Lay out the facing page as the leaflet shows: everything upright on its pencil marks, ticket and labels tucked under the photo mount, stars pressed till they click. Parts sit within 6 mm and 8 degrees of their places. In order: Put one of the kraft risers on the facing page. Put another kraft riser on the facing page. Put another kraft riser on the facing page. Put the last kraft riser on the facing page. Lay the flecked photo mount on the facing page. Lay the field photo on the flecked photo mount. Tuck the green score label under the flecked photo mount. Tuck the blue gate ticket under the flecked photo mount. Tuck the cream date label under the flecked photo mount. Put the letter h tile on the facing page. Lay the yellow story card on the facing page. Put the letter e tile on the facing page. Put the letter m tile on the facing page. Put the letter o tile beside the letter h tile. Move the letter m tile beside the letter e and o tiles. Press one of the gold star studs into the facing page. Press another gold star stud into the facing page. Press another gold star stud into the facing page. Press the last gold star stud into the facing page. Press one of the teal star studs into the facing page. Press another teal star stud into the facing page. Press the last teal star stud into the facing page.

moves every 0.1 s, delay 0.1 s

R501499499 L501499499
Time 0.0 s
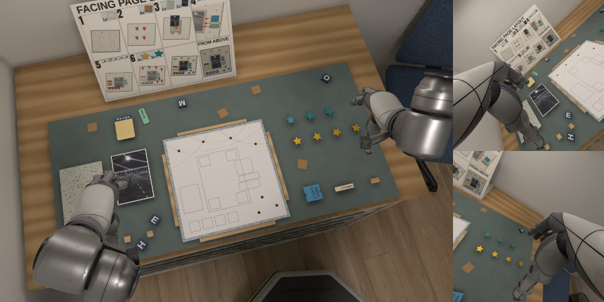C570 R584702338500600500496500600104t509490633i525612635m507613635r489613631e672657312 L449695285500600500504500400104t509510633i525388635m507387635r489387631e439701193

Li499500500m500502500
Li497500500m499521498r499511501
Li494500500m498547484r499545493
Li493500500m500557458r500562468
Lm501539455r501551444
Lm502515469r502522452
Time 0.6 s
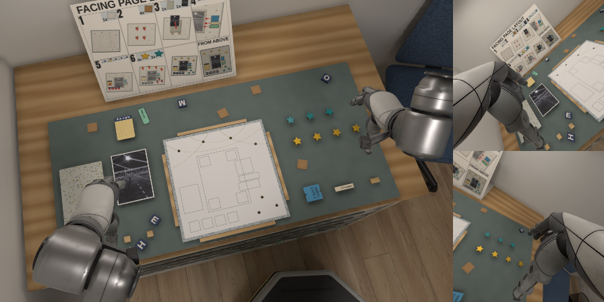C570 R583702338500600500496500600104t509490633i525612635m507613635r489613631e672656312 L449695285500600500504500400087t509510633i520388635m505427625r487421628e439701193

hold
Lm500501493r500500492
hold
Lm500500497 B502496499
B507484495
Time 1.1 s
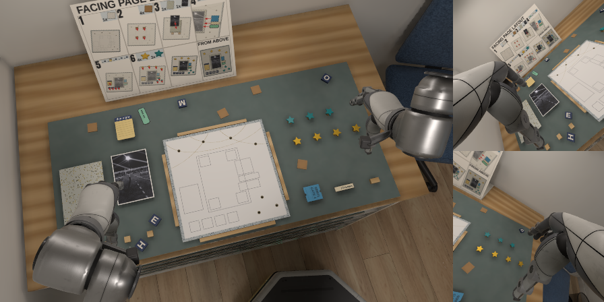C570 R583702338500600500496500600104t509490633i525612635m507613635r489613631e672656312 L449695285500600500504500400072t509510633i517389635m506453581r489457571e439701193

B514470491
B520458487
B523452486
B522452486
B519460488
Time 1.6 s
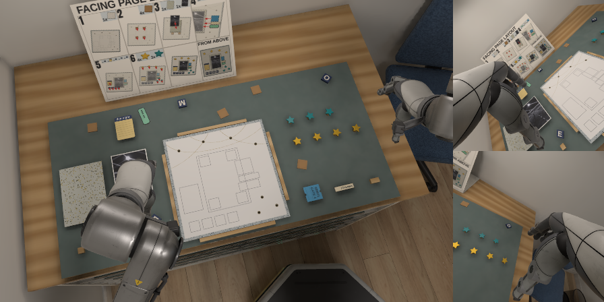C570 R605702347500600500499500600104t509490633i525612635m507613635r489613631e693657317 L469695298500600500501500400073t509510633i517389635m507453580r489457571e454700207

B513472491
hold
hold
hold
hold
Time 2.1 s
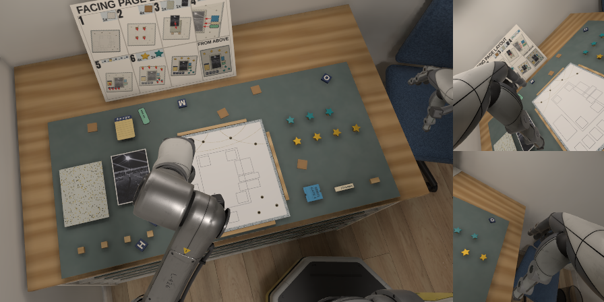C570 R620702352500600500502500600104t509490633i525612635m507613635r489613631e706656321 L483695307500600500499500400073t509510633i517389635m507453580r489457571e467701216

hold
hold
hold
hold
hold
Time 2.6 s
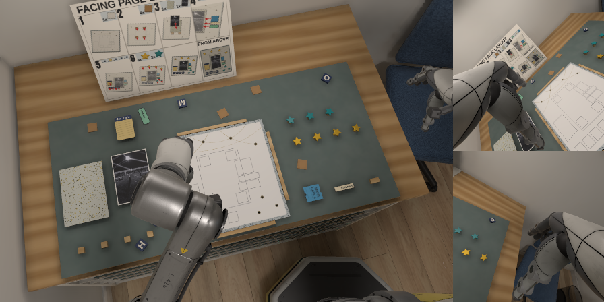C570 R620702352500600500502500600104t509490633i525612635m507613635r489613631e707657321 L482695307500600500498500400073t509510633i517389635m507453580r489457571e467701216

hold
hold
L504506508500504500500t501495501i500504501
L506514518500508499500t501491501i499507501
L508523530500513497500t502489500i500509500
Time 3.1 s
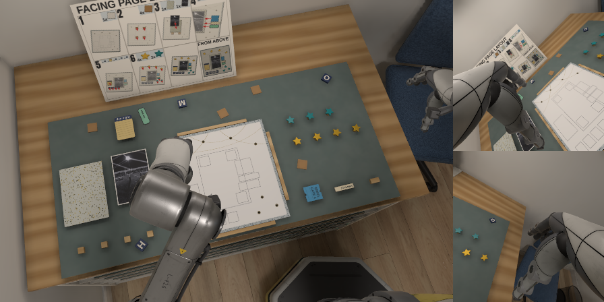C570 R620702352500600500502500600104t509490633i525612635m507613635r489613631e706656321 L482696308500600500496500400070t509509633i517391635m507453580r489457571e467701217

L510530538500516496500t502490500i500505499
L512534542501518496500t502491498i500504498
L513535544501519497500t502490495i500505498
L513535544501520497500t503490492i500507496
L513535544501519496500t503490491i500509493
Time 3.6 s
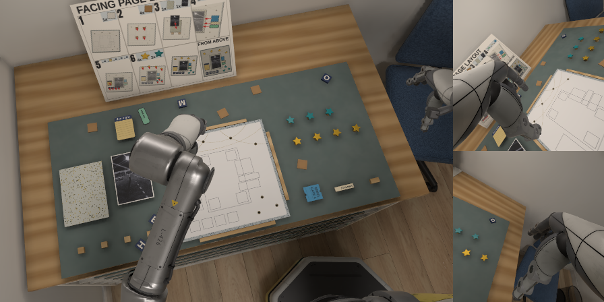C570 R619702352500600500502500600104t509490633i525612635m507613635r489613631e706656321 L487710326505600497472499404049t512493633i516403635m507453580r489457571e465696226

L512535544501518496500t502491493i500509490
L511535544500518496500t502491496i500509492e506514553
L511535544500518497500t501493499i500509496e512538561
L513537545500519497500i500504499e519545566
L514537545500519497500i500504500
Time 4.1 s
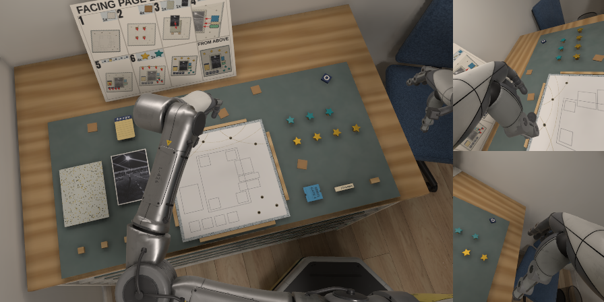C570 R619702352500600500502500600104t509490633i525612635m507613635r489613631e706657321 L493731351510599492438500421023t515476622i517420624m507453580r489457571e468698251

L514537544499519497500t499504502i500501500
L514535542499518498500t499502501i501508498m500500499r500499499
L514534539499517499500t500499499i500501500m500499500r500499500
L511528530499513500500t500495498i500502500m500500501
L508521519500509500500t501488497i501507498m500500498r500500498
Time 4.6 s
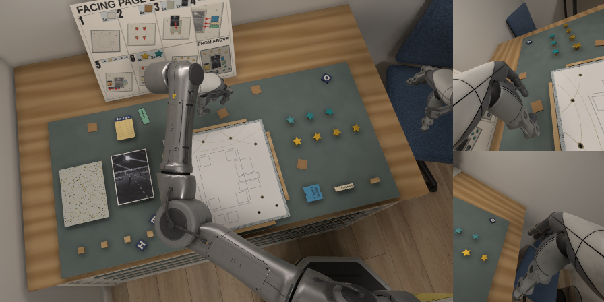C570 R620702352500600500502500600104t509490633i525612635m507613635r489613631e706656321 L499750373513598485416502445020t515477623i518427623m507453580r489456570e484712285

L505511508t500499500i500501500m500501500r500500501
Lt500502501i500498501m500500501
L501499499500500501500
hold
hold
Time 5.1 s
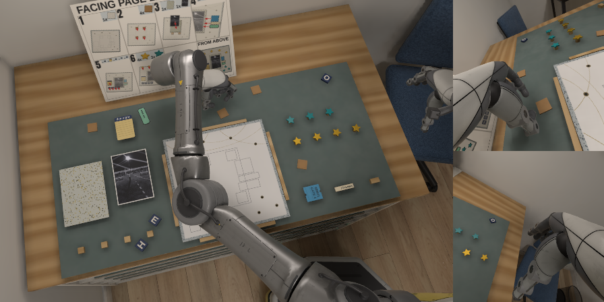C570 R619702352500600500502500600104t509490633i525612635m507613635r489613631e706656321 L500756379512598484412502452017t516473622i518426623m507453580r489456572e491713293

hold
hold
L501497498
L502497497
L502497497
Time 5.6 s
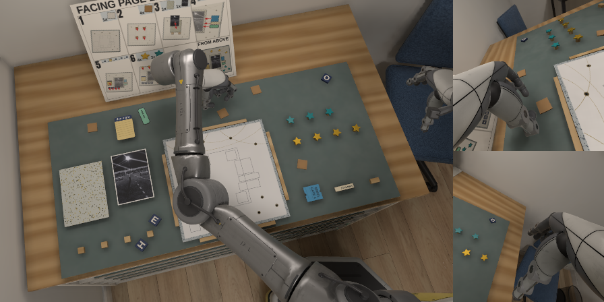C570 R620702352500600500502500600104t509490633i525612635m507613635r489613631e706656321 L500757379511598483412502452017t516473622i518426624m507453581r489456572e491713294

hold
hold
L506507492500501500500
L509515487500502500500
L508517488500502500500
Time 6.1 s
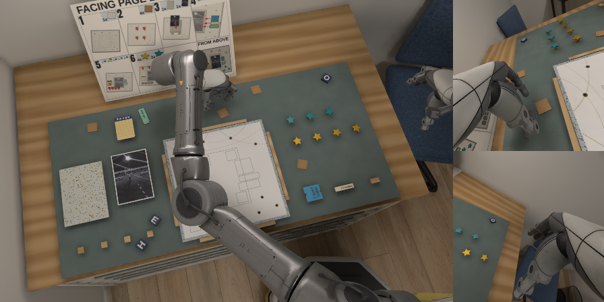C570 R620702352500600500502500600104t509490633i525612635m507613635r489613631e706656321 L501757377511598483412502453017t516473622i518426624m507453581r489456572e490714292

L504512492
L503508496
L502504498
hold
L501501499t500498500i500502500
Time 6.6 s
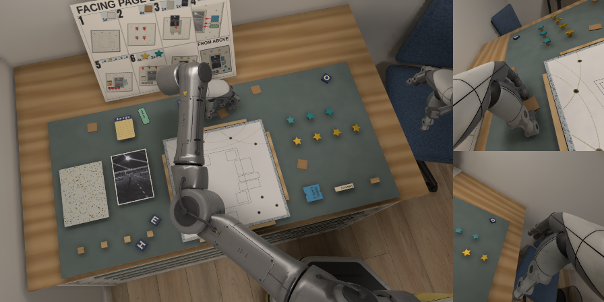C570 R620702352500600500502500600104t509490633i525612635m507613635r489613631e706656321 L503763374511598483411502454017t516473622i518426624m507453581r489456572e489718289

Lt501495500i500505500
hold
Lt501496500i501505500
Lt501496500i501505500
Lt500499500i500501500
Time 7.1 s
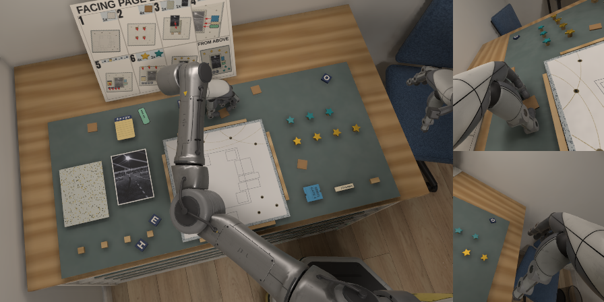C570 R620702352500600500502500600104t509490633i525612635m507613635r489613631e706656321 L503764374511598483411502454011t516469622i518431624m507453581r489456572e489718289

Lt500497499i500503498m500500498r500500498
Lt500495499i500504498m500500496r500500497
Lr500500497
L500497498m500500497r500500497
L500494498m500500497r500500497
L500488494
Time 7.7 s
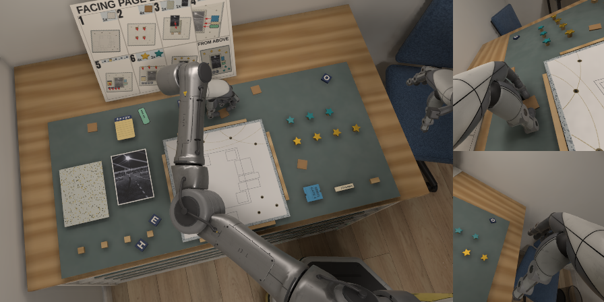C570 R619702352500600500502500600104t509490633i525612635m507613635r489613631e706656321 L503763374511598483411502454010t517468622i518431623m507453576r489456568e489718289

L501484487500501500500t500497499i500503499m500500497r500499497
L499483474500503500500
L497484461500504500500e478494468
L496487451500505500500e475494459
L496490446500505499500r500500501e475491455
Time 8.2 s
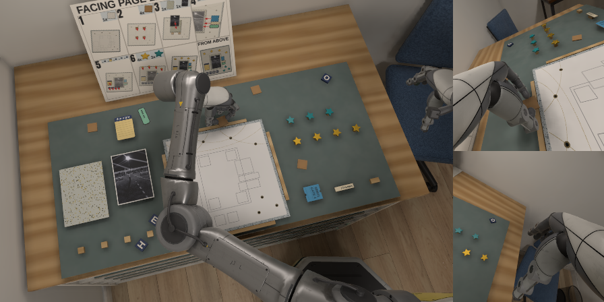C570 R619702352500600500501500600104t509490633i525612635m507613635r489613631e706656321 L502756362509598483409501458010t517468622i518431623m507453572r489455564e482716279

L497494445499505499500t500496499e478490454
L496496444499505499500i500504499r500500499
L496498444499506499500t501495499i501505499m500499499
L496500443499506499500t500495499m500499498r500499498
L496502444499506499500
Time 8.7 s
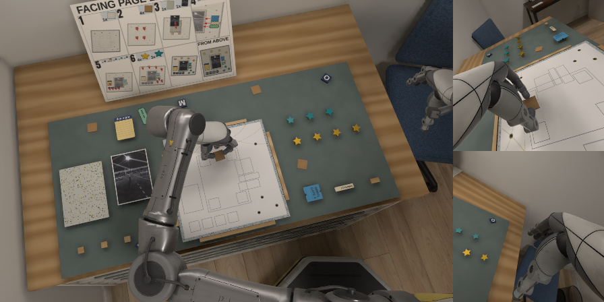C570 R619702352500600500502500600104t509490633i525612635m507613635r489613631e706656321 L500754334508598483406502467010t517468622i518431624m507452572r489455563e470709253

L495504444499505499500
L495507447499505500500
L497510452498505500500
L498512464498504500500
L498512477
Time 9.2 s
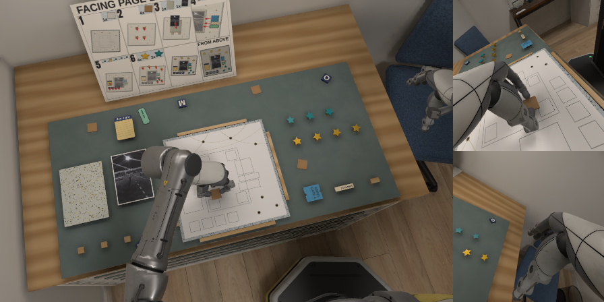C570 R620702352500600500502500600104t509490633i525612635m507613635r489613631e707656321 L498758308506598482403501475010t517468622i518431624m507452570r489454563e466701230

L499510489
L500506495t500497499i500504498
L501502498m500500501r500501501
L501500499500501500500i500503499m500501502
Lr500501502
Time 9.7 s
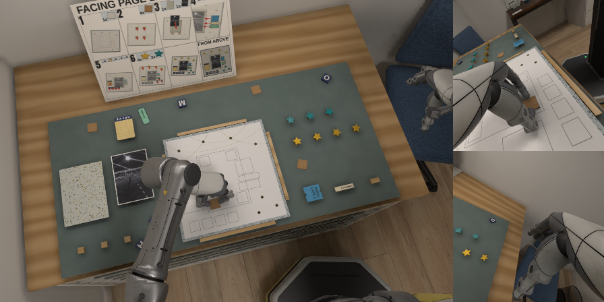C570 R620702352500600500502500600104t509490633i525612635m507613635r489613631e706656321 L498762304506598481403502476011t517469622i518431623m507452571r489455563e466702225

Lm500500502
Lt500497499i500502499m500500501
Lt500499500i500501500m500500499r500500499
Lt500501500i500499500m500500499
hold
Lt500502500
Li500498500
Lt499504500i499497500
Lt499504500
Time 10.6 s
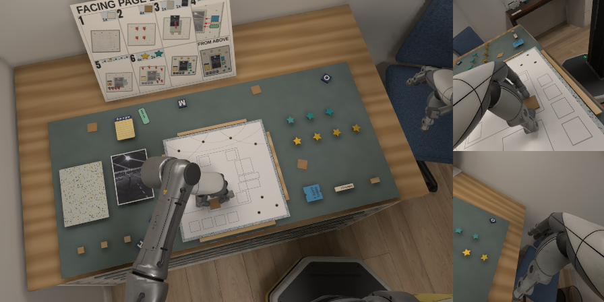C570 R619702352500600500502500600104t509490633i525612635m507613635r489613631e706656321 L497762304506598481403502477012t516469622i518430623m507453572r489455564e466702225

hold
L501496498t500503501
L501492499
L504487501t500500501m500500502r500500502
L510484504500501500500t500499500i500498500m500500505r500501505
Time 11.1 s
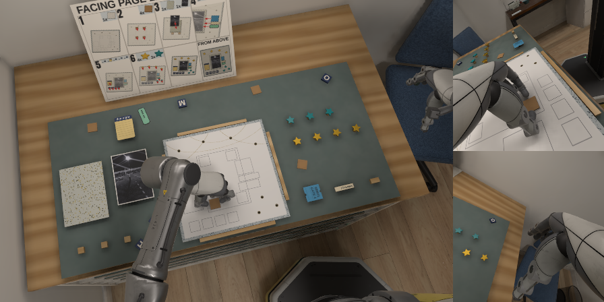C570 R619702352500600500502500600104t509490633i525612635m507613635r489613631e706656321 L497761304506598481403502477018t516474623i518427623m507453572r489455564e466702225

L523483510500504500500m500500506r500501506e499493518
L535484516500506500500m500500505
L544487522500507500500r500500503
L549491524500508500500
L551494525501508499500m500500501
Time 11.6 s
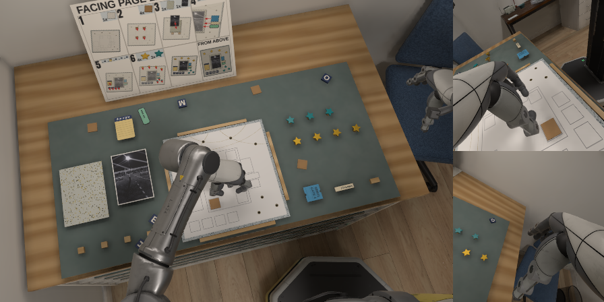C570 R620702352500600500502500600104t509490633i525612635m507613635r489613631e706657321 L510754311504598480401501484018t516473623i518425623m507453579r489456570e466700235

L551496525501508499500
L551498525501508499500
L552500525501509499500
L552501526501509499500
L551502525501508500500
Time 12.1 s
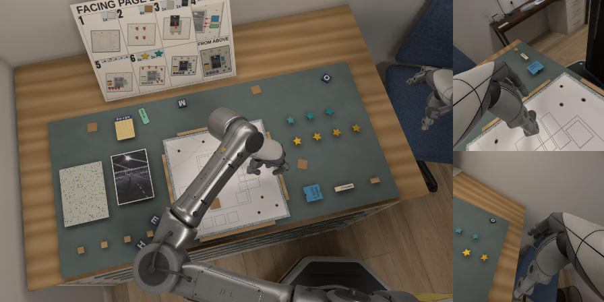C570 R619702352500600500502500600104t509490633i525612635m507613635r489613631e706656321 L536752324501598479400501500018t516473623i518425623m507453580r489456571e473713260

L549503524501508500500
L546505522501507499500
L537506517501505499500
L525506511501504500500
L513504505
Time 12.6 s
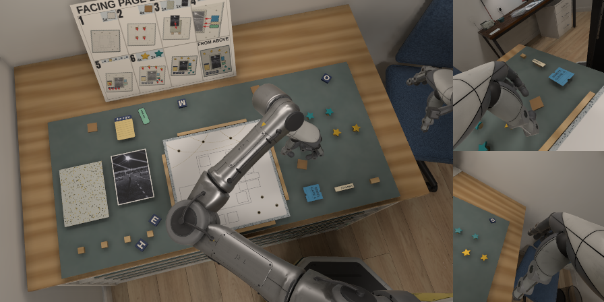C570 R620702352500600500502500600104t509490633i525612635m507613635r489613631e706656321 L559755336499598479401502513018t516473623i518425623m507453580r489456571e487723283

hold
hold
hold
hold
hold
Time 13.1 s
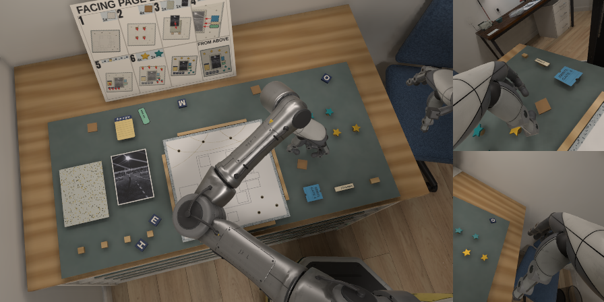C570 R619702352500600500502500600104t509490633i525612635m507613635r489613631e706656321 L562756338498598480401501515018t516473623i518425623m507453580r489456571e490725286

hold
L501500499
hold
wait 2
L500506492
L499512486500501499500
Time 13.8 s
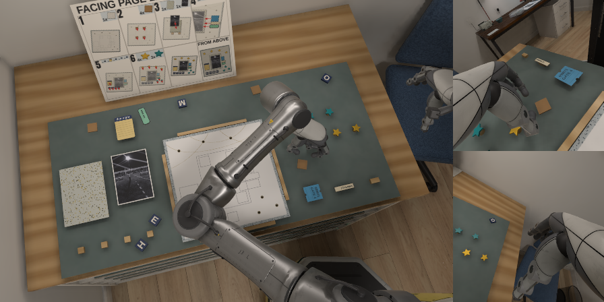C570 R619702352500600500502500600104t509490633i525612635m507613635r489613631e706656321 L562757338498598480401502515018t516473623i518425623m507453580r489456571e490725286

L499514486
L499511491
L500508496
L501505499
hold
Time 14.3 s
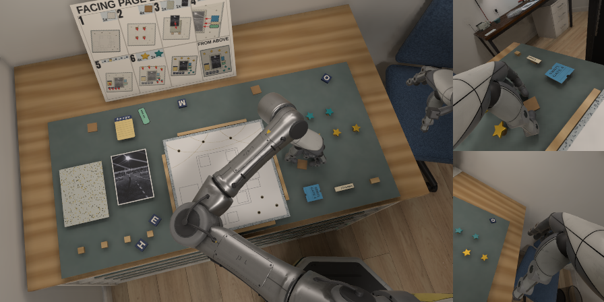C570 R619702352500600500502500600104t509490633i525612635m507613635r489613631e706656321 L561763333499598480401503516018t516473623i518425623m507453580r489456571e488728281

L501501499
Lt500498500i500502500
Lt501495500i501505500
hold
Lt501495500i501505500
Lt501496500i500505500
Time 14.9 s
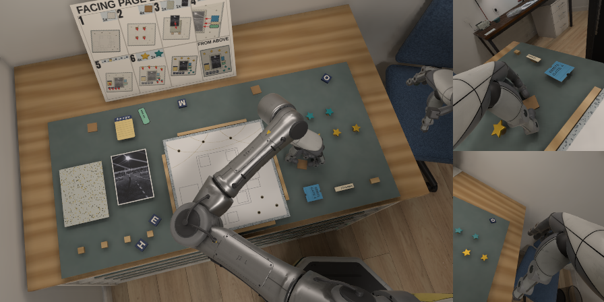C570 R619702352500600500502500600104t509490633i525612635m507613635r489613631e706656321 L561764334499598480401502516012t516469622i518429624m507453580r489456571e488728281

Lt500500501i500501500
Lt500497499i500503498m500500499r500500499
L501500499t500495499i500504498m500500496r500500497
Lt500494499
L501497499t500495499m500500497r500500497
L501493498t500495499m500500497r500500497
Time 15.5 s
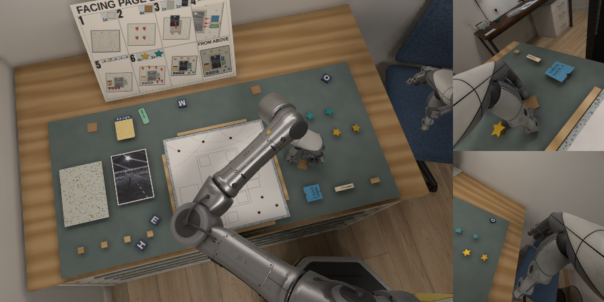C570 R619702352500600500502500600104t509490633i525612635m507613635r489613631e706656321 L562763334499598480401502516010t517468622i518431623m507453577r489456569e488728281

L497487497501499500500i501505498m500500497r500500497
L490483493501497500500t500497499i501503499m500500497r500499497
L477482486500494500500t500497499
L465483479499491500500t500497499i500503499
L455488474499488500500t500497499m500500501
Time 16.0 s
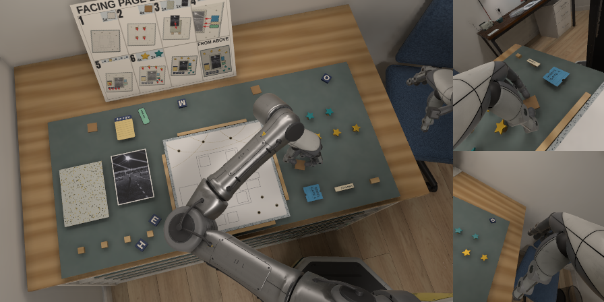C570 R620702352500600500502500600104t509490633i525612635m507613635r489613631e706656321 L557757331500598481401502512010t517468622i518431624m507453572r489455564e483724277

L451493472500487500500t500497499r500500501
L449498471500487501500t500497499
L449502471499488501500t500496499i501504499m500500499
L452507472499488500500t500495499r500500499
L457511475499489500500t500495498i501505498m500499498r500499498
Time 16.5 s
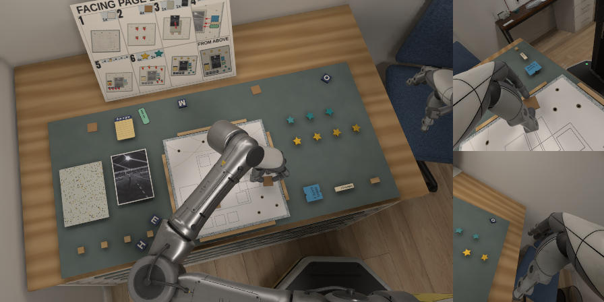C570 R619702352500600500501500600104t509490633i525612635m507613635r489613631e706656321 L532755317504598481401502489010t517468622i518431624m507453573r489455565e469709248

L468514481499492501500t500495499m500499498r500499498
L480515488499495501500t500495499
L491511494t500495499m500500499r500500499
L498506498t500496499i500504499
L501502499t500496499i500503499m500500501r500500501
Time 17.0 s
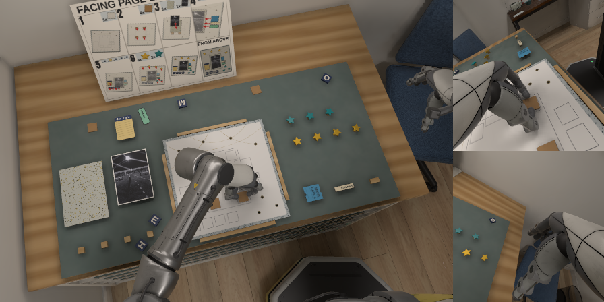C570 R619702352500600500502500600104t509490633i525612635m507613635r489613631e706657321 L517761309507598481403502476010t517468622i518431624m507452570r489454563e466703232

Lt500496499m500501502r500501502
Lt500496499m500501502
Lt500496499m500500502
Lt500497499m500500501
Lt500499500i500501500m500500499
Lt500501500i500499500m500500499
hold
Lt500502500i500498500
hold
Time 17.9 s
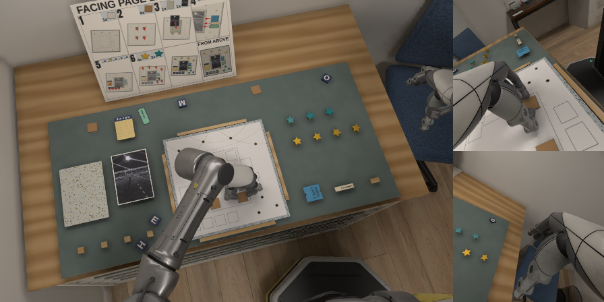C570 R619702352500600500502500600104t509490633i525612635m507613635r489613631e706657321 L517762309506598481403502477011t517469622i518430623m507453572r489455564e466703232

Lt499504500i499497500
Lt499505500
hold
Lt499503501
hold
L500496499
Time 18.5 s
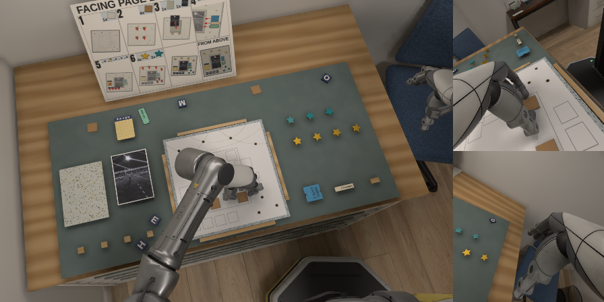C570 R619702352500600500502500600104t509490633i525612635m507613635r489613631e706656321 L517762309506598481403502477017t516473622i517427624m507453572r489455564e466703232

L500493499500499500500
L501488504500497500500t500500501m500500502r500500501
L502484510500493500500t500499500i500499500m500500505r500501504
L503483524500486500500t500499499m500500506r500501505
L504485538500478500500m500500505r500501505
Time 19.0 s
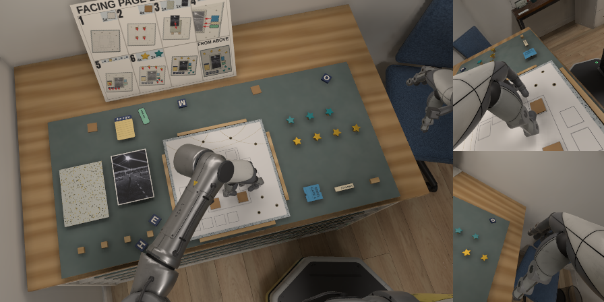C570 R619702352500600500502500600104t509490633i525612635m507613635r489613631e706656321 L517757312508598481405502470018t516473623i517426624m507453576r489456567e466701233

L504488548501473500500
L504491551501470500500m500500502
L505494552501469500500
L505496553501469500500
L506497553502469501500
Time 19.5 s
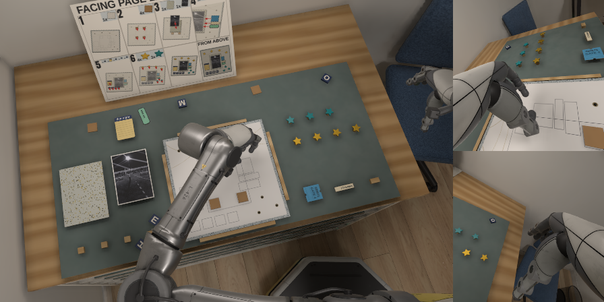C570 R619702352500600500502500600104t509490633i525612635m507613635r489613631e706656321 L519753338516598486431501428017t516473622i517426624m507453580r489457571e467702243

L506498553502468501500
L506499553502468501500
L506501553502469501500
L506502553502469501500
L506503553502469501500
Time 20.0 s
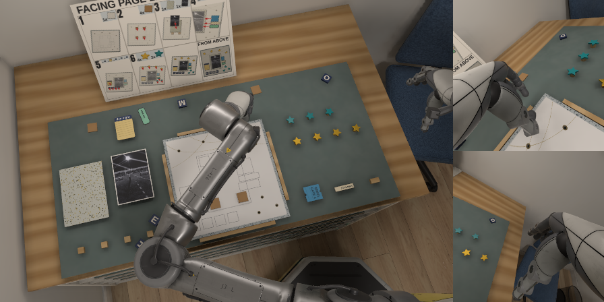C570 R619702352500600500502500600104t509490633i525612635m507613635r489613631e706656321 L521753363520598495474500403017t516473622i517426624m507453580r489457571e472711260

L506504551502470501500
L507504547502471501500
L506505537502477501500
L504506526502484502500
L502504513501491502500
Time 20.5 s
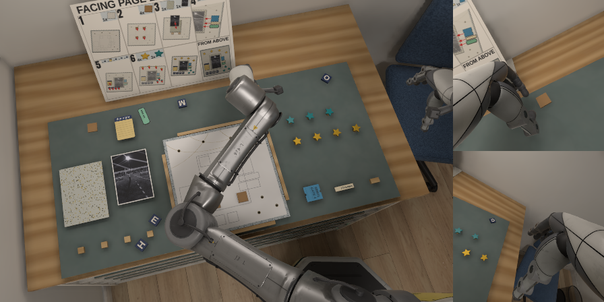C570 R620702352500600500502500600104t509490633i525612635m507613635r489613631e706656321 L523755390520598506526501403017t516473622i517426624m507453580r489457571e485724280

L502501504
hold
hold
L508507501501501500500
L514514503
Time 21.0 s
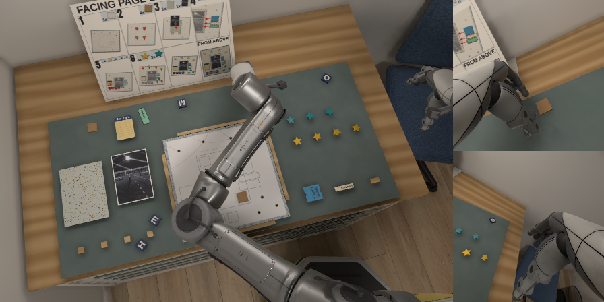C570 R619702352500600500502500600104t509490633i525612635m507613635r489613631e706656321 L524756393518598508531502405017t516473622i517426624m507453580r489457571e488726284

L514516503
L508512501
L504508499
L502505499
hold
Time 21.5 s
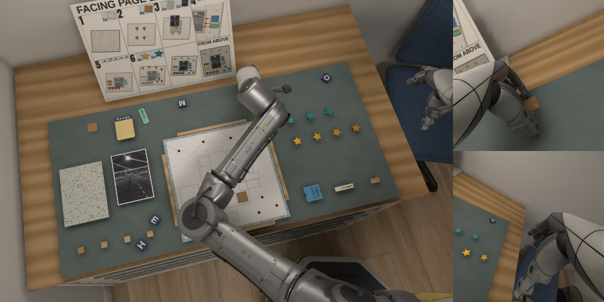C570 R620702352500600500502500600104t509490633i525612635m507613635r489613631e706656321 L528763394519598508530502405017t516473622i517426624m507453580r489457571e492731285

hold
Lt500499501i500502500
Lt501495500i501505500
hold
Li501505500
Lt500496501i500504501
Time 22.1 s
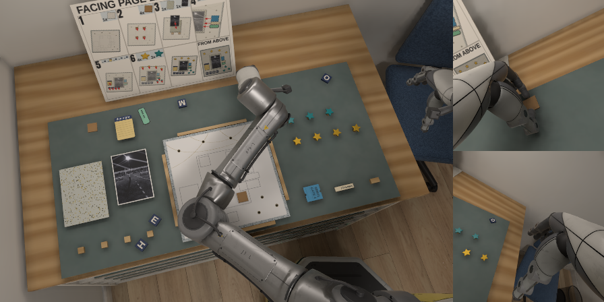C570 R620702352500600500502500600104t509490633i525612635m507613635r489613631e706656321 L528764394518598508530502405012t516470622i518430623m507453580r489457571e492731285

Lt500500501i499500500
Lt500497499i500503498m500500498r500500499
Lt500496499i500504498m500500496r500500497
Lt500495499i501505499
L501498499t500495499m500500497r500500497
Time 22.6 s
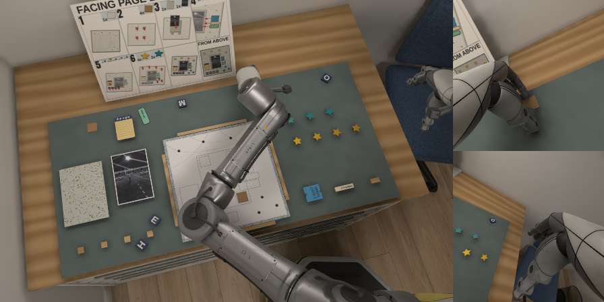C570 R620702352500600500502500600104t509490633i525612635m507613635r489613631e706656321 L528764394518598508530502405011t517469622i518431623m507453578r489457569e492731285

L500494498t500495499m500500497r500500497
L499488495t500495499m500500497r500500497
L497483489t500496499i500504498m500500497r500499497
L493482476500501500500t500498499i500503498m500500497
L489483464500502500500m500500499r500499500
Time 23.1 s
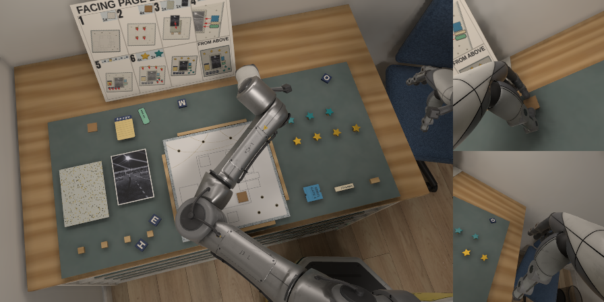C570 R619702352500600500502500600104t509490633i525612635m507613635r489613631e706656321 L528760392518598508530502405010t517468622i518431624m507453573r489456564e490729283

L485488455500502500500m500500501
L482491450499502500500t500497499i500502499
L482495447499502500500t500496499i500503499
L482498447499502500500t500496499m500500499e475480450
L482502447499502500500t500495499i501504499r500499499
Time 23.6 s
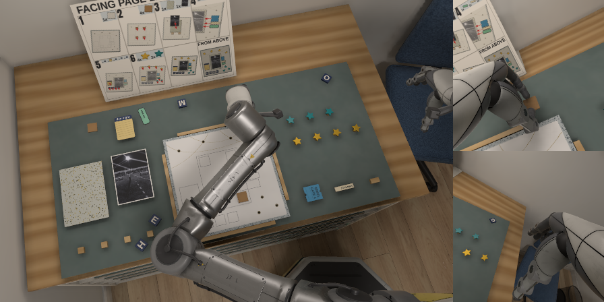C570 R619702352500600500501500600104t509490633i525612635m507613635r489613631e706656321 L520754370518598509527503404011t517469622i518431623m507453573r489455564e477723263

L482503448499502500500t500495499m500499498r500499498
L483507451499502499500t500495499
L485510456499502499500t500495499i501505498
L489513467t500495499m500500499r500500499
L493514479499501500500
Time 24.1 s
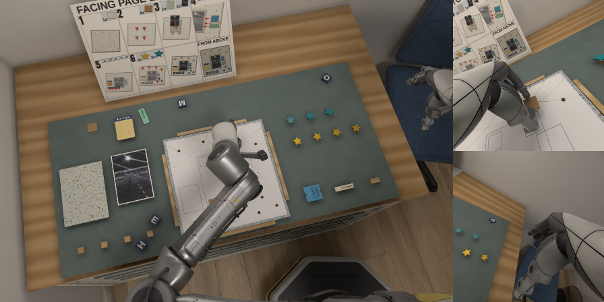C570 R619702352500600500502500600104t509490633i525612635m507613635r489613631e706656321 L511757345519598508524503403011t517468622i519431624m507452571r489454563e468713235

L497511490
L500507496t500497499i500504499r500500501
Lt500497499i500503499m500501502r500500502
Lt500497499r500501502
Lt500497499m500500502r500501502
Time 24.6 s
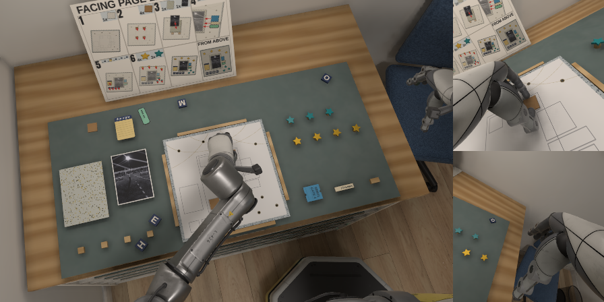C570 R620702352500600500502500600104t509490633i525612635m507613635r489613631e706656321 L509762339519598507523502403011t517469622i518431623m507452570r489454563e468713229

Lt500497499
Lt500497499m500500501
Lt500499500i500501500m500501500r500500499
Lt500501500i500499500m500500499
Lm500500499
Lt500502500i500498500
hold
Lt499504500i499497500
hold
Lt499504501
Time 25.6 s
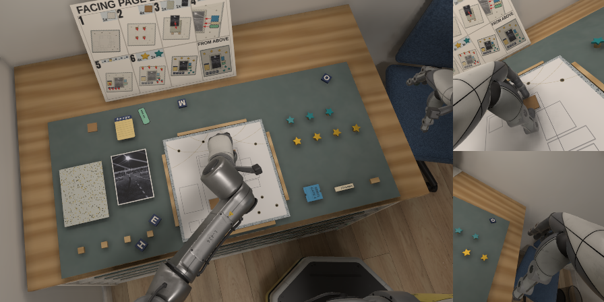C570 R619702352500600500502500600104t509490633i525612635m507613635r489613631e706656321 L509762339519598507523502403014t516470621i518428623m507453572r489455564e468713229

L501496499
L500492499t499503501
L495488500500498500500t500501500m500500501r500500501
L488485501500494500500i500499501m500500505r500501504
L477485503500489501500m500500506r500501506
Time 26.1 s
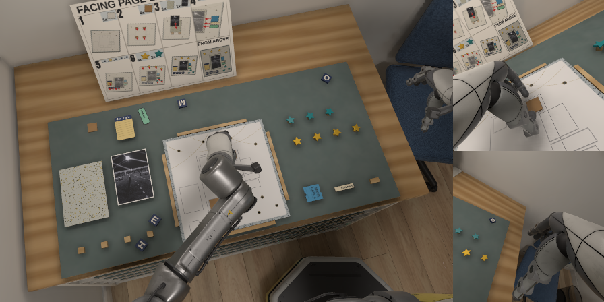C570 R619702352500600500502500600104t509490633i525612635m507613635r489613631e706656321 L507759340519598507526502403017t516474622i518427623m507453572r489456564e468711229

L467486504500485501500i500499500m500500506
L459489505500482500500r500500503
L455491506500480500500
L454494506500480501500r500500501
L454495507500480501500m500500501e500500507
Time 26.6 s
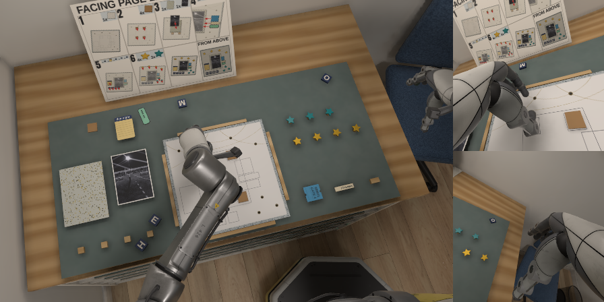C570 R619702352500600500502500600104t509490633i525612635m507613635r489613631e706656321 L490754342517598511549501413018t516473622i518426623m507453579r489457570e467709228

L455496507500479501500e500501509
L455496507500479501500e500501511
L454497506501479501500
L454497506501480501500
L454499506500480501500
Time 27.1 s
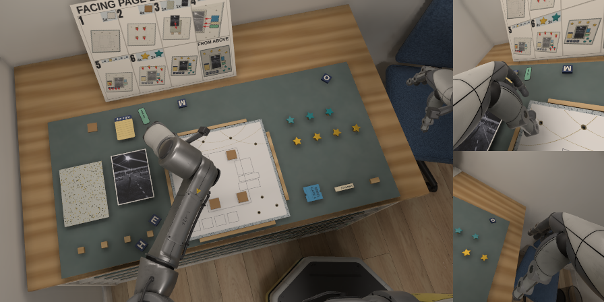C570 R619702352500600500502500600104t509490633i525612635m507613635r489613631e706657321 L463752347511598517580501440018t516473622i518426623m507453580r489457571e467709232

L455499507500479501500
L455499507500479502500
L455499507500479502500
L454501507500479501500
L454501507500479501500e507505532
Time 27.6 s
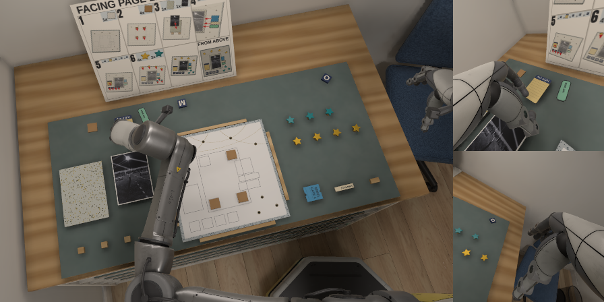C570 R619702352500600500502500600104t509490633i525612635m507613635r489613631e706657321 L439753350505598519596501472018t516473622i518426623m507453580r489457571e468712242

L455501507500480502500
L455501507500480502500
L457503507500480501500
L460503506500481502500
L468504505500485502500
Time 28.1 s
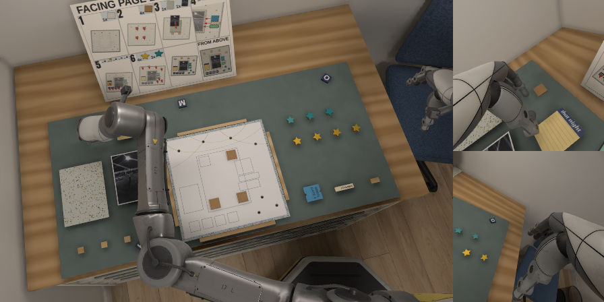C570 R619702352500600500502500600104t509490633i525612635m507613635r489613631e707656321 L414755354498598519600500508018t516473622i518426623m507453580r489457571e473715260

L477504504500489502500
L489502501
L497499500501498502500
L501498499
hold
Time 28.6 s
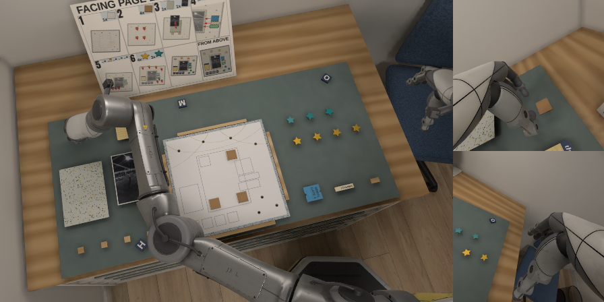C570 R619702352500600500502500600104t509490633i525612635m507613635r489613631e707656321 L406756356495598519598501521018t516473622i518426623m507453580r489457571e478715273

L501500500
L500506507500501501500
L499512513
L500514511500501501500
L501511506
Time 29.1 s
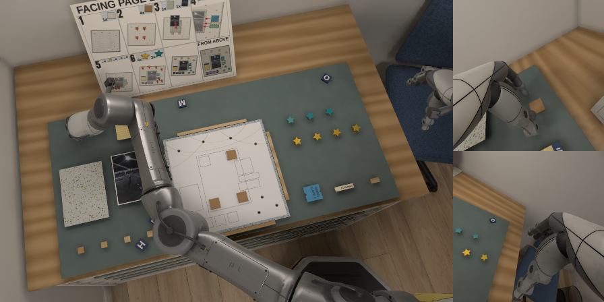C570 R620702352500600500502500600104t509490633i525612635m507613635r489613631e707656321 L405760360494598519598502520018t516473622i518426623m507453580r489457571e480716277

L501507501
L501504499
hold
hold
L501500499t500499500i500502500
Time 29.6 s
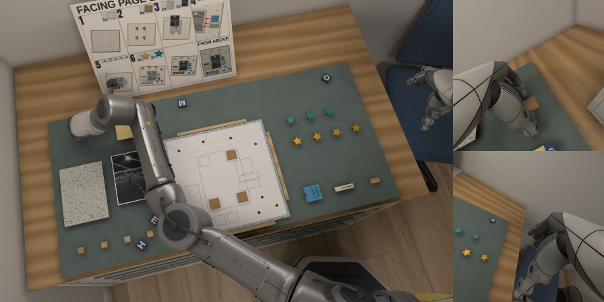C570 R620702352500600500502500600104t509490633i525612635m507613635r489613631e707656321 L405763361494598519598503519018t516473622i518426623m507453580r489457571e482717280

Lt501496500i501505500
Lt501494500
Lt500496500i500505500
Lt500496500i500505500
Lt500499500i500501499
Lt500496499i501503498m500500497r500500498
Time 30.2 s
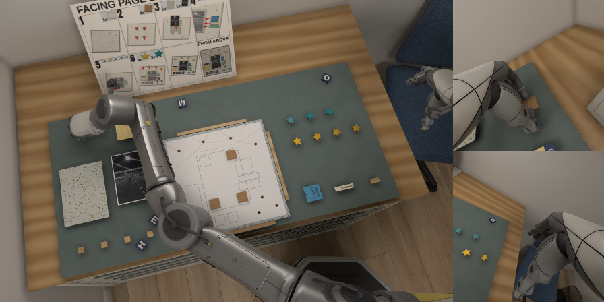C570 R620702352500600500502500600104t509490633i525612635m507613635r489613631e706656321 L405763361493598519598503519011t516469622i518431624m507453580r489457571e483717280

Lt500496499i501504498r500500497
Lt500495499m500500496r500500497
L502497498t500496499m500500497r500500497
L502493498m500500497r500500497
L507487497i500503499m500500497r500499497
L515484494t500498500i500502500m500500497
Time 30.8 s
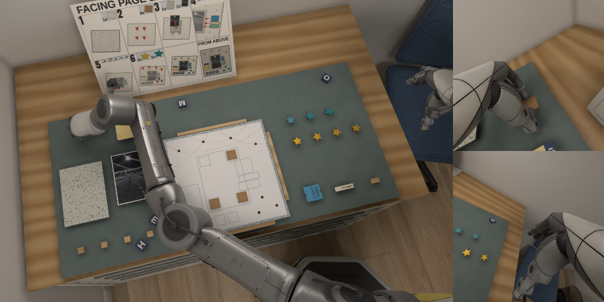C570 R619702352500600500502500600104t509490633i525612635m507613635r489613631e706656321 L405763361493598519598503519011t517469622i518431623m507453575r489456566e482717280

L528483489r500499499e487500475
L540485485
L550488483500499499500t500497499i500503499m500500501
L555491482t500496499i500504499
L557493482t500495499m500500499e495508479
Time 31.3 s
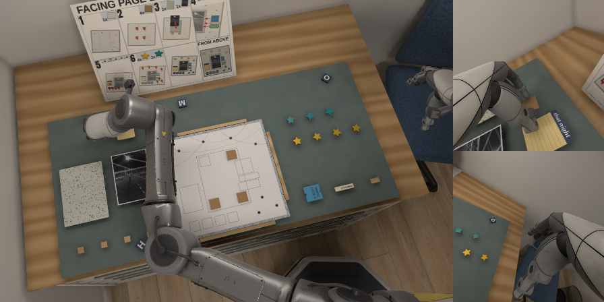C570 R619702352500600500502500600104t509490633i525612635m507613635r489613631e707656321 L421756356492598520598504520010t517469622i518431624m507453572r489455564e476718265

L557496482499499498500t500495499i501505498m500499498r500499499e497507484
L557497481t500495499i501506498r500499498
L556498481t500495499m500500499
L556499482499499499500t500494499m500500499e501507495
L557501482e497493497
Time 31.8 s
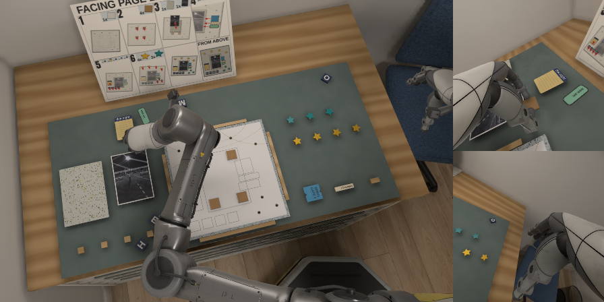C570 R620702352500600500502500600104t509490633i525612635m507613635r489613631e706656321 L450754347493598520598503521011t516469622i518432624m507452571r489454562e474723254

L557503482e494482500
L556504481e495481504
L554507482499499498500e495477508
L550509483e496473512
L538511487e498480512
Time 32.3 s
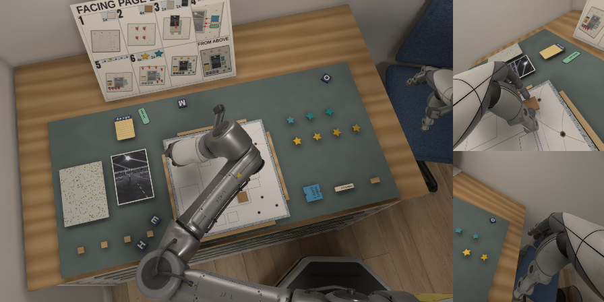C570 R620702352500600500502500600104t509490633i525612635m507613635r489613631e706656321 L478757338492598520597503523010t516469623i518431624m507452570r489454562e472716253

L525511491e501492510
L513509495e501496507
L505505498e500495504
L501502499t500496498i501504498e500495503
Lt500497498m500500501r500501501
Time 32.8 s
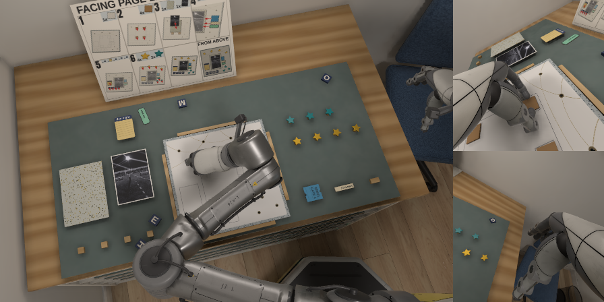C570 R619702352500600500502500600104t509490633i525612635m507613635r489613631e706656321 L490762334493598519597503523010t516468623i518431624m507452570r489454562e471710257

Lt500496498m500500502r500501502
Lt500495499
L501500499t500496499i500503499
Lt500499500i500501500m500500499r500500499
Lt500501500i500499500
hold
Lt500502500i500499500
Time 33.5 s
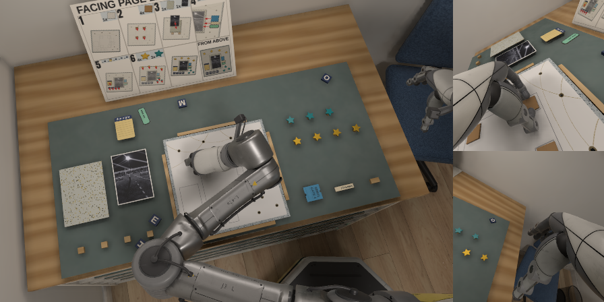C570 R619702352500600500502500600104t509490633i525612635m507613635r489613631e706656321 L490762334493598519597502523011t516469622i518431623m507452571r489455563e471709257

Li500498500
Lt499504500i499497500
hold
L501499499t499504500i500499500
L501496499t499504501
L500492499e500492504
L496487498t500500501i500499500m500500502r500500502e497478502
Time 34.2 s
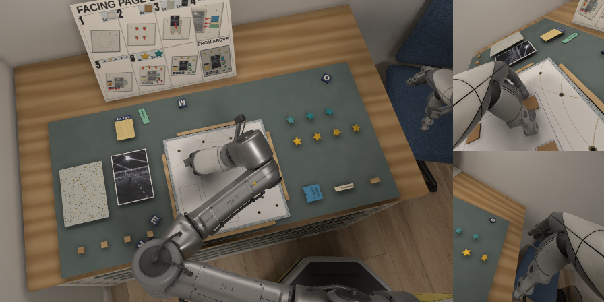C570 R619702352500600500502500600104t509490633i525612635m507613635r489613631e706656321 L490762334494598519597502523017t516473622i518428623m507452571r489455563e471709257

L490483496499500500500t500498500m500501505r500501505
L476481493m500500506r500501506
L463482490499499499500m500501506r500501505
L453485487498500499500t500499500
L448487486498500499500r500500502
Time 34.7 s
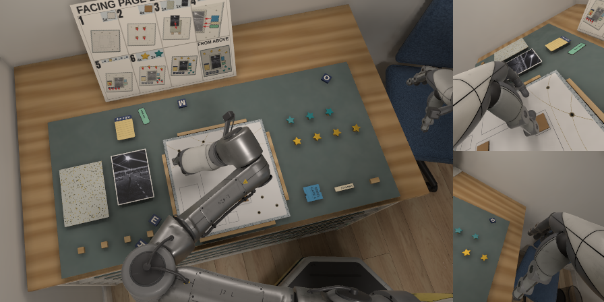C570 R620702352500600500502500600104t509490633i525612635m507613635r489613631e706656321 L480755332494598518597502524017t516473622i518427623m507453577r489456569e468695251

L445489486498500500500m499500501
L445491485498500500500
L445493485498500500500
L445494485498500500500
L445495485
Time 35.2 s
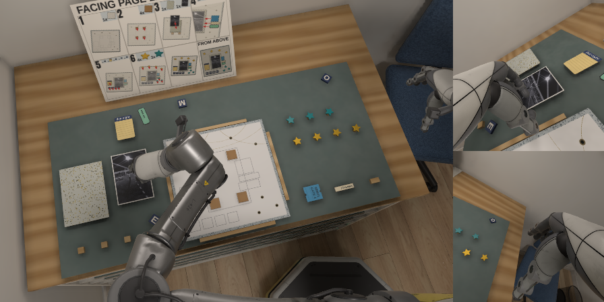C570 R620702352500600500502500600104t509490633i525612635m507613635r489613631e706656321 L452750325496599513597501523016t516472622i518427623m506453580r489456571e468672240

L445497485499500500500
L445498485498499500500
L445499485498499500500
L447500485498500500500
L451502485
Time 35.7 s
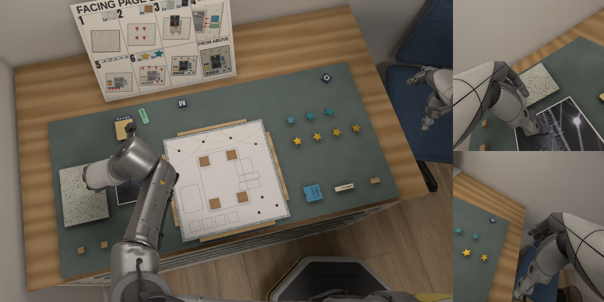C570 R620702352500600500502500600104t509490633i525612635m507613635r489613631e707656321 L423749318497599510597500524016t516472622i518427623m506453580r489456571e469664238

L462504488499500501500
L474506491499499501500
L486504495
hold
L501499498
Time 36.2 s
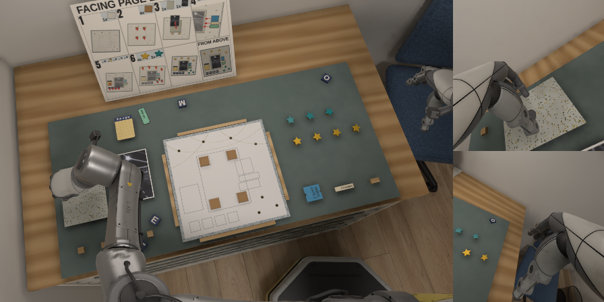C570 R619702352500600500502500600104t509490633i525612635m507613635r489613631e707656321 L405751313498600508597500524016t516472622i518427623m506453580r489456571e468670238

L502499498500500500500
hold
hold
Li499499501
Lt499505504i499490503m500499505r500500501
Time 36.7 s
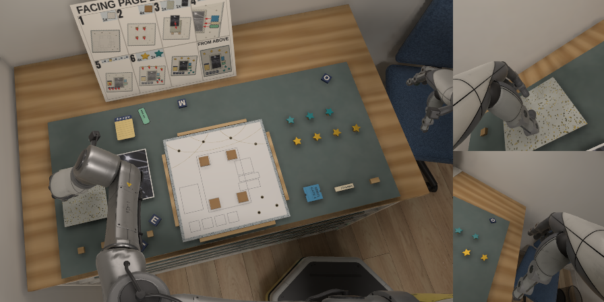C570 R619702352500600500502500600104t509490633i525612635m507613635r489613631e707656321 L405752313498600508597500524016t516472622i518427623m506453580r489456571e468671238

Lt495523510i499470503m499485526r500500514
Lt492543507i501452496m498448541r498475542
Lt492554491i506451488m500416526r498426544
Lt495542482i505469489m501428505r500405517
Lt498522485i506481490
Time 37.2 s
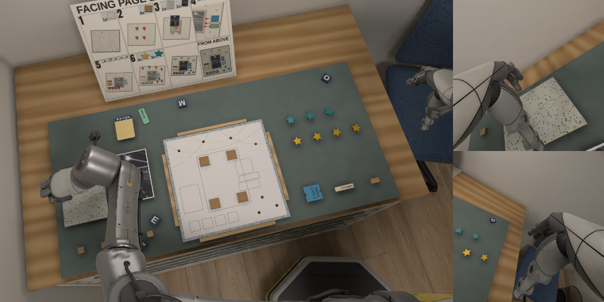C570 R619702352500600500502500600104t509490633i525612635m507613635r489613631e707656321 L405752313498600508597500524104t507523627i521371619m505385622r487406622e468671238

Lt499511491m501484493r502472488
Lt500504496r501492495
Lt500498501i500501501m500499501r500500501
Lt501493504i500505505m500506506r500505506
Lt501492508i500508508m500509509r500509509
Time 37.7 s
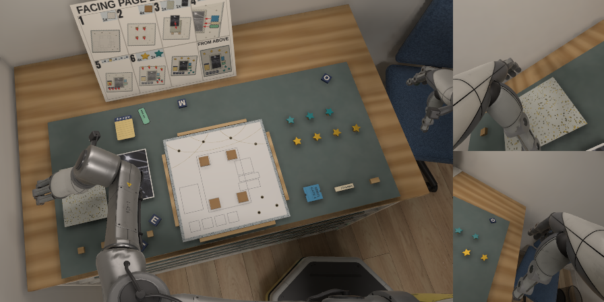C570 R619702352500600500502500600104t509490633i525612635m507613635r489613631e707656321 L405752313498600507597500524104t506537616i525359613m506360615r489359610e468671238

Lt501489509i500510509m500510509r500511509
Lt501493505i500511509m500511508r500511508
Lt500497502m500506504r500506504
Lm500504503r500504503
Li500503503r500502502
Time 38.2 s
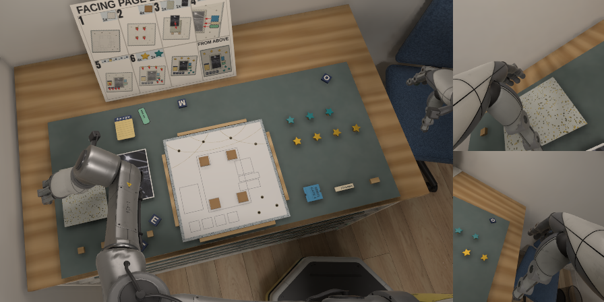C570 R619702352500600500502500600104t509490633i525612635m507613635r489613631e707656321 L405752313498600508597500524104t507526626i525373625m506374627r489373622e468671238

Lt500499499
Lt501497500
Lt500498501i500503501m500502501
Lt500499500i500501500m500501500
L501500498
L501511498m500499500
L502522498
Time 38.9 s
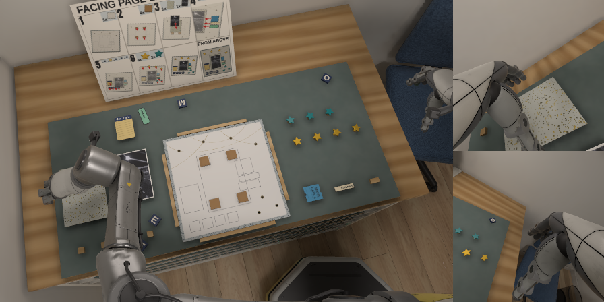C570 R619702352500600500502500600104t509490633i525612635m507613635r489613631e707656321 L405752313498600508597500524104t507522627i525377628m506376628r489375624e468671238

L502522499
L501515499
L501507499
L502504498
hold
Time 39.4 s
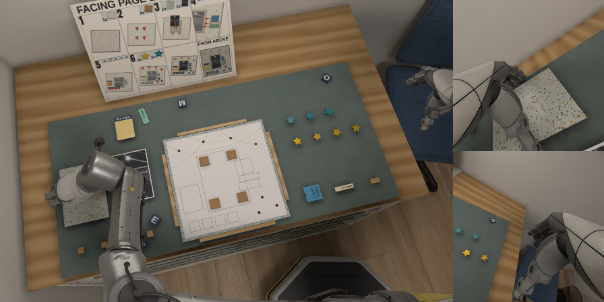C570 R619702352500600500502500600104t509490633i525612635m507613635r489613631e707656321 L405761313498600507597500524104t508521627i525377628m506375628r489375624e466678238

hold
hold
Lt500496502i500503502m500504502r500504502
Lt501495503i500504503m500505503r500505503
Li500504503m500505503r500505503
Lt500499501i500505503m500505503r500504503
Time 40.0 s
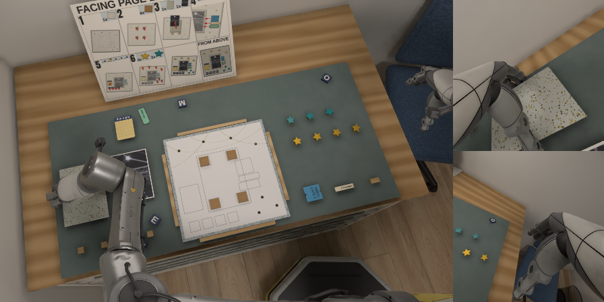C570 R619702352500600500502500600104t509490633i525612635m507613635r489613631e707656321 L405762313498600508597500524104t508518628i525379630m506378630r489378626e466678238

L501499499t500501499r500503502
Li500501501
Li500505503m500505502r500503501
Lt500498500i500507503m500506502r500506502
Lt500498501r500508502
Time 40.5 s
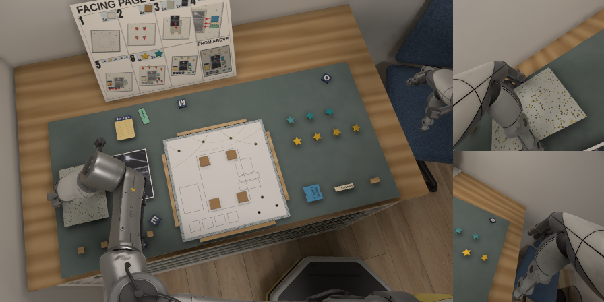C570 R619702352500600500502500600104t509490633i525612635m507613635r489613631e707656321 L405761313497600507597501524104t508518628i525383633m506380632r489383629e466678238

Lt500497501i500504501r500499500
Lt500497501
Lt500497501i500503501
L501500499r500501500
L501498499
L502495499
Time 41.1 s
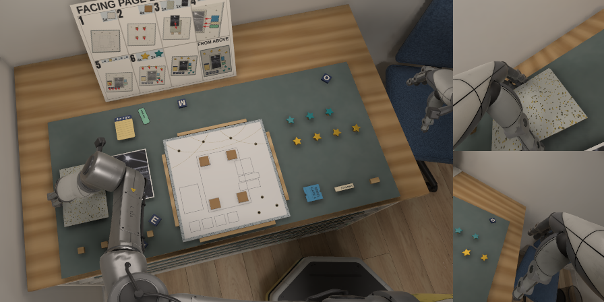C570 R620702352500600500502500600104t509490633i525612635m507613635r489613631e706656321 L405761313497600507597501524104t508518629i525384633m506382633r489384630e466678238

L502493499
L501491499
L501491499m501500500
L501492499
hold
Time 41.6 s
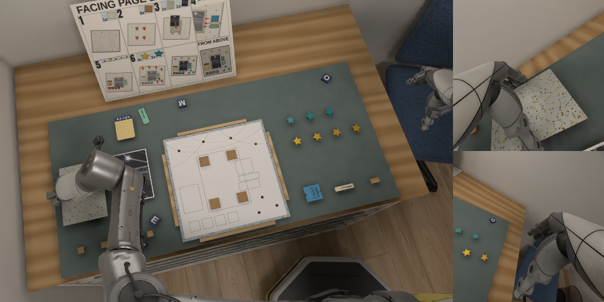C570 R620702352500600500502500600104t509490633i525612635m507613635r489613631e707656321 L405758313498600508597501524104t508518629i525385634m506384634r489384630e467676238

hold
hold
L508494499
L517490500
L530488502
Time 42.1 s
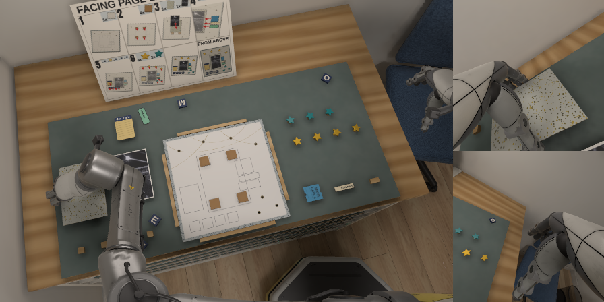C570 R619702352500600500502500600104t509490633i525612635m507613635r489613631e707656321 L406757313498600508597500524104t508518629i525385634m507384634r489384630e467674238

L542489503
L551491504500501500500
L555493504
L557495505
L557496506
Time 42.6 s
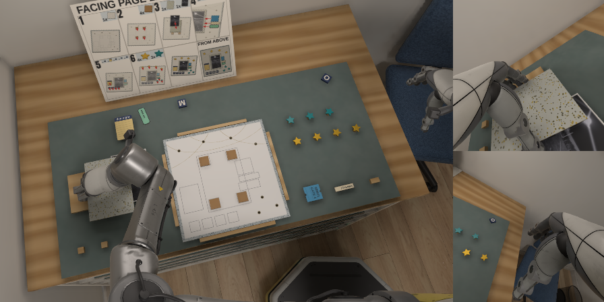C570 R620702352500600500502500600104t509490633i525612635m507613635r489613631e707656321 L427753315497600508597502523104t508518629i525385634m507384634r489384630e470663237

L558497506m499501500
L557499505
L557499505
L558500505
L558501506
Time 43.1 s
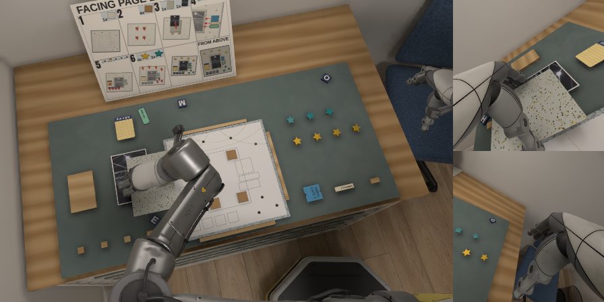C570 R619702352500600500502500600104t509490633i525612635m507613635r489613631e706656321 L456752318497600508597502523104t508518629i525385634m506384634r489384630e468668238

L557502506
L557504506e499551526
L558505506e504539534
L555507506e508524540
L550508506e509517538
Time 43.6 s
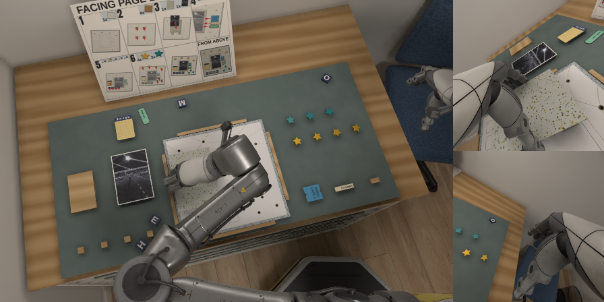C570 R619702352500600500502500600104t509490633i525612635m507613635r489613631e706656321 L485754322497600508597501523104t508518629i525385634m506384634r489384630e467690249

L538509504e509514531
L526511502e508508524
L513509500e504500513
L505505500e503499508
L501502499e502500504
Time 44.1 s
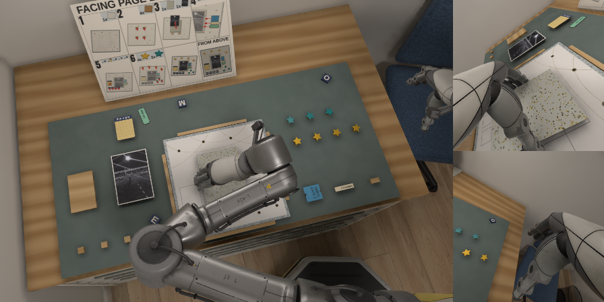C570 R619702352500600500502500600104t509490633i525612635m507613635r489613631e706656321 L502759324497600508597501523104t508518629i525385634m506384634r489384630e470695262

L501501499
hold
L501501499500499499500
hold
hold
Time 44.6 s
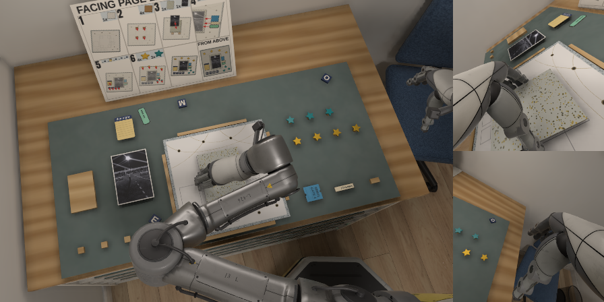C570 R620702352500600500502500600104t509490633i525612635m507613635r489613631e706656321 L502760324496600507597502524104t508518629i525385634m507384633r489384630e471695263

L501499499500500500500
Lt501497501i499504501
hold
hold
Lt501498500i500503501
Lt500499500i500501500m500501500
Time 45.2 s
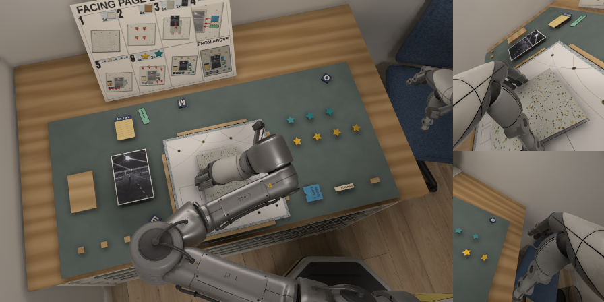C570 R619702352500600500502500600104t509490633i525612635m507613635r489613631e706656321 L502759324496600507597502524104t508517629i524385633m506384633r489384630e471695263

Lt500501500i501500500m500499500r500499500
Lt500501500i500499500
Li500499499m500499499r500499499
Lt500501499m500498499r500499499
Lt500503499i500497498m500497498r500497498
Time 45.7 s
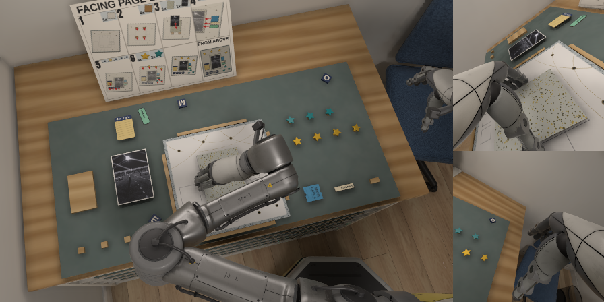C570 R620702352500600500502500600104t509490633i525612635m507613635r489613631e706656321 L502759324496600507597502524104t508519628i525383633m506383633r489383630e471695263

Lt499505498i500493496m500493496r500493496
Lt500503499i500493496m500494496r500493496
Lt500500499
Lt500499500
L501496499
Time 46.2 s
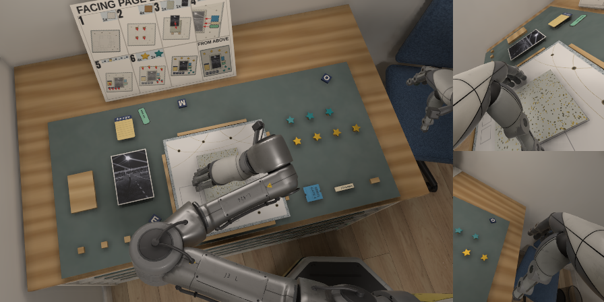C570 R619702352500600500502500600104t509490633i525612635m507613635r489613631e706656321 L502760324497600507597502524104t507522626i525376628m507376628r489375625e471695263

L500494499500500499500
L497489500
L492484499
L479481499
L464481500499500500500
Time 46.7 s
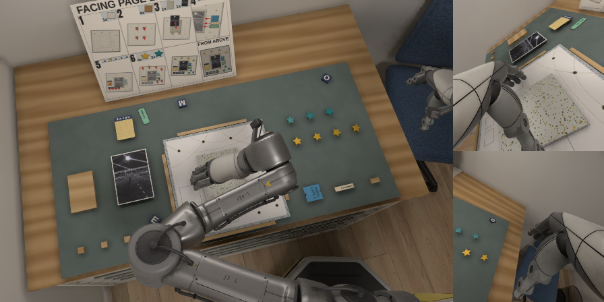C570 R619702352500600500502500600104t509490633i525612635m507613635r489613631e706656321 L501756324498600507597501524104t507522627i525376628m507376628r489375624e470692261

L452484500
L446488500499500500500
L444491500498500501500
L443494500
L443496500499500501500
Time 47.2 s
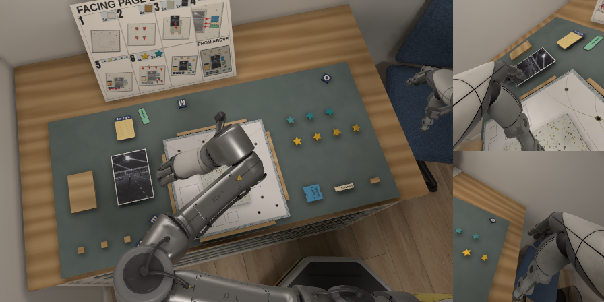C570 R619702352500600500502500600104t509490633i525612635m507613635r489613631e706656321 L476749324498600504597501524104t507522627i525376628m507376628r489375624e468677249

L442498500499500501500
L444500500499500501500
L447502500499500501500
L457504500
L469507499500500501500
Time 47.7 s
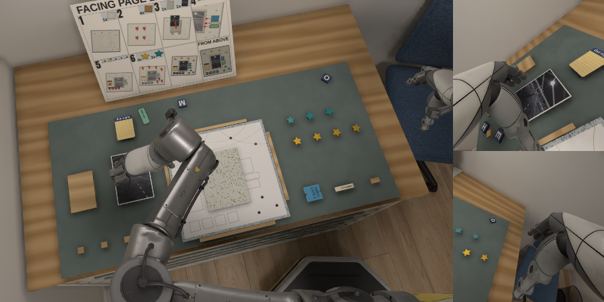C570 R619702352500600500502500600104t509490633i525612635m507613635r489613631e706656321 L447749325498600501597501523104t507522627i525376628m507376628r489375624e468671244

L484505499
L495502499500500501500
hold
hold
hold
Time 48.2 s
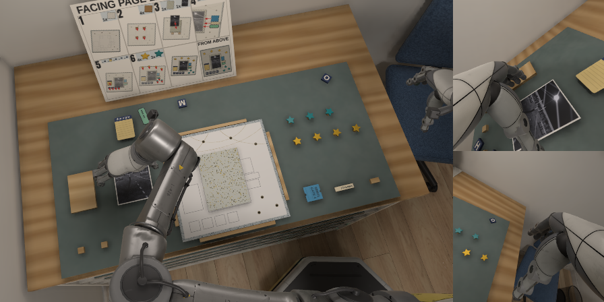C570 R620702352500600500502500600104t509490633i525612635m507613635r489613631e707656321 L438751325498600500597502523104t507522627i525376628m507376628r489375624e468673245

Lt500499500i500501500
Lt500497503i500505503m500503502r499515503
Lt501491505i500511506m500507504r498557495
Lt501490505i501511506m500510506r499574468
Lt501491504i501509505m500508505r501556446
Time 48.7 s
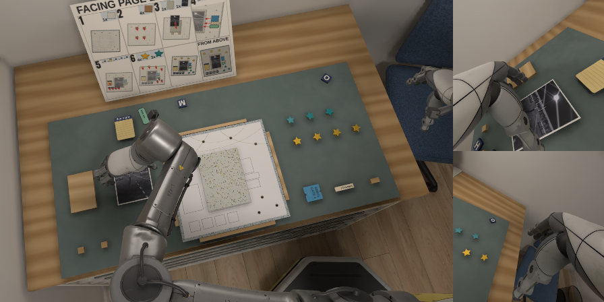C570 R619702352500600500502500600104t509490633i525612635m507613635r489613631e706656321 L438751325498600501597502523104t508516630i525383632m506381631r487418624e468673245

Lt501496502i500502501m500505503r502522457
hold
Li500499500r501500494
hold
L501508499
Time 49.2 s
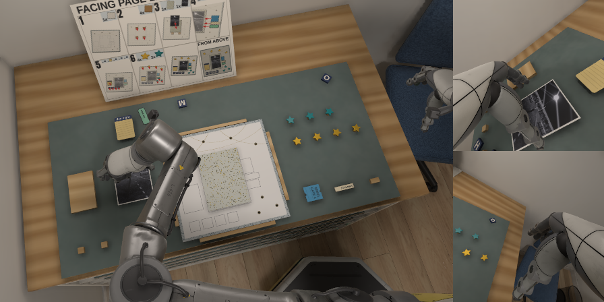C570 R619702352500600500502500600104t509490633i525612635m507613635r489613631e706656321 L438751325498600501597502523104t509510633i526387635m506387635r489456572e468673245

L501520499
L501523499
L501516499
L501509499
L502505499
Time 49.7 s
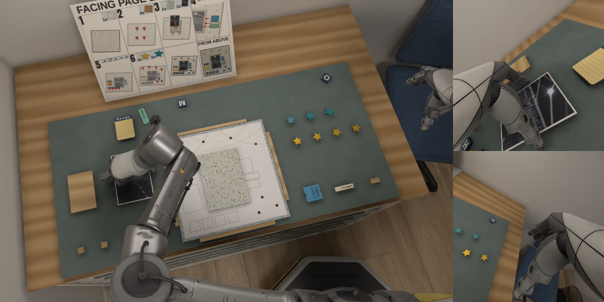C570 R619702352500600500502500600104t509490633i525612635m507613635r489613631e706656321 L438760325498600500597502523104t509510633i526388635m506387635r489456571e467678246

hold
L501500498
Lt500498500i500501500m500502500
Lt501495501i500504501m500505501
Lt501493500i500505500m500506500
Lt501493500i500506500
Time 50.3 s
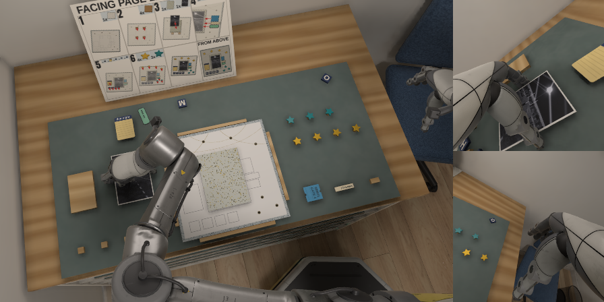C570 R620702352500600500502500600104t509490633i525612635m507613635r489613631e706656321 L438761325497600501597502523104t509509633i526390635m507387635r489456571e467679246

Lt500499500i500499500m500506500
Lt500495502i500502501m500502501
Lt500495501i500504501r500500499
Lr500500498
Lm500501500
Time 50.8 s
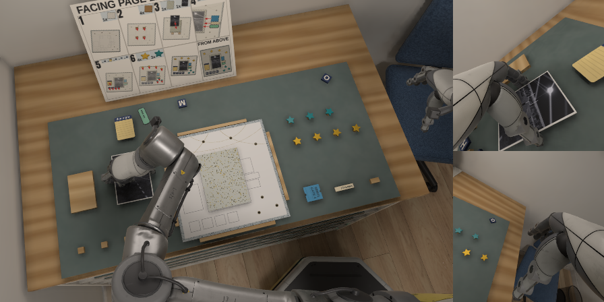C570 R620702352500600500502500600104t509490633i525612635m507613635r489613631e706656321 L438761325497600501597502523099t509506633i526391635m507391635r489456571e467679246

hold
hold
hold
hold
L500499499
L500497499
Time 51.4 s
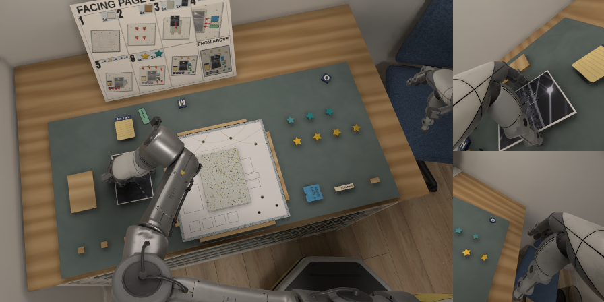C570 R620702352500600500502500600104t509490633i525612635m507613635r489613631e706656321 L438761325497600500597502523099t509506633i526391635m507391635r489456570e467679246

L501494499
L501491499
L501490499
L501491499
L501494499
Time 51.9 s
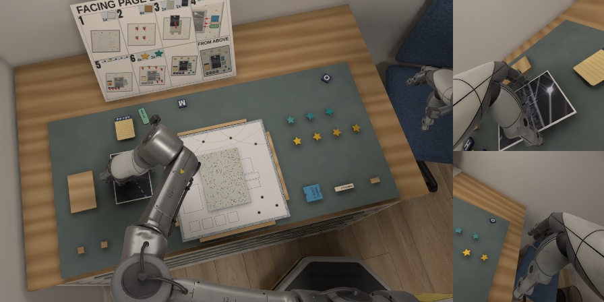C570 R619702352500600500502500600104t509490633i525612635m507613635r489613631e706656321 L438758325498600501597502523099t509506633i526391635m507391635r489456570e467677246

hold
hold
L508492499
L517487499
L531485499
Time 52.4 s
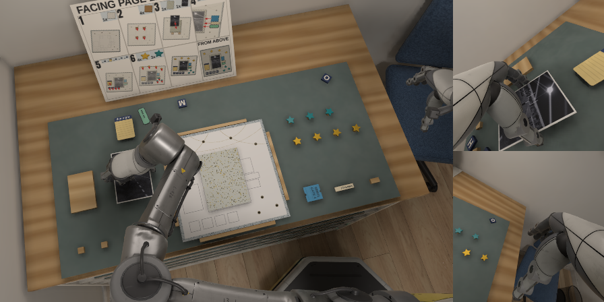C570 R619702352500600500502500600104t509490633i525612635m507613635r489613631e706656321 L440756325498600501597502523099t509506633i526391635m507391635r489456570e467676245

L544488498e501496504
L553491498
L557494498
L559497497
L560498497
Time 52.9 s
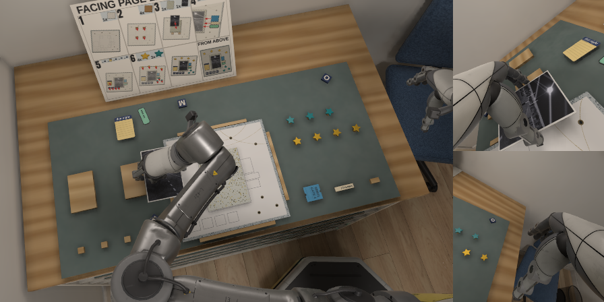C570 R620702352500600500502500600104t509490633i525612635m507613635r489613631e706656321 L464751324497600501597503523099t509506633i526391635m507391635r489456570e468674247

L560500498
L560503498
Re499502501 L557506498e506529531
Re499503501 L553508498e508524532
L540511499e508517528
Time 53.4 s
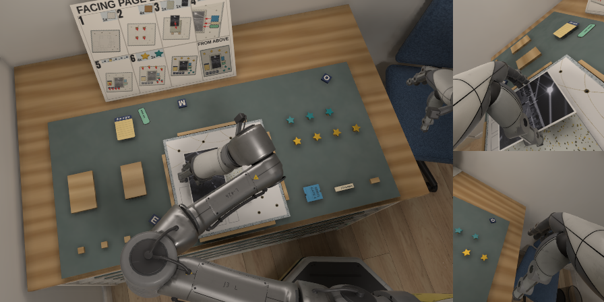C570 R619702352500600500502500600104t509490633i525612635m507613635r489613631e706656321 L494753324497600501597503524099t509506633i526391635m507391635r489456570e469686257

L526513499e507512521
L513511499e504504512
L505506499e502499507
L501502499
hold
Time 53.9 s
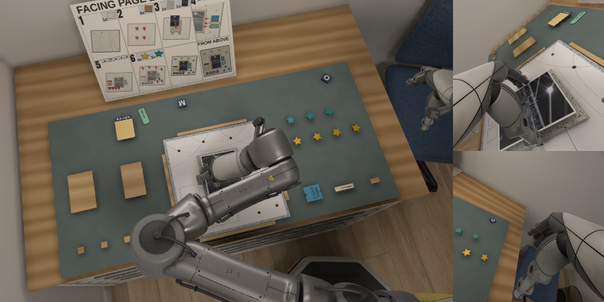C570 R619702352500600500501500600104t509490633i525612635m507613635r489613631e706657321 L503758324497600501597502523099t509506633i526391635m507391635r489456570e472690266

hold
hold
Lt501497500i499501500m500501500
Lt500501500i500501500m500501500
Li500499500m500499500
Lt500501500
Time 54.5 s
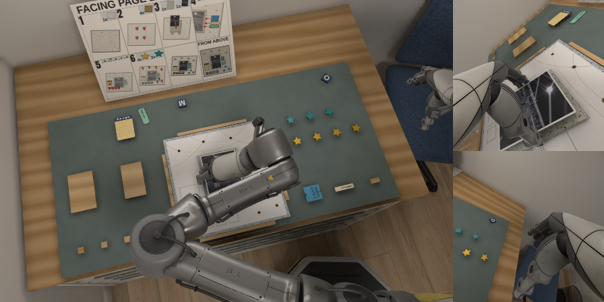C570 R619702352500600500502500600104t509490633i525612635m507613635r489613631e706657321 L503758324498600501597502523100t509507633i526391635m507391635r489456570e472690266

Lt500501500i500499500m500498500
Li500499500m500498500
Lt499504500i500497500m500497500
Lr500500501
Lt500501500
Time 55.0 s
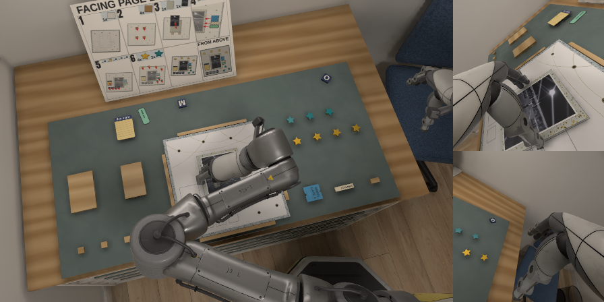C570 R619702352500600500502500600104t509490633i525612635m507613635r489613631e706657321 L503758324498600501597502523104t509511632i526387635m507388635r489456570e472690266

Li500501500r500500501
Lr500500501
hold
hold
Lt500499500
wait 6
L501497499
L501494499
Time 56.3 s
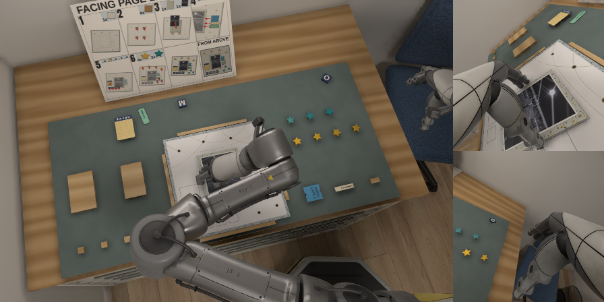C570 R619702352500600500502500600104t509490633i525612635m507613635r489613631e706657321 L503758324498600501597502523104t509510633i526388635m507387635r489456571e472690266

L501489499
L501484499
L501479499
L501475499e502482502
L501478499e502482502
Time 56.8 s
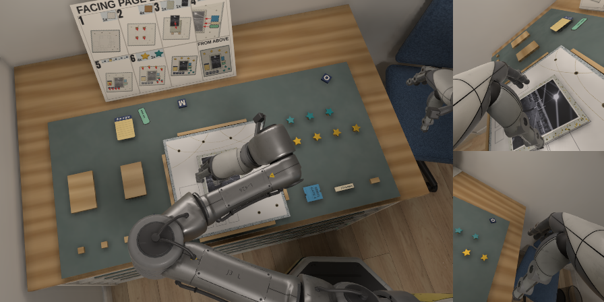C570 R619702352500600500502500600104t509490633i525612635m507613635r489613631e706657321 L503751324498600501597502523104t509510633i526388635m507387635r489456571e471686265

L501488499
hold
hold
hold
hold
Li498500500m500507500
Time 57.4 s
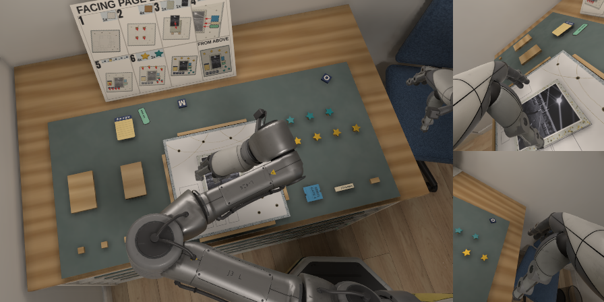C570 R619702352500600500502500600104t509490633i525612635m507613635r489613631e706656321 L503747324498600501597502523104t509510633i526388635m507387635r489456571e471681265

Li495500500m498535494
Li493500500m499558470
Li493500500m500551452
Lm504525460
Lm501507481
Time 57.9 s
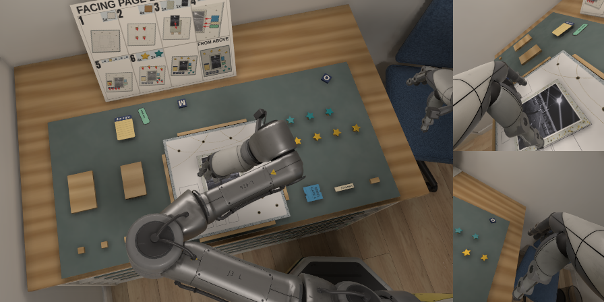C570 R619702352500600500502500600104t509490633i525612635m507613635r489613631e706656321 L503747324498600501597502523075t509510633i518388634m507450595r489456571e472681265

Lm500502492
Lm500501494
Lm500500496
hold
Lt500498501i499501500
L494499503501504501500t501492501i499505501
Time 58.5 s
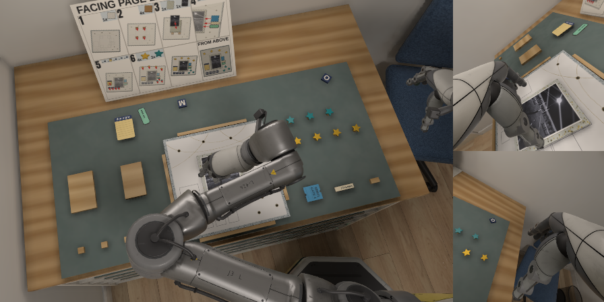C570 R619702352500600500502500600104t509490633i525612635m507613635r489613631e706656321 L503747324498600501597502523072t509510633i517389635m507453580r489456571e472681265

L484500510501510501500t502489501i500507501
L473501518502517500500t502488500i500507499
L463502524503522500500t502490499i500503498
L457502528505526500500t502490496i500503498
L454502530505528500500t501494496i500504499
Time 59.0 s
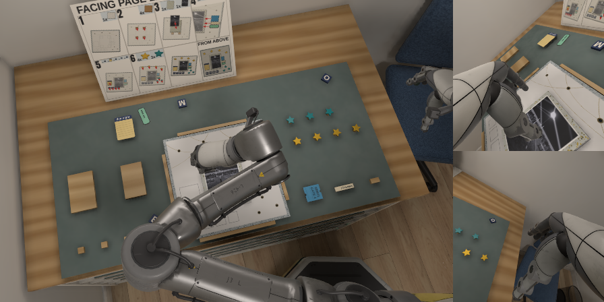C570 R619702352500600500502500600104t509490633i525612635m507613635r489613631e706656321 L493748331498600503600502502051t511495634i516402636m507453580r489456571e470678259

L453502531506529499500t501495495i500508496
L452503531506529499500t501497496i500506496
L452503530506529499500i500505495
L452503530505529498500t500499500i500501500
L452504531505529498500t500494500i500505500m500500498r500500499
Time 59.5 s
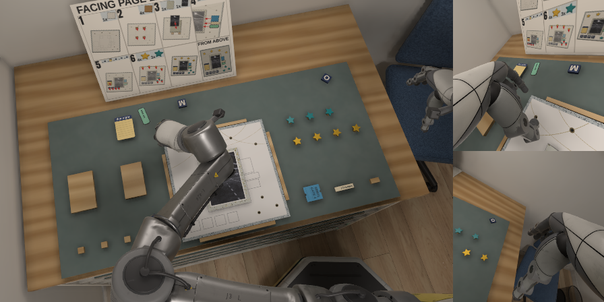C570 R620702352500600500502500600104t509490633i525612635m507613635r489613631e706656321 L468750348504600509588501453038t513486627i516411631m507453580r489456571e468672248

L452504531505528498500t500500499i500502498m500499500r500501500
L455505529505526498500t500499500i501502499m501500500
L458504527504524498500t500495500i501505499m500500498r500500498
L464505523504520498500t500491499i501508499m500500496r500500497
L473506519503515499500t500494499i500506499r500500497e506519531
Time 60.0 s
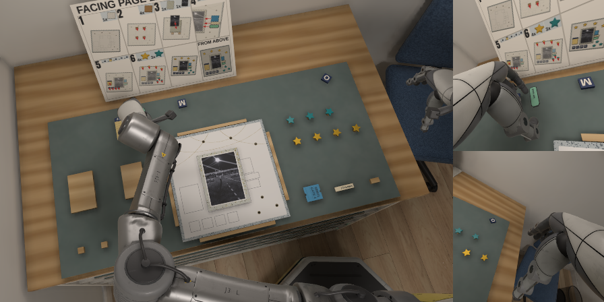C570 R619702352500600500502500600104t509490633i525612635m507613635r489613631e707656321 L445754363514599509556500417032t514482627i517415630m507453579r489457570e468677253

L483506512502510500500t499507500i499494499m500500503r500500502
hold
L499499500501501500500
hold
hold
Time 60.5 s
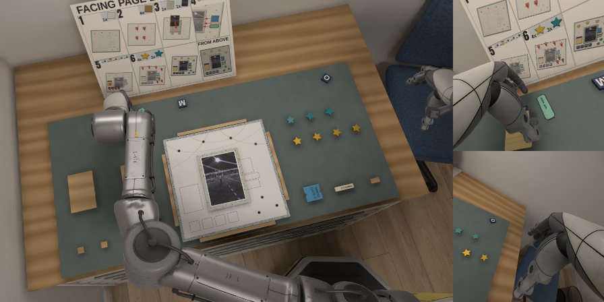C570 R619702352500600500502500600104t509490633i525612635m507613635r489613631e707657321 L437756369517598510542501409036t513485627i516413628m507453580r489457571e470683261

hold
L509507502
L515514504
L514516504
L509512502
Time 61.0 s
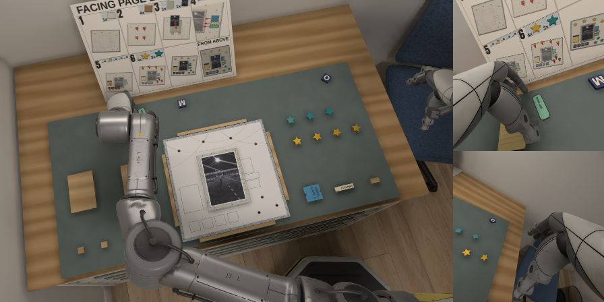C570 R620702352500600500502500600104t509490633i525612635m507613635r489613631e707657321 L440759370517598510542502409036t513485627i516413628m507453580r489457571e470684262

L505508500
L502506499t501498498i500502498
Lt501494496i500505495
Lt501495497
Lt501496499i501504498
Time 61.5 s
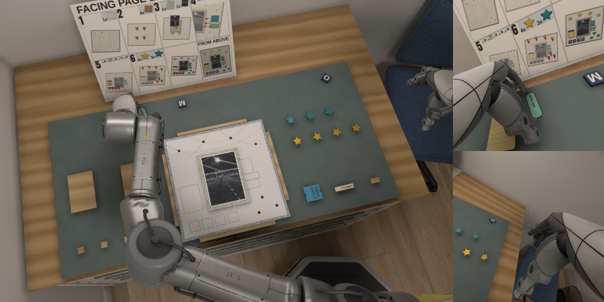C570 R620702352500600500502500600104t509490633i525612635m507613635r489613631e706657321 L442763370517598509542501409033t514484623i516416626m507453580r489457571e470686263

L501501499501500501500t499501503i500501500
Lt499498504i500504500m500500499r500500499
Lt499497503i500505499m500500496r500500497
L502500499t500497501i501506498
L502497499t500496500m500500497r500500497
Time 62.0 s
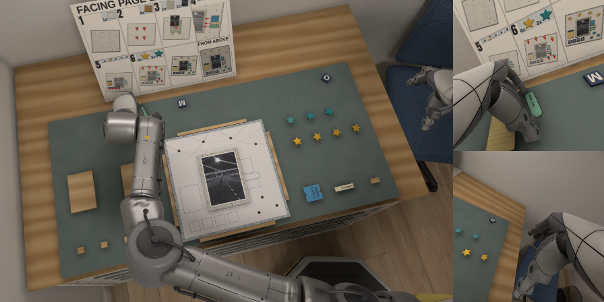C570 R620702352500600500502500600104t509490633i525612635m507613635r489613631e706657321 L442763371517598510542502409030t514481624i516417624m507453578r489457570e470686263

L504492497501501500500t500496500m500500497r500500497
L507485492501504500500t500496499m500500497r500500497
L514481482501511500500
L521481474500518500500t500495499i500504500m500500497r500499497
L527486467500523500500
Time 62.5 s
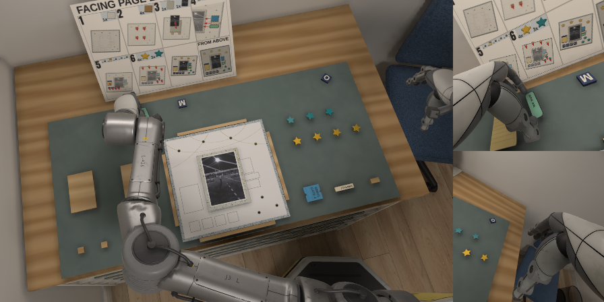C570 R619702352500600500502500600104t509490633i525612635m507613635r489613631e707657321 L444758368517598509535503406031t514482625i517419623m507453573r489457565e469682258

L531490463500526499500t500494499m500500497r500499498
L532494460499527499500t500496498i501505499m500499498r500499499
L532496461499528499500t500498498r500499499
L532499462499527499500t500504499i500498501m500501510r500501509
L521499475499518498500t500501500i499496501
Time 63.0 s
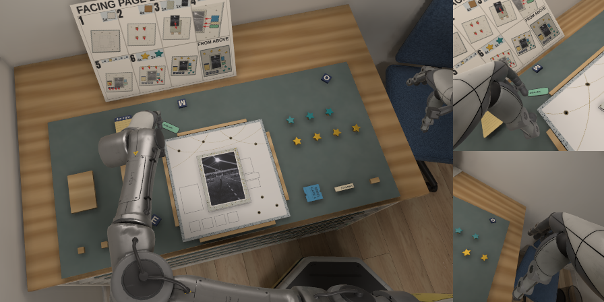C570 R619702352500600500502500600104t509490633i525612635m507613635r489613631e706657321 L459755349518598501492503400022t515477623i517424623m507452570r489455562e468671246

L509499490499508498500t500501500r500501507
hold
hold
hold
hold
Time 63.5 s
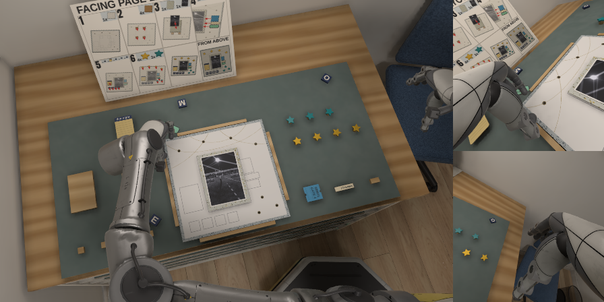C570 R619702352500600500502500600104t509490633i525612635m507613635r489613631e706657321 L464755343520598497476502403025t515478622i517421624m507453580r489457571e469670244

Lt499504501i499496501
Lt499506503i500493503
Li500494503
Lt499503502
hold
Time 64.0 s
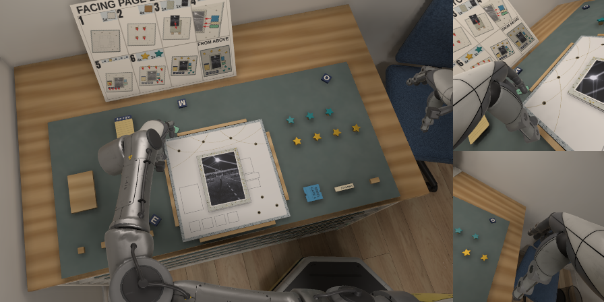C570 R619702352500600500502500600104t509490633i525612635m507613635r489613631e706657321 L464755343520598497476502403034t514484625i516414627m507453580r489457571e468670244

hold
L501496499
L501493499
L501488500
L500484502500501500500t500499499i500501499
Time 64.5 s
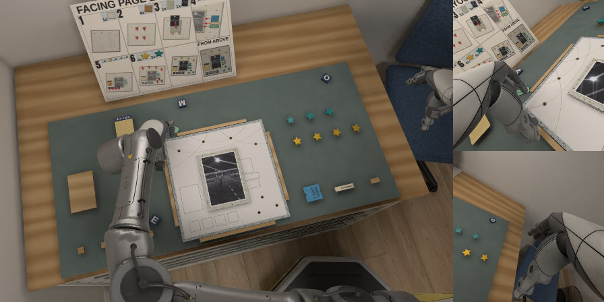C570 R619702352500600500502500600104t509490633i525612635m507613635r489613631e706657321 L464753343520598497476502403035t514485626i516413627m507453580r489457571e469669244

L497485514500503500500t501496496i500505496
L494490528500506500500t501492497i500508497
L491501538500509500500t502490498i501509498
L491512541500509500500i501510500
L494518533500507501500i501505500
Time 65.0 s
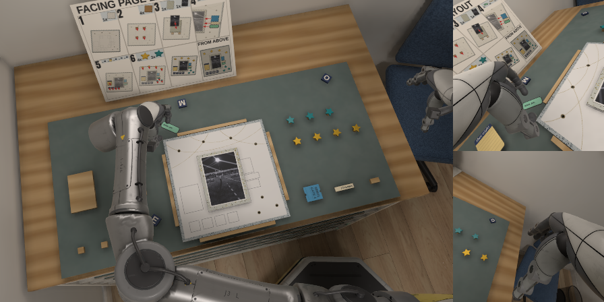C570 R619702352500600500502500600104t509490633i525612635m507613635r489613631e706657321 L461750355520598495466502406021t515475622i517423624m507453580r489457571e469678253

L497518521501505501500t501497500i501505500
L499511509t500497500
L500503502t500500499i500501500
L500499499500500501500t500496499i500505499m500500499r500500499
L501499499t500498500i499501500m500500501r499500500
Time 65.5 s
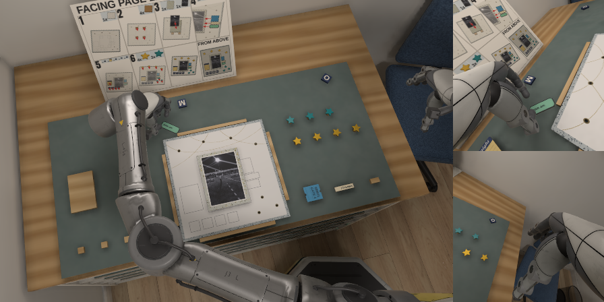C570 R619702352500600500502500600104t509490633i525612635m507613635r489613631e707657321 L459756363519598494461502408014t516472622i518429624m507453580r489457571e471690266

Lt500498500i500502499m500500501r499500500
Lt500499501i500498501r500500501
L505504498500501500500i500499500
L509512497500502500500
L510515497500502500500
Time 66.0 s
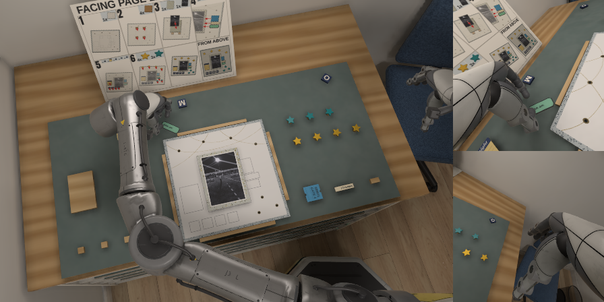C570 R620702352500600500502500600104t509490633i525612635m507613635r489613631e707657321 L460758363519598493459502409011t516469622i518430624m507453580r489457572e472690266

L507513497
L504509497
L502505498t500499499
L501501499t501495500i500504501
L501501499i500504500
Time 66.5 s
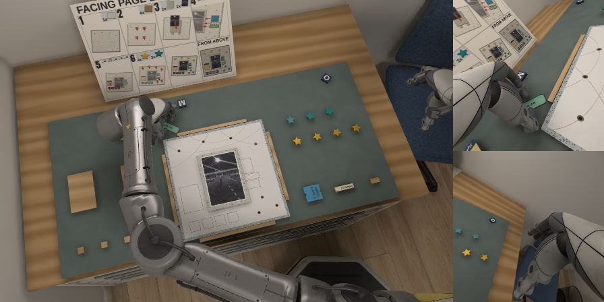C570 R619702352500600500502500600104t509490633i525612635m507613635r489613631e706657321 L462764363519598493458502409010t517468622i518430623m507453580r489457572e472693266

Lt501496500i501505500
Lt501496500i501505500
Lt500498499i500502499m500500499r500500499
Lt500495498i500505498m500500497r500500497
L501499499m500500496e502498504
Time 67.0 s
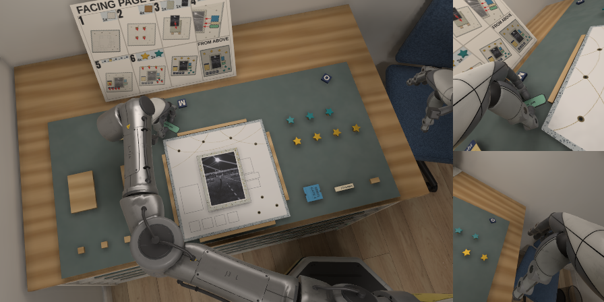C570 R620702352500600500502500600104t509490633i525612635m507613635r489613631e706657321 L462764363519598494458502409005t517465622i518433624m507453580r489457571e472693266

L501496499r500500497
L501490497500503500500i501504498m500500497r500500497
L503485494500506500500t500497500i500503499m500500497r500500497
L504483491500512500500m500500497r500499497
L507485487500518500500t500497499m500499498
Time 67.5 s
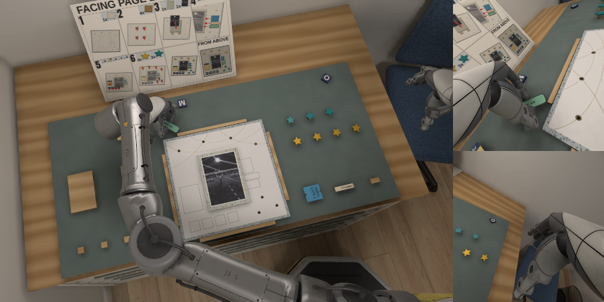C570 R619702352500600500502500600104t509490633i525612635m507613635r489613631e706656321 L463760361519598492453502412005t517465622i518433624m507453574r489456566e472691266

L508488485500523500500
L509490482500527500500
L510492481500528500500t501496499i501504498
L510494481499528500500t501495499i501505498
L510495481499528500500m500500499r500499499
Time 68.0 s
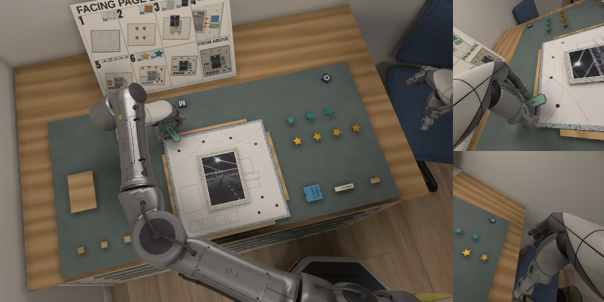C570 R619702352500600500502500600104t509490633i525612635m507613635r489613631e707656321 L466755353513598486420502440006t517464622i518433624m507452573r489456564e473692269

L510497480499529500500t501494498m500500498
L510499480499529500500r500499498e507504516
L510499480499529500500e506502513
L510499480499528500500m500500499e505502510
L510500480499528500500
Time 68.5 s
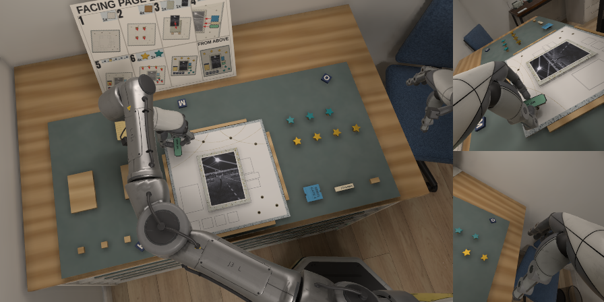C570 R619702352500600500502500600104t509490633i525612635m507613635r489613631e706657321 L471755343504598482401502487005t517464622i518433624m507452571r489454562e475693274

L510502480499529500500
L510505480499529500500
L510506481499527500500
L509507482499525500500
L507509485499521500500
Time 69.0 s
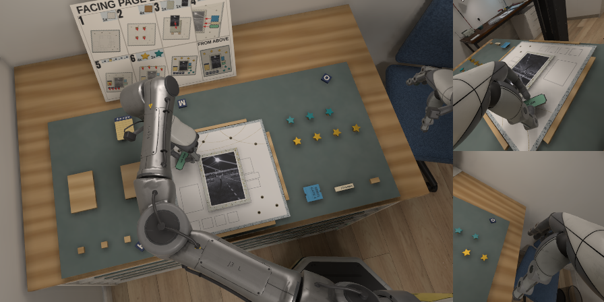C570 R619702352500600500502500600104t509490633i525612635m507613635r489613631e706656321 L475757334495598481407502536005t517464622i518433624m507452570r489454562e475694274

L505511489499514500500
L504510493500508500500t501496499i501504498
L503507497m500500501r500500501
L501503499m500500502r500501502
L501500499m500500503
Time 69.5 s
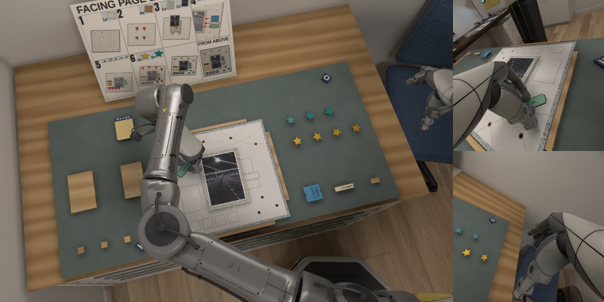C570 R619702352500600500502500600104t509490633i525612635m507613635r489613631e706656321 L476762330491598482415502552005t517464622i519433624m507452571r489454563e474696273

Lt501497499i500504499r500501502
hold
Lt501496499
Ri499500500m500497500 Lr500500499
Ri497500500m499479497r499486501 Lm500500499
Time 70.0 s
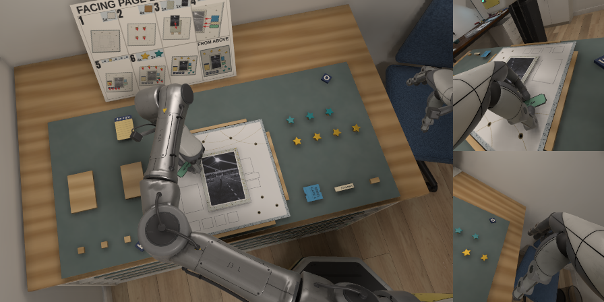C570 R620702352500600500502500600104t509490633i525612635m507613635r489613631e706656321 L476762330491598482415502552006t517464622i518433624m507452573r489456565e474696273

Ri494500500m499449481r499458493
Ri493500499m500443455r500436464
Rm501463452r501451446
Rm501488469r502478456
hold
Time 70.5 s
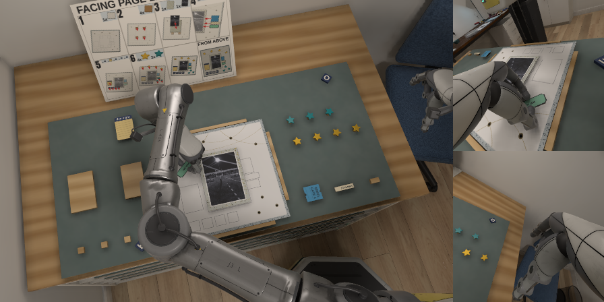C570 R620702352500600500502500600074t509490633i517612634m506549592r488546595e706656321 L476762330491598482415502552006t517464622i518433624m507452572r489456564e475696273

Rm500499496r501499493
Rr500501495
Rm500500499 Lt501495499i501505498r500499500
L501500499500497500500m500500499r500499499
L501500500500493500500
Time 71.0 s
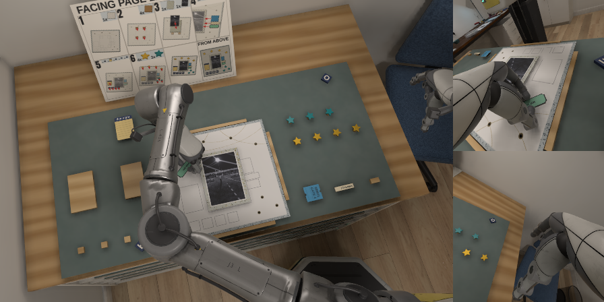C570 R619702352500600500502500600073t509490633i517612634m506547580r489544572e706656321 L476762330491598482415502552006t517464622i518433624m507452572r489455564e475696273

L501500500500493500500t500498499i500502499
Lt500501500i499500500m500500501r500501501
Li500499500
Lt500501500
Lt500502500i500498500
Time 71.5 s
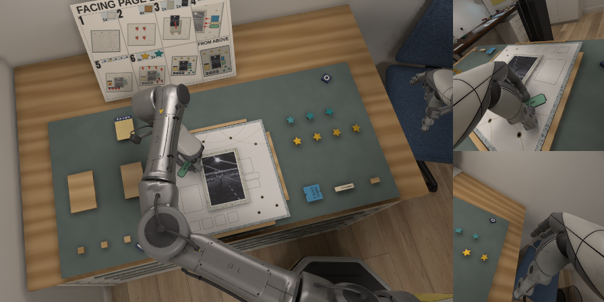C570 R620702352500600500502500600074t509490633i517612634m506547580r489544572e706656321 L476762330493598482411502546006t517465622i518433624m507452572r489456564e474696272

Lt499503500i499497500
Lt499504501i499496501
hold
L501497499t500503501i500497501
L501494499t500503501
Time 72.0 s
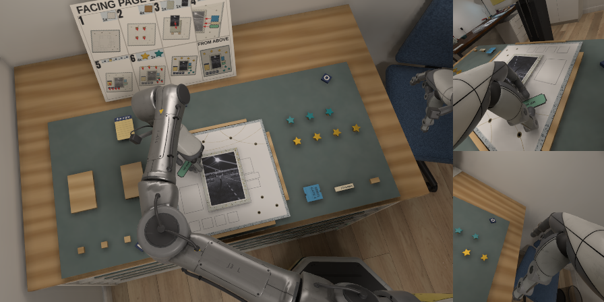C570 R620702352500600500502500600074t509490633i517612634m506547580r489544572e706656321 L476762330493598482411502546010t517467622i518430624m507452572r489456564e474696272

L501489499i500499500
L501485499t500500499i500502500m500501504r500501503
L501479498m500501506r500501505e500490502
L501474498t500499500m500500506r500501505e500486502
L501472499r500500504e500489501
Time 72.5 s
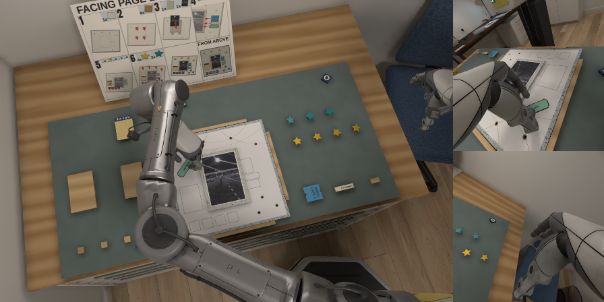C570 R619702352500600500502500600074t509490633i517612634m506547580r489544572e706657321 L476755330493598482411502546011t517469622i518430624m507453577r489457568e474693271

L501474499e501489503
L501483499m500500501e501492505
L501492499
hold
hold
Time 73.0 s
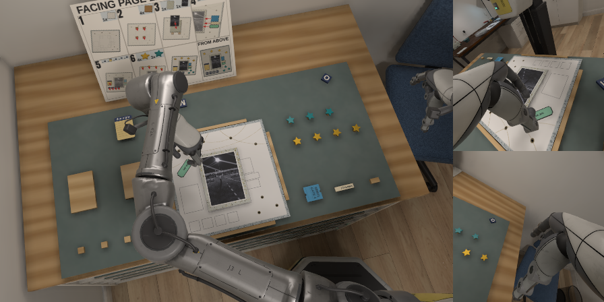C570 R620702352500600500502500600074t509490633i517612634m506547580r489544572e706657321 L476747330493598482411502546010t517468623i518430624m507453580r489457571e473687271

hold
B500502502
B500509513
B500521531
B499533548
B498541558
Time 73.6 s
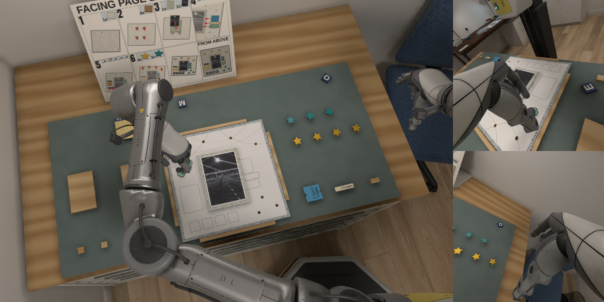C570 R607702352499600500496500600074t509490633i517612634m506547580r489544572e698657324 L465746322493598481409501541010t517468623i518430624m507453580r489457571e467687265

B498543561
B499540556
B499531544
B500518527
hold
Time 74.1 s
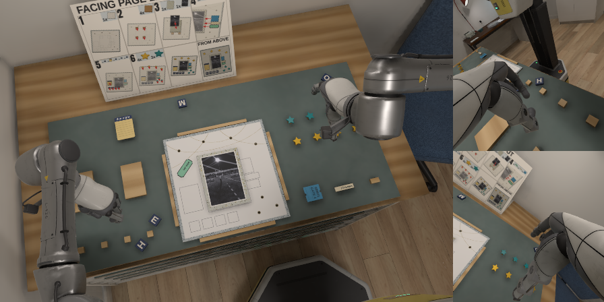C570 R559702344501600500477500597074t509490633i517612634m506547580r489544572e655656336 L426747289498598481403503523010t517468623i518430624m507453580r489457571e440687232

hold
hold
hold
hold
hold
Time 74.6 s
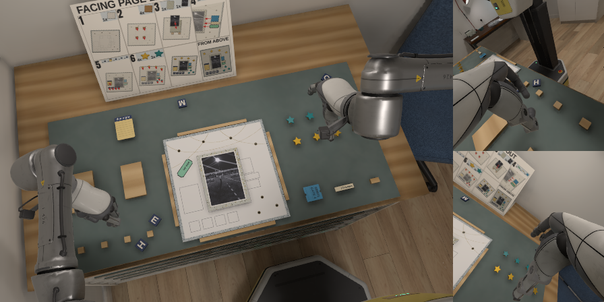C570 R559702345500600500476500597074t509490633i517612634m506547580r489544572e651657337 L426747288498598480402502522010t517468623i518430624m507453580r489457571e438687229

hold
hold
hold
hold
hold
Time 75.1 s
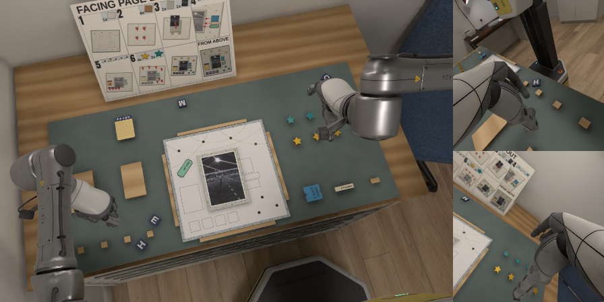C570 R559702345500600500476500597074t509490633i517612634m506547580r489544572e651657337 L426747288498598480402502522010t517468623i518430624m507453580r489457571e438687229

hold
R493504498500498501500t501503500i500497501
R483511497500495502500t501506501i500490502
R472518496500491502500t501508500i499488501
R465522496499489503500t502509500i500488500
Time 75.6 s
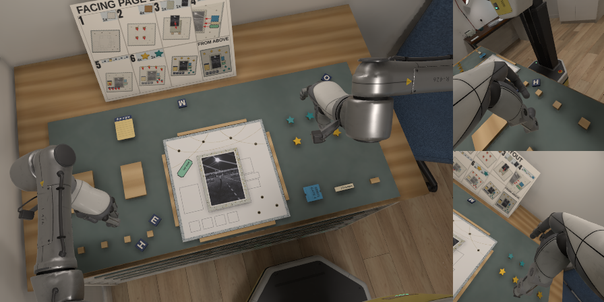C570 R554705344499600500472500596065t509495634i517605636m506547580r489544572e648658337 L426747288498598480402502522010t517468623i518430624m507453580r489457571e438687229

R459525494499488503500t502510500i500490497
R457527494499488504500t502510498i500490494
R457527494499488504500t502510494i500490491
R457527494499487504500t502510491i500491491
R457527494499487504500t502510491i500491495
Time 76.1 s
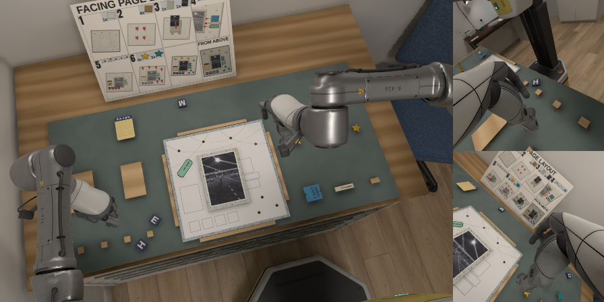C570 R531719341495600496452501588038t513512630i516586627m506547580r489544572e634668339 L426747288498598480402502522010t517468623i518430624m507453580r489457571e438687229

R457528494499487505500t502510494i501491498
R457528494499487505500t502509498i502490500
R457528494499488504500i501495500
R457528495499488504500t501504500i501495500
R456529495498487504500t501504500i500497500
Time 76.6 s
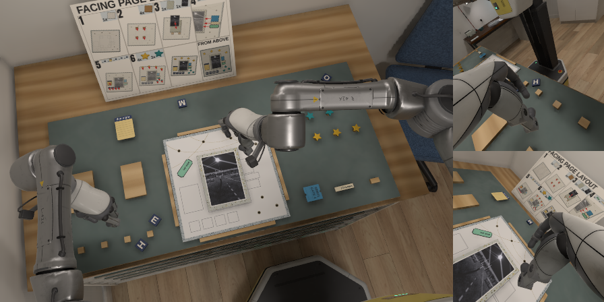C570 R508733338491599492433500574019t515525623i518573624m506547580r489544572e618681337 L426747288498598480402502522010t517468623i518430624m507453580r489457571e438687229

R457529495498487504500e467535486
R458529495498488504500t501505500
R461528495498489504500t500503499i500496499r500500499
R464527495499490504500t500501500i500499500
R473523496499492503500t500501500
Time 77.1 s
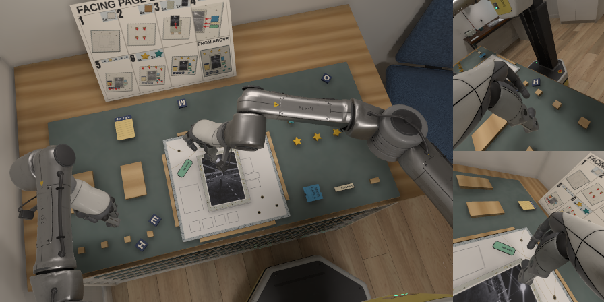C570 R486749336490598485418500558011t516531622i518569624m506547580r489544571e601696329 L426747288498598480402502522010t517468623i518430624m507453580r489457571e438687229

R482518497500495503500
R492509499r500500501
hold
R502499500500500501500
hold
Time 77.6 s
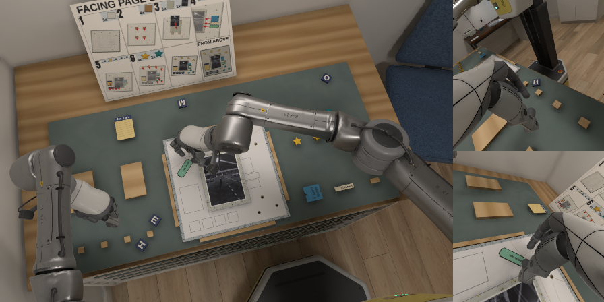C570 R479755335488598484415498552011t517531622i518570624m506547580r489544572e593702323 L426747288498598480402502522010t517468623i518430624m507453580r489457571e438687229

hold
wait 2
R502497499
R502497498
R502497498
hold
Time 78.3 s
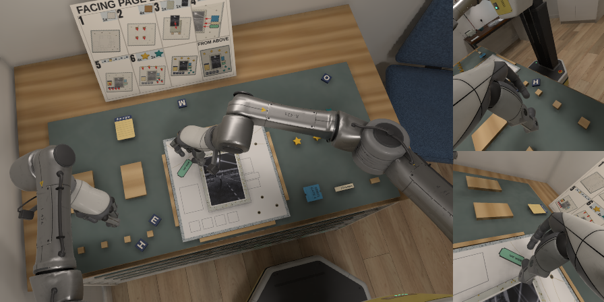C570 R479755334488598484415498552011t517531622i518570624m506547580r489544572e594702323 L426747288498598480402502522010t517468623i518430624m507453580r489457571e438687229

hold
hold
R500507496
R498515493501500500500e493500495
R498517493e493499495
R499512495e492502495
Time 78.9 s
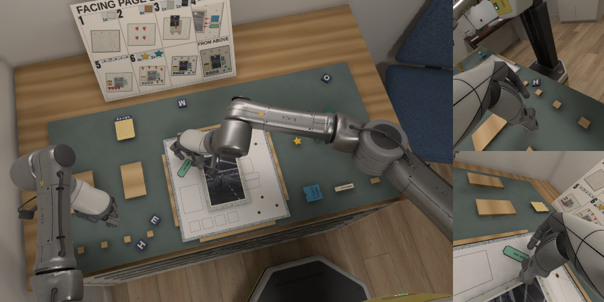C570 R478759333488598484415498552011t517531622i518570624m506547580r489544572e593702323 L426747288498598480402502522010t517468623i518430624m507453580r489457571e438687229

R501508497e495502496
R502505498e495501497
Re496499498
hold
hold
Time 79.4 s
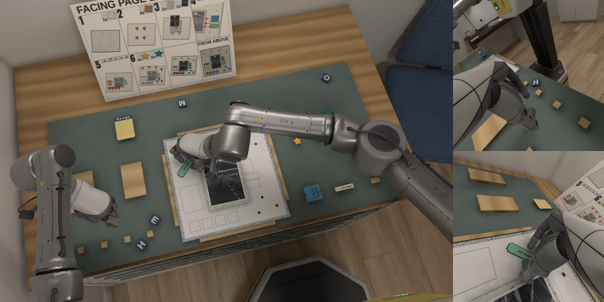C570 R478762332488598485415498552011t517532622i518570624m506547580r489544572e592701322 L426747288498598480402502522010t517468623i518430624m507453580r489457571e438687229

Rt500501500i500498500
Rt501504500i500495500
hold
Rt500504500i500495500
Rt500501500i500498500
Rt500502500i500497499r500500499
Rt500504499i501495498m500500497r500500497
R502498499
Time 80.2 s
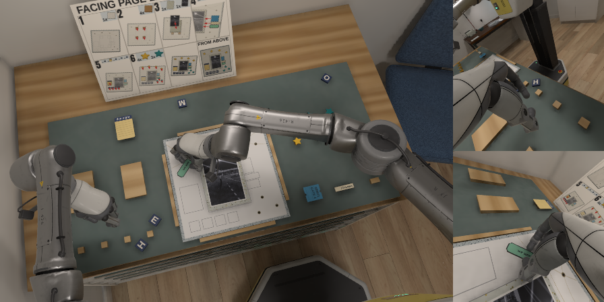C570 R477762332488598485415498552006t517535622i518566624m506547580r489544571e592701322 L426747288498598480402502522010t517468623i518430624m507453580r489457571e438687229

R502494499t500505499m500500497r500500497
R505489498500501500500m500500497r500500497e499488502
R510485496500504500500t500504499i500497499m500500497r500500497e504479506
R521483494501508499500t500503499m500500497r500500497e512474511
R531485491501512499500r500501498e518472514
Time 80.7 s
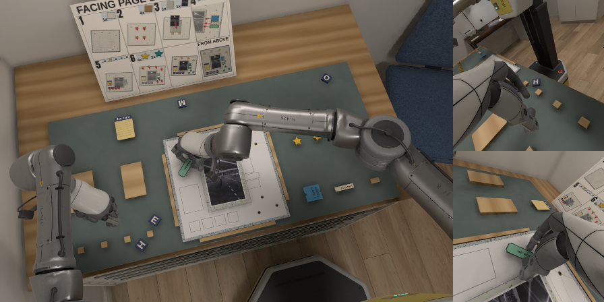C570 R479759332488598485416498554006t517535622i519566624m507547575r489544566e593695324 L426747288498598480402502522010t517468623i518430624m507453580r489457571e438687229

R539488490501515499500t501505498i501495498
R542492489501517498500m500501499r500501499
R543494488501518497500i501494498m500501498r500501499
R543497487501518497500m500501498r500501498
R544499488501517497500m500500498
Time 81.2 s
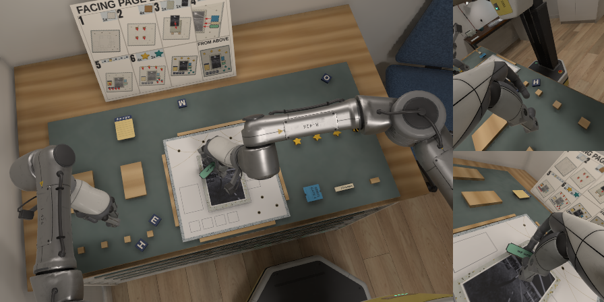C570 R498754327485598491433497575006t517535622i519566624m507548572r489545564e605680331 L426747288498598480402502522010t517468623i518430624m507453580r489457571e438687229

R544501488501517497500
R543503488501518497500
R542505488501518496500
R540508489501517496500
R536511490500515497500e503506502
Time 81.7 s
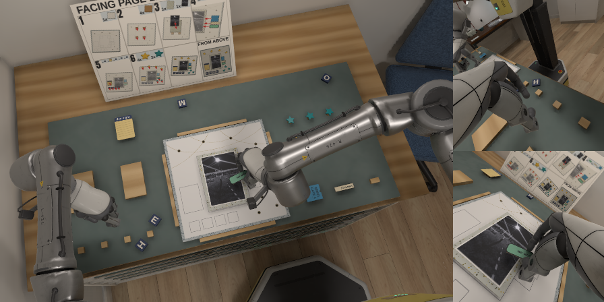C570 R520755322486599497460497592006t517535622i518566624m507548570r489546562e611673333 L426747288498598480402502522010t517468623i518430624m507453580r489457571e438687229

R528513492500511497500e501512502
R518514495500507498500e499511501
R509511497500504498500e497509500
R504506498t500504499i500496498e496507499
R501502499m500500502r500499501e499503500
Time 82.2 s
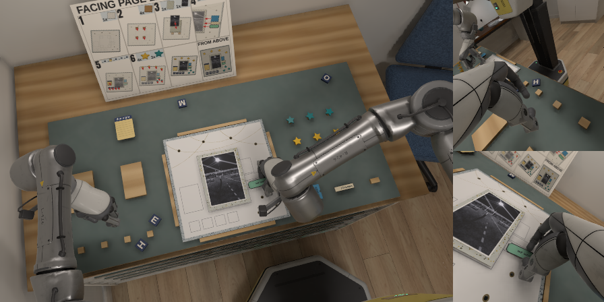C570 R532761319489599499477498597006t517535622i518566624m507548570r489546562e612677334 L426747288498598480402502522010t517468623i518430624m507453580r489457571e438687229

Rr500499502
Rm500500502
Rm500500502r500500502
hold
R499499499500501500500
R497499498500502500500
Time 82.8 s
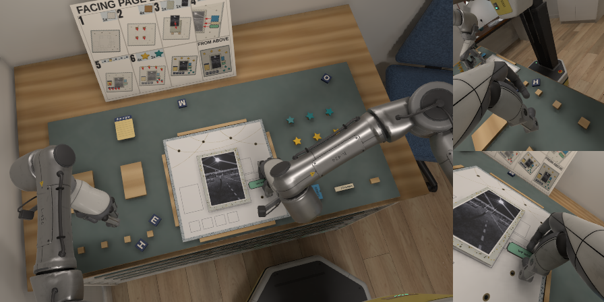C570 R532762319489599499477498597006t517534622i518566624m507548573r489545565e612677334 L426747288498598480402502522010t517468623i518430624m507453580r489457571e438687229

R492500497
R488500496
R487500496
R490500496
R495499498
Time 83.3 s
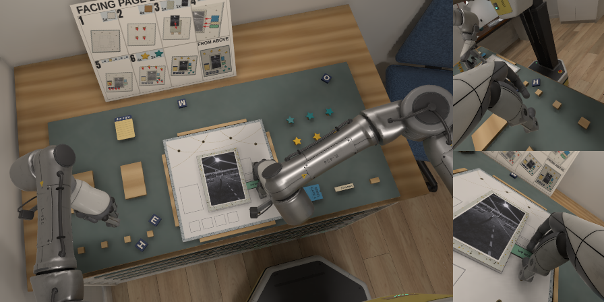C570 R527762318490599499479499598006t517534622i518566624m507548573r489545565e607678332 L426747288498598480402502522010t517468623i518430624m507453580r489457571e438687229

hold
hold
R501500499
hold
hold
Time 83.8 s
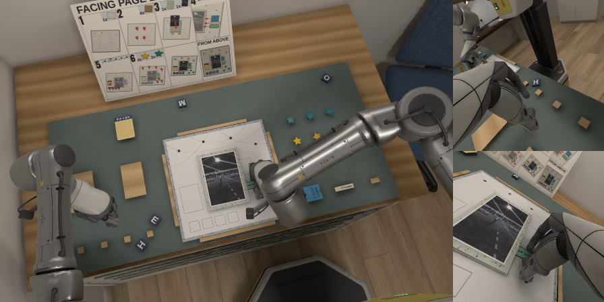C570 R525762317489599499479498598006t517534622i518566624m507548573r489545565e606678332 L426747288498598480402502522010t517468623i518430624m507453580r489457571e438687229

Rt500502499i500498499
Rt500499500i500499500
Ri500501500
Rt500499500
Rt500498500i500502500
Ri500502500
Rt499497500i499503500
hold
R501497499i499502501
R501494499
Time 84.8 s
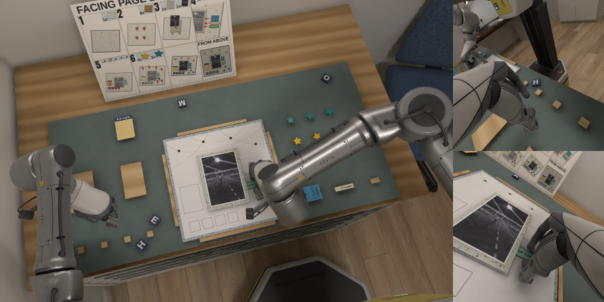C570 R525762317490599499478498598011t517531622i518569623m507548573r489545565e606678332 L426747288498598480402502522010t517468623i518430624m507453580r489457571e438687229

R503489499500500501500m500500501r500500501
R506485499t500501500m500499504r500499503
R516482498500500504500t500497500i500503499m500499505r500499504
R529480497499500507500t499494500i499507499r500499504
R542482496498500509500t499490500i499509500m500500502
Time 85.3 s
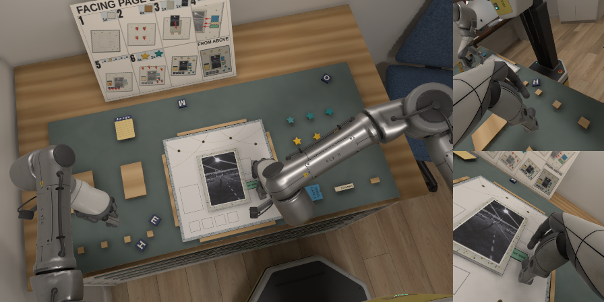C570 R528757317487599499479498598012t516530622i518571624m507547577r489544568e610674333 L426747288498598480402502522010t517468623i518430624m507453580r489457571e438687229

R551487495497499511500i499507500m500500502r500500502
R556492494497499512500r500500501
R558496493497499512500
R556499493497499512500
R553503493497499511500
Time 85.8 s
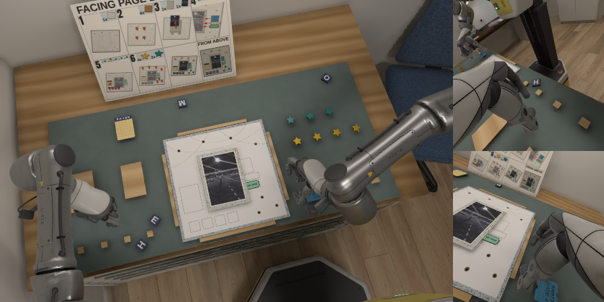C570 R552750315467594495478497597027t515521622i517580623m507547580r489544571e639672340 L426747288498598480402502522010t517468623i518430624m507453580r489457571e438687229

R545506494497499509500
R534508496498500507500
R521506497499500504500
R509503498
hold
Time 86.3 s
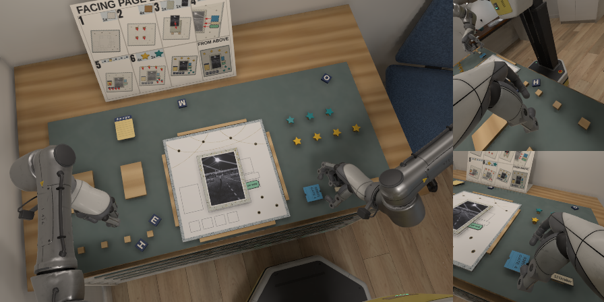C570 R572753312454588491477498597027t515521622i517581623m507547580r489544571e667678339 L426746288498598480402502522010t517468623i518430624m507453580r489457571e438687229

hold
hold
hold
hold
R501500500
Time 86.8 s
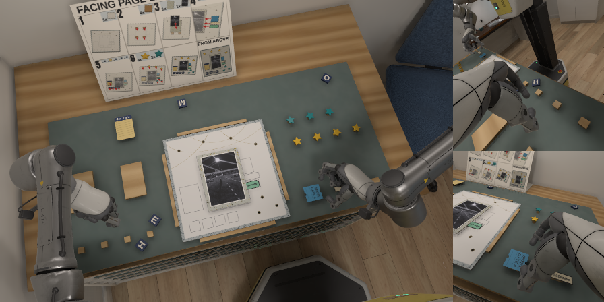C570 R572753312454588491477498597027t515521622i517581623m507547580r489544571e667678339 L426747288498598480402502522010t517468623i518430624m507453580r489457571e438687229

hold
R501500500500500501500
hold
hold
R496506498
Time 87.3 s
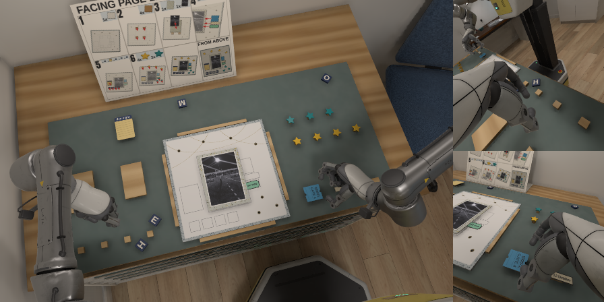C570 R572753312453588491477498597027t515521622i517581623m507547580r489544571e668679338 L426747288498598480402502522010t517468623i518430624m507453580r489457571e438687229

R492514497
R493515498
R497512499
R500508499
R501506498
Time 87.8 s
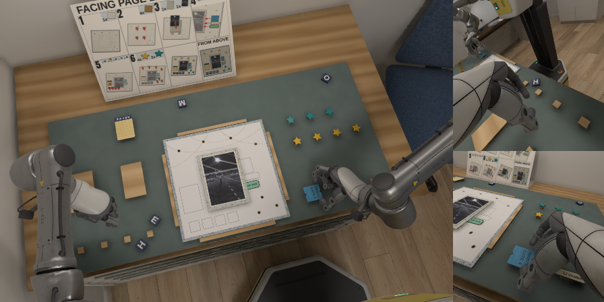C570 R569759312453588491477498597027t515521622i517581623m507547580r489544571e664685339 L426747288498598480402502522010t517468623i518430624m507453580r489457571e438687229

hold
hold
hold
Rt501504500i501497500
Rt501506500i501493500
Ri501495500
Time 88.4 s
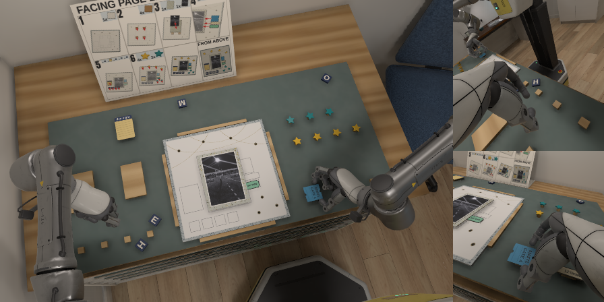C570 R569761312453588491477498597026t515521622i517580623m507547580r489544571e664686340 L426747288498598480402502522010t517468623i518430624m507453580r489457571e438687229

Rt501504500i500495500
Rt500501500i500498500
Rt500504499i500495498m500500498r500500498
R501498499t500505499i501495498m500500496r500500497
R501495499t500506499i501494498r500500497
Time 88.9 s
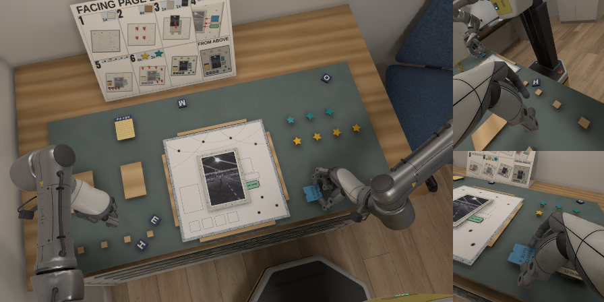C570 R569760312453588491477498597020t515525622i517576624m507547579r489544571e664686340 L426747288498598480402502522010t517468623i518430624m507453580r489457571e438687229

R499490501t500506499m500500497r500500497
R495486502m500500497r500500497
R485484507500500499500m500500497r500500497
R472484514500500498500m500500497r500501497
R460488520501500497500e466484503
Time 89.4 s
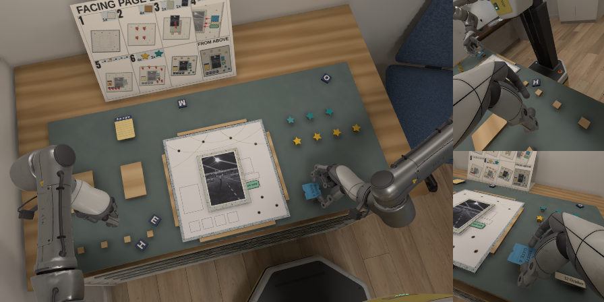C570 R566755313453588491477498597020t515525623i517576624m507547574r489544565e661682340 L426747288498598480402502522010t517468623i518430624m507453580r489457571e438687229

R453493523m500501497r500501498e461490502
R451498524501500498500e460496501
R451503524501500497500
R453507524
R456511522501500498500
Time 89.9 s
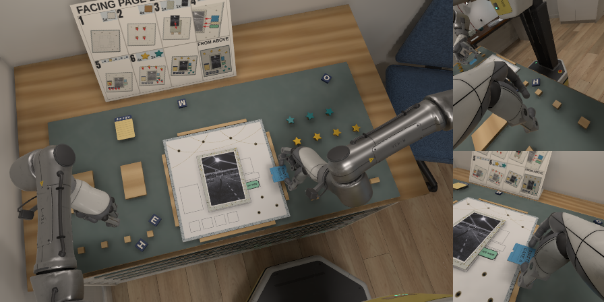C570 R542753325459591492477498597021t515525623i517576624m507548570r489545562e642677340 L426747288498598480402502522010t517468623i518430624m507453580r489457571e438687229

R465514518
R477516512501500499500
R489514506
R497509502
R500504500
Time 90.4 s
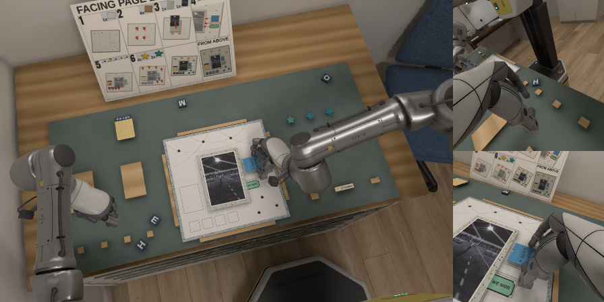C570 R526761333462592492476499597021t515525623i517576624m507548570r489545562e628683339 L426747288498598480402502522010t517468623i518430624m507453580r489457571e438687229

hold
R501501499
hold
hold
R500501499
R498501498500501500500
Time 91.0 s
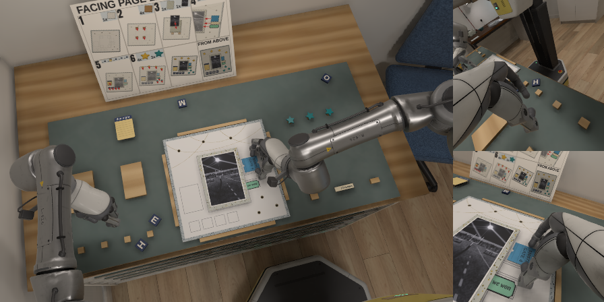C570 R526762333461592492476498597021t515525622i517576624m507548570r489545562e628684339 L426747288498598480402502522010t517468623i518430624m507453580r489457571e438687229

R494501497
R490501496
R490501496
R492501496
R496501498
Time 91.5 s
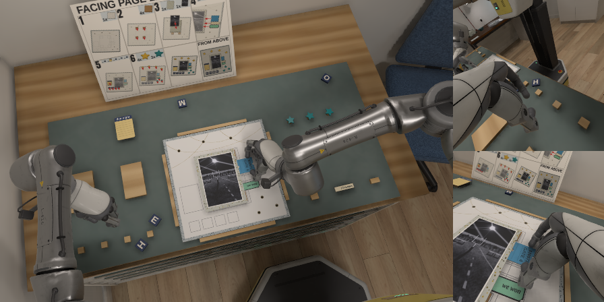C570 R522762332461592492477499597021t515525622i517576624m507548570r489545562e624684338 L426747288498598480402502522010t517468623i518430624m507453580r489457571e438687229

hold
R500501499
hold
R501499499
hold
hold
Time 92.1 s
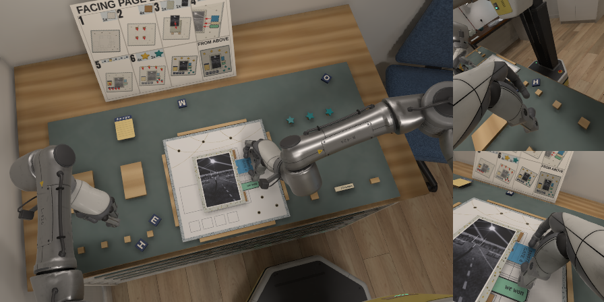C570 R521761332461592492477498597021t515525622i517576624m507548570r489545562e623684338 L426747288498598480402502522010t517468623i518430624m507453580r489457571e438687229

hold
Rt500505499i501495499r500501499
Rt500502500i500498500
Rt500499500i500501500r500499500
Rr500499501
Rt500498500
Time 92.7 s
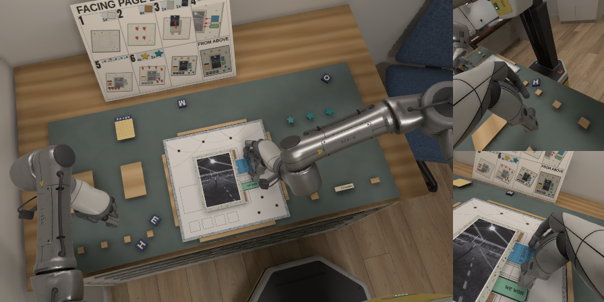C570 R521761332461592492477498597021t515525622i517576624m507548570r489545562e623684338 L426747288498598480402502522010t517468623i518430624m507453580r489457571e438687229

Ri500502500
Rt499496500i499503500
Rt499496500
Rt499496500
hold
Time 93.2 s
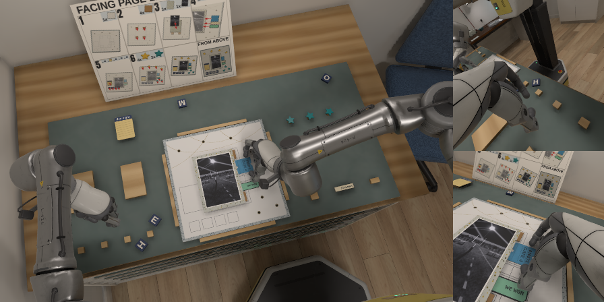C570 R521761332461592492477498597026t515521622i517580624m507548570r489545563e623684338 L426747288498598480402502522010t517468623i518430624m507453580r489457571e438687229

Rt499497501
R501497499
R500495499
R500491499t500499500m500500501r500500501
R500487499i500498499m500499510r500498509
R501480499t501504499i501495499
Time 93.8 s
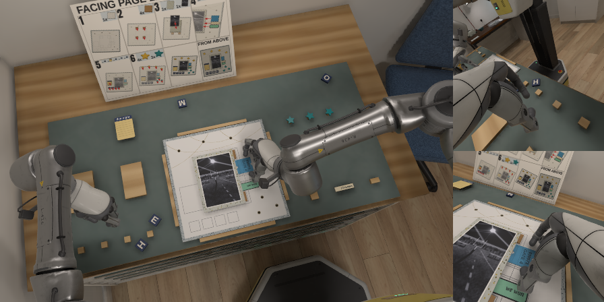C570 R521759332461592493477498597029t514519623i517580624m507548571r489545564e623683338 L426747288498598480402502522010t517468623i518430624m507453580r489457571e438687229

R502474499t501508500i501492500m500500507
R502473500t502510500i501490501
R501475500t502511500i501496500
R501485499t501505500i501496500
R501493499t501505500
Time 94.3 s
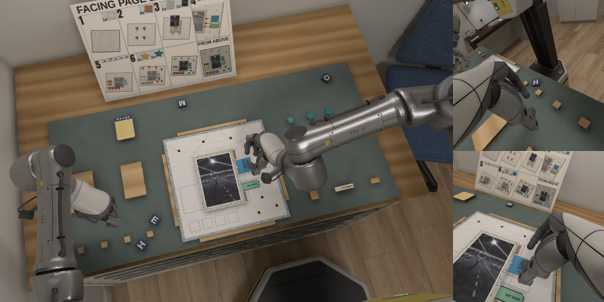C570 R521747332461592493477498597011t516531622i518570624m507547580r489543571e624675338 L426747288498598480402502522010t517468623i518430624m507453580r489457571e438687229

Rt500502499i500497499r500501499
Rt500501500i499499500r500501500
Rt500501500
R501499499 B500493500
Ri500499500 B500479500
B500463499
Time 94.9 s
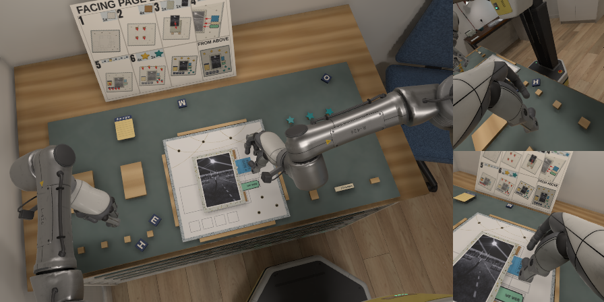C570 R521747332461592493477498597007t517534622i518568624m507547580r489544571e626674338 L426747288498598480402502522010t517468623i518430624m507453580r489457571e439687230

B500453499
B500450499
B500456499
B500470499
hold
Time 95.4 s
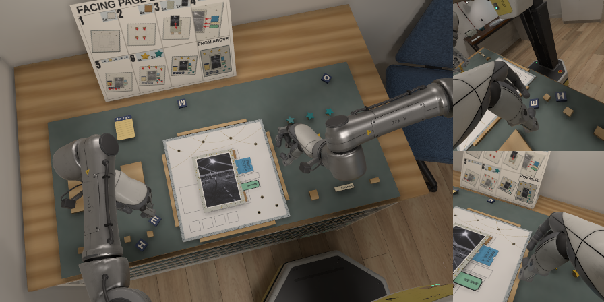C570 R545746338461592493478498597007t517534622i518567624m507547580r489544571e647674343 L449746294497598480403502522010t517468623i518430624m507453580r489457571e460687235

hold
hold
hold
hold
hold
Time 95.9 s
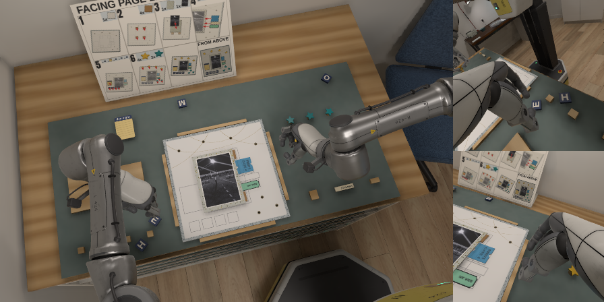C570 R545747338462592493478498597007t517534622i518567624m507547580r489544571e650674344 L450747294498598480403502522010t517468623i518430624m507453580r489457571e463687236

hold
hold
hold
hold
R504499499
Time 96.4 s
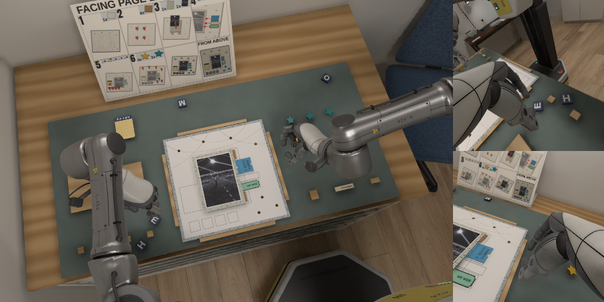C570 R546747338461592493478498597007t517534622i518567624m507547580r489544571e650674344 L451747294498598480403502522010t517468623i518430624m507453580r489457571e463687236

R512499495500500499500
R523500490501500498500
R536500484501500496500
R546501481501500495500
R552502478501500494500
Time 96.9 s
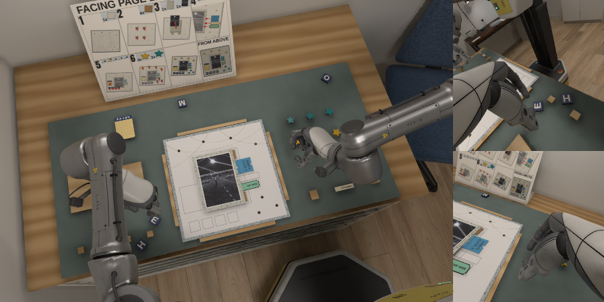C570 R553747336463593494478498597007t517534622i518567624m507547580r489544571e655672345 L451747295498598480403502522010t517468623i518430624m507453580r489457571e463687236

R554504478501500493500
R554504477501500493500
R553505477501500493500
R552506478501500493500
R549507480501501493500
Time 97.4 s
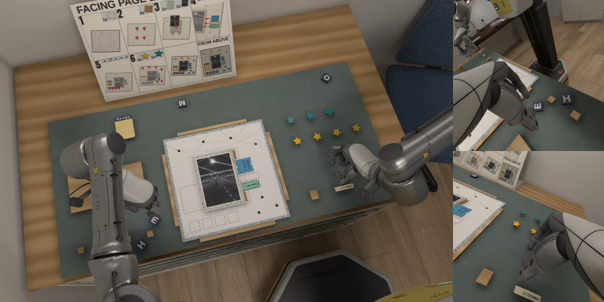C570 R582749324473596496477498597007t517534622i518567624m507547580r489544571e668668345 L451747294498598480403502522010t517468623i518430624m507453580r489457571e463687236

R538509484501501495500
R526510489500500496500
R514507494
hold
R502500499
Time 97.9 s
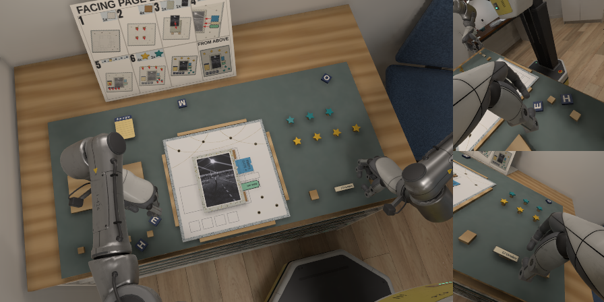C570 R599753317480598497478498598007t517534622i518567624m507547580r489544571e674669346 L451747294498598480403502522010t517468623i518430624m507453580r489457571e463687236

hold
R501498499
R501495499
R501493499
R501498500501500500500
R501505500
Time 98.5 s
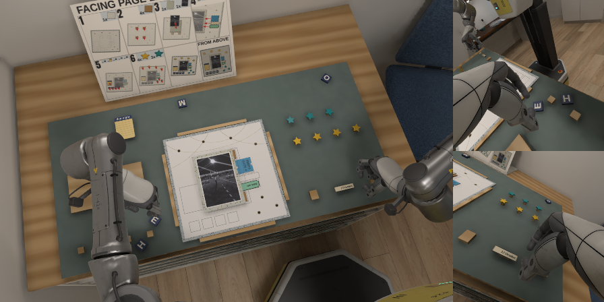C570 R600752317481598497478499598007t517534622i518567624m507547580r489544571e674668345 L451747295498598480403502522010t517468623i518430624m507453580r489457571e463687236

hold
R501502499
hold
hold
R501495499
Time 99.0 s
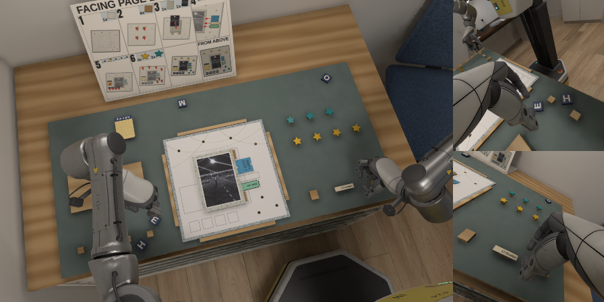C570 R600754317481598498478498598007t517534622i518567624m507547580r489544571e673669346 L451747294498598480403502522010t517468623i518430624m507453580r489457571e463687236

R501493499
R501498499
R501504499
R501505500
hold
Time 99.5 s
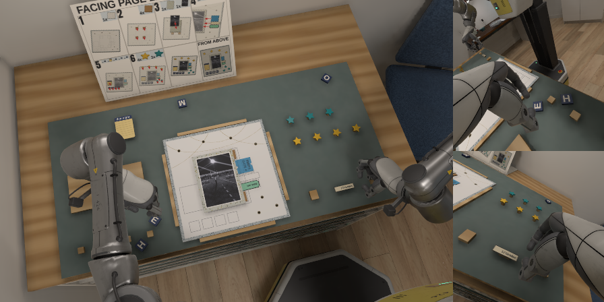C570 R599753317481598498478498597007t517534622i518567624m507547580r489544571e673669345 L451747294498598480403502522010t517468623i518430624m507453580r489457571e463687236

hold
hold
R501495499
R501492499
R501497499
R501504499
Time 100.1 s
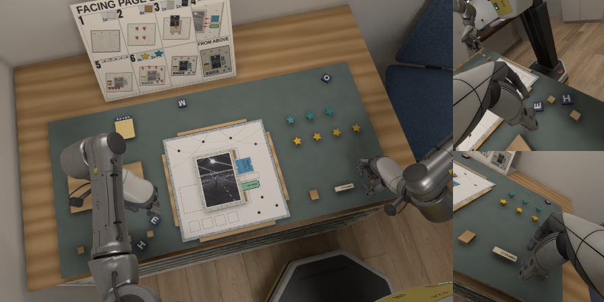C570 R599752317481598498478498597007t517534622i518567624m507547580r489544571e674668345 L451747294498598480403502522010t517468623i518430624m507453580r489457571e463687236

R501505499
hold
hold
hold
R501495499
R501493500e502492499
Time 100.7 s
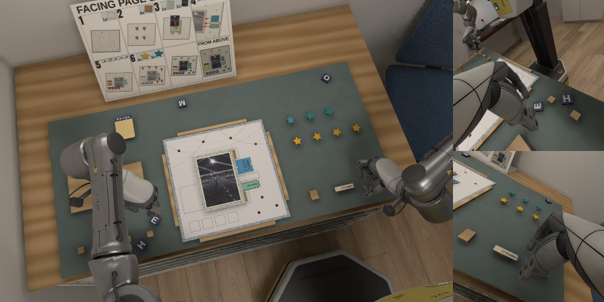C570 R599754317481598498478498598007t517534622i518567624m507547580r489544571e673670346 L451747294498598480403502522010t517468623i518430624m507453580r489457571e463687236

R501498500e501496500
R501504499e499503501
R502505499e500504501
R502502499
hold
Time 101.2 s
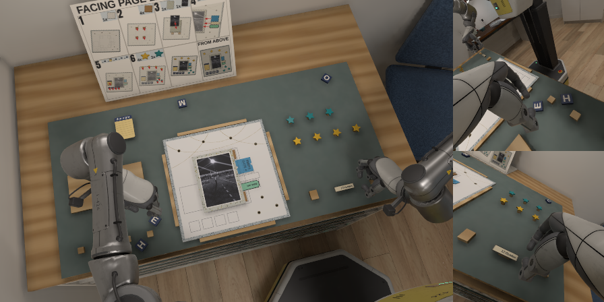C570 R600754317481598498478498597007t517534622i518567624m507547580r489544571e673669345 L451747295498598480403502522010t517468623i518430624m507453580r489457571e463687236

hold
R501495499
R501493499
R501498500
R501504500
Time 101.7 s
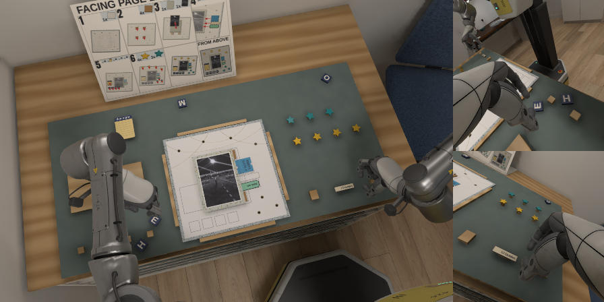C570 R600752317481598498478498598007t517534622i518567624m507547580r489544571e673668345 L451747294498598480403502522010t517468623i518430624m507453580r489457571e463687236

R501504499
hold
R501500499
hold
R501499499
R501495499
R501493499
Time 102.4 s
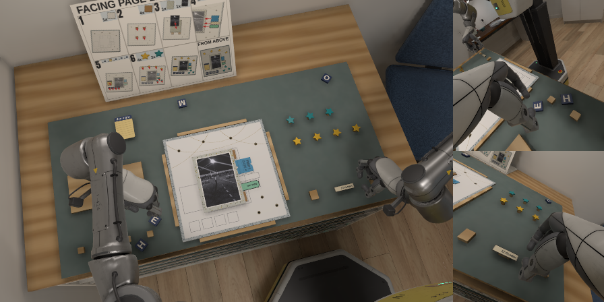C570 R600754317481598498478498598007t517534622i518567624m507547580r489544571e673669345 L451747294498598480403502522010t517468623i518430624m507453580r489457571e463687236

R501498500
R501504500
hold
R501502499
hold
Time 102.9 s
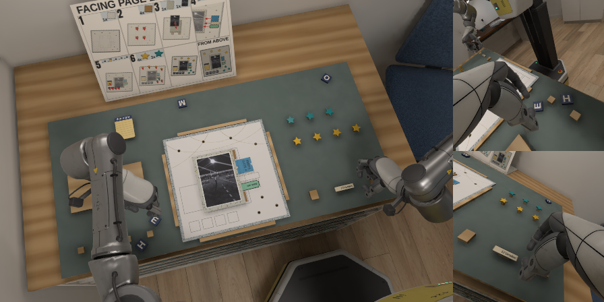C570 R599753317481598498478498597007t517534622i518567624m507547580r489544571e673669345 L451747294498598480403502522010t517468623i518430624m507453580r489457571e463687236

hold
L503496500500496500500t500498500i500503500
L506493503500491500500t501495500i501506500
L509494505500484500500t501494500
L512496507500479500500t501494500i501506500
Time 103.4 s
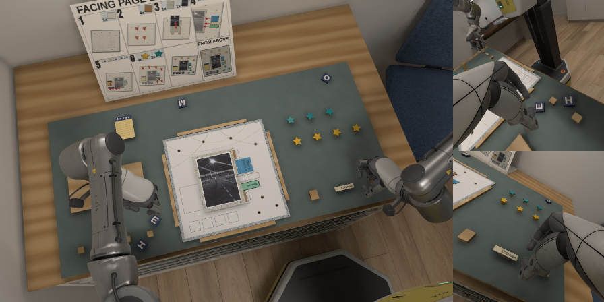C570 R599754317481598498478498598007t517534622i518567624m507547580r489544571e673669345 L452746295499598480401502516007t517466623i518433624m507453580r489457571e463686235

L514499508500474500500t501494500i500506500
L516500510501471500500t501494500i500506500
R502499499500500501500 L517501510501470500500t501494500i501506500
L516501510501470500500t500498499i500502499
L516502510501470500500t501495498i501505497m500500499r500500498
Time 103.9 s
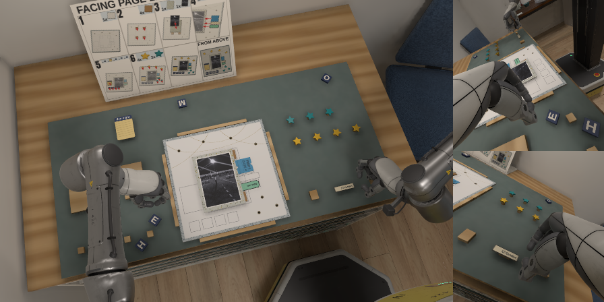C570 R599754317480598498478498597007t517534622i518567624m507547580r489544571e673669345 L459746300507598481404501471000t518457623i519442625m507453580r489457571e462683227

L516503510501470500500t501494498i501507497m500500496r500500497e502482479
L517504510502470500500t501496499i501504498r500500497
L517503509502470500500t500497499m500500497r500500497
L517504509501470499500m500500497r500499497
L516505509501470500500i500503499
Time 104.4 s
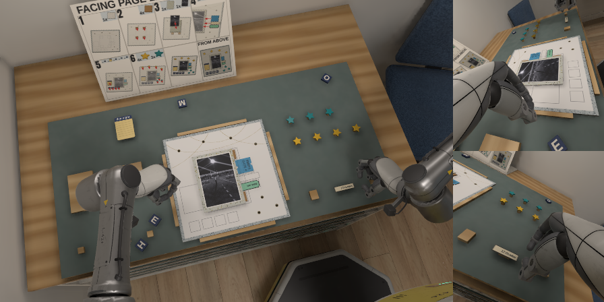C570 R600754317480598498478498597007t517534622i518567624m507547580r489544571e674669345 L467748306514598486428501430000t519455622i520443624m507453576r489456568e463674216

L516506509501470500500t500498499
L516506509502470501500
L516506509502471501500
L516506508501473500500
L516506508501475500500i501502498
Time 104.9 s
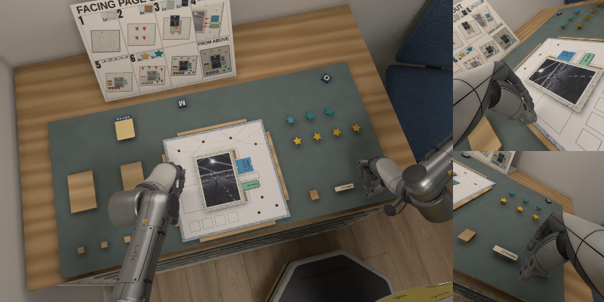C570 R600754317480598498478498598007t517534622i518567624m507547580r489544571e674669345 L475751312519598497479501402000t519456622i519443624m507453574r489456565e466667209

L516506508501476500500
L516506507502479500500
L513507506502483500500
L508506504502488500500
L504503501
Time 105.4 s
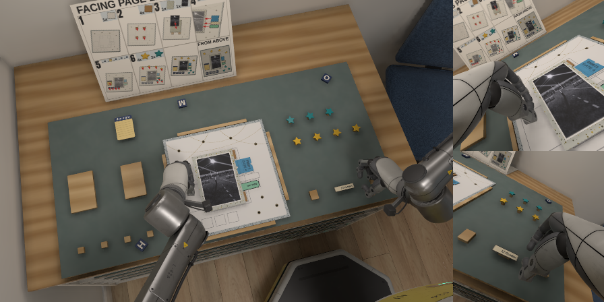C570 R600754317480598498478498597007t517534622i518567624m507547580r489544571e674669345 L482755316519598505518501402000t519456622i520443623m507453574r489456565e465670208

hold
hold
hold
L501506499i500502499
L502513498500500501500
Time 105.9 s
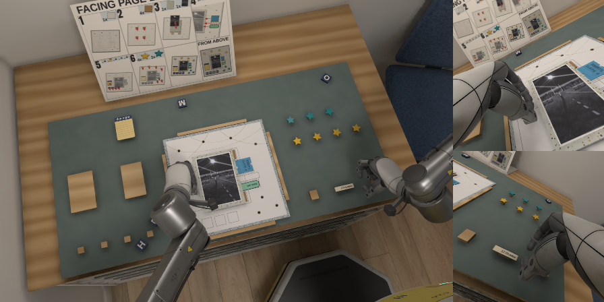C570 R600754317480598498478498597007t517534622i518567624m507547580r489544571e674669345 L482756317519598507523502403000t519456622i520443623m507453574r489456565e465671208

L502514498t500498499
L502509499
L504503500
R501499499 L506500500
L506499500
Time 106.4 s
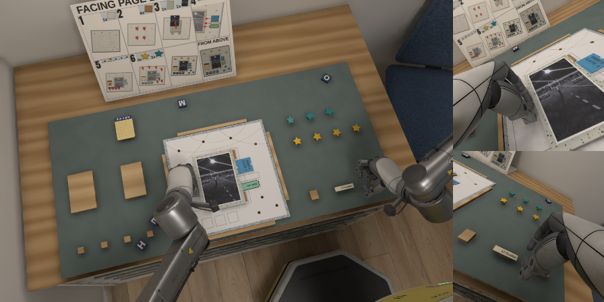C570 R600754317480598498478498597007t517534622i518567624m507547580r489544571e674669345 L483761317518598507523502403000t519456622i520443623m507453574r489456565e464675209

L506499500
L506499500t501497499i501504498
L506499500t500498499i500503499
L506499500
L506499500t500497500
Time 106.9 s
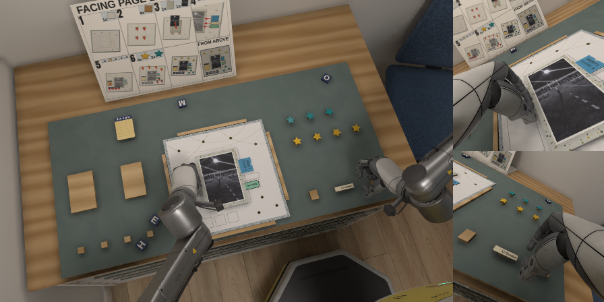C570 R599754317480598498478498598007t517534622i518567624m507547580r489544571e674669345 L486761317518598507523502403000t519456622i520443623m507453574r489456565e464677210

L504499500
Li500504499
Lt501496499
Li501505498m500500499r500500499
L501498499t500495498i501506497m500499498r500499498
L500497499t500495498r500499498
L498495498t501497499i501504498
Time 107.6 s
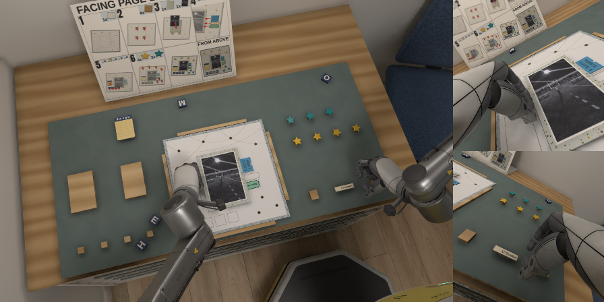C570 R599754317480598498478498598007t517534622i518567624m507547580r489544571e674669345 L487761317518598507523502403000t519455622i519443624m507452572r489455564e464677210

L497488498t500501499i500500499m499500501r500501501
L497479498i500499499m499499504r500501505
L498472499t499505500i499495500m500501507r500501506
L499470498t500502500i500497500m500501506r500501506
L499474499t499505500i499495500m500501504
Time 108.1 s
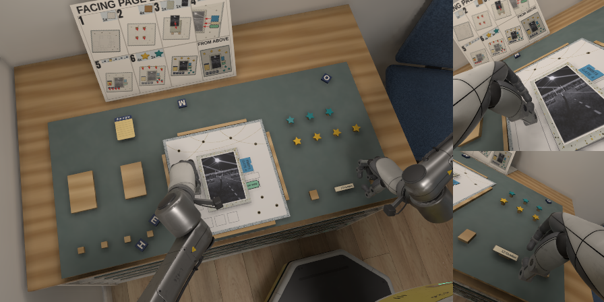C570 R599754317480598498478498598007t517534622i518567624m507547580r489544571e674669345 L485752317518598507523502403000t518459622i519440624m507453577r489456569e465671208

L500480499t499507500i499493500m500500502
L500488499t499509500i499491500
L501495499t499510500i499490500
Lt498510500i498490500
Lt498511500i498490500
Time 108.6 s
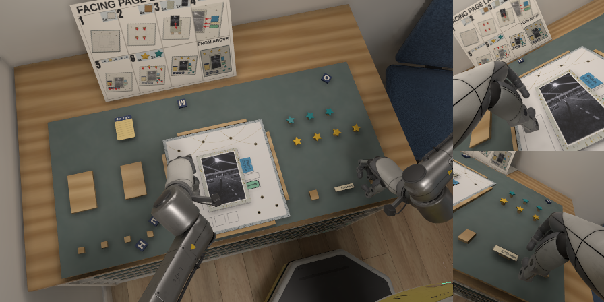C570 R599754317480598498478498598007t517534622i518567624m507547580r489544571e674669345 L484746317518598507523502403013t516470622i518428624m507453580r489457571e466665206

Li499493500
Li500497499
R502499501 Lt500501500
R503499502 B499502500
R504500503 B497504500
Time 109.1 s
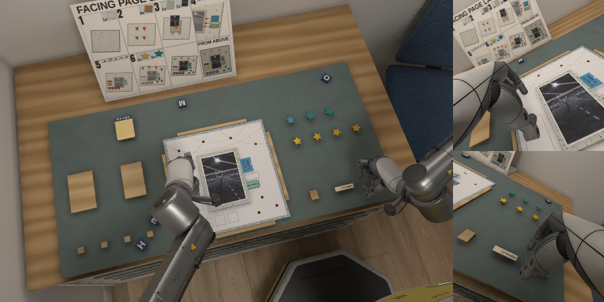C570 R600754318480598498478498598007t517534622i518567624m507547580r489544571e674669345 L484746317518598507523502403026t515479622i517420623m507453580r489457571e466665206

R504500503 B496505500
R505499504 B495506500
R507499506 B494508500
R509499508 B494509500
R509499508 B493510500
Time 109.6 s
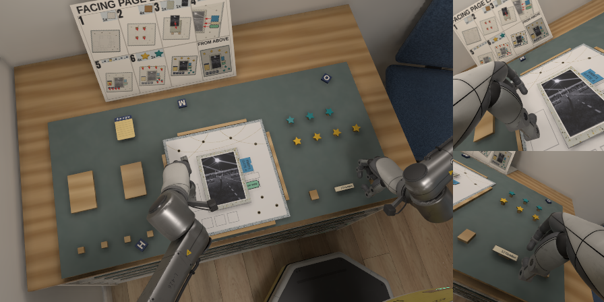C570 R599754317480598498478498597007t517534622i518567624m507547580r489544571e676668342 L482746314518598507523502403026t515479622i517420623m507453580r489457571e464665204

R510499510 B492511500
R510499510 B491512500
R511499510 B491513500
R511500511 B491514500
R511500512 B490514500
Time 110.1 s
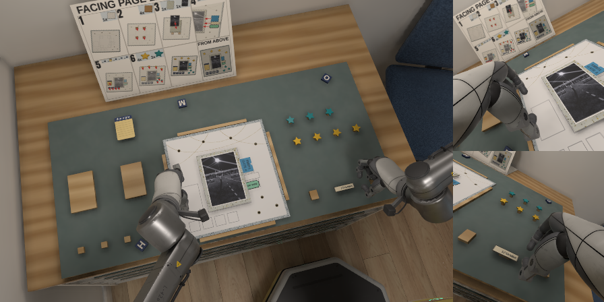C570 R599754317480598498478498598007t517534622i518567624m507547580r489544571e680667336 L477746308518598507523502403026t515479622i517420623m507453580r489457571e459665198

R512499512 B490514500
R512499511 B490514500
R512499512500500500500 B490514500
R511499512 B490513500
R511499511 B491513500
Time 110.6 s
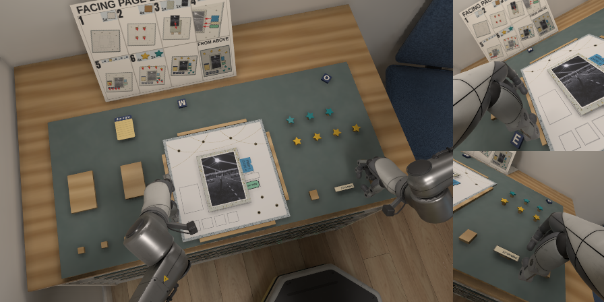C570 R599754317480598497478498597007t517534622i518567624m507547580r489544571e684665326 L471746301518598507523502403026t515479622i517420623m507453580r489457571e454665192

R511499511 B491512500
R510500510 B492512500
R509499508 B492511500
R508499508 B493510500
R508499507 B494508500
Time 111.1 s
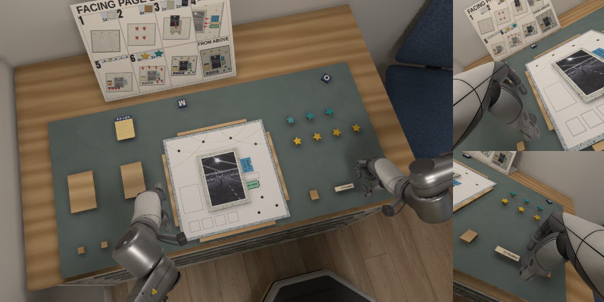C570 R598754317480598497478498597007t517534622i518567624m507547580r489544571e687664318 L466746296518598507523502403026t515479622i517420623m507453580r489457571e448665186

R507500506 B495507500
R506500505 B496506500
R504499504e502496498 B497505500
R503499502 B498503500
hold
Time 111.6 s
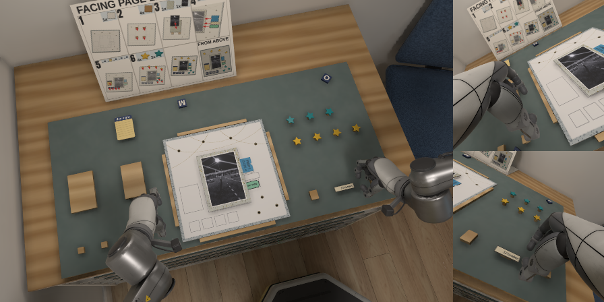C570 R598754317480598498478498597007t517534622i518567624m507547580r489544571e688663313 L463746293518598507523502403026t515479622i517420623m507453580r489457571e446666183

hold
hold
hold
hold
R498507499
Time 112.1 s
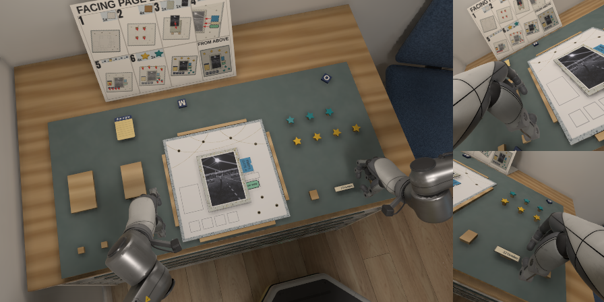C570 R599754317480598497478498597007t517534622i518567624m507547580r489544571e688663312 L463746293518598507523502403026t515479622i517420623m507453580r489457571e445665182

R496514499500499500500
R496516500
R498512499
R500508499
R501505499
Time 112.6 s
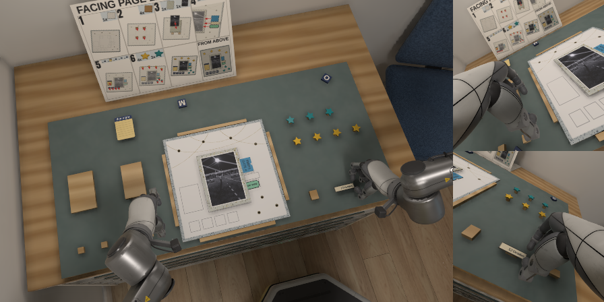C570 R596760317480598497477498597007t517534622i518567624m507547580r489544571e685667314 L463746293518598507523502403026t515479622i517420623m507453580r489457571e445665182

hold
R501500499
R501500499t500502500i500498500
Rt501505500i501495500
Ri501494500
Rt501505500i501494500
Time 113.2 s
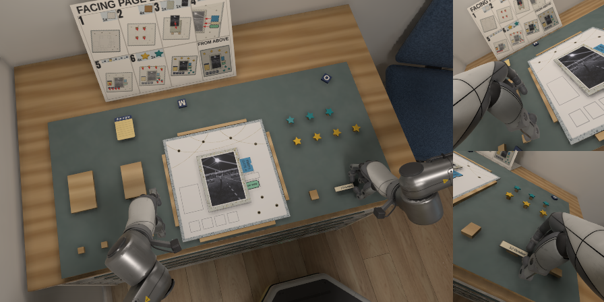C570 R597761317480598497477498597004t517536622i518565624m507547580r489544571e685669315 L463746293518598507523502403026t515479622i517420623m507453580r489457571e445665182

Rt501505500i501494500
Rt500502499i500497498
Rt501505498i501494496m500500497r500500497
hold
R501499499t501507498i501493497m500500496r500500497
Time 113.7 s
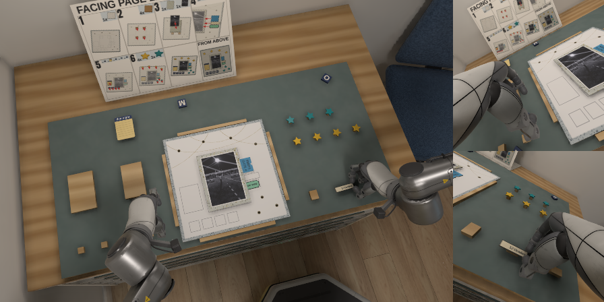C570 R597761317480598497477498597000t518538623i519562625m507547579r489544571e685669315 L463746293518598507523502403026t515479622i517420623m507453580r489457571e445665182

R501496499t501507498m500500497r500500497
R500493499m500500497r500500497
R496488500m500500497r500500497
R489485501501500499500
R474484503m500500497r500501497
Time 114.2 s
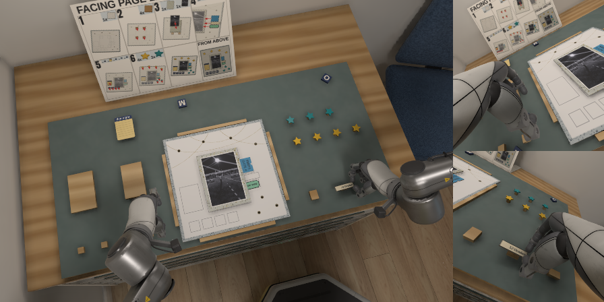C570 R595758317480598497477498597000t518538623i519562625m507547573r489544565e685667315 L463746293518598507523502403026t515479622i517420623m507453580r489457571e445665182

R459486505500500499500e457491511
R449490507500500498500
R444494508501500498500m500501499r500501499
R443498508501500498500
R444500508501500498500
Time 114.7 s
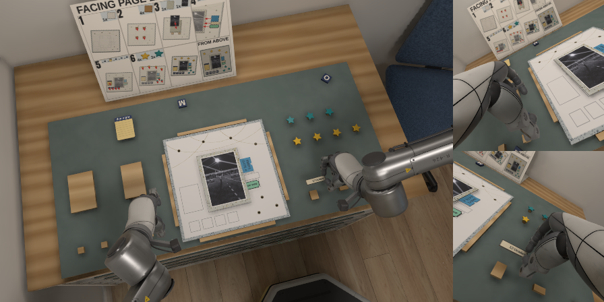C570 R571753321484599498477498597000t518538623i519562625m507548570r489546562e663664319 L463746293518598506523502403026t515479622i517420623m507453580r489457571e445665182

R444503507
R444505507501499499500
R447509507501500499500
R452511507502500499500
R465514505
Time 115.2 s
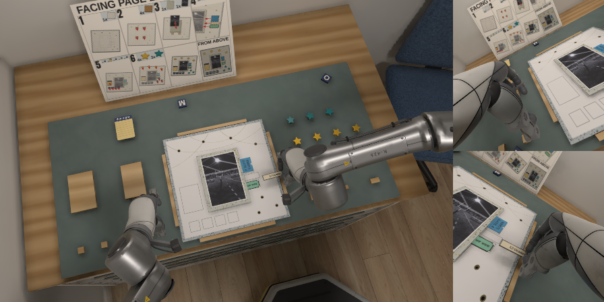C570 R542756325488599499477499597000t518538623i519562625m507548570r489546562e634669320 L463746293518598506523502403026t515479622i517420623m507453580r489457571e445665182

R479514503501500500500
R491511501
R498507500
hold
hold
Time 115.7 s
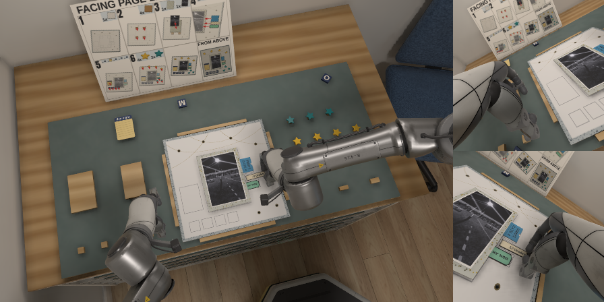C570 R534762326489599499477498597001t518538623i519562625m507548570r489546562e623675318 L463746293518598507523502403026t515479622i517420623m507453580r489457571e445665182

R501500500500502501500
R500500499500504500500
R496500498500504500500
R491500497
R490500497
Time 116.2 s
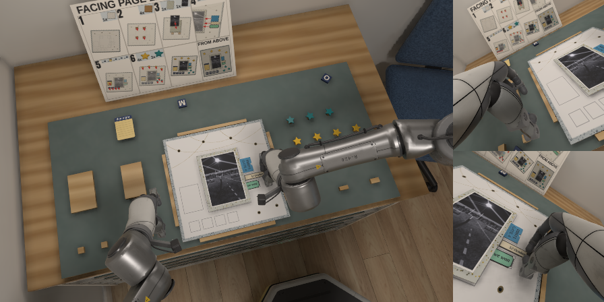C570 R532762326489599500481498598001t518538623i519562625m507548570r489546562e621676317 L463746293518598507523502403026t515479622i517420623m507453580r489457571e445665182

R493500497
R496500498
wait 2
R501500499
Rt501505498i501495498
Rt500502499i500498499
Rt500499500i500501500
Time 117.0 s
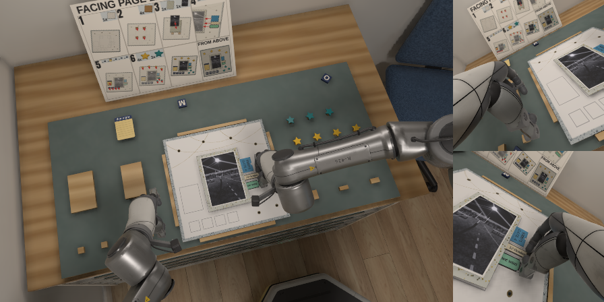C570 R529762325489599500481498598001t518538623i519562625m507548570r489546562e618676316 L463746293518598507523502403026t515479622i517420623m507453580r489457571e445665182

hold
Rt500499500i500502500
Rt500498500
Rt499496500i499504500
Rt499495500i499505500
hold
Rt500497501i500503501
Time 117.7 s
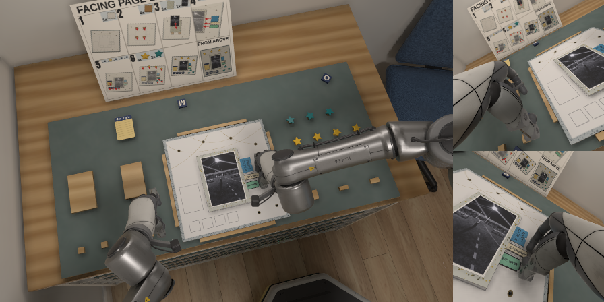C570 R529762325489599500481498598006t517535623i518566624m507548570r489546562e618676316 L463746293518598507523502403026t515479622i517420623m507453580r489457571e445665182

Rt500501500i500499500m500499510r500498510 L501498499t500498500i500501500
R501496499t500504499i500497499r500498509 L499492497500498500500t501495500i500504500
R501492499t501507498i501494498m500500503r500499503 L496486493500494500500
R501488499t500501500i500499500m500500502r500500502 L489489484500486500500t501496500i501504501
R502484499 L483497475500478500500i500502500
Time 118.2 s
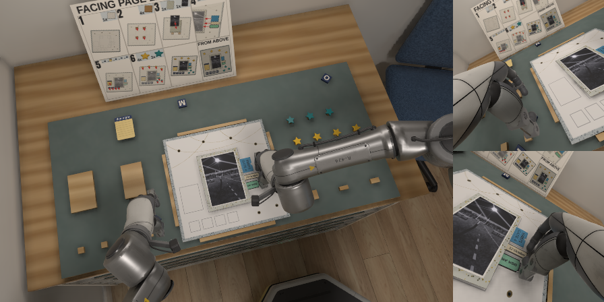C570 R529761325489599500481498598003t517537622i519565623m507547578r489544570e618675316 L462743292518598507527502404021t516475622i517423623m507453580r489457571e446663181

R501478499 L479507470500473500500t500496499i500504499m500500497r500500497
R501473499 L477514468500471500500t500501500i500501500m499500500r500500501
R501473499 L476520469500472500500t500501501m500500501r500500501
R501476500 L478523471500473500500t500501501m500500502
R501486499 L483522477500479500500
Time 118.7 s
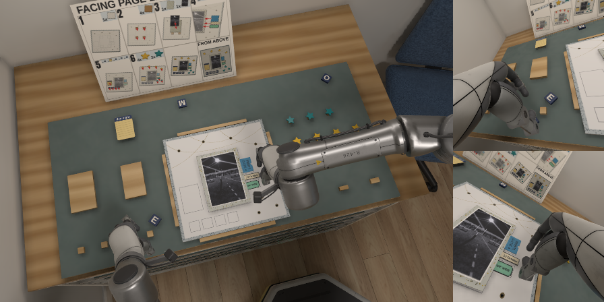C570 R529750325488599500481498598004t517536623i518566624m507546580r489544571e620669316 L451748277513598515567502426017t516473622i517426623m507453579r489457571e451653175

R501495500 L489519484500486500500
L494511492500493501500
L499503497500497501500
hold
hold
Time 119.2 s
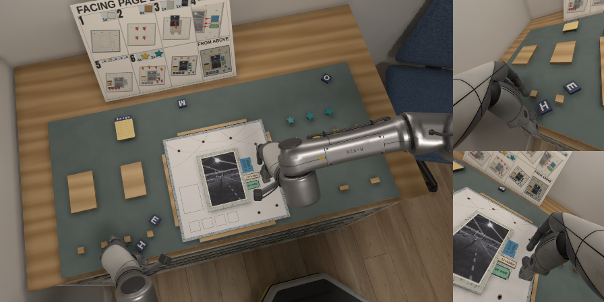C570 R529746325489599500481498598004t517536623i518566624m507546580r489544571e621667316 L445755271509598518582503443017t516473622i517426623m507453580r489457571e450655175

L506507505499502500500
R501499499 L511515511499503499500
L510516511
L506512506
L504507501
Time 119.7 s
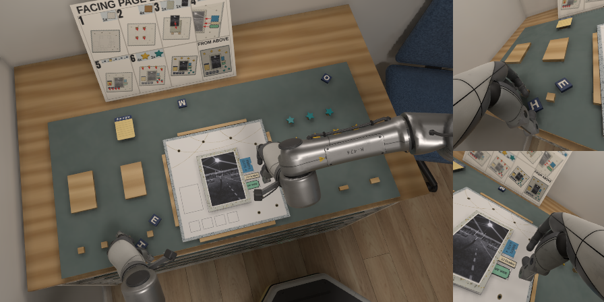C570 R529746325489599500481498598004t517536623i518566624m507546580r489544571e621667316 L448760274511598516581501441017t516473622i517426623m507453580r489457571e447662178

L502505499t500498500i500501500
Lt501495500i501505500
Lt501495500
Lt501495500i500505500
Lt500499500i499500500
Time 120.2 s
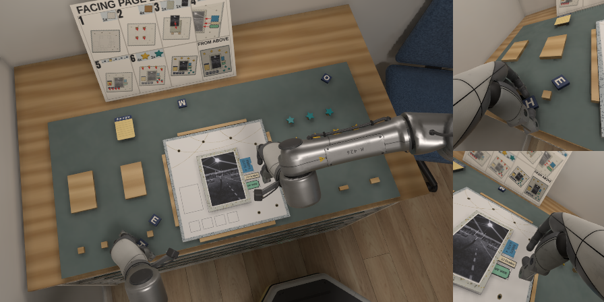C570 R529746325489599500481498598004t517536623i518566624m507546580r489544571e621666316 L448763275510598517581501441012t516469623i518429624m507453580r489457571e446665179

Lt500496499i500503499m500500499r500500499
Lt500495498i501505498m500500496r500500497
L501496499t500495498r500500497
L502492500t500495498i501505498m500500497r500500497
L505487501500502500500t500495499m500500497r500500497
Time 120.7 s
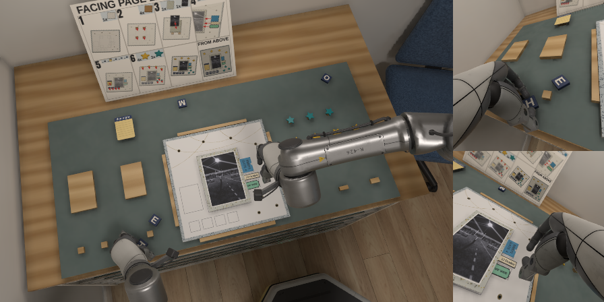C570 R529746325489599500481498598004t517536623i518566624m507546580r489544571e621667316 L448763275510598517581501441009t517467622i518431623m507453577r489457569e446665179

L511482503500506500500t500495499m500500497r500500497
L525480508501514500500t500495499m500500497r500500497
L538482513501521500500t500495499m500500497r500499497
L547489517500527500500
L551496519500529500500t500496499m500499498r500499498
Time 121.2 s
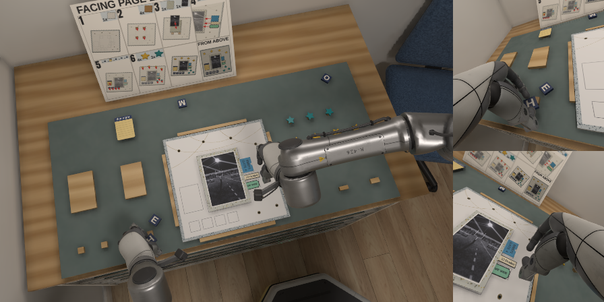C570 R529746325489599500481498598004t517536623i518566624m507546580r489544571e621666316 L458755278513598515569502427008t517467622i518431623m507453572r489456564e448661178

L551503518500529500500
L547509517500527500500
L535514512501520499500
L522516507501512499500
L510512502
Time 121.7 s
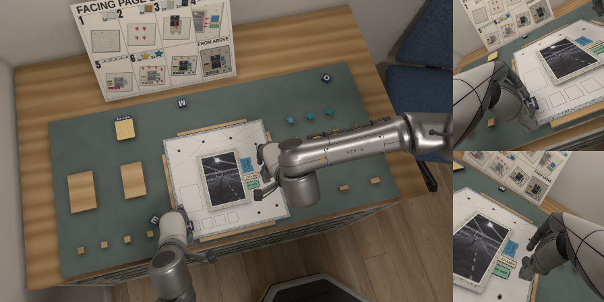C570 R529746325489599500481498598004t517536623i518566624m507546580r489544571e621666316 L480757286518598507530502405009t517467622i518431623m507452570r489455562e443674185

L504506500500502500500
L501502499
hold
hold
L501499499500500500500
hold
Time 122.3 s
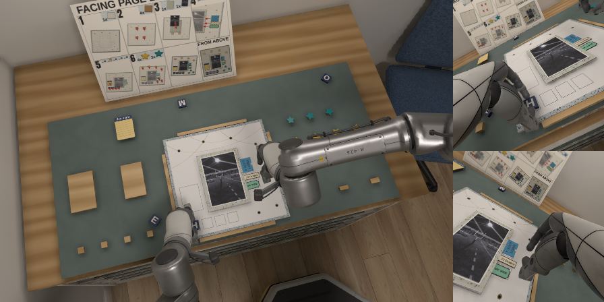C570 R529746325489599500481498598004t517536623i518566624m507546580r489544571e621667316 L483761288519598506523502403009t517467622i518431623m507452570r489455562e442678186

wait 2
Lt500496499r500499500
Lt500498500i500501500
Lt500501500i500499500r500501500
Lr500501500
Lt500502500i500499500
Li500498500
L501499500t500503500i500497500
Lt499504500i499497500m500501503r500501503
Lm500501506r500501506
Lm500500507r500501506
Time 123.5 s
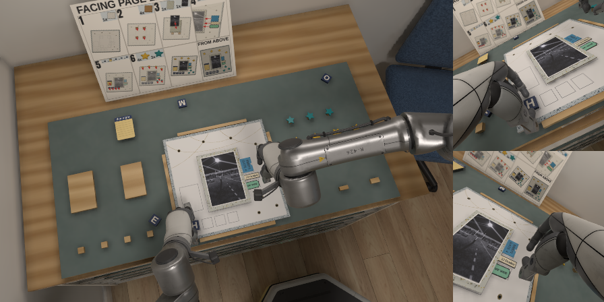C570 R529746325489599500481498598004t517536623i518566624m507546580r489544571e621666316 L483761288519598506523502403014t516470622i518427623m507452571r489456563e442678187

Li500499501m500500506r500500505
L501498499r500500503
L501496499m500500502r500500502
R505493500 L501493499500499500500
R511487502 L501490499r500500501
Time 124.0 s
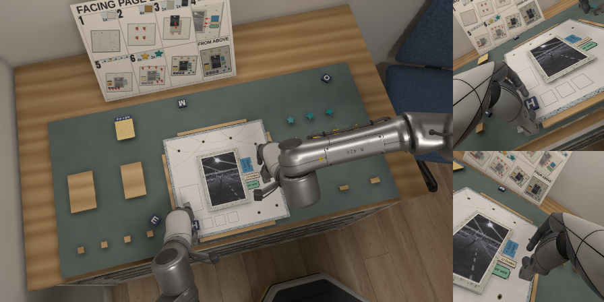C570 R529746325489599500481498598004t517536623i518566624m507546580r489544571e621666316 L483760288519598506523502403017t516472622i518426624m507453579r489457570e442677186

R524482507500499499500 L499487501500498500500
R537481511 L496485506500495500500t500501500i500499500
R547482515500499498500 L489484516500488499500t499505500i499496500
R553485517 L480484527501481498500t499508500i499493500
R555488518500500497500 L472487535502476498500t498509501i499492501
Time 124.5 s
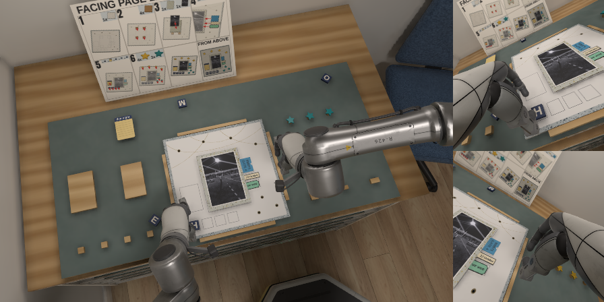C570 R543738329490599500480498598004t517536623i518566624m507546580r489544571e635660318 L481754291519598508532502405019t516474622i517424624m507453580r489457571e443675187

R556490518500500497500 L468491539502472498500
R556491518500499497500 L467493541502470499500i500497501
R557492518499499497500 L468495542502470499500t500501501
R557492519 L468496543502470500500e502529546
R556493518500499498500e551495487 L468498542502470500500e505528548
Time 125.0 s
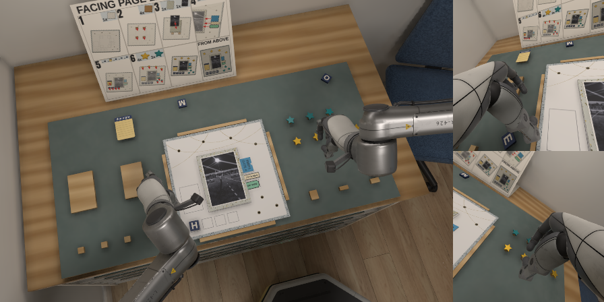C570 R572733339494600500479498598004t517536623i518566624m507546580r489544571e664655317 L464750312517597519572501431032t514483624i516416625m507453580r489457571e441687201

R556494518500499497500e549496485 L468499542503470500500e509529550
R556493518e547498484 L468500542503470500500e512528552
R555495517500499498500 L468502542503469501500e518526557
R554496517500499498500 L468502542503469502500
R547497515500500498500 L470503541503471502500
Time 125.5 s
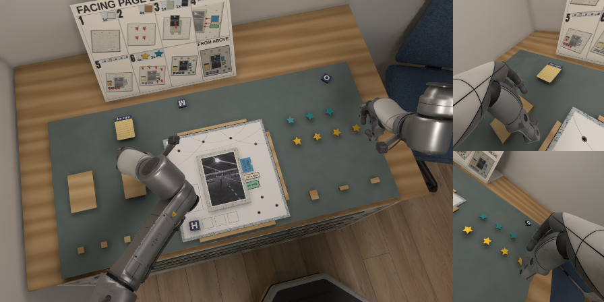C570 R600730349497600500477499597004t517536623i518566624m507546580r489544571e690654308 L446750334506595529597500477032t514483624i517416625m507453580r489457571e446700226

R538497512500500498500 L471504539503473502500
R523498506 L476506532503477502500
R509498502 L483506523502483502500
L491504512502490502500
L496501503
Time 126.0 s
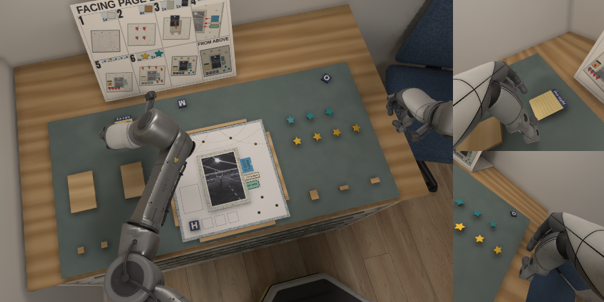C570 R617730355500600500476500597004t517536623i518566624m507546580r489544571e703655302 L432753352493594532598501520032t514483624i517416625m507453580r489457571e459707251

hold
hold
hold
hold
R500500499
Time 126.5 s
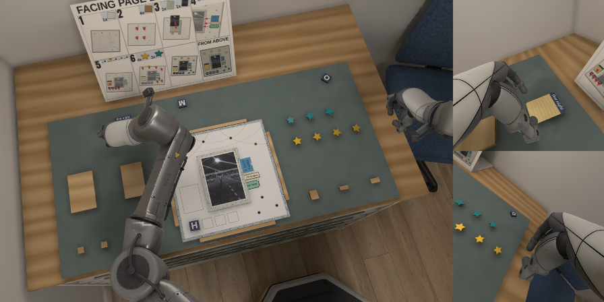C570 R616729355500600501477500597004t517536623i518566624m507546580r489544571e702655302 L431753354490594533597502523032t514483624i517416625m507453580r489457571e461708253

L500499498
hold
R500499499
hold
hold
L499506507
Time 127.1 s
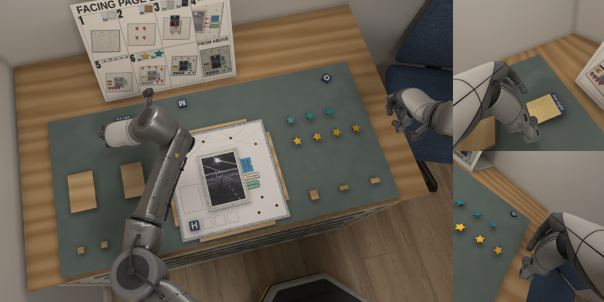C570 R616729355500600500477500597004t517536623i518566624m507546580r489544571e702655302 L431754353490594533597502523032t514483624i517416625m507453580r489457571e460708253

L498513514
L499515513
L499512507e510503511
L500508502
L500504500
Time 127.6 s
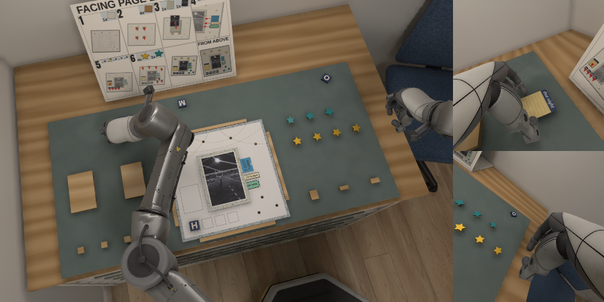C570 R616730355500600500477500597004t517536623i518566624m507546580r489544571e702655302 L430760358490594532597502523032t514483624i517416625m507453580r489457571e465710258

L501502499
hold
hold
Lt501498498i500502498
Lt501495498i500505498
hold
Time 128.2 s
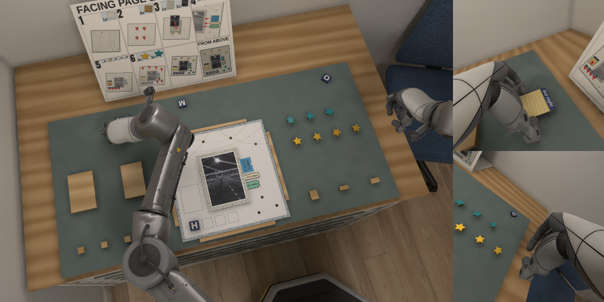C570 R616729355500600500477500597004t517536623i518566624m507546580r489544571e702655302 L430761359490594533597502523031t514482624i517417625m507453580r489457571e465711258

Li501505500
Lt499500501i500502500
Lt500497501i501505499m500500497r500500497
L501499499t500497500
L501497499t500496499m500500497r500500497
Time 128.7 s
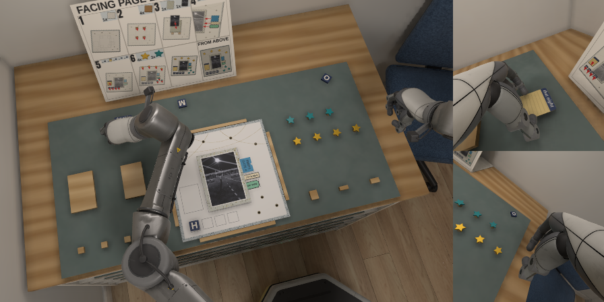C570 R616729355500600500477500597004t517536623i518566624m507546580r489544571e702655302 L430761359490594533597502523027t515480623i517420624m507453578r489457570e465711258

L501493498m500500497r500500497
L504488495m500500497r500500497
L509484490t500496499m500500497r500500497
L519484479m500500497r500499497
L528486469
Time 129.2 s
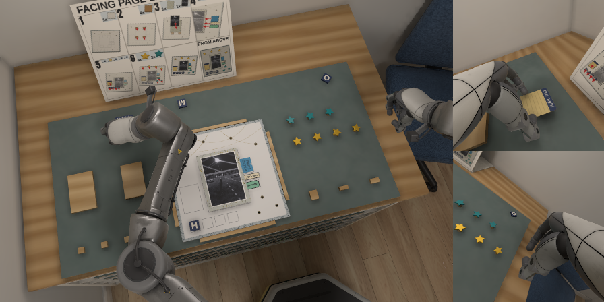C570 R616729355500600500477500597004t517536623i518566624m507546580r489544571e702655302 L433756356490594533597502523027t515480623i517420624m507453573r489457565e463709256

L534491462m500500497r500499498e483500476
L537494459e485500477
L539497458m500499498r500499499e488502479
L540499458e491505481
L540502458e493507483
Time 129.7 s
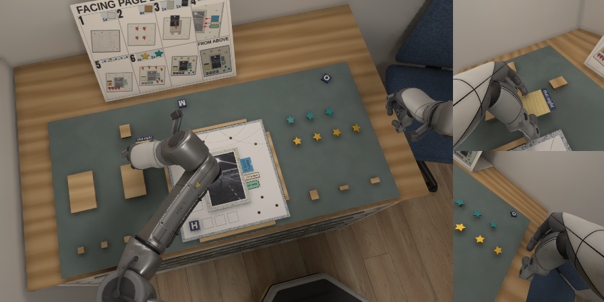C570 R616729355500600500477500597004t517536623i518566624m507546580r489544571e702655302 L451752336489593534597503523027t515480622i517420624m507452569r489455562e454709242

L540503457e495507486
L539505457
L539507458e498504492
L538510461e496489497
L534512464e496479502
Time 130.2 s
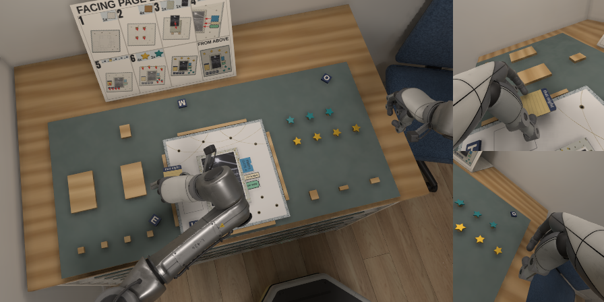C570 R616729355500600500477500597004t517536623i518566624m507546580r489544571e702655302 L471755315490593534597502523027t515480622i517420624m507452569r489455562e451712233

L525514473e499487504
L516514482e501496504
L508511491
L503507496
hold
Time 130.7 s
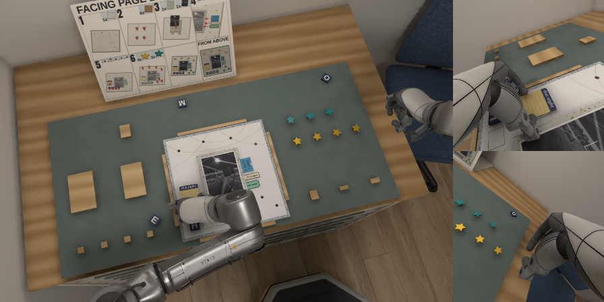C570 R616729355500600500477500597004t517536623i518566624m507546580r489544571e702655302 L481761305490594533597502523027t515480622i517420624m507452569r489455562e450707233

hold
hold
Lt500498500i500503500
Lt500501500i500501500
Li500499500
hold
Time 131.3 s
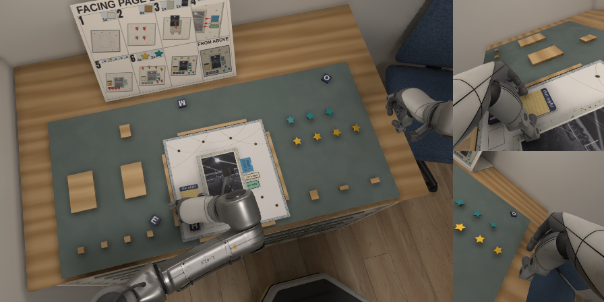C570 R616729355500600500477500597004t517536623i518566624m507546580r489544571e702655302 L481762305490594533597502523027t515479622i517420624m507452569r489455562e450708233

Lt500502501i500498500
Lt500503501i500498500
Lt499504502i500498500
hold
L501499499t499505502
L501496499t499505502
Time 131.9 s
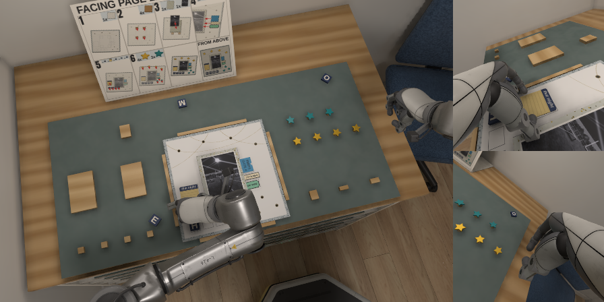C570 R616729355500600500477500597004t517536623i518566624m507546580r489544571e702655302 L481761305490594533597502524029t515480622i517417624m507452569r489455562e450707233

L501492499499502500500t499505502
L501487499499505500500
L500483498498511500500t501495498i500503500m500501511r500502509e494481493
L499481496497518500500t502491498i500505500
L499480495496523500500t502489498r500501507
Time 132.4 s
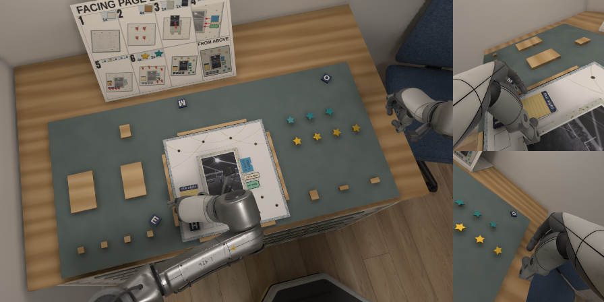C570 R616729355500600500477500597004t517536623i518566624m507546580r489544571e702655302 L481757305493595532599502516032t514484624i517418624m507453572r489456564e448703232

L499480495495526500500t500498499i500505500
L499481496494528500500i500504500
L500482496495528500500t500502500
L500482496495528501500t500498500
L500483495495528502500t500499500i500502500
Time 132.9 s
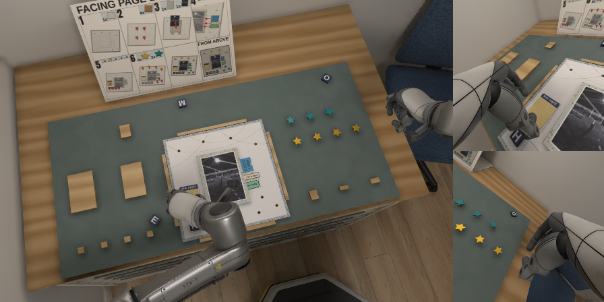C570 R616729355500600500477500597004t517536623i518566624m507546580r489544571e702655302 L481748303505597523595502470023t515478622i517425624m507453580r489457571e443690218

L500483495495529502500t500496499i501505498m500500498r500500498
L500483495496529502500t500497500i500500499m500501500r499500500
L500484496496528503500i500498500m500500501r500500501
L501484496496528503500r500500501
L501485496497528503500
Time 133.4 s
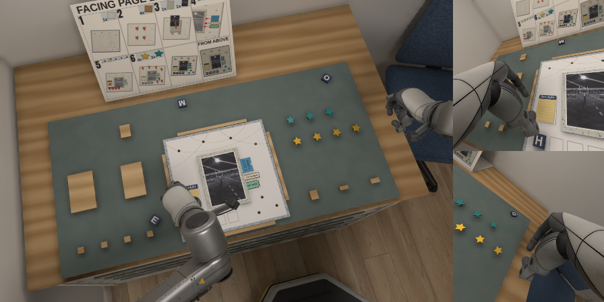C570 R616729355500600500477500597004t517536623i518566624m507546580r489544571e702655302 L481740300509599510568501427017t516474622i518426623m507453580r489457571e442677204

L501485495498528504500
L501485495498528504500
L501485495498527504500
L501487496499524504500
L502490496499520504500
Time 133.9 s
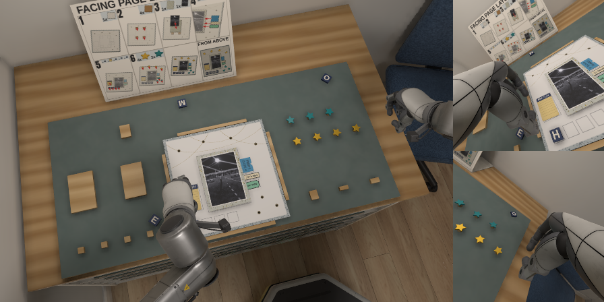C570 R616729355500600500477500597004t517536623i518566624m507546580r489544571e702655302 L481732298503600501524500403018t516473622i518425623m507453580r489457571e443668194

L501493497500513502500
L501496498500506501500
L500498499
hold
hold
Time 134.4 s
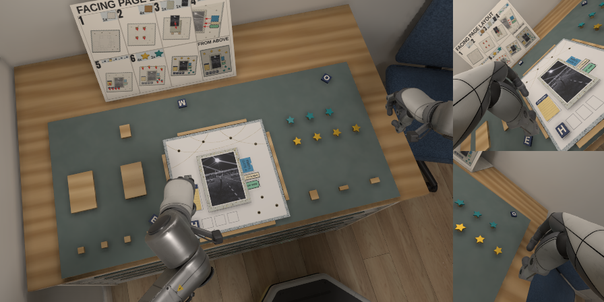C570 R616729355500600500477500597004t517536623i518566624m507546580r489544571e702655302 L482729297499600500503500400018t516473622i518425623m507453580r489457571e444665191

B500504500
B500517500
B500533500
B500545500
B500549500
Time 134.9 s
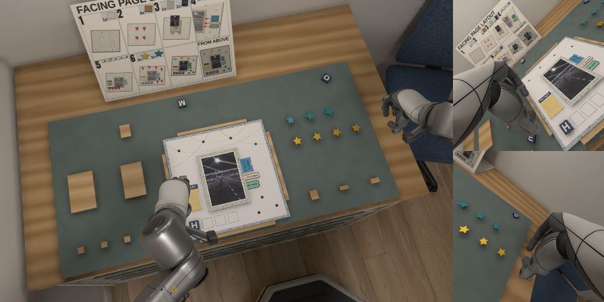C570 R611730354499600500477500597004t517536623i518566624m507546580r489544571e696655300 L477729296499600500504500400018t516473622i518425623m507453580r489457571e438665190

B500543500
B500529500
hold
hold
hold
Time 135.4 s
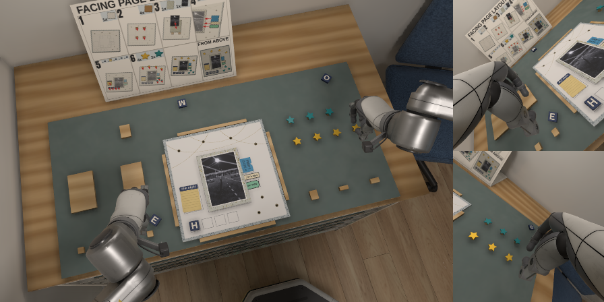C570 R591729349501600501477500597004t517536623i518566624m507546580r489544571e679655296 L456730291500600500504500400018t516473622i518425623m507453580r489457571e420666186

hold
hold
hold
hold
hold
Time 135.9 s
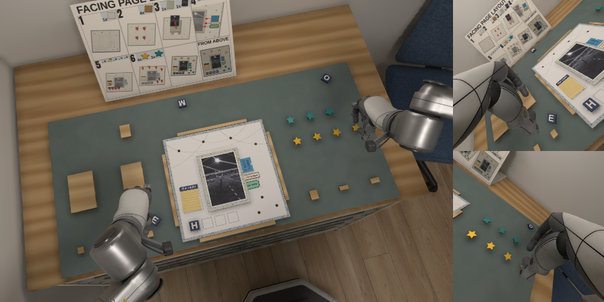C570 R592729349500600501477500597004t517536623i518566624m507546580r489544571e678655296 L458730291500600500504500400018t516473622i518425623m507453580r489457571e421665186

hold
hold
L500501499500506499500
L500504500500513499500
L501506501500521498500
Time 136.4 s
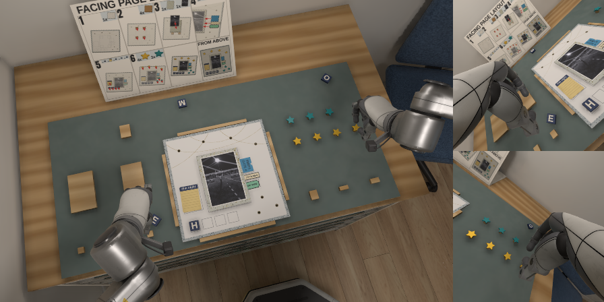C570 R593729349500600500477500597004t517536623i518566624m507546580r489544571e679655296 L458730291500600500501500400018t516473622i518425623m507453580r489457571e421665185

L501508502500526498500
L501509502500529497500
L501509502499530497500
L501509502499531498500
L501509502499531498500
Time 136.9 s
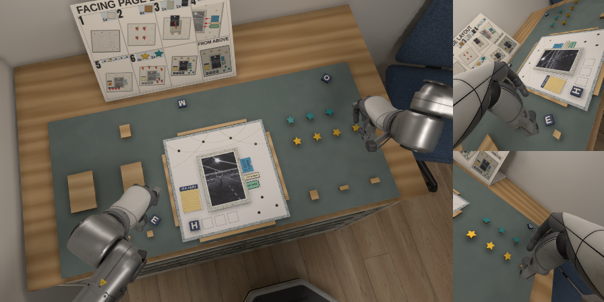C570 R593729349500600501477500597004t517536623i518566624m507546580r489544571e679655296 L458734292503600499461500408018t516473622i518425623m507453580r489457571e420666188

L502510502498531497500
L502510502497531498500
L502510502497532498500
L501510502497532499500
L502511502497531499500e504519541
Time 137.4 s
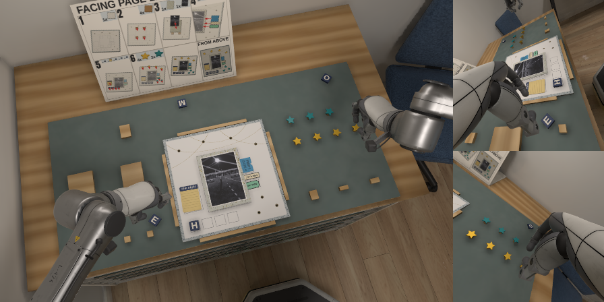C570 R593729349500600501477499597004t517536623i518566624m507546580r489544571e679655296 L459740294505600493415501447018t516473622i518425623m507453580r489457571e419675202

L502511502496531500500e506520542
L502511502496531500500e508521542
L502512501496531500500e510521542
L502513501496531501500e512518542
L502513502496531502500e514517540
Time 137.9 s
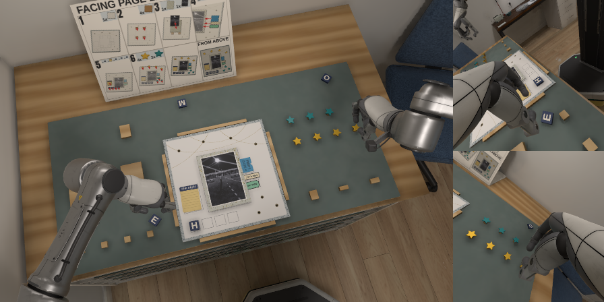C570 R593729349500600500477500597004t517536623i518566624m507546580r489544571e678654297 L459746295502599486400502500018t516473622i518425623m507453580r489457571e422684220

L502513502497530502500e515514537
L502513501497528502500
L501513501497523503500
L500512500498517503500
L500507499499509502500
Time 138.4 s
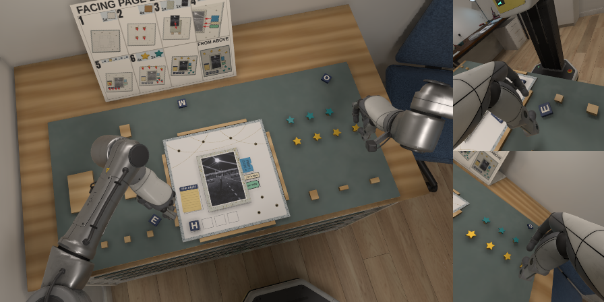C570 R593729349500600501477499597004t517536623i518566624m507546580r489544571e679655296 L460754296493598483412502548018t516473622i518425623m507453580r489457571e428691236

hold
hold
hold
L496507493
L493514488
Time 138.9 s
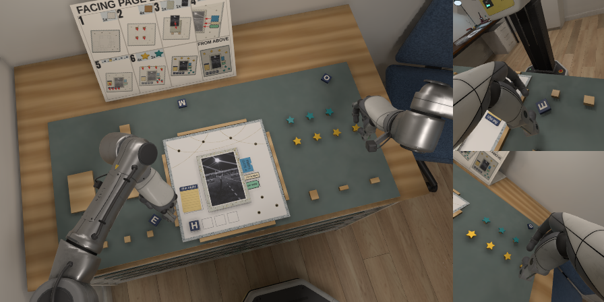C570 R593729349500600501477499597004t517536623i518566624m507546580r489544571e679655296 L459755296490598482416502555018t516473622i518425623m507453580r489457571e429693239

L493516488
L496512492
L499508496
L500505499
hold
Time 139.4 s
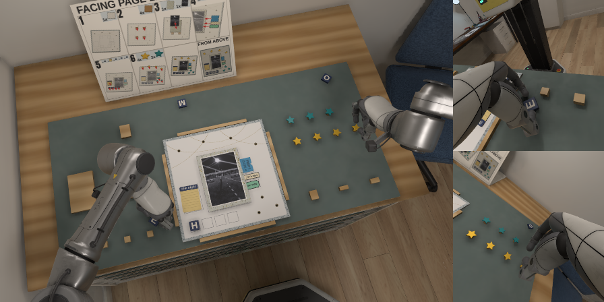C570 R593729349500600500477500597004t517536623i518566624m507546580r489544571e679655296 L457762292490598482416502555018t516473622i518425623m507453580r489457571e428695235

hold
Lt500498500i500501500
Lt501495500i500505500
Lt501495500i501508500
Lt501495500i501505500
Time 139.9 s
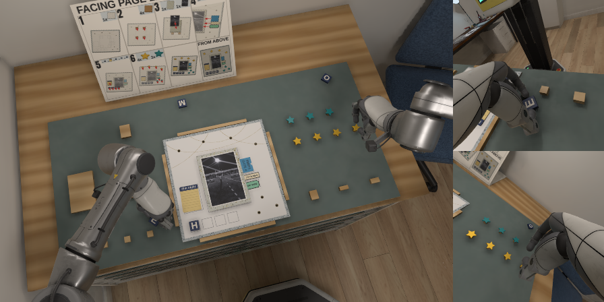C570 R593729349500600500477500597004t517536623i518566624m507546580r489544571e679655296 L457763292490598482416502555013t516470622i518428623m507453580r489457571e428696235

Lt500499500i500501500
Lt500497499i500502499m500500499r500500499
Lt500495498i500504498m500500496r500500497
L501496499r500500497
L501493499t501495499i501505499m500500497r500500497
L504489499500498500500t500496499m500500497r500500497
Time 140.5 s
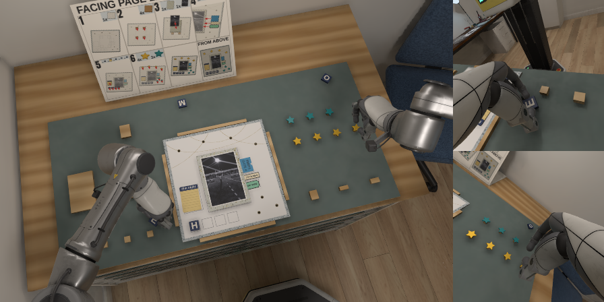C570 R593729349500600500477500597004t517536623i518566624m507546580r489544571e679655296 L457763292490598482416501555009t517468622i518431623m507453577r489457569e428696235

L510485499500496500500t500496499m500500497r500500497
L520483500500492500500t500495499m500500497r500499497
L529485501500487500500t500495499i500505498m500500497r500499497
L536488500500484499500e499495498
L539492500500483499500t500495499i501505498m500499497r500499498e499496498
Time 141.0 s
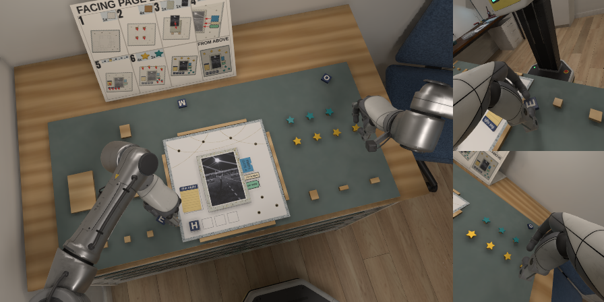C570 R593729349500600500477500597004t517536623i518566624m507546580r489544571e679655296 L464756292492598481411501545009t517467622i518432624m507453572r489456564e427693234

L541495500500482499500e500497500
L542498501501481499500
L541499501501481499500
L541500500501482499500
L541503500500482499500
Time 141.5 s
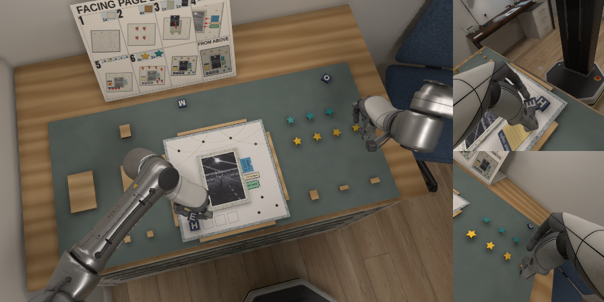C570 R593729349500600500477500597004t517536623i518566624m507546580r489544571e679655296 L485754293498598480401501515009t517467622i518432624m507452570r489455562e426691233

L541505500500482499500
L539508500501482499500e502504503
L536510500501484499500e501503503
L527512499501488499500
L517514499501492500500
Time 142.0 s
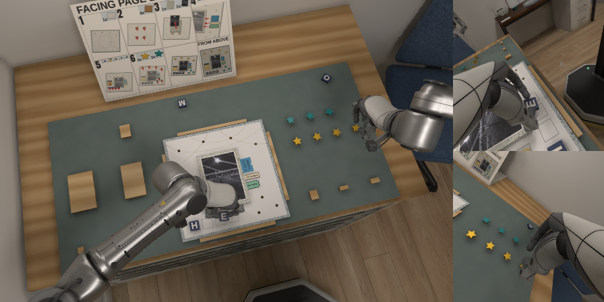C570 R593729349500600500477500597004t517536623i518566624m507546580r489544571e679654296 L506757294504598480401501484009t517467622i518432624m507452570r489455562e427692234

L508510500
L503507499
hold
L500503499
hold
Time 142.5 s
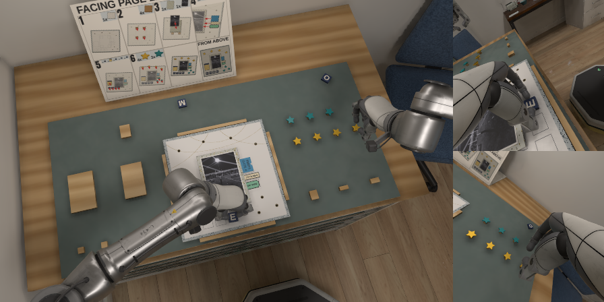C570 R593729349500600501477499597004t517536623i518566624m507546580r489544571e679655296 L510761294506598481403501477009t517468622i519432623m507452570r489455562e428694235

hold
L500499499
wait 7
Lt500496499i500503499
Lt500499500i500501500
Lt500501500i500499500
hold
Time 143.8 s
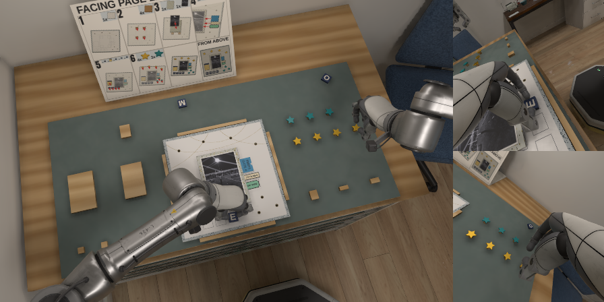C570 R593729349500600500477500597004t517536623i518566624m507546580r489544571e679655296 L510761294506598481403501477009t517467623i518432624m507452570r489455562e428694235

Lt500502500i500498500
hold
Lt499504500i499496500m500500501
Lm500501505r500501504
Lm500501507r500501506
Li500499500m500501507r500501506
Lm500500505r500501505
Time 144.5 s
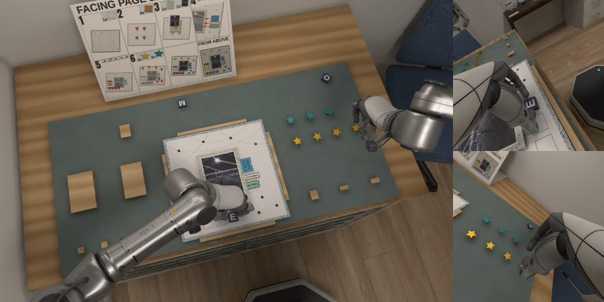C570 R593729349500600500477500597004t517536623i518566624m507546580r489544571e679655296 L510761294506598481403501477016t516472623i517427623m507453574r489456566e428694235

L500498499
L500497499m500500502
L500494499r500500501
L500490500500499500500
L498487504500497500500
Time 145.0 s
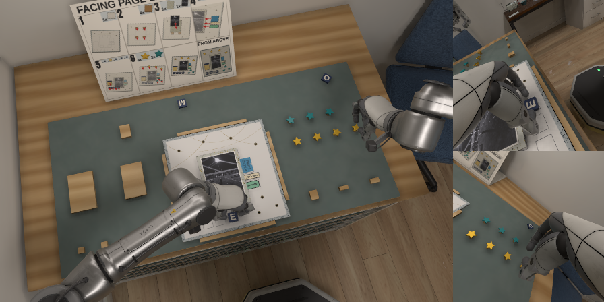C570 R593729349500600500477500597004t517536623i518566624m507546580r489544571e679655296 L510760294506598481403501477016t516472623i518426624m507453580r489457571e427694235

L495485510500494500500t500501500i500499500
L488485522500488500500
L482487534500482500500
L478490542501477500500
L476493547501474500500e502495505
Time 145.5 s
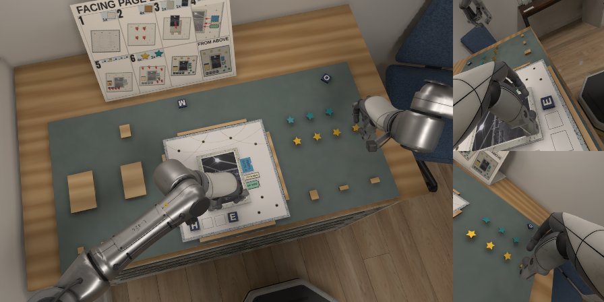C570 R593729349500600501477499597004t517536623i518566624m507546580r489544571e679655296 L505753303509598482408501461018t516473623i518426624m507453580r489457571e427691234

L475495548501473500500e504495508
L475496548501473500500
L475498548501473500500
L475499548501473501500
L475500548502473501500
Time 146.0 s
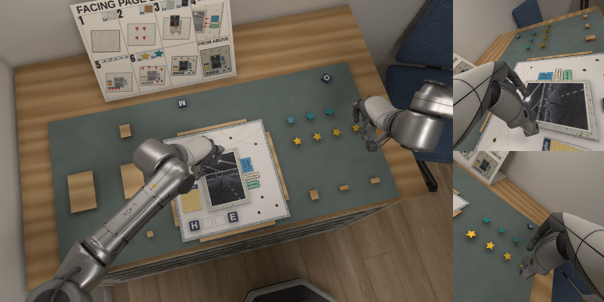C570 R593729349500600500477500597004t517536623i518566624m507546580r489544571e679655296 L493751329517598488436501423018t516473623i518425624m507453580r489457571e429689238

L475501548502473501500
L475502548502473501500e514506522
L475502548501473501500e517505525
L476502548502473501500e519508526
L476505548502473501500e523510530
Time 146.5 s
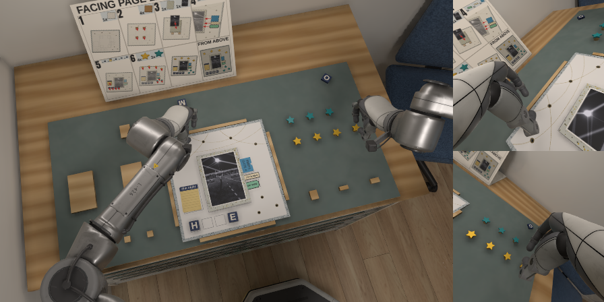C570 R593729349500600501477500597004t517536623i518566624m507546580r489544571e679654296 L479751354520598496478501402018t516473623i518425624m507453580r489457571e435691248

L477505546502475501500e526512530
L479505542501477501500
L484507531501481502500
L490506521501487502500
L495503510502493501500
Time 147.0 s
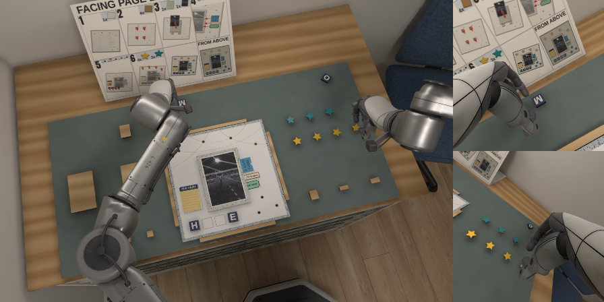C570 R593730349500600500477500597004t517536623i518566624m507546580r489544571e679655296 L468754377520598505520501402018t516473623i518425624m507453580r489457571e447696262

hold
L500500499501499501500
hold
L502501500
L509508502
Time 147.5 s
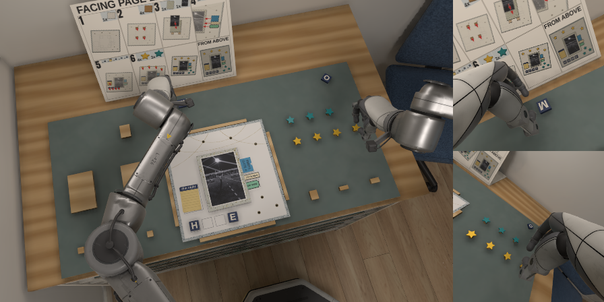C570 R593729349500600501477499597004t517536623i518566624m507546580r489544571e679655296 L466756380518598507526502404018t516473623i518425624m507453580r489457571e449697264

L515515503500501500500
L513516502
L507513500
L503508499
L501504499t501497500i500502500
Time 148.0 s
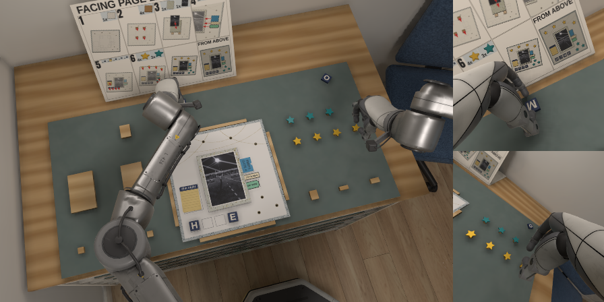C570 R593730349500600500477500597004t517536623i518566624m507546580r489544571e679655296 L471762382518598507525502403018t516473623i518425624m507453580r489457571e452701266

L500501499t501494500i500505500
hold
Lt501495500i501505500
Lt500498499i500502499
Lt500496498i500504498m500500498r500500498
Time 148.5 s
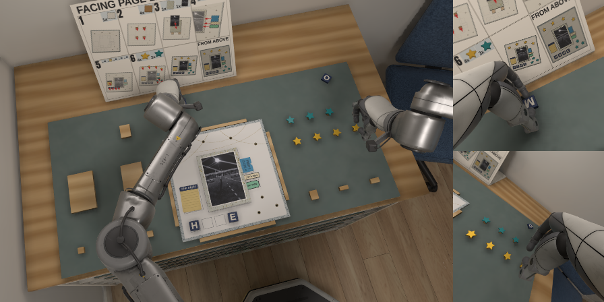C570 R593729349500600500477500597004t517536623i518566624m507546580r489544571e679655296 L471763382518598507525502403011t517468623i518429624m507453580r489457571e453702266

Lt501495498i501505498m500500496r500500497
L501496498t500495499r500500497
L501492497t500495499m500500497r500500497
L500487496500504500500t500495499m500500497r500500497
L500486493500509500500t500495499m500500497r500500497
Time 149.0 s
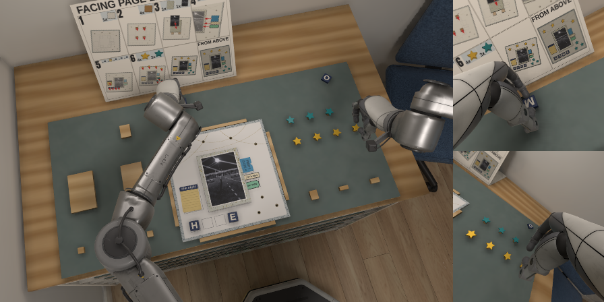C570 R593729349500600500477500597004t517536623i518566624m507546580r489544571e679655296 L471762381518598507525502403010t517468622i518430623m507453575r489457567e452701266

L501486487500516500500t500495499m500500497r500499497
L502488482500521500500m500500497r500499497e491489495
L500489479500525500500e491489494
L501492478499528500500t500496499m500499498r500499498
L502493478499529499500
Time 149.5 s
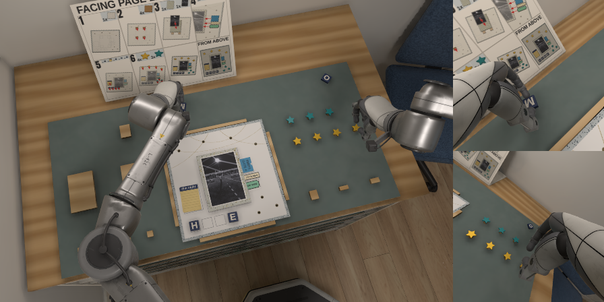C570 R593730349500600500477500597004t517536623i518566624m507546580r489544571e679655296 L472756374519598501491502400010t517468622i518430624m507453571r489455563e447696261

L502494478499529499500
L503496477499530499500
L503497477499530499500
L503497477499530499500
L503497477499529500500
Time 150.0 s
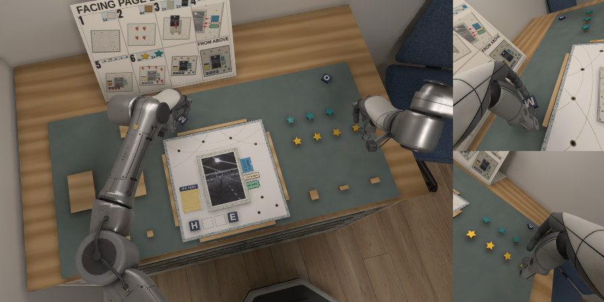C570 R593729349500600500477500597004t517536623i518566624m507546580r489544571e679655296 L473754363517598491442502418010t517468622i518430624m507452570r489455562e446697261

L503498477499529500500
L503499477499529500500
L503500477499529500500e519498518
L503500476499530500500
L503500476498530500500
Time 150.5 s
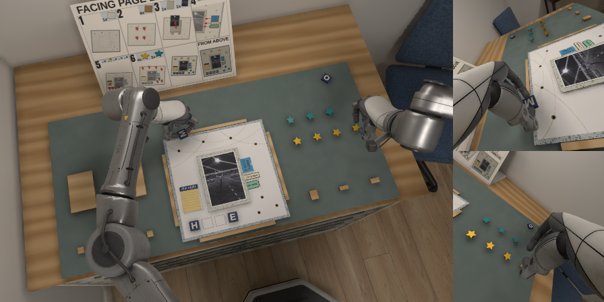C570 R593729349500600500477500597004t517536623i518566624m507546580r489544571e679655296 L474754352510598485412502453010t517468622i518430624m507452570r489455562e451698265

L504501476498529500500
L504502476499529500500
L503503476499529501500
L503504476498530501500
L503505476498529501500e514501511
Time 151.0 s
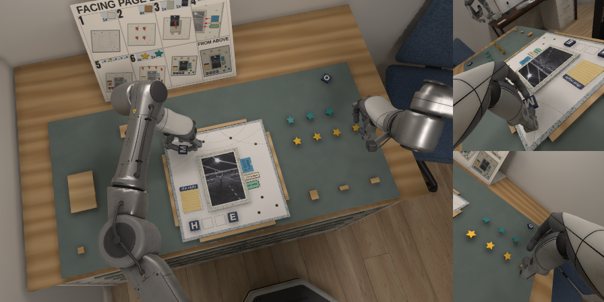C570 R593729349500600500477500597004t517536623i518566624m507546580r489544571e679655296 L475755341501598481400502504010t517468622i518430624m507452570r489455562e456699269

L503506477499528500500e509501506
L502507479499525500500
L502509483499519500500
L502511488499513501500e506502503
L501509493e506499505
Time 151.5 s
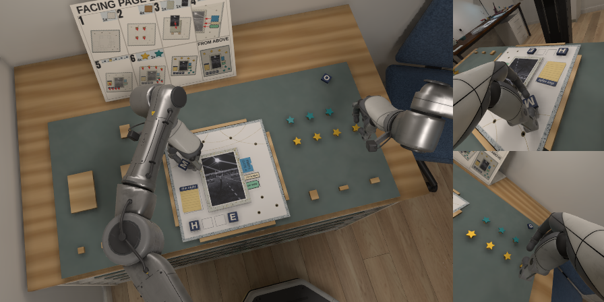C570 R593729349500600500477500597004t517536623i518566624m507546580r489544571e679655296 L476759331492598482413502549010t517468622i518430624m507452570r489455562e457700270

L500505497499502500500e508498506
L500501498
hold
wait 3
Lt500497499i500503499
Lt500499500i500501500
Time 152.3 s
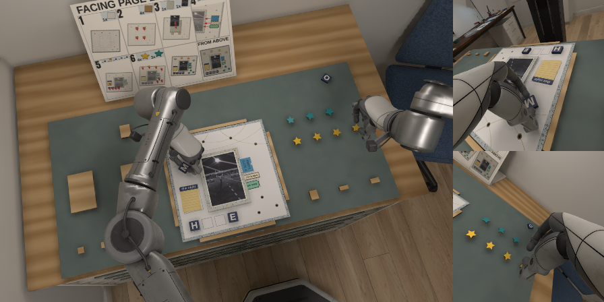C570 R593729349500600500477500597004t517536623i518566624m507546580r489544571e679655296 L476762330491598482415502552010t517468622i518430624m507452570r489455562e458699270

Lt500501500i500499500
hold
Lt500501500i500499500
Lt500501500i500499500
Lt500503500i500497500
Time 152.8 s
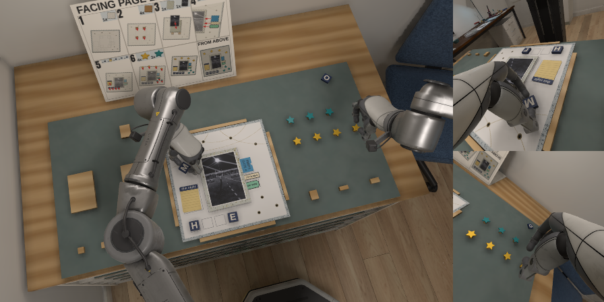C570 R593729349500600500477500597004t517536623i518566624m507546580r489544571e679655296 L476762330491598482415502552013t516469622i518428624m507452570r489455562e458699270

Li500498500m500500501
Lm500501505r500501505
Lt500501500m500500506r500501506
Lm500500506r500501506
L500496498m500500505r500501505
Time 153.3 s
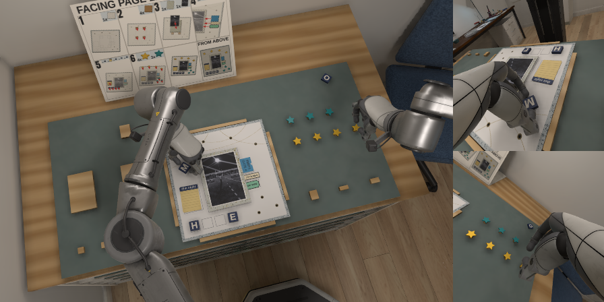C570 R593729349500600500477500597004t517536623i518566624m507546580r489544571e679655296 L476762330491598482415502552016t516472622i518426624m507453574r489456566e458699270

L500494498
L500491499
L500489499m500500501r500500501
L500488498
L501487498
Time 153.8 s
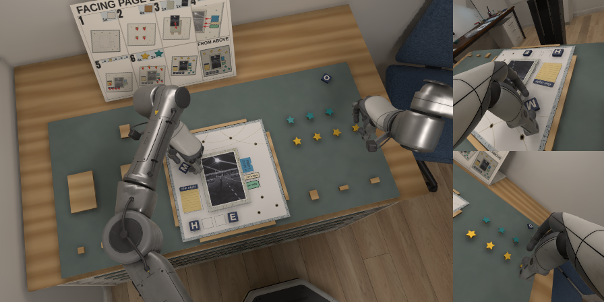C570 R593729349500600500477500597004t517536623i518566624m507546580r489544571e679655296 L476759330491598482415502552017t516472622i518426624m507453579r489457571e457698270

L501482498
L501477499e503484504
L500477499e503479503
L500481499e503483502
L500489498e504493503
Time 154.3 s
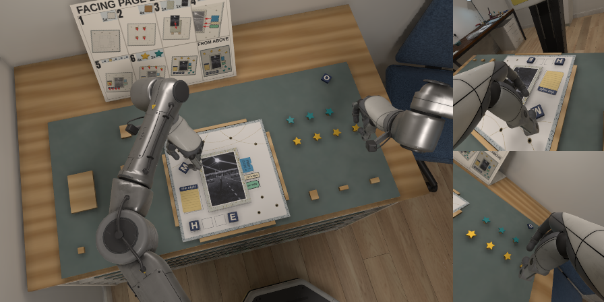C570 R593729349500600500477500597004t517536623i518566624m507546580r489544571e679655296 L476749330491598482415502552017t516472622i518426624m507453580r489457571e456691270

Le505500504
hold
hold
B500501502
B500509512
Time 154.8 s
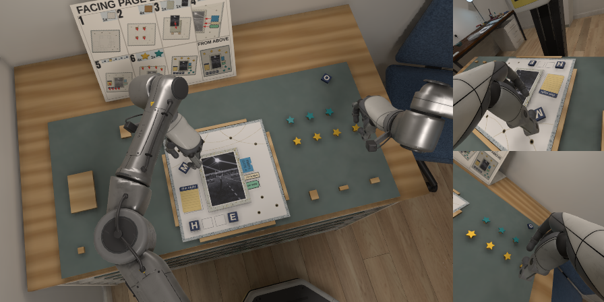C570 R593729349500600500477500597004t517536623i518566624m507546580r489544571e679655296 L476747330491598482415502552017t516472622i518426624m507453580r489457571e456689270

B499521529
B498534546
B498542557
B498545560
B497541555
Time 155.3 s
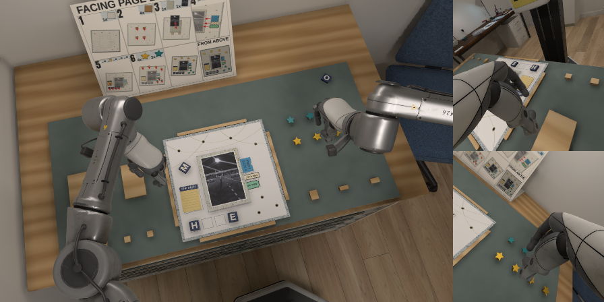C570 R561730346500600500465500594004t517536623i518566624m507546580r489544571e652655304 L447747313493598480409502542017t516472622i518426624m507453580r489457571e435689251

B498531543
B499517525
hold
hold
hold
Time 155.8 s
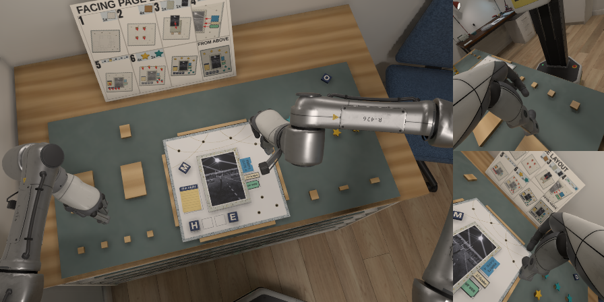C570 R527729338500600501454499589004t517536623i518566624m507546580r489544571e625655308 L419747291496598480405502530017t516472622i518426624m507453580r489457571e415689228

hold
hold
hold
hold
hold
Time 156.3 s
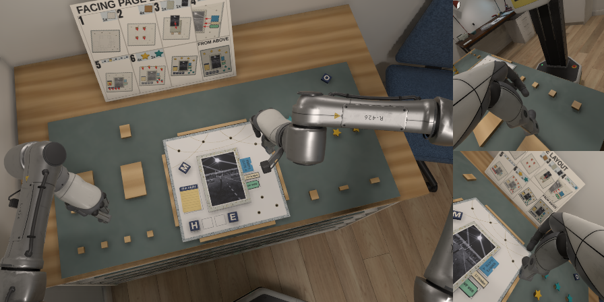C570 R528729339500600501454500589004t517536623i518566624m507546580r489544571e625655308 L419747291496598480405502530017t516472622i518426624m507453580r489457571e415689229

hold
hold
R508502506500504501500t500498500i500502500
R517505516500508501500t499495500i499505500
R527508526499513502500t499492500i499508500
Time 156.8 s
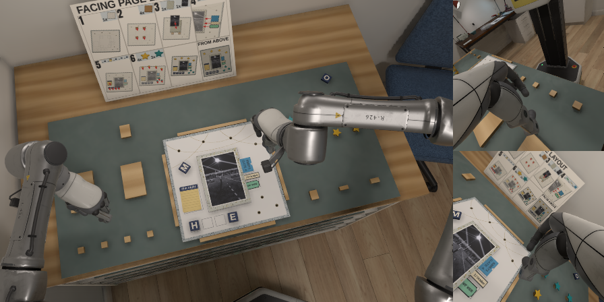C570 R529730340499600500455499590005t517535623i518566624m507547580r489544571e625655308 L420747291496598480405502530017t516472622i518426624m507453580r489457571e415689229

R534510532499517503500
R538512536500519504500
R539512537500519504500
R539513538500519503500e509508498
R539513538501519503500e506507499
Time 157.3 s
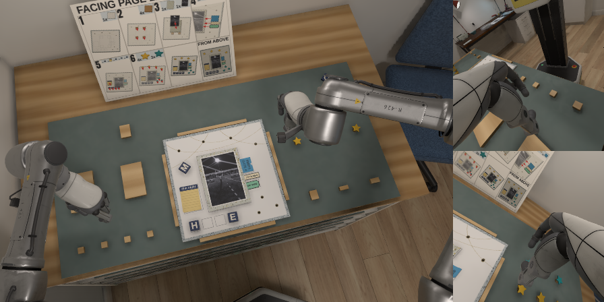C570 R546736357494600500483499599017t516527623i517574624m507547580r489544571e634660306 L420747291496598480405502530017t516472622i518426624m507453580r489457571e415689229

R538513537501520503500
R538513537501520503500
R539514537502520503500
R539515537502519503500
R539515537502519503500
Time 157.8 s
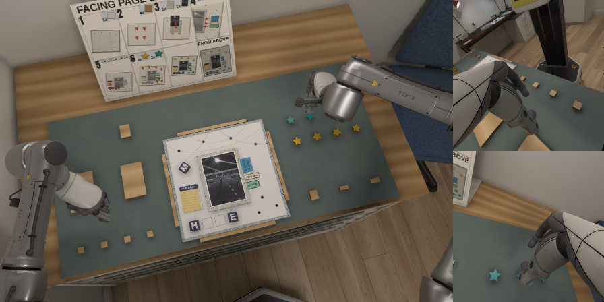C570 R566743377488599503518499598017t516527623i517574624m507547580r489544572e637664306 L420747291496598480405502530017t516472622i518426624m507453580r489457571e415689229

R537515537503519503500
R536515535503519503500
R533515532503517503500
R526514525503514502500e487513509
R517512517502510501500e487511508
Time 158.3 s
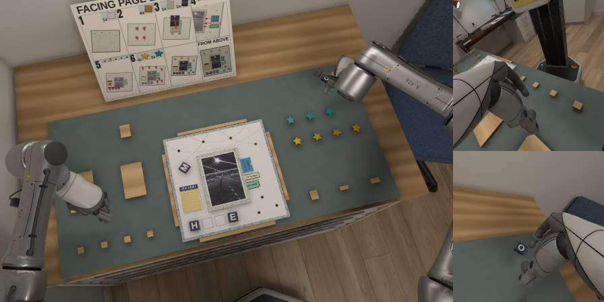C570 R585752397484598510549499587017t516527623i517574624m507547580r489544572e636671308 L420747292495598480405502530017t516472622i518426624m507453580r489457571e415689229

R507506508e490507506
hold
hold
hold
hold
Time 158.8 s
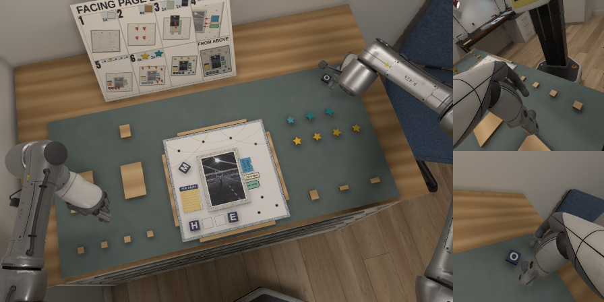C570 R590756402484598513557498582017t516527623i517574624m507547580r489544572e634674309 L420747292496598480405502530017t516472622i518426624m507453580r489457571e415689229

hold
R498498498
hold
hold
R499498498
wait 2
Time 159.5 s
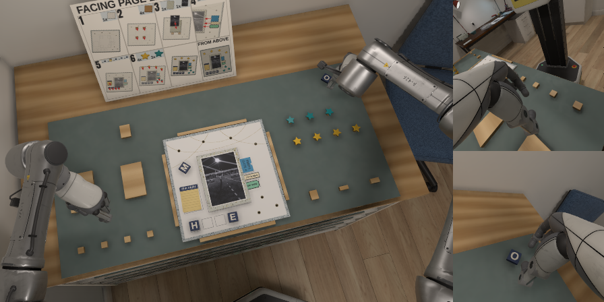C570 R590755402484598513557498582017t516527623i517574624m507547580r489544572e633673309 L420747291496598480405502530017t516472622i518426624m507453580r489457571e415689229

R494506503
R489514507500500499500
R490516507
R494512504
R498507500
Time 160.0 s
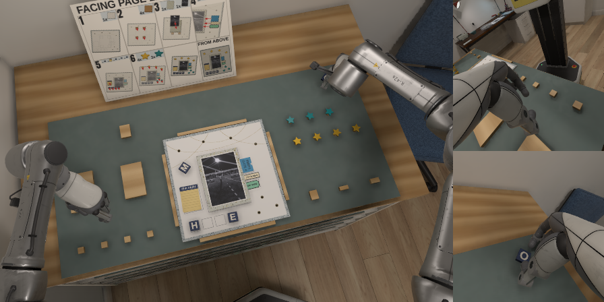C570 R586761405485598512557498582017t516527623i517574624m507547580r489544572e629677312 L420747292496598480405502530017t516472622i518426624m507453580r489457571e415689229

R499504498
hold
hold
Rt500503500i500498500
Rt501506500i501494500
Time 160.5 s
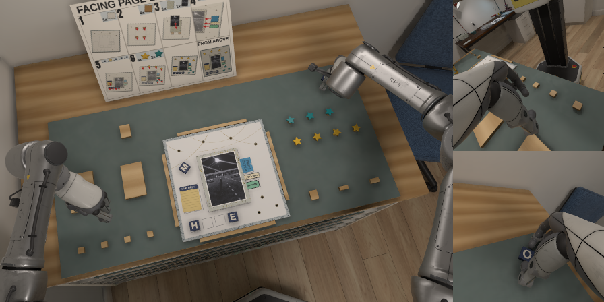C570 R586763405485598513557498582017t516527623i517574624m507547580r489544572e628678313 L420747291496598480405502530017t516472622i518426624m507453580r489457571e415689229

hold
Rt501506500i501494500
Rt500503499i500498499
Rt501505498i501495497m500500497r500500497
hold
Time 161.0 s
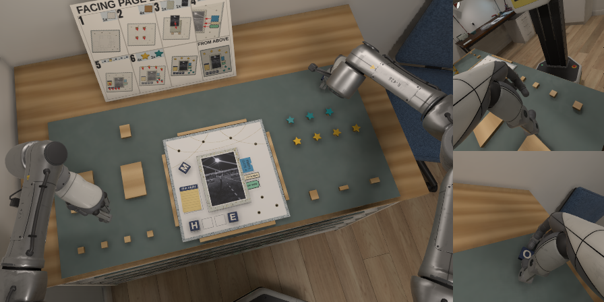C570 R586763405485598513557498582010t517532623i518570624m507547580r489544571e628678313 L420747291496598480405502530017t516472622i518426624m507453580r489457571e415689229

R500497499t501506498i501495498m500500496r500500497
R499494498t500506499m500500497r500500497
R496489493501499500500i500495499m500500497r500500497
R490486487501498500500t500505499m500500497r500500497
R481486476500496500500
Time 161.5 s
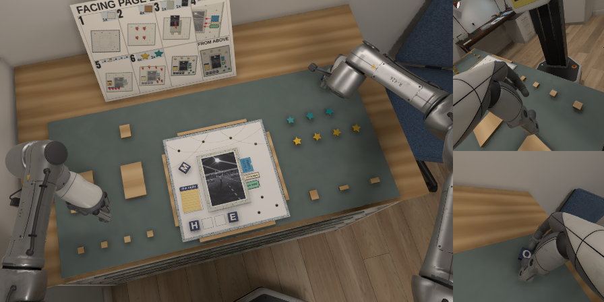C570 R585760403485598514556497583008t517533623i518569624m507547574r489544566e628677312 L420747292496598480405502530017t516472622i518426624m507453580r489457571e415689229

R473487466499493500500t500505498m500500497r500501497
R468489459500491500500
R465491456500491500500
R463494455499491500500t500505499m500501499r500501499
R462495454499490500500
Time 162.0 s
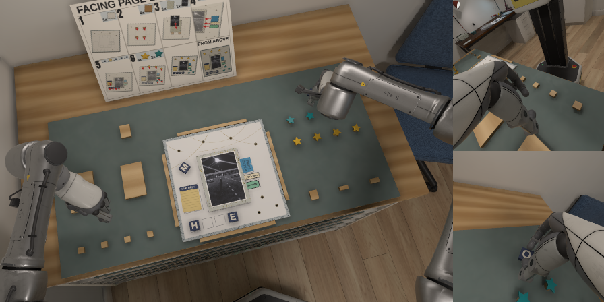C570 R570755385483598512545496589008t517533622i518569624m507547571r489545563e632671309 L420747291496598480405502530017t516472622i518426624m507453580r489457571e415689229

R463496454499490500500e490493503
R464497454499490500500
R463497454499490500500
R463498454499491500500
R463498455499491500500
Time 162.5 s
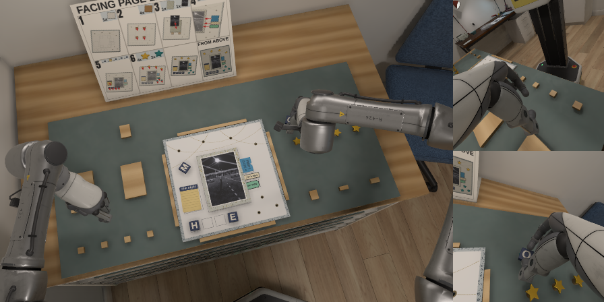C570 R553754364482598509530497595008t517533623i518569624m507548570r489546562e630667310 L420747291496598480405502530017t516472622i518426624m507453580r489457571e415689229

R463499455499490500500
R464500455499490500500e474498508
R464500454499490500500e470500509
R463500455500491500500e467501509
R464500455500491500500
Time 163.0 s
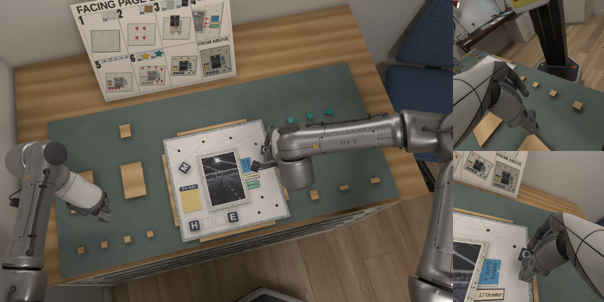C570 R532753338480598505512497599008t517533623i518569624m507548570r489546562e618666314 L420747291496598480405502530017t516472622i518426624m507453580r489457571e415689229

R464501455499490500500
R464501455499490500500
R464503455499490500500
R464503455500491500500
R464504456500491500500
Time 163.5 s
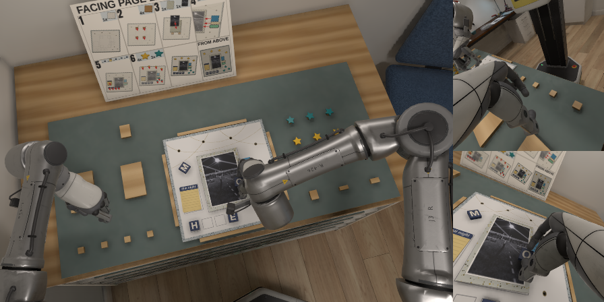C570 R515754317480598502496498600008t517533623i518569624m507548570r489546562e599668317 L420747291496598480405502530017t516472622i518426624m507453580r489457571e415689229

R464504456500491500500
R466506458499491500500
R469507461499491500500
R477509470500493501500
R485510479500496501500
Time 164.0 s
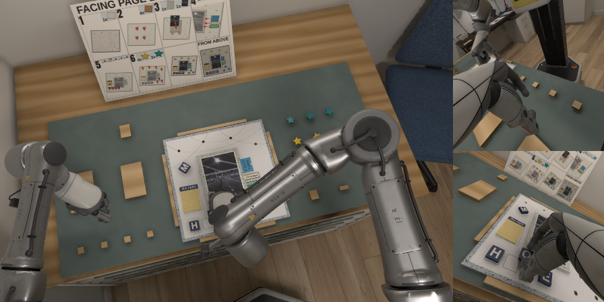C570 R495758293481598498479498598009t517533623i518569624m507548570r489546562e575673316 L419747291496598480405502530017t516472622i518426624m507453580r489457571e415689229

R494508490
R499505497
R501502499500499500500
R501502499
Rt500505498
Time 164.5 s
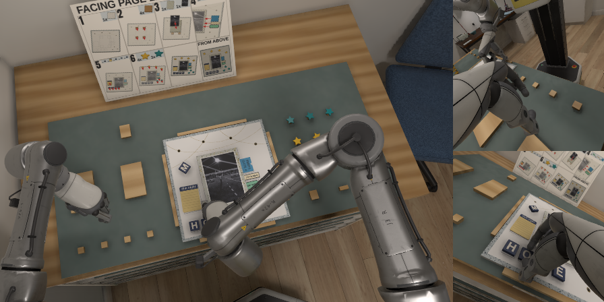C570 R492761290480598498477498597009t517533623i518569624m507548570r489546562e569676315 L420747291496598480405502530017t516472622i518426624m507453580r489457571e415689229

hold
R501499500
hold
hold
R501500499
Rt500505499i501496499
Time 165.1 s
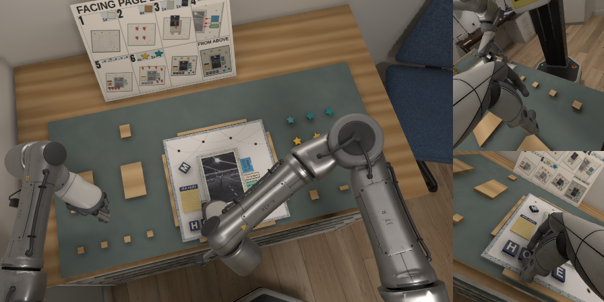C570 R492761290480598497476498597009t517533622i518568624m507548570r489546562e569676315 L419747291496598480405502530017t516472622i518426624m507453580r489457571e415689229

Rt500502499i500498499
Rt500499500i500501500
hold
Rt500499500
Rt500498500i500502500
Rt499497500i499503500
Rt499496500i499505500
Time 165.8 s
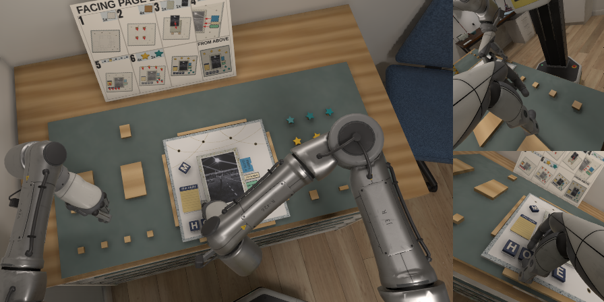C570 R492761290480598497476498597011t517532622i518570624m507548570r489546562e569676315 L419747291496598480405502530017t516472622i518426624m507453580r489457571e415689229

Ri499503500m500499504r500499503
Ri500501500m500500506r500499506
Rm500500507r500498507
R501498499m500500506r500499505
R502497499r500499503
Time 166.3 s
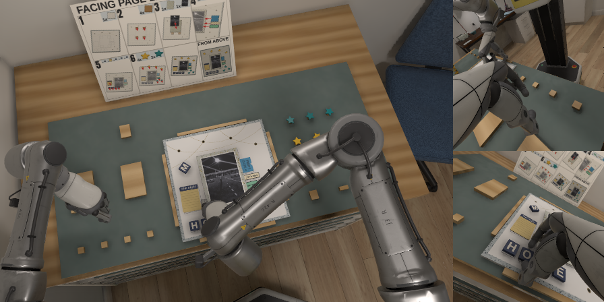C570 R492761290480598497476498597016t516528622i517574624m507547575r489544567e569676315 L419747291496598480405502530017t516472622i518426624m507453580r489457571e415689229

R502493499
R501490499r500500501
R500486502500499500500
R498483507500497500500t500499500i500501500
R495482517500492500500
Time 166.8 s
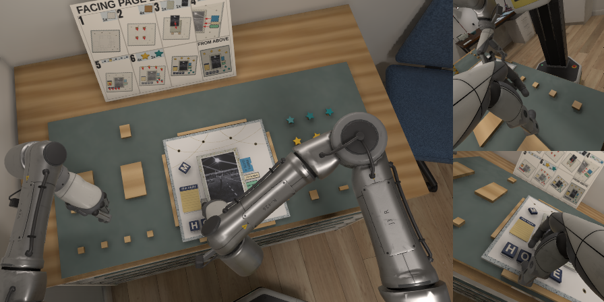C570 R492757290481598497476498597016t516528622i517574624m507547580r489543571e570673315 L419747291496598480405502530017t516472622i518426624m507453580r489457571e415689229

R492484526500486500500
R491488534500482501500
R489491538500481501500
R489495540499480501500
R488497540499480501500
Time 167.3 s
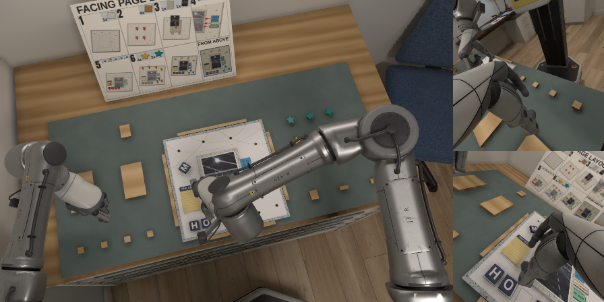C570 R487750303482598493453498588018t516527622i517575624m507547580r489543571e582668317 L420747291496598480405502530017t516472622i518426624m507453580r489457571e415689229

R488500540500480501500
R488502539500480501500
R489504538500480501500
R489504537500481502500
R491506531500485502500
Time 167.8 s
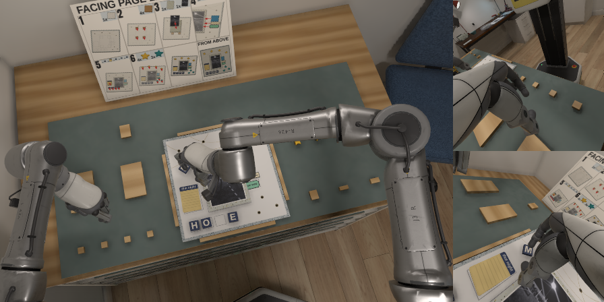C570 R481751323487598486425499566018t516527622i517575624m507547580r489543571e588671318 L420747291496598480405502530017t516472622i518426624m507453580r489457571e415689229

R493508523500489502500
R496506512500494502500
R499503504
hold
hold
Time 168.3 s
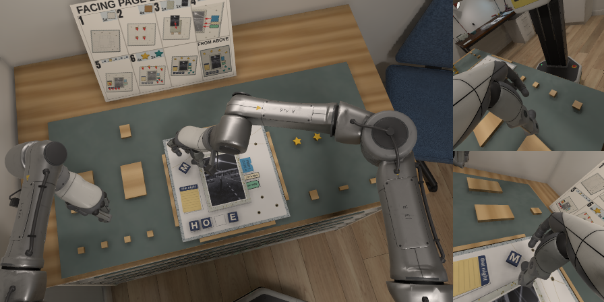C570 R477754334488598484415498552018t516527622i517575624m507547580r489543571e588682319 L420747292496598480405502530017t516472622i518426624m507453580r489457571e415689228

hold
hold
hold
R502500499
hold
hold
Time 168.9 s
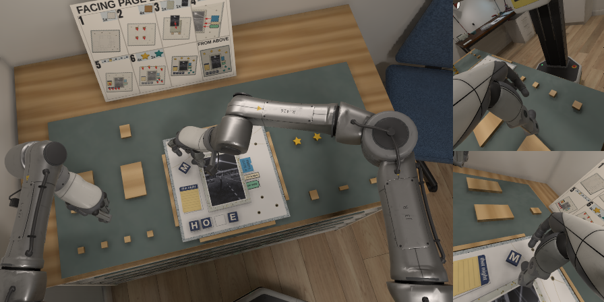C570 R478754334488598484415498552018t516527622i517575624m507547580r489543571e589682319 L420747291496598480405502530017t516472622i518426624m507453580r489457571e415689229

R501499498
hold
R500501497
R497507491501501500500
R494513487501502499500
R495513489
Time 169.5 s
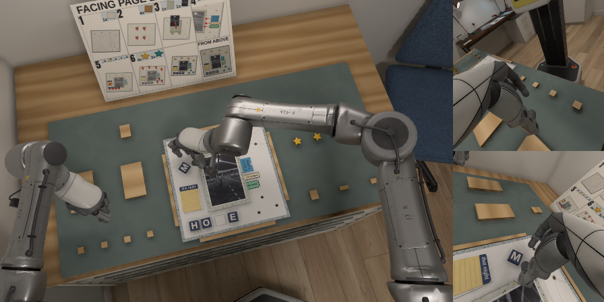C570 R477756332488598484415498553018t516527622i517575624m507547580r489543571e588682319 L420747291496598480405502530017t516472622i518426624m507453580r489457571e415689229

R497511493e491503499
R500508497
R500504499
R501500499
hold
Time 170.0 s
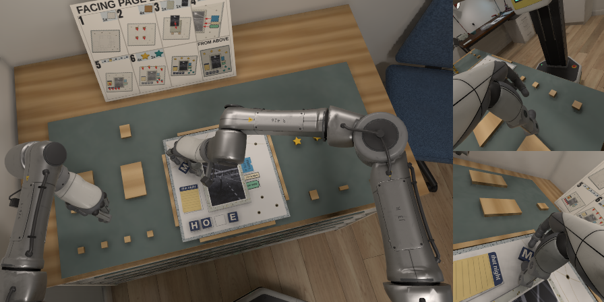C570 R476761330488598485416498554018t516527622i517575624m507547580r489543571e584682318 L419747291496598480405502530017t516472622i518426624m507453580r489457571e415690228

R501499499
Rt500503500i500497500
Rt501505500i501495500
Rt501505500i501495500
Rt501505500i501495500
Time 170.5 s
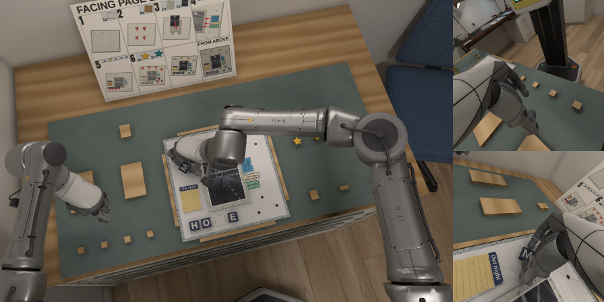C570 R476761330488598485416498554012t516530622i518571624m507547580r489543571e584682318 L420747291496598480405502530017t516472622i518426624m507453580r489457571e415690228

Rt500501500i500499500
Rt500503499i500497499m500500499r500500499
R501499499t500505498i500495497m500500496r500500497
R501496499
R502492498t501505499i501495499m500500497r500500497
R504487494500502500500t500505499m500500497r500500497
R507483488500506500500t500505499m500500497r500500497
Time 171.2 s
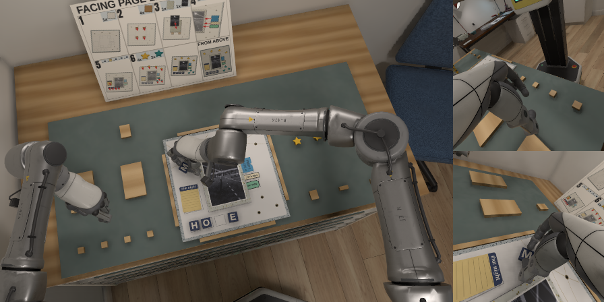C570 R476760330488598485416498554009t517533622i518568623m507547576r489543568e585681318 L420747291496598480405502530017t516472622i518426624m507453580r489457571e415690228

R513483479500511500500t500505499m500500497r500500497
R519486472500515500500t500505499m500500497r500501497
R523491467500518500500
R524495465500519499500t500505499i501495498m500501498
R524498465500520499500t500504499r500501499
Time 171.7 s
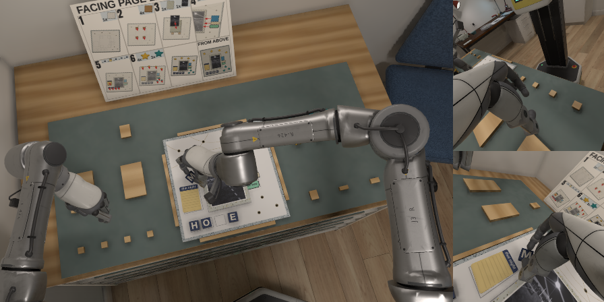C570 R483753319484598488429497570008t517533622i518569624m507547571r489544563e588668317 L419747291496598480405502530017t516472622i518426624m507453580r489457571e415690228

R524501465500520499500
R524504464500520499500
R524506464500520499500
R523510466500519499500
R520512470500517499500
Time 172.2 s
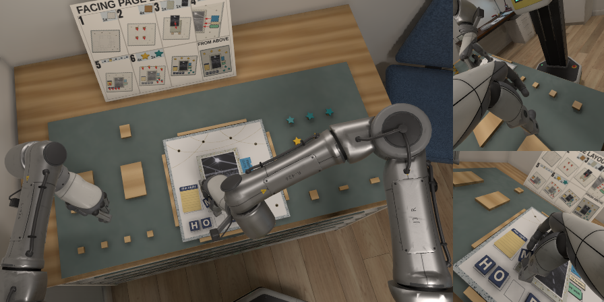C570 R495754302480598494458497591009t517533623i519568624m507548570r489545562e586667317 L420747291496598480405502530017t516472622i518426624m507453580r489457571e415690229

R515515477500512499500
R510516485500508499500
R506512492
R503507497
hold
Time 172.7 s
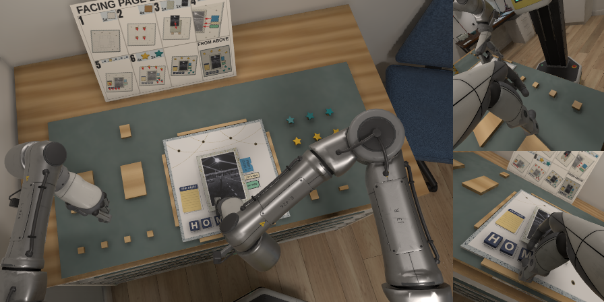C570 R501761292479598498477497597009t517533622i519568624m507548570r489545562e578674317 L419747291496598480405502530017t516472622i518426624m507453580r489457571e415690229

hold
hold
R501499500500500500500
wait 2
R501500499
Rt500504499i500496499
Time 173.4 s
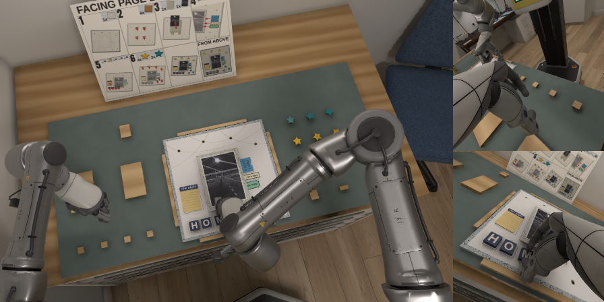C570 R502761292479598498477497597009t517533622i519568624m507548570r489545562e578674317 L420747291496598480405502530017t516472622i518426624m507453580r489457571e415690229

Rt500501500i500499500
Rt500499500i500501500
hold
Rt500498500i500501500
Ri500502500
Rt500497500i500504500
Rt499496500i499505500
Ri499503500m500499504r500499504
Rm500500506r500499506
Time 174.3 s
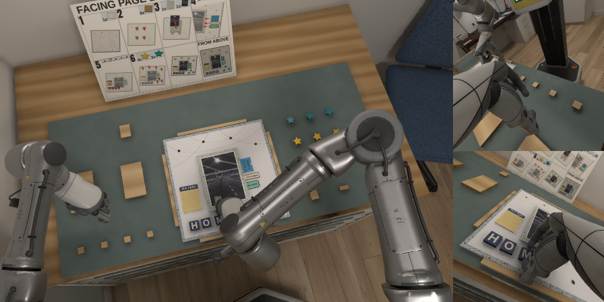C570 R502761292479598498477497597015t516529622i518573624m507548570r489545562e578674317 L420747291496598480405502530017t516472622i518426624m507453580r489457571e415690229

Rm500500507r500499506
R501498499m499500506r500499505
R501497498500500499500
R501493498
R501490499m500500501r500500501
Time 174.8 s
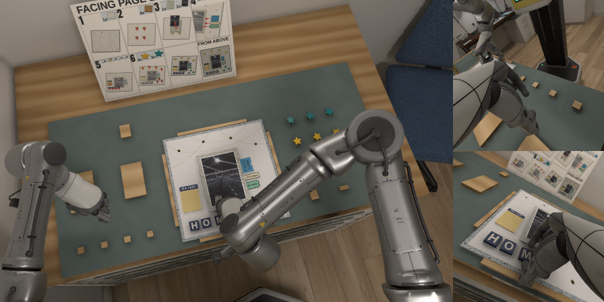C570 R502760292480598498477497597017t516527622i518574624m506547579r489543570e577673317 L420747291496598480405502530017t516472622i518426624m507453580r489457571e415690229

R504487503
R509485507500501500500t501502500i500498500
R520484516500503500500i500499500
R529485524500504500500t500505499i500496499m500500499r500500498
R537488531499505500500t500502500i500497500m500500501r499500500
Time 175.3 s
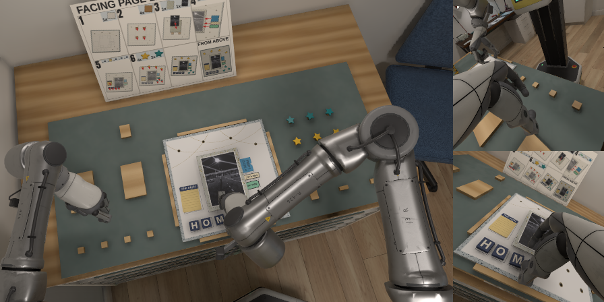C570 R505754295480598498479497598015t516529622i518573624m506547580r489543571e584668317 L419747291496598480405502530017t516472622i518426624m507453580r489457571e415690229

R541491535500506500500t500503499i500497499m501500500r499500500
R543494537500506500500t500499500i500499500m500500501r500500501
R542495537500506500500t500499500e554493490
R542496537500506500500e550494487
R542497536500506500500e547496485
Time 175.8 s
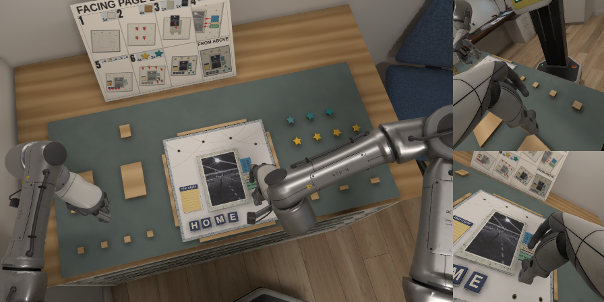C570 R526750314480598499488498599011t516531622i518571623m507547580r489543571e613663314 L420747291496598480405502530017t516472622i518426624m507453580r489457571e415690229

R542499536500506500500e544499484
R542500537501506500500
R542501537501506500500
R541502536500506500500
R539503534500506500500
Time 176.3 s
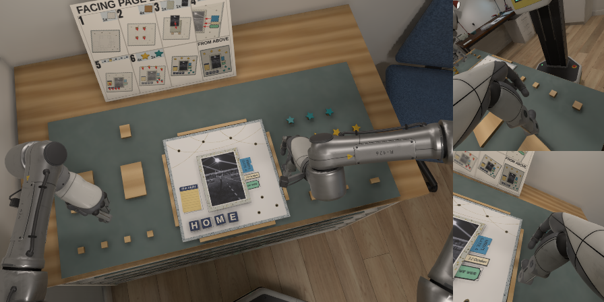C570 R547750333480598502499498600012t516531622i518571623m507547580r489543571e636662305 L420747291496598480405502530017t516472622i518426624m507453580r489457571e415690229

R537504532500505500500
R529504525501504500500
R521505518501503500500e505501496
R510503508501502500500
hold
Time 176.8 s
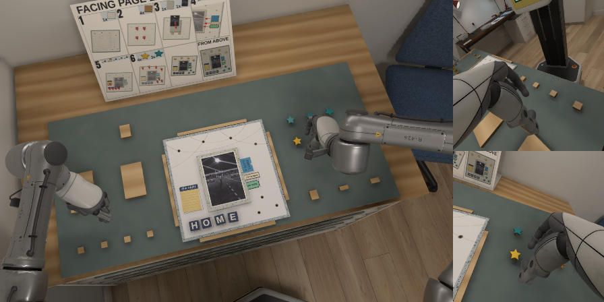C570 R564752349480598503507498600012t516531622i518571623m507547580r489543571e647664299 L420747291496598480405502530017t516472622i518426624m507453580r489457571e415690229

hold
R500499499
R498500499e494497506
R492506500e485500512
R485513501500501499500
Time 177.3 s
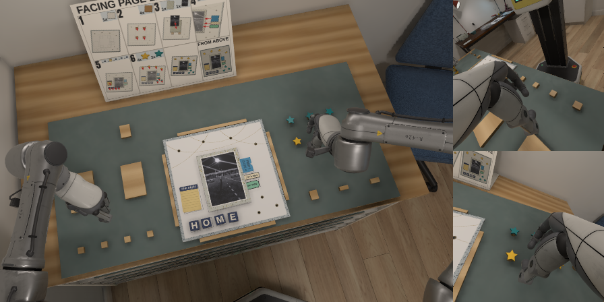C570 R565753349480598504508498600012t516531622i518571623m507547580r489543571e647663299 L420747291496598480405502530017t516472622i518426624m507453580r489457571e415689229

R486516501
R491511500
R498507499
R500504498
hold
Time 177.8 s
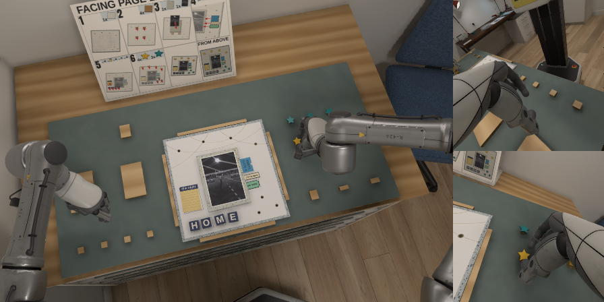C570 R560759350481598504508498600012t516531622i518571623m507547580r489543571e640665304 L420747292496598480405502530017t516472622i518426624m507453580r489457571e415689229

hold
hold
R500499499t500503500i500497500
Rt501504500i501496500
Rt501504500i501496500
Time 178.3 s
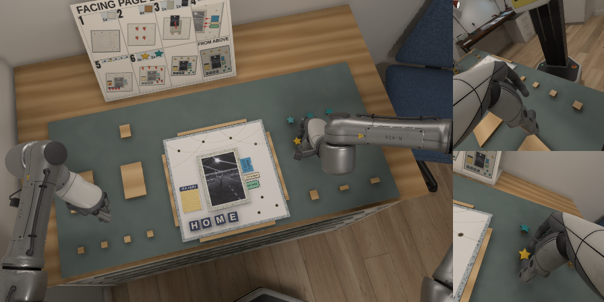C570 R560760350481598504508498600010t517532622i518569623m507547580r489543571e640666305 L420747291496598480405502530017t516472622i518426624m507453580r489457571e415689229

Rt501504500i501495500
Rt501504500i500496500
Rt501504500i500495500
Rt501504500i500495500
Rt500502499i500498499
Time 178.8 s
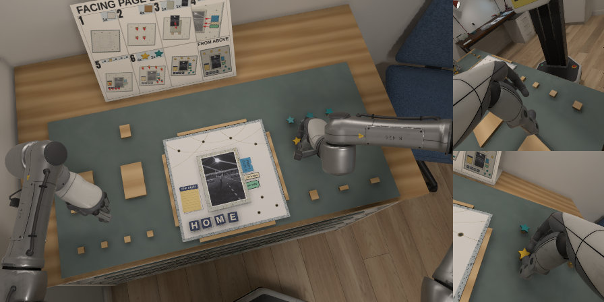C570 R560760350481598504508498600002t517537622i519564624m507547580r489543571e640666305 L420747291496598480405502530017t516472622i518426624m507453580r489457571e415689229

Rt501505498i501495497m500500498r500500498
Rt500506498m500500496r500500497
R500498499t501507498i501494497r500500497
R500495499t501507498m500500497r500500497
R497490499t501507498m500500497r500500497
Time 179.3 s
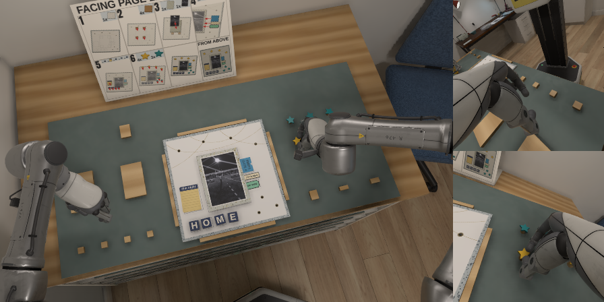C570 R560760350481598504508498600002t517537623i519563624m507547576r489543568e640666304 L420747291496598480405502530017t516472622i518426624m507453580r489457571e415689229

R491486498t501507498m500500497r500500497
R480485497t501507498m500500497r500501497
R467486496t501507497m500500497r500501497
R455487495
R447491494t501507497m500500497r500501498
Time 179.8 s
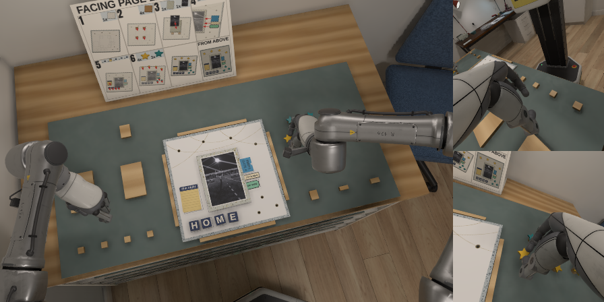C570 R550753349481598504508498600002t517537623i519563624m507547571r489544563e635664307 L420747291495598480405502530017t516472622i518426624m507453580r489457571e415689229

R444494493t500508497i501493497m500501497r500501498e449500519
R444495493t501510497i502491496r500501498
R445497494t501511496i502490495m500501499r500501499
R445498494t501512495i502489494
R444500494t501513495i502487494
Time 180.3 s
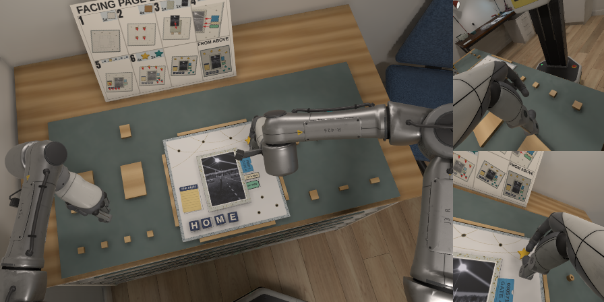C570 R521751347481598503508498600002t517537623i519563624m507548568r489546560e610665315 L420747291496598480405502530017t516472622i518426624m507453580r489457571e415689229

R444501494501499501500t501514494i502487493
R445503494t501514494
R445504493t501514494
R447506494t501514494
R451509495t501514494
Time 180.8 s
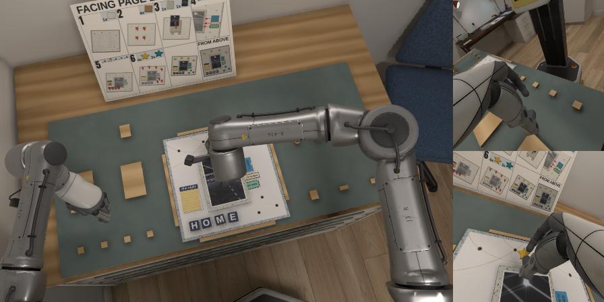C570 R491753344481598503508498600002t517538622i519563624m507548568r489546560e583670317 L420747291496598480405502530017t516472622i518426624m507453580r489457571e415689229

R460511496t501514494
R472512497t501514494
R485510498t501514494
Rt501514494
Rt501512495i502488494
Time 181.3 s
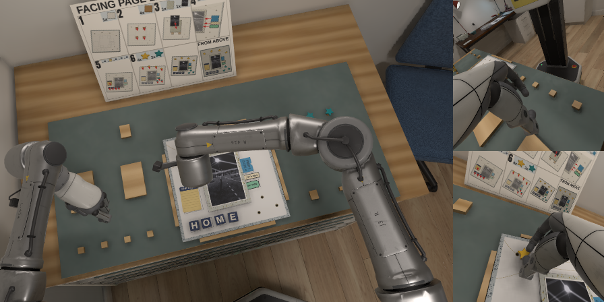C570 R475759342481598504508498600002t518538622i519563624m507548568r489546560e564676314 L419747291496598480405502530017t516472622i518426624m507453580r489457571e415689228

Rt500508497i501492497m500500499
Rt500506498i501494498
Rt500506498i501494497
Rt500506498
Rt500506498
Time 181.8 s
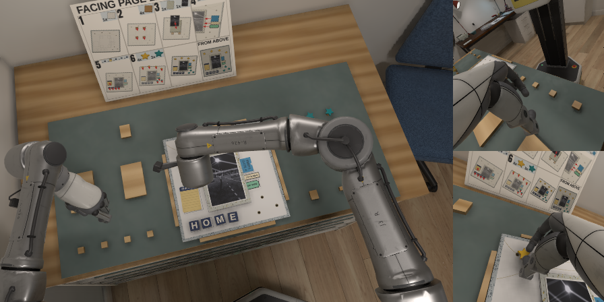C570 R475759342480598504508497600002t517537622i519563624m507548567r489546560e564677314 L419747291496598480405502530017t516472622i518426624m507453580r489457571e415689229

R502498500t500507497
Rt500507497
R501499500t500507497
Rt500506498
R500499500t500506498
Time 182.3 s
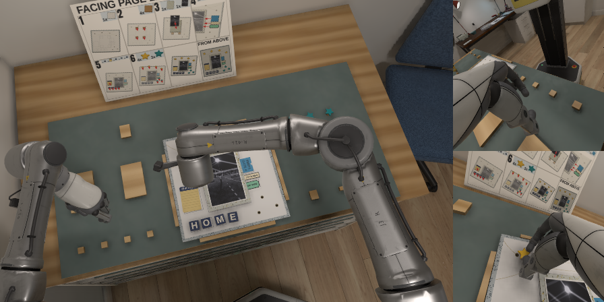C570 R475758342480598504508497600002t518538622i519564624m507548567r489546560e564676314 L419747291496598480405502530017t516472622i518426624m507453580r489457571e415689229

R496500500t500506498
R492502499t500506498
R493503499t500506498
R498503499t500506498
R501503500t500506497
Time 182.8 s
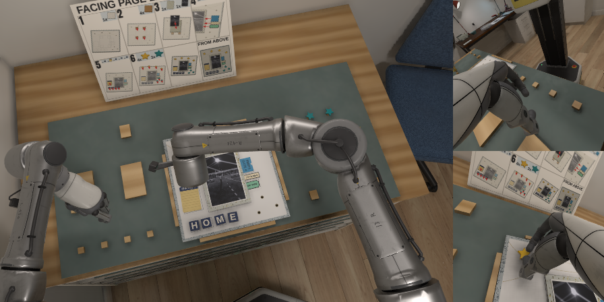C570 R472759342481598504508498600002t517538622i519563624m507548567r489546560e562678313 L419747291496598480405502530017t516472622i518426624m507453580r489457571e415689229

R502504499t500506497
Rt500506498
Rt500507498
Rt500507498
Rt500507498
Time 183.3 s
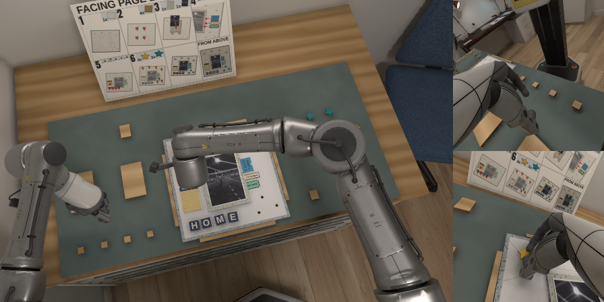C570 R472761342480598504508497600002t517537622i519563624m507548567r489546560e561679313 L419747291496598480405502530017t516472622i518426624m507453580r489457571e415689229

R501500500t500508497i502492496m500500501
R501502500500501499500t500510496i502490495
R500504499499501497500t500511496
R500506499499500497500t500513495i502487494
R500508499t501516494i503485493
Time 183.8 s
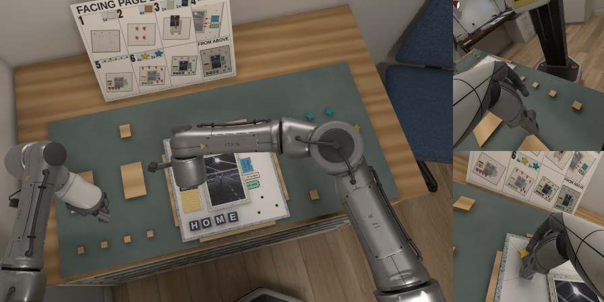C570 R472761342483598504508498600002t518537622i519564623m507548568r489546560e560679313 L420747291496598480405502530017t516472622i518426624m507453580r489457571e415689229

R501508499500500499500t501518493i503483491
R500507499t501520492i503481490
R501502499500500501500t502522491i504479488
R502498499500500503500t502523490i505478487
R502498499500500503500t502523490
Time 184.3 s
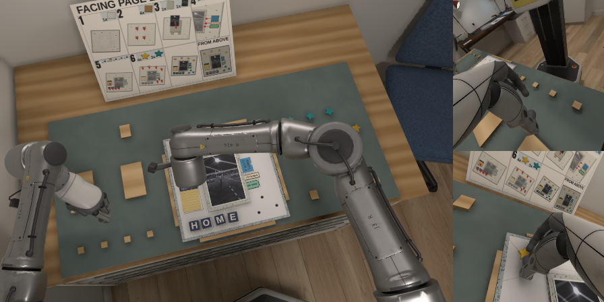C570 R472762343482598504508497600002t517537622i519563624m507548568r489546560e560679313 L419747291496598480405502530017t516472622i518426624m507453580r489457571e415689229

Rt502524489
Rt502524489
Rt502524489
Rt502524489
Rt502524489
Rt502524489
Rt502524489
Rt502524489
Rt502524489
Rt500512495i502488494
Rt500499500i500499500
Ri500501500
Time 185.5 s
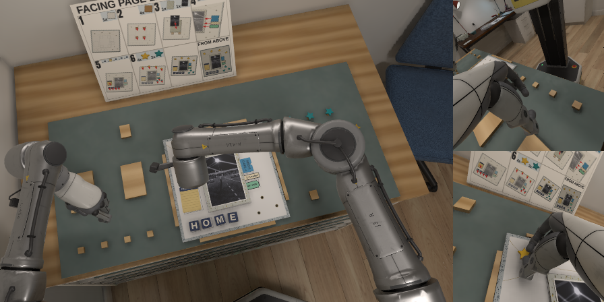C570 R472762342481598504508498600002t517537622i519563624m507548568r489546560e561679313 L419747291496598480405502530017t516472622i518426624m507453580r489457571e415689228

Rt500499500
R501499499t500499500i500502500
Rt500497500i500504500m500499502r500499502
Rt499496500i499505500m500499506r500499506
Ri499504500m500498508r500499506
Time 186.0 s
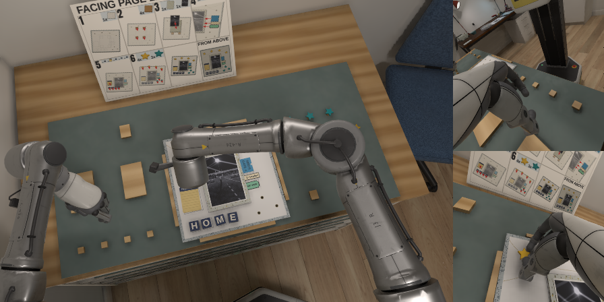C570 R472761342481598504508497600006t517535622i519566624m507548569r489545562e561679313 L419747291496598480405502530017t516472622i518426624m507453580r489457571e415689228

Rm500499508r500499506
Rm500500505r500499505
R501496499r500499504
R501492500m500501502
R504488500
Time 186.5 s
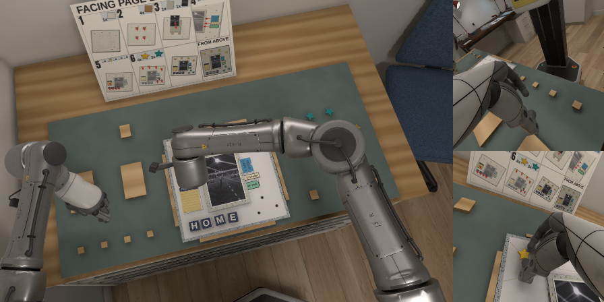C570 R472761342480598504508497600010t517532622i518570624m507546579r489544571e561679313 L419747291496598480405502530017t516472622i518426624m507453580r489457571e415689229

R509486500
R519485501500498500500t500499500i500501500
R532485503500497500500
R545487505499497500500
R552489506499496500500e549486507
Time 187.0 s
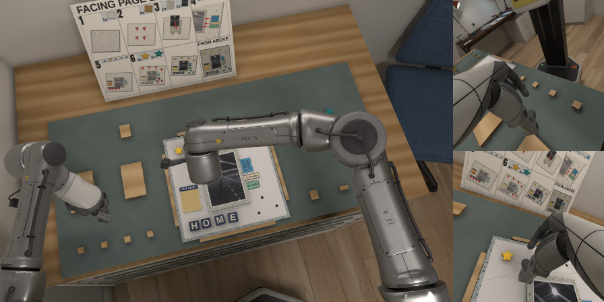C570 R479755343480598504506497600011t517531622i518571624m507547580r489544571e570673315 L419747291496598480405502530017t516472622i518426624m507453580r489457571e415689229

R555491506499496500500
R556493506500496500500
R557496505499496500500
R557497506499496500500
R557497506499495499500
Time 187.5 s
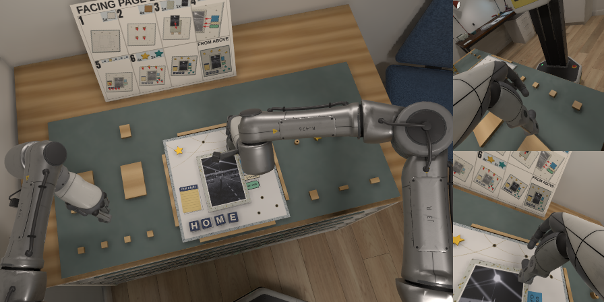C570 R510750347479598502498498600012t516531622i518571624m507547580r489544571e598667317 L420747291496598480405502530017t516472622i518426624m507453580r489457571e415689229

R556497506500495499500
R556498505500496500500
R556499505499496500500e548496483
R555499506499496500500e546494480
R555499506500496500500
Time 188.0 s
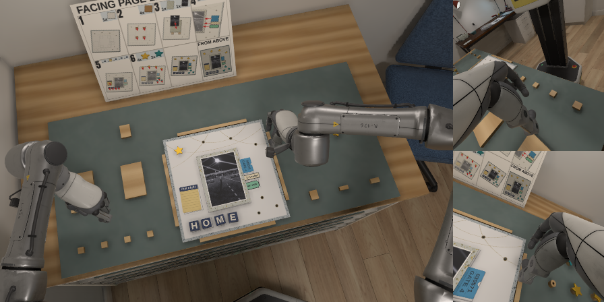C570 R536750350480598501491498600012t516531622i518571624m507547580r489544571e627664310 L420747291496598480405502530017t516472622i518426624m507453580r489457571e415689229

R555500505500496500500
R556501505500496500500
R554502505499496500500
R551503505500496500500
R543504504500496500500
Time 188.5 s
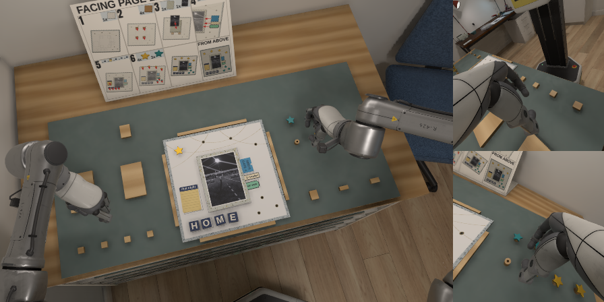C570 R568751354480598499483498598012t516531622i518571624m507547580r489544571e651662296 L420747291496598480405502530017t516472622i518426624m507453580r489457571e415689229

R533504503500497500500
R520503502
R508502500
hold
hold
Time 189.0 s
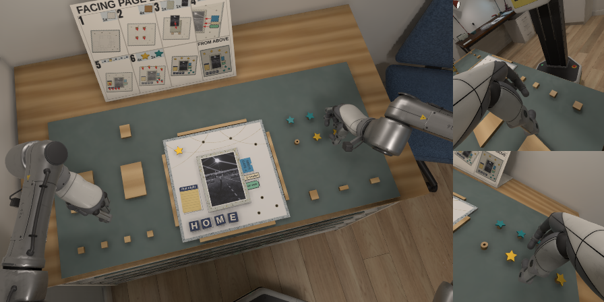C570 R580753355480598498479498598012t516531622i518571624m507547580r489544571e660663289 L420747291496598480405502530017t516472622i518426624m507453580r489457571e415689229

hold
hold
hold
R498498497
hold
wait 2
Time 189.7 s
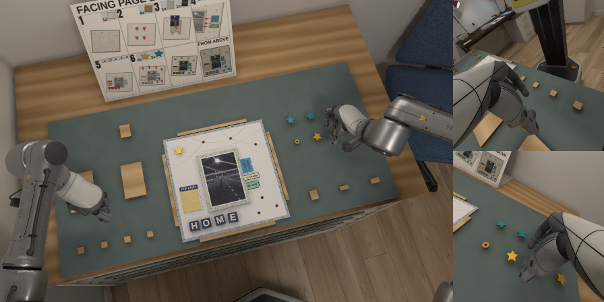C570 R579753355480598498479498598012t516531622i518571624m507547580r489544571e660663289 L420747291496598480405502530017t516472622i518426624m507453580r489457571e415689229

R492507498500499500500
R486514497
R487516497e484504516
R492512497500500499500
R496507498
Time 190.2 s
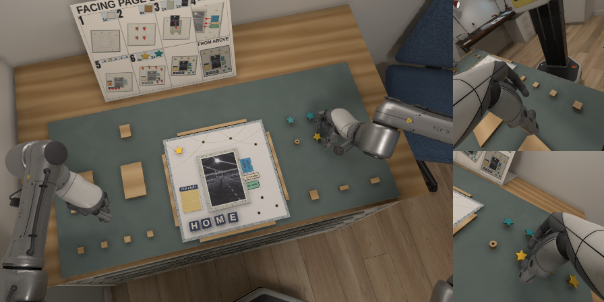C570 R575758354480598498478498598012t516531622i518571624m507547580r489544571e656664292 L420747292496598480405502530017t516472622i518426624m507453580r489457571e415689229

R499504498
hold
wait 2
Rt500504500i500496500
Rt501505500i501495500
Rt501505500i501494500
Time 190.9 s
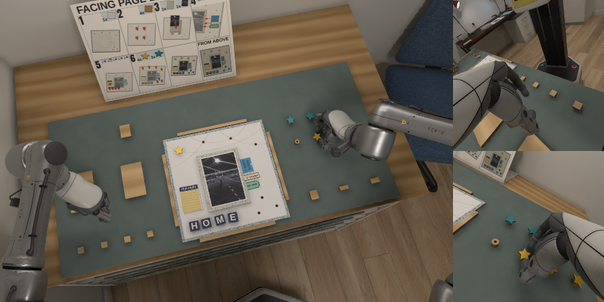C570 R575760354481598498478498598010t517532622i518570624m507547580r489544571e655665294 L420747291496598480405502530017t516472622i518426624m507453580r489457571e415689229

Rt501505500i501494500
Rt501505500i500495500
Rt500501500
Rt501506498i501495497m500500499r500500499
Rt501510496i502491495m500500496r500500497
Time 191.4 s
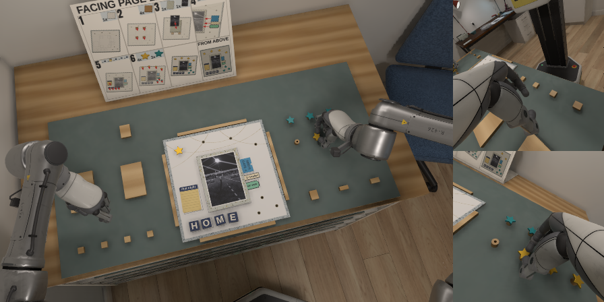C570 R575760354481598498478498598002t517537623i519564625m507547580r489544571e655665294 L420747291496598480405502530017t516472622i518426624m507453580r489457571e415689229

R500498499t501507497i501494496
R499495499t501507497i501494497m500500497r500500497
R496491498t501507497m500500497r500500497
R492486498t501507497m500500497r500500497
R482484498500502500500t501507497m500500497r500500497
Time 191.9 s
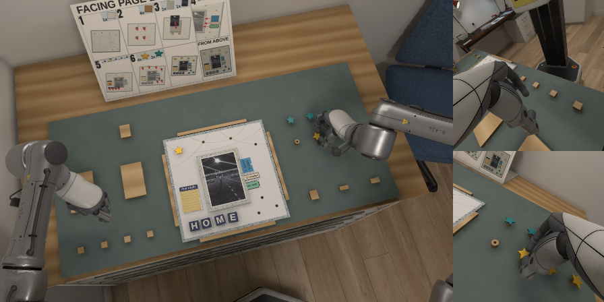C570 R574758354481598498478498598002t517537622i519563624m507547575r489544567e655664294 L420747292496598480405502530017t516472622i518426624m507453580r489457571e415689229

R468485497500504500500t501507498m500500497r500501497
R456488496500505500500t501508498i501493497m500500497r500501497
R448490496501505500500t501509497i501492496m500500497r500501497
R445493496501505500500t501510496i502491495m500501497r500501498
R445495495500505500500t501512496i502489495r500501499e449501528
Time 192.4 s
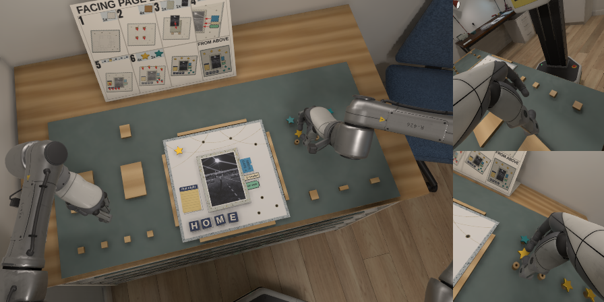C570 R557752353480598499485498599002t517537623i519563624m507547570r489545562e644664301 L420747291495598480405502530017t516472622i518426624m507453580r489457571e415689229

R445497495500506500500t501513495i502488494m500501499r500502499
R445497496501506500500t501515494i502487493
R445500496501506499500t501514494
R445501496501505500500t501514494
R446503495500505500500t501514494
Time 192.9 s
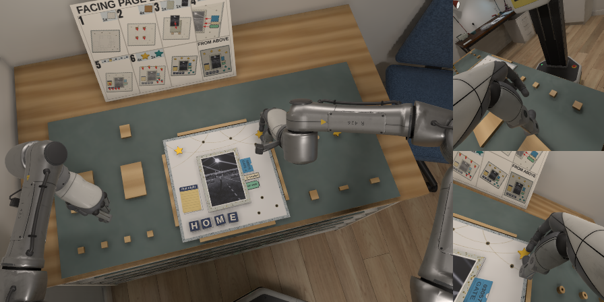C570 R528751352480598501495498600002t517538623i519563624m507549568r489547560e618665313 L420747291495598480405502530017t516472622i518426624m507453580r489457571e415689229

R446504496500506500500t501514494
R448506496501506500500t501514494
R451508496501505500500t501514494
R461511496501504500500t501514494
R473513497501503501500t501514494
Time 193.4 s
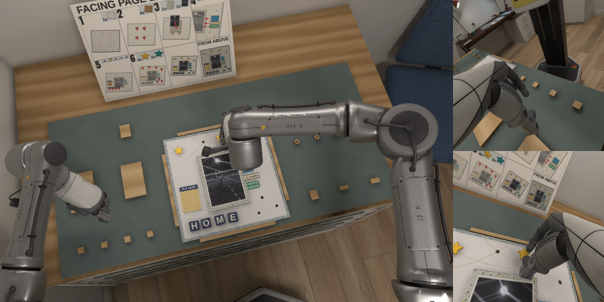C570 R500754350481598502505499600002t517538623i519563624m507549568r489547560e589671318 L420747291496598480405502530017t516472622i518426624m507453580r489457571e415689229

R486510498t501514494
R495504499t501514494
Rt501510496i502491496
Rt500507497i501494497
Rt500507497
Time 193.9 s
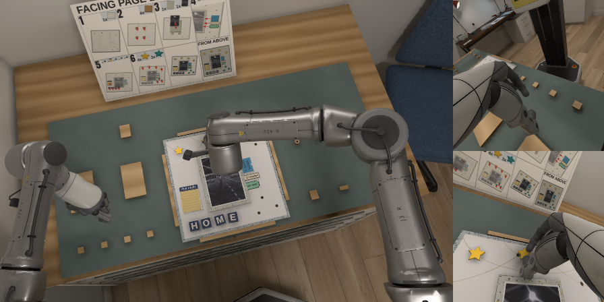C570 R492759349480598504508498600002t517538623i519563624m507549568r489547560e581675318 L420747291496598480405502530017t516472622i518426624m507453580r489457571e415689228

Rt500507497
Rt500507497e496498499
R503500500
Rt500507498
R502499500
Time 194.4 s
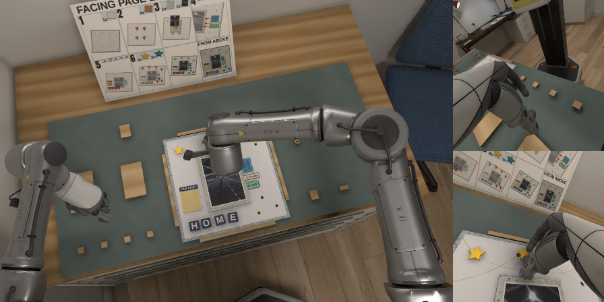C570 R492759349480598504508498600002t518538622i519564624m507549568r489547560e580673317 L420747291496598480405502530017t516472622i518426624m507453580r489457571e415689229

hold
Rt500507497
Rt500507497
R496500499500501500500t500507497
R492502499t500507498
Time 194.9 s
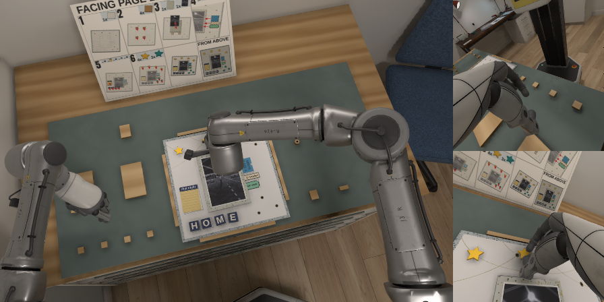C570 R493759350480598504508498600002t518538622i519564624m507549568r489547560e581673317 L420747291496598480405502530017t516472622i518426624m507453580r489457571e415689229

R493503499500501500500t500507498
R498502500t500507497
R501503499t500507497
R502504499t500507497
R501503499t500507498
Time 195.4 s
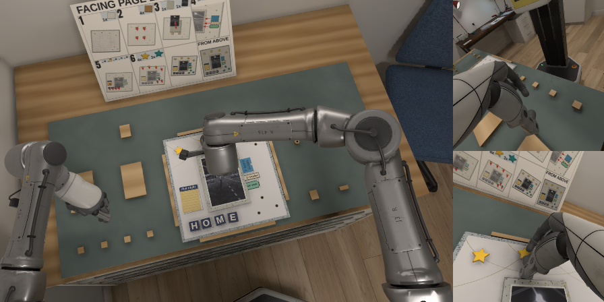C570 R490760350480598504509498600002t518538622i519564624m507549568r489547560e578675317 L419747291496598480405502530017t516472622i518426624m507453580r489457571e415689229

Rt500507498
Rt500507498
Rt500507497
Rt500508497i501493497
R501502499500500498500t500511496i502490496
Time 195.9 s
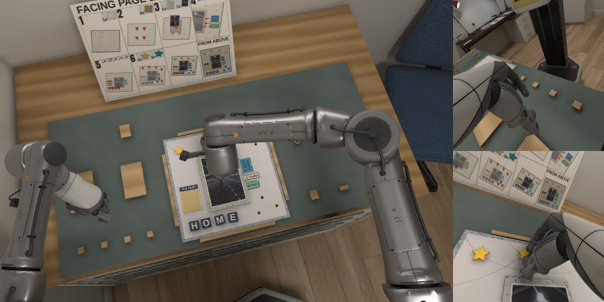C570 R490761350480598504509498600002t517538622i519564624m507549568r489547560e578676317 L420747291496598480405502530017t516472622i518426624m507453580r489457571e415689229

R500504499500500497500t500511496
R500506499500500497500t500512495i502488495
R500508499499500498500t500515494i502486493
Rt501517493i503484492
Rt501519493i503482491
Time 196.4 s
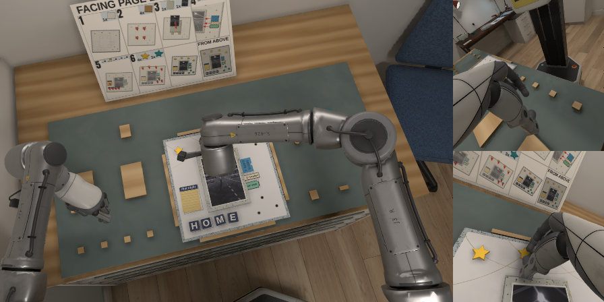C570 R490762350484599504509498600002t517537622i519563623m507549568r489547560e576676317 L420747291496598480405502530017t516472622i518426624m507453580r489457571e415689229

R501502499500500502500t501522491i504480489
R500498498500499504500t503524490i501478487
R499497498500499503500t502522490
Rt502523489i502478486
Rt503524488
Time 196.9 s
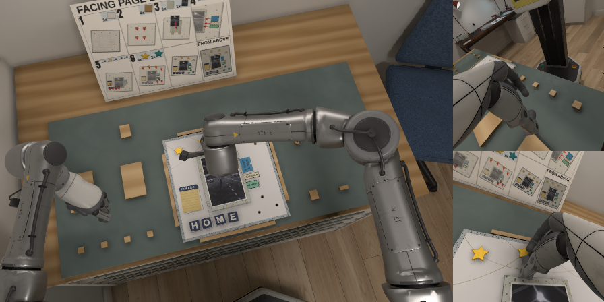C570 R490761350481598504509498600002t517537623i519563624m507549568r489547560e577676317 L419747291496598480405502530017t516472622i518426624m507453580r489457571e415689229

Rt502519492i504482490m500500499
Rt500513494i501487493r500500499
R500501499500500497500t500512495i503489494
R499503499500500494500t499512495
R499505499499500493500t499513495i502488494r500500501
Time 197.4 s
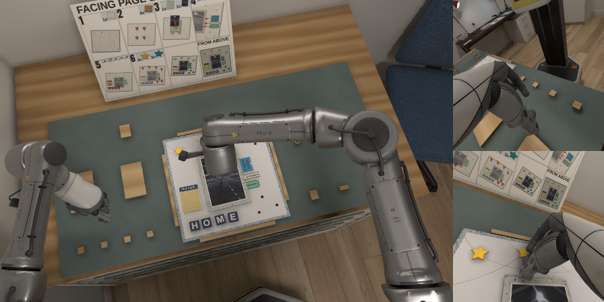C570 R490762350483599504509498600003t517537623i519563624m507549567r489547559e577676317 L420747291496598480405502530017t516472622i518426624m507453580r489457571e415689228

R499507499499500495500t499515494i501486493m500500501
Rt499517493i502484491
R501505499500500500500t500520492i504482490
R502502499500500505500t499522491i504480489
R503498499501500509500t500525489i505478487
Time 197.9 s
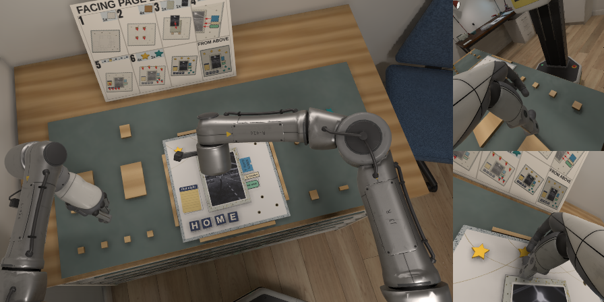C570 R490762350488599503509498600003t517537622i519563623m507549568r489547560e573676316 L420747291496598480405502530017t516472622i518426624m507453580r489457571e415689229

Rt499525489
R502499499500500503500t499525489
Rt498522490i504480488
R501499499t498521490i504480489
Rt497514494i502487493m500500499
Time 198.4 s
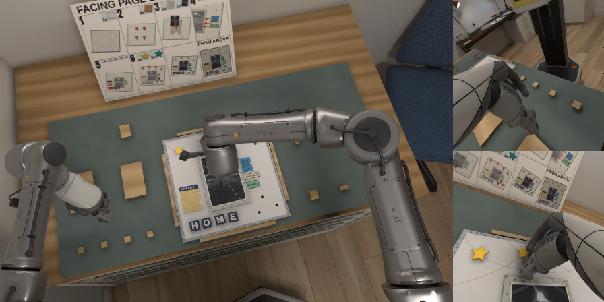C570 R490762350480598504509498600003t517537623i519563623m507549568r489547560e578676317 L419747291496598480405502530017t516472622i518426624m507453580r489457571e415689229

Rt499505498i500495498m500500499
Rt500499500i500501500m500500501
Rm500500501
Rt500499500i500502500
Rt500498500
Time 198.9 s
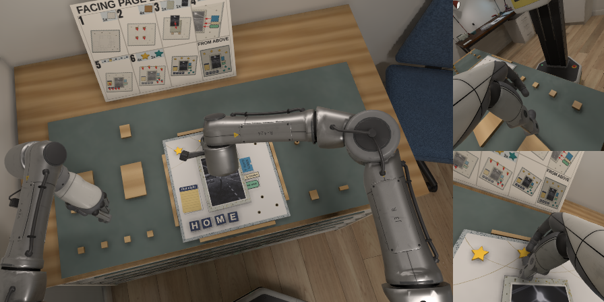C570 R490761350480598504509498600004t517536623i519564623m507549568r489547560e578676317 L420747291496598480405502530017t516472622i518426624m507453580r489457571e415689228

Rt499497500i499503500
Rt499496500i499505500m500499503r500499503
Rm500499507r500497507
Rm500498508r500497507
R501498499m500500507r500498506
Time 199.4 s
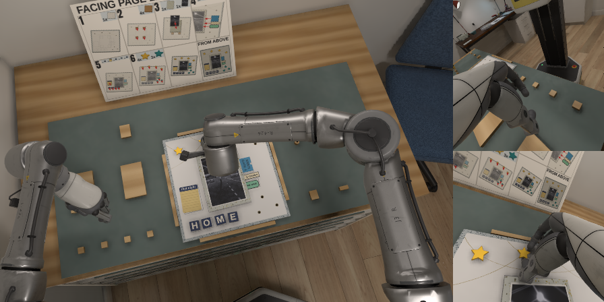C570 R490762350480598504509498600010t516532623i518569623m507547573r489545565e578676317 L420747291496598480405502530017t516472622i518426624m507453580r489457571e415689229

R501494499t500500499m500500505r500499504
R500490499t500503499i500499500r500500503
R497492500500499500500t501506499i501495500
R494496501t501505500
R495499501500499500500t501504500i501495500
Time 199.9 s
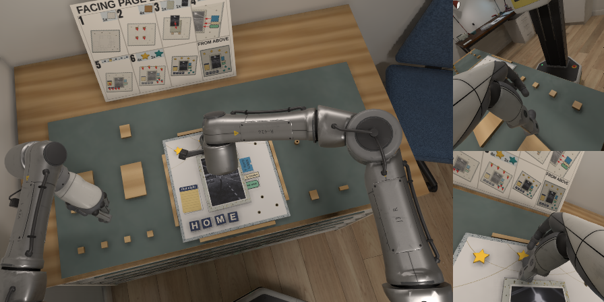C570 R489759350480598504508498600005t517535622i519567624m507547580r489544571e578674317 L420747291496598480405502530017t516472622i518426624m507453580r489457571e415689228

R498500500t500504500i500495500
R501503499t501504500i500495500
R501506499t500504500i500495500
R501509499t501504500i501495500
R501509500t501504500i501495500
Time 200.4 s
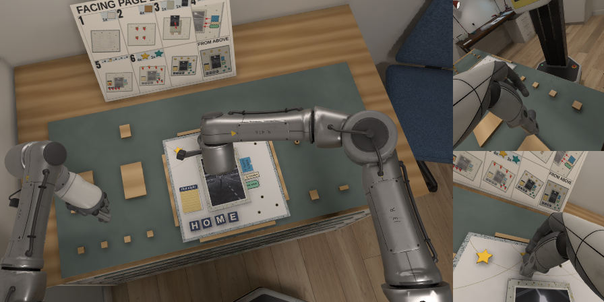C570 R488761350480598504508498600000t518541622i519559623m507547580r489544571e576676317 L420747291496598480405502530017t516472622i518426624m507453580r489457571e415689228

Rt500504501
Rt500503499i500497499
R501502498t501511495i502490494m500500498r500500498
R501498499t502518491i504483489m500500496r500500497
R500496499t502520490i504481488r500500497
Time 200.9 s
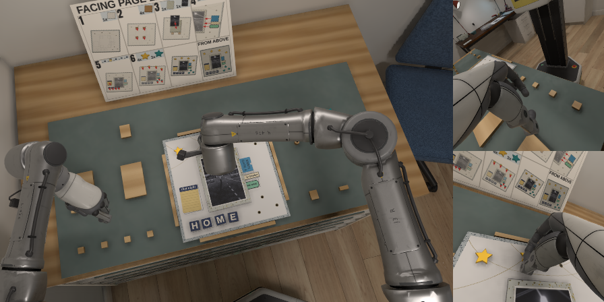C570 R488761350480598503508498600000t519545621i521556622m507547578r489544570e576676317 L419747291496598480405502530017t516472622i518426624m507453580r489457571e415689229

Rt502517492i503484490m500500497r500500497
Rt502518492i504483490m500500497r500500497
Rt502519491i504482488m500500497r500500497
Rt502519491i504482488m500500497r500501497
R501495499t502519491m500500497r500501497
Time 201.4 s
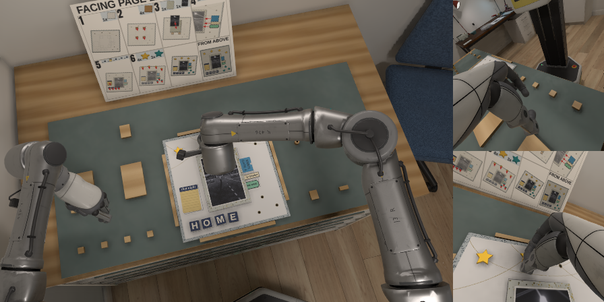C570 R488760350480598503508498600000t519546621i520556622m507547573r489544565e576676317 L420747291496598480405502530017t516472622i518426624m507453580r489457571e415689228

R502490499t502519491m500500497r500501497
R506486499500501500500t503516492i503484490m500500497r500501497
R512486499500502500500t503513494i503487492
R524485499500504500500t501505496i501494495m500500501r500499501
R537486500500506500500t499492500i500508500m500500503r500499506
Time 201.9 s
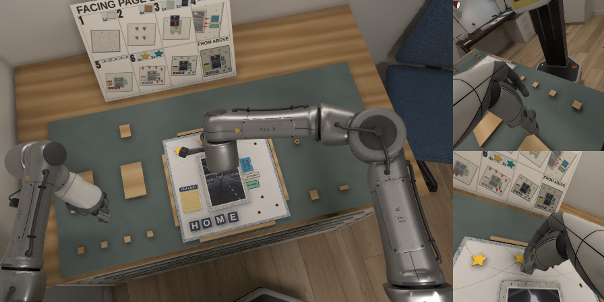C570 R491755350480598504509498600000t519546621i520556622m507547569r489545561e579673317 L419747291496598480405502530017t516472622i518426624m507453580r489457571e415689228

R547488501500508500500t497484502i498517502m499500508r500499506
R552491501500509500500t497484502i498517503m499500506r500499506
R555493500499510499500t498490501i498509501m499500507r500499506
R555495500499510499500t500497500
R556497500499510499500i500499500m500500503r500500502
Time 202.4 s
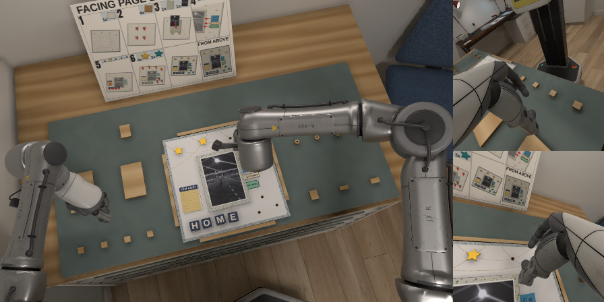C570 R516750351481598507525498597015t516529622i518573624m506547578r489543571e597666317 L420747291496598480405502530017t516472622i518426624m507453580r489457571e415689229

R556498500500510499500t500501500i500499500
R556498500500510499500
R555499500499510500500
R555499500499510500500t500501500e536494488
R555500500500510499500e535494487
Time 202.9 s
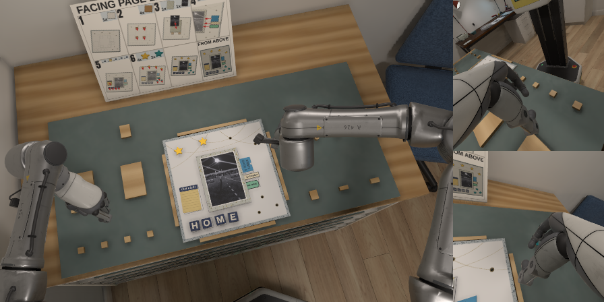C570 R545749352482598510541498591014t516529622i518573624m506547580r489543572e619664313 L420747291496598480405502530017t516472622i518426624m507453580r489457571e415689229

R555500500500510499500
R554501500500511499500
R554502500500510499500
R554502500500510499500
R552503500499510500500
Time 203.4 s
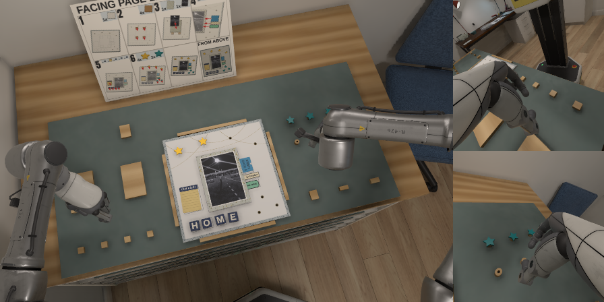C570 R573750352485598513557498582013t516530622i518573624m506547580r489543572e639662304 L420747291496598480405502530017t516472622i518426624m507453580r489457571e415689229

R547503500500509500500
R536505499500507499500
R525504499500504499500
R513503499500502500500
R504500499500501500500
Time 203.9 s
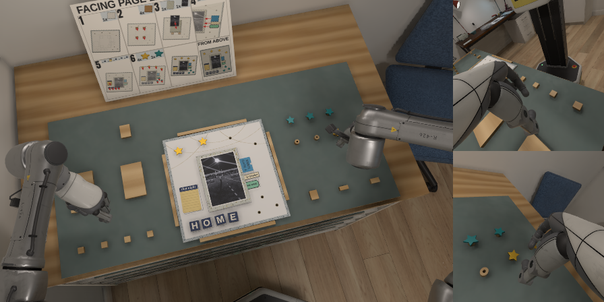C570 R593753353486598515566498575013t516530622i518573624m506547580r489543572e652662295 L420747291496598480405502530017t516472622i518426624m507453580r489457571e415689229

Rt500501500
hold
R500499499
R500499499
hold
R499499499
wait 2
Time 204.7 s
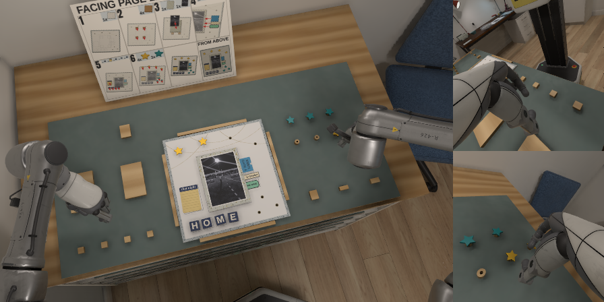C570 R593753353486598515567498574013t516531622i518573624m506547580r489543572e653663295 L420747291496598480405502530017t516472622i518426624m507453580r489457571e415689229

R499498498
hold
R496502501
R491510507500501500500
R490514509e479506517
R492513506501501499500
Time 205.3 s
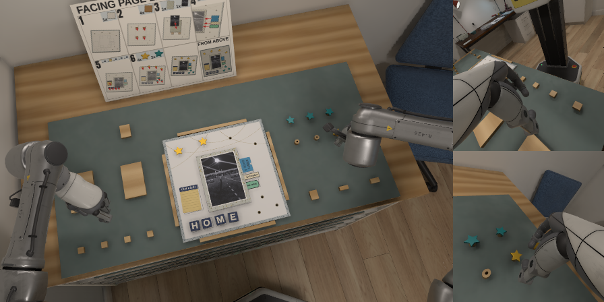C570 R591755354486598515567498574013t516531622i518573624m506547580r489543572e650664297 L420747291495598480405502530017t516472622i518426624m507453580r489457571e415689229

R496509502
R499506499
R500503499
hold
hold
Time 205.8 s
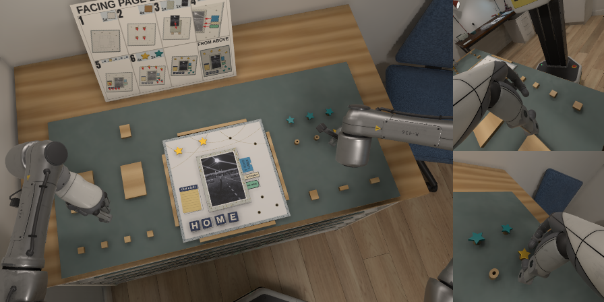C570 R589760356487598515568497573013t516531622i518573624m506547580r489543572e646665301 L420747291495598480405502530017t516472622i518426624m507453580r489457571e415689229

Rt500501500
Rt501504500i501496500
hold
Rt500504500
Rt501504500i500496500
Rt501504500
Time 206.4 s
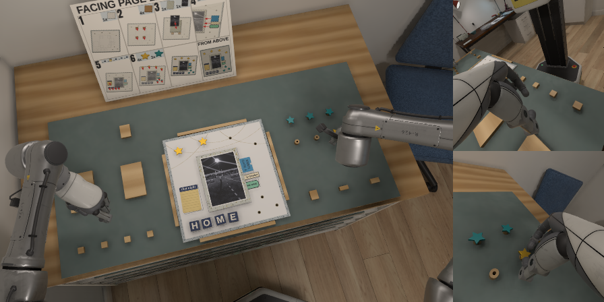C570 R589760356487598515568497573006t517535622i519569624m506547580r489543572e646665301 L420747291496598480405502530017t516472622i518426624m507453580r489457571e415689229

Rt501504500i500496500
Rt500504500i500496500
Rt500499500i500496500
Ri501496500
Rt501505498i501496497m500500499r500500499
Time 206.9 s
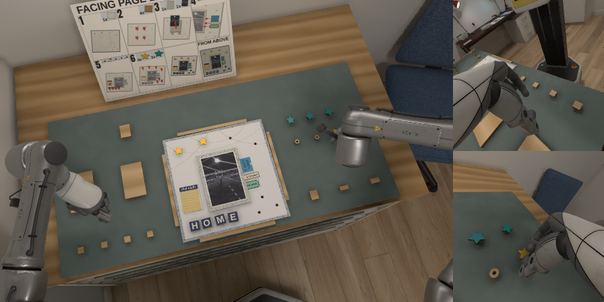C570 R589760356487598516568497573002t518538622i519564624m507547580r489543572e646665301 L420747291496598480405502530017t516472622i518426624m507453580r489457571e415689229

Rt502511497i501492495m500500497r500500497
R500498498t503516495i502488493m500500496r500500497
R500496499t503513496i502490495r500500497
R499493499t502509497i501493497m500500497r500500497
R494488499500499500500t501507497i501494498m500500497r500500497
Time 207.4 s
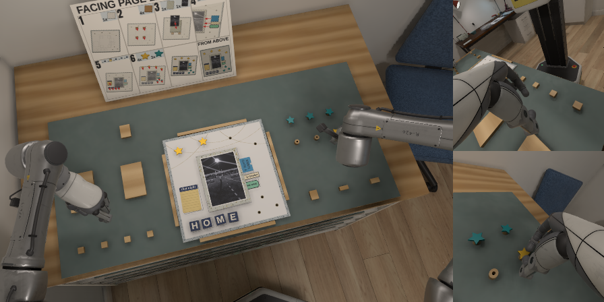C570 R589759356487598515568497573001t518538623i519564624m507547576r489543568e646665300 L420747291496598480405502530017t516472622i518426624m507453580r489457571e415689229

R486484498500496500500t501509496i501493497m500500497r500500497
R472484498500493500500t501507497i501494497m500500497r500501497
R458485497500490500500t501507497m500500497r500501497
R448489497500487500500t501507497m500500497r500501497
R443492497500485500500t501507497m500501497r500501498
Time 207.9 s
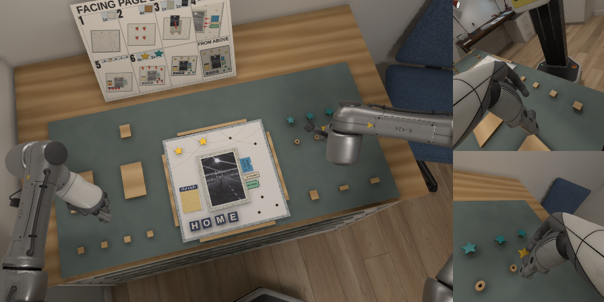C570 R576752356486598514559497581001t518538622i519564624m507547571r489544563e642663303 L420747291495598480405502530017t516472622i518426624m507453580r489457571e415689229

R442495497500485501500e464500518
R442498496500485501500t501507498m500501499r500502499
R442499496500485500500t500508497i501492496m500501499
R443501496500485500500t501510497i502491496
R443503497500486501500t501511496i502490495
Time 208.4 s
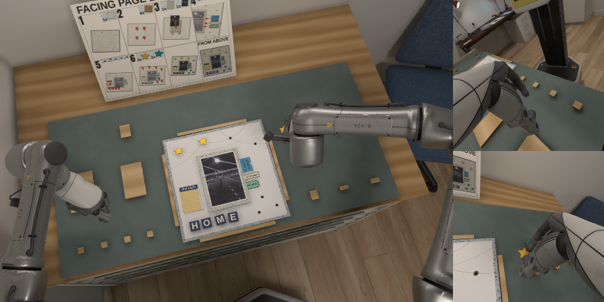C570 R545751354483598509535498594002t518538623i519564624m507548568r489547560e624664311 L420747291496598480405502530017t516472622i518426624m507453580r489457571e415689229

R443505497500486501500t501512495i502488494
R446508497500486501500t501514494i502487493
R451510497501487501500t501514494i502486493e462511508
R463512498501490501500t501514494
R477512499500494501500t501514494
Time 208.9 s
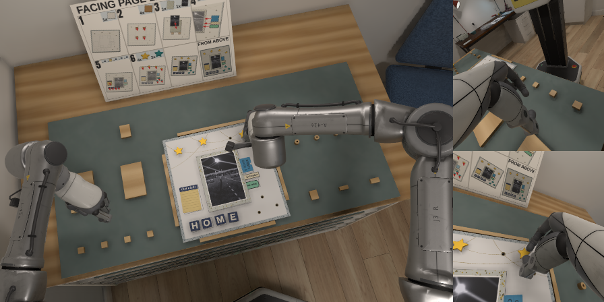C570 R517756353481598504512498599002t518539623i518564624m507549568r489547560e604668317 L420747291496598480405502530017t516472622i518426624m507453580r489457571e415689229

R490509499500497501500t501514494
Rt501514494
Rt501510496i502490496
Rt500507497i501494497
Rt500507497
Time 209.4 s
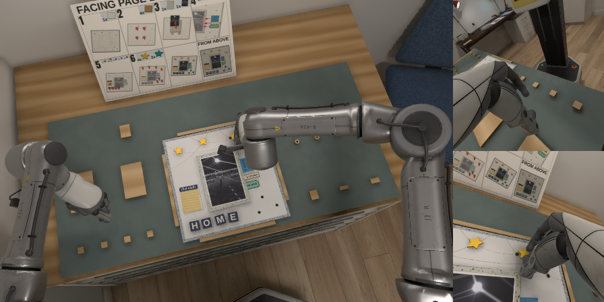C570 R513759352481598503508498600002t518539623i518564624m507549568r489547560e599671318 L420747291496598480405502530017t516472622i518426624m507453580r489457571e415689229

Rt500507497
R498499500500499500500t500507497
R494500500500498500500
R493501500500497500500
R496502499
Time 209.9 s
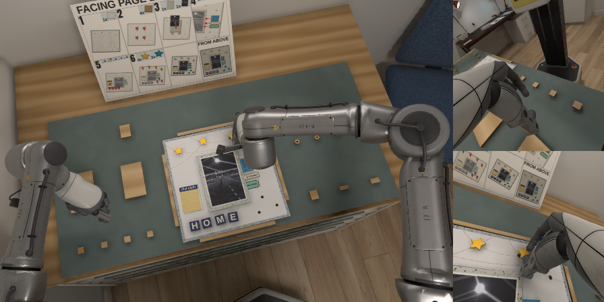C570 R511759353481598503506498600002t518539622i518565624m507549568r489547560e598671318 L420747291496598480405502530017t516472622i518426624m507453580r489457571e415689229

R499503499
R501504499
R501503499t500507498
R501502499t500507498
Rt500508497i501492497
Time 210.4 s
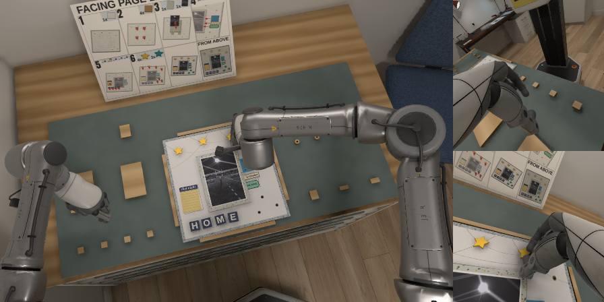C570 R510761353480598503504498600002t518539622i518565624m507549568r489547560e597672318 L420747291496598480405502530017t516472622i518426624m507453580r489457571e415689229

Rt500507497i501494498
Rt500508497i501493498
R501500499t501510496i502491496
R500503499500500498500t500511495i502490495
R500505500500500497500t501511495
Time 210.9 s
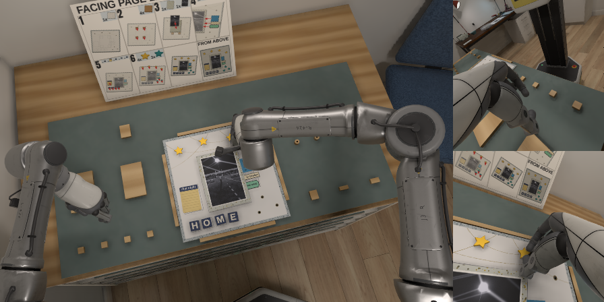C570 R511761353481598503505498600002t518539622i519564624m507549568r489547560e597672318 L420747291496598480405502530017t516472622i518426624m507453580r489457571e415689229

R500507500500500497500t501514494i502487494
R500508499t501516494i502486494
Rt501519493i503484493
R501504499500500501500t502521492i504482491
R502500499500500503500t502523490i504480489
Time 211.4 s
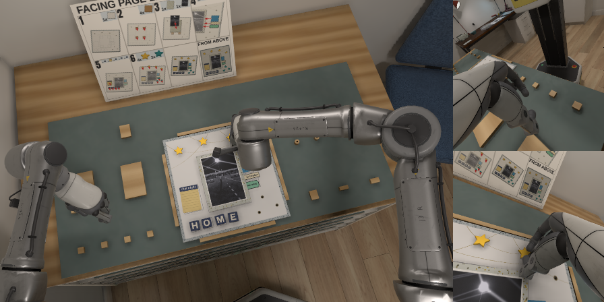C570 R511762353484599503505497600002t518538622i519564624m507549568r489547560e595673318 L420747291496598480405502530017t516472622i518426624m507453580r489457571e415689229

R501497499t502524489i501478488
R498497499500499502500t502524489i499478487
Rt503524488
Rt503525488
Rt503525488
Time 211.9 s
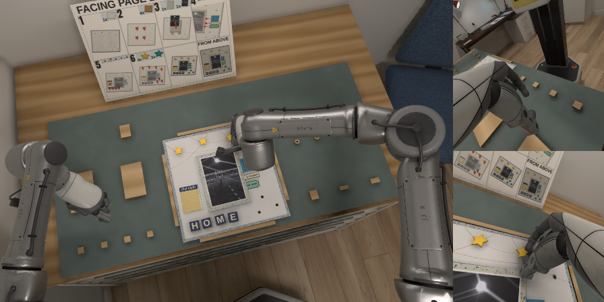C570 R511762353480598503505498600002t518538623i521564624m507549568r489547560e597673318 L420747291496598480405502530017t516472622i518426624m507453580r489457571e415689229

R500499499t503525488
Rt503525488
Rt503524488
Rt504524488
R500499499t504525488
Rt504525488
Rt504525488
Rt504525488
Rt503518492i501484491
Rt501505498i500495498
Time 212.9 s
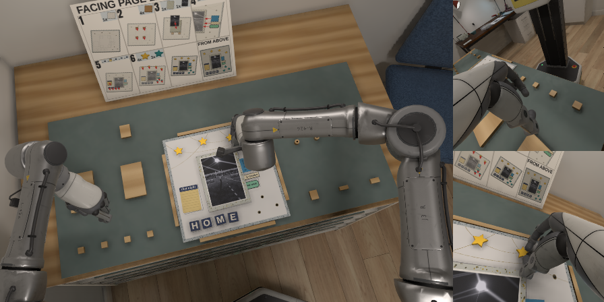C570 R511762353480598503504498600002t518538623i521564624m507549568r489547560e598673318 L420747291496598480405502530017t516472622i518426624m507453580r489457571e415689229

Rt500499500i500501500
hold
Rt500499500i500502500
Rt500498500
Rt500496500i500504500
Rt499495500i499505500m500499504r500498503
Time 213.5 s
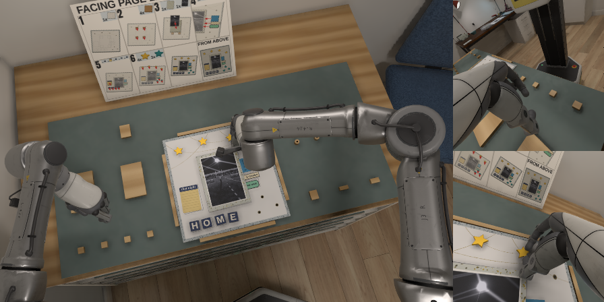C570 R511762353480598503505498600005t517536622i521566624m507549568r489547560e598673318 L420747291496598480405502530017t516472622i518426624m507453580r489457571e415689229

R501499499i498503500m500498507r500497507
Ri498501500m500498508r500497507
R501498499i498500500m500500507r500499506
R500494499m500501505r500500504
R500489500
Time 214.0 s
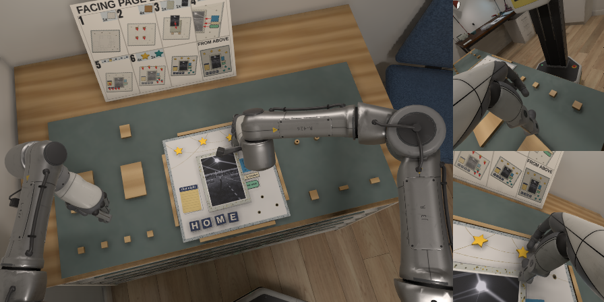C570 R511761353480598503505498600010t517532622i519570624m507547578r489543569e598673318 L420747291496598480405502530017t516472622i518426624m507453580r489457571e415689229

R504485500500501500500m500500502
R513484499500502500500t500499500i500501500r500500501
R527484500500503500500
R541485501500504500500
R551488502500506500500
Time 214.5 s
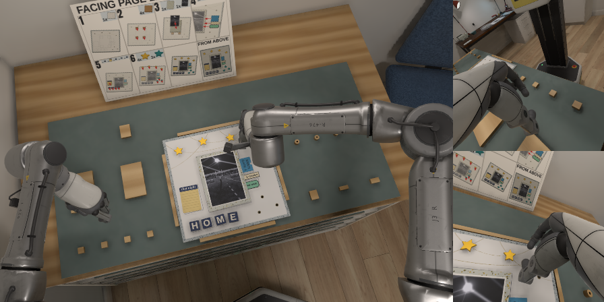C570 R519754353480598504508497600011t516531622i518571624m507547580r489543571e604668317 L419747291496598480405502530017t516472622i518426624m507453580r489457571e415689229

R555491502499507500500
R557493502499507499500
R556494501500506499500
R556496501500506500500e541493482
R557497501500507500500
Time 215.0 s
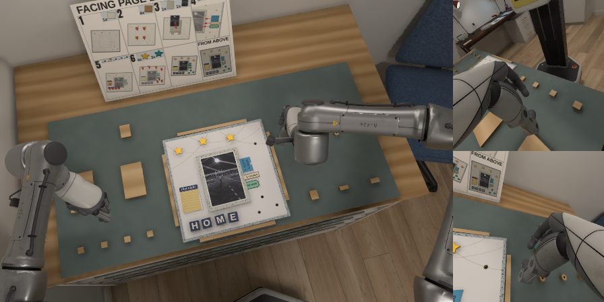C570 R547750355481598506519497598011t516531622i518571624m507547580r489543571e627664310 L420747291496598480405502530017t516472622i518426624m507453580r489457571e415689229

R557497502499507499500
R557498502499507499500
R556500501500506500500
R556500501500506500500
R557500502500507499500
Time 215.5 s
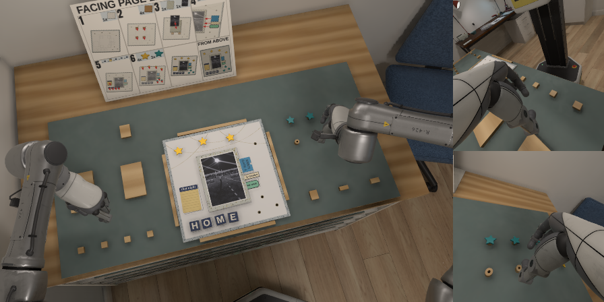C570 R577750356481598508531498595012t516531622i518571624m507547580r489543571e649662298 L420747291496598480405502530017t516472622i518426624m507453580r489457571e415689229

R556501502500507500500
R553503501500506500500
R548503501500506500500
R538504500500505499500
R527504500500503499500
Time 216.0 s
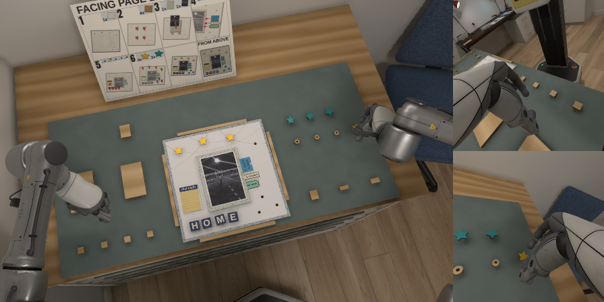C570 R602751358482598510540498592012t516531622i518571624m507547580r489543571e664662283 L420747291496598480405502530017t516472622i518426624m507453580r489457571e415689229

R513502499
R504500499
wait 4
R499498499
R498498499
hold
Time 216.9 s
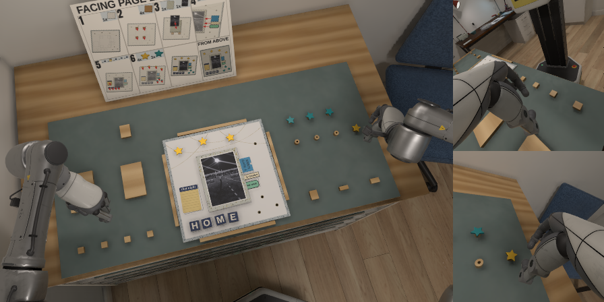C570 R609753358483598510543498590012t516531622i518571624m507547580r489543571e667662280 L420747291496598480405502530017t516472622i518426624m507453580r489457571e415689229

hold
R499500499
R494506502e490499512
R488513505e485502519
R488514506501499500500
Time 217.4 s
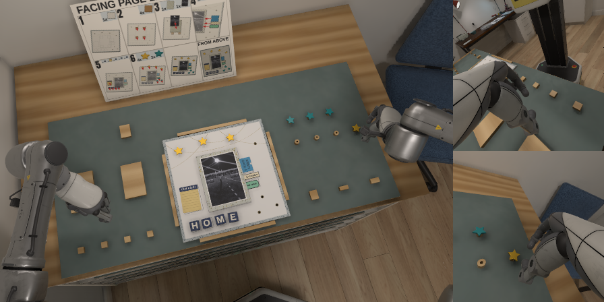C570 R608754359483598510543498590012t516531622i518571624m507547580r489543571e665662282 L420747291495598480405502530017t516472622i518426624m507453580r489457571e415689229

R493513502
R497508500
R499504498
R500501499
hold
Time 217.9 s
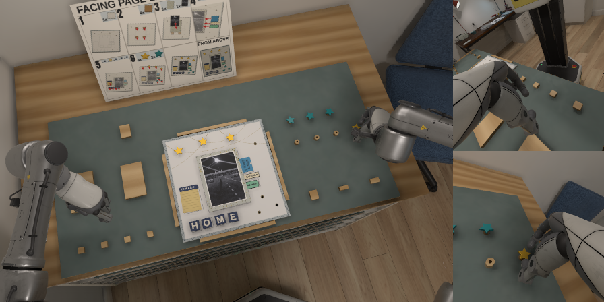C570 R605760360483598511542497591012t516531622i518571624m507547580r489543571e661664287 L420747291495598480405502530017t516472622i518426624m507453580r489457571e415689229

hold
Rt501502500i500497500
Rt501505500i500494500
Rt501505500
Rt501505500i501494500
Rt501505500i501494500
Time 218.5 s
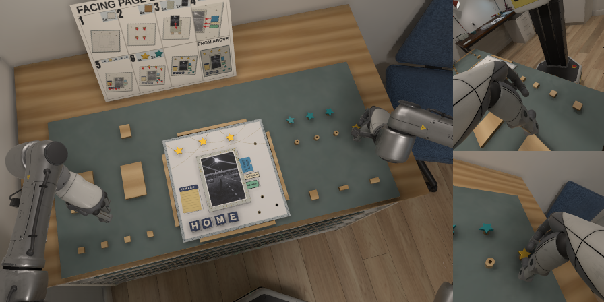C570 R605760360483598511542497591005t517535623i518566624m507547580r489543571e661664287 L420747291496598480405502530017t516472622i518426624m507453580r489457571e415689229

Rt501505500i501494499
Rt500503499i500496498
Rt501508496i501491495m500500497r500500498
Rt501513494i502487492r500500497
Rt501513495i502488494m500500496r500500497
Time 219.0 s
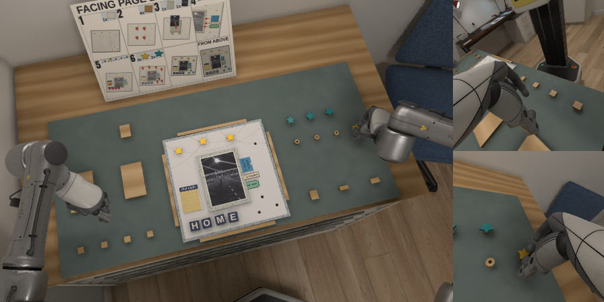C570 R605760360483598511542497591002t517537623i519563625m507547579r489543571e661664287 L420747291496598480405502530017t516472622i518426624m507453580r489457571e415689229

Rt501509497i502492496m500500497r500500497
R500496498t501508497i501494497m500500497r500500497
R499492498t501508497m500500497r500500497
R494487498500499500500t501508497m500500497r500501497
R487484497500498500500t500507498m500500497r500501497
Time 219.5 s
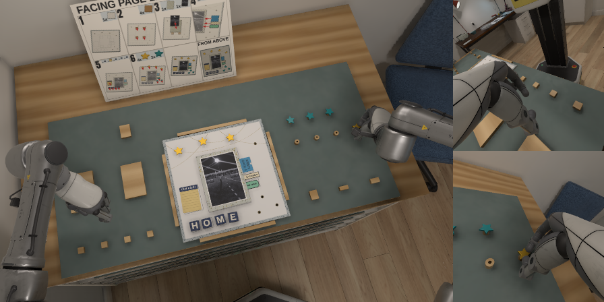C570 R605759360483598511542497591002t517537623i519563624m507547574r489543566e662663286 L420747292496598480405502530017t516472622i518426624m507453580r489457571e415689229

R473484494500496500500
R459486492500495500500m500500497r500501497
R450489491500493500500t500508497m500501497
R445492491500492500500e471499526
R444495490500492500500t501508497i502493497m500501499r500501499e466499528
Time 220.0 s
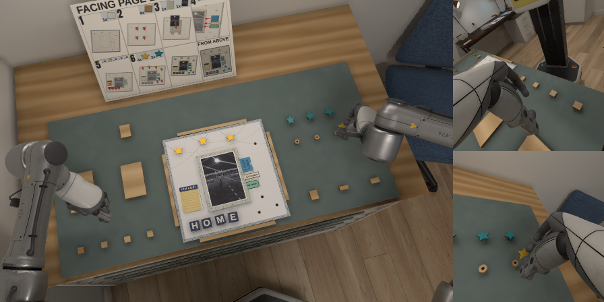C570 R592752358482598510537497593002t517537623i519563624m507547570r489545561e657662291 L420747291495598480405502530017t516472622i518426624m507453580r489457571e415689229

R443497490500492500500t500508497i501494497
R443499490500492500500t501508497i501493497
R443501490500492500500t501510497i501491496
R444503490500492500500t501511496i502490495
R445505490500492501500t501512495i502489494e455506523
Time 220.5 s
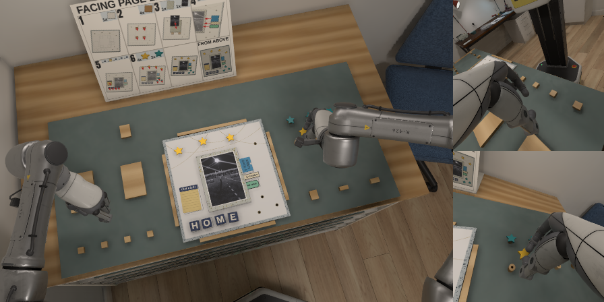C570 R560751353481598507521498598002t517537623i519563624m507548568r489546560e639663304 L420747291495598480405502530017t516472622i518426624m507453580r489457571e415689229

R447507490500493501500t501511496i502490495
R452509491500493500500t501509496i502491496
R465512493500495500500t501511496i502490495
R478513495500497501500t501512495i502489494
R490508497t501514494i502487493
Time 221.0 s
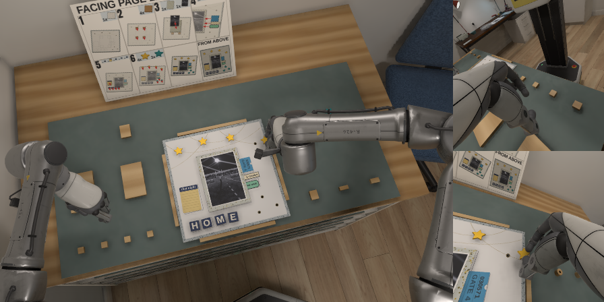C570 R534756349481598504509498600002t517537623i519563624m507548568r489546560e619667314 L420747291496598480405502530017t516472622i518426624m507453580r489457571e415689229

Rt501509497i501491496
Rt500507497i500494497
R501499499t501507497
Rt500507497
Rt500507498
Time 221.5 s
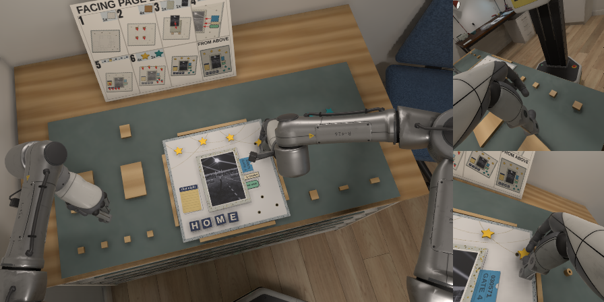C570 R532758348480598503508498600002t517537623i519563624m507548568r489546560e617668315 L420747291496598480405502530017t516472622i518426624m507453580r489457571e415689229

hold
R502500499
Rt500507497
hold
hold
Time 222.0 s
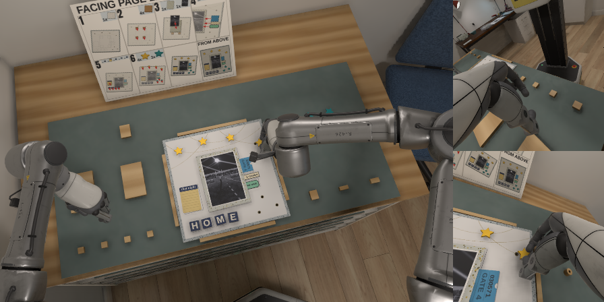C570 R532759348480598503508498600002t517537623i519563624m507548568r489546560e617668315 L420747291496598480405502530017t516472622i518426624m507453580r489457571e415689229

R494500500
R489501501500501500500
R491502500
R497502500501501500500
R500503499t500507497
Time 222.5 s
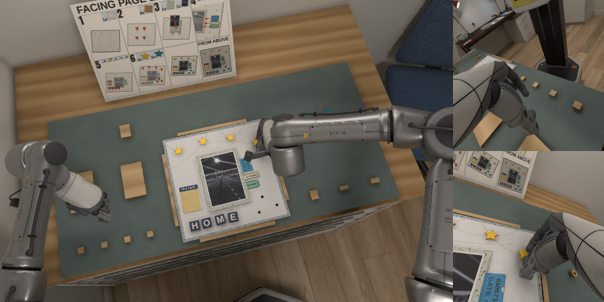C570 R529759349480598503509498600002t517537622i519563624m507548568r489546560e614669315 L420747291496598480405502530017t516472622i518426624m507453580r489457571e415689229

R501504499t500507497
Rt500507498
Rt500507498
Rt500508497
Rt500508497
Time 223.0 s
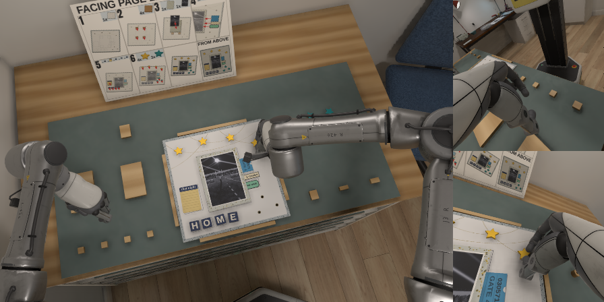C570 R529761349480598504510498600002t517537623i519563624m507548568r489546560e613670316 L420747291496598480405502530017t516472622i518426624m507453580r489457571e415689229

R500500499t500509497i501492497
R500502499500500498500t500511496i502490495
R500504499499500497500t500512496i502489495
R500506499499500497500t501514494i503487493
R500508499t501517493i503485492
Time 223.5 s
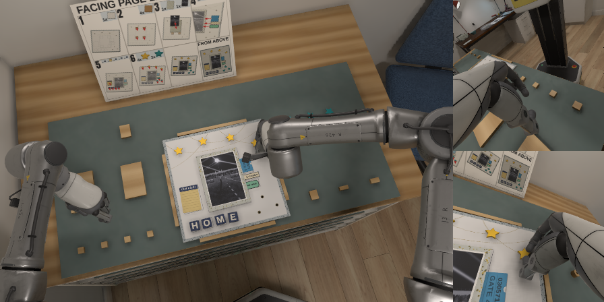C570 R529761349482598504509498600002t517537622i519563624m507548568r489546560e612670316 L420747291496598480405502530017t516472622i518426624m507453580r489457571e415689229

R500507499500500498500t501519493i503483491
R500506499500500499500t501521492i503481490
R500502499500500502500t502523490i504479488
R501498499500500504500t502524489i504478487
Rt502524489
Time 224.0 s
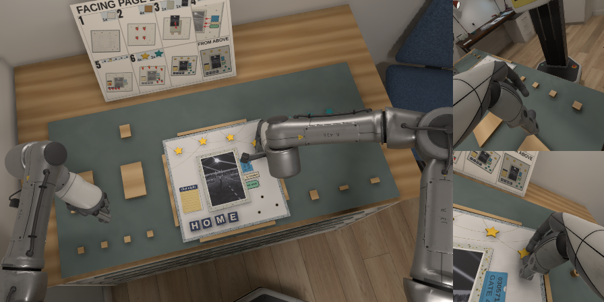C570 R529762349483598504509498600002t517537622i519563624m507548568r489546560e612671316 L420747291496598480405502530017t516472622i518426624m507453580r489457571e415689229

Rt502525489
Rt502525489
R500498499t502524489
Rt502524489
Rt502519492i503483490
Rt501507498i501494497
Rt500499500i500501500
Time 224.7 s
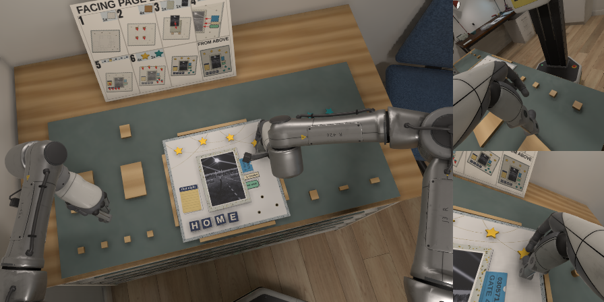C570 R529762349481598504509498600002t517537623i519563624m507548568r489546560e613671316 L420747291496598480405502530017t516472622i518426624m507453580r489457571e415689229

hold
Rt500499500i500502500
Rt500498500
Rt500497500i500503500
Rt499495500i499506500m500499504r500499504
Rt500497500i499505500m500499506r500499506
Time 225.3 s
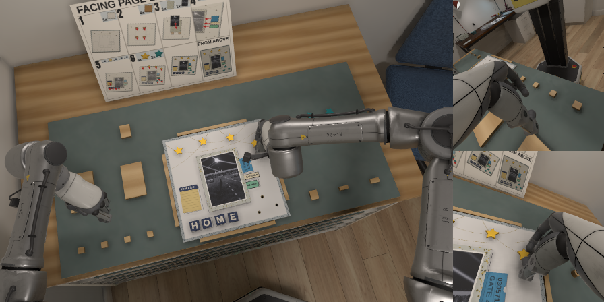C570 R529761349481598504510498600005t517535623i519565624m507548568r489546560e613671316 L420747291496598480405502530017t516472622i518426624m507453580r489457571e415689229

Rm500500506r500499506
Rm500500507r500499506
R500495499i500500499m500500506r500499505
R501490499
R504485501r500499502
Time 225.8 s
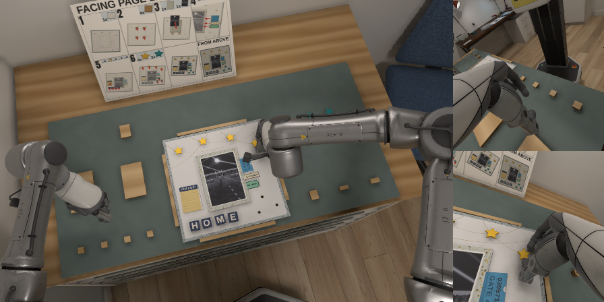C570 R529761349481598504510498600010t517532623i518570624m507547578r489544569e613670316 L420747291496598480405502530017t516472622i518426624m507453580r489457571e415689229

R510482503500499500500t500499499
R522480510500496500500m500500501
R535481516500494500500e536487486
R546485522500493500500e543490482
R551490524500492501500e544495480
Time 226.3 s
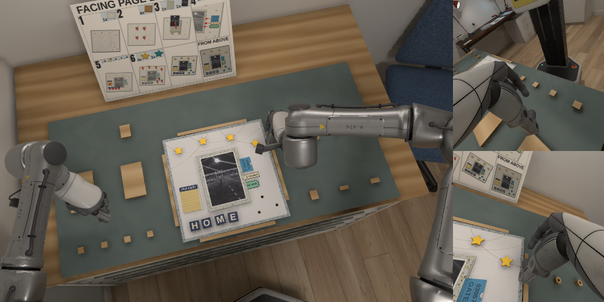C570 R537752353481598503505498600011t517531622i518570623m507547580r489543571e624665312 L420747291496598480405502530017t516472622i518426624m507453580r489457571e415689229

R553494525500492501500
R553497525500492500500
R551500524500492500500
R547503522500493500500
R537506517500495501500
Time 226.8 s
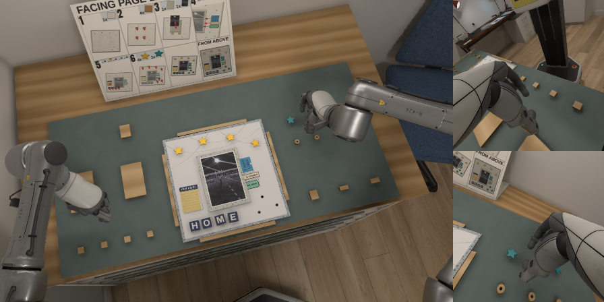C570 R564750366481598500490498600011t517531622i518570623m507547580r489543571e645664301 L420747291496598480405502530017t516472622i518426624m507453580r489457571e415689229

R526506512500496501500
R514504506
hold
R500499498501500500500
hold
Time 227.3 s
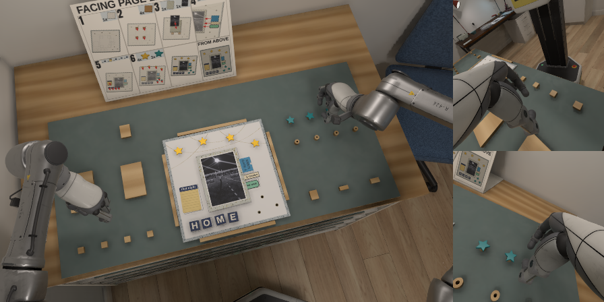C570 R576753372480598499484498599011t517531622i518570623m507547580r489543571e651666297 L420747292496598480405502530017t516472622i518426624m507453580r489457571e415689229

hold
R499499499
hold
R498499498
R498499498
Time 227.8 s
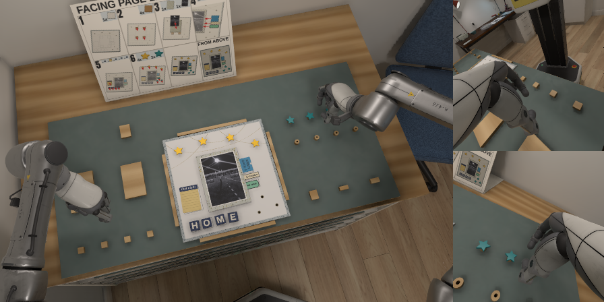C570 R576753372480598499484498599011t517531622i518570623m507547580r489543571e651666297 L420747292496598480405502530017t516472622i518426624m507453580r489457571e415689229

R498499498
hold
hold
hold
R493505497
R486512496499501499500e485503512
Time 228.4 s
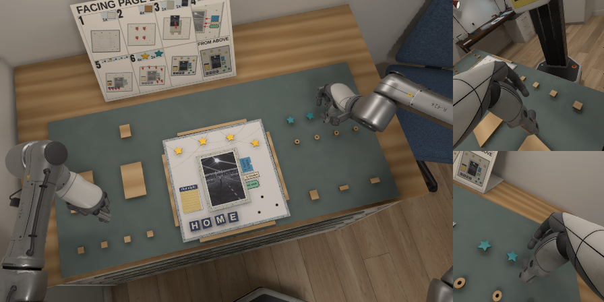C570 R575753372480598499484498599011t517531622i518570623m507547580r489543571e651666297 L420747291496598480405502530017t516472622i518426624m507453580r489457571e415689229

R486514497e483503513
R491512498
R497508498
R500504498
R500501498
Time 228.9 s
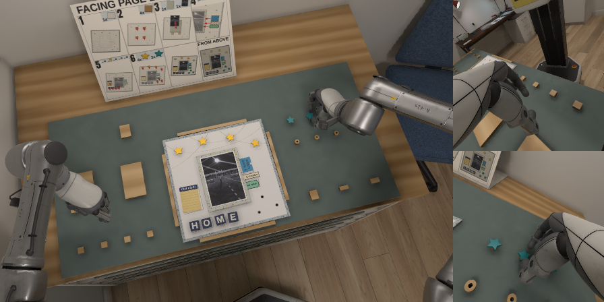C570 R570759371481598498485499599011t517531622i518570623m507547580r489543571e646667301 L420747292496598480405502530017t516472622i518426624m507453580r489457571e415689229

hold
hold
R500499499t500501500i499499500
Rt501504500i500496500
hold
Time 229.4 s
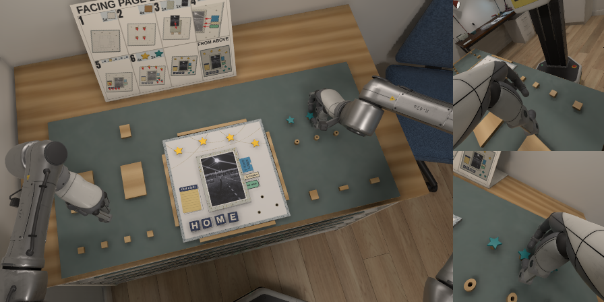C570 R571760371481598498485499599011t517532622i518570623m507547580r489543571e646668302 L420747291496598480405502530017t516472622i518426624m507453580r489457571e415689229

Rt501504500i501496500
Rt501504500i501496500
Rt500504500i500496500
Rt501504500i500496500
Rt500501500i500499500
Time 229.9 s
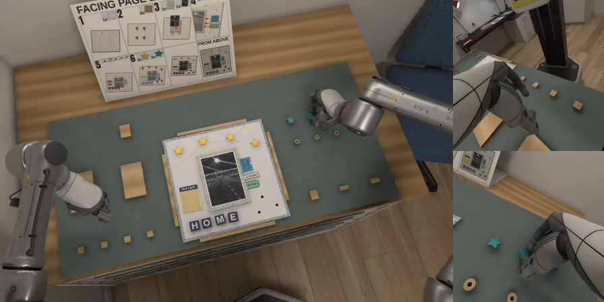C570 R571760371481598498485499599002t517537622i519564624m507547580r489543571e646668301 L420747291496598480405502530017t516472622i518426624m507453580r489457571e415689229

Rt500504499i501496498m500500499r500500499
Rt500507497i501492496m500500496r500500497
Rt501509496i502491495r500500497
R499496498t500508497i501492496m500500497r500500497
R499492498t500507498i501494497m500500497r500500497
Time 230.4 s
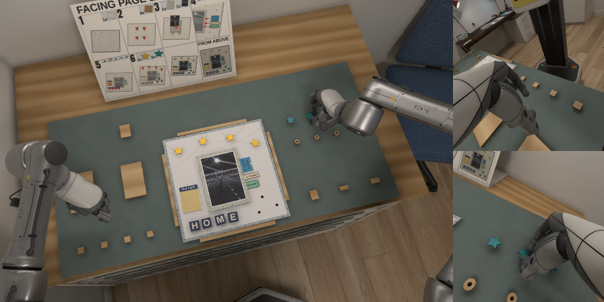C570 R571760371481598498485499599002t517537622i519563624m507547577r489543569e646668301 L420747291496598480405502530017t516472622i518426624m507453580r489457571e415689229

R497487494t501507498m500500497r500500497
R494485488500501500500t500507498m500500497r500500497
R487484476500503500500t500507498m500500497r500501497
R480485465500504500500
R475489456500504500500t500508497i501493497m500500497r500501497
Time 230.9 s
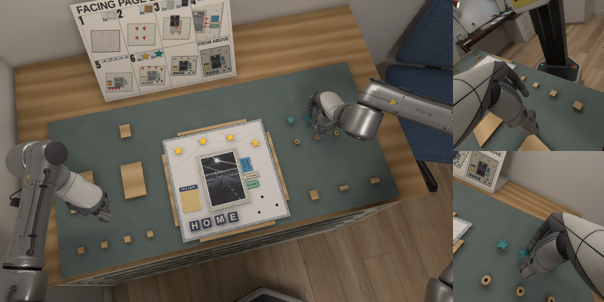C570 R567754364480598499488498599002t517537623i519563624m507547572r489544564e647665300 L420747291496598480405502530017t516472622i518426624m507453580r489457571e415689229

R472492452500505500500t501509497i502492497m500500497r500501498
R471496449500505499500t501510496i502490496m500501497r500501498
R471498449500505499500t501512496i502489495r500502499e477497514
R471500449500505499500t501513495i502487494
R471501449500505500500t501514494i502486492
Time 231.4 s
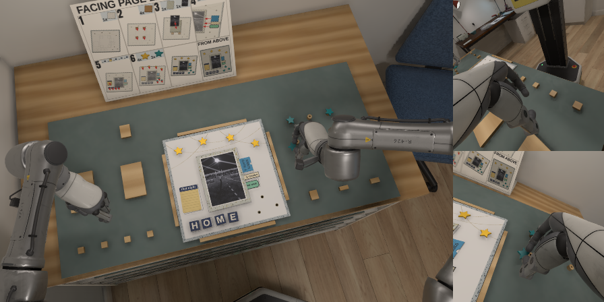C570 R553751340480598502497498600002t518538623i519563624m507548568r489546561e643663302 L420747291496598480405502530017t516472622i518426624m507453580r489457571e415689229

R472504449499505500500t501514494
R473507450499504499500t501514494
R473509452499504499500t501514494e449510522
R476511457500504499500t501514494e447512520
R482513467500503500500t501514494
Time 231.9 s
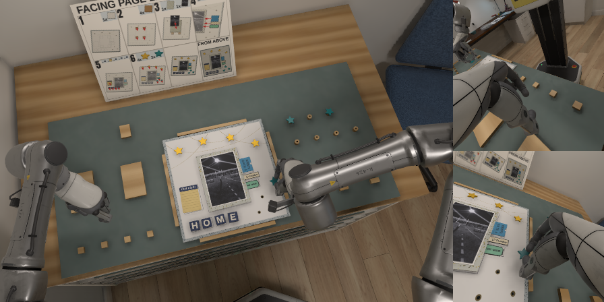C570 R539754315480598503505498600002t518538623i519563624m507548568r489547561e624665312 L420747291496598480405502530017t516472622i518426624m507453580r489457571e415689229

R488514478500502500500t501514494
R495509489t501512495i503488494
Rt500508497i501492496
Rt500506498i501493497
Rt500506498
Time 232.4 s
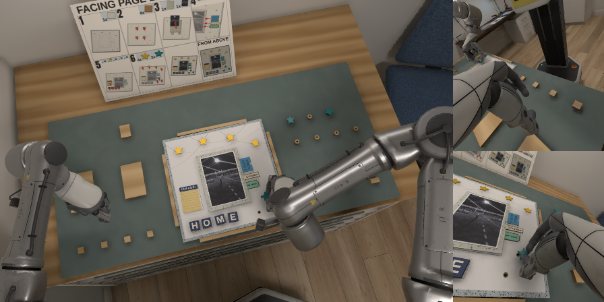C570 R535759308480598504508498600002t518538623i519564624m507548568r489547561e610671316 L420747291496598480405502530017t516472622i518426624m507453580r489457571e415689229

Rt500506498
Rt500506498
R501500499t500506498
R502500500t500507498
Rt500507498
R501499499t500507497
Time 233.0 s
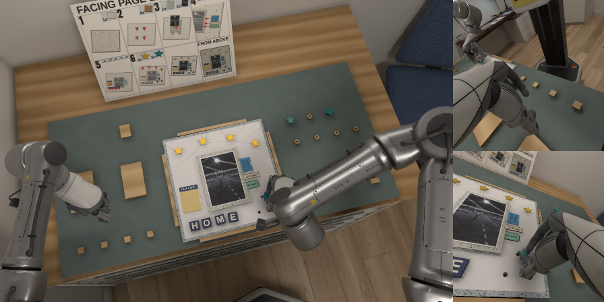C570 R535759308480598504508498600002t517538623i519563624m507548568r489547561e610671316 L420747291496598480405502530017t516472622i518426624m507453580r489457571e415689229

Rt500507497
Rt500507497
R498499499t500506498
R493500500500501500500t500506498
R491501500500502500500t500507498
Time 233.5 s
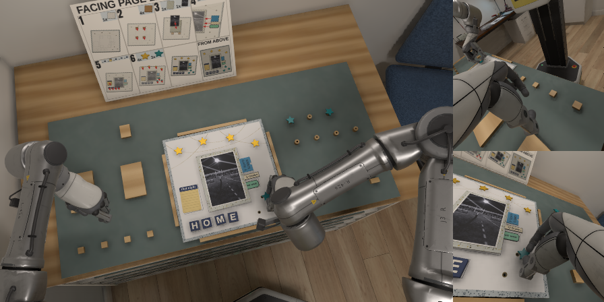C570 R535759308480598504508498600002t517538623i519563624m507548568r489547561e610671316 L420747291496598480405502530017t516472622i518426624m507453580r489457571e415689229

R495502500t500507497
R499503499t500507497
R501505499t500507497
R501504499t499506498
Rt499506498
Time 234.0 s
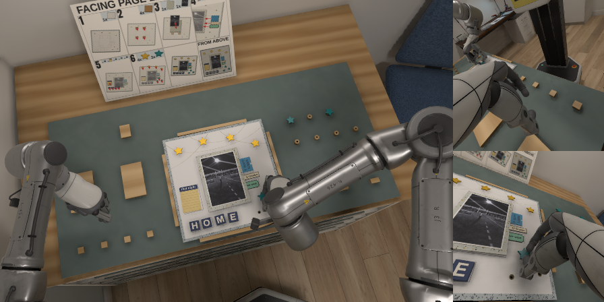C570 R533760308480598504509498600002t518538622i519563624m507548568r489547561e607673317 L420747291496598480405502530017t516472622i518426624m507453580r489457571e415689229

Rt499506498
Rt499507498
Rt499507498
R501501499500500499500t500509496i502491495
R500503499500500498500t500511495i502489494
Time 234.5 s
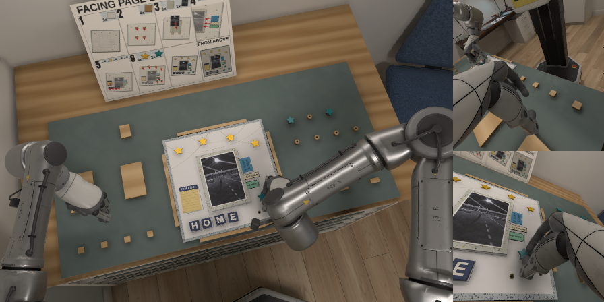C570 R533761308480598504509498600002t517538623i519563624m507548568r489547561e607673317 L420747291496598480405502530017t516472622i518426624m507453580r489457571e415689229

R500505499500500497500t500512495i502488494
R500507499500500497500t500515495i502486493
R500507499t500517494i503484492
R500507499t501519492i504482490
R500504499499500501500t501521492i504480489
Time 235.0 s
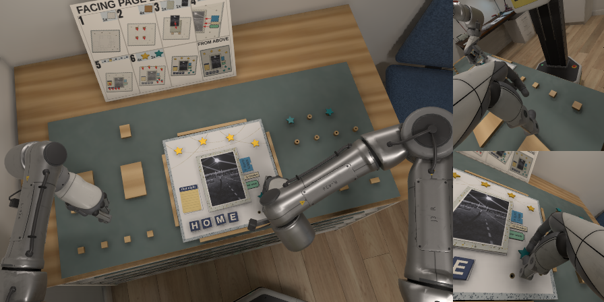C570 R533762308484599504510497600002t518537622i519563623m507548568r489547561e605673318 L420747291496598480405502530017t516472622i518426624m507453580r489457571e415689229

R501499499499500503500t503523490i505478487
R501498499500500504500t503523490
R501498499t503523490
Rt502521491i504480488
Rt501516494i503484492m500500499r499500499
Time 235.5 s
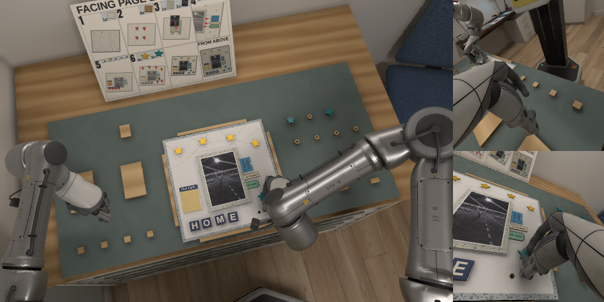C570 R533761308480598504510498600002t518538622i519563624m507548568r489547561e607673317 L420747291496598480405502530017t516472622i518426624m507453580r489457571e415689229

Rt501513495i502487493
Rt500507498i501493497
Rt500500499i501500500m500500501r501500501
Rt500499500i500501500
hold
Rt500498500i500502500
Rt499496500i499504500m500499505r500498504
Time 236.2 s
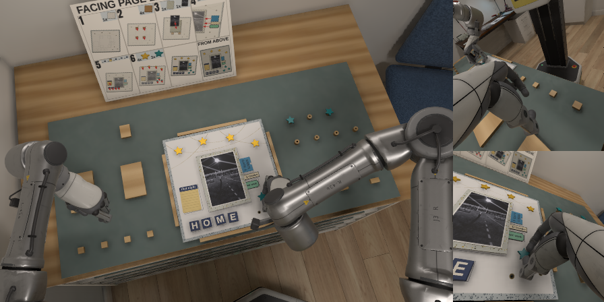C570 R533761308480598504510498600003t517537622i519564624m507548568r490547561e607673317 L420747291496598480405502530017t516472622i518426624m507453580r489457571e415689229

Rt499495500i499505500m500499506r500499506
Rm500500506r500499506
Rm499500506r500499506
Rm499499506r500498504
R501497499m500500502r500499503
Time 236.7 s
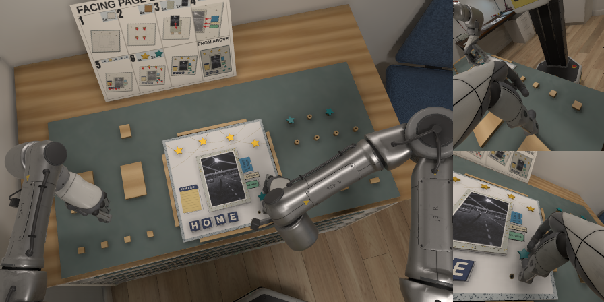C570 R533761308480598504510498600010t517532623i518570624m507547577r490544569e607673317 L420747291496598480405502530017t516472622i518426624m507453580r489457571e415689229

R501493499m500500502
R501488501
R503484505
R508482515t500499500i500501500
R515482528500501500500
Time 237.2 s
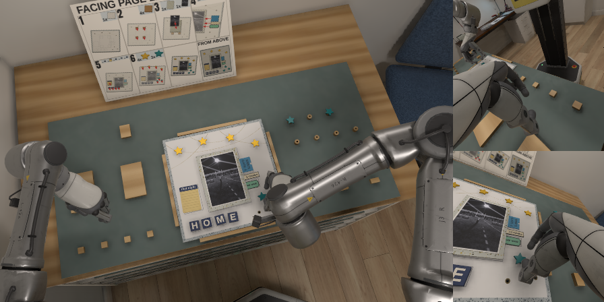C570 R533757309480598504510498600010t517532623i518570624m507547580r490544571e609670316 L420747291496598480405502530017t516472622i518426624m507453580r489457571e415689229

R520484540
R524488547500501500500i500500499e539488485
R526492550500502500500e535492486
R526494551e530496487
R526496551500502500500e525500489
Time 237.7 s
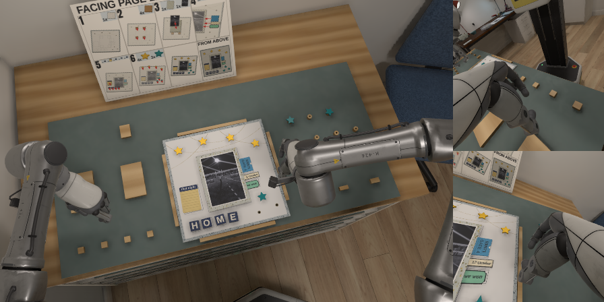C570 R544750333481598504512498599012t516531623i518571623m507547580r490544571e628663310 L420747291496598480405502530017t516472622i518426624m507453580r489457571e415689229

R526499551501502501500e519502491
R526501550501502501500
R524502548
R521504541501502500500
R515506530
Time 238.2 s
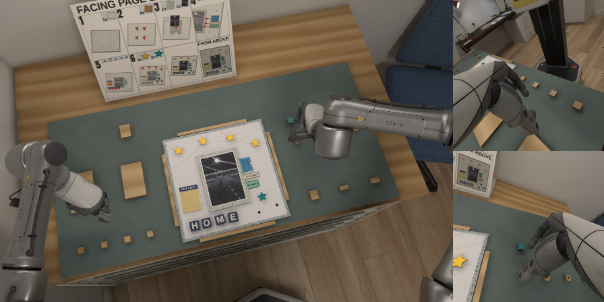C570 R556750357481598504514499599012t516531623i518571623m507547580r490544571e638664305 L420747291496598480405502530017t516472622i518426624m507453580r489457571e415689229

R509506517
R504503506
hold
hold
hold
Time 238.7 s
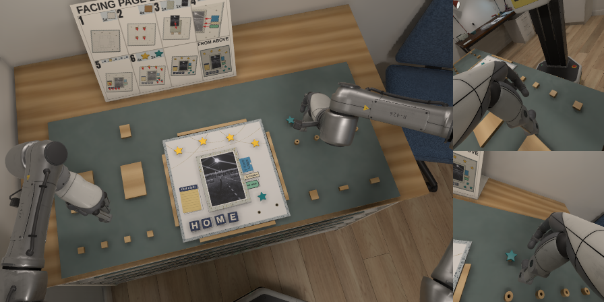C570 R561753366481598505516498599012t516531623i518571623m507547580r490544571e639666305 L420747291496598480405502530017t516472622i518426624m507453580r489457571e415689229

R499499499
hold
R498499499
hold
hold
hold
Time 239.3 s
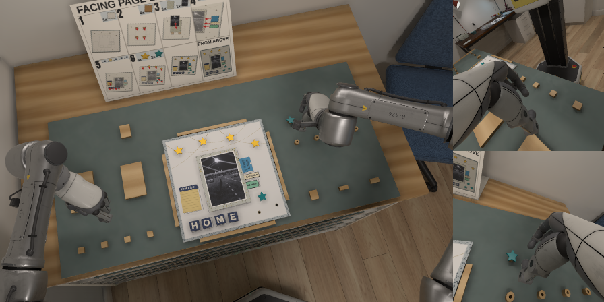C570 R560753366481598505516498599012t516531623i518571623m507547580r490544571e638666305 L420747291496598480405502530017t516472622i518426624m507453580r489457571e415689229

R493506500
R487513501
R487515502499499500500
R492512501
R497508499500500500500
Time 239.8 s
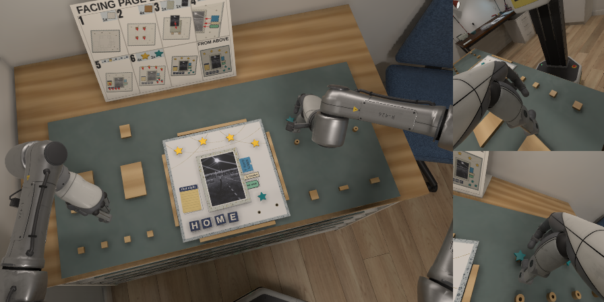C570 R557756367481598505515498599012t516531623i518571623m507547580r490544571e634668308 L420747291496598480405502530017t516472622i518426624m507453580r489457571e415689229

R500504498
R501501498
hold
hold
Rt500502499i500499500
R500499499t501506500i500496501
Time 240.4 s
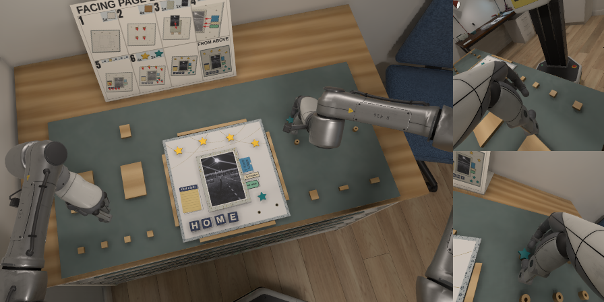C570 R556760367481598504515499599012t516531623i518571623m507547580r490544571e633670309 L420747291496598480405502530017t516472622i518426624m507453580r489457571e415689229

Rt501505500i500496500
Rt501505500i501495500
Rt501505500i501494500
Rt501505500
Rt500502500i500494500
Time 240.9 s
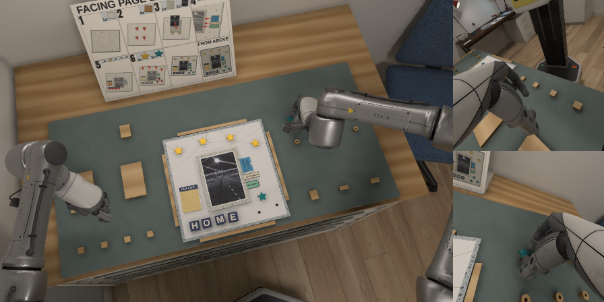C570 R556760367481598504515499599001t518538623i519565624m507547580r490544571e633670309 L420747291496598480405502530017t516472622i518426624m507453580r489457571e415689229

Rt500504499i500496498
Rt501509496i502491495m500500497r500500497
Rt501511495i502490494
Rt501507497i501494497m500500496r500500497
R500496499t501507497m500500497r500500497
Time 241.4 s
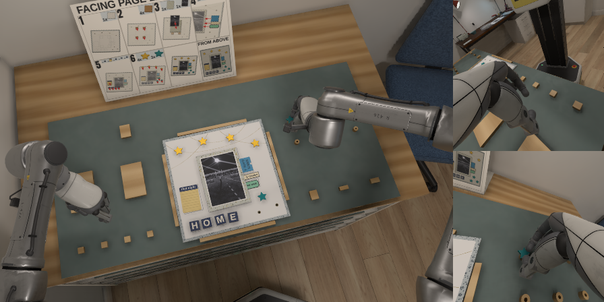C570 R556760367481598504515499599001t518538623i519564624m507547577r490544568e633670309 L420747291496598480405502530017t516472622i518426624m507453580r489457571e415689229

R499492498m500500497r500500497
R498488494t501507498m500500497r500500497
R496485487t501507498m500500497r500501497
R491484474500499500500
R487485461t501507497m500500497r500501497e497489499
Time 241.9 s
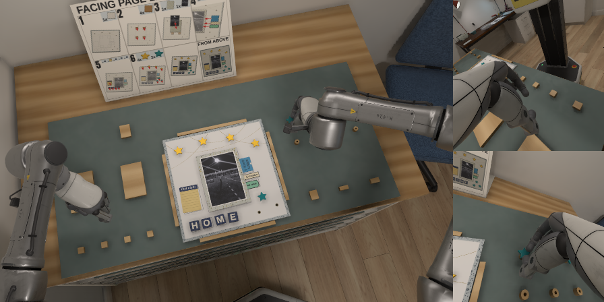C570 R555755364481598505515498599001t518538623i519564624m507547572r490544564e634668308 L420747291496598480405502530017t516472622i518426624m507453580r489457571e415689229

R484489452500499500500t501508497i502492496m500500497
R482492447500498499500t501510496i502491495m500501497r499501498
R482496445500498499500t501511496i502490495
R481498445500498500500t501513495i501488494m500501499r500501499
R481500444499498500500t501514494
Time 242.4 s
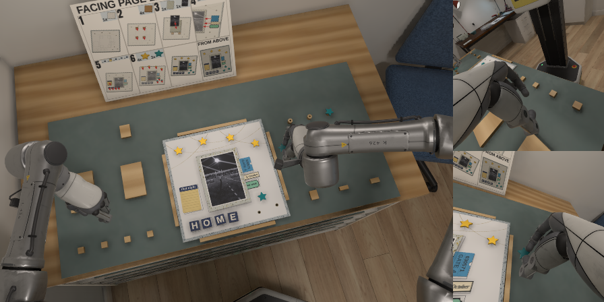C570 R546751338481598505512497599001t518538623i519564624m507548568r489546561e632664308 L420747291496598480405502530017t516472622i518426624m507453580r489457571e415689229

R482502444t501515494i502487493
R481504444499498499500t502515494e463504514
R481506445t502515494e457506515
R483509448500498500500t502515494e454511514
R484511453t502515494
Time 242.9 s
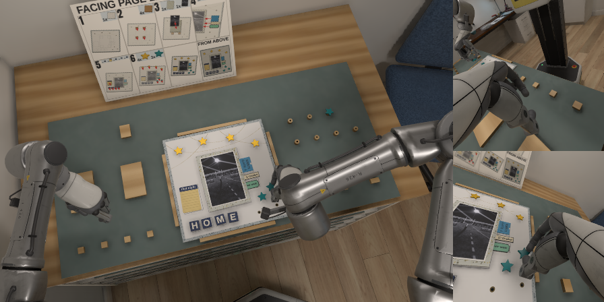C570 R537753310480598504510498600002t518538623i519564624m507548568r489546560e617665314 L420747291496598480405502530017t516472622i518426624m507453580r489457571e415689229

R488513464t501513495i502489495
R493514476499499499500t501511495i502490495
R497509488t501510496i502491496
Rt500507497i501494497
Rt501507497
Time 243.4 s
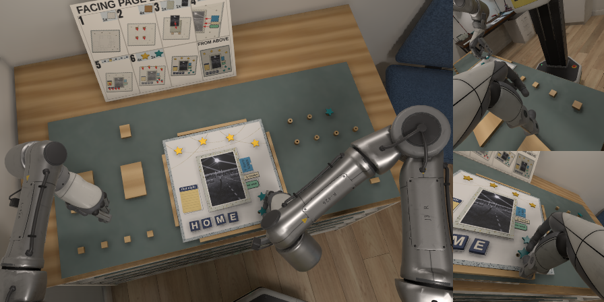C570 R532758297481598504508498600002t518538623i519564624m507548568r489546560e600673318 L420747291496598480405502530017t516472622i518426624m507453580r489457571e415689229

Rt501507497
Rt500507497
hold
R501500499
R502500499
hold
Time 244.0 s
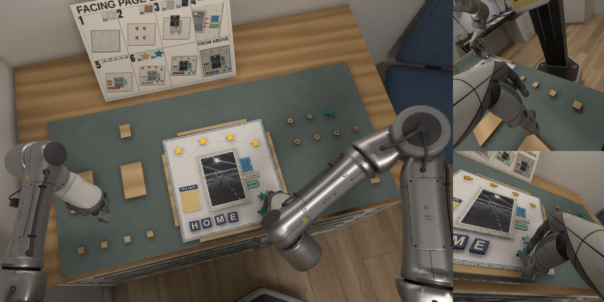C570 R532758297481598503508498600002t518538622i518564624m507548568r489546560e600673318 L420747291496598480405502530017t516472622i518426624m507453580r489457571e415689229

hold
hold
R496500499
R492501499500501500500
R493502499
R497503500
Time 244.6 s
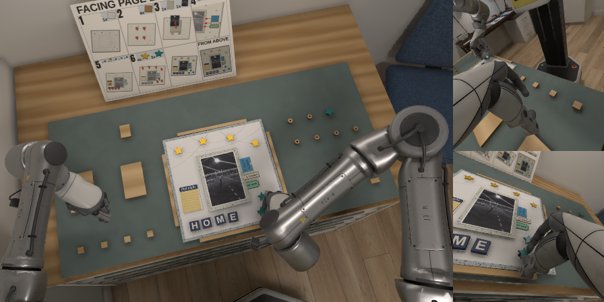C570 R531759297481598503508498600002t518538622i518564624m507548568r489546560e598673318 L420747291496598480405502530017t516472622i518426624m507453580r489457571e415689229

R500504500t500507498
R501504499t500507498
R501503498t500507498
Rt500507497
Rt500507497
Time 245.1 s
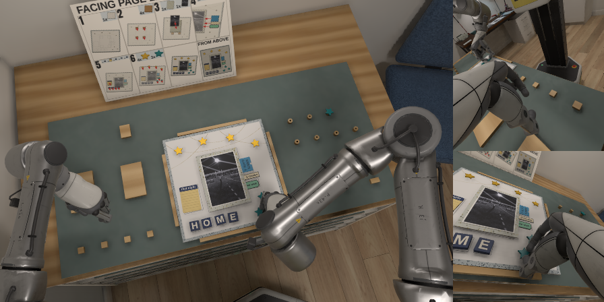C570 R530761297481598503509498600002t518538623i519564624m507548568r489546560e597675318 L420747291496598480405502530017t516472622i518426624m507453580r489457571e415689229

Rt500508497i501492497
Rt500508497
R500502499500500499500t500511496i502490496
R500504499500500498500t500512495i502488494
R500506499500500497500t501515494i503486493
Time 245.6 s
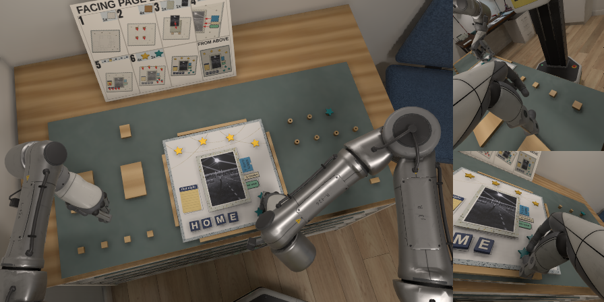C570 R530761297481598503509498600002t518538623i519564624m507548568r489546560e596675318 L420747291496598480405502530017t516472622i518426624m507453580r489457571e415689229

R500508499t501517493i503484492
Rt501519492i503482491
Rt502521491i504479489
R501502499500500501500t503523490i505477488
R502498499500500503500t503523490
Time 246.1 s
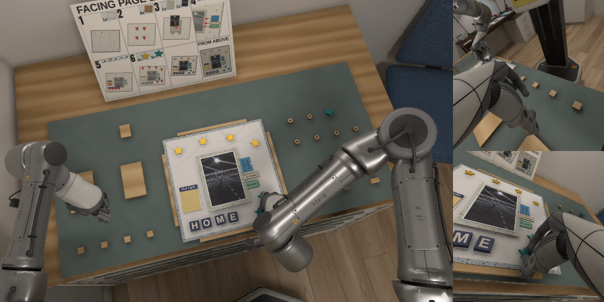C570 R530762297484599504509497600002t518538622i519565623m507548568r489546560e595676319 L420747291496598480405502530017t516472622i518426624m507453580r489457571e415689229

R502498499500500503500t503523489
Rt503524489i505478487
Rt502522489i504480488
Rt502517493i503485492m500501499r500501500
Rt501511495i502489495r500501499
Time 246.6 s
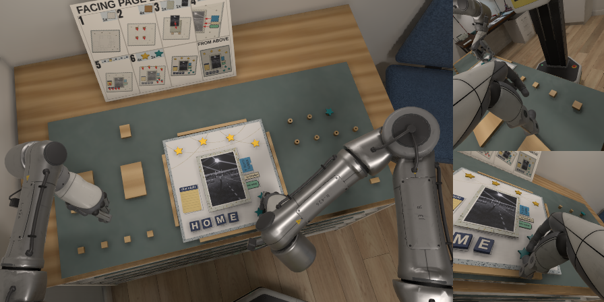C570 R530761297481598504509498600001t518538623i519564624m507548568r489546560e596676319 L420747291496598480405502530017t516472622i518426624m507453580r489457571e415689229

R500499499t501509496i501491496
Rt500503499i500497499m500499501r500499500
Rt500499500i501500500
Ri500501500
Rt500499500i500502500
Rt500498500
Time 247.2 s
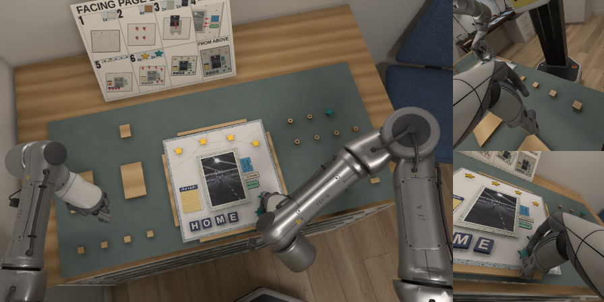C570 R530761297481598504509498600003t517537623i519565624m507548568r489546560e596676319 L420747291496598480405502530017t516472622i518426624m507453580r489457571e415689229

Rt500496500i500503500m500499503r500499503
Rt499494500i499505500m500499506r500499506
Ri499503500m500499508r500499507
Rt500498499m500500507r500499506
R501498499m500500505r500499505
R501495499
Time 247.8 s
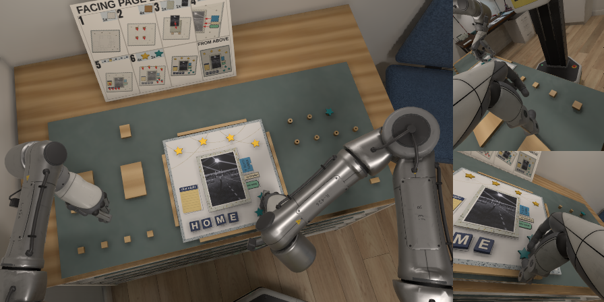C570 R530761297481598504509498600010t517532622i518570624m507547577r489544568e596676319 L420747291496598480405502530017t516472622i518426624m507453580r489457571e415689229

R501491500m500500502r500499502
R503487503500501500500
R507485507500503500500t500499500i500501499r500500501
R515485517500505500500
R523485526500508500500i500501500
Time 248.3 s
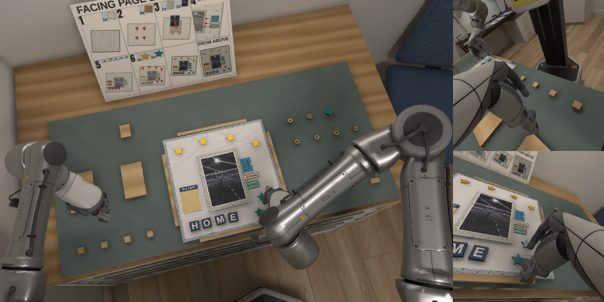C570 R532756299481598505511498599011t517531622i518570623m507547580r489543571e600672318 L420747291496598480405502530017t516472622i518426624m507453580r489457571e415689229

R530487535500510500500
R533490538500511500500
R534493540500512500500e542490486
R534494540500512500500e538492486
R534495541500512500500e535495486
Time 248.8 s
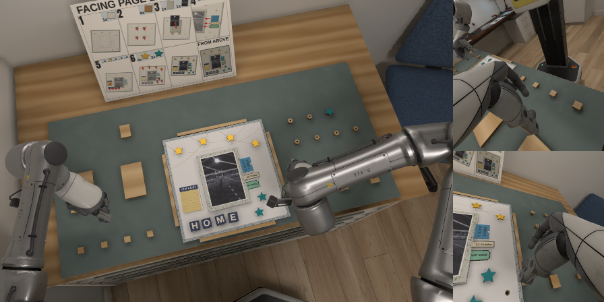C570 R548751319482598508530498595012t516531622i518571624m507547580r489543571e622665312 L420747291496598480405502530017t516472622i518426624m507453580r489457571e415689229

R535496541501512500500e529498487
R535498541501513500500e525500488
R534498540501512500500e521500489
R534498540501512500500
R534499540501512500500
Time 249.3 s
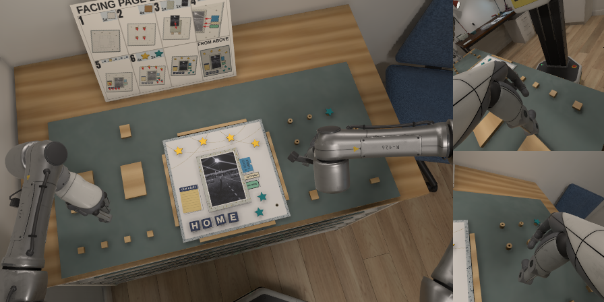C570 R566750341484598511550498587012t516531622i518571624m507547580r489543571e638664305 L420747291496598480405502530017t516472622i518426624m507453580r489457571e415689229

R534500541501512500500
R533501540500512500500
R532502538500512500500
R529503535501511500500
R523504527501508500500
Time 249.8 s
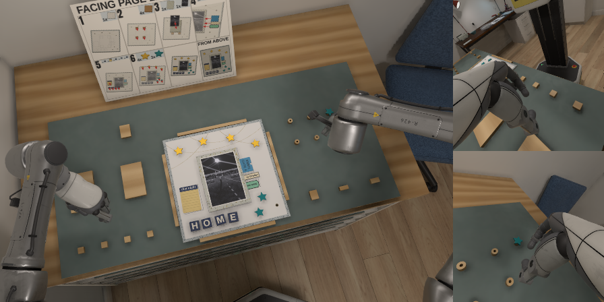C570 R582751361486598514566499575012t516531622i518571624m507547580r489543571e644665302 L420747291496598480405502530017t516472622i518426624m507453580r489457571e415689229

R516504518501506499500
R508502508
R502500502
R499499499501500500500
hold
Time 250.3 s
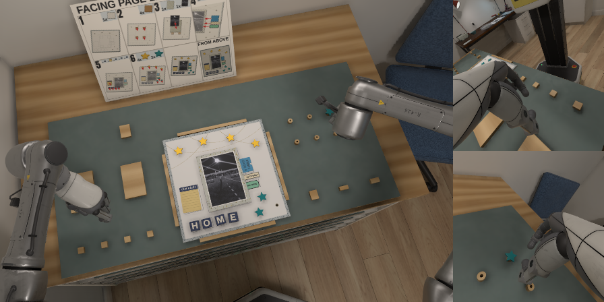C570 R589753370488598515572498569012t516531622i518571624m507547580r489543571e644667302 L420747291496598480405502530017t516472622i518426624m507453580r489457571e415689229

R498500499
R493506504501502500500e487503509
R488512509501503500500e479507514
R489514508
R494512504
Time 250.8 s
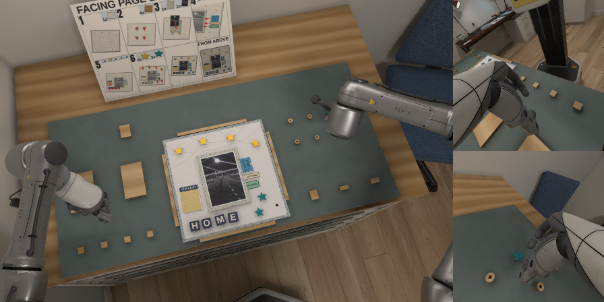C570 R586756372488598517574498567012t516531622i518571624m507547580r489543571e640668305 L420747291495598480405502530017t516472622i518426624m507453580r489457571e415689229

R499507501
R500504499
hold
hold
R500499499
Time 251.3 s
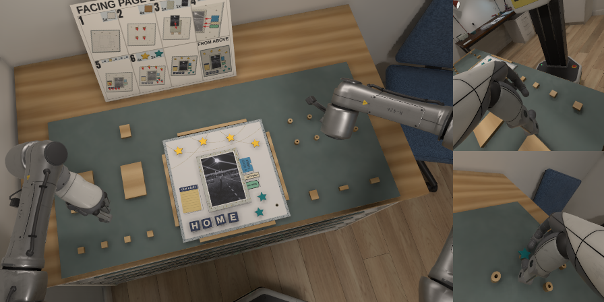C570 R585760373488598517574497567012t516531622i518571624m507547580r489543571e638671307 L420747291496598480405502530017t516472622i518426624m507453580r489457571e415689229

Rt500503500i500496500
Rt501505500i501495500
Ri501495500
Rt501505500i501495500
Rt501504500i500495500
Rt501504500i500495500
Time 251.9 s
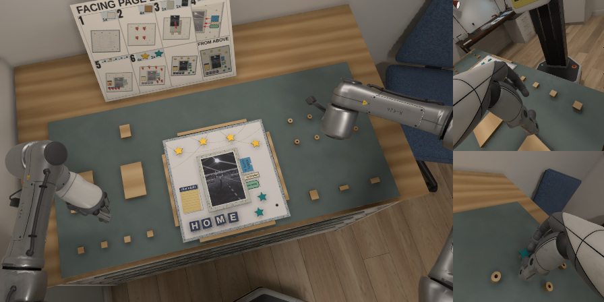C570 R585760373488598517574497567003t517536622i519565624m507547580r489543571e638671307 L420747291496598480405502530017t516472622i518426624m507453580r489457571e415689229

Rt500502499i500497498
Rt500507497i501493496m500500498r500500497
Rt501508497m500500496
Rt500506498i501494497r500500497
R499497499t500506498m500500497r500500497
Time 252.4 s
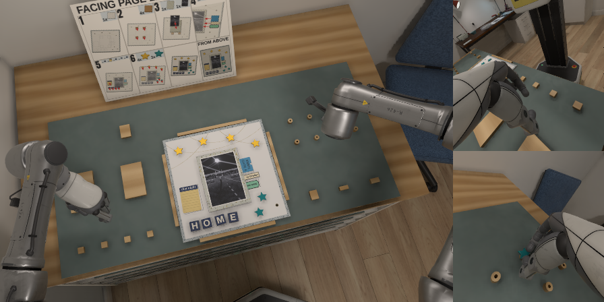C570 R585760373488598517574497567002t517537622i519563624m507547577r489544569e638671307 L420747291496598480405502530017t516472622i518426624m507453580r489457571e415689229

R500494499t500506498m500500497r500500497
R498490497t500506498m500500497r500500497
R496486492500498500500t500506498m500500497r500501497
R491485483500495500500t500506498m500500497r500501497
R485485472500492500500t500506498m500500497r500501497
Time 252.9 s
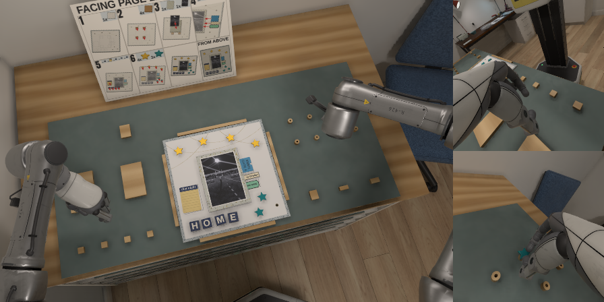C570 R585758373488598517574497567002t517537622i519563624m507547573r489544565e639669306 L420747292496598480405502530017t516472622i518426624m507453580r489457571e415689229

R479487462500489500500t500506498m500501497
R476490456500486500500t500508497i501493497r500501498
R474493453499485500500t501509496i502492496m500501498
R473496452499485500500t501511496i502490495m500501499r500502499e496494501
R473498451499486500500t501512496i502489495
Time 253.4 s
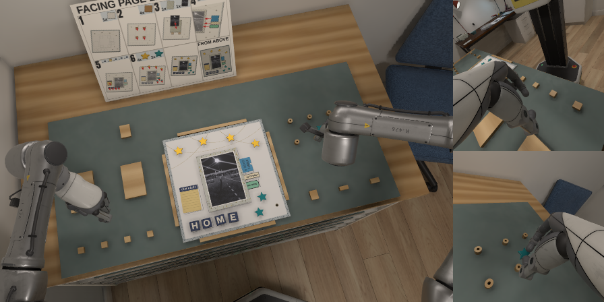C570 R574751353485598514558497581002t517537622i519563624m507548568r489546561e642665303 L420747291496598480405502530017t516472622i518426624m507453580r489457571e415689229

R473500451499486500500t501513495i502488494
R473501451499485500500t501514494i502487493
R473502452499485500500t501514494
R473504452499485500500t501514494
R474505452499485500500t501514494e473504513
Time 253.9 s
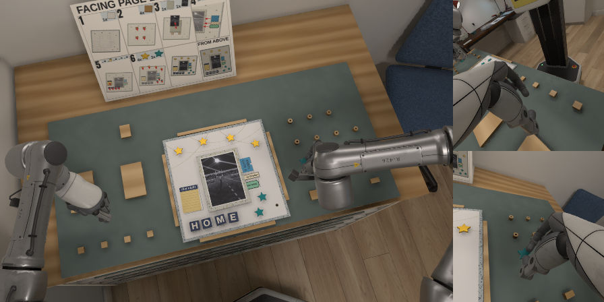C570 R560751328482598510535497594002t518537622i519563624m507549568r489547560e637664306 L420747291496598480405502530017t516472622i518426624m507453580r489457571e415689229

R475507454499486500500t501514495
R476509457500487500500t501510497i502491496
R480511464500489500500t500508497i501492496
R486513475499492500500t500506497i501494497
R493510486499496500500t500506497
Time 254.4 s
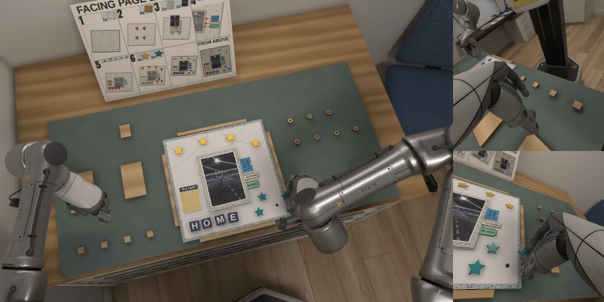C570 R547756306481598505512497599002t517537623i519563624m507549568r489547560e622668313 L420747291496598480405502530017t516472622i518426624m507453580r489457571e415689229

R498505493t500506498
Rt500506498
Rt500507498
R500499500t500507498
R497499500t500507498
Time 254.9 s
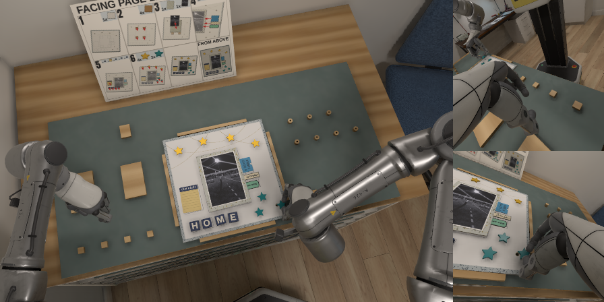C570 R546759302480598504508498600002t517537622i519563624m507549568r489547560e618671315 L420747291496598480405502530017t516472622i518426624m507453580r489457571e415689229

R492500500500501500500t500507498
R491502500t500507498
R495503500500501500500t500507497i501495498
R499503499t500507497
R501504499t500506497
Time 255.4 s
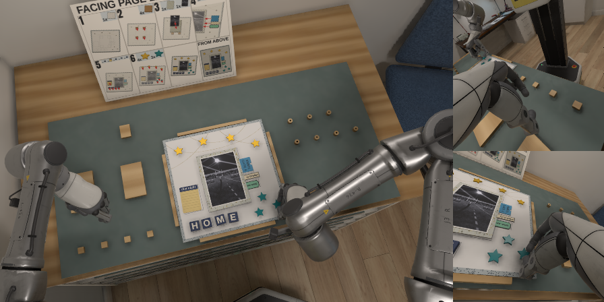C570 R543759302481598504509498600002t517537623i519563624m507549568r489547560e615672316 L420747291496598480405502530017t516472622i518426624m507453580r489457571e415689229

R501504499t500506497
Rt500506498
Rt500506498
Rt500506498
Rt500506498
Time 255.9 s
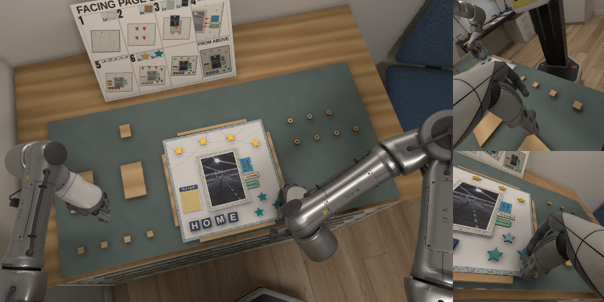C570 R543761302481598504510498600002t518537622i519563624m507549568r489547560e614674316 L420747291496598480405502530017t516472622i518426624m507453580r489457571e415689229

R500500499500500499500t500509497i502491496
R500502499500500498500t500511496i502490495
R499505499500500497500t500511496
R499507499t501514495i502487494
R499507499500500498500t500516494i502485493
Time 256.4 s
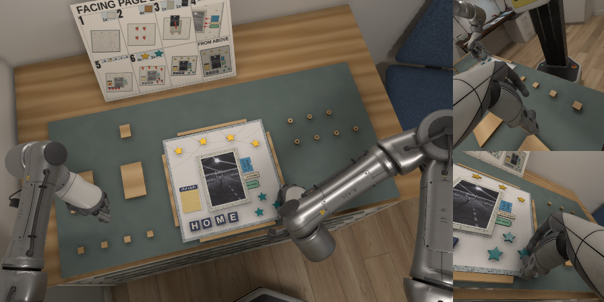C570 R543762302483599504510498600002t518538622i519564623m507549568r489547560e613674316 L420747291496598480405502530017t516472622i518426624m507453580r489457571e415689229

Rt501518494i503483492
R500504499500500501500t501520492i503481490
R500500499500500503500t502522491i503478488
R499497499500499504500t502523490i501477487
R498497499t503523490
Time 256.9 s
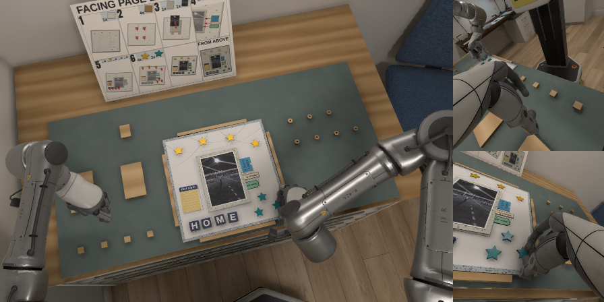C570 R543762302482598504511498599002t518538622i522564624m507549568r489547560e613674316 L420747291496598480405502530017t516472622i518426624m507453580r489457571e415689229

Rt502522490i502480488
Rt503523489i503479487
Rt503524489i504478486
Rt501513495i501488494
Rt500500501i501500500
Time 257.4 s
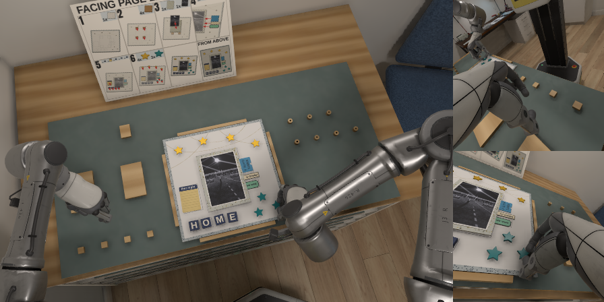C570 R543761302480598504509498600002t517537623i519563624m507549568r489547560e614674316 L420747291496598480405502530017t516472622i518426624m507453580r489457571e415689229

Rt500499500i501501500
hold
Rt500498500i500502500
Rt499496500i499504500m500499505r500498504
Rt499495500i499506500m500499506r500497507
Rt500497499m500500506r500497507
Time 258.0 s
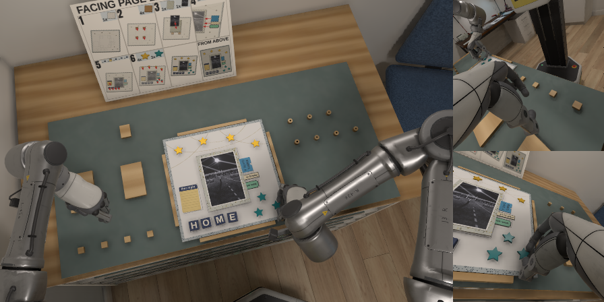C570 R543761302480598504510498600007t517534623i519566624m507548571r489546563e614674316 L420747291496598480405502530017t516472622i518426624m507453580r489457571e415689229

Ri499502499m500500506r500499506
Rm500500506
R500497499r500500503
R500493499
R501487500
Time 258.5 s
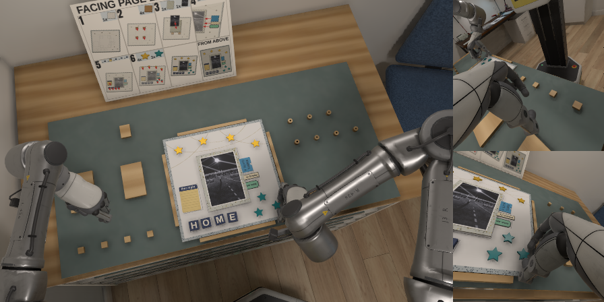C570 R543761302480598504510498600010t517532622i518570623m507547579r489544571e614674316 L420747291496598480405502530017t516472622i518426624m507453580r489457571e415689229

R502483500e504485496
R506477502t499496500i499504500
R512468506t499492500i499507500m500500501
R521463511t498490500i499510500
R530463516t498489501i499510501
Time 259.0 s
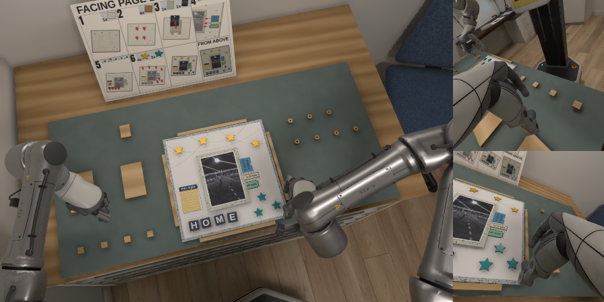C570 R546749304480598504510498600019t516526622i517575623m507548580r489544571e621665313 L420747291496598480405502530017t516472622i518426624m507453580r489457571e415689229

R536466520t498489505i499511505
R538471522t498489508i500509507
R535477521t498490506i500506506
R529483517t499496502i500503503
R519489511t500498500
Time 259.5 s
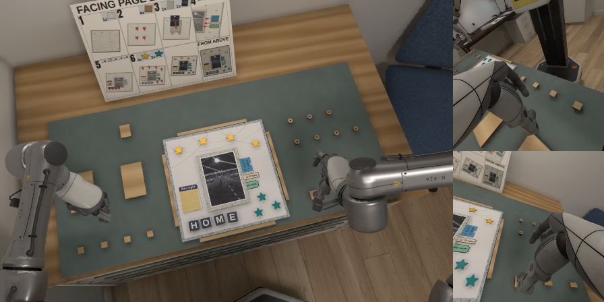C570 R562735314480598504509498600042t512511630i516590631m507548580r489544571e651656294 L420747291496598480405502530017t516472622i518426624m507453580r489457571e415689229

R509495505t500499500
Rt500501500
hold
hold
hold
hold
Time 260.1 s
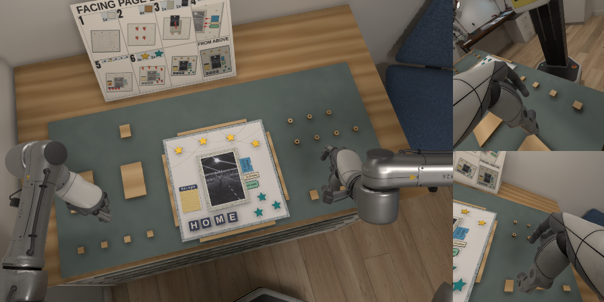C570 R567732318480598504510498600042t512511630i516591632m507548580r489544571e658656288 L420747291496598480405502530017t516472622i518426624m507453580r489457571e415689229

R499499498
hold
hold
hold
hold
hold
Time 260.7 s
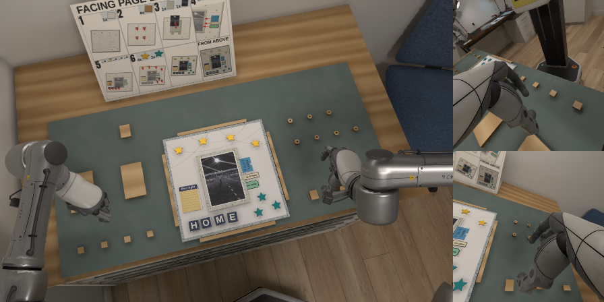C570 R567732317480598504510498600042t512511630i516591632m507548580r489544571e658656288 L420747291496598480405502530017t516472622i518426624m507453580r489457571e415689229

hold
hold
hold
hold
hold
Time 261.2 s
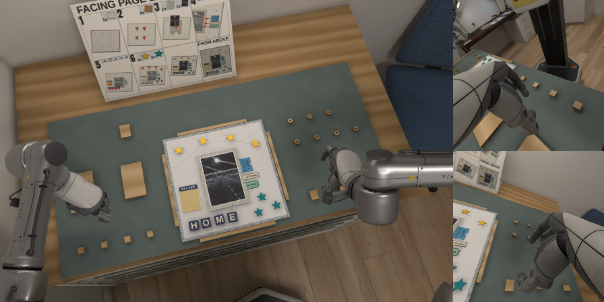C570 R567732317480598504510498600042t512511630i516591632m507548580r489544571e658656288 L420747291496598480405502530017t516472622i518426624m507453580r489457571e415689229

done
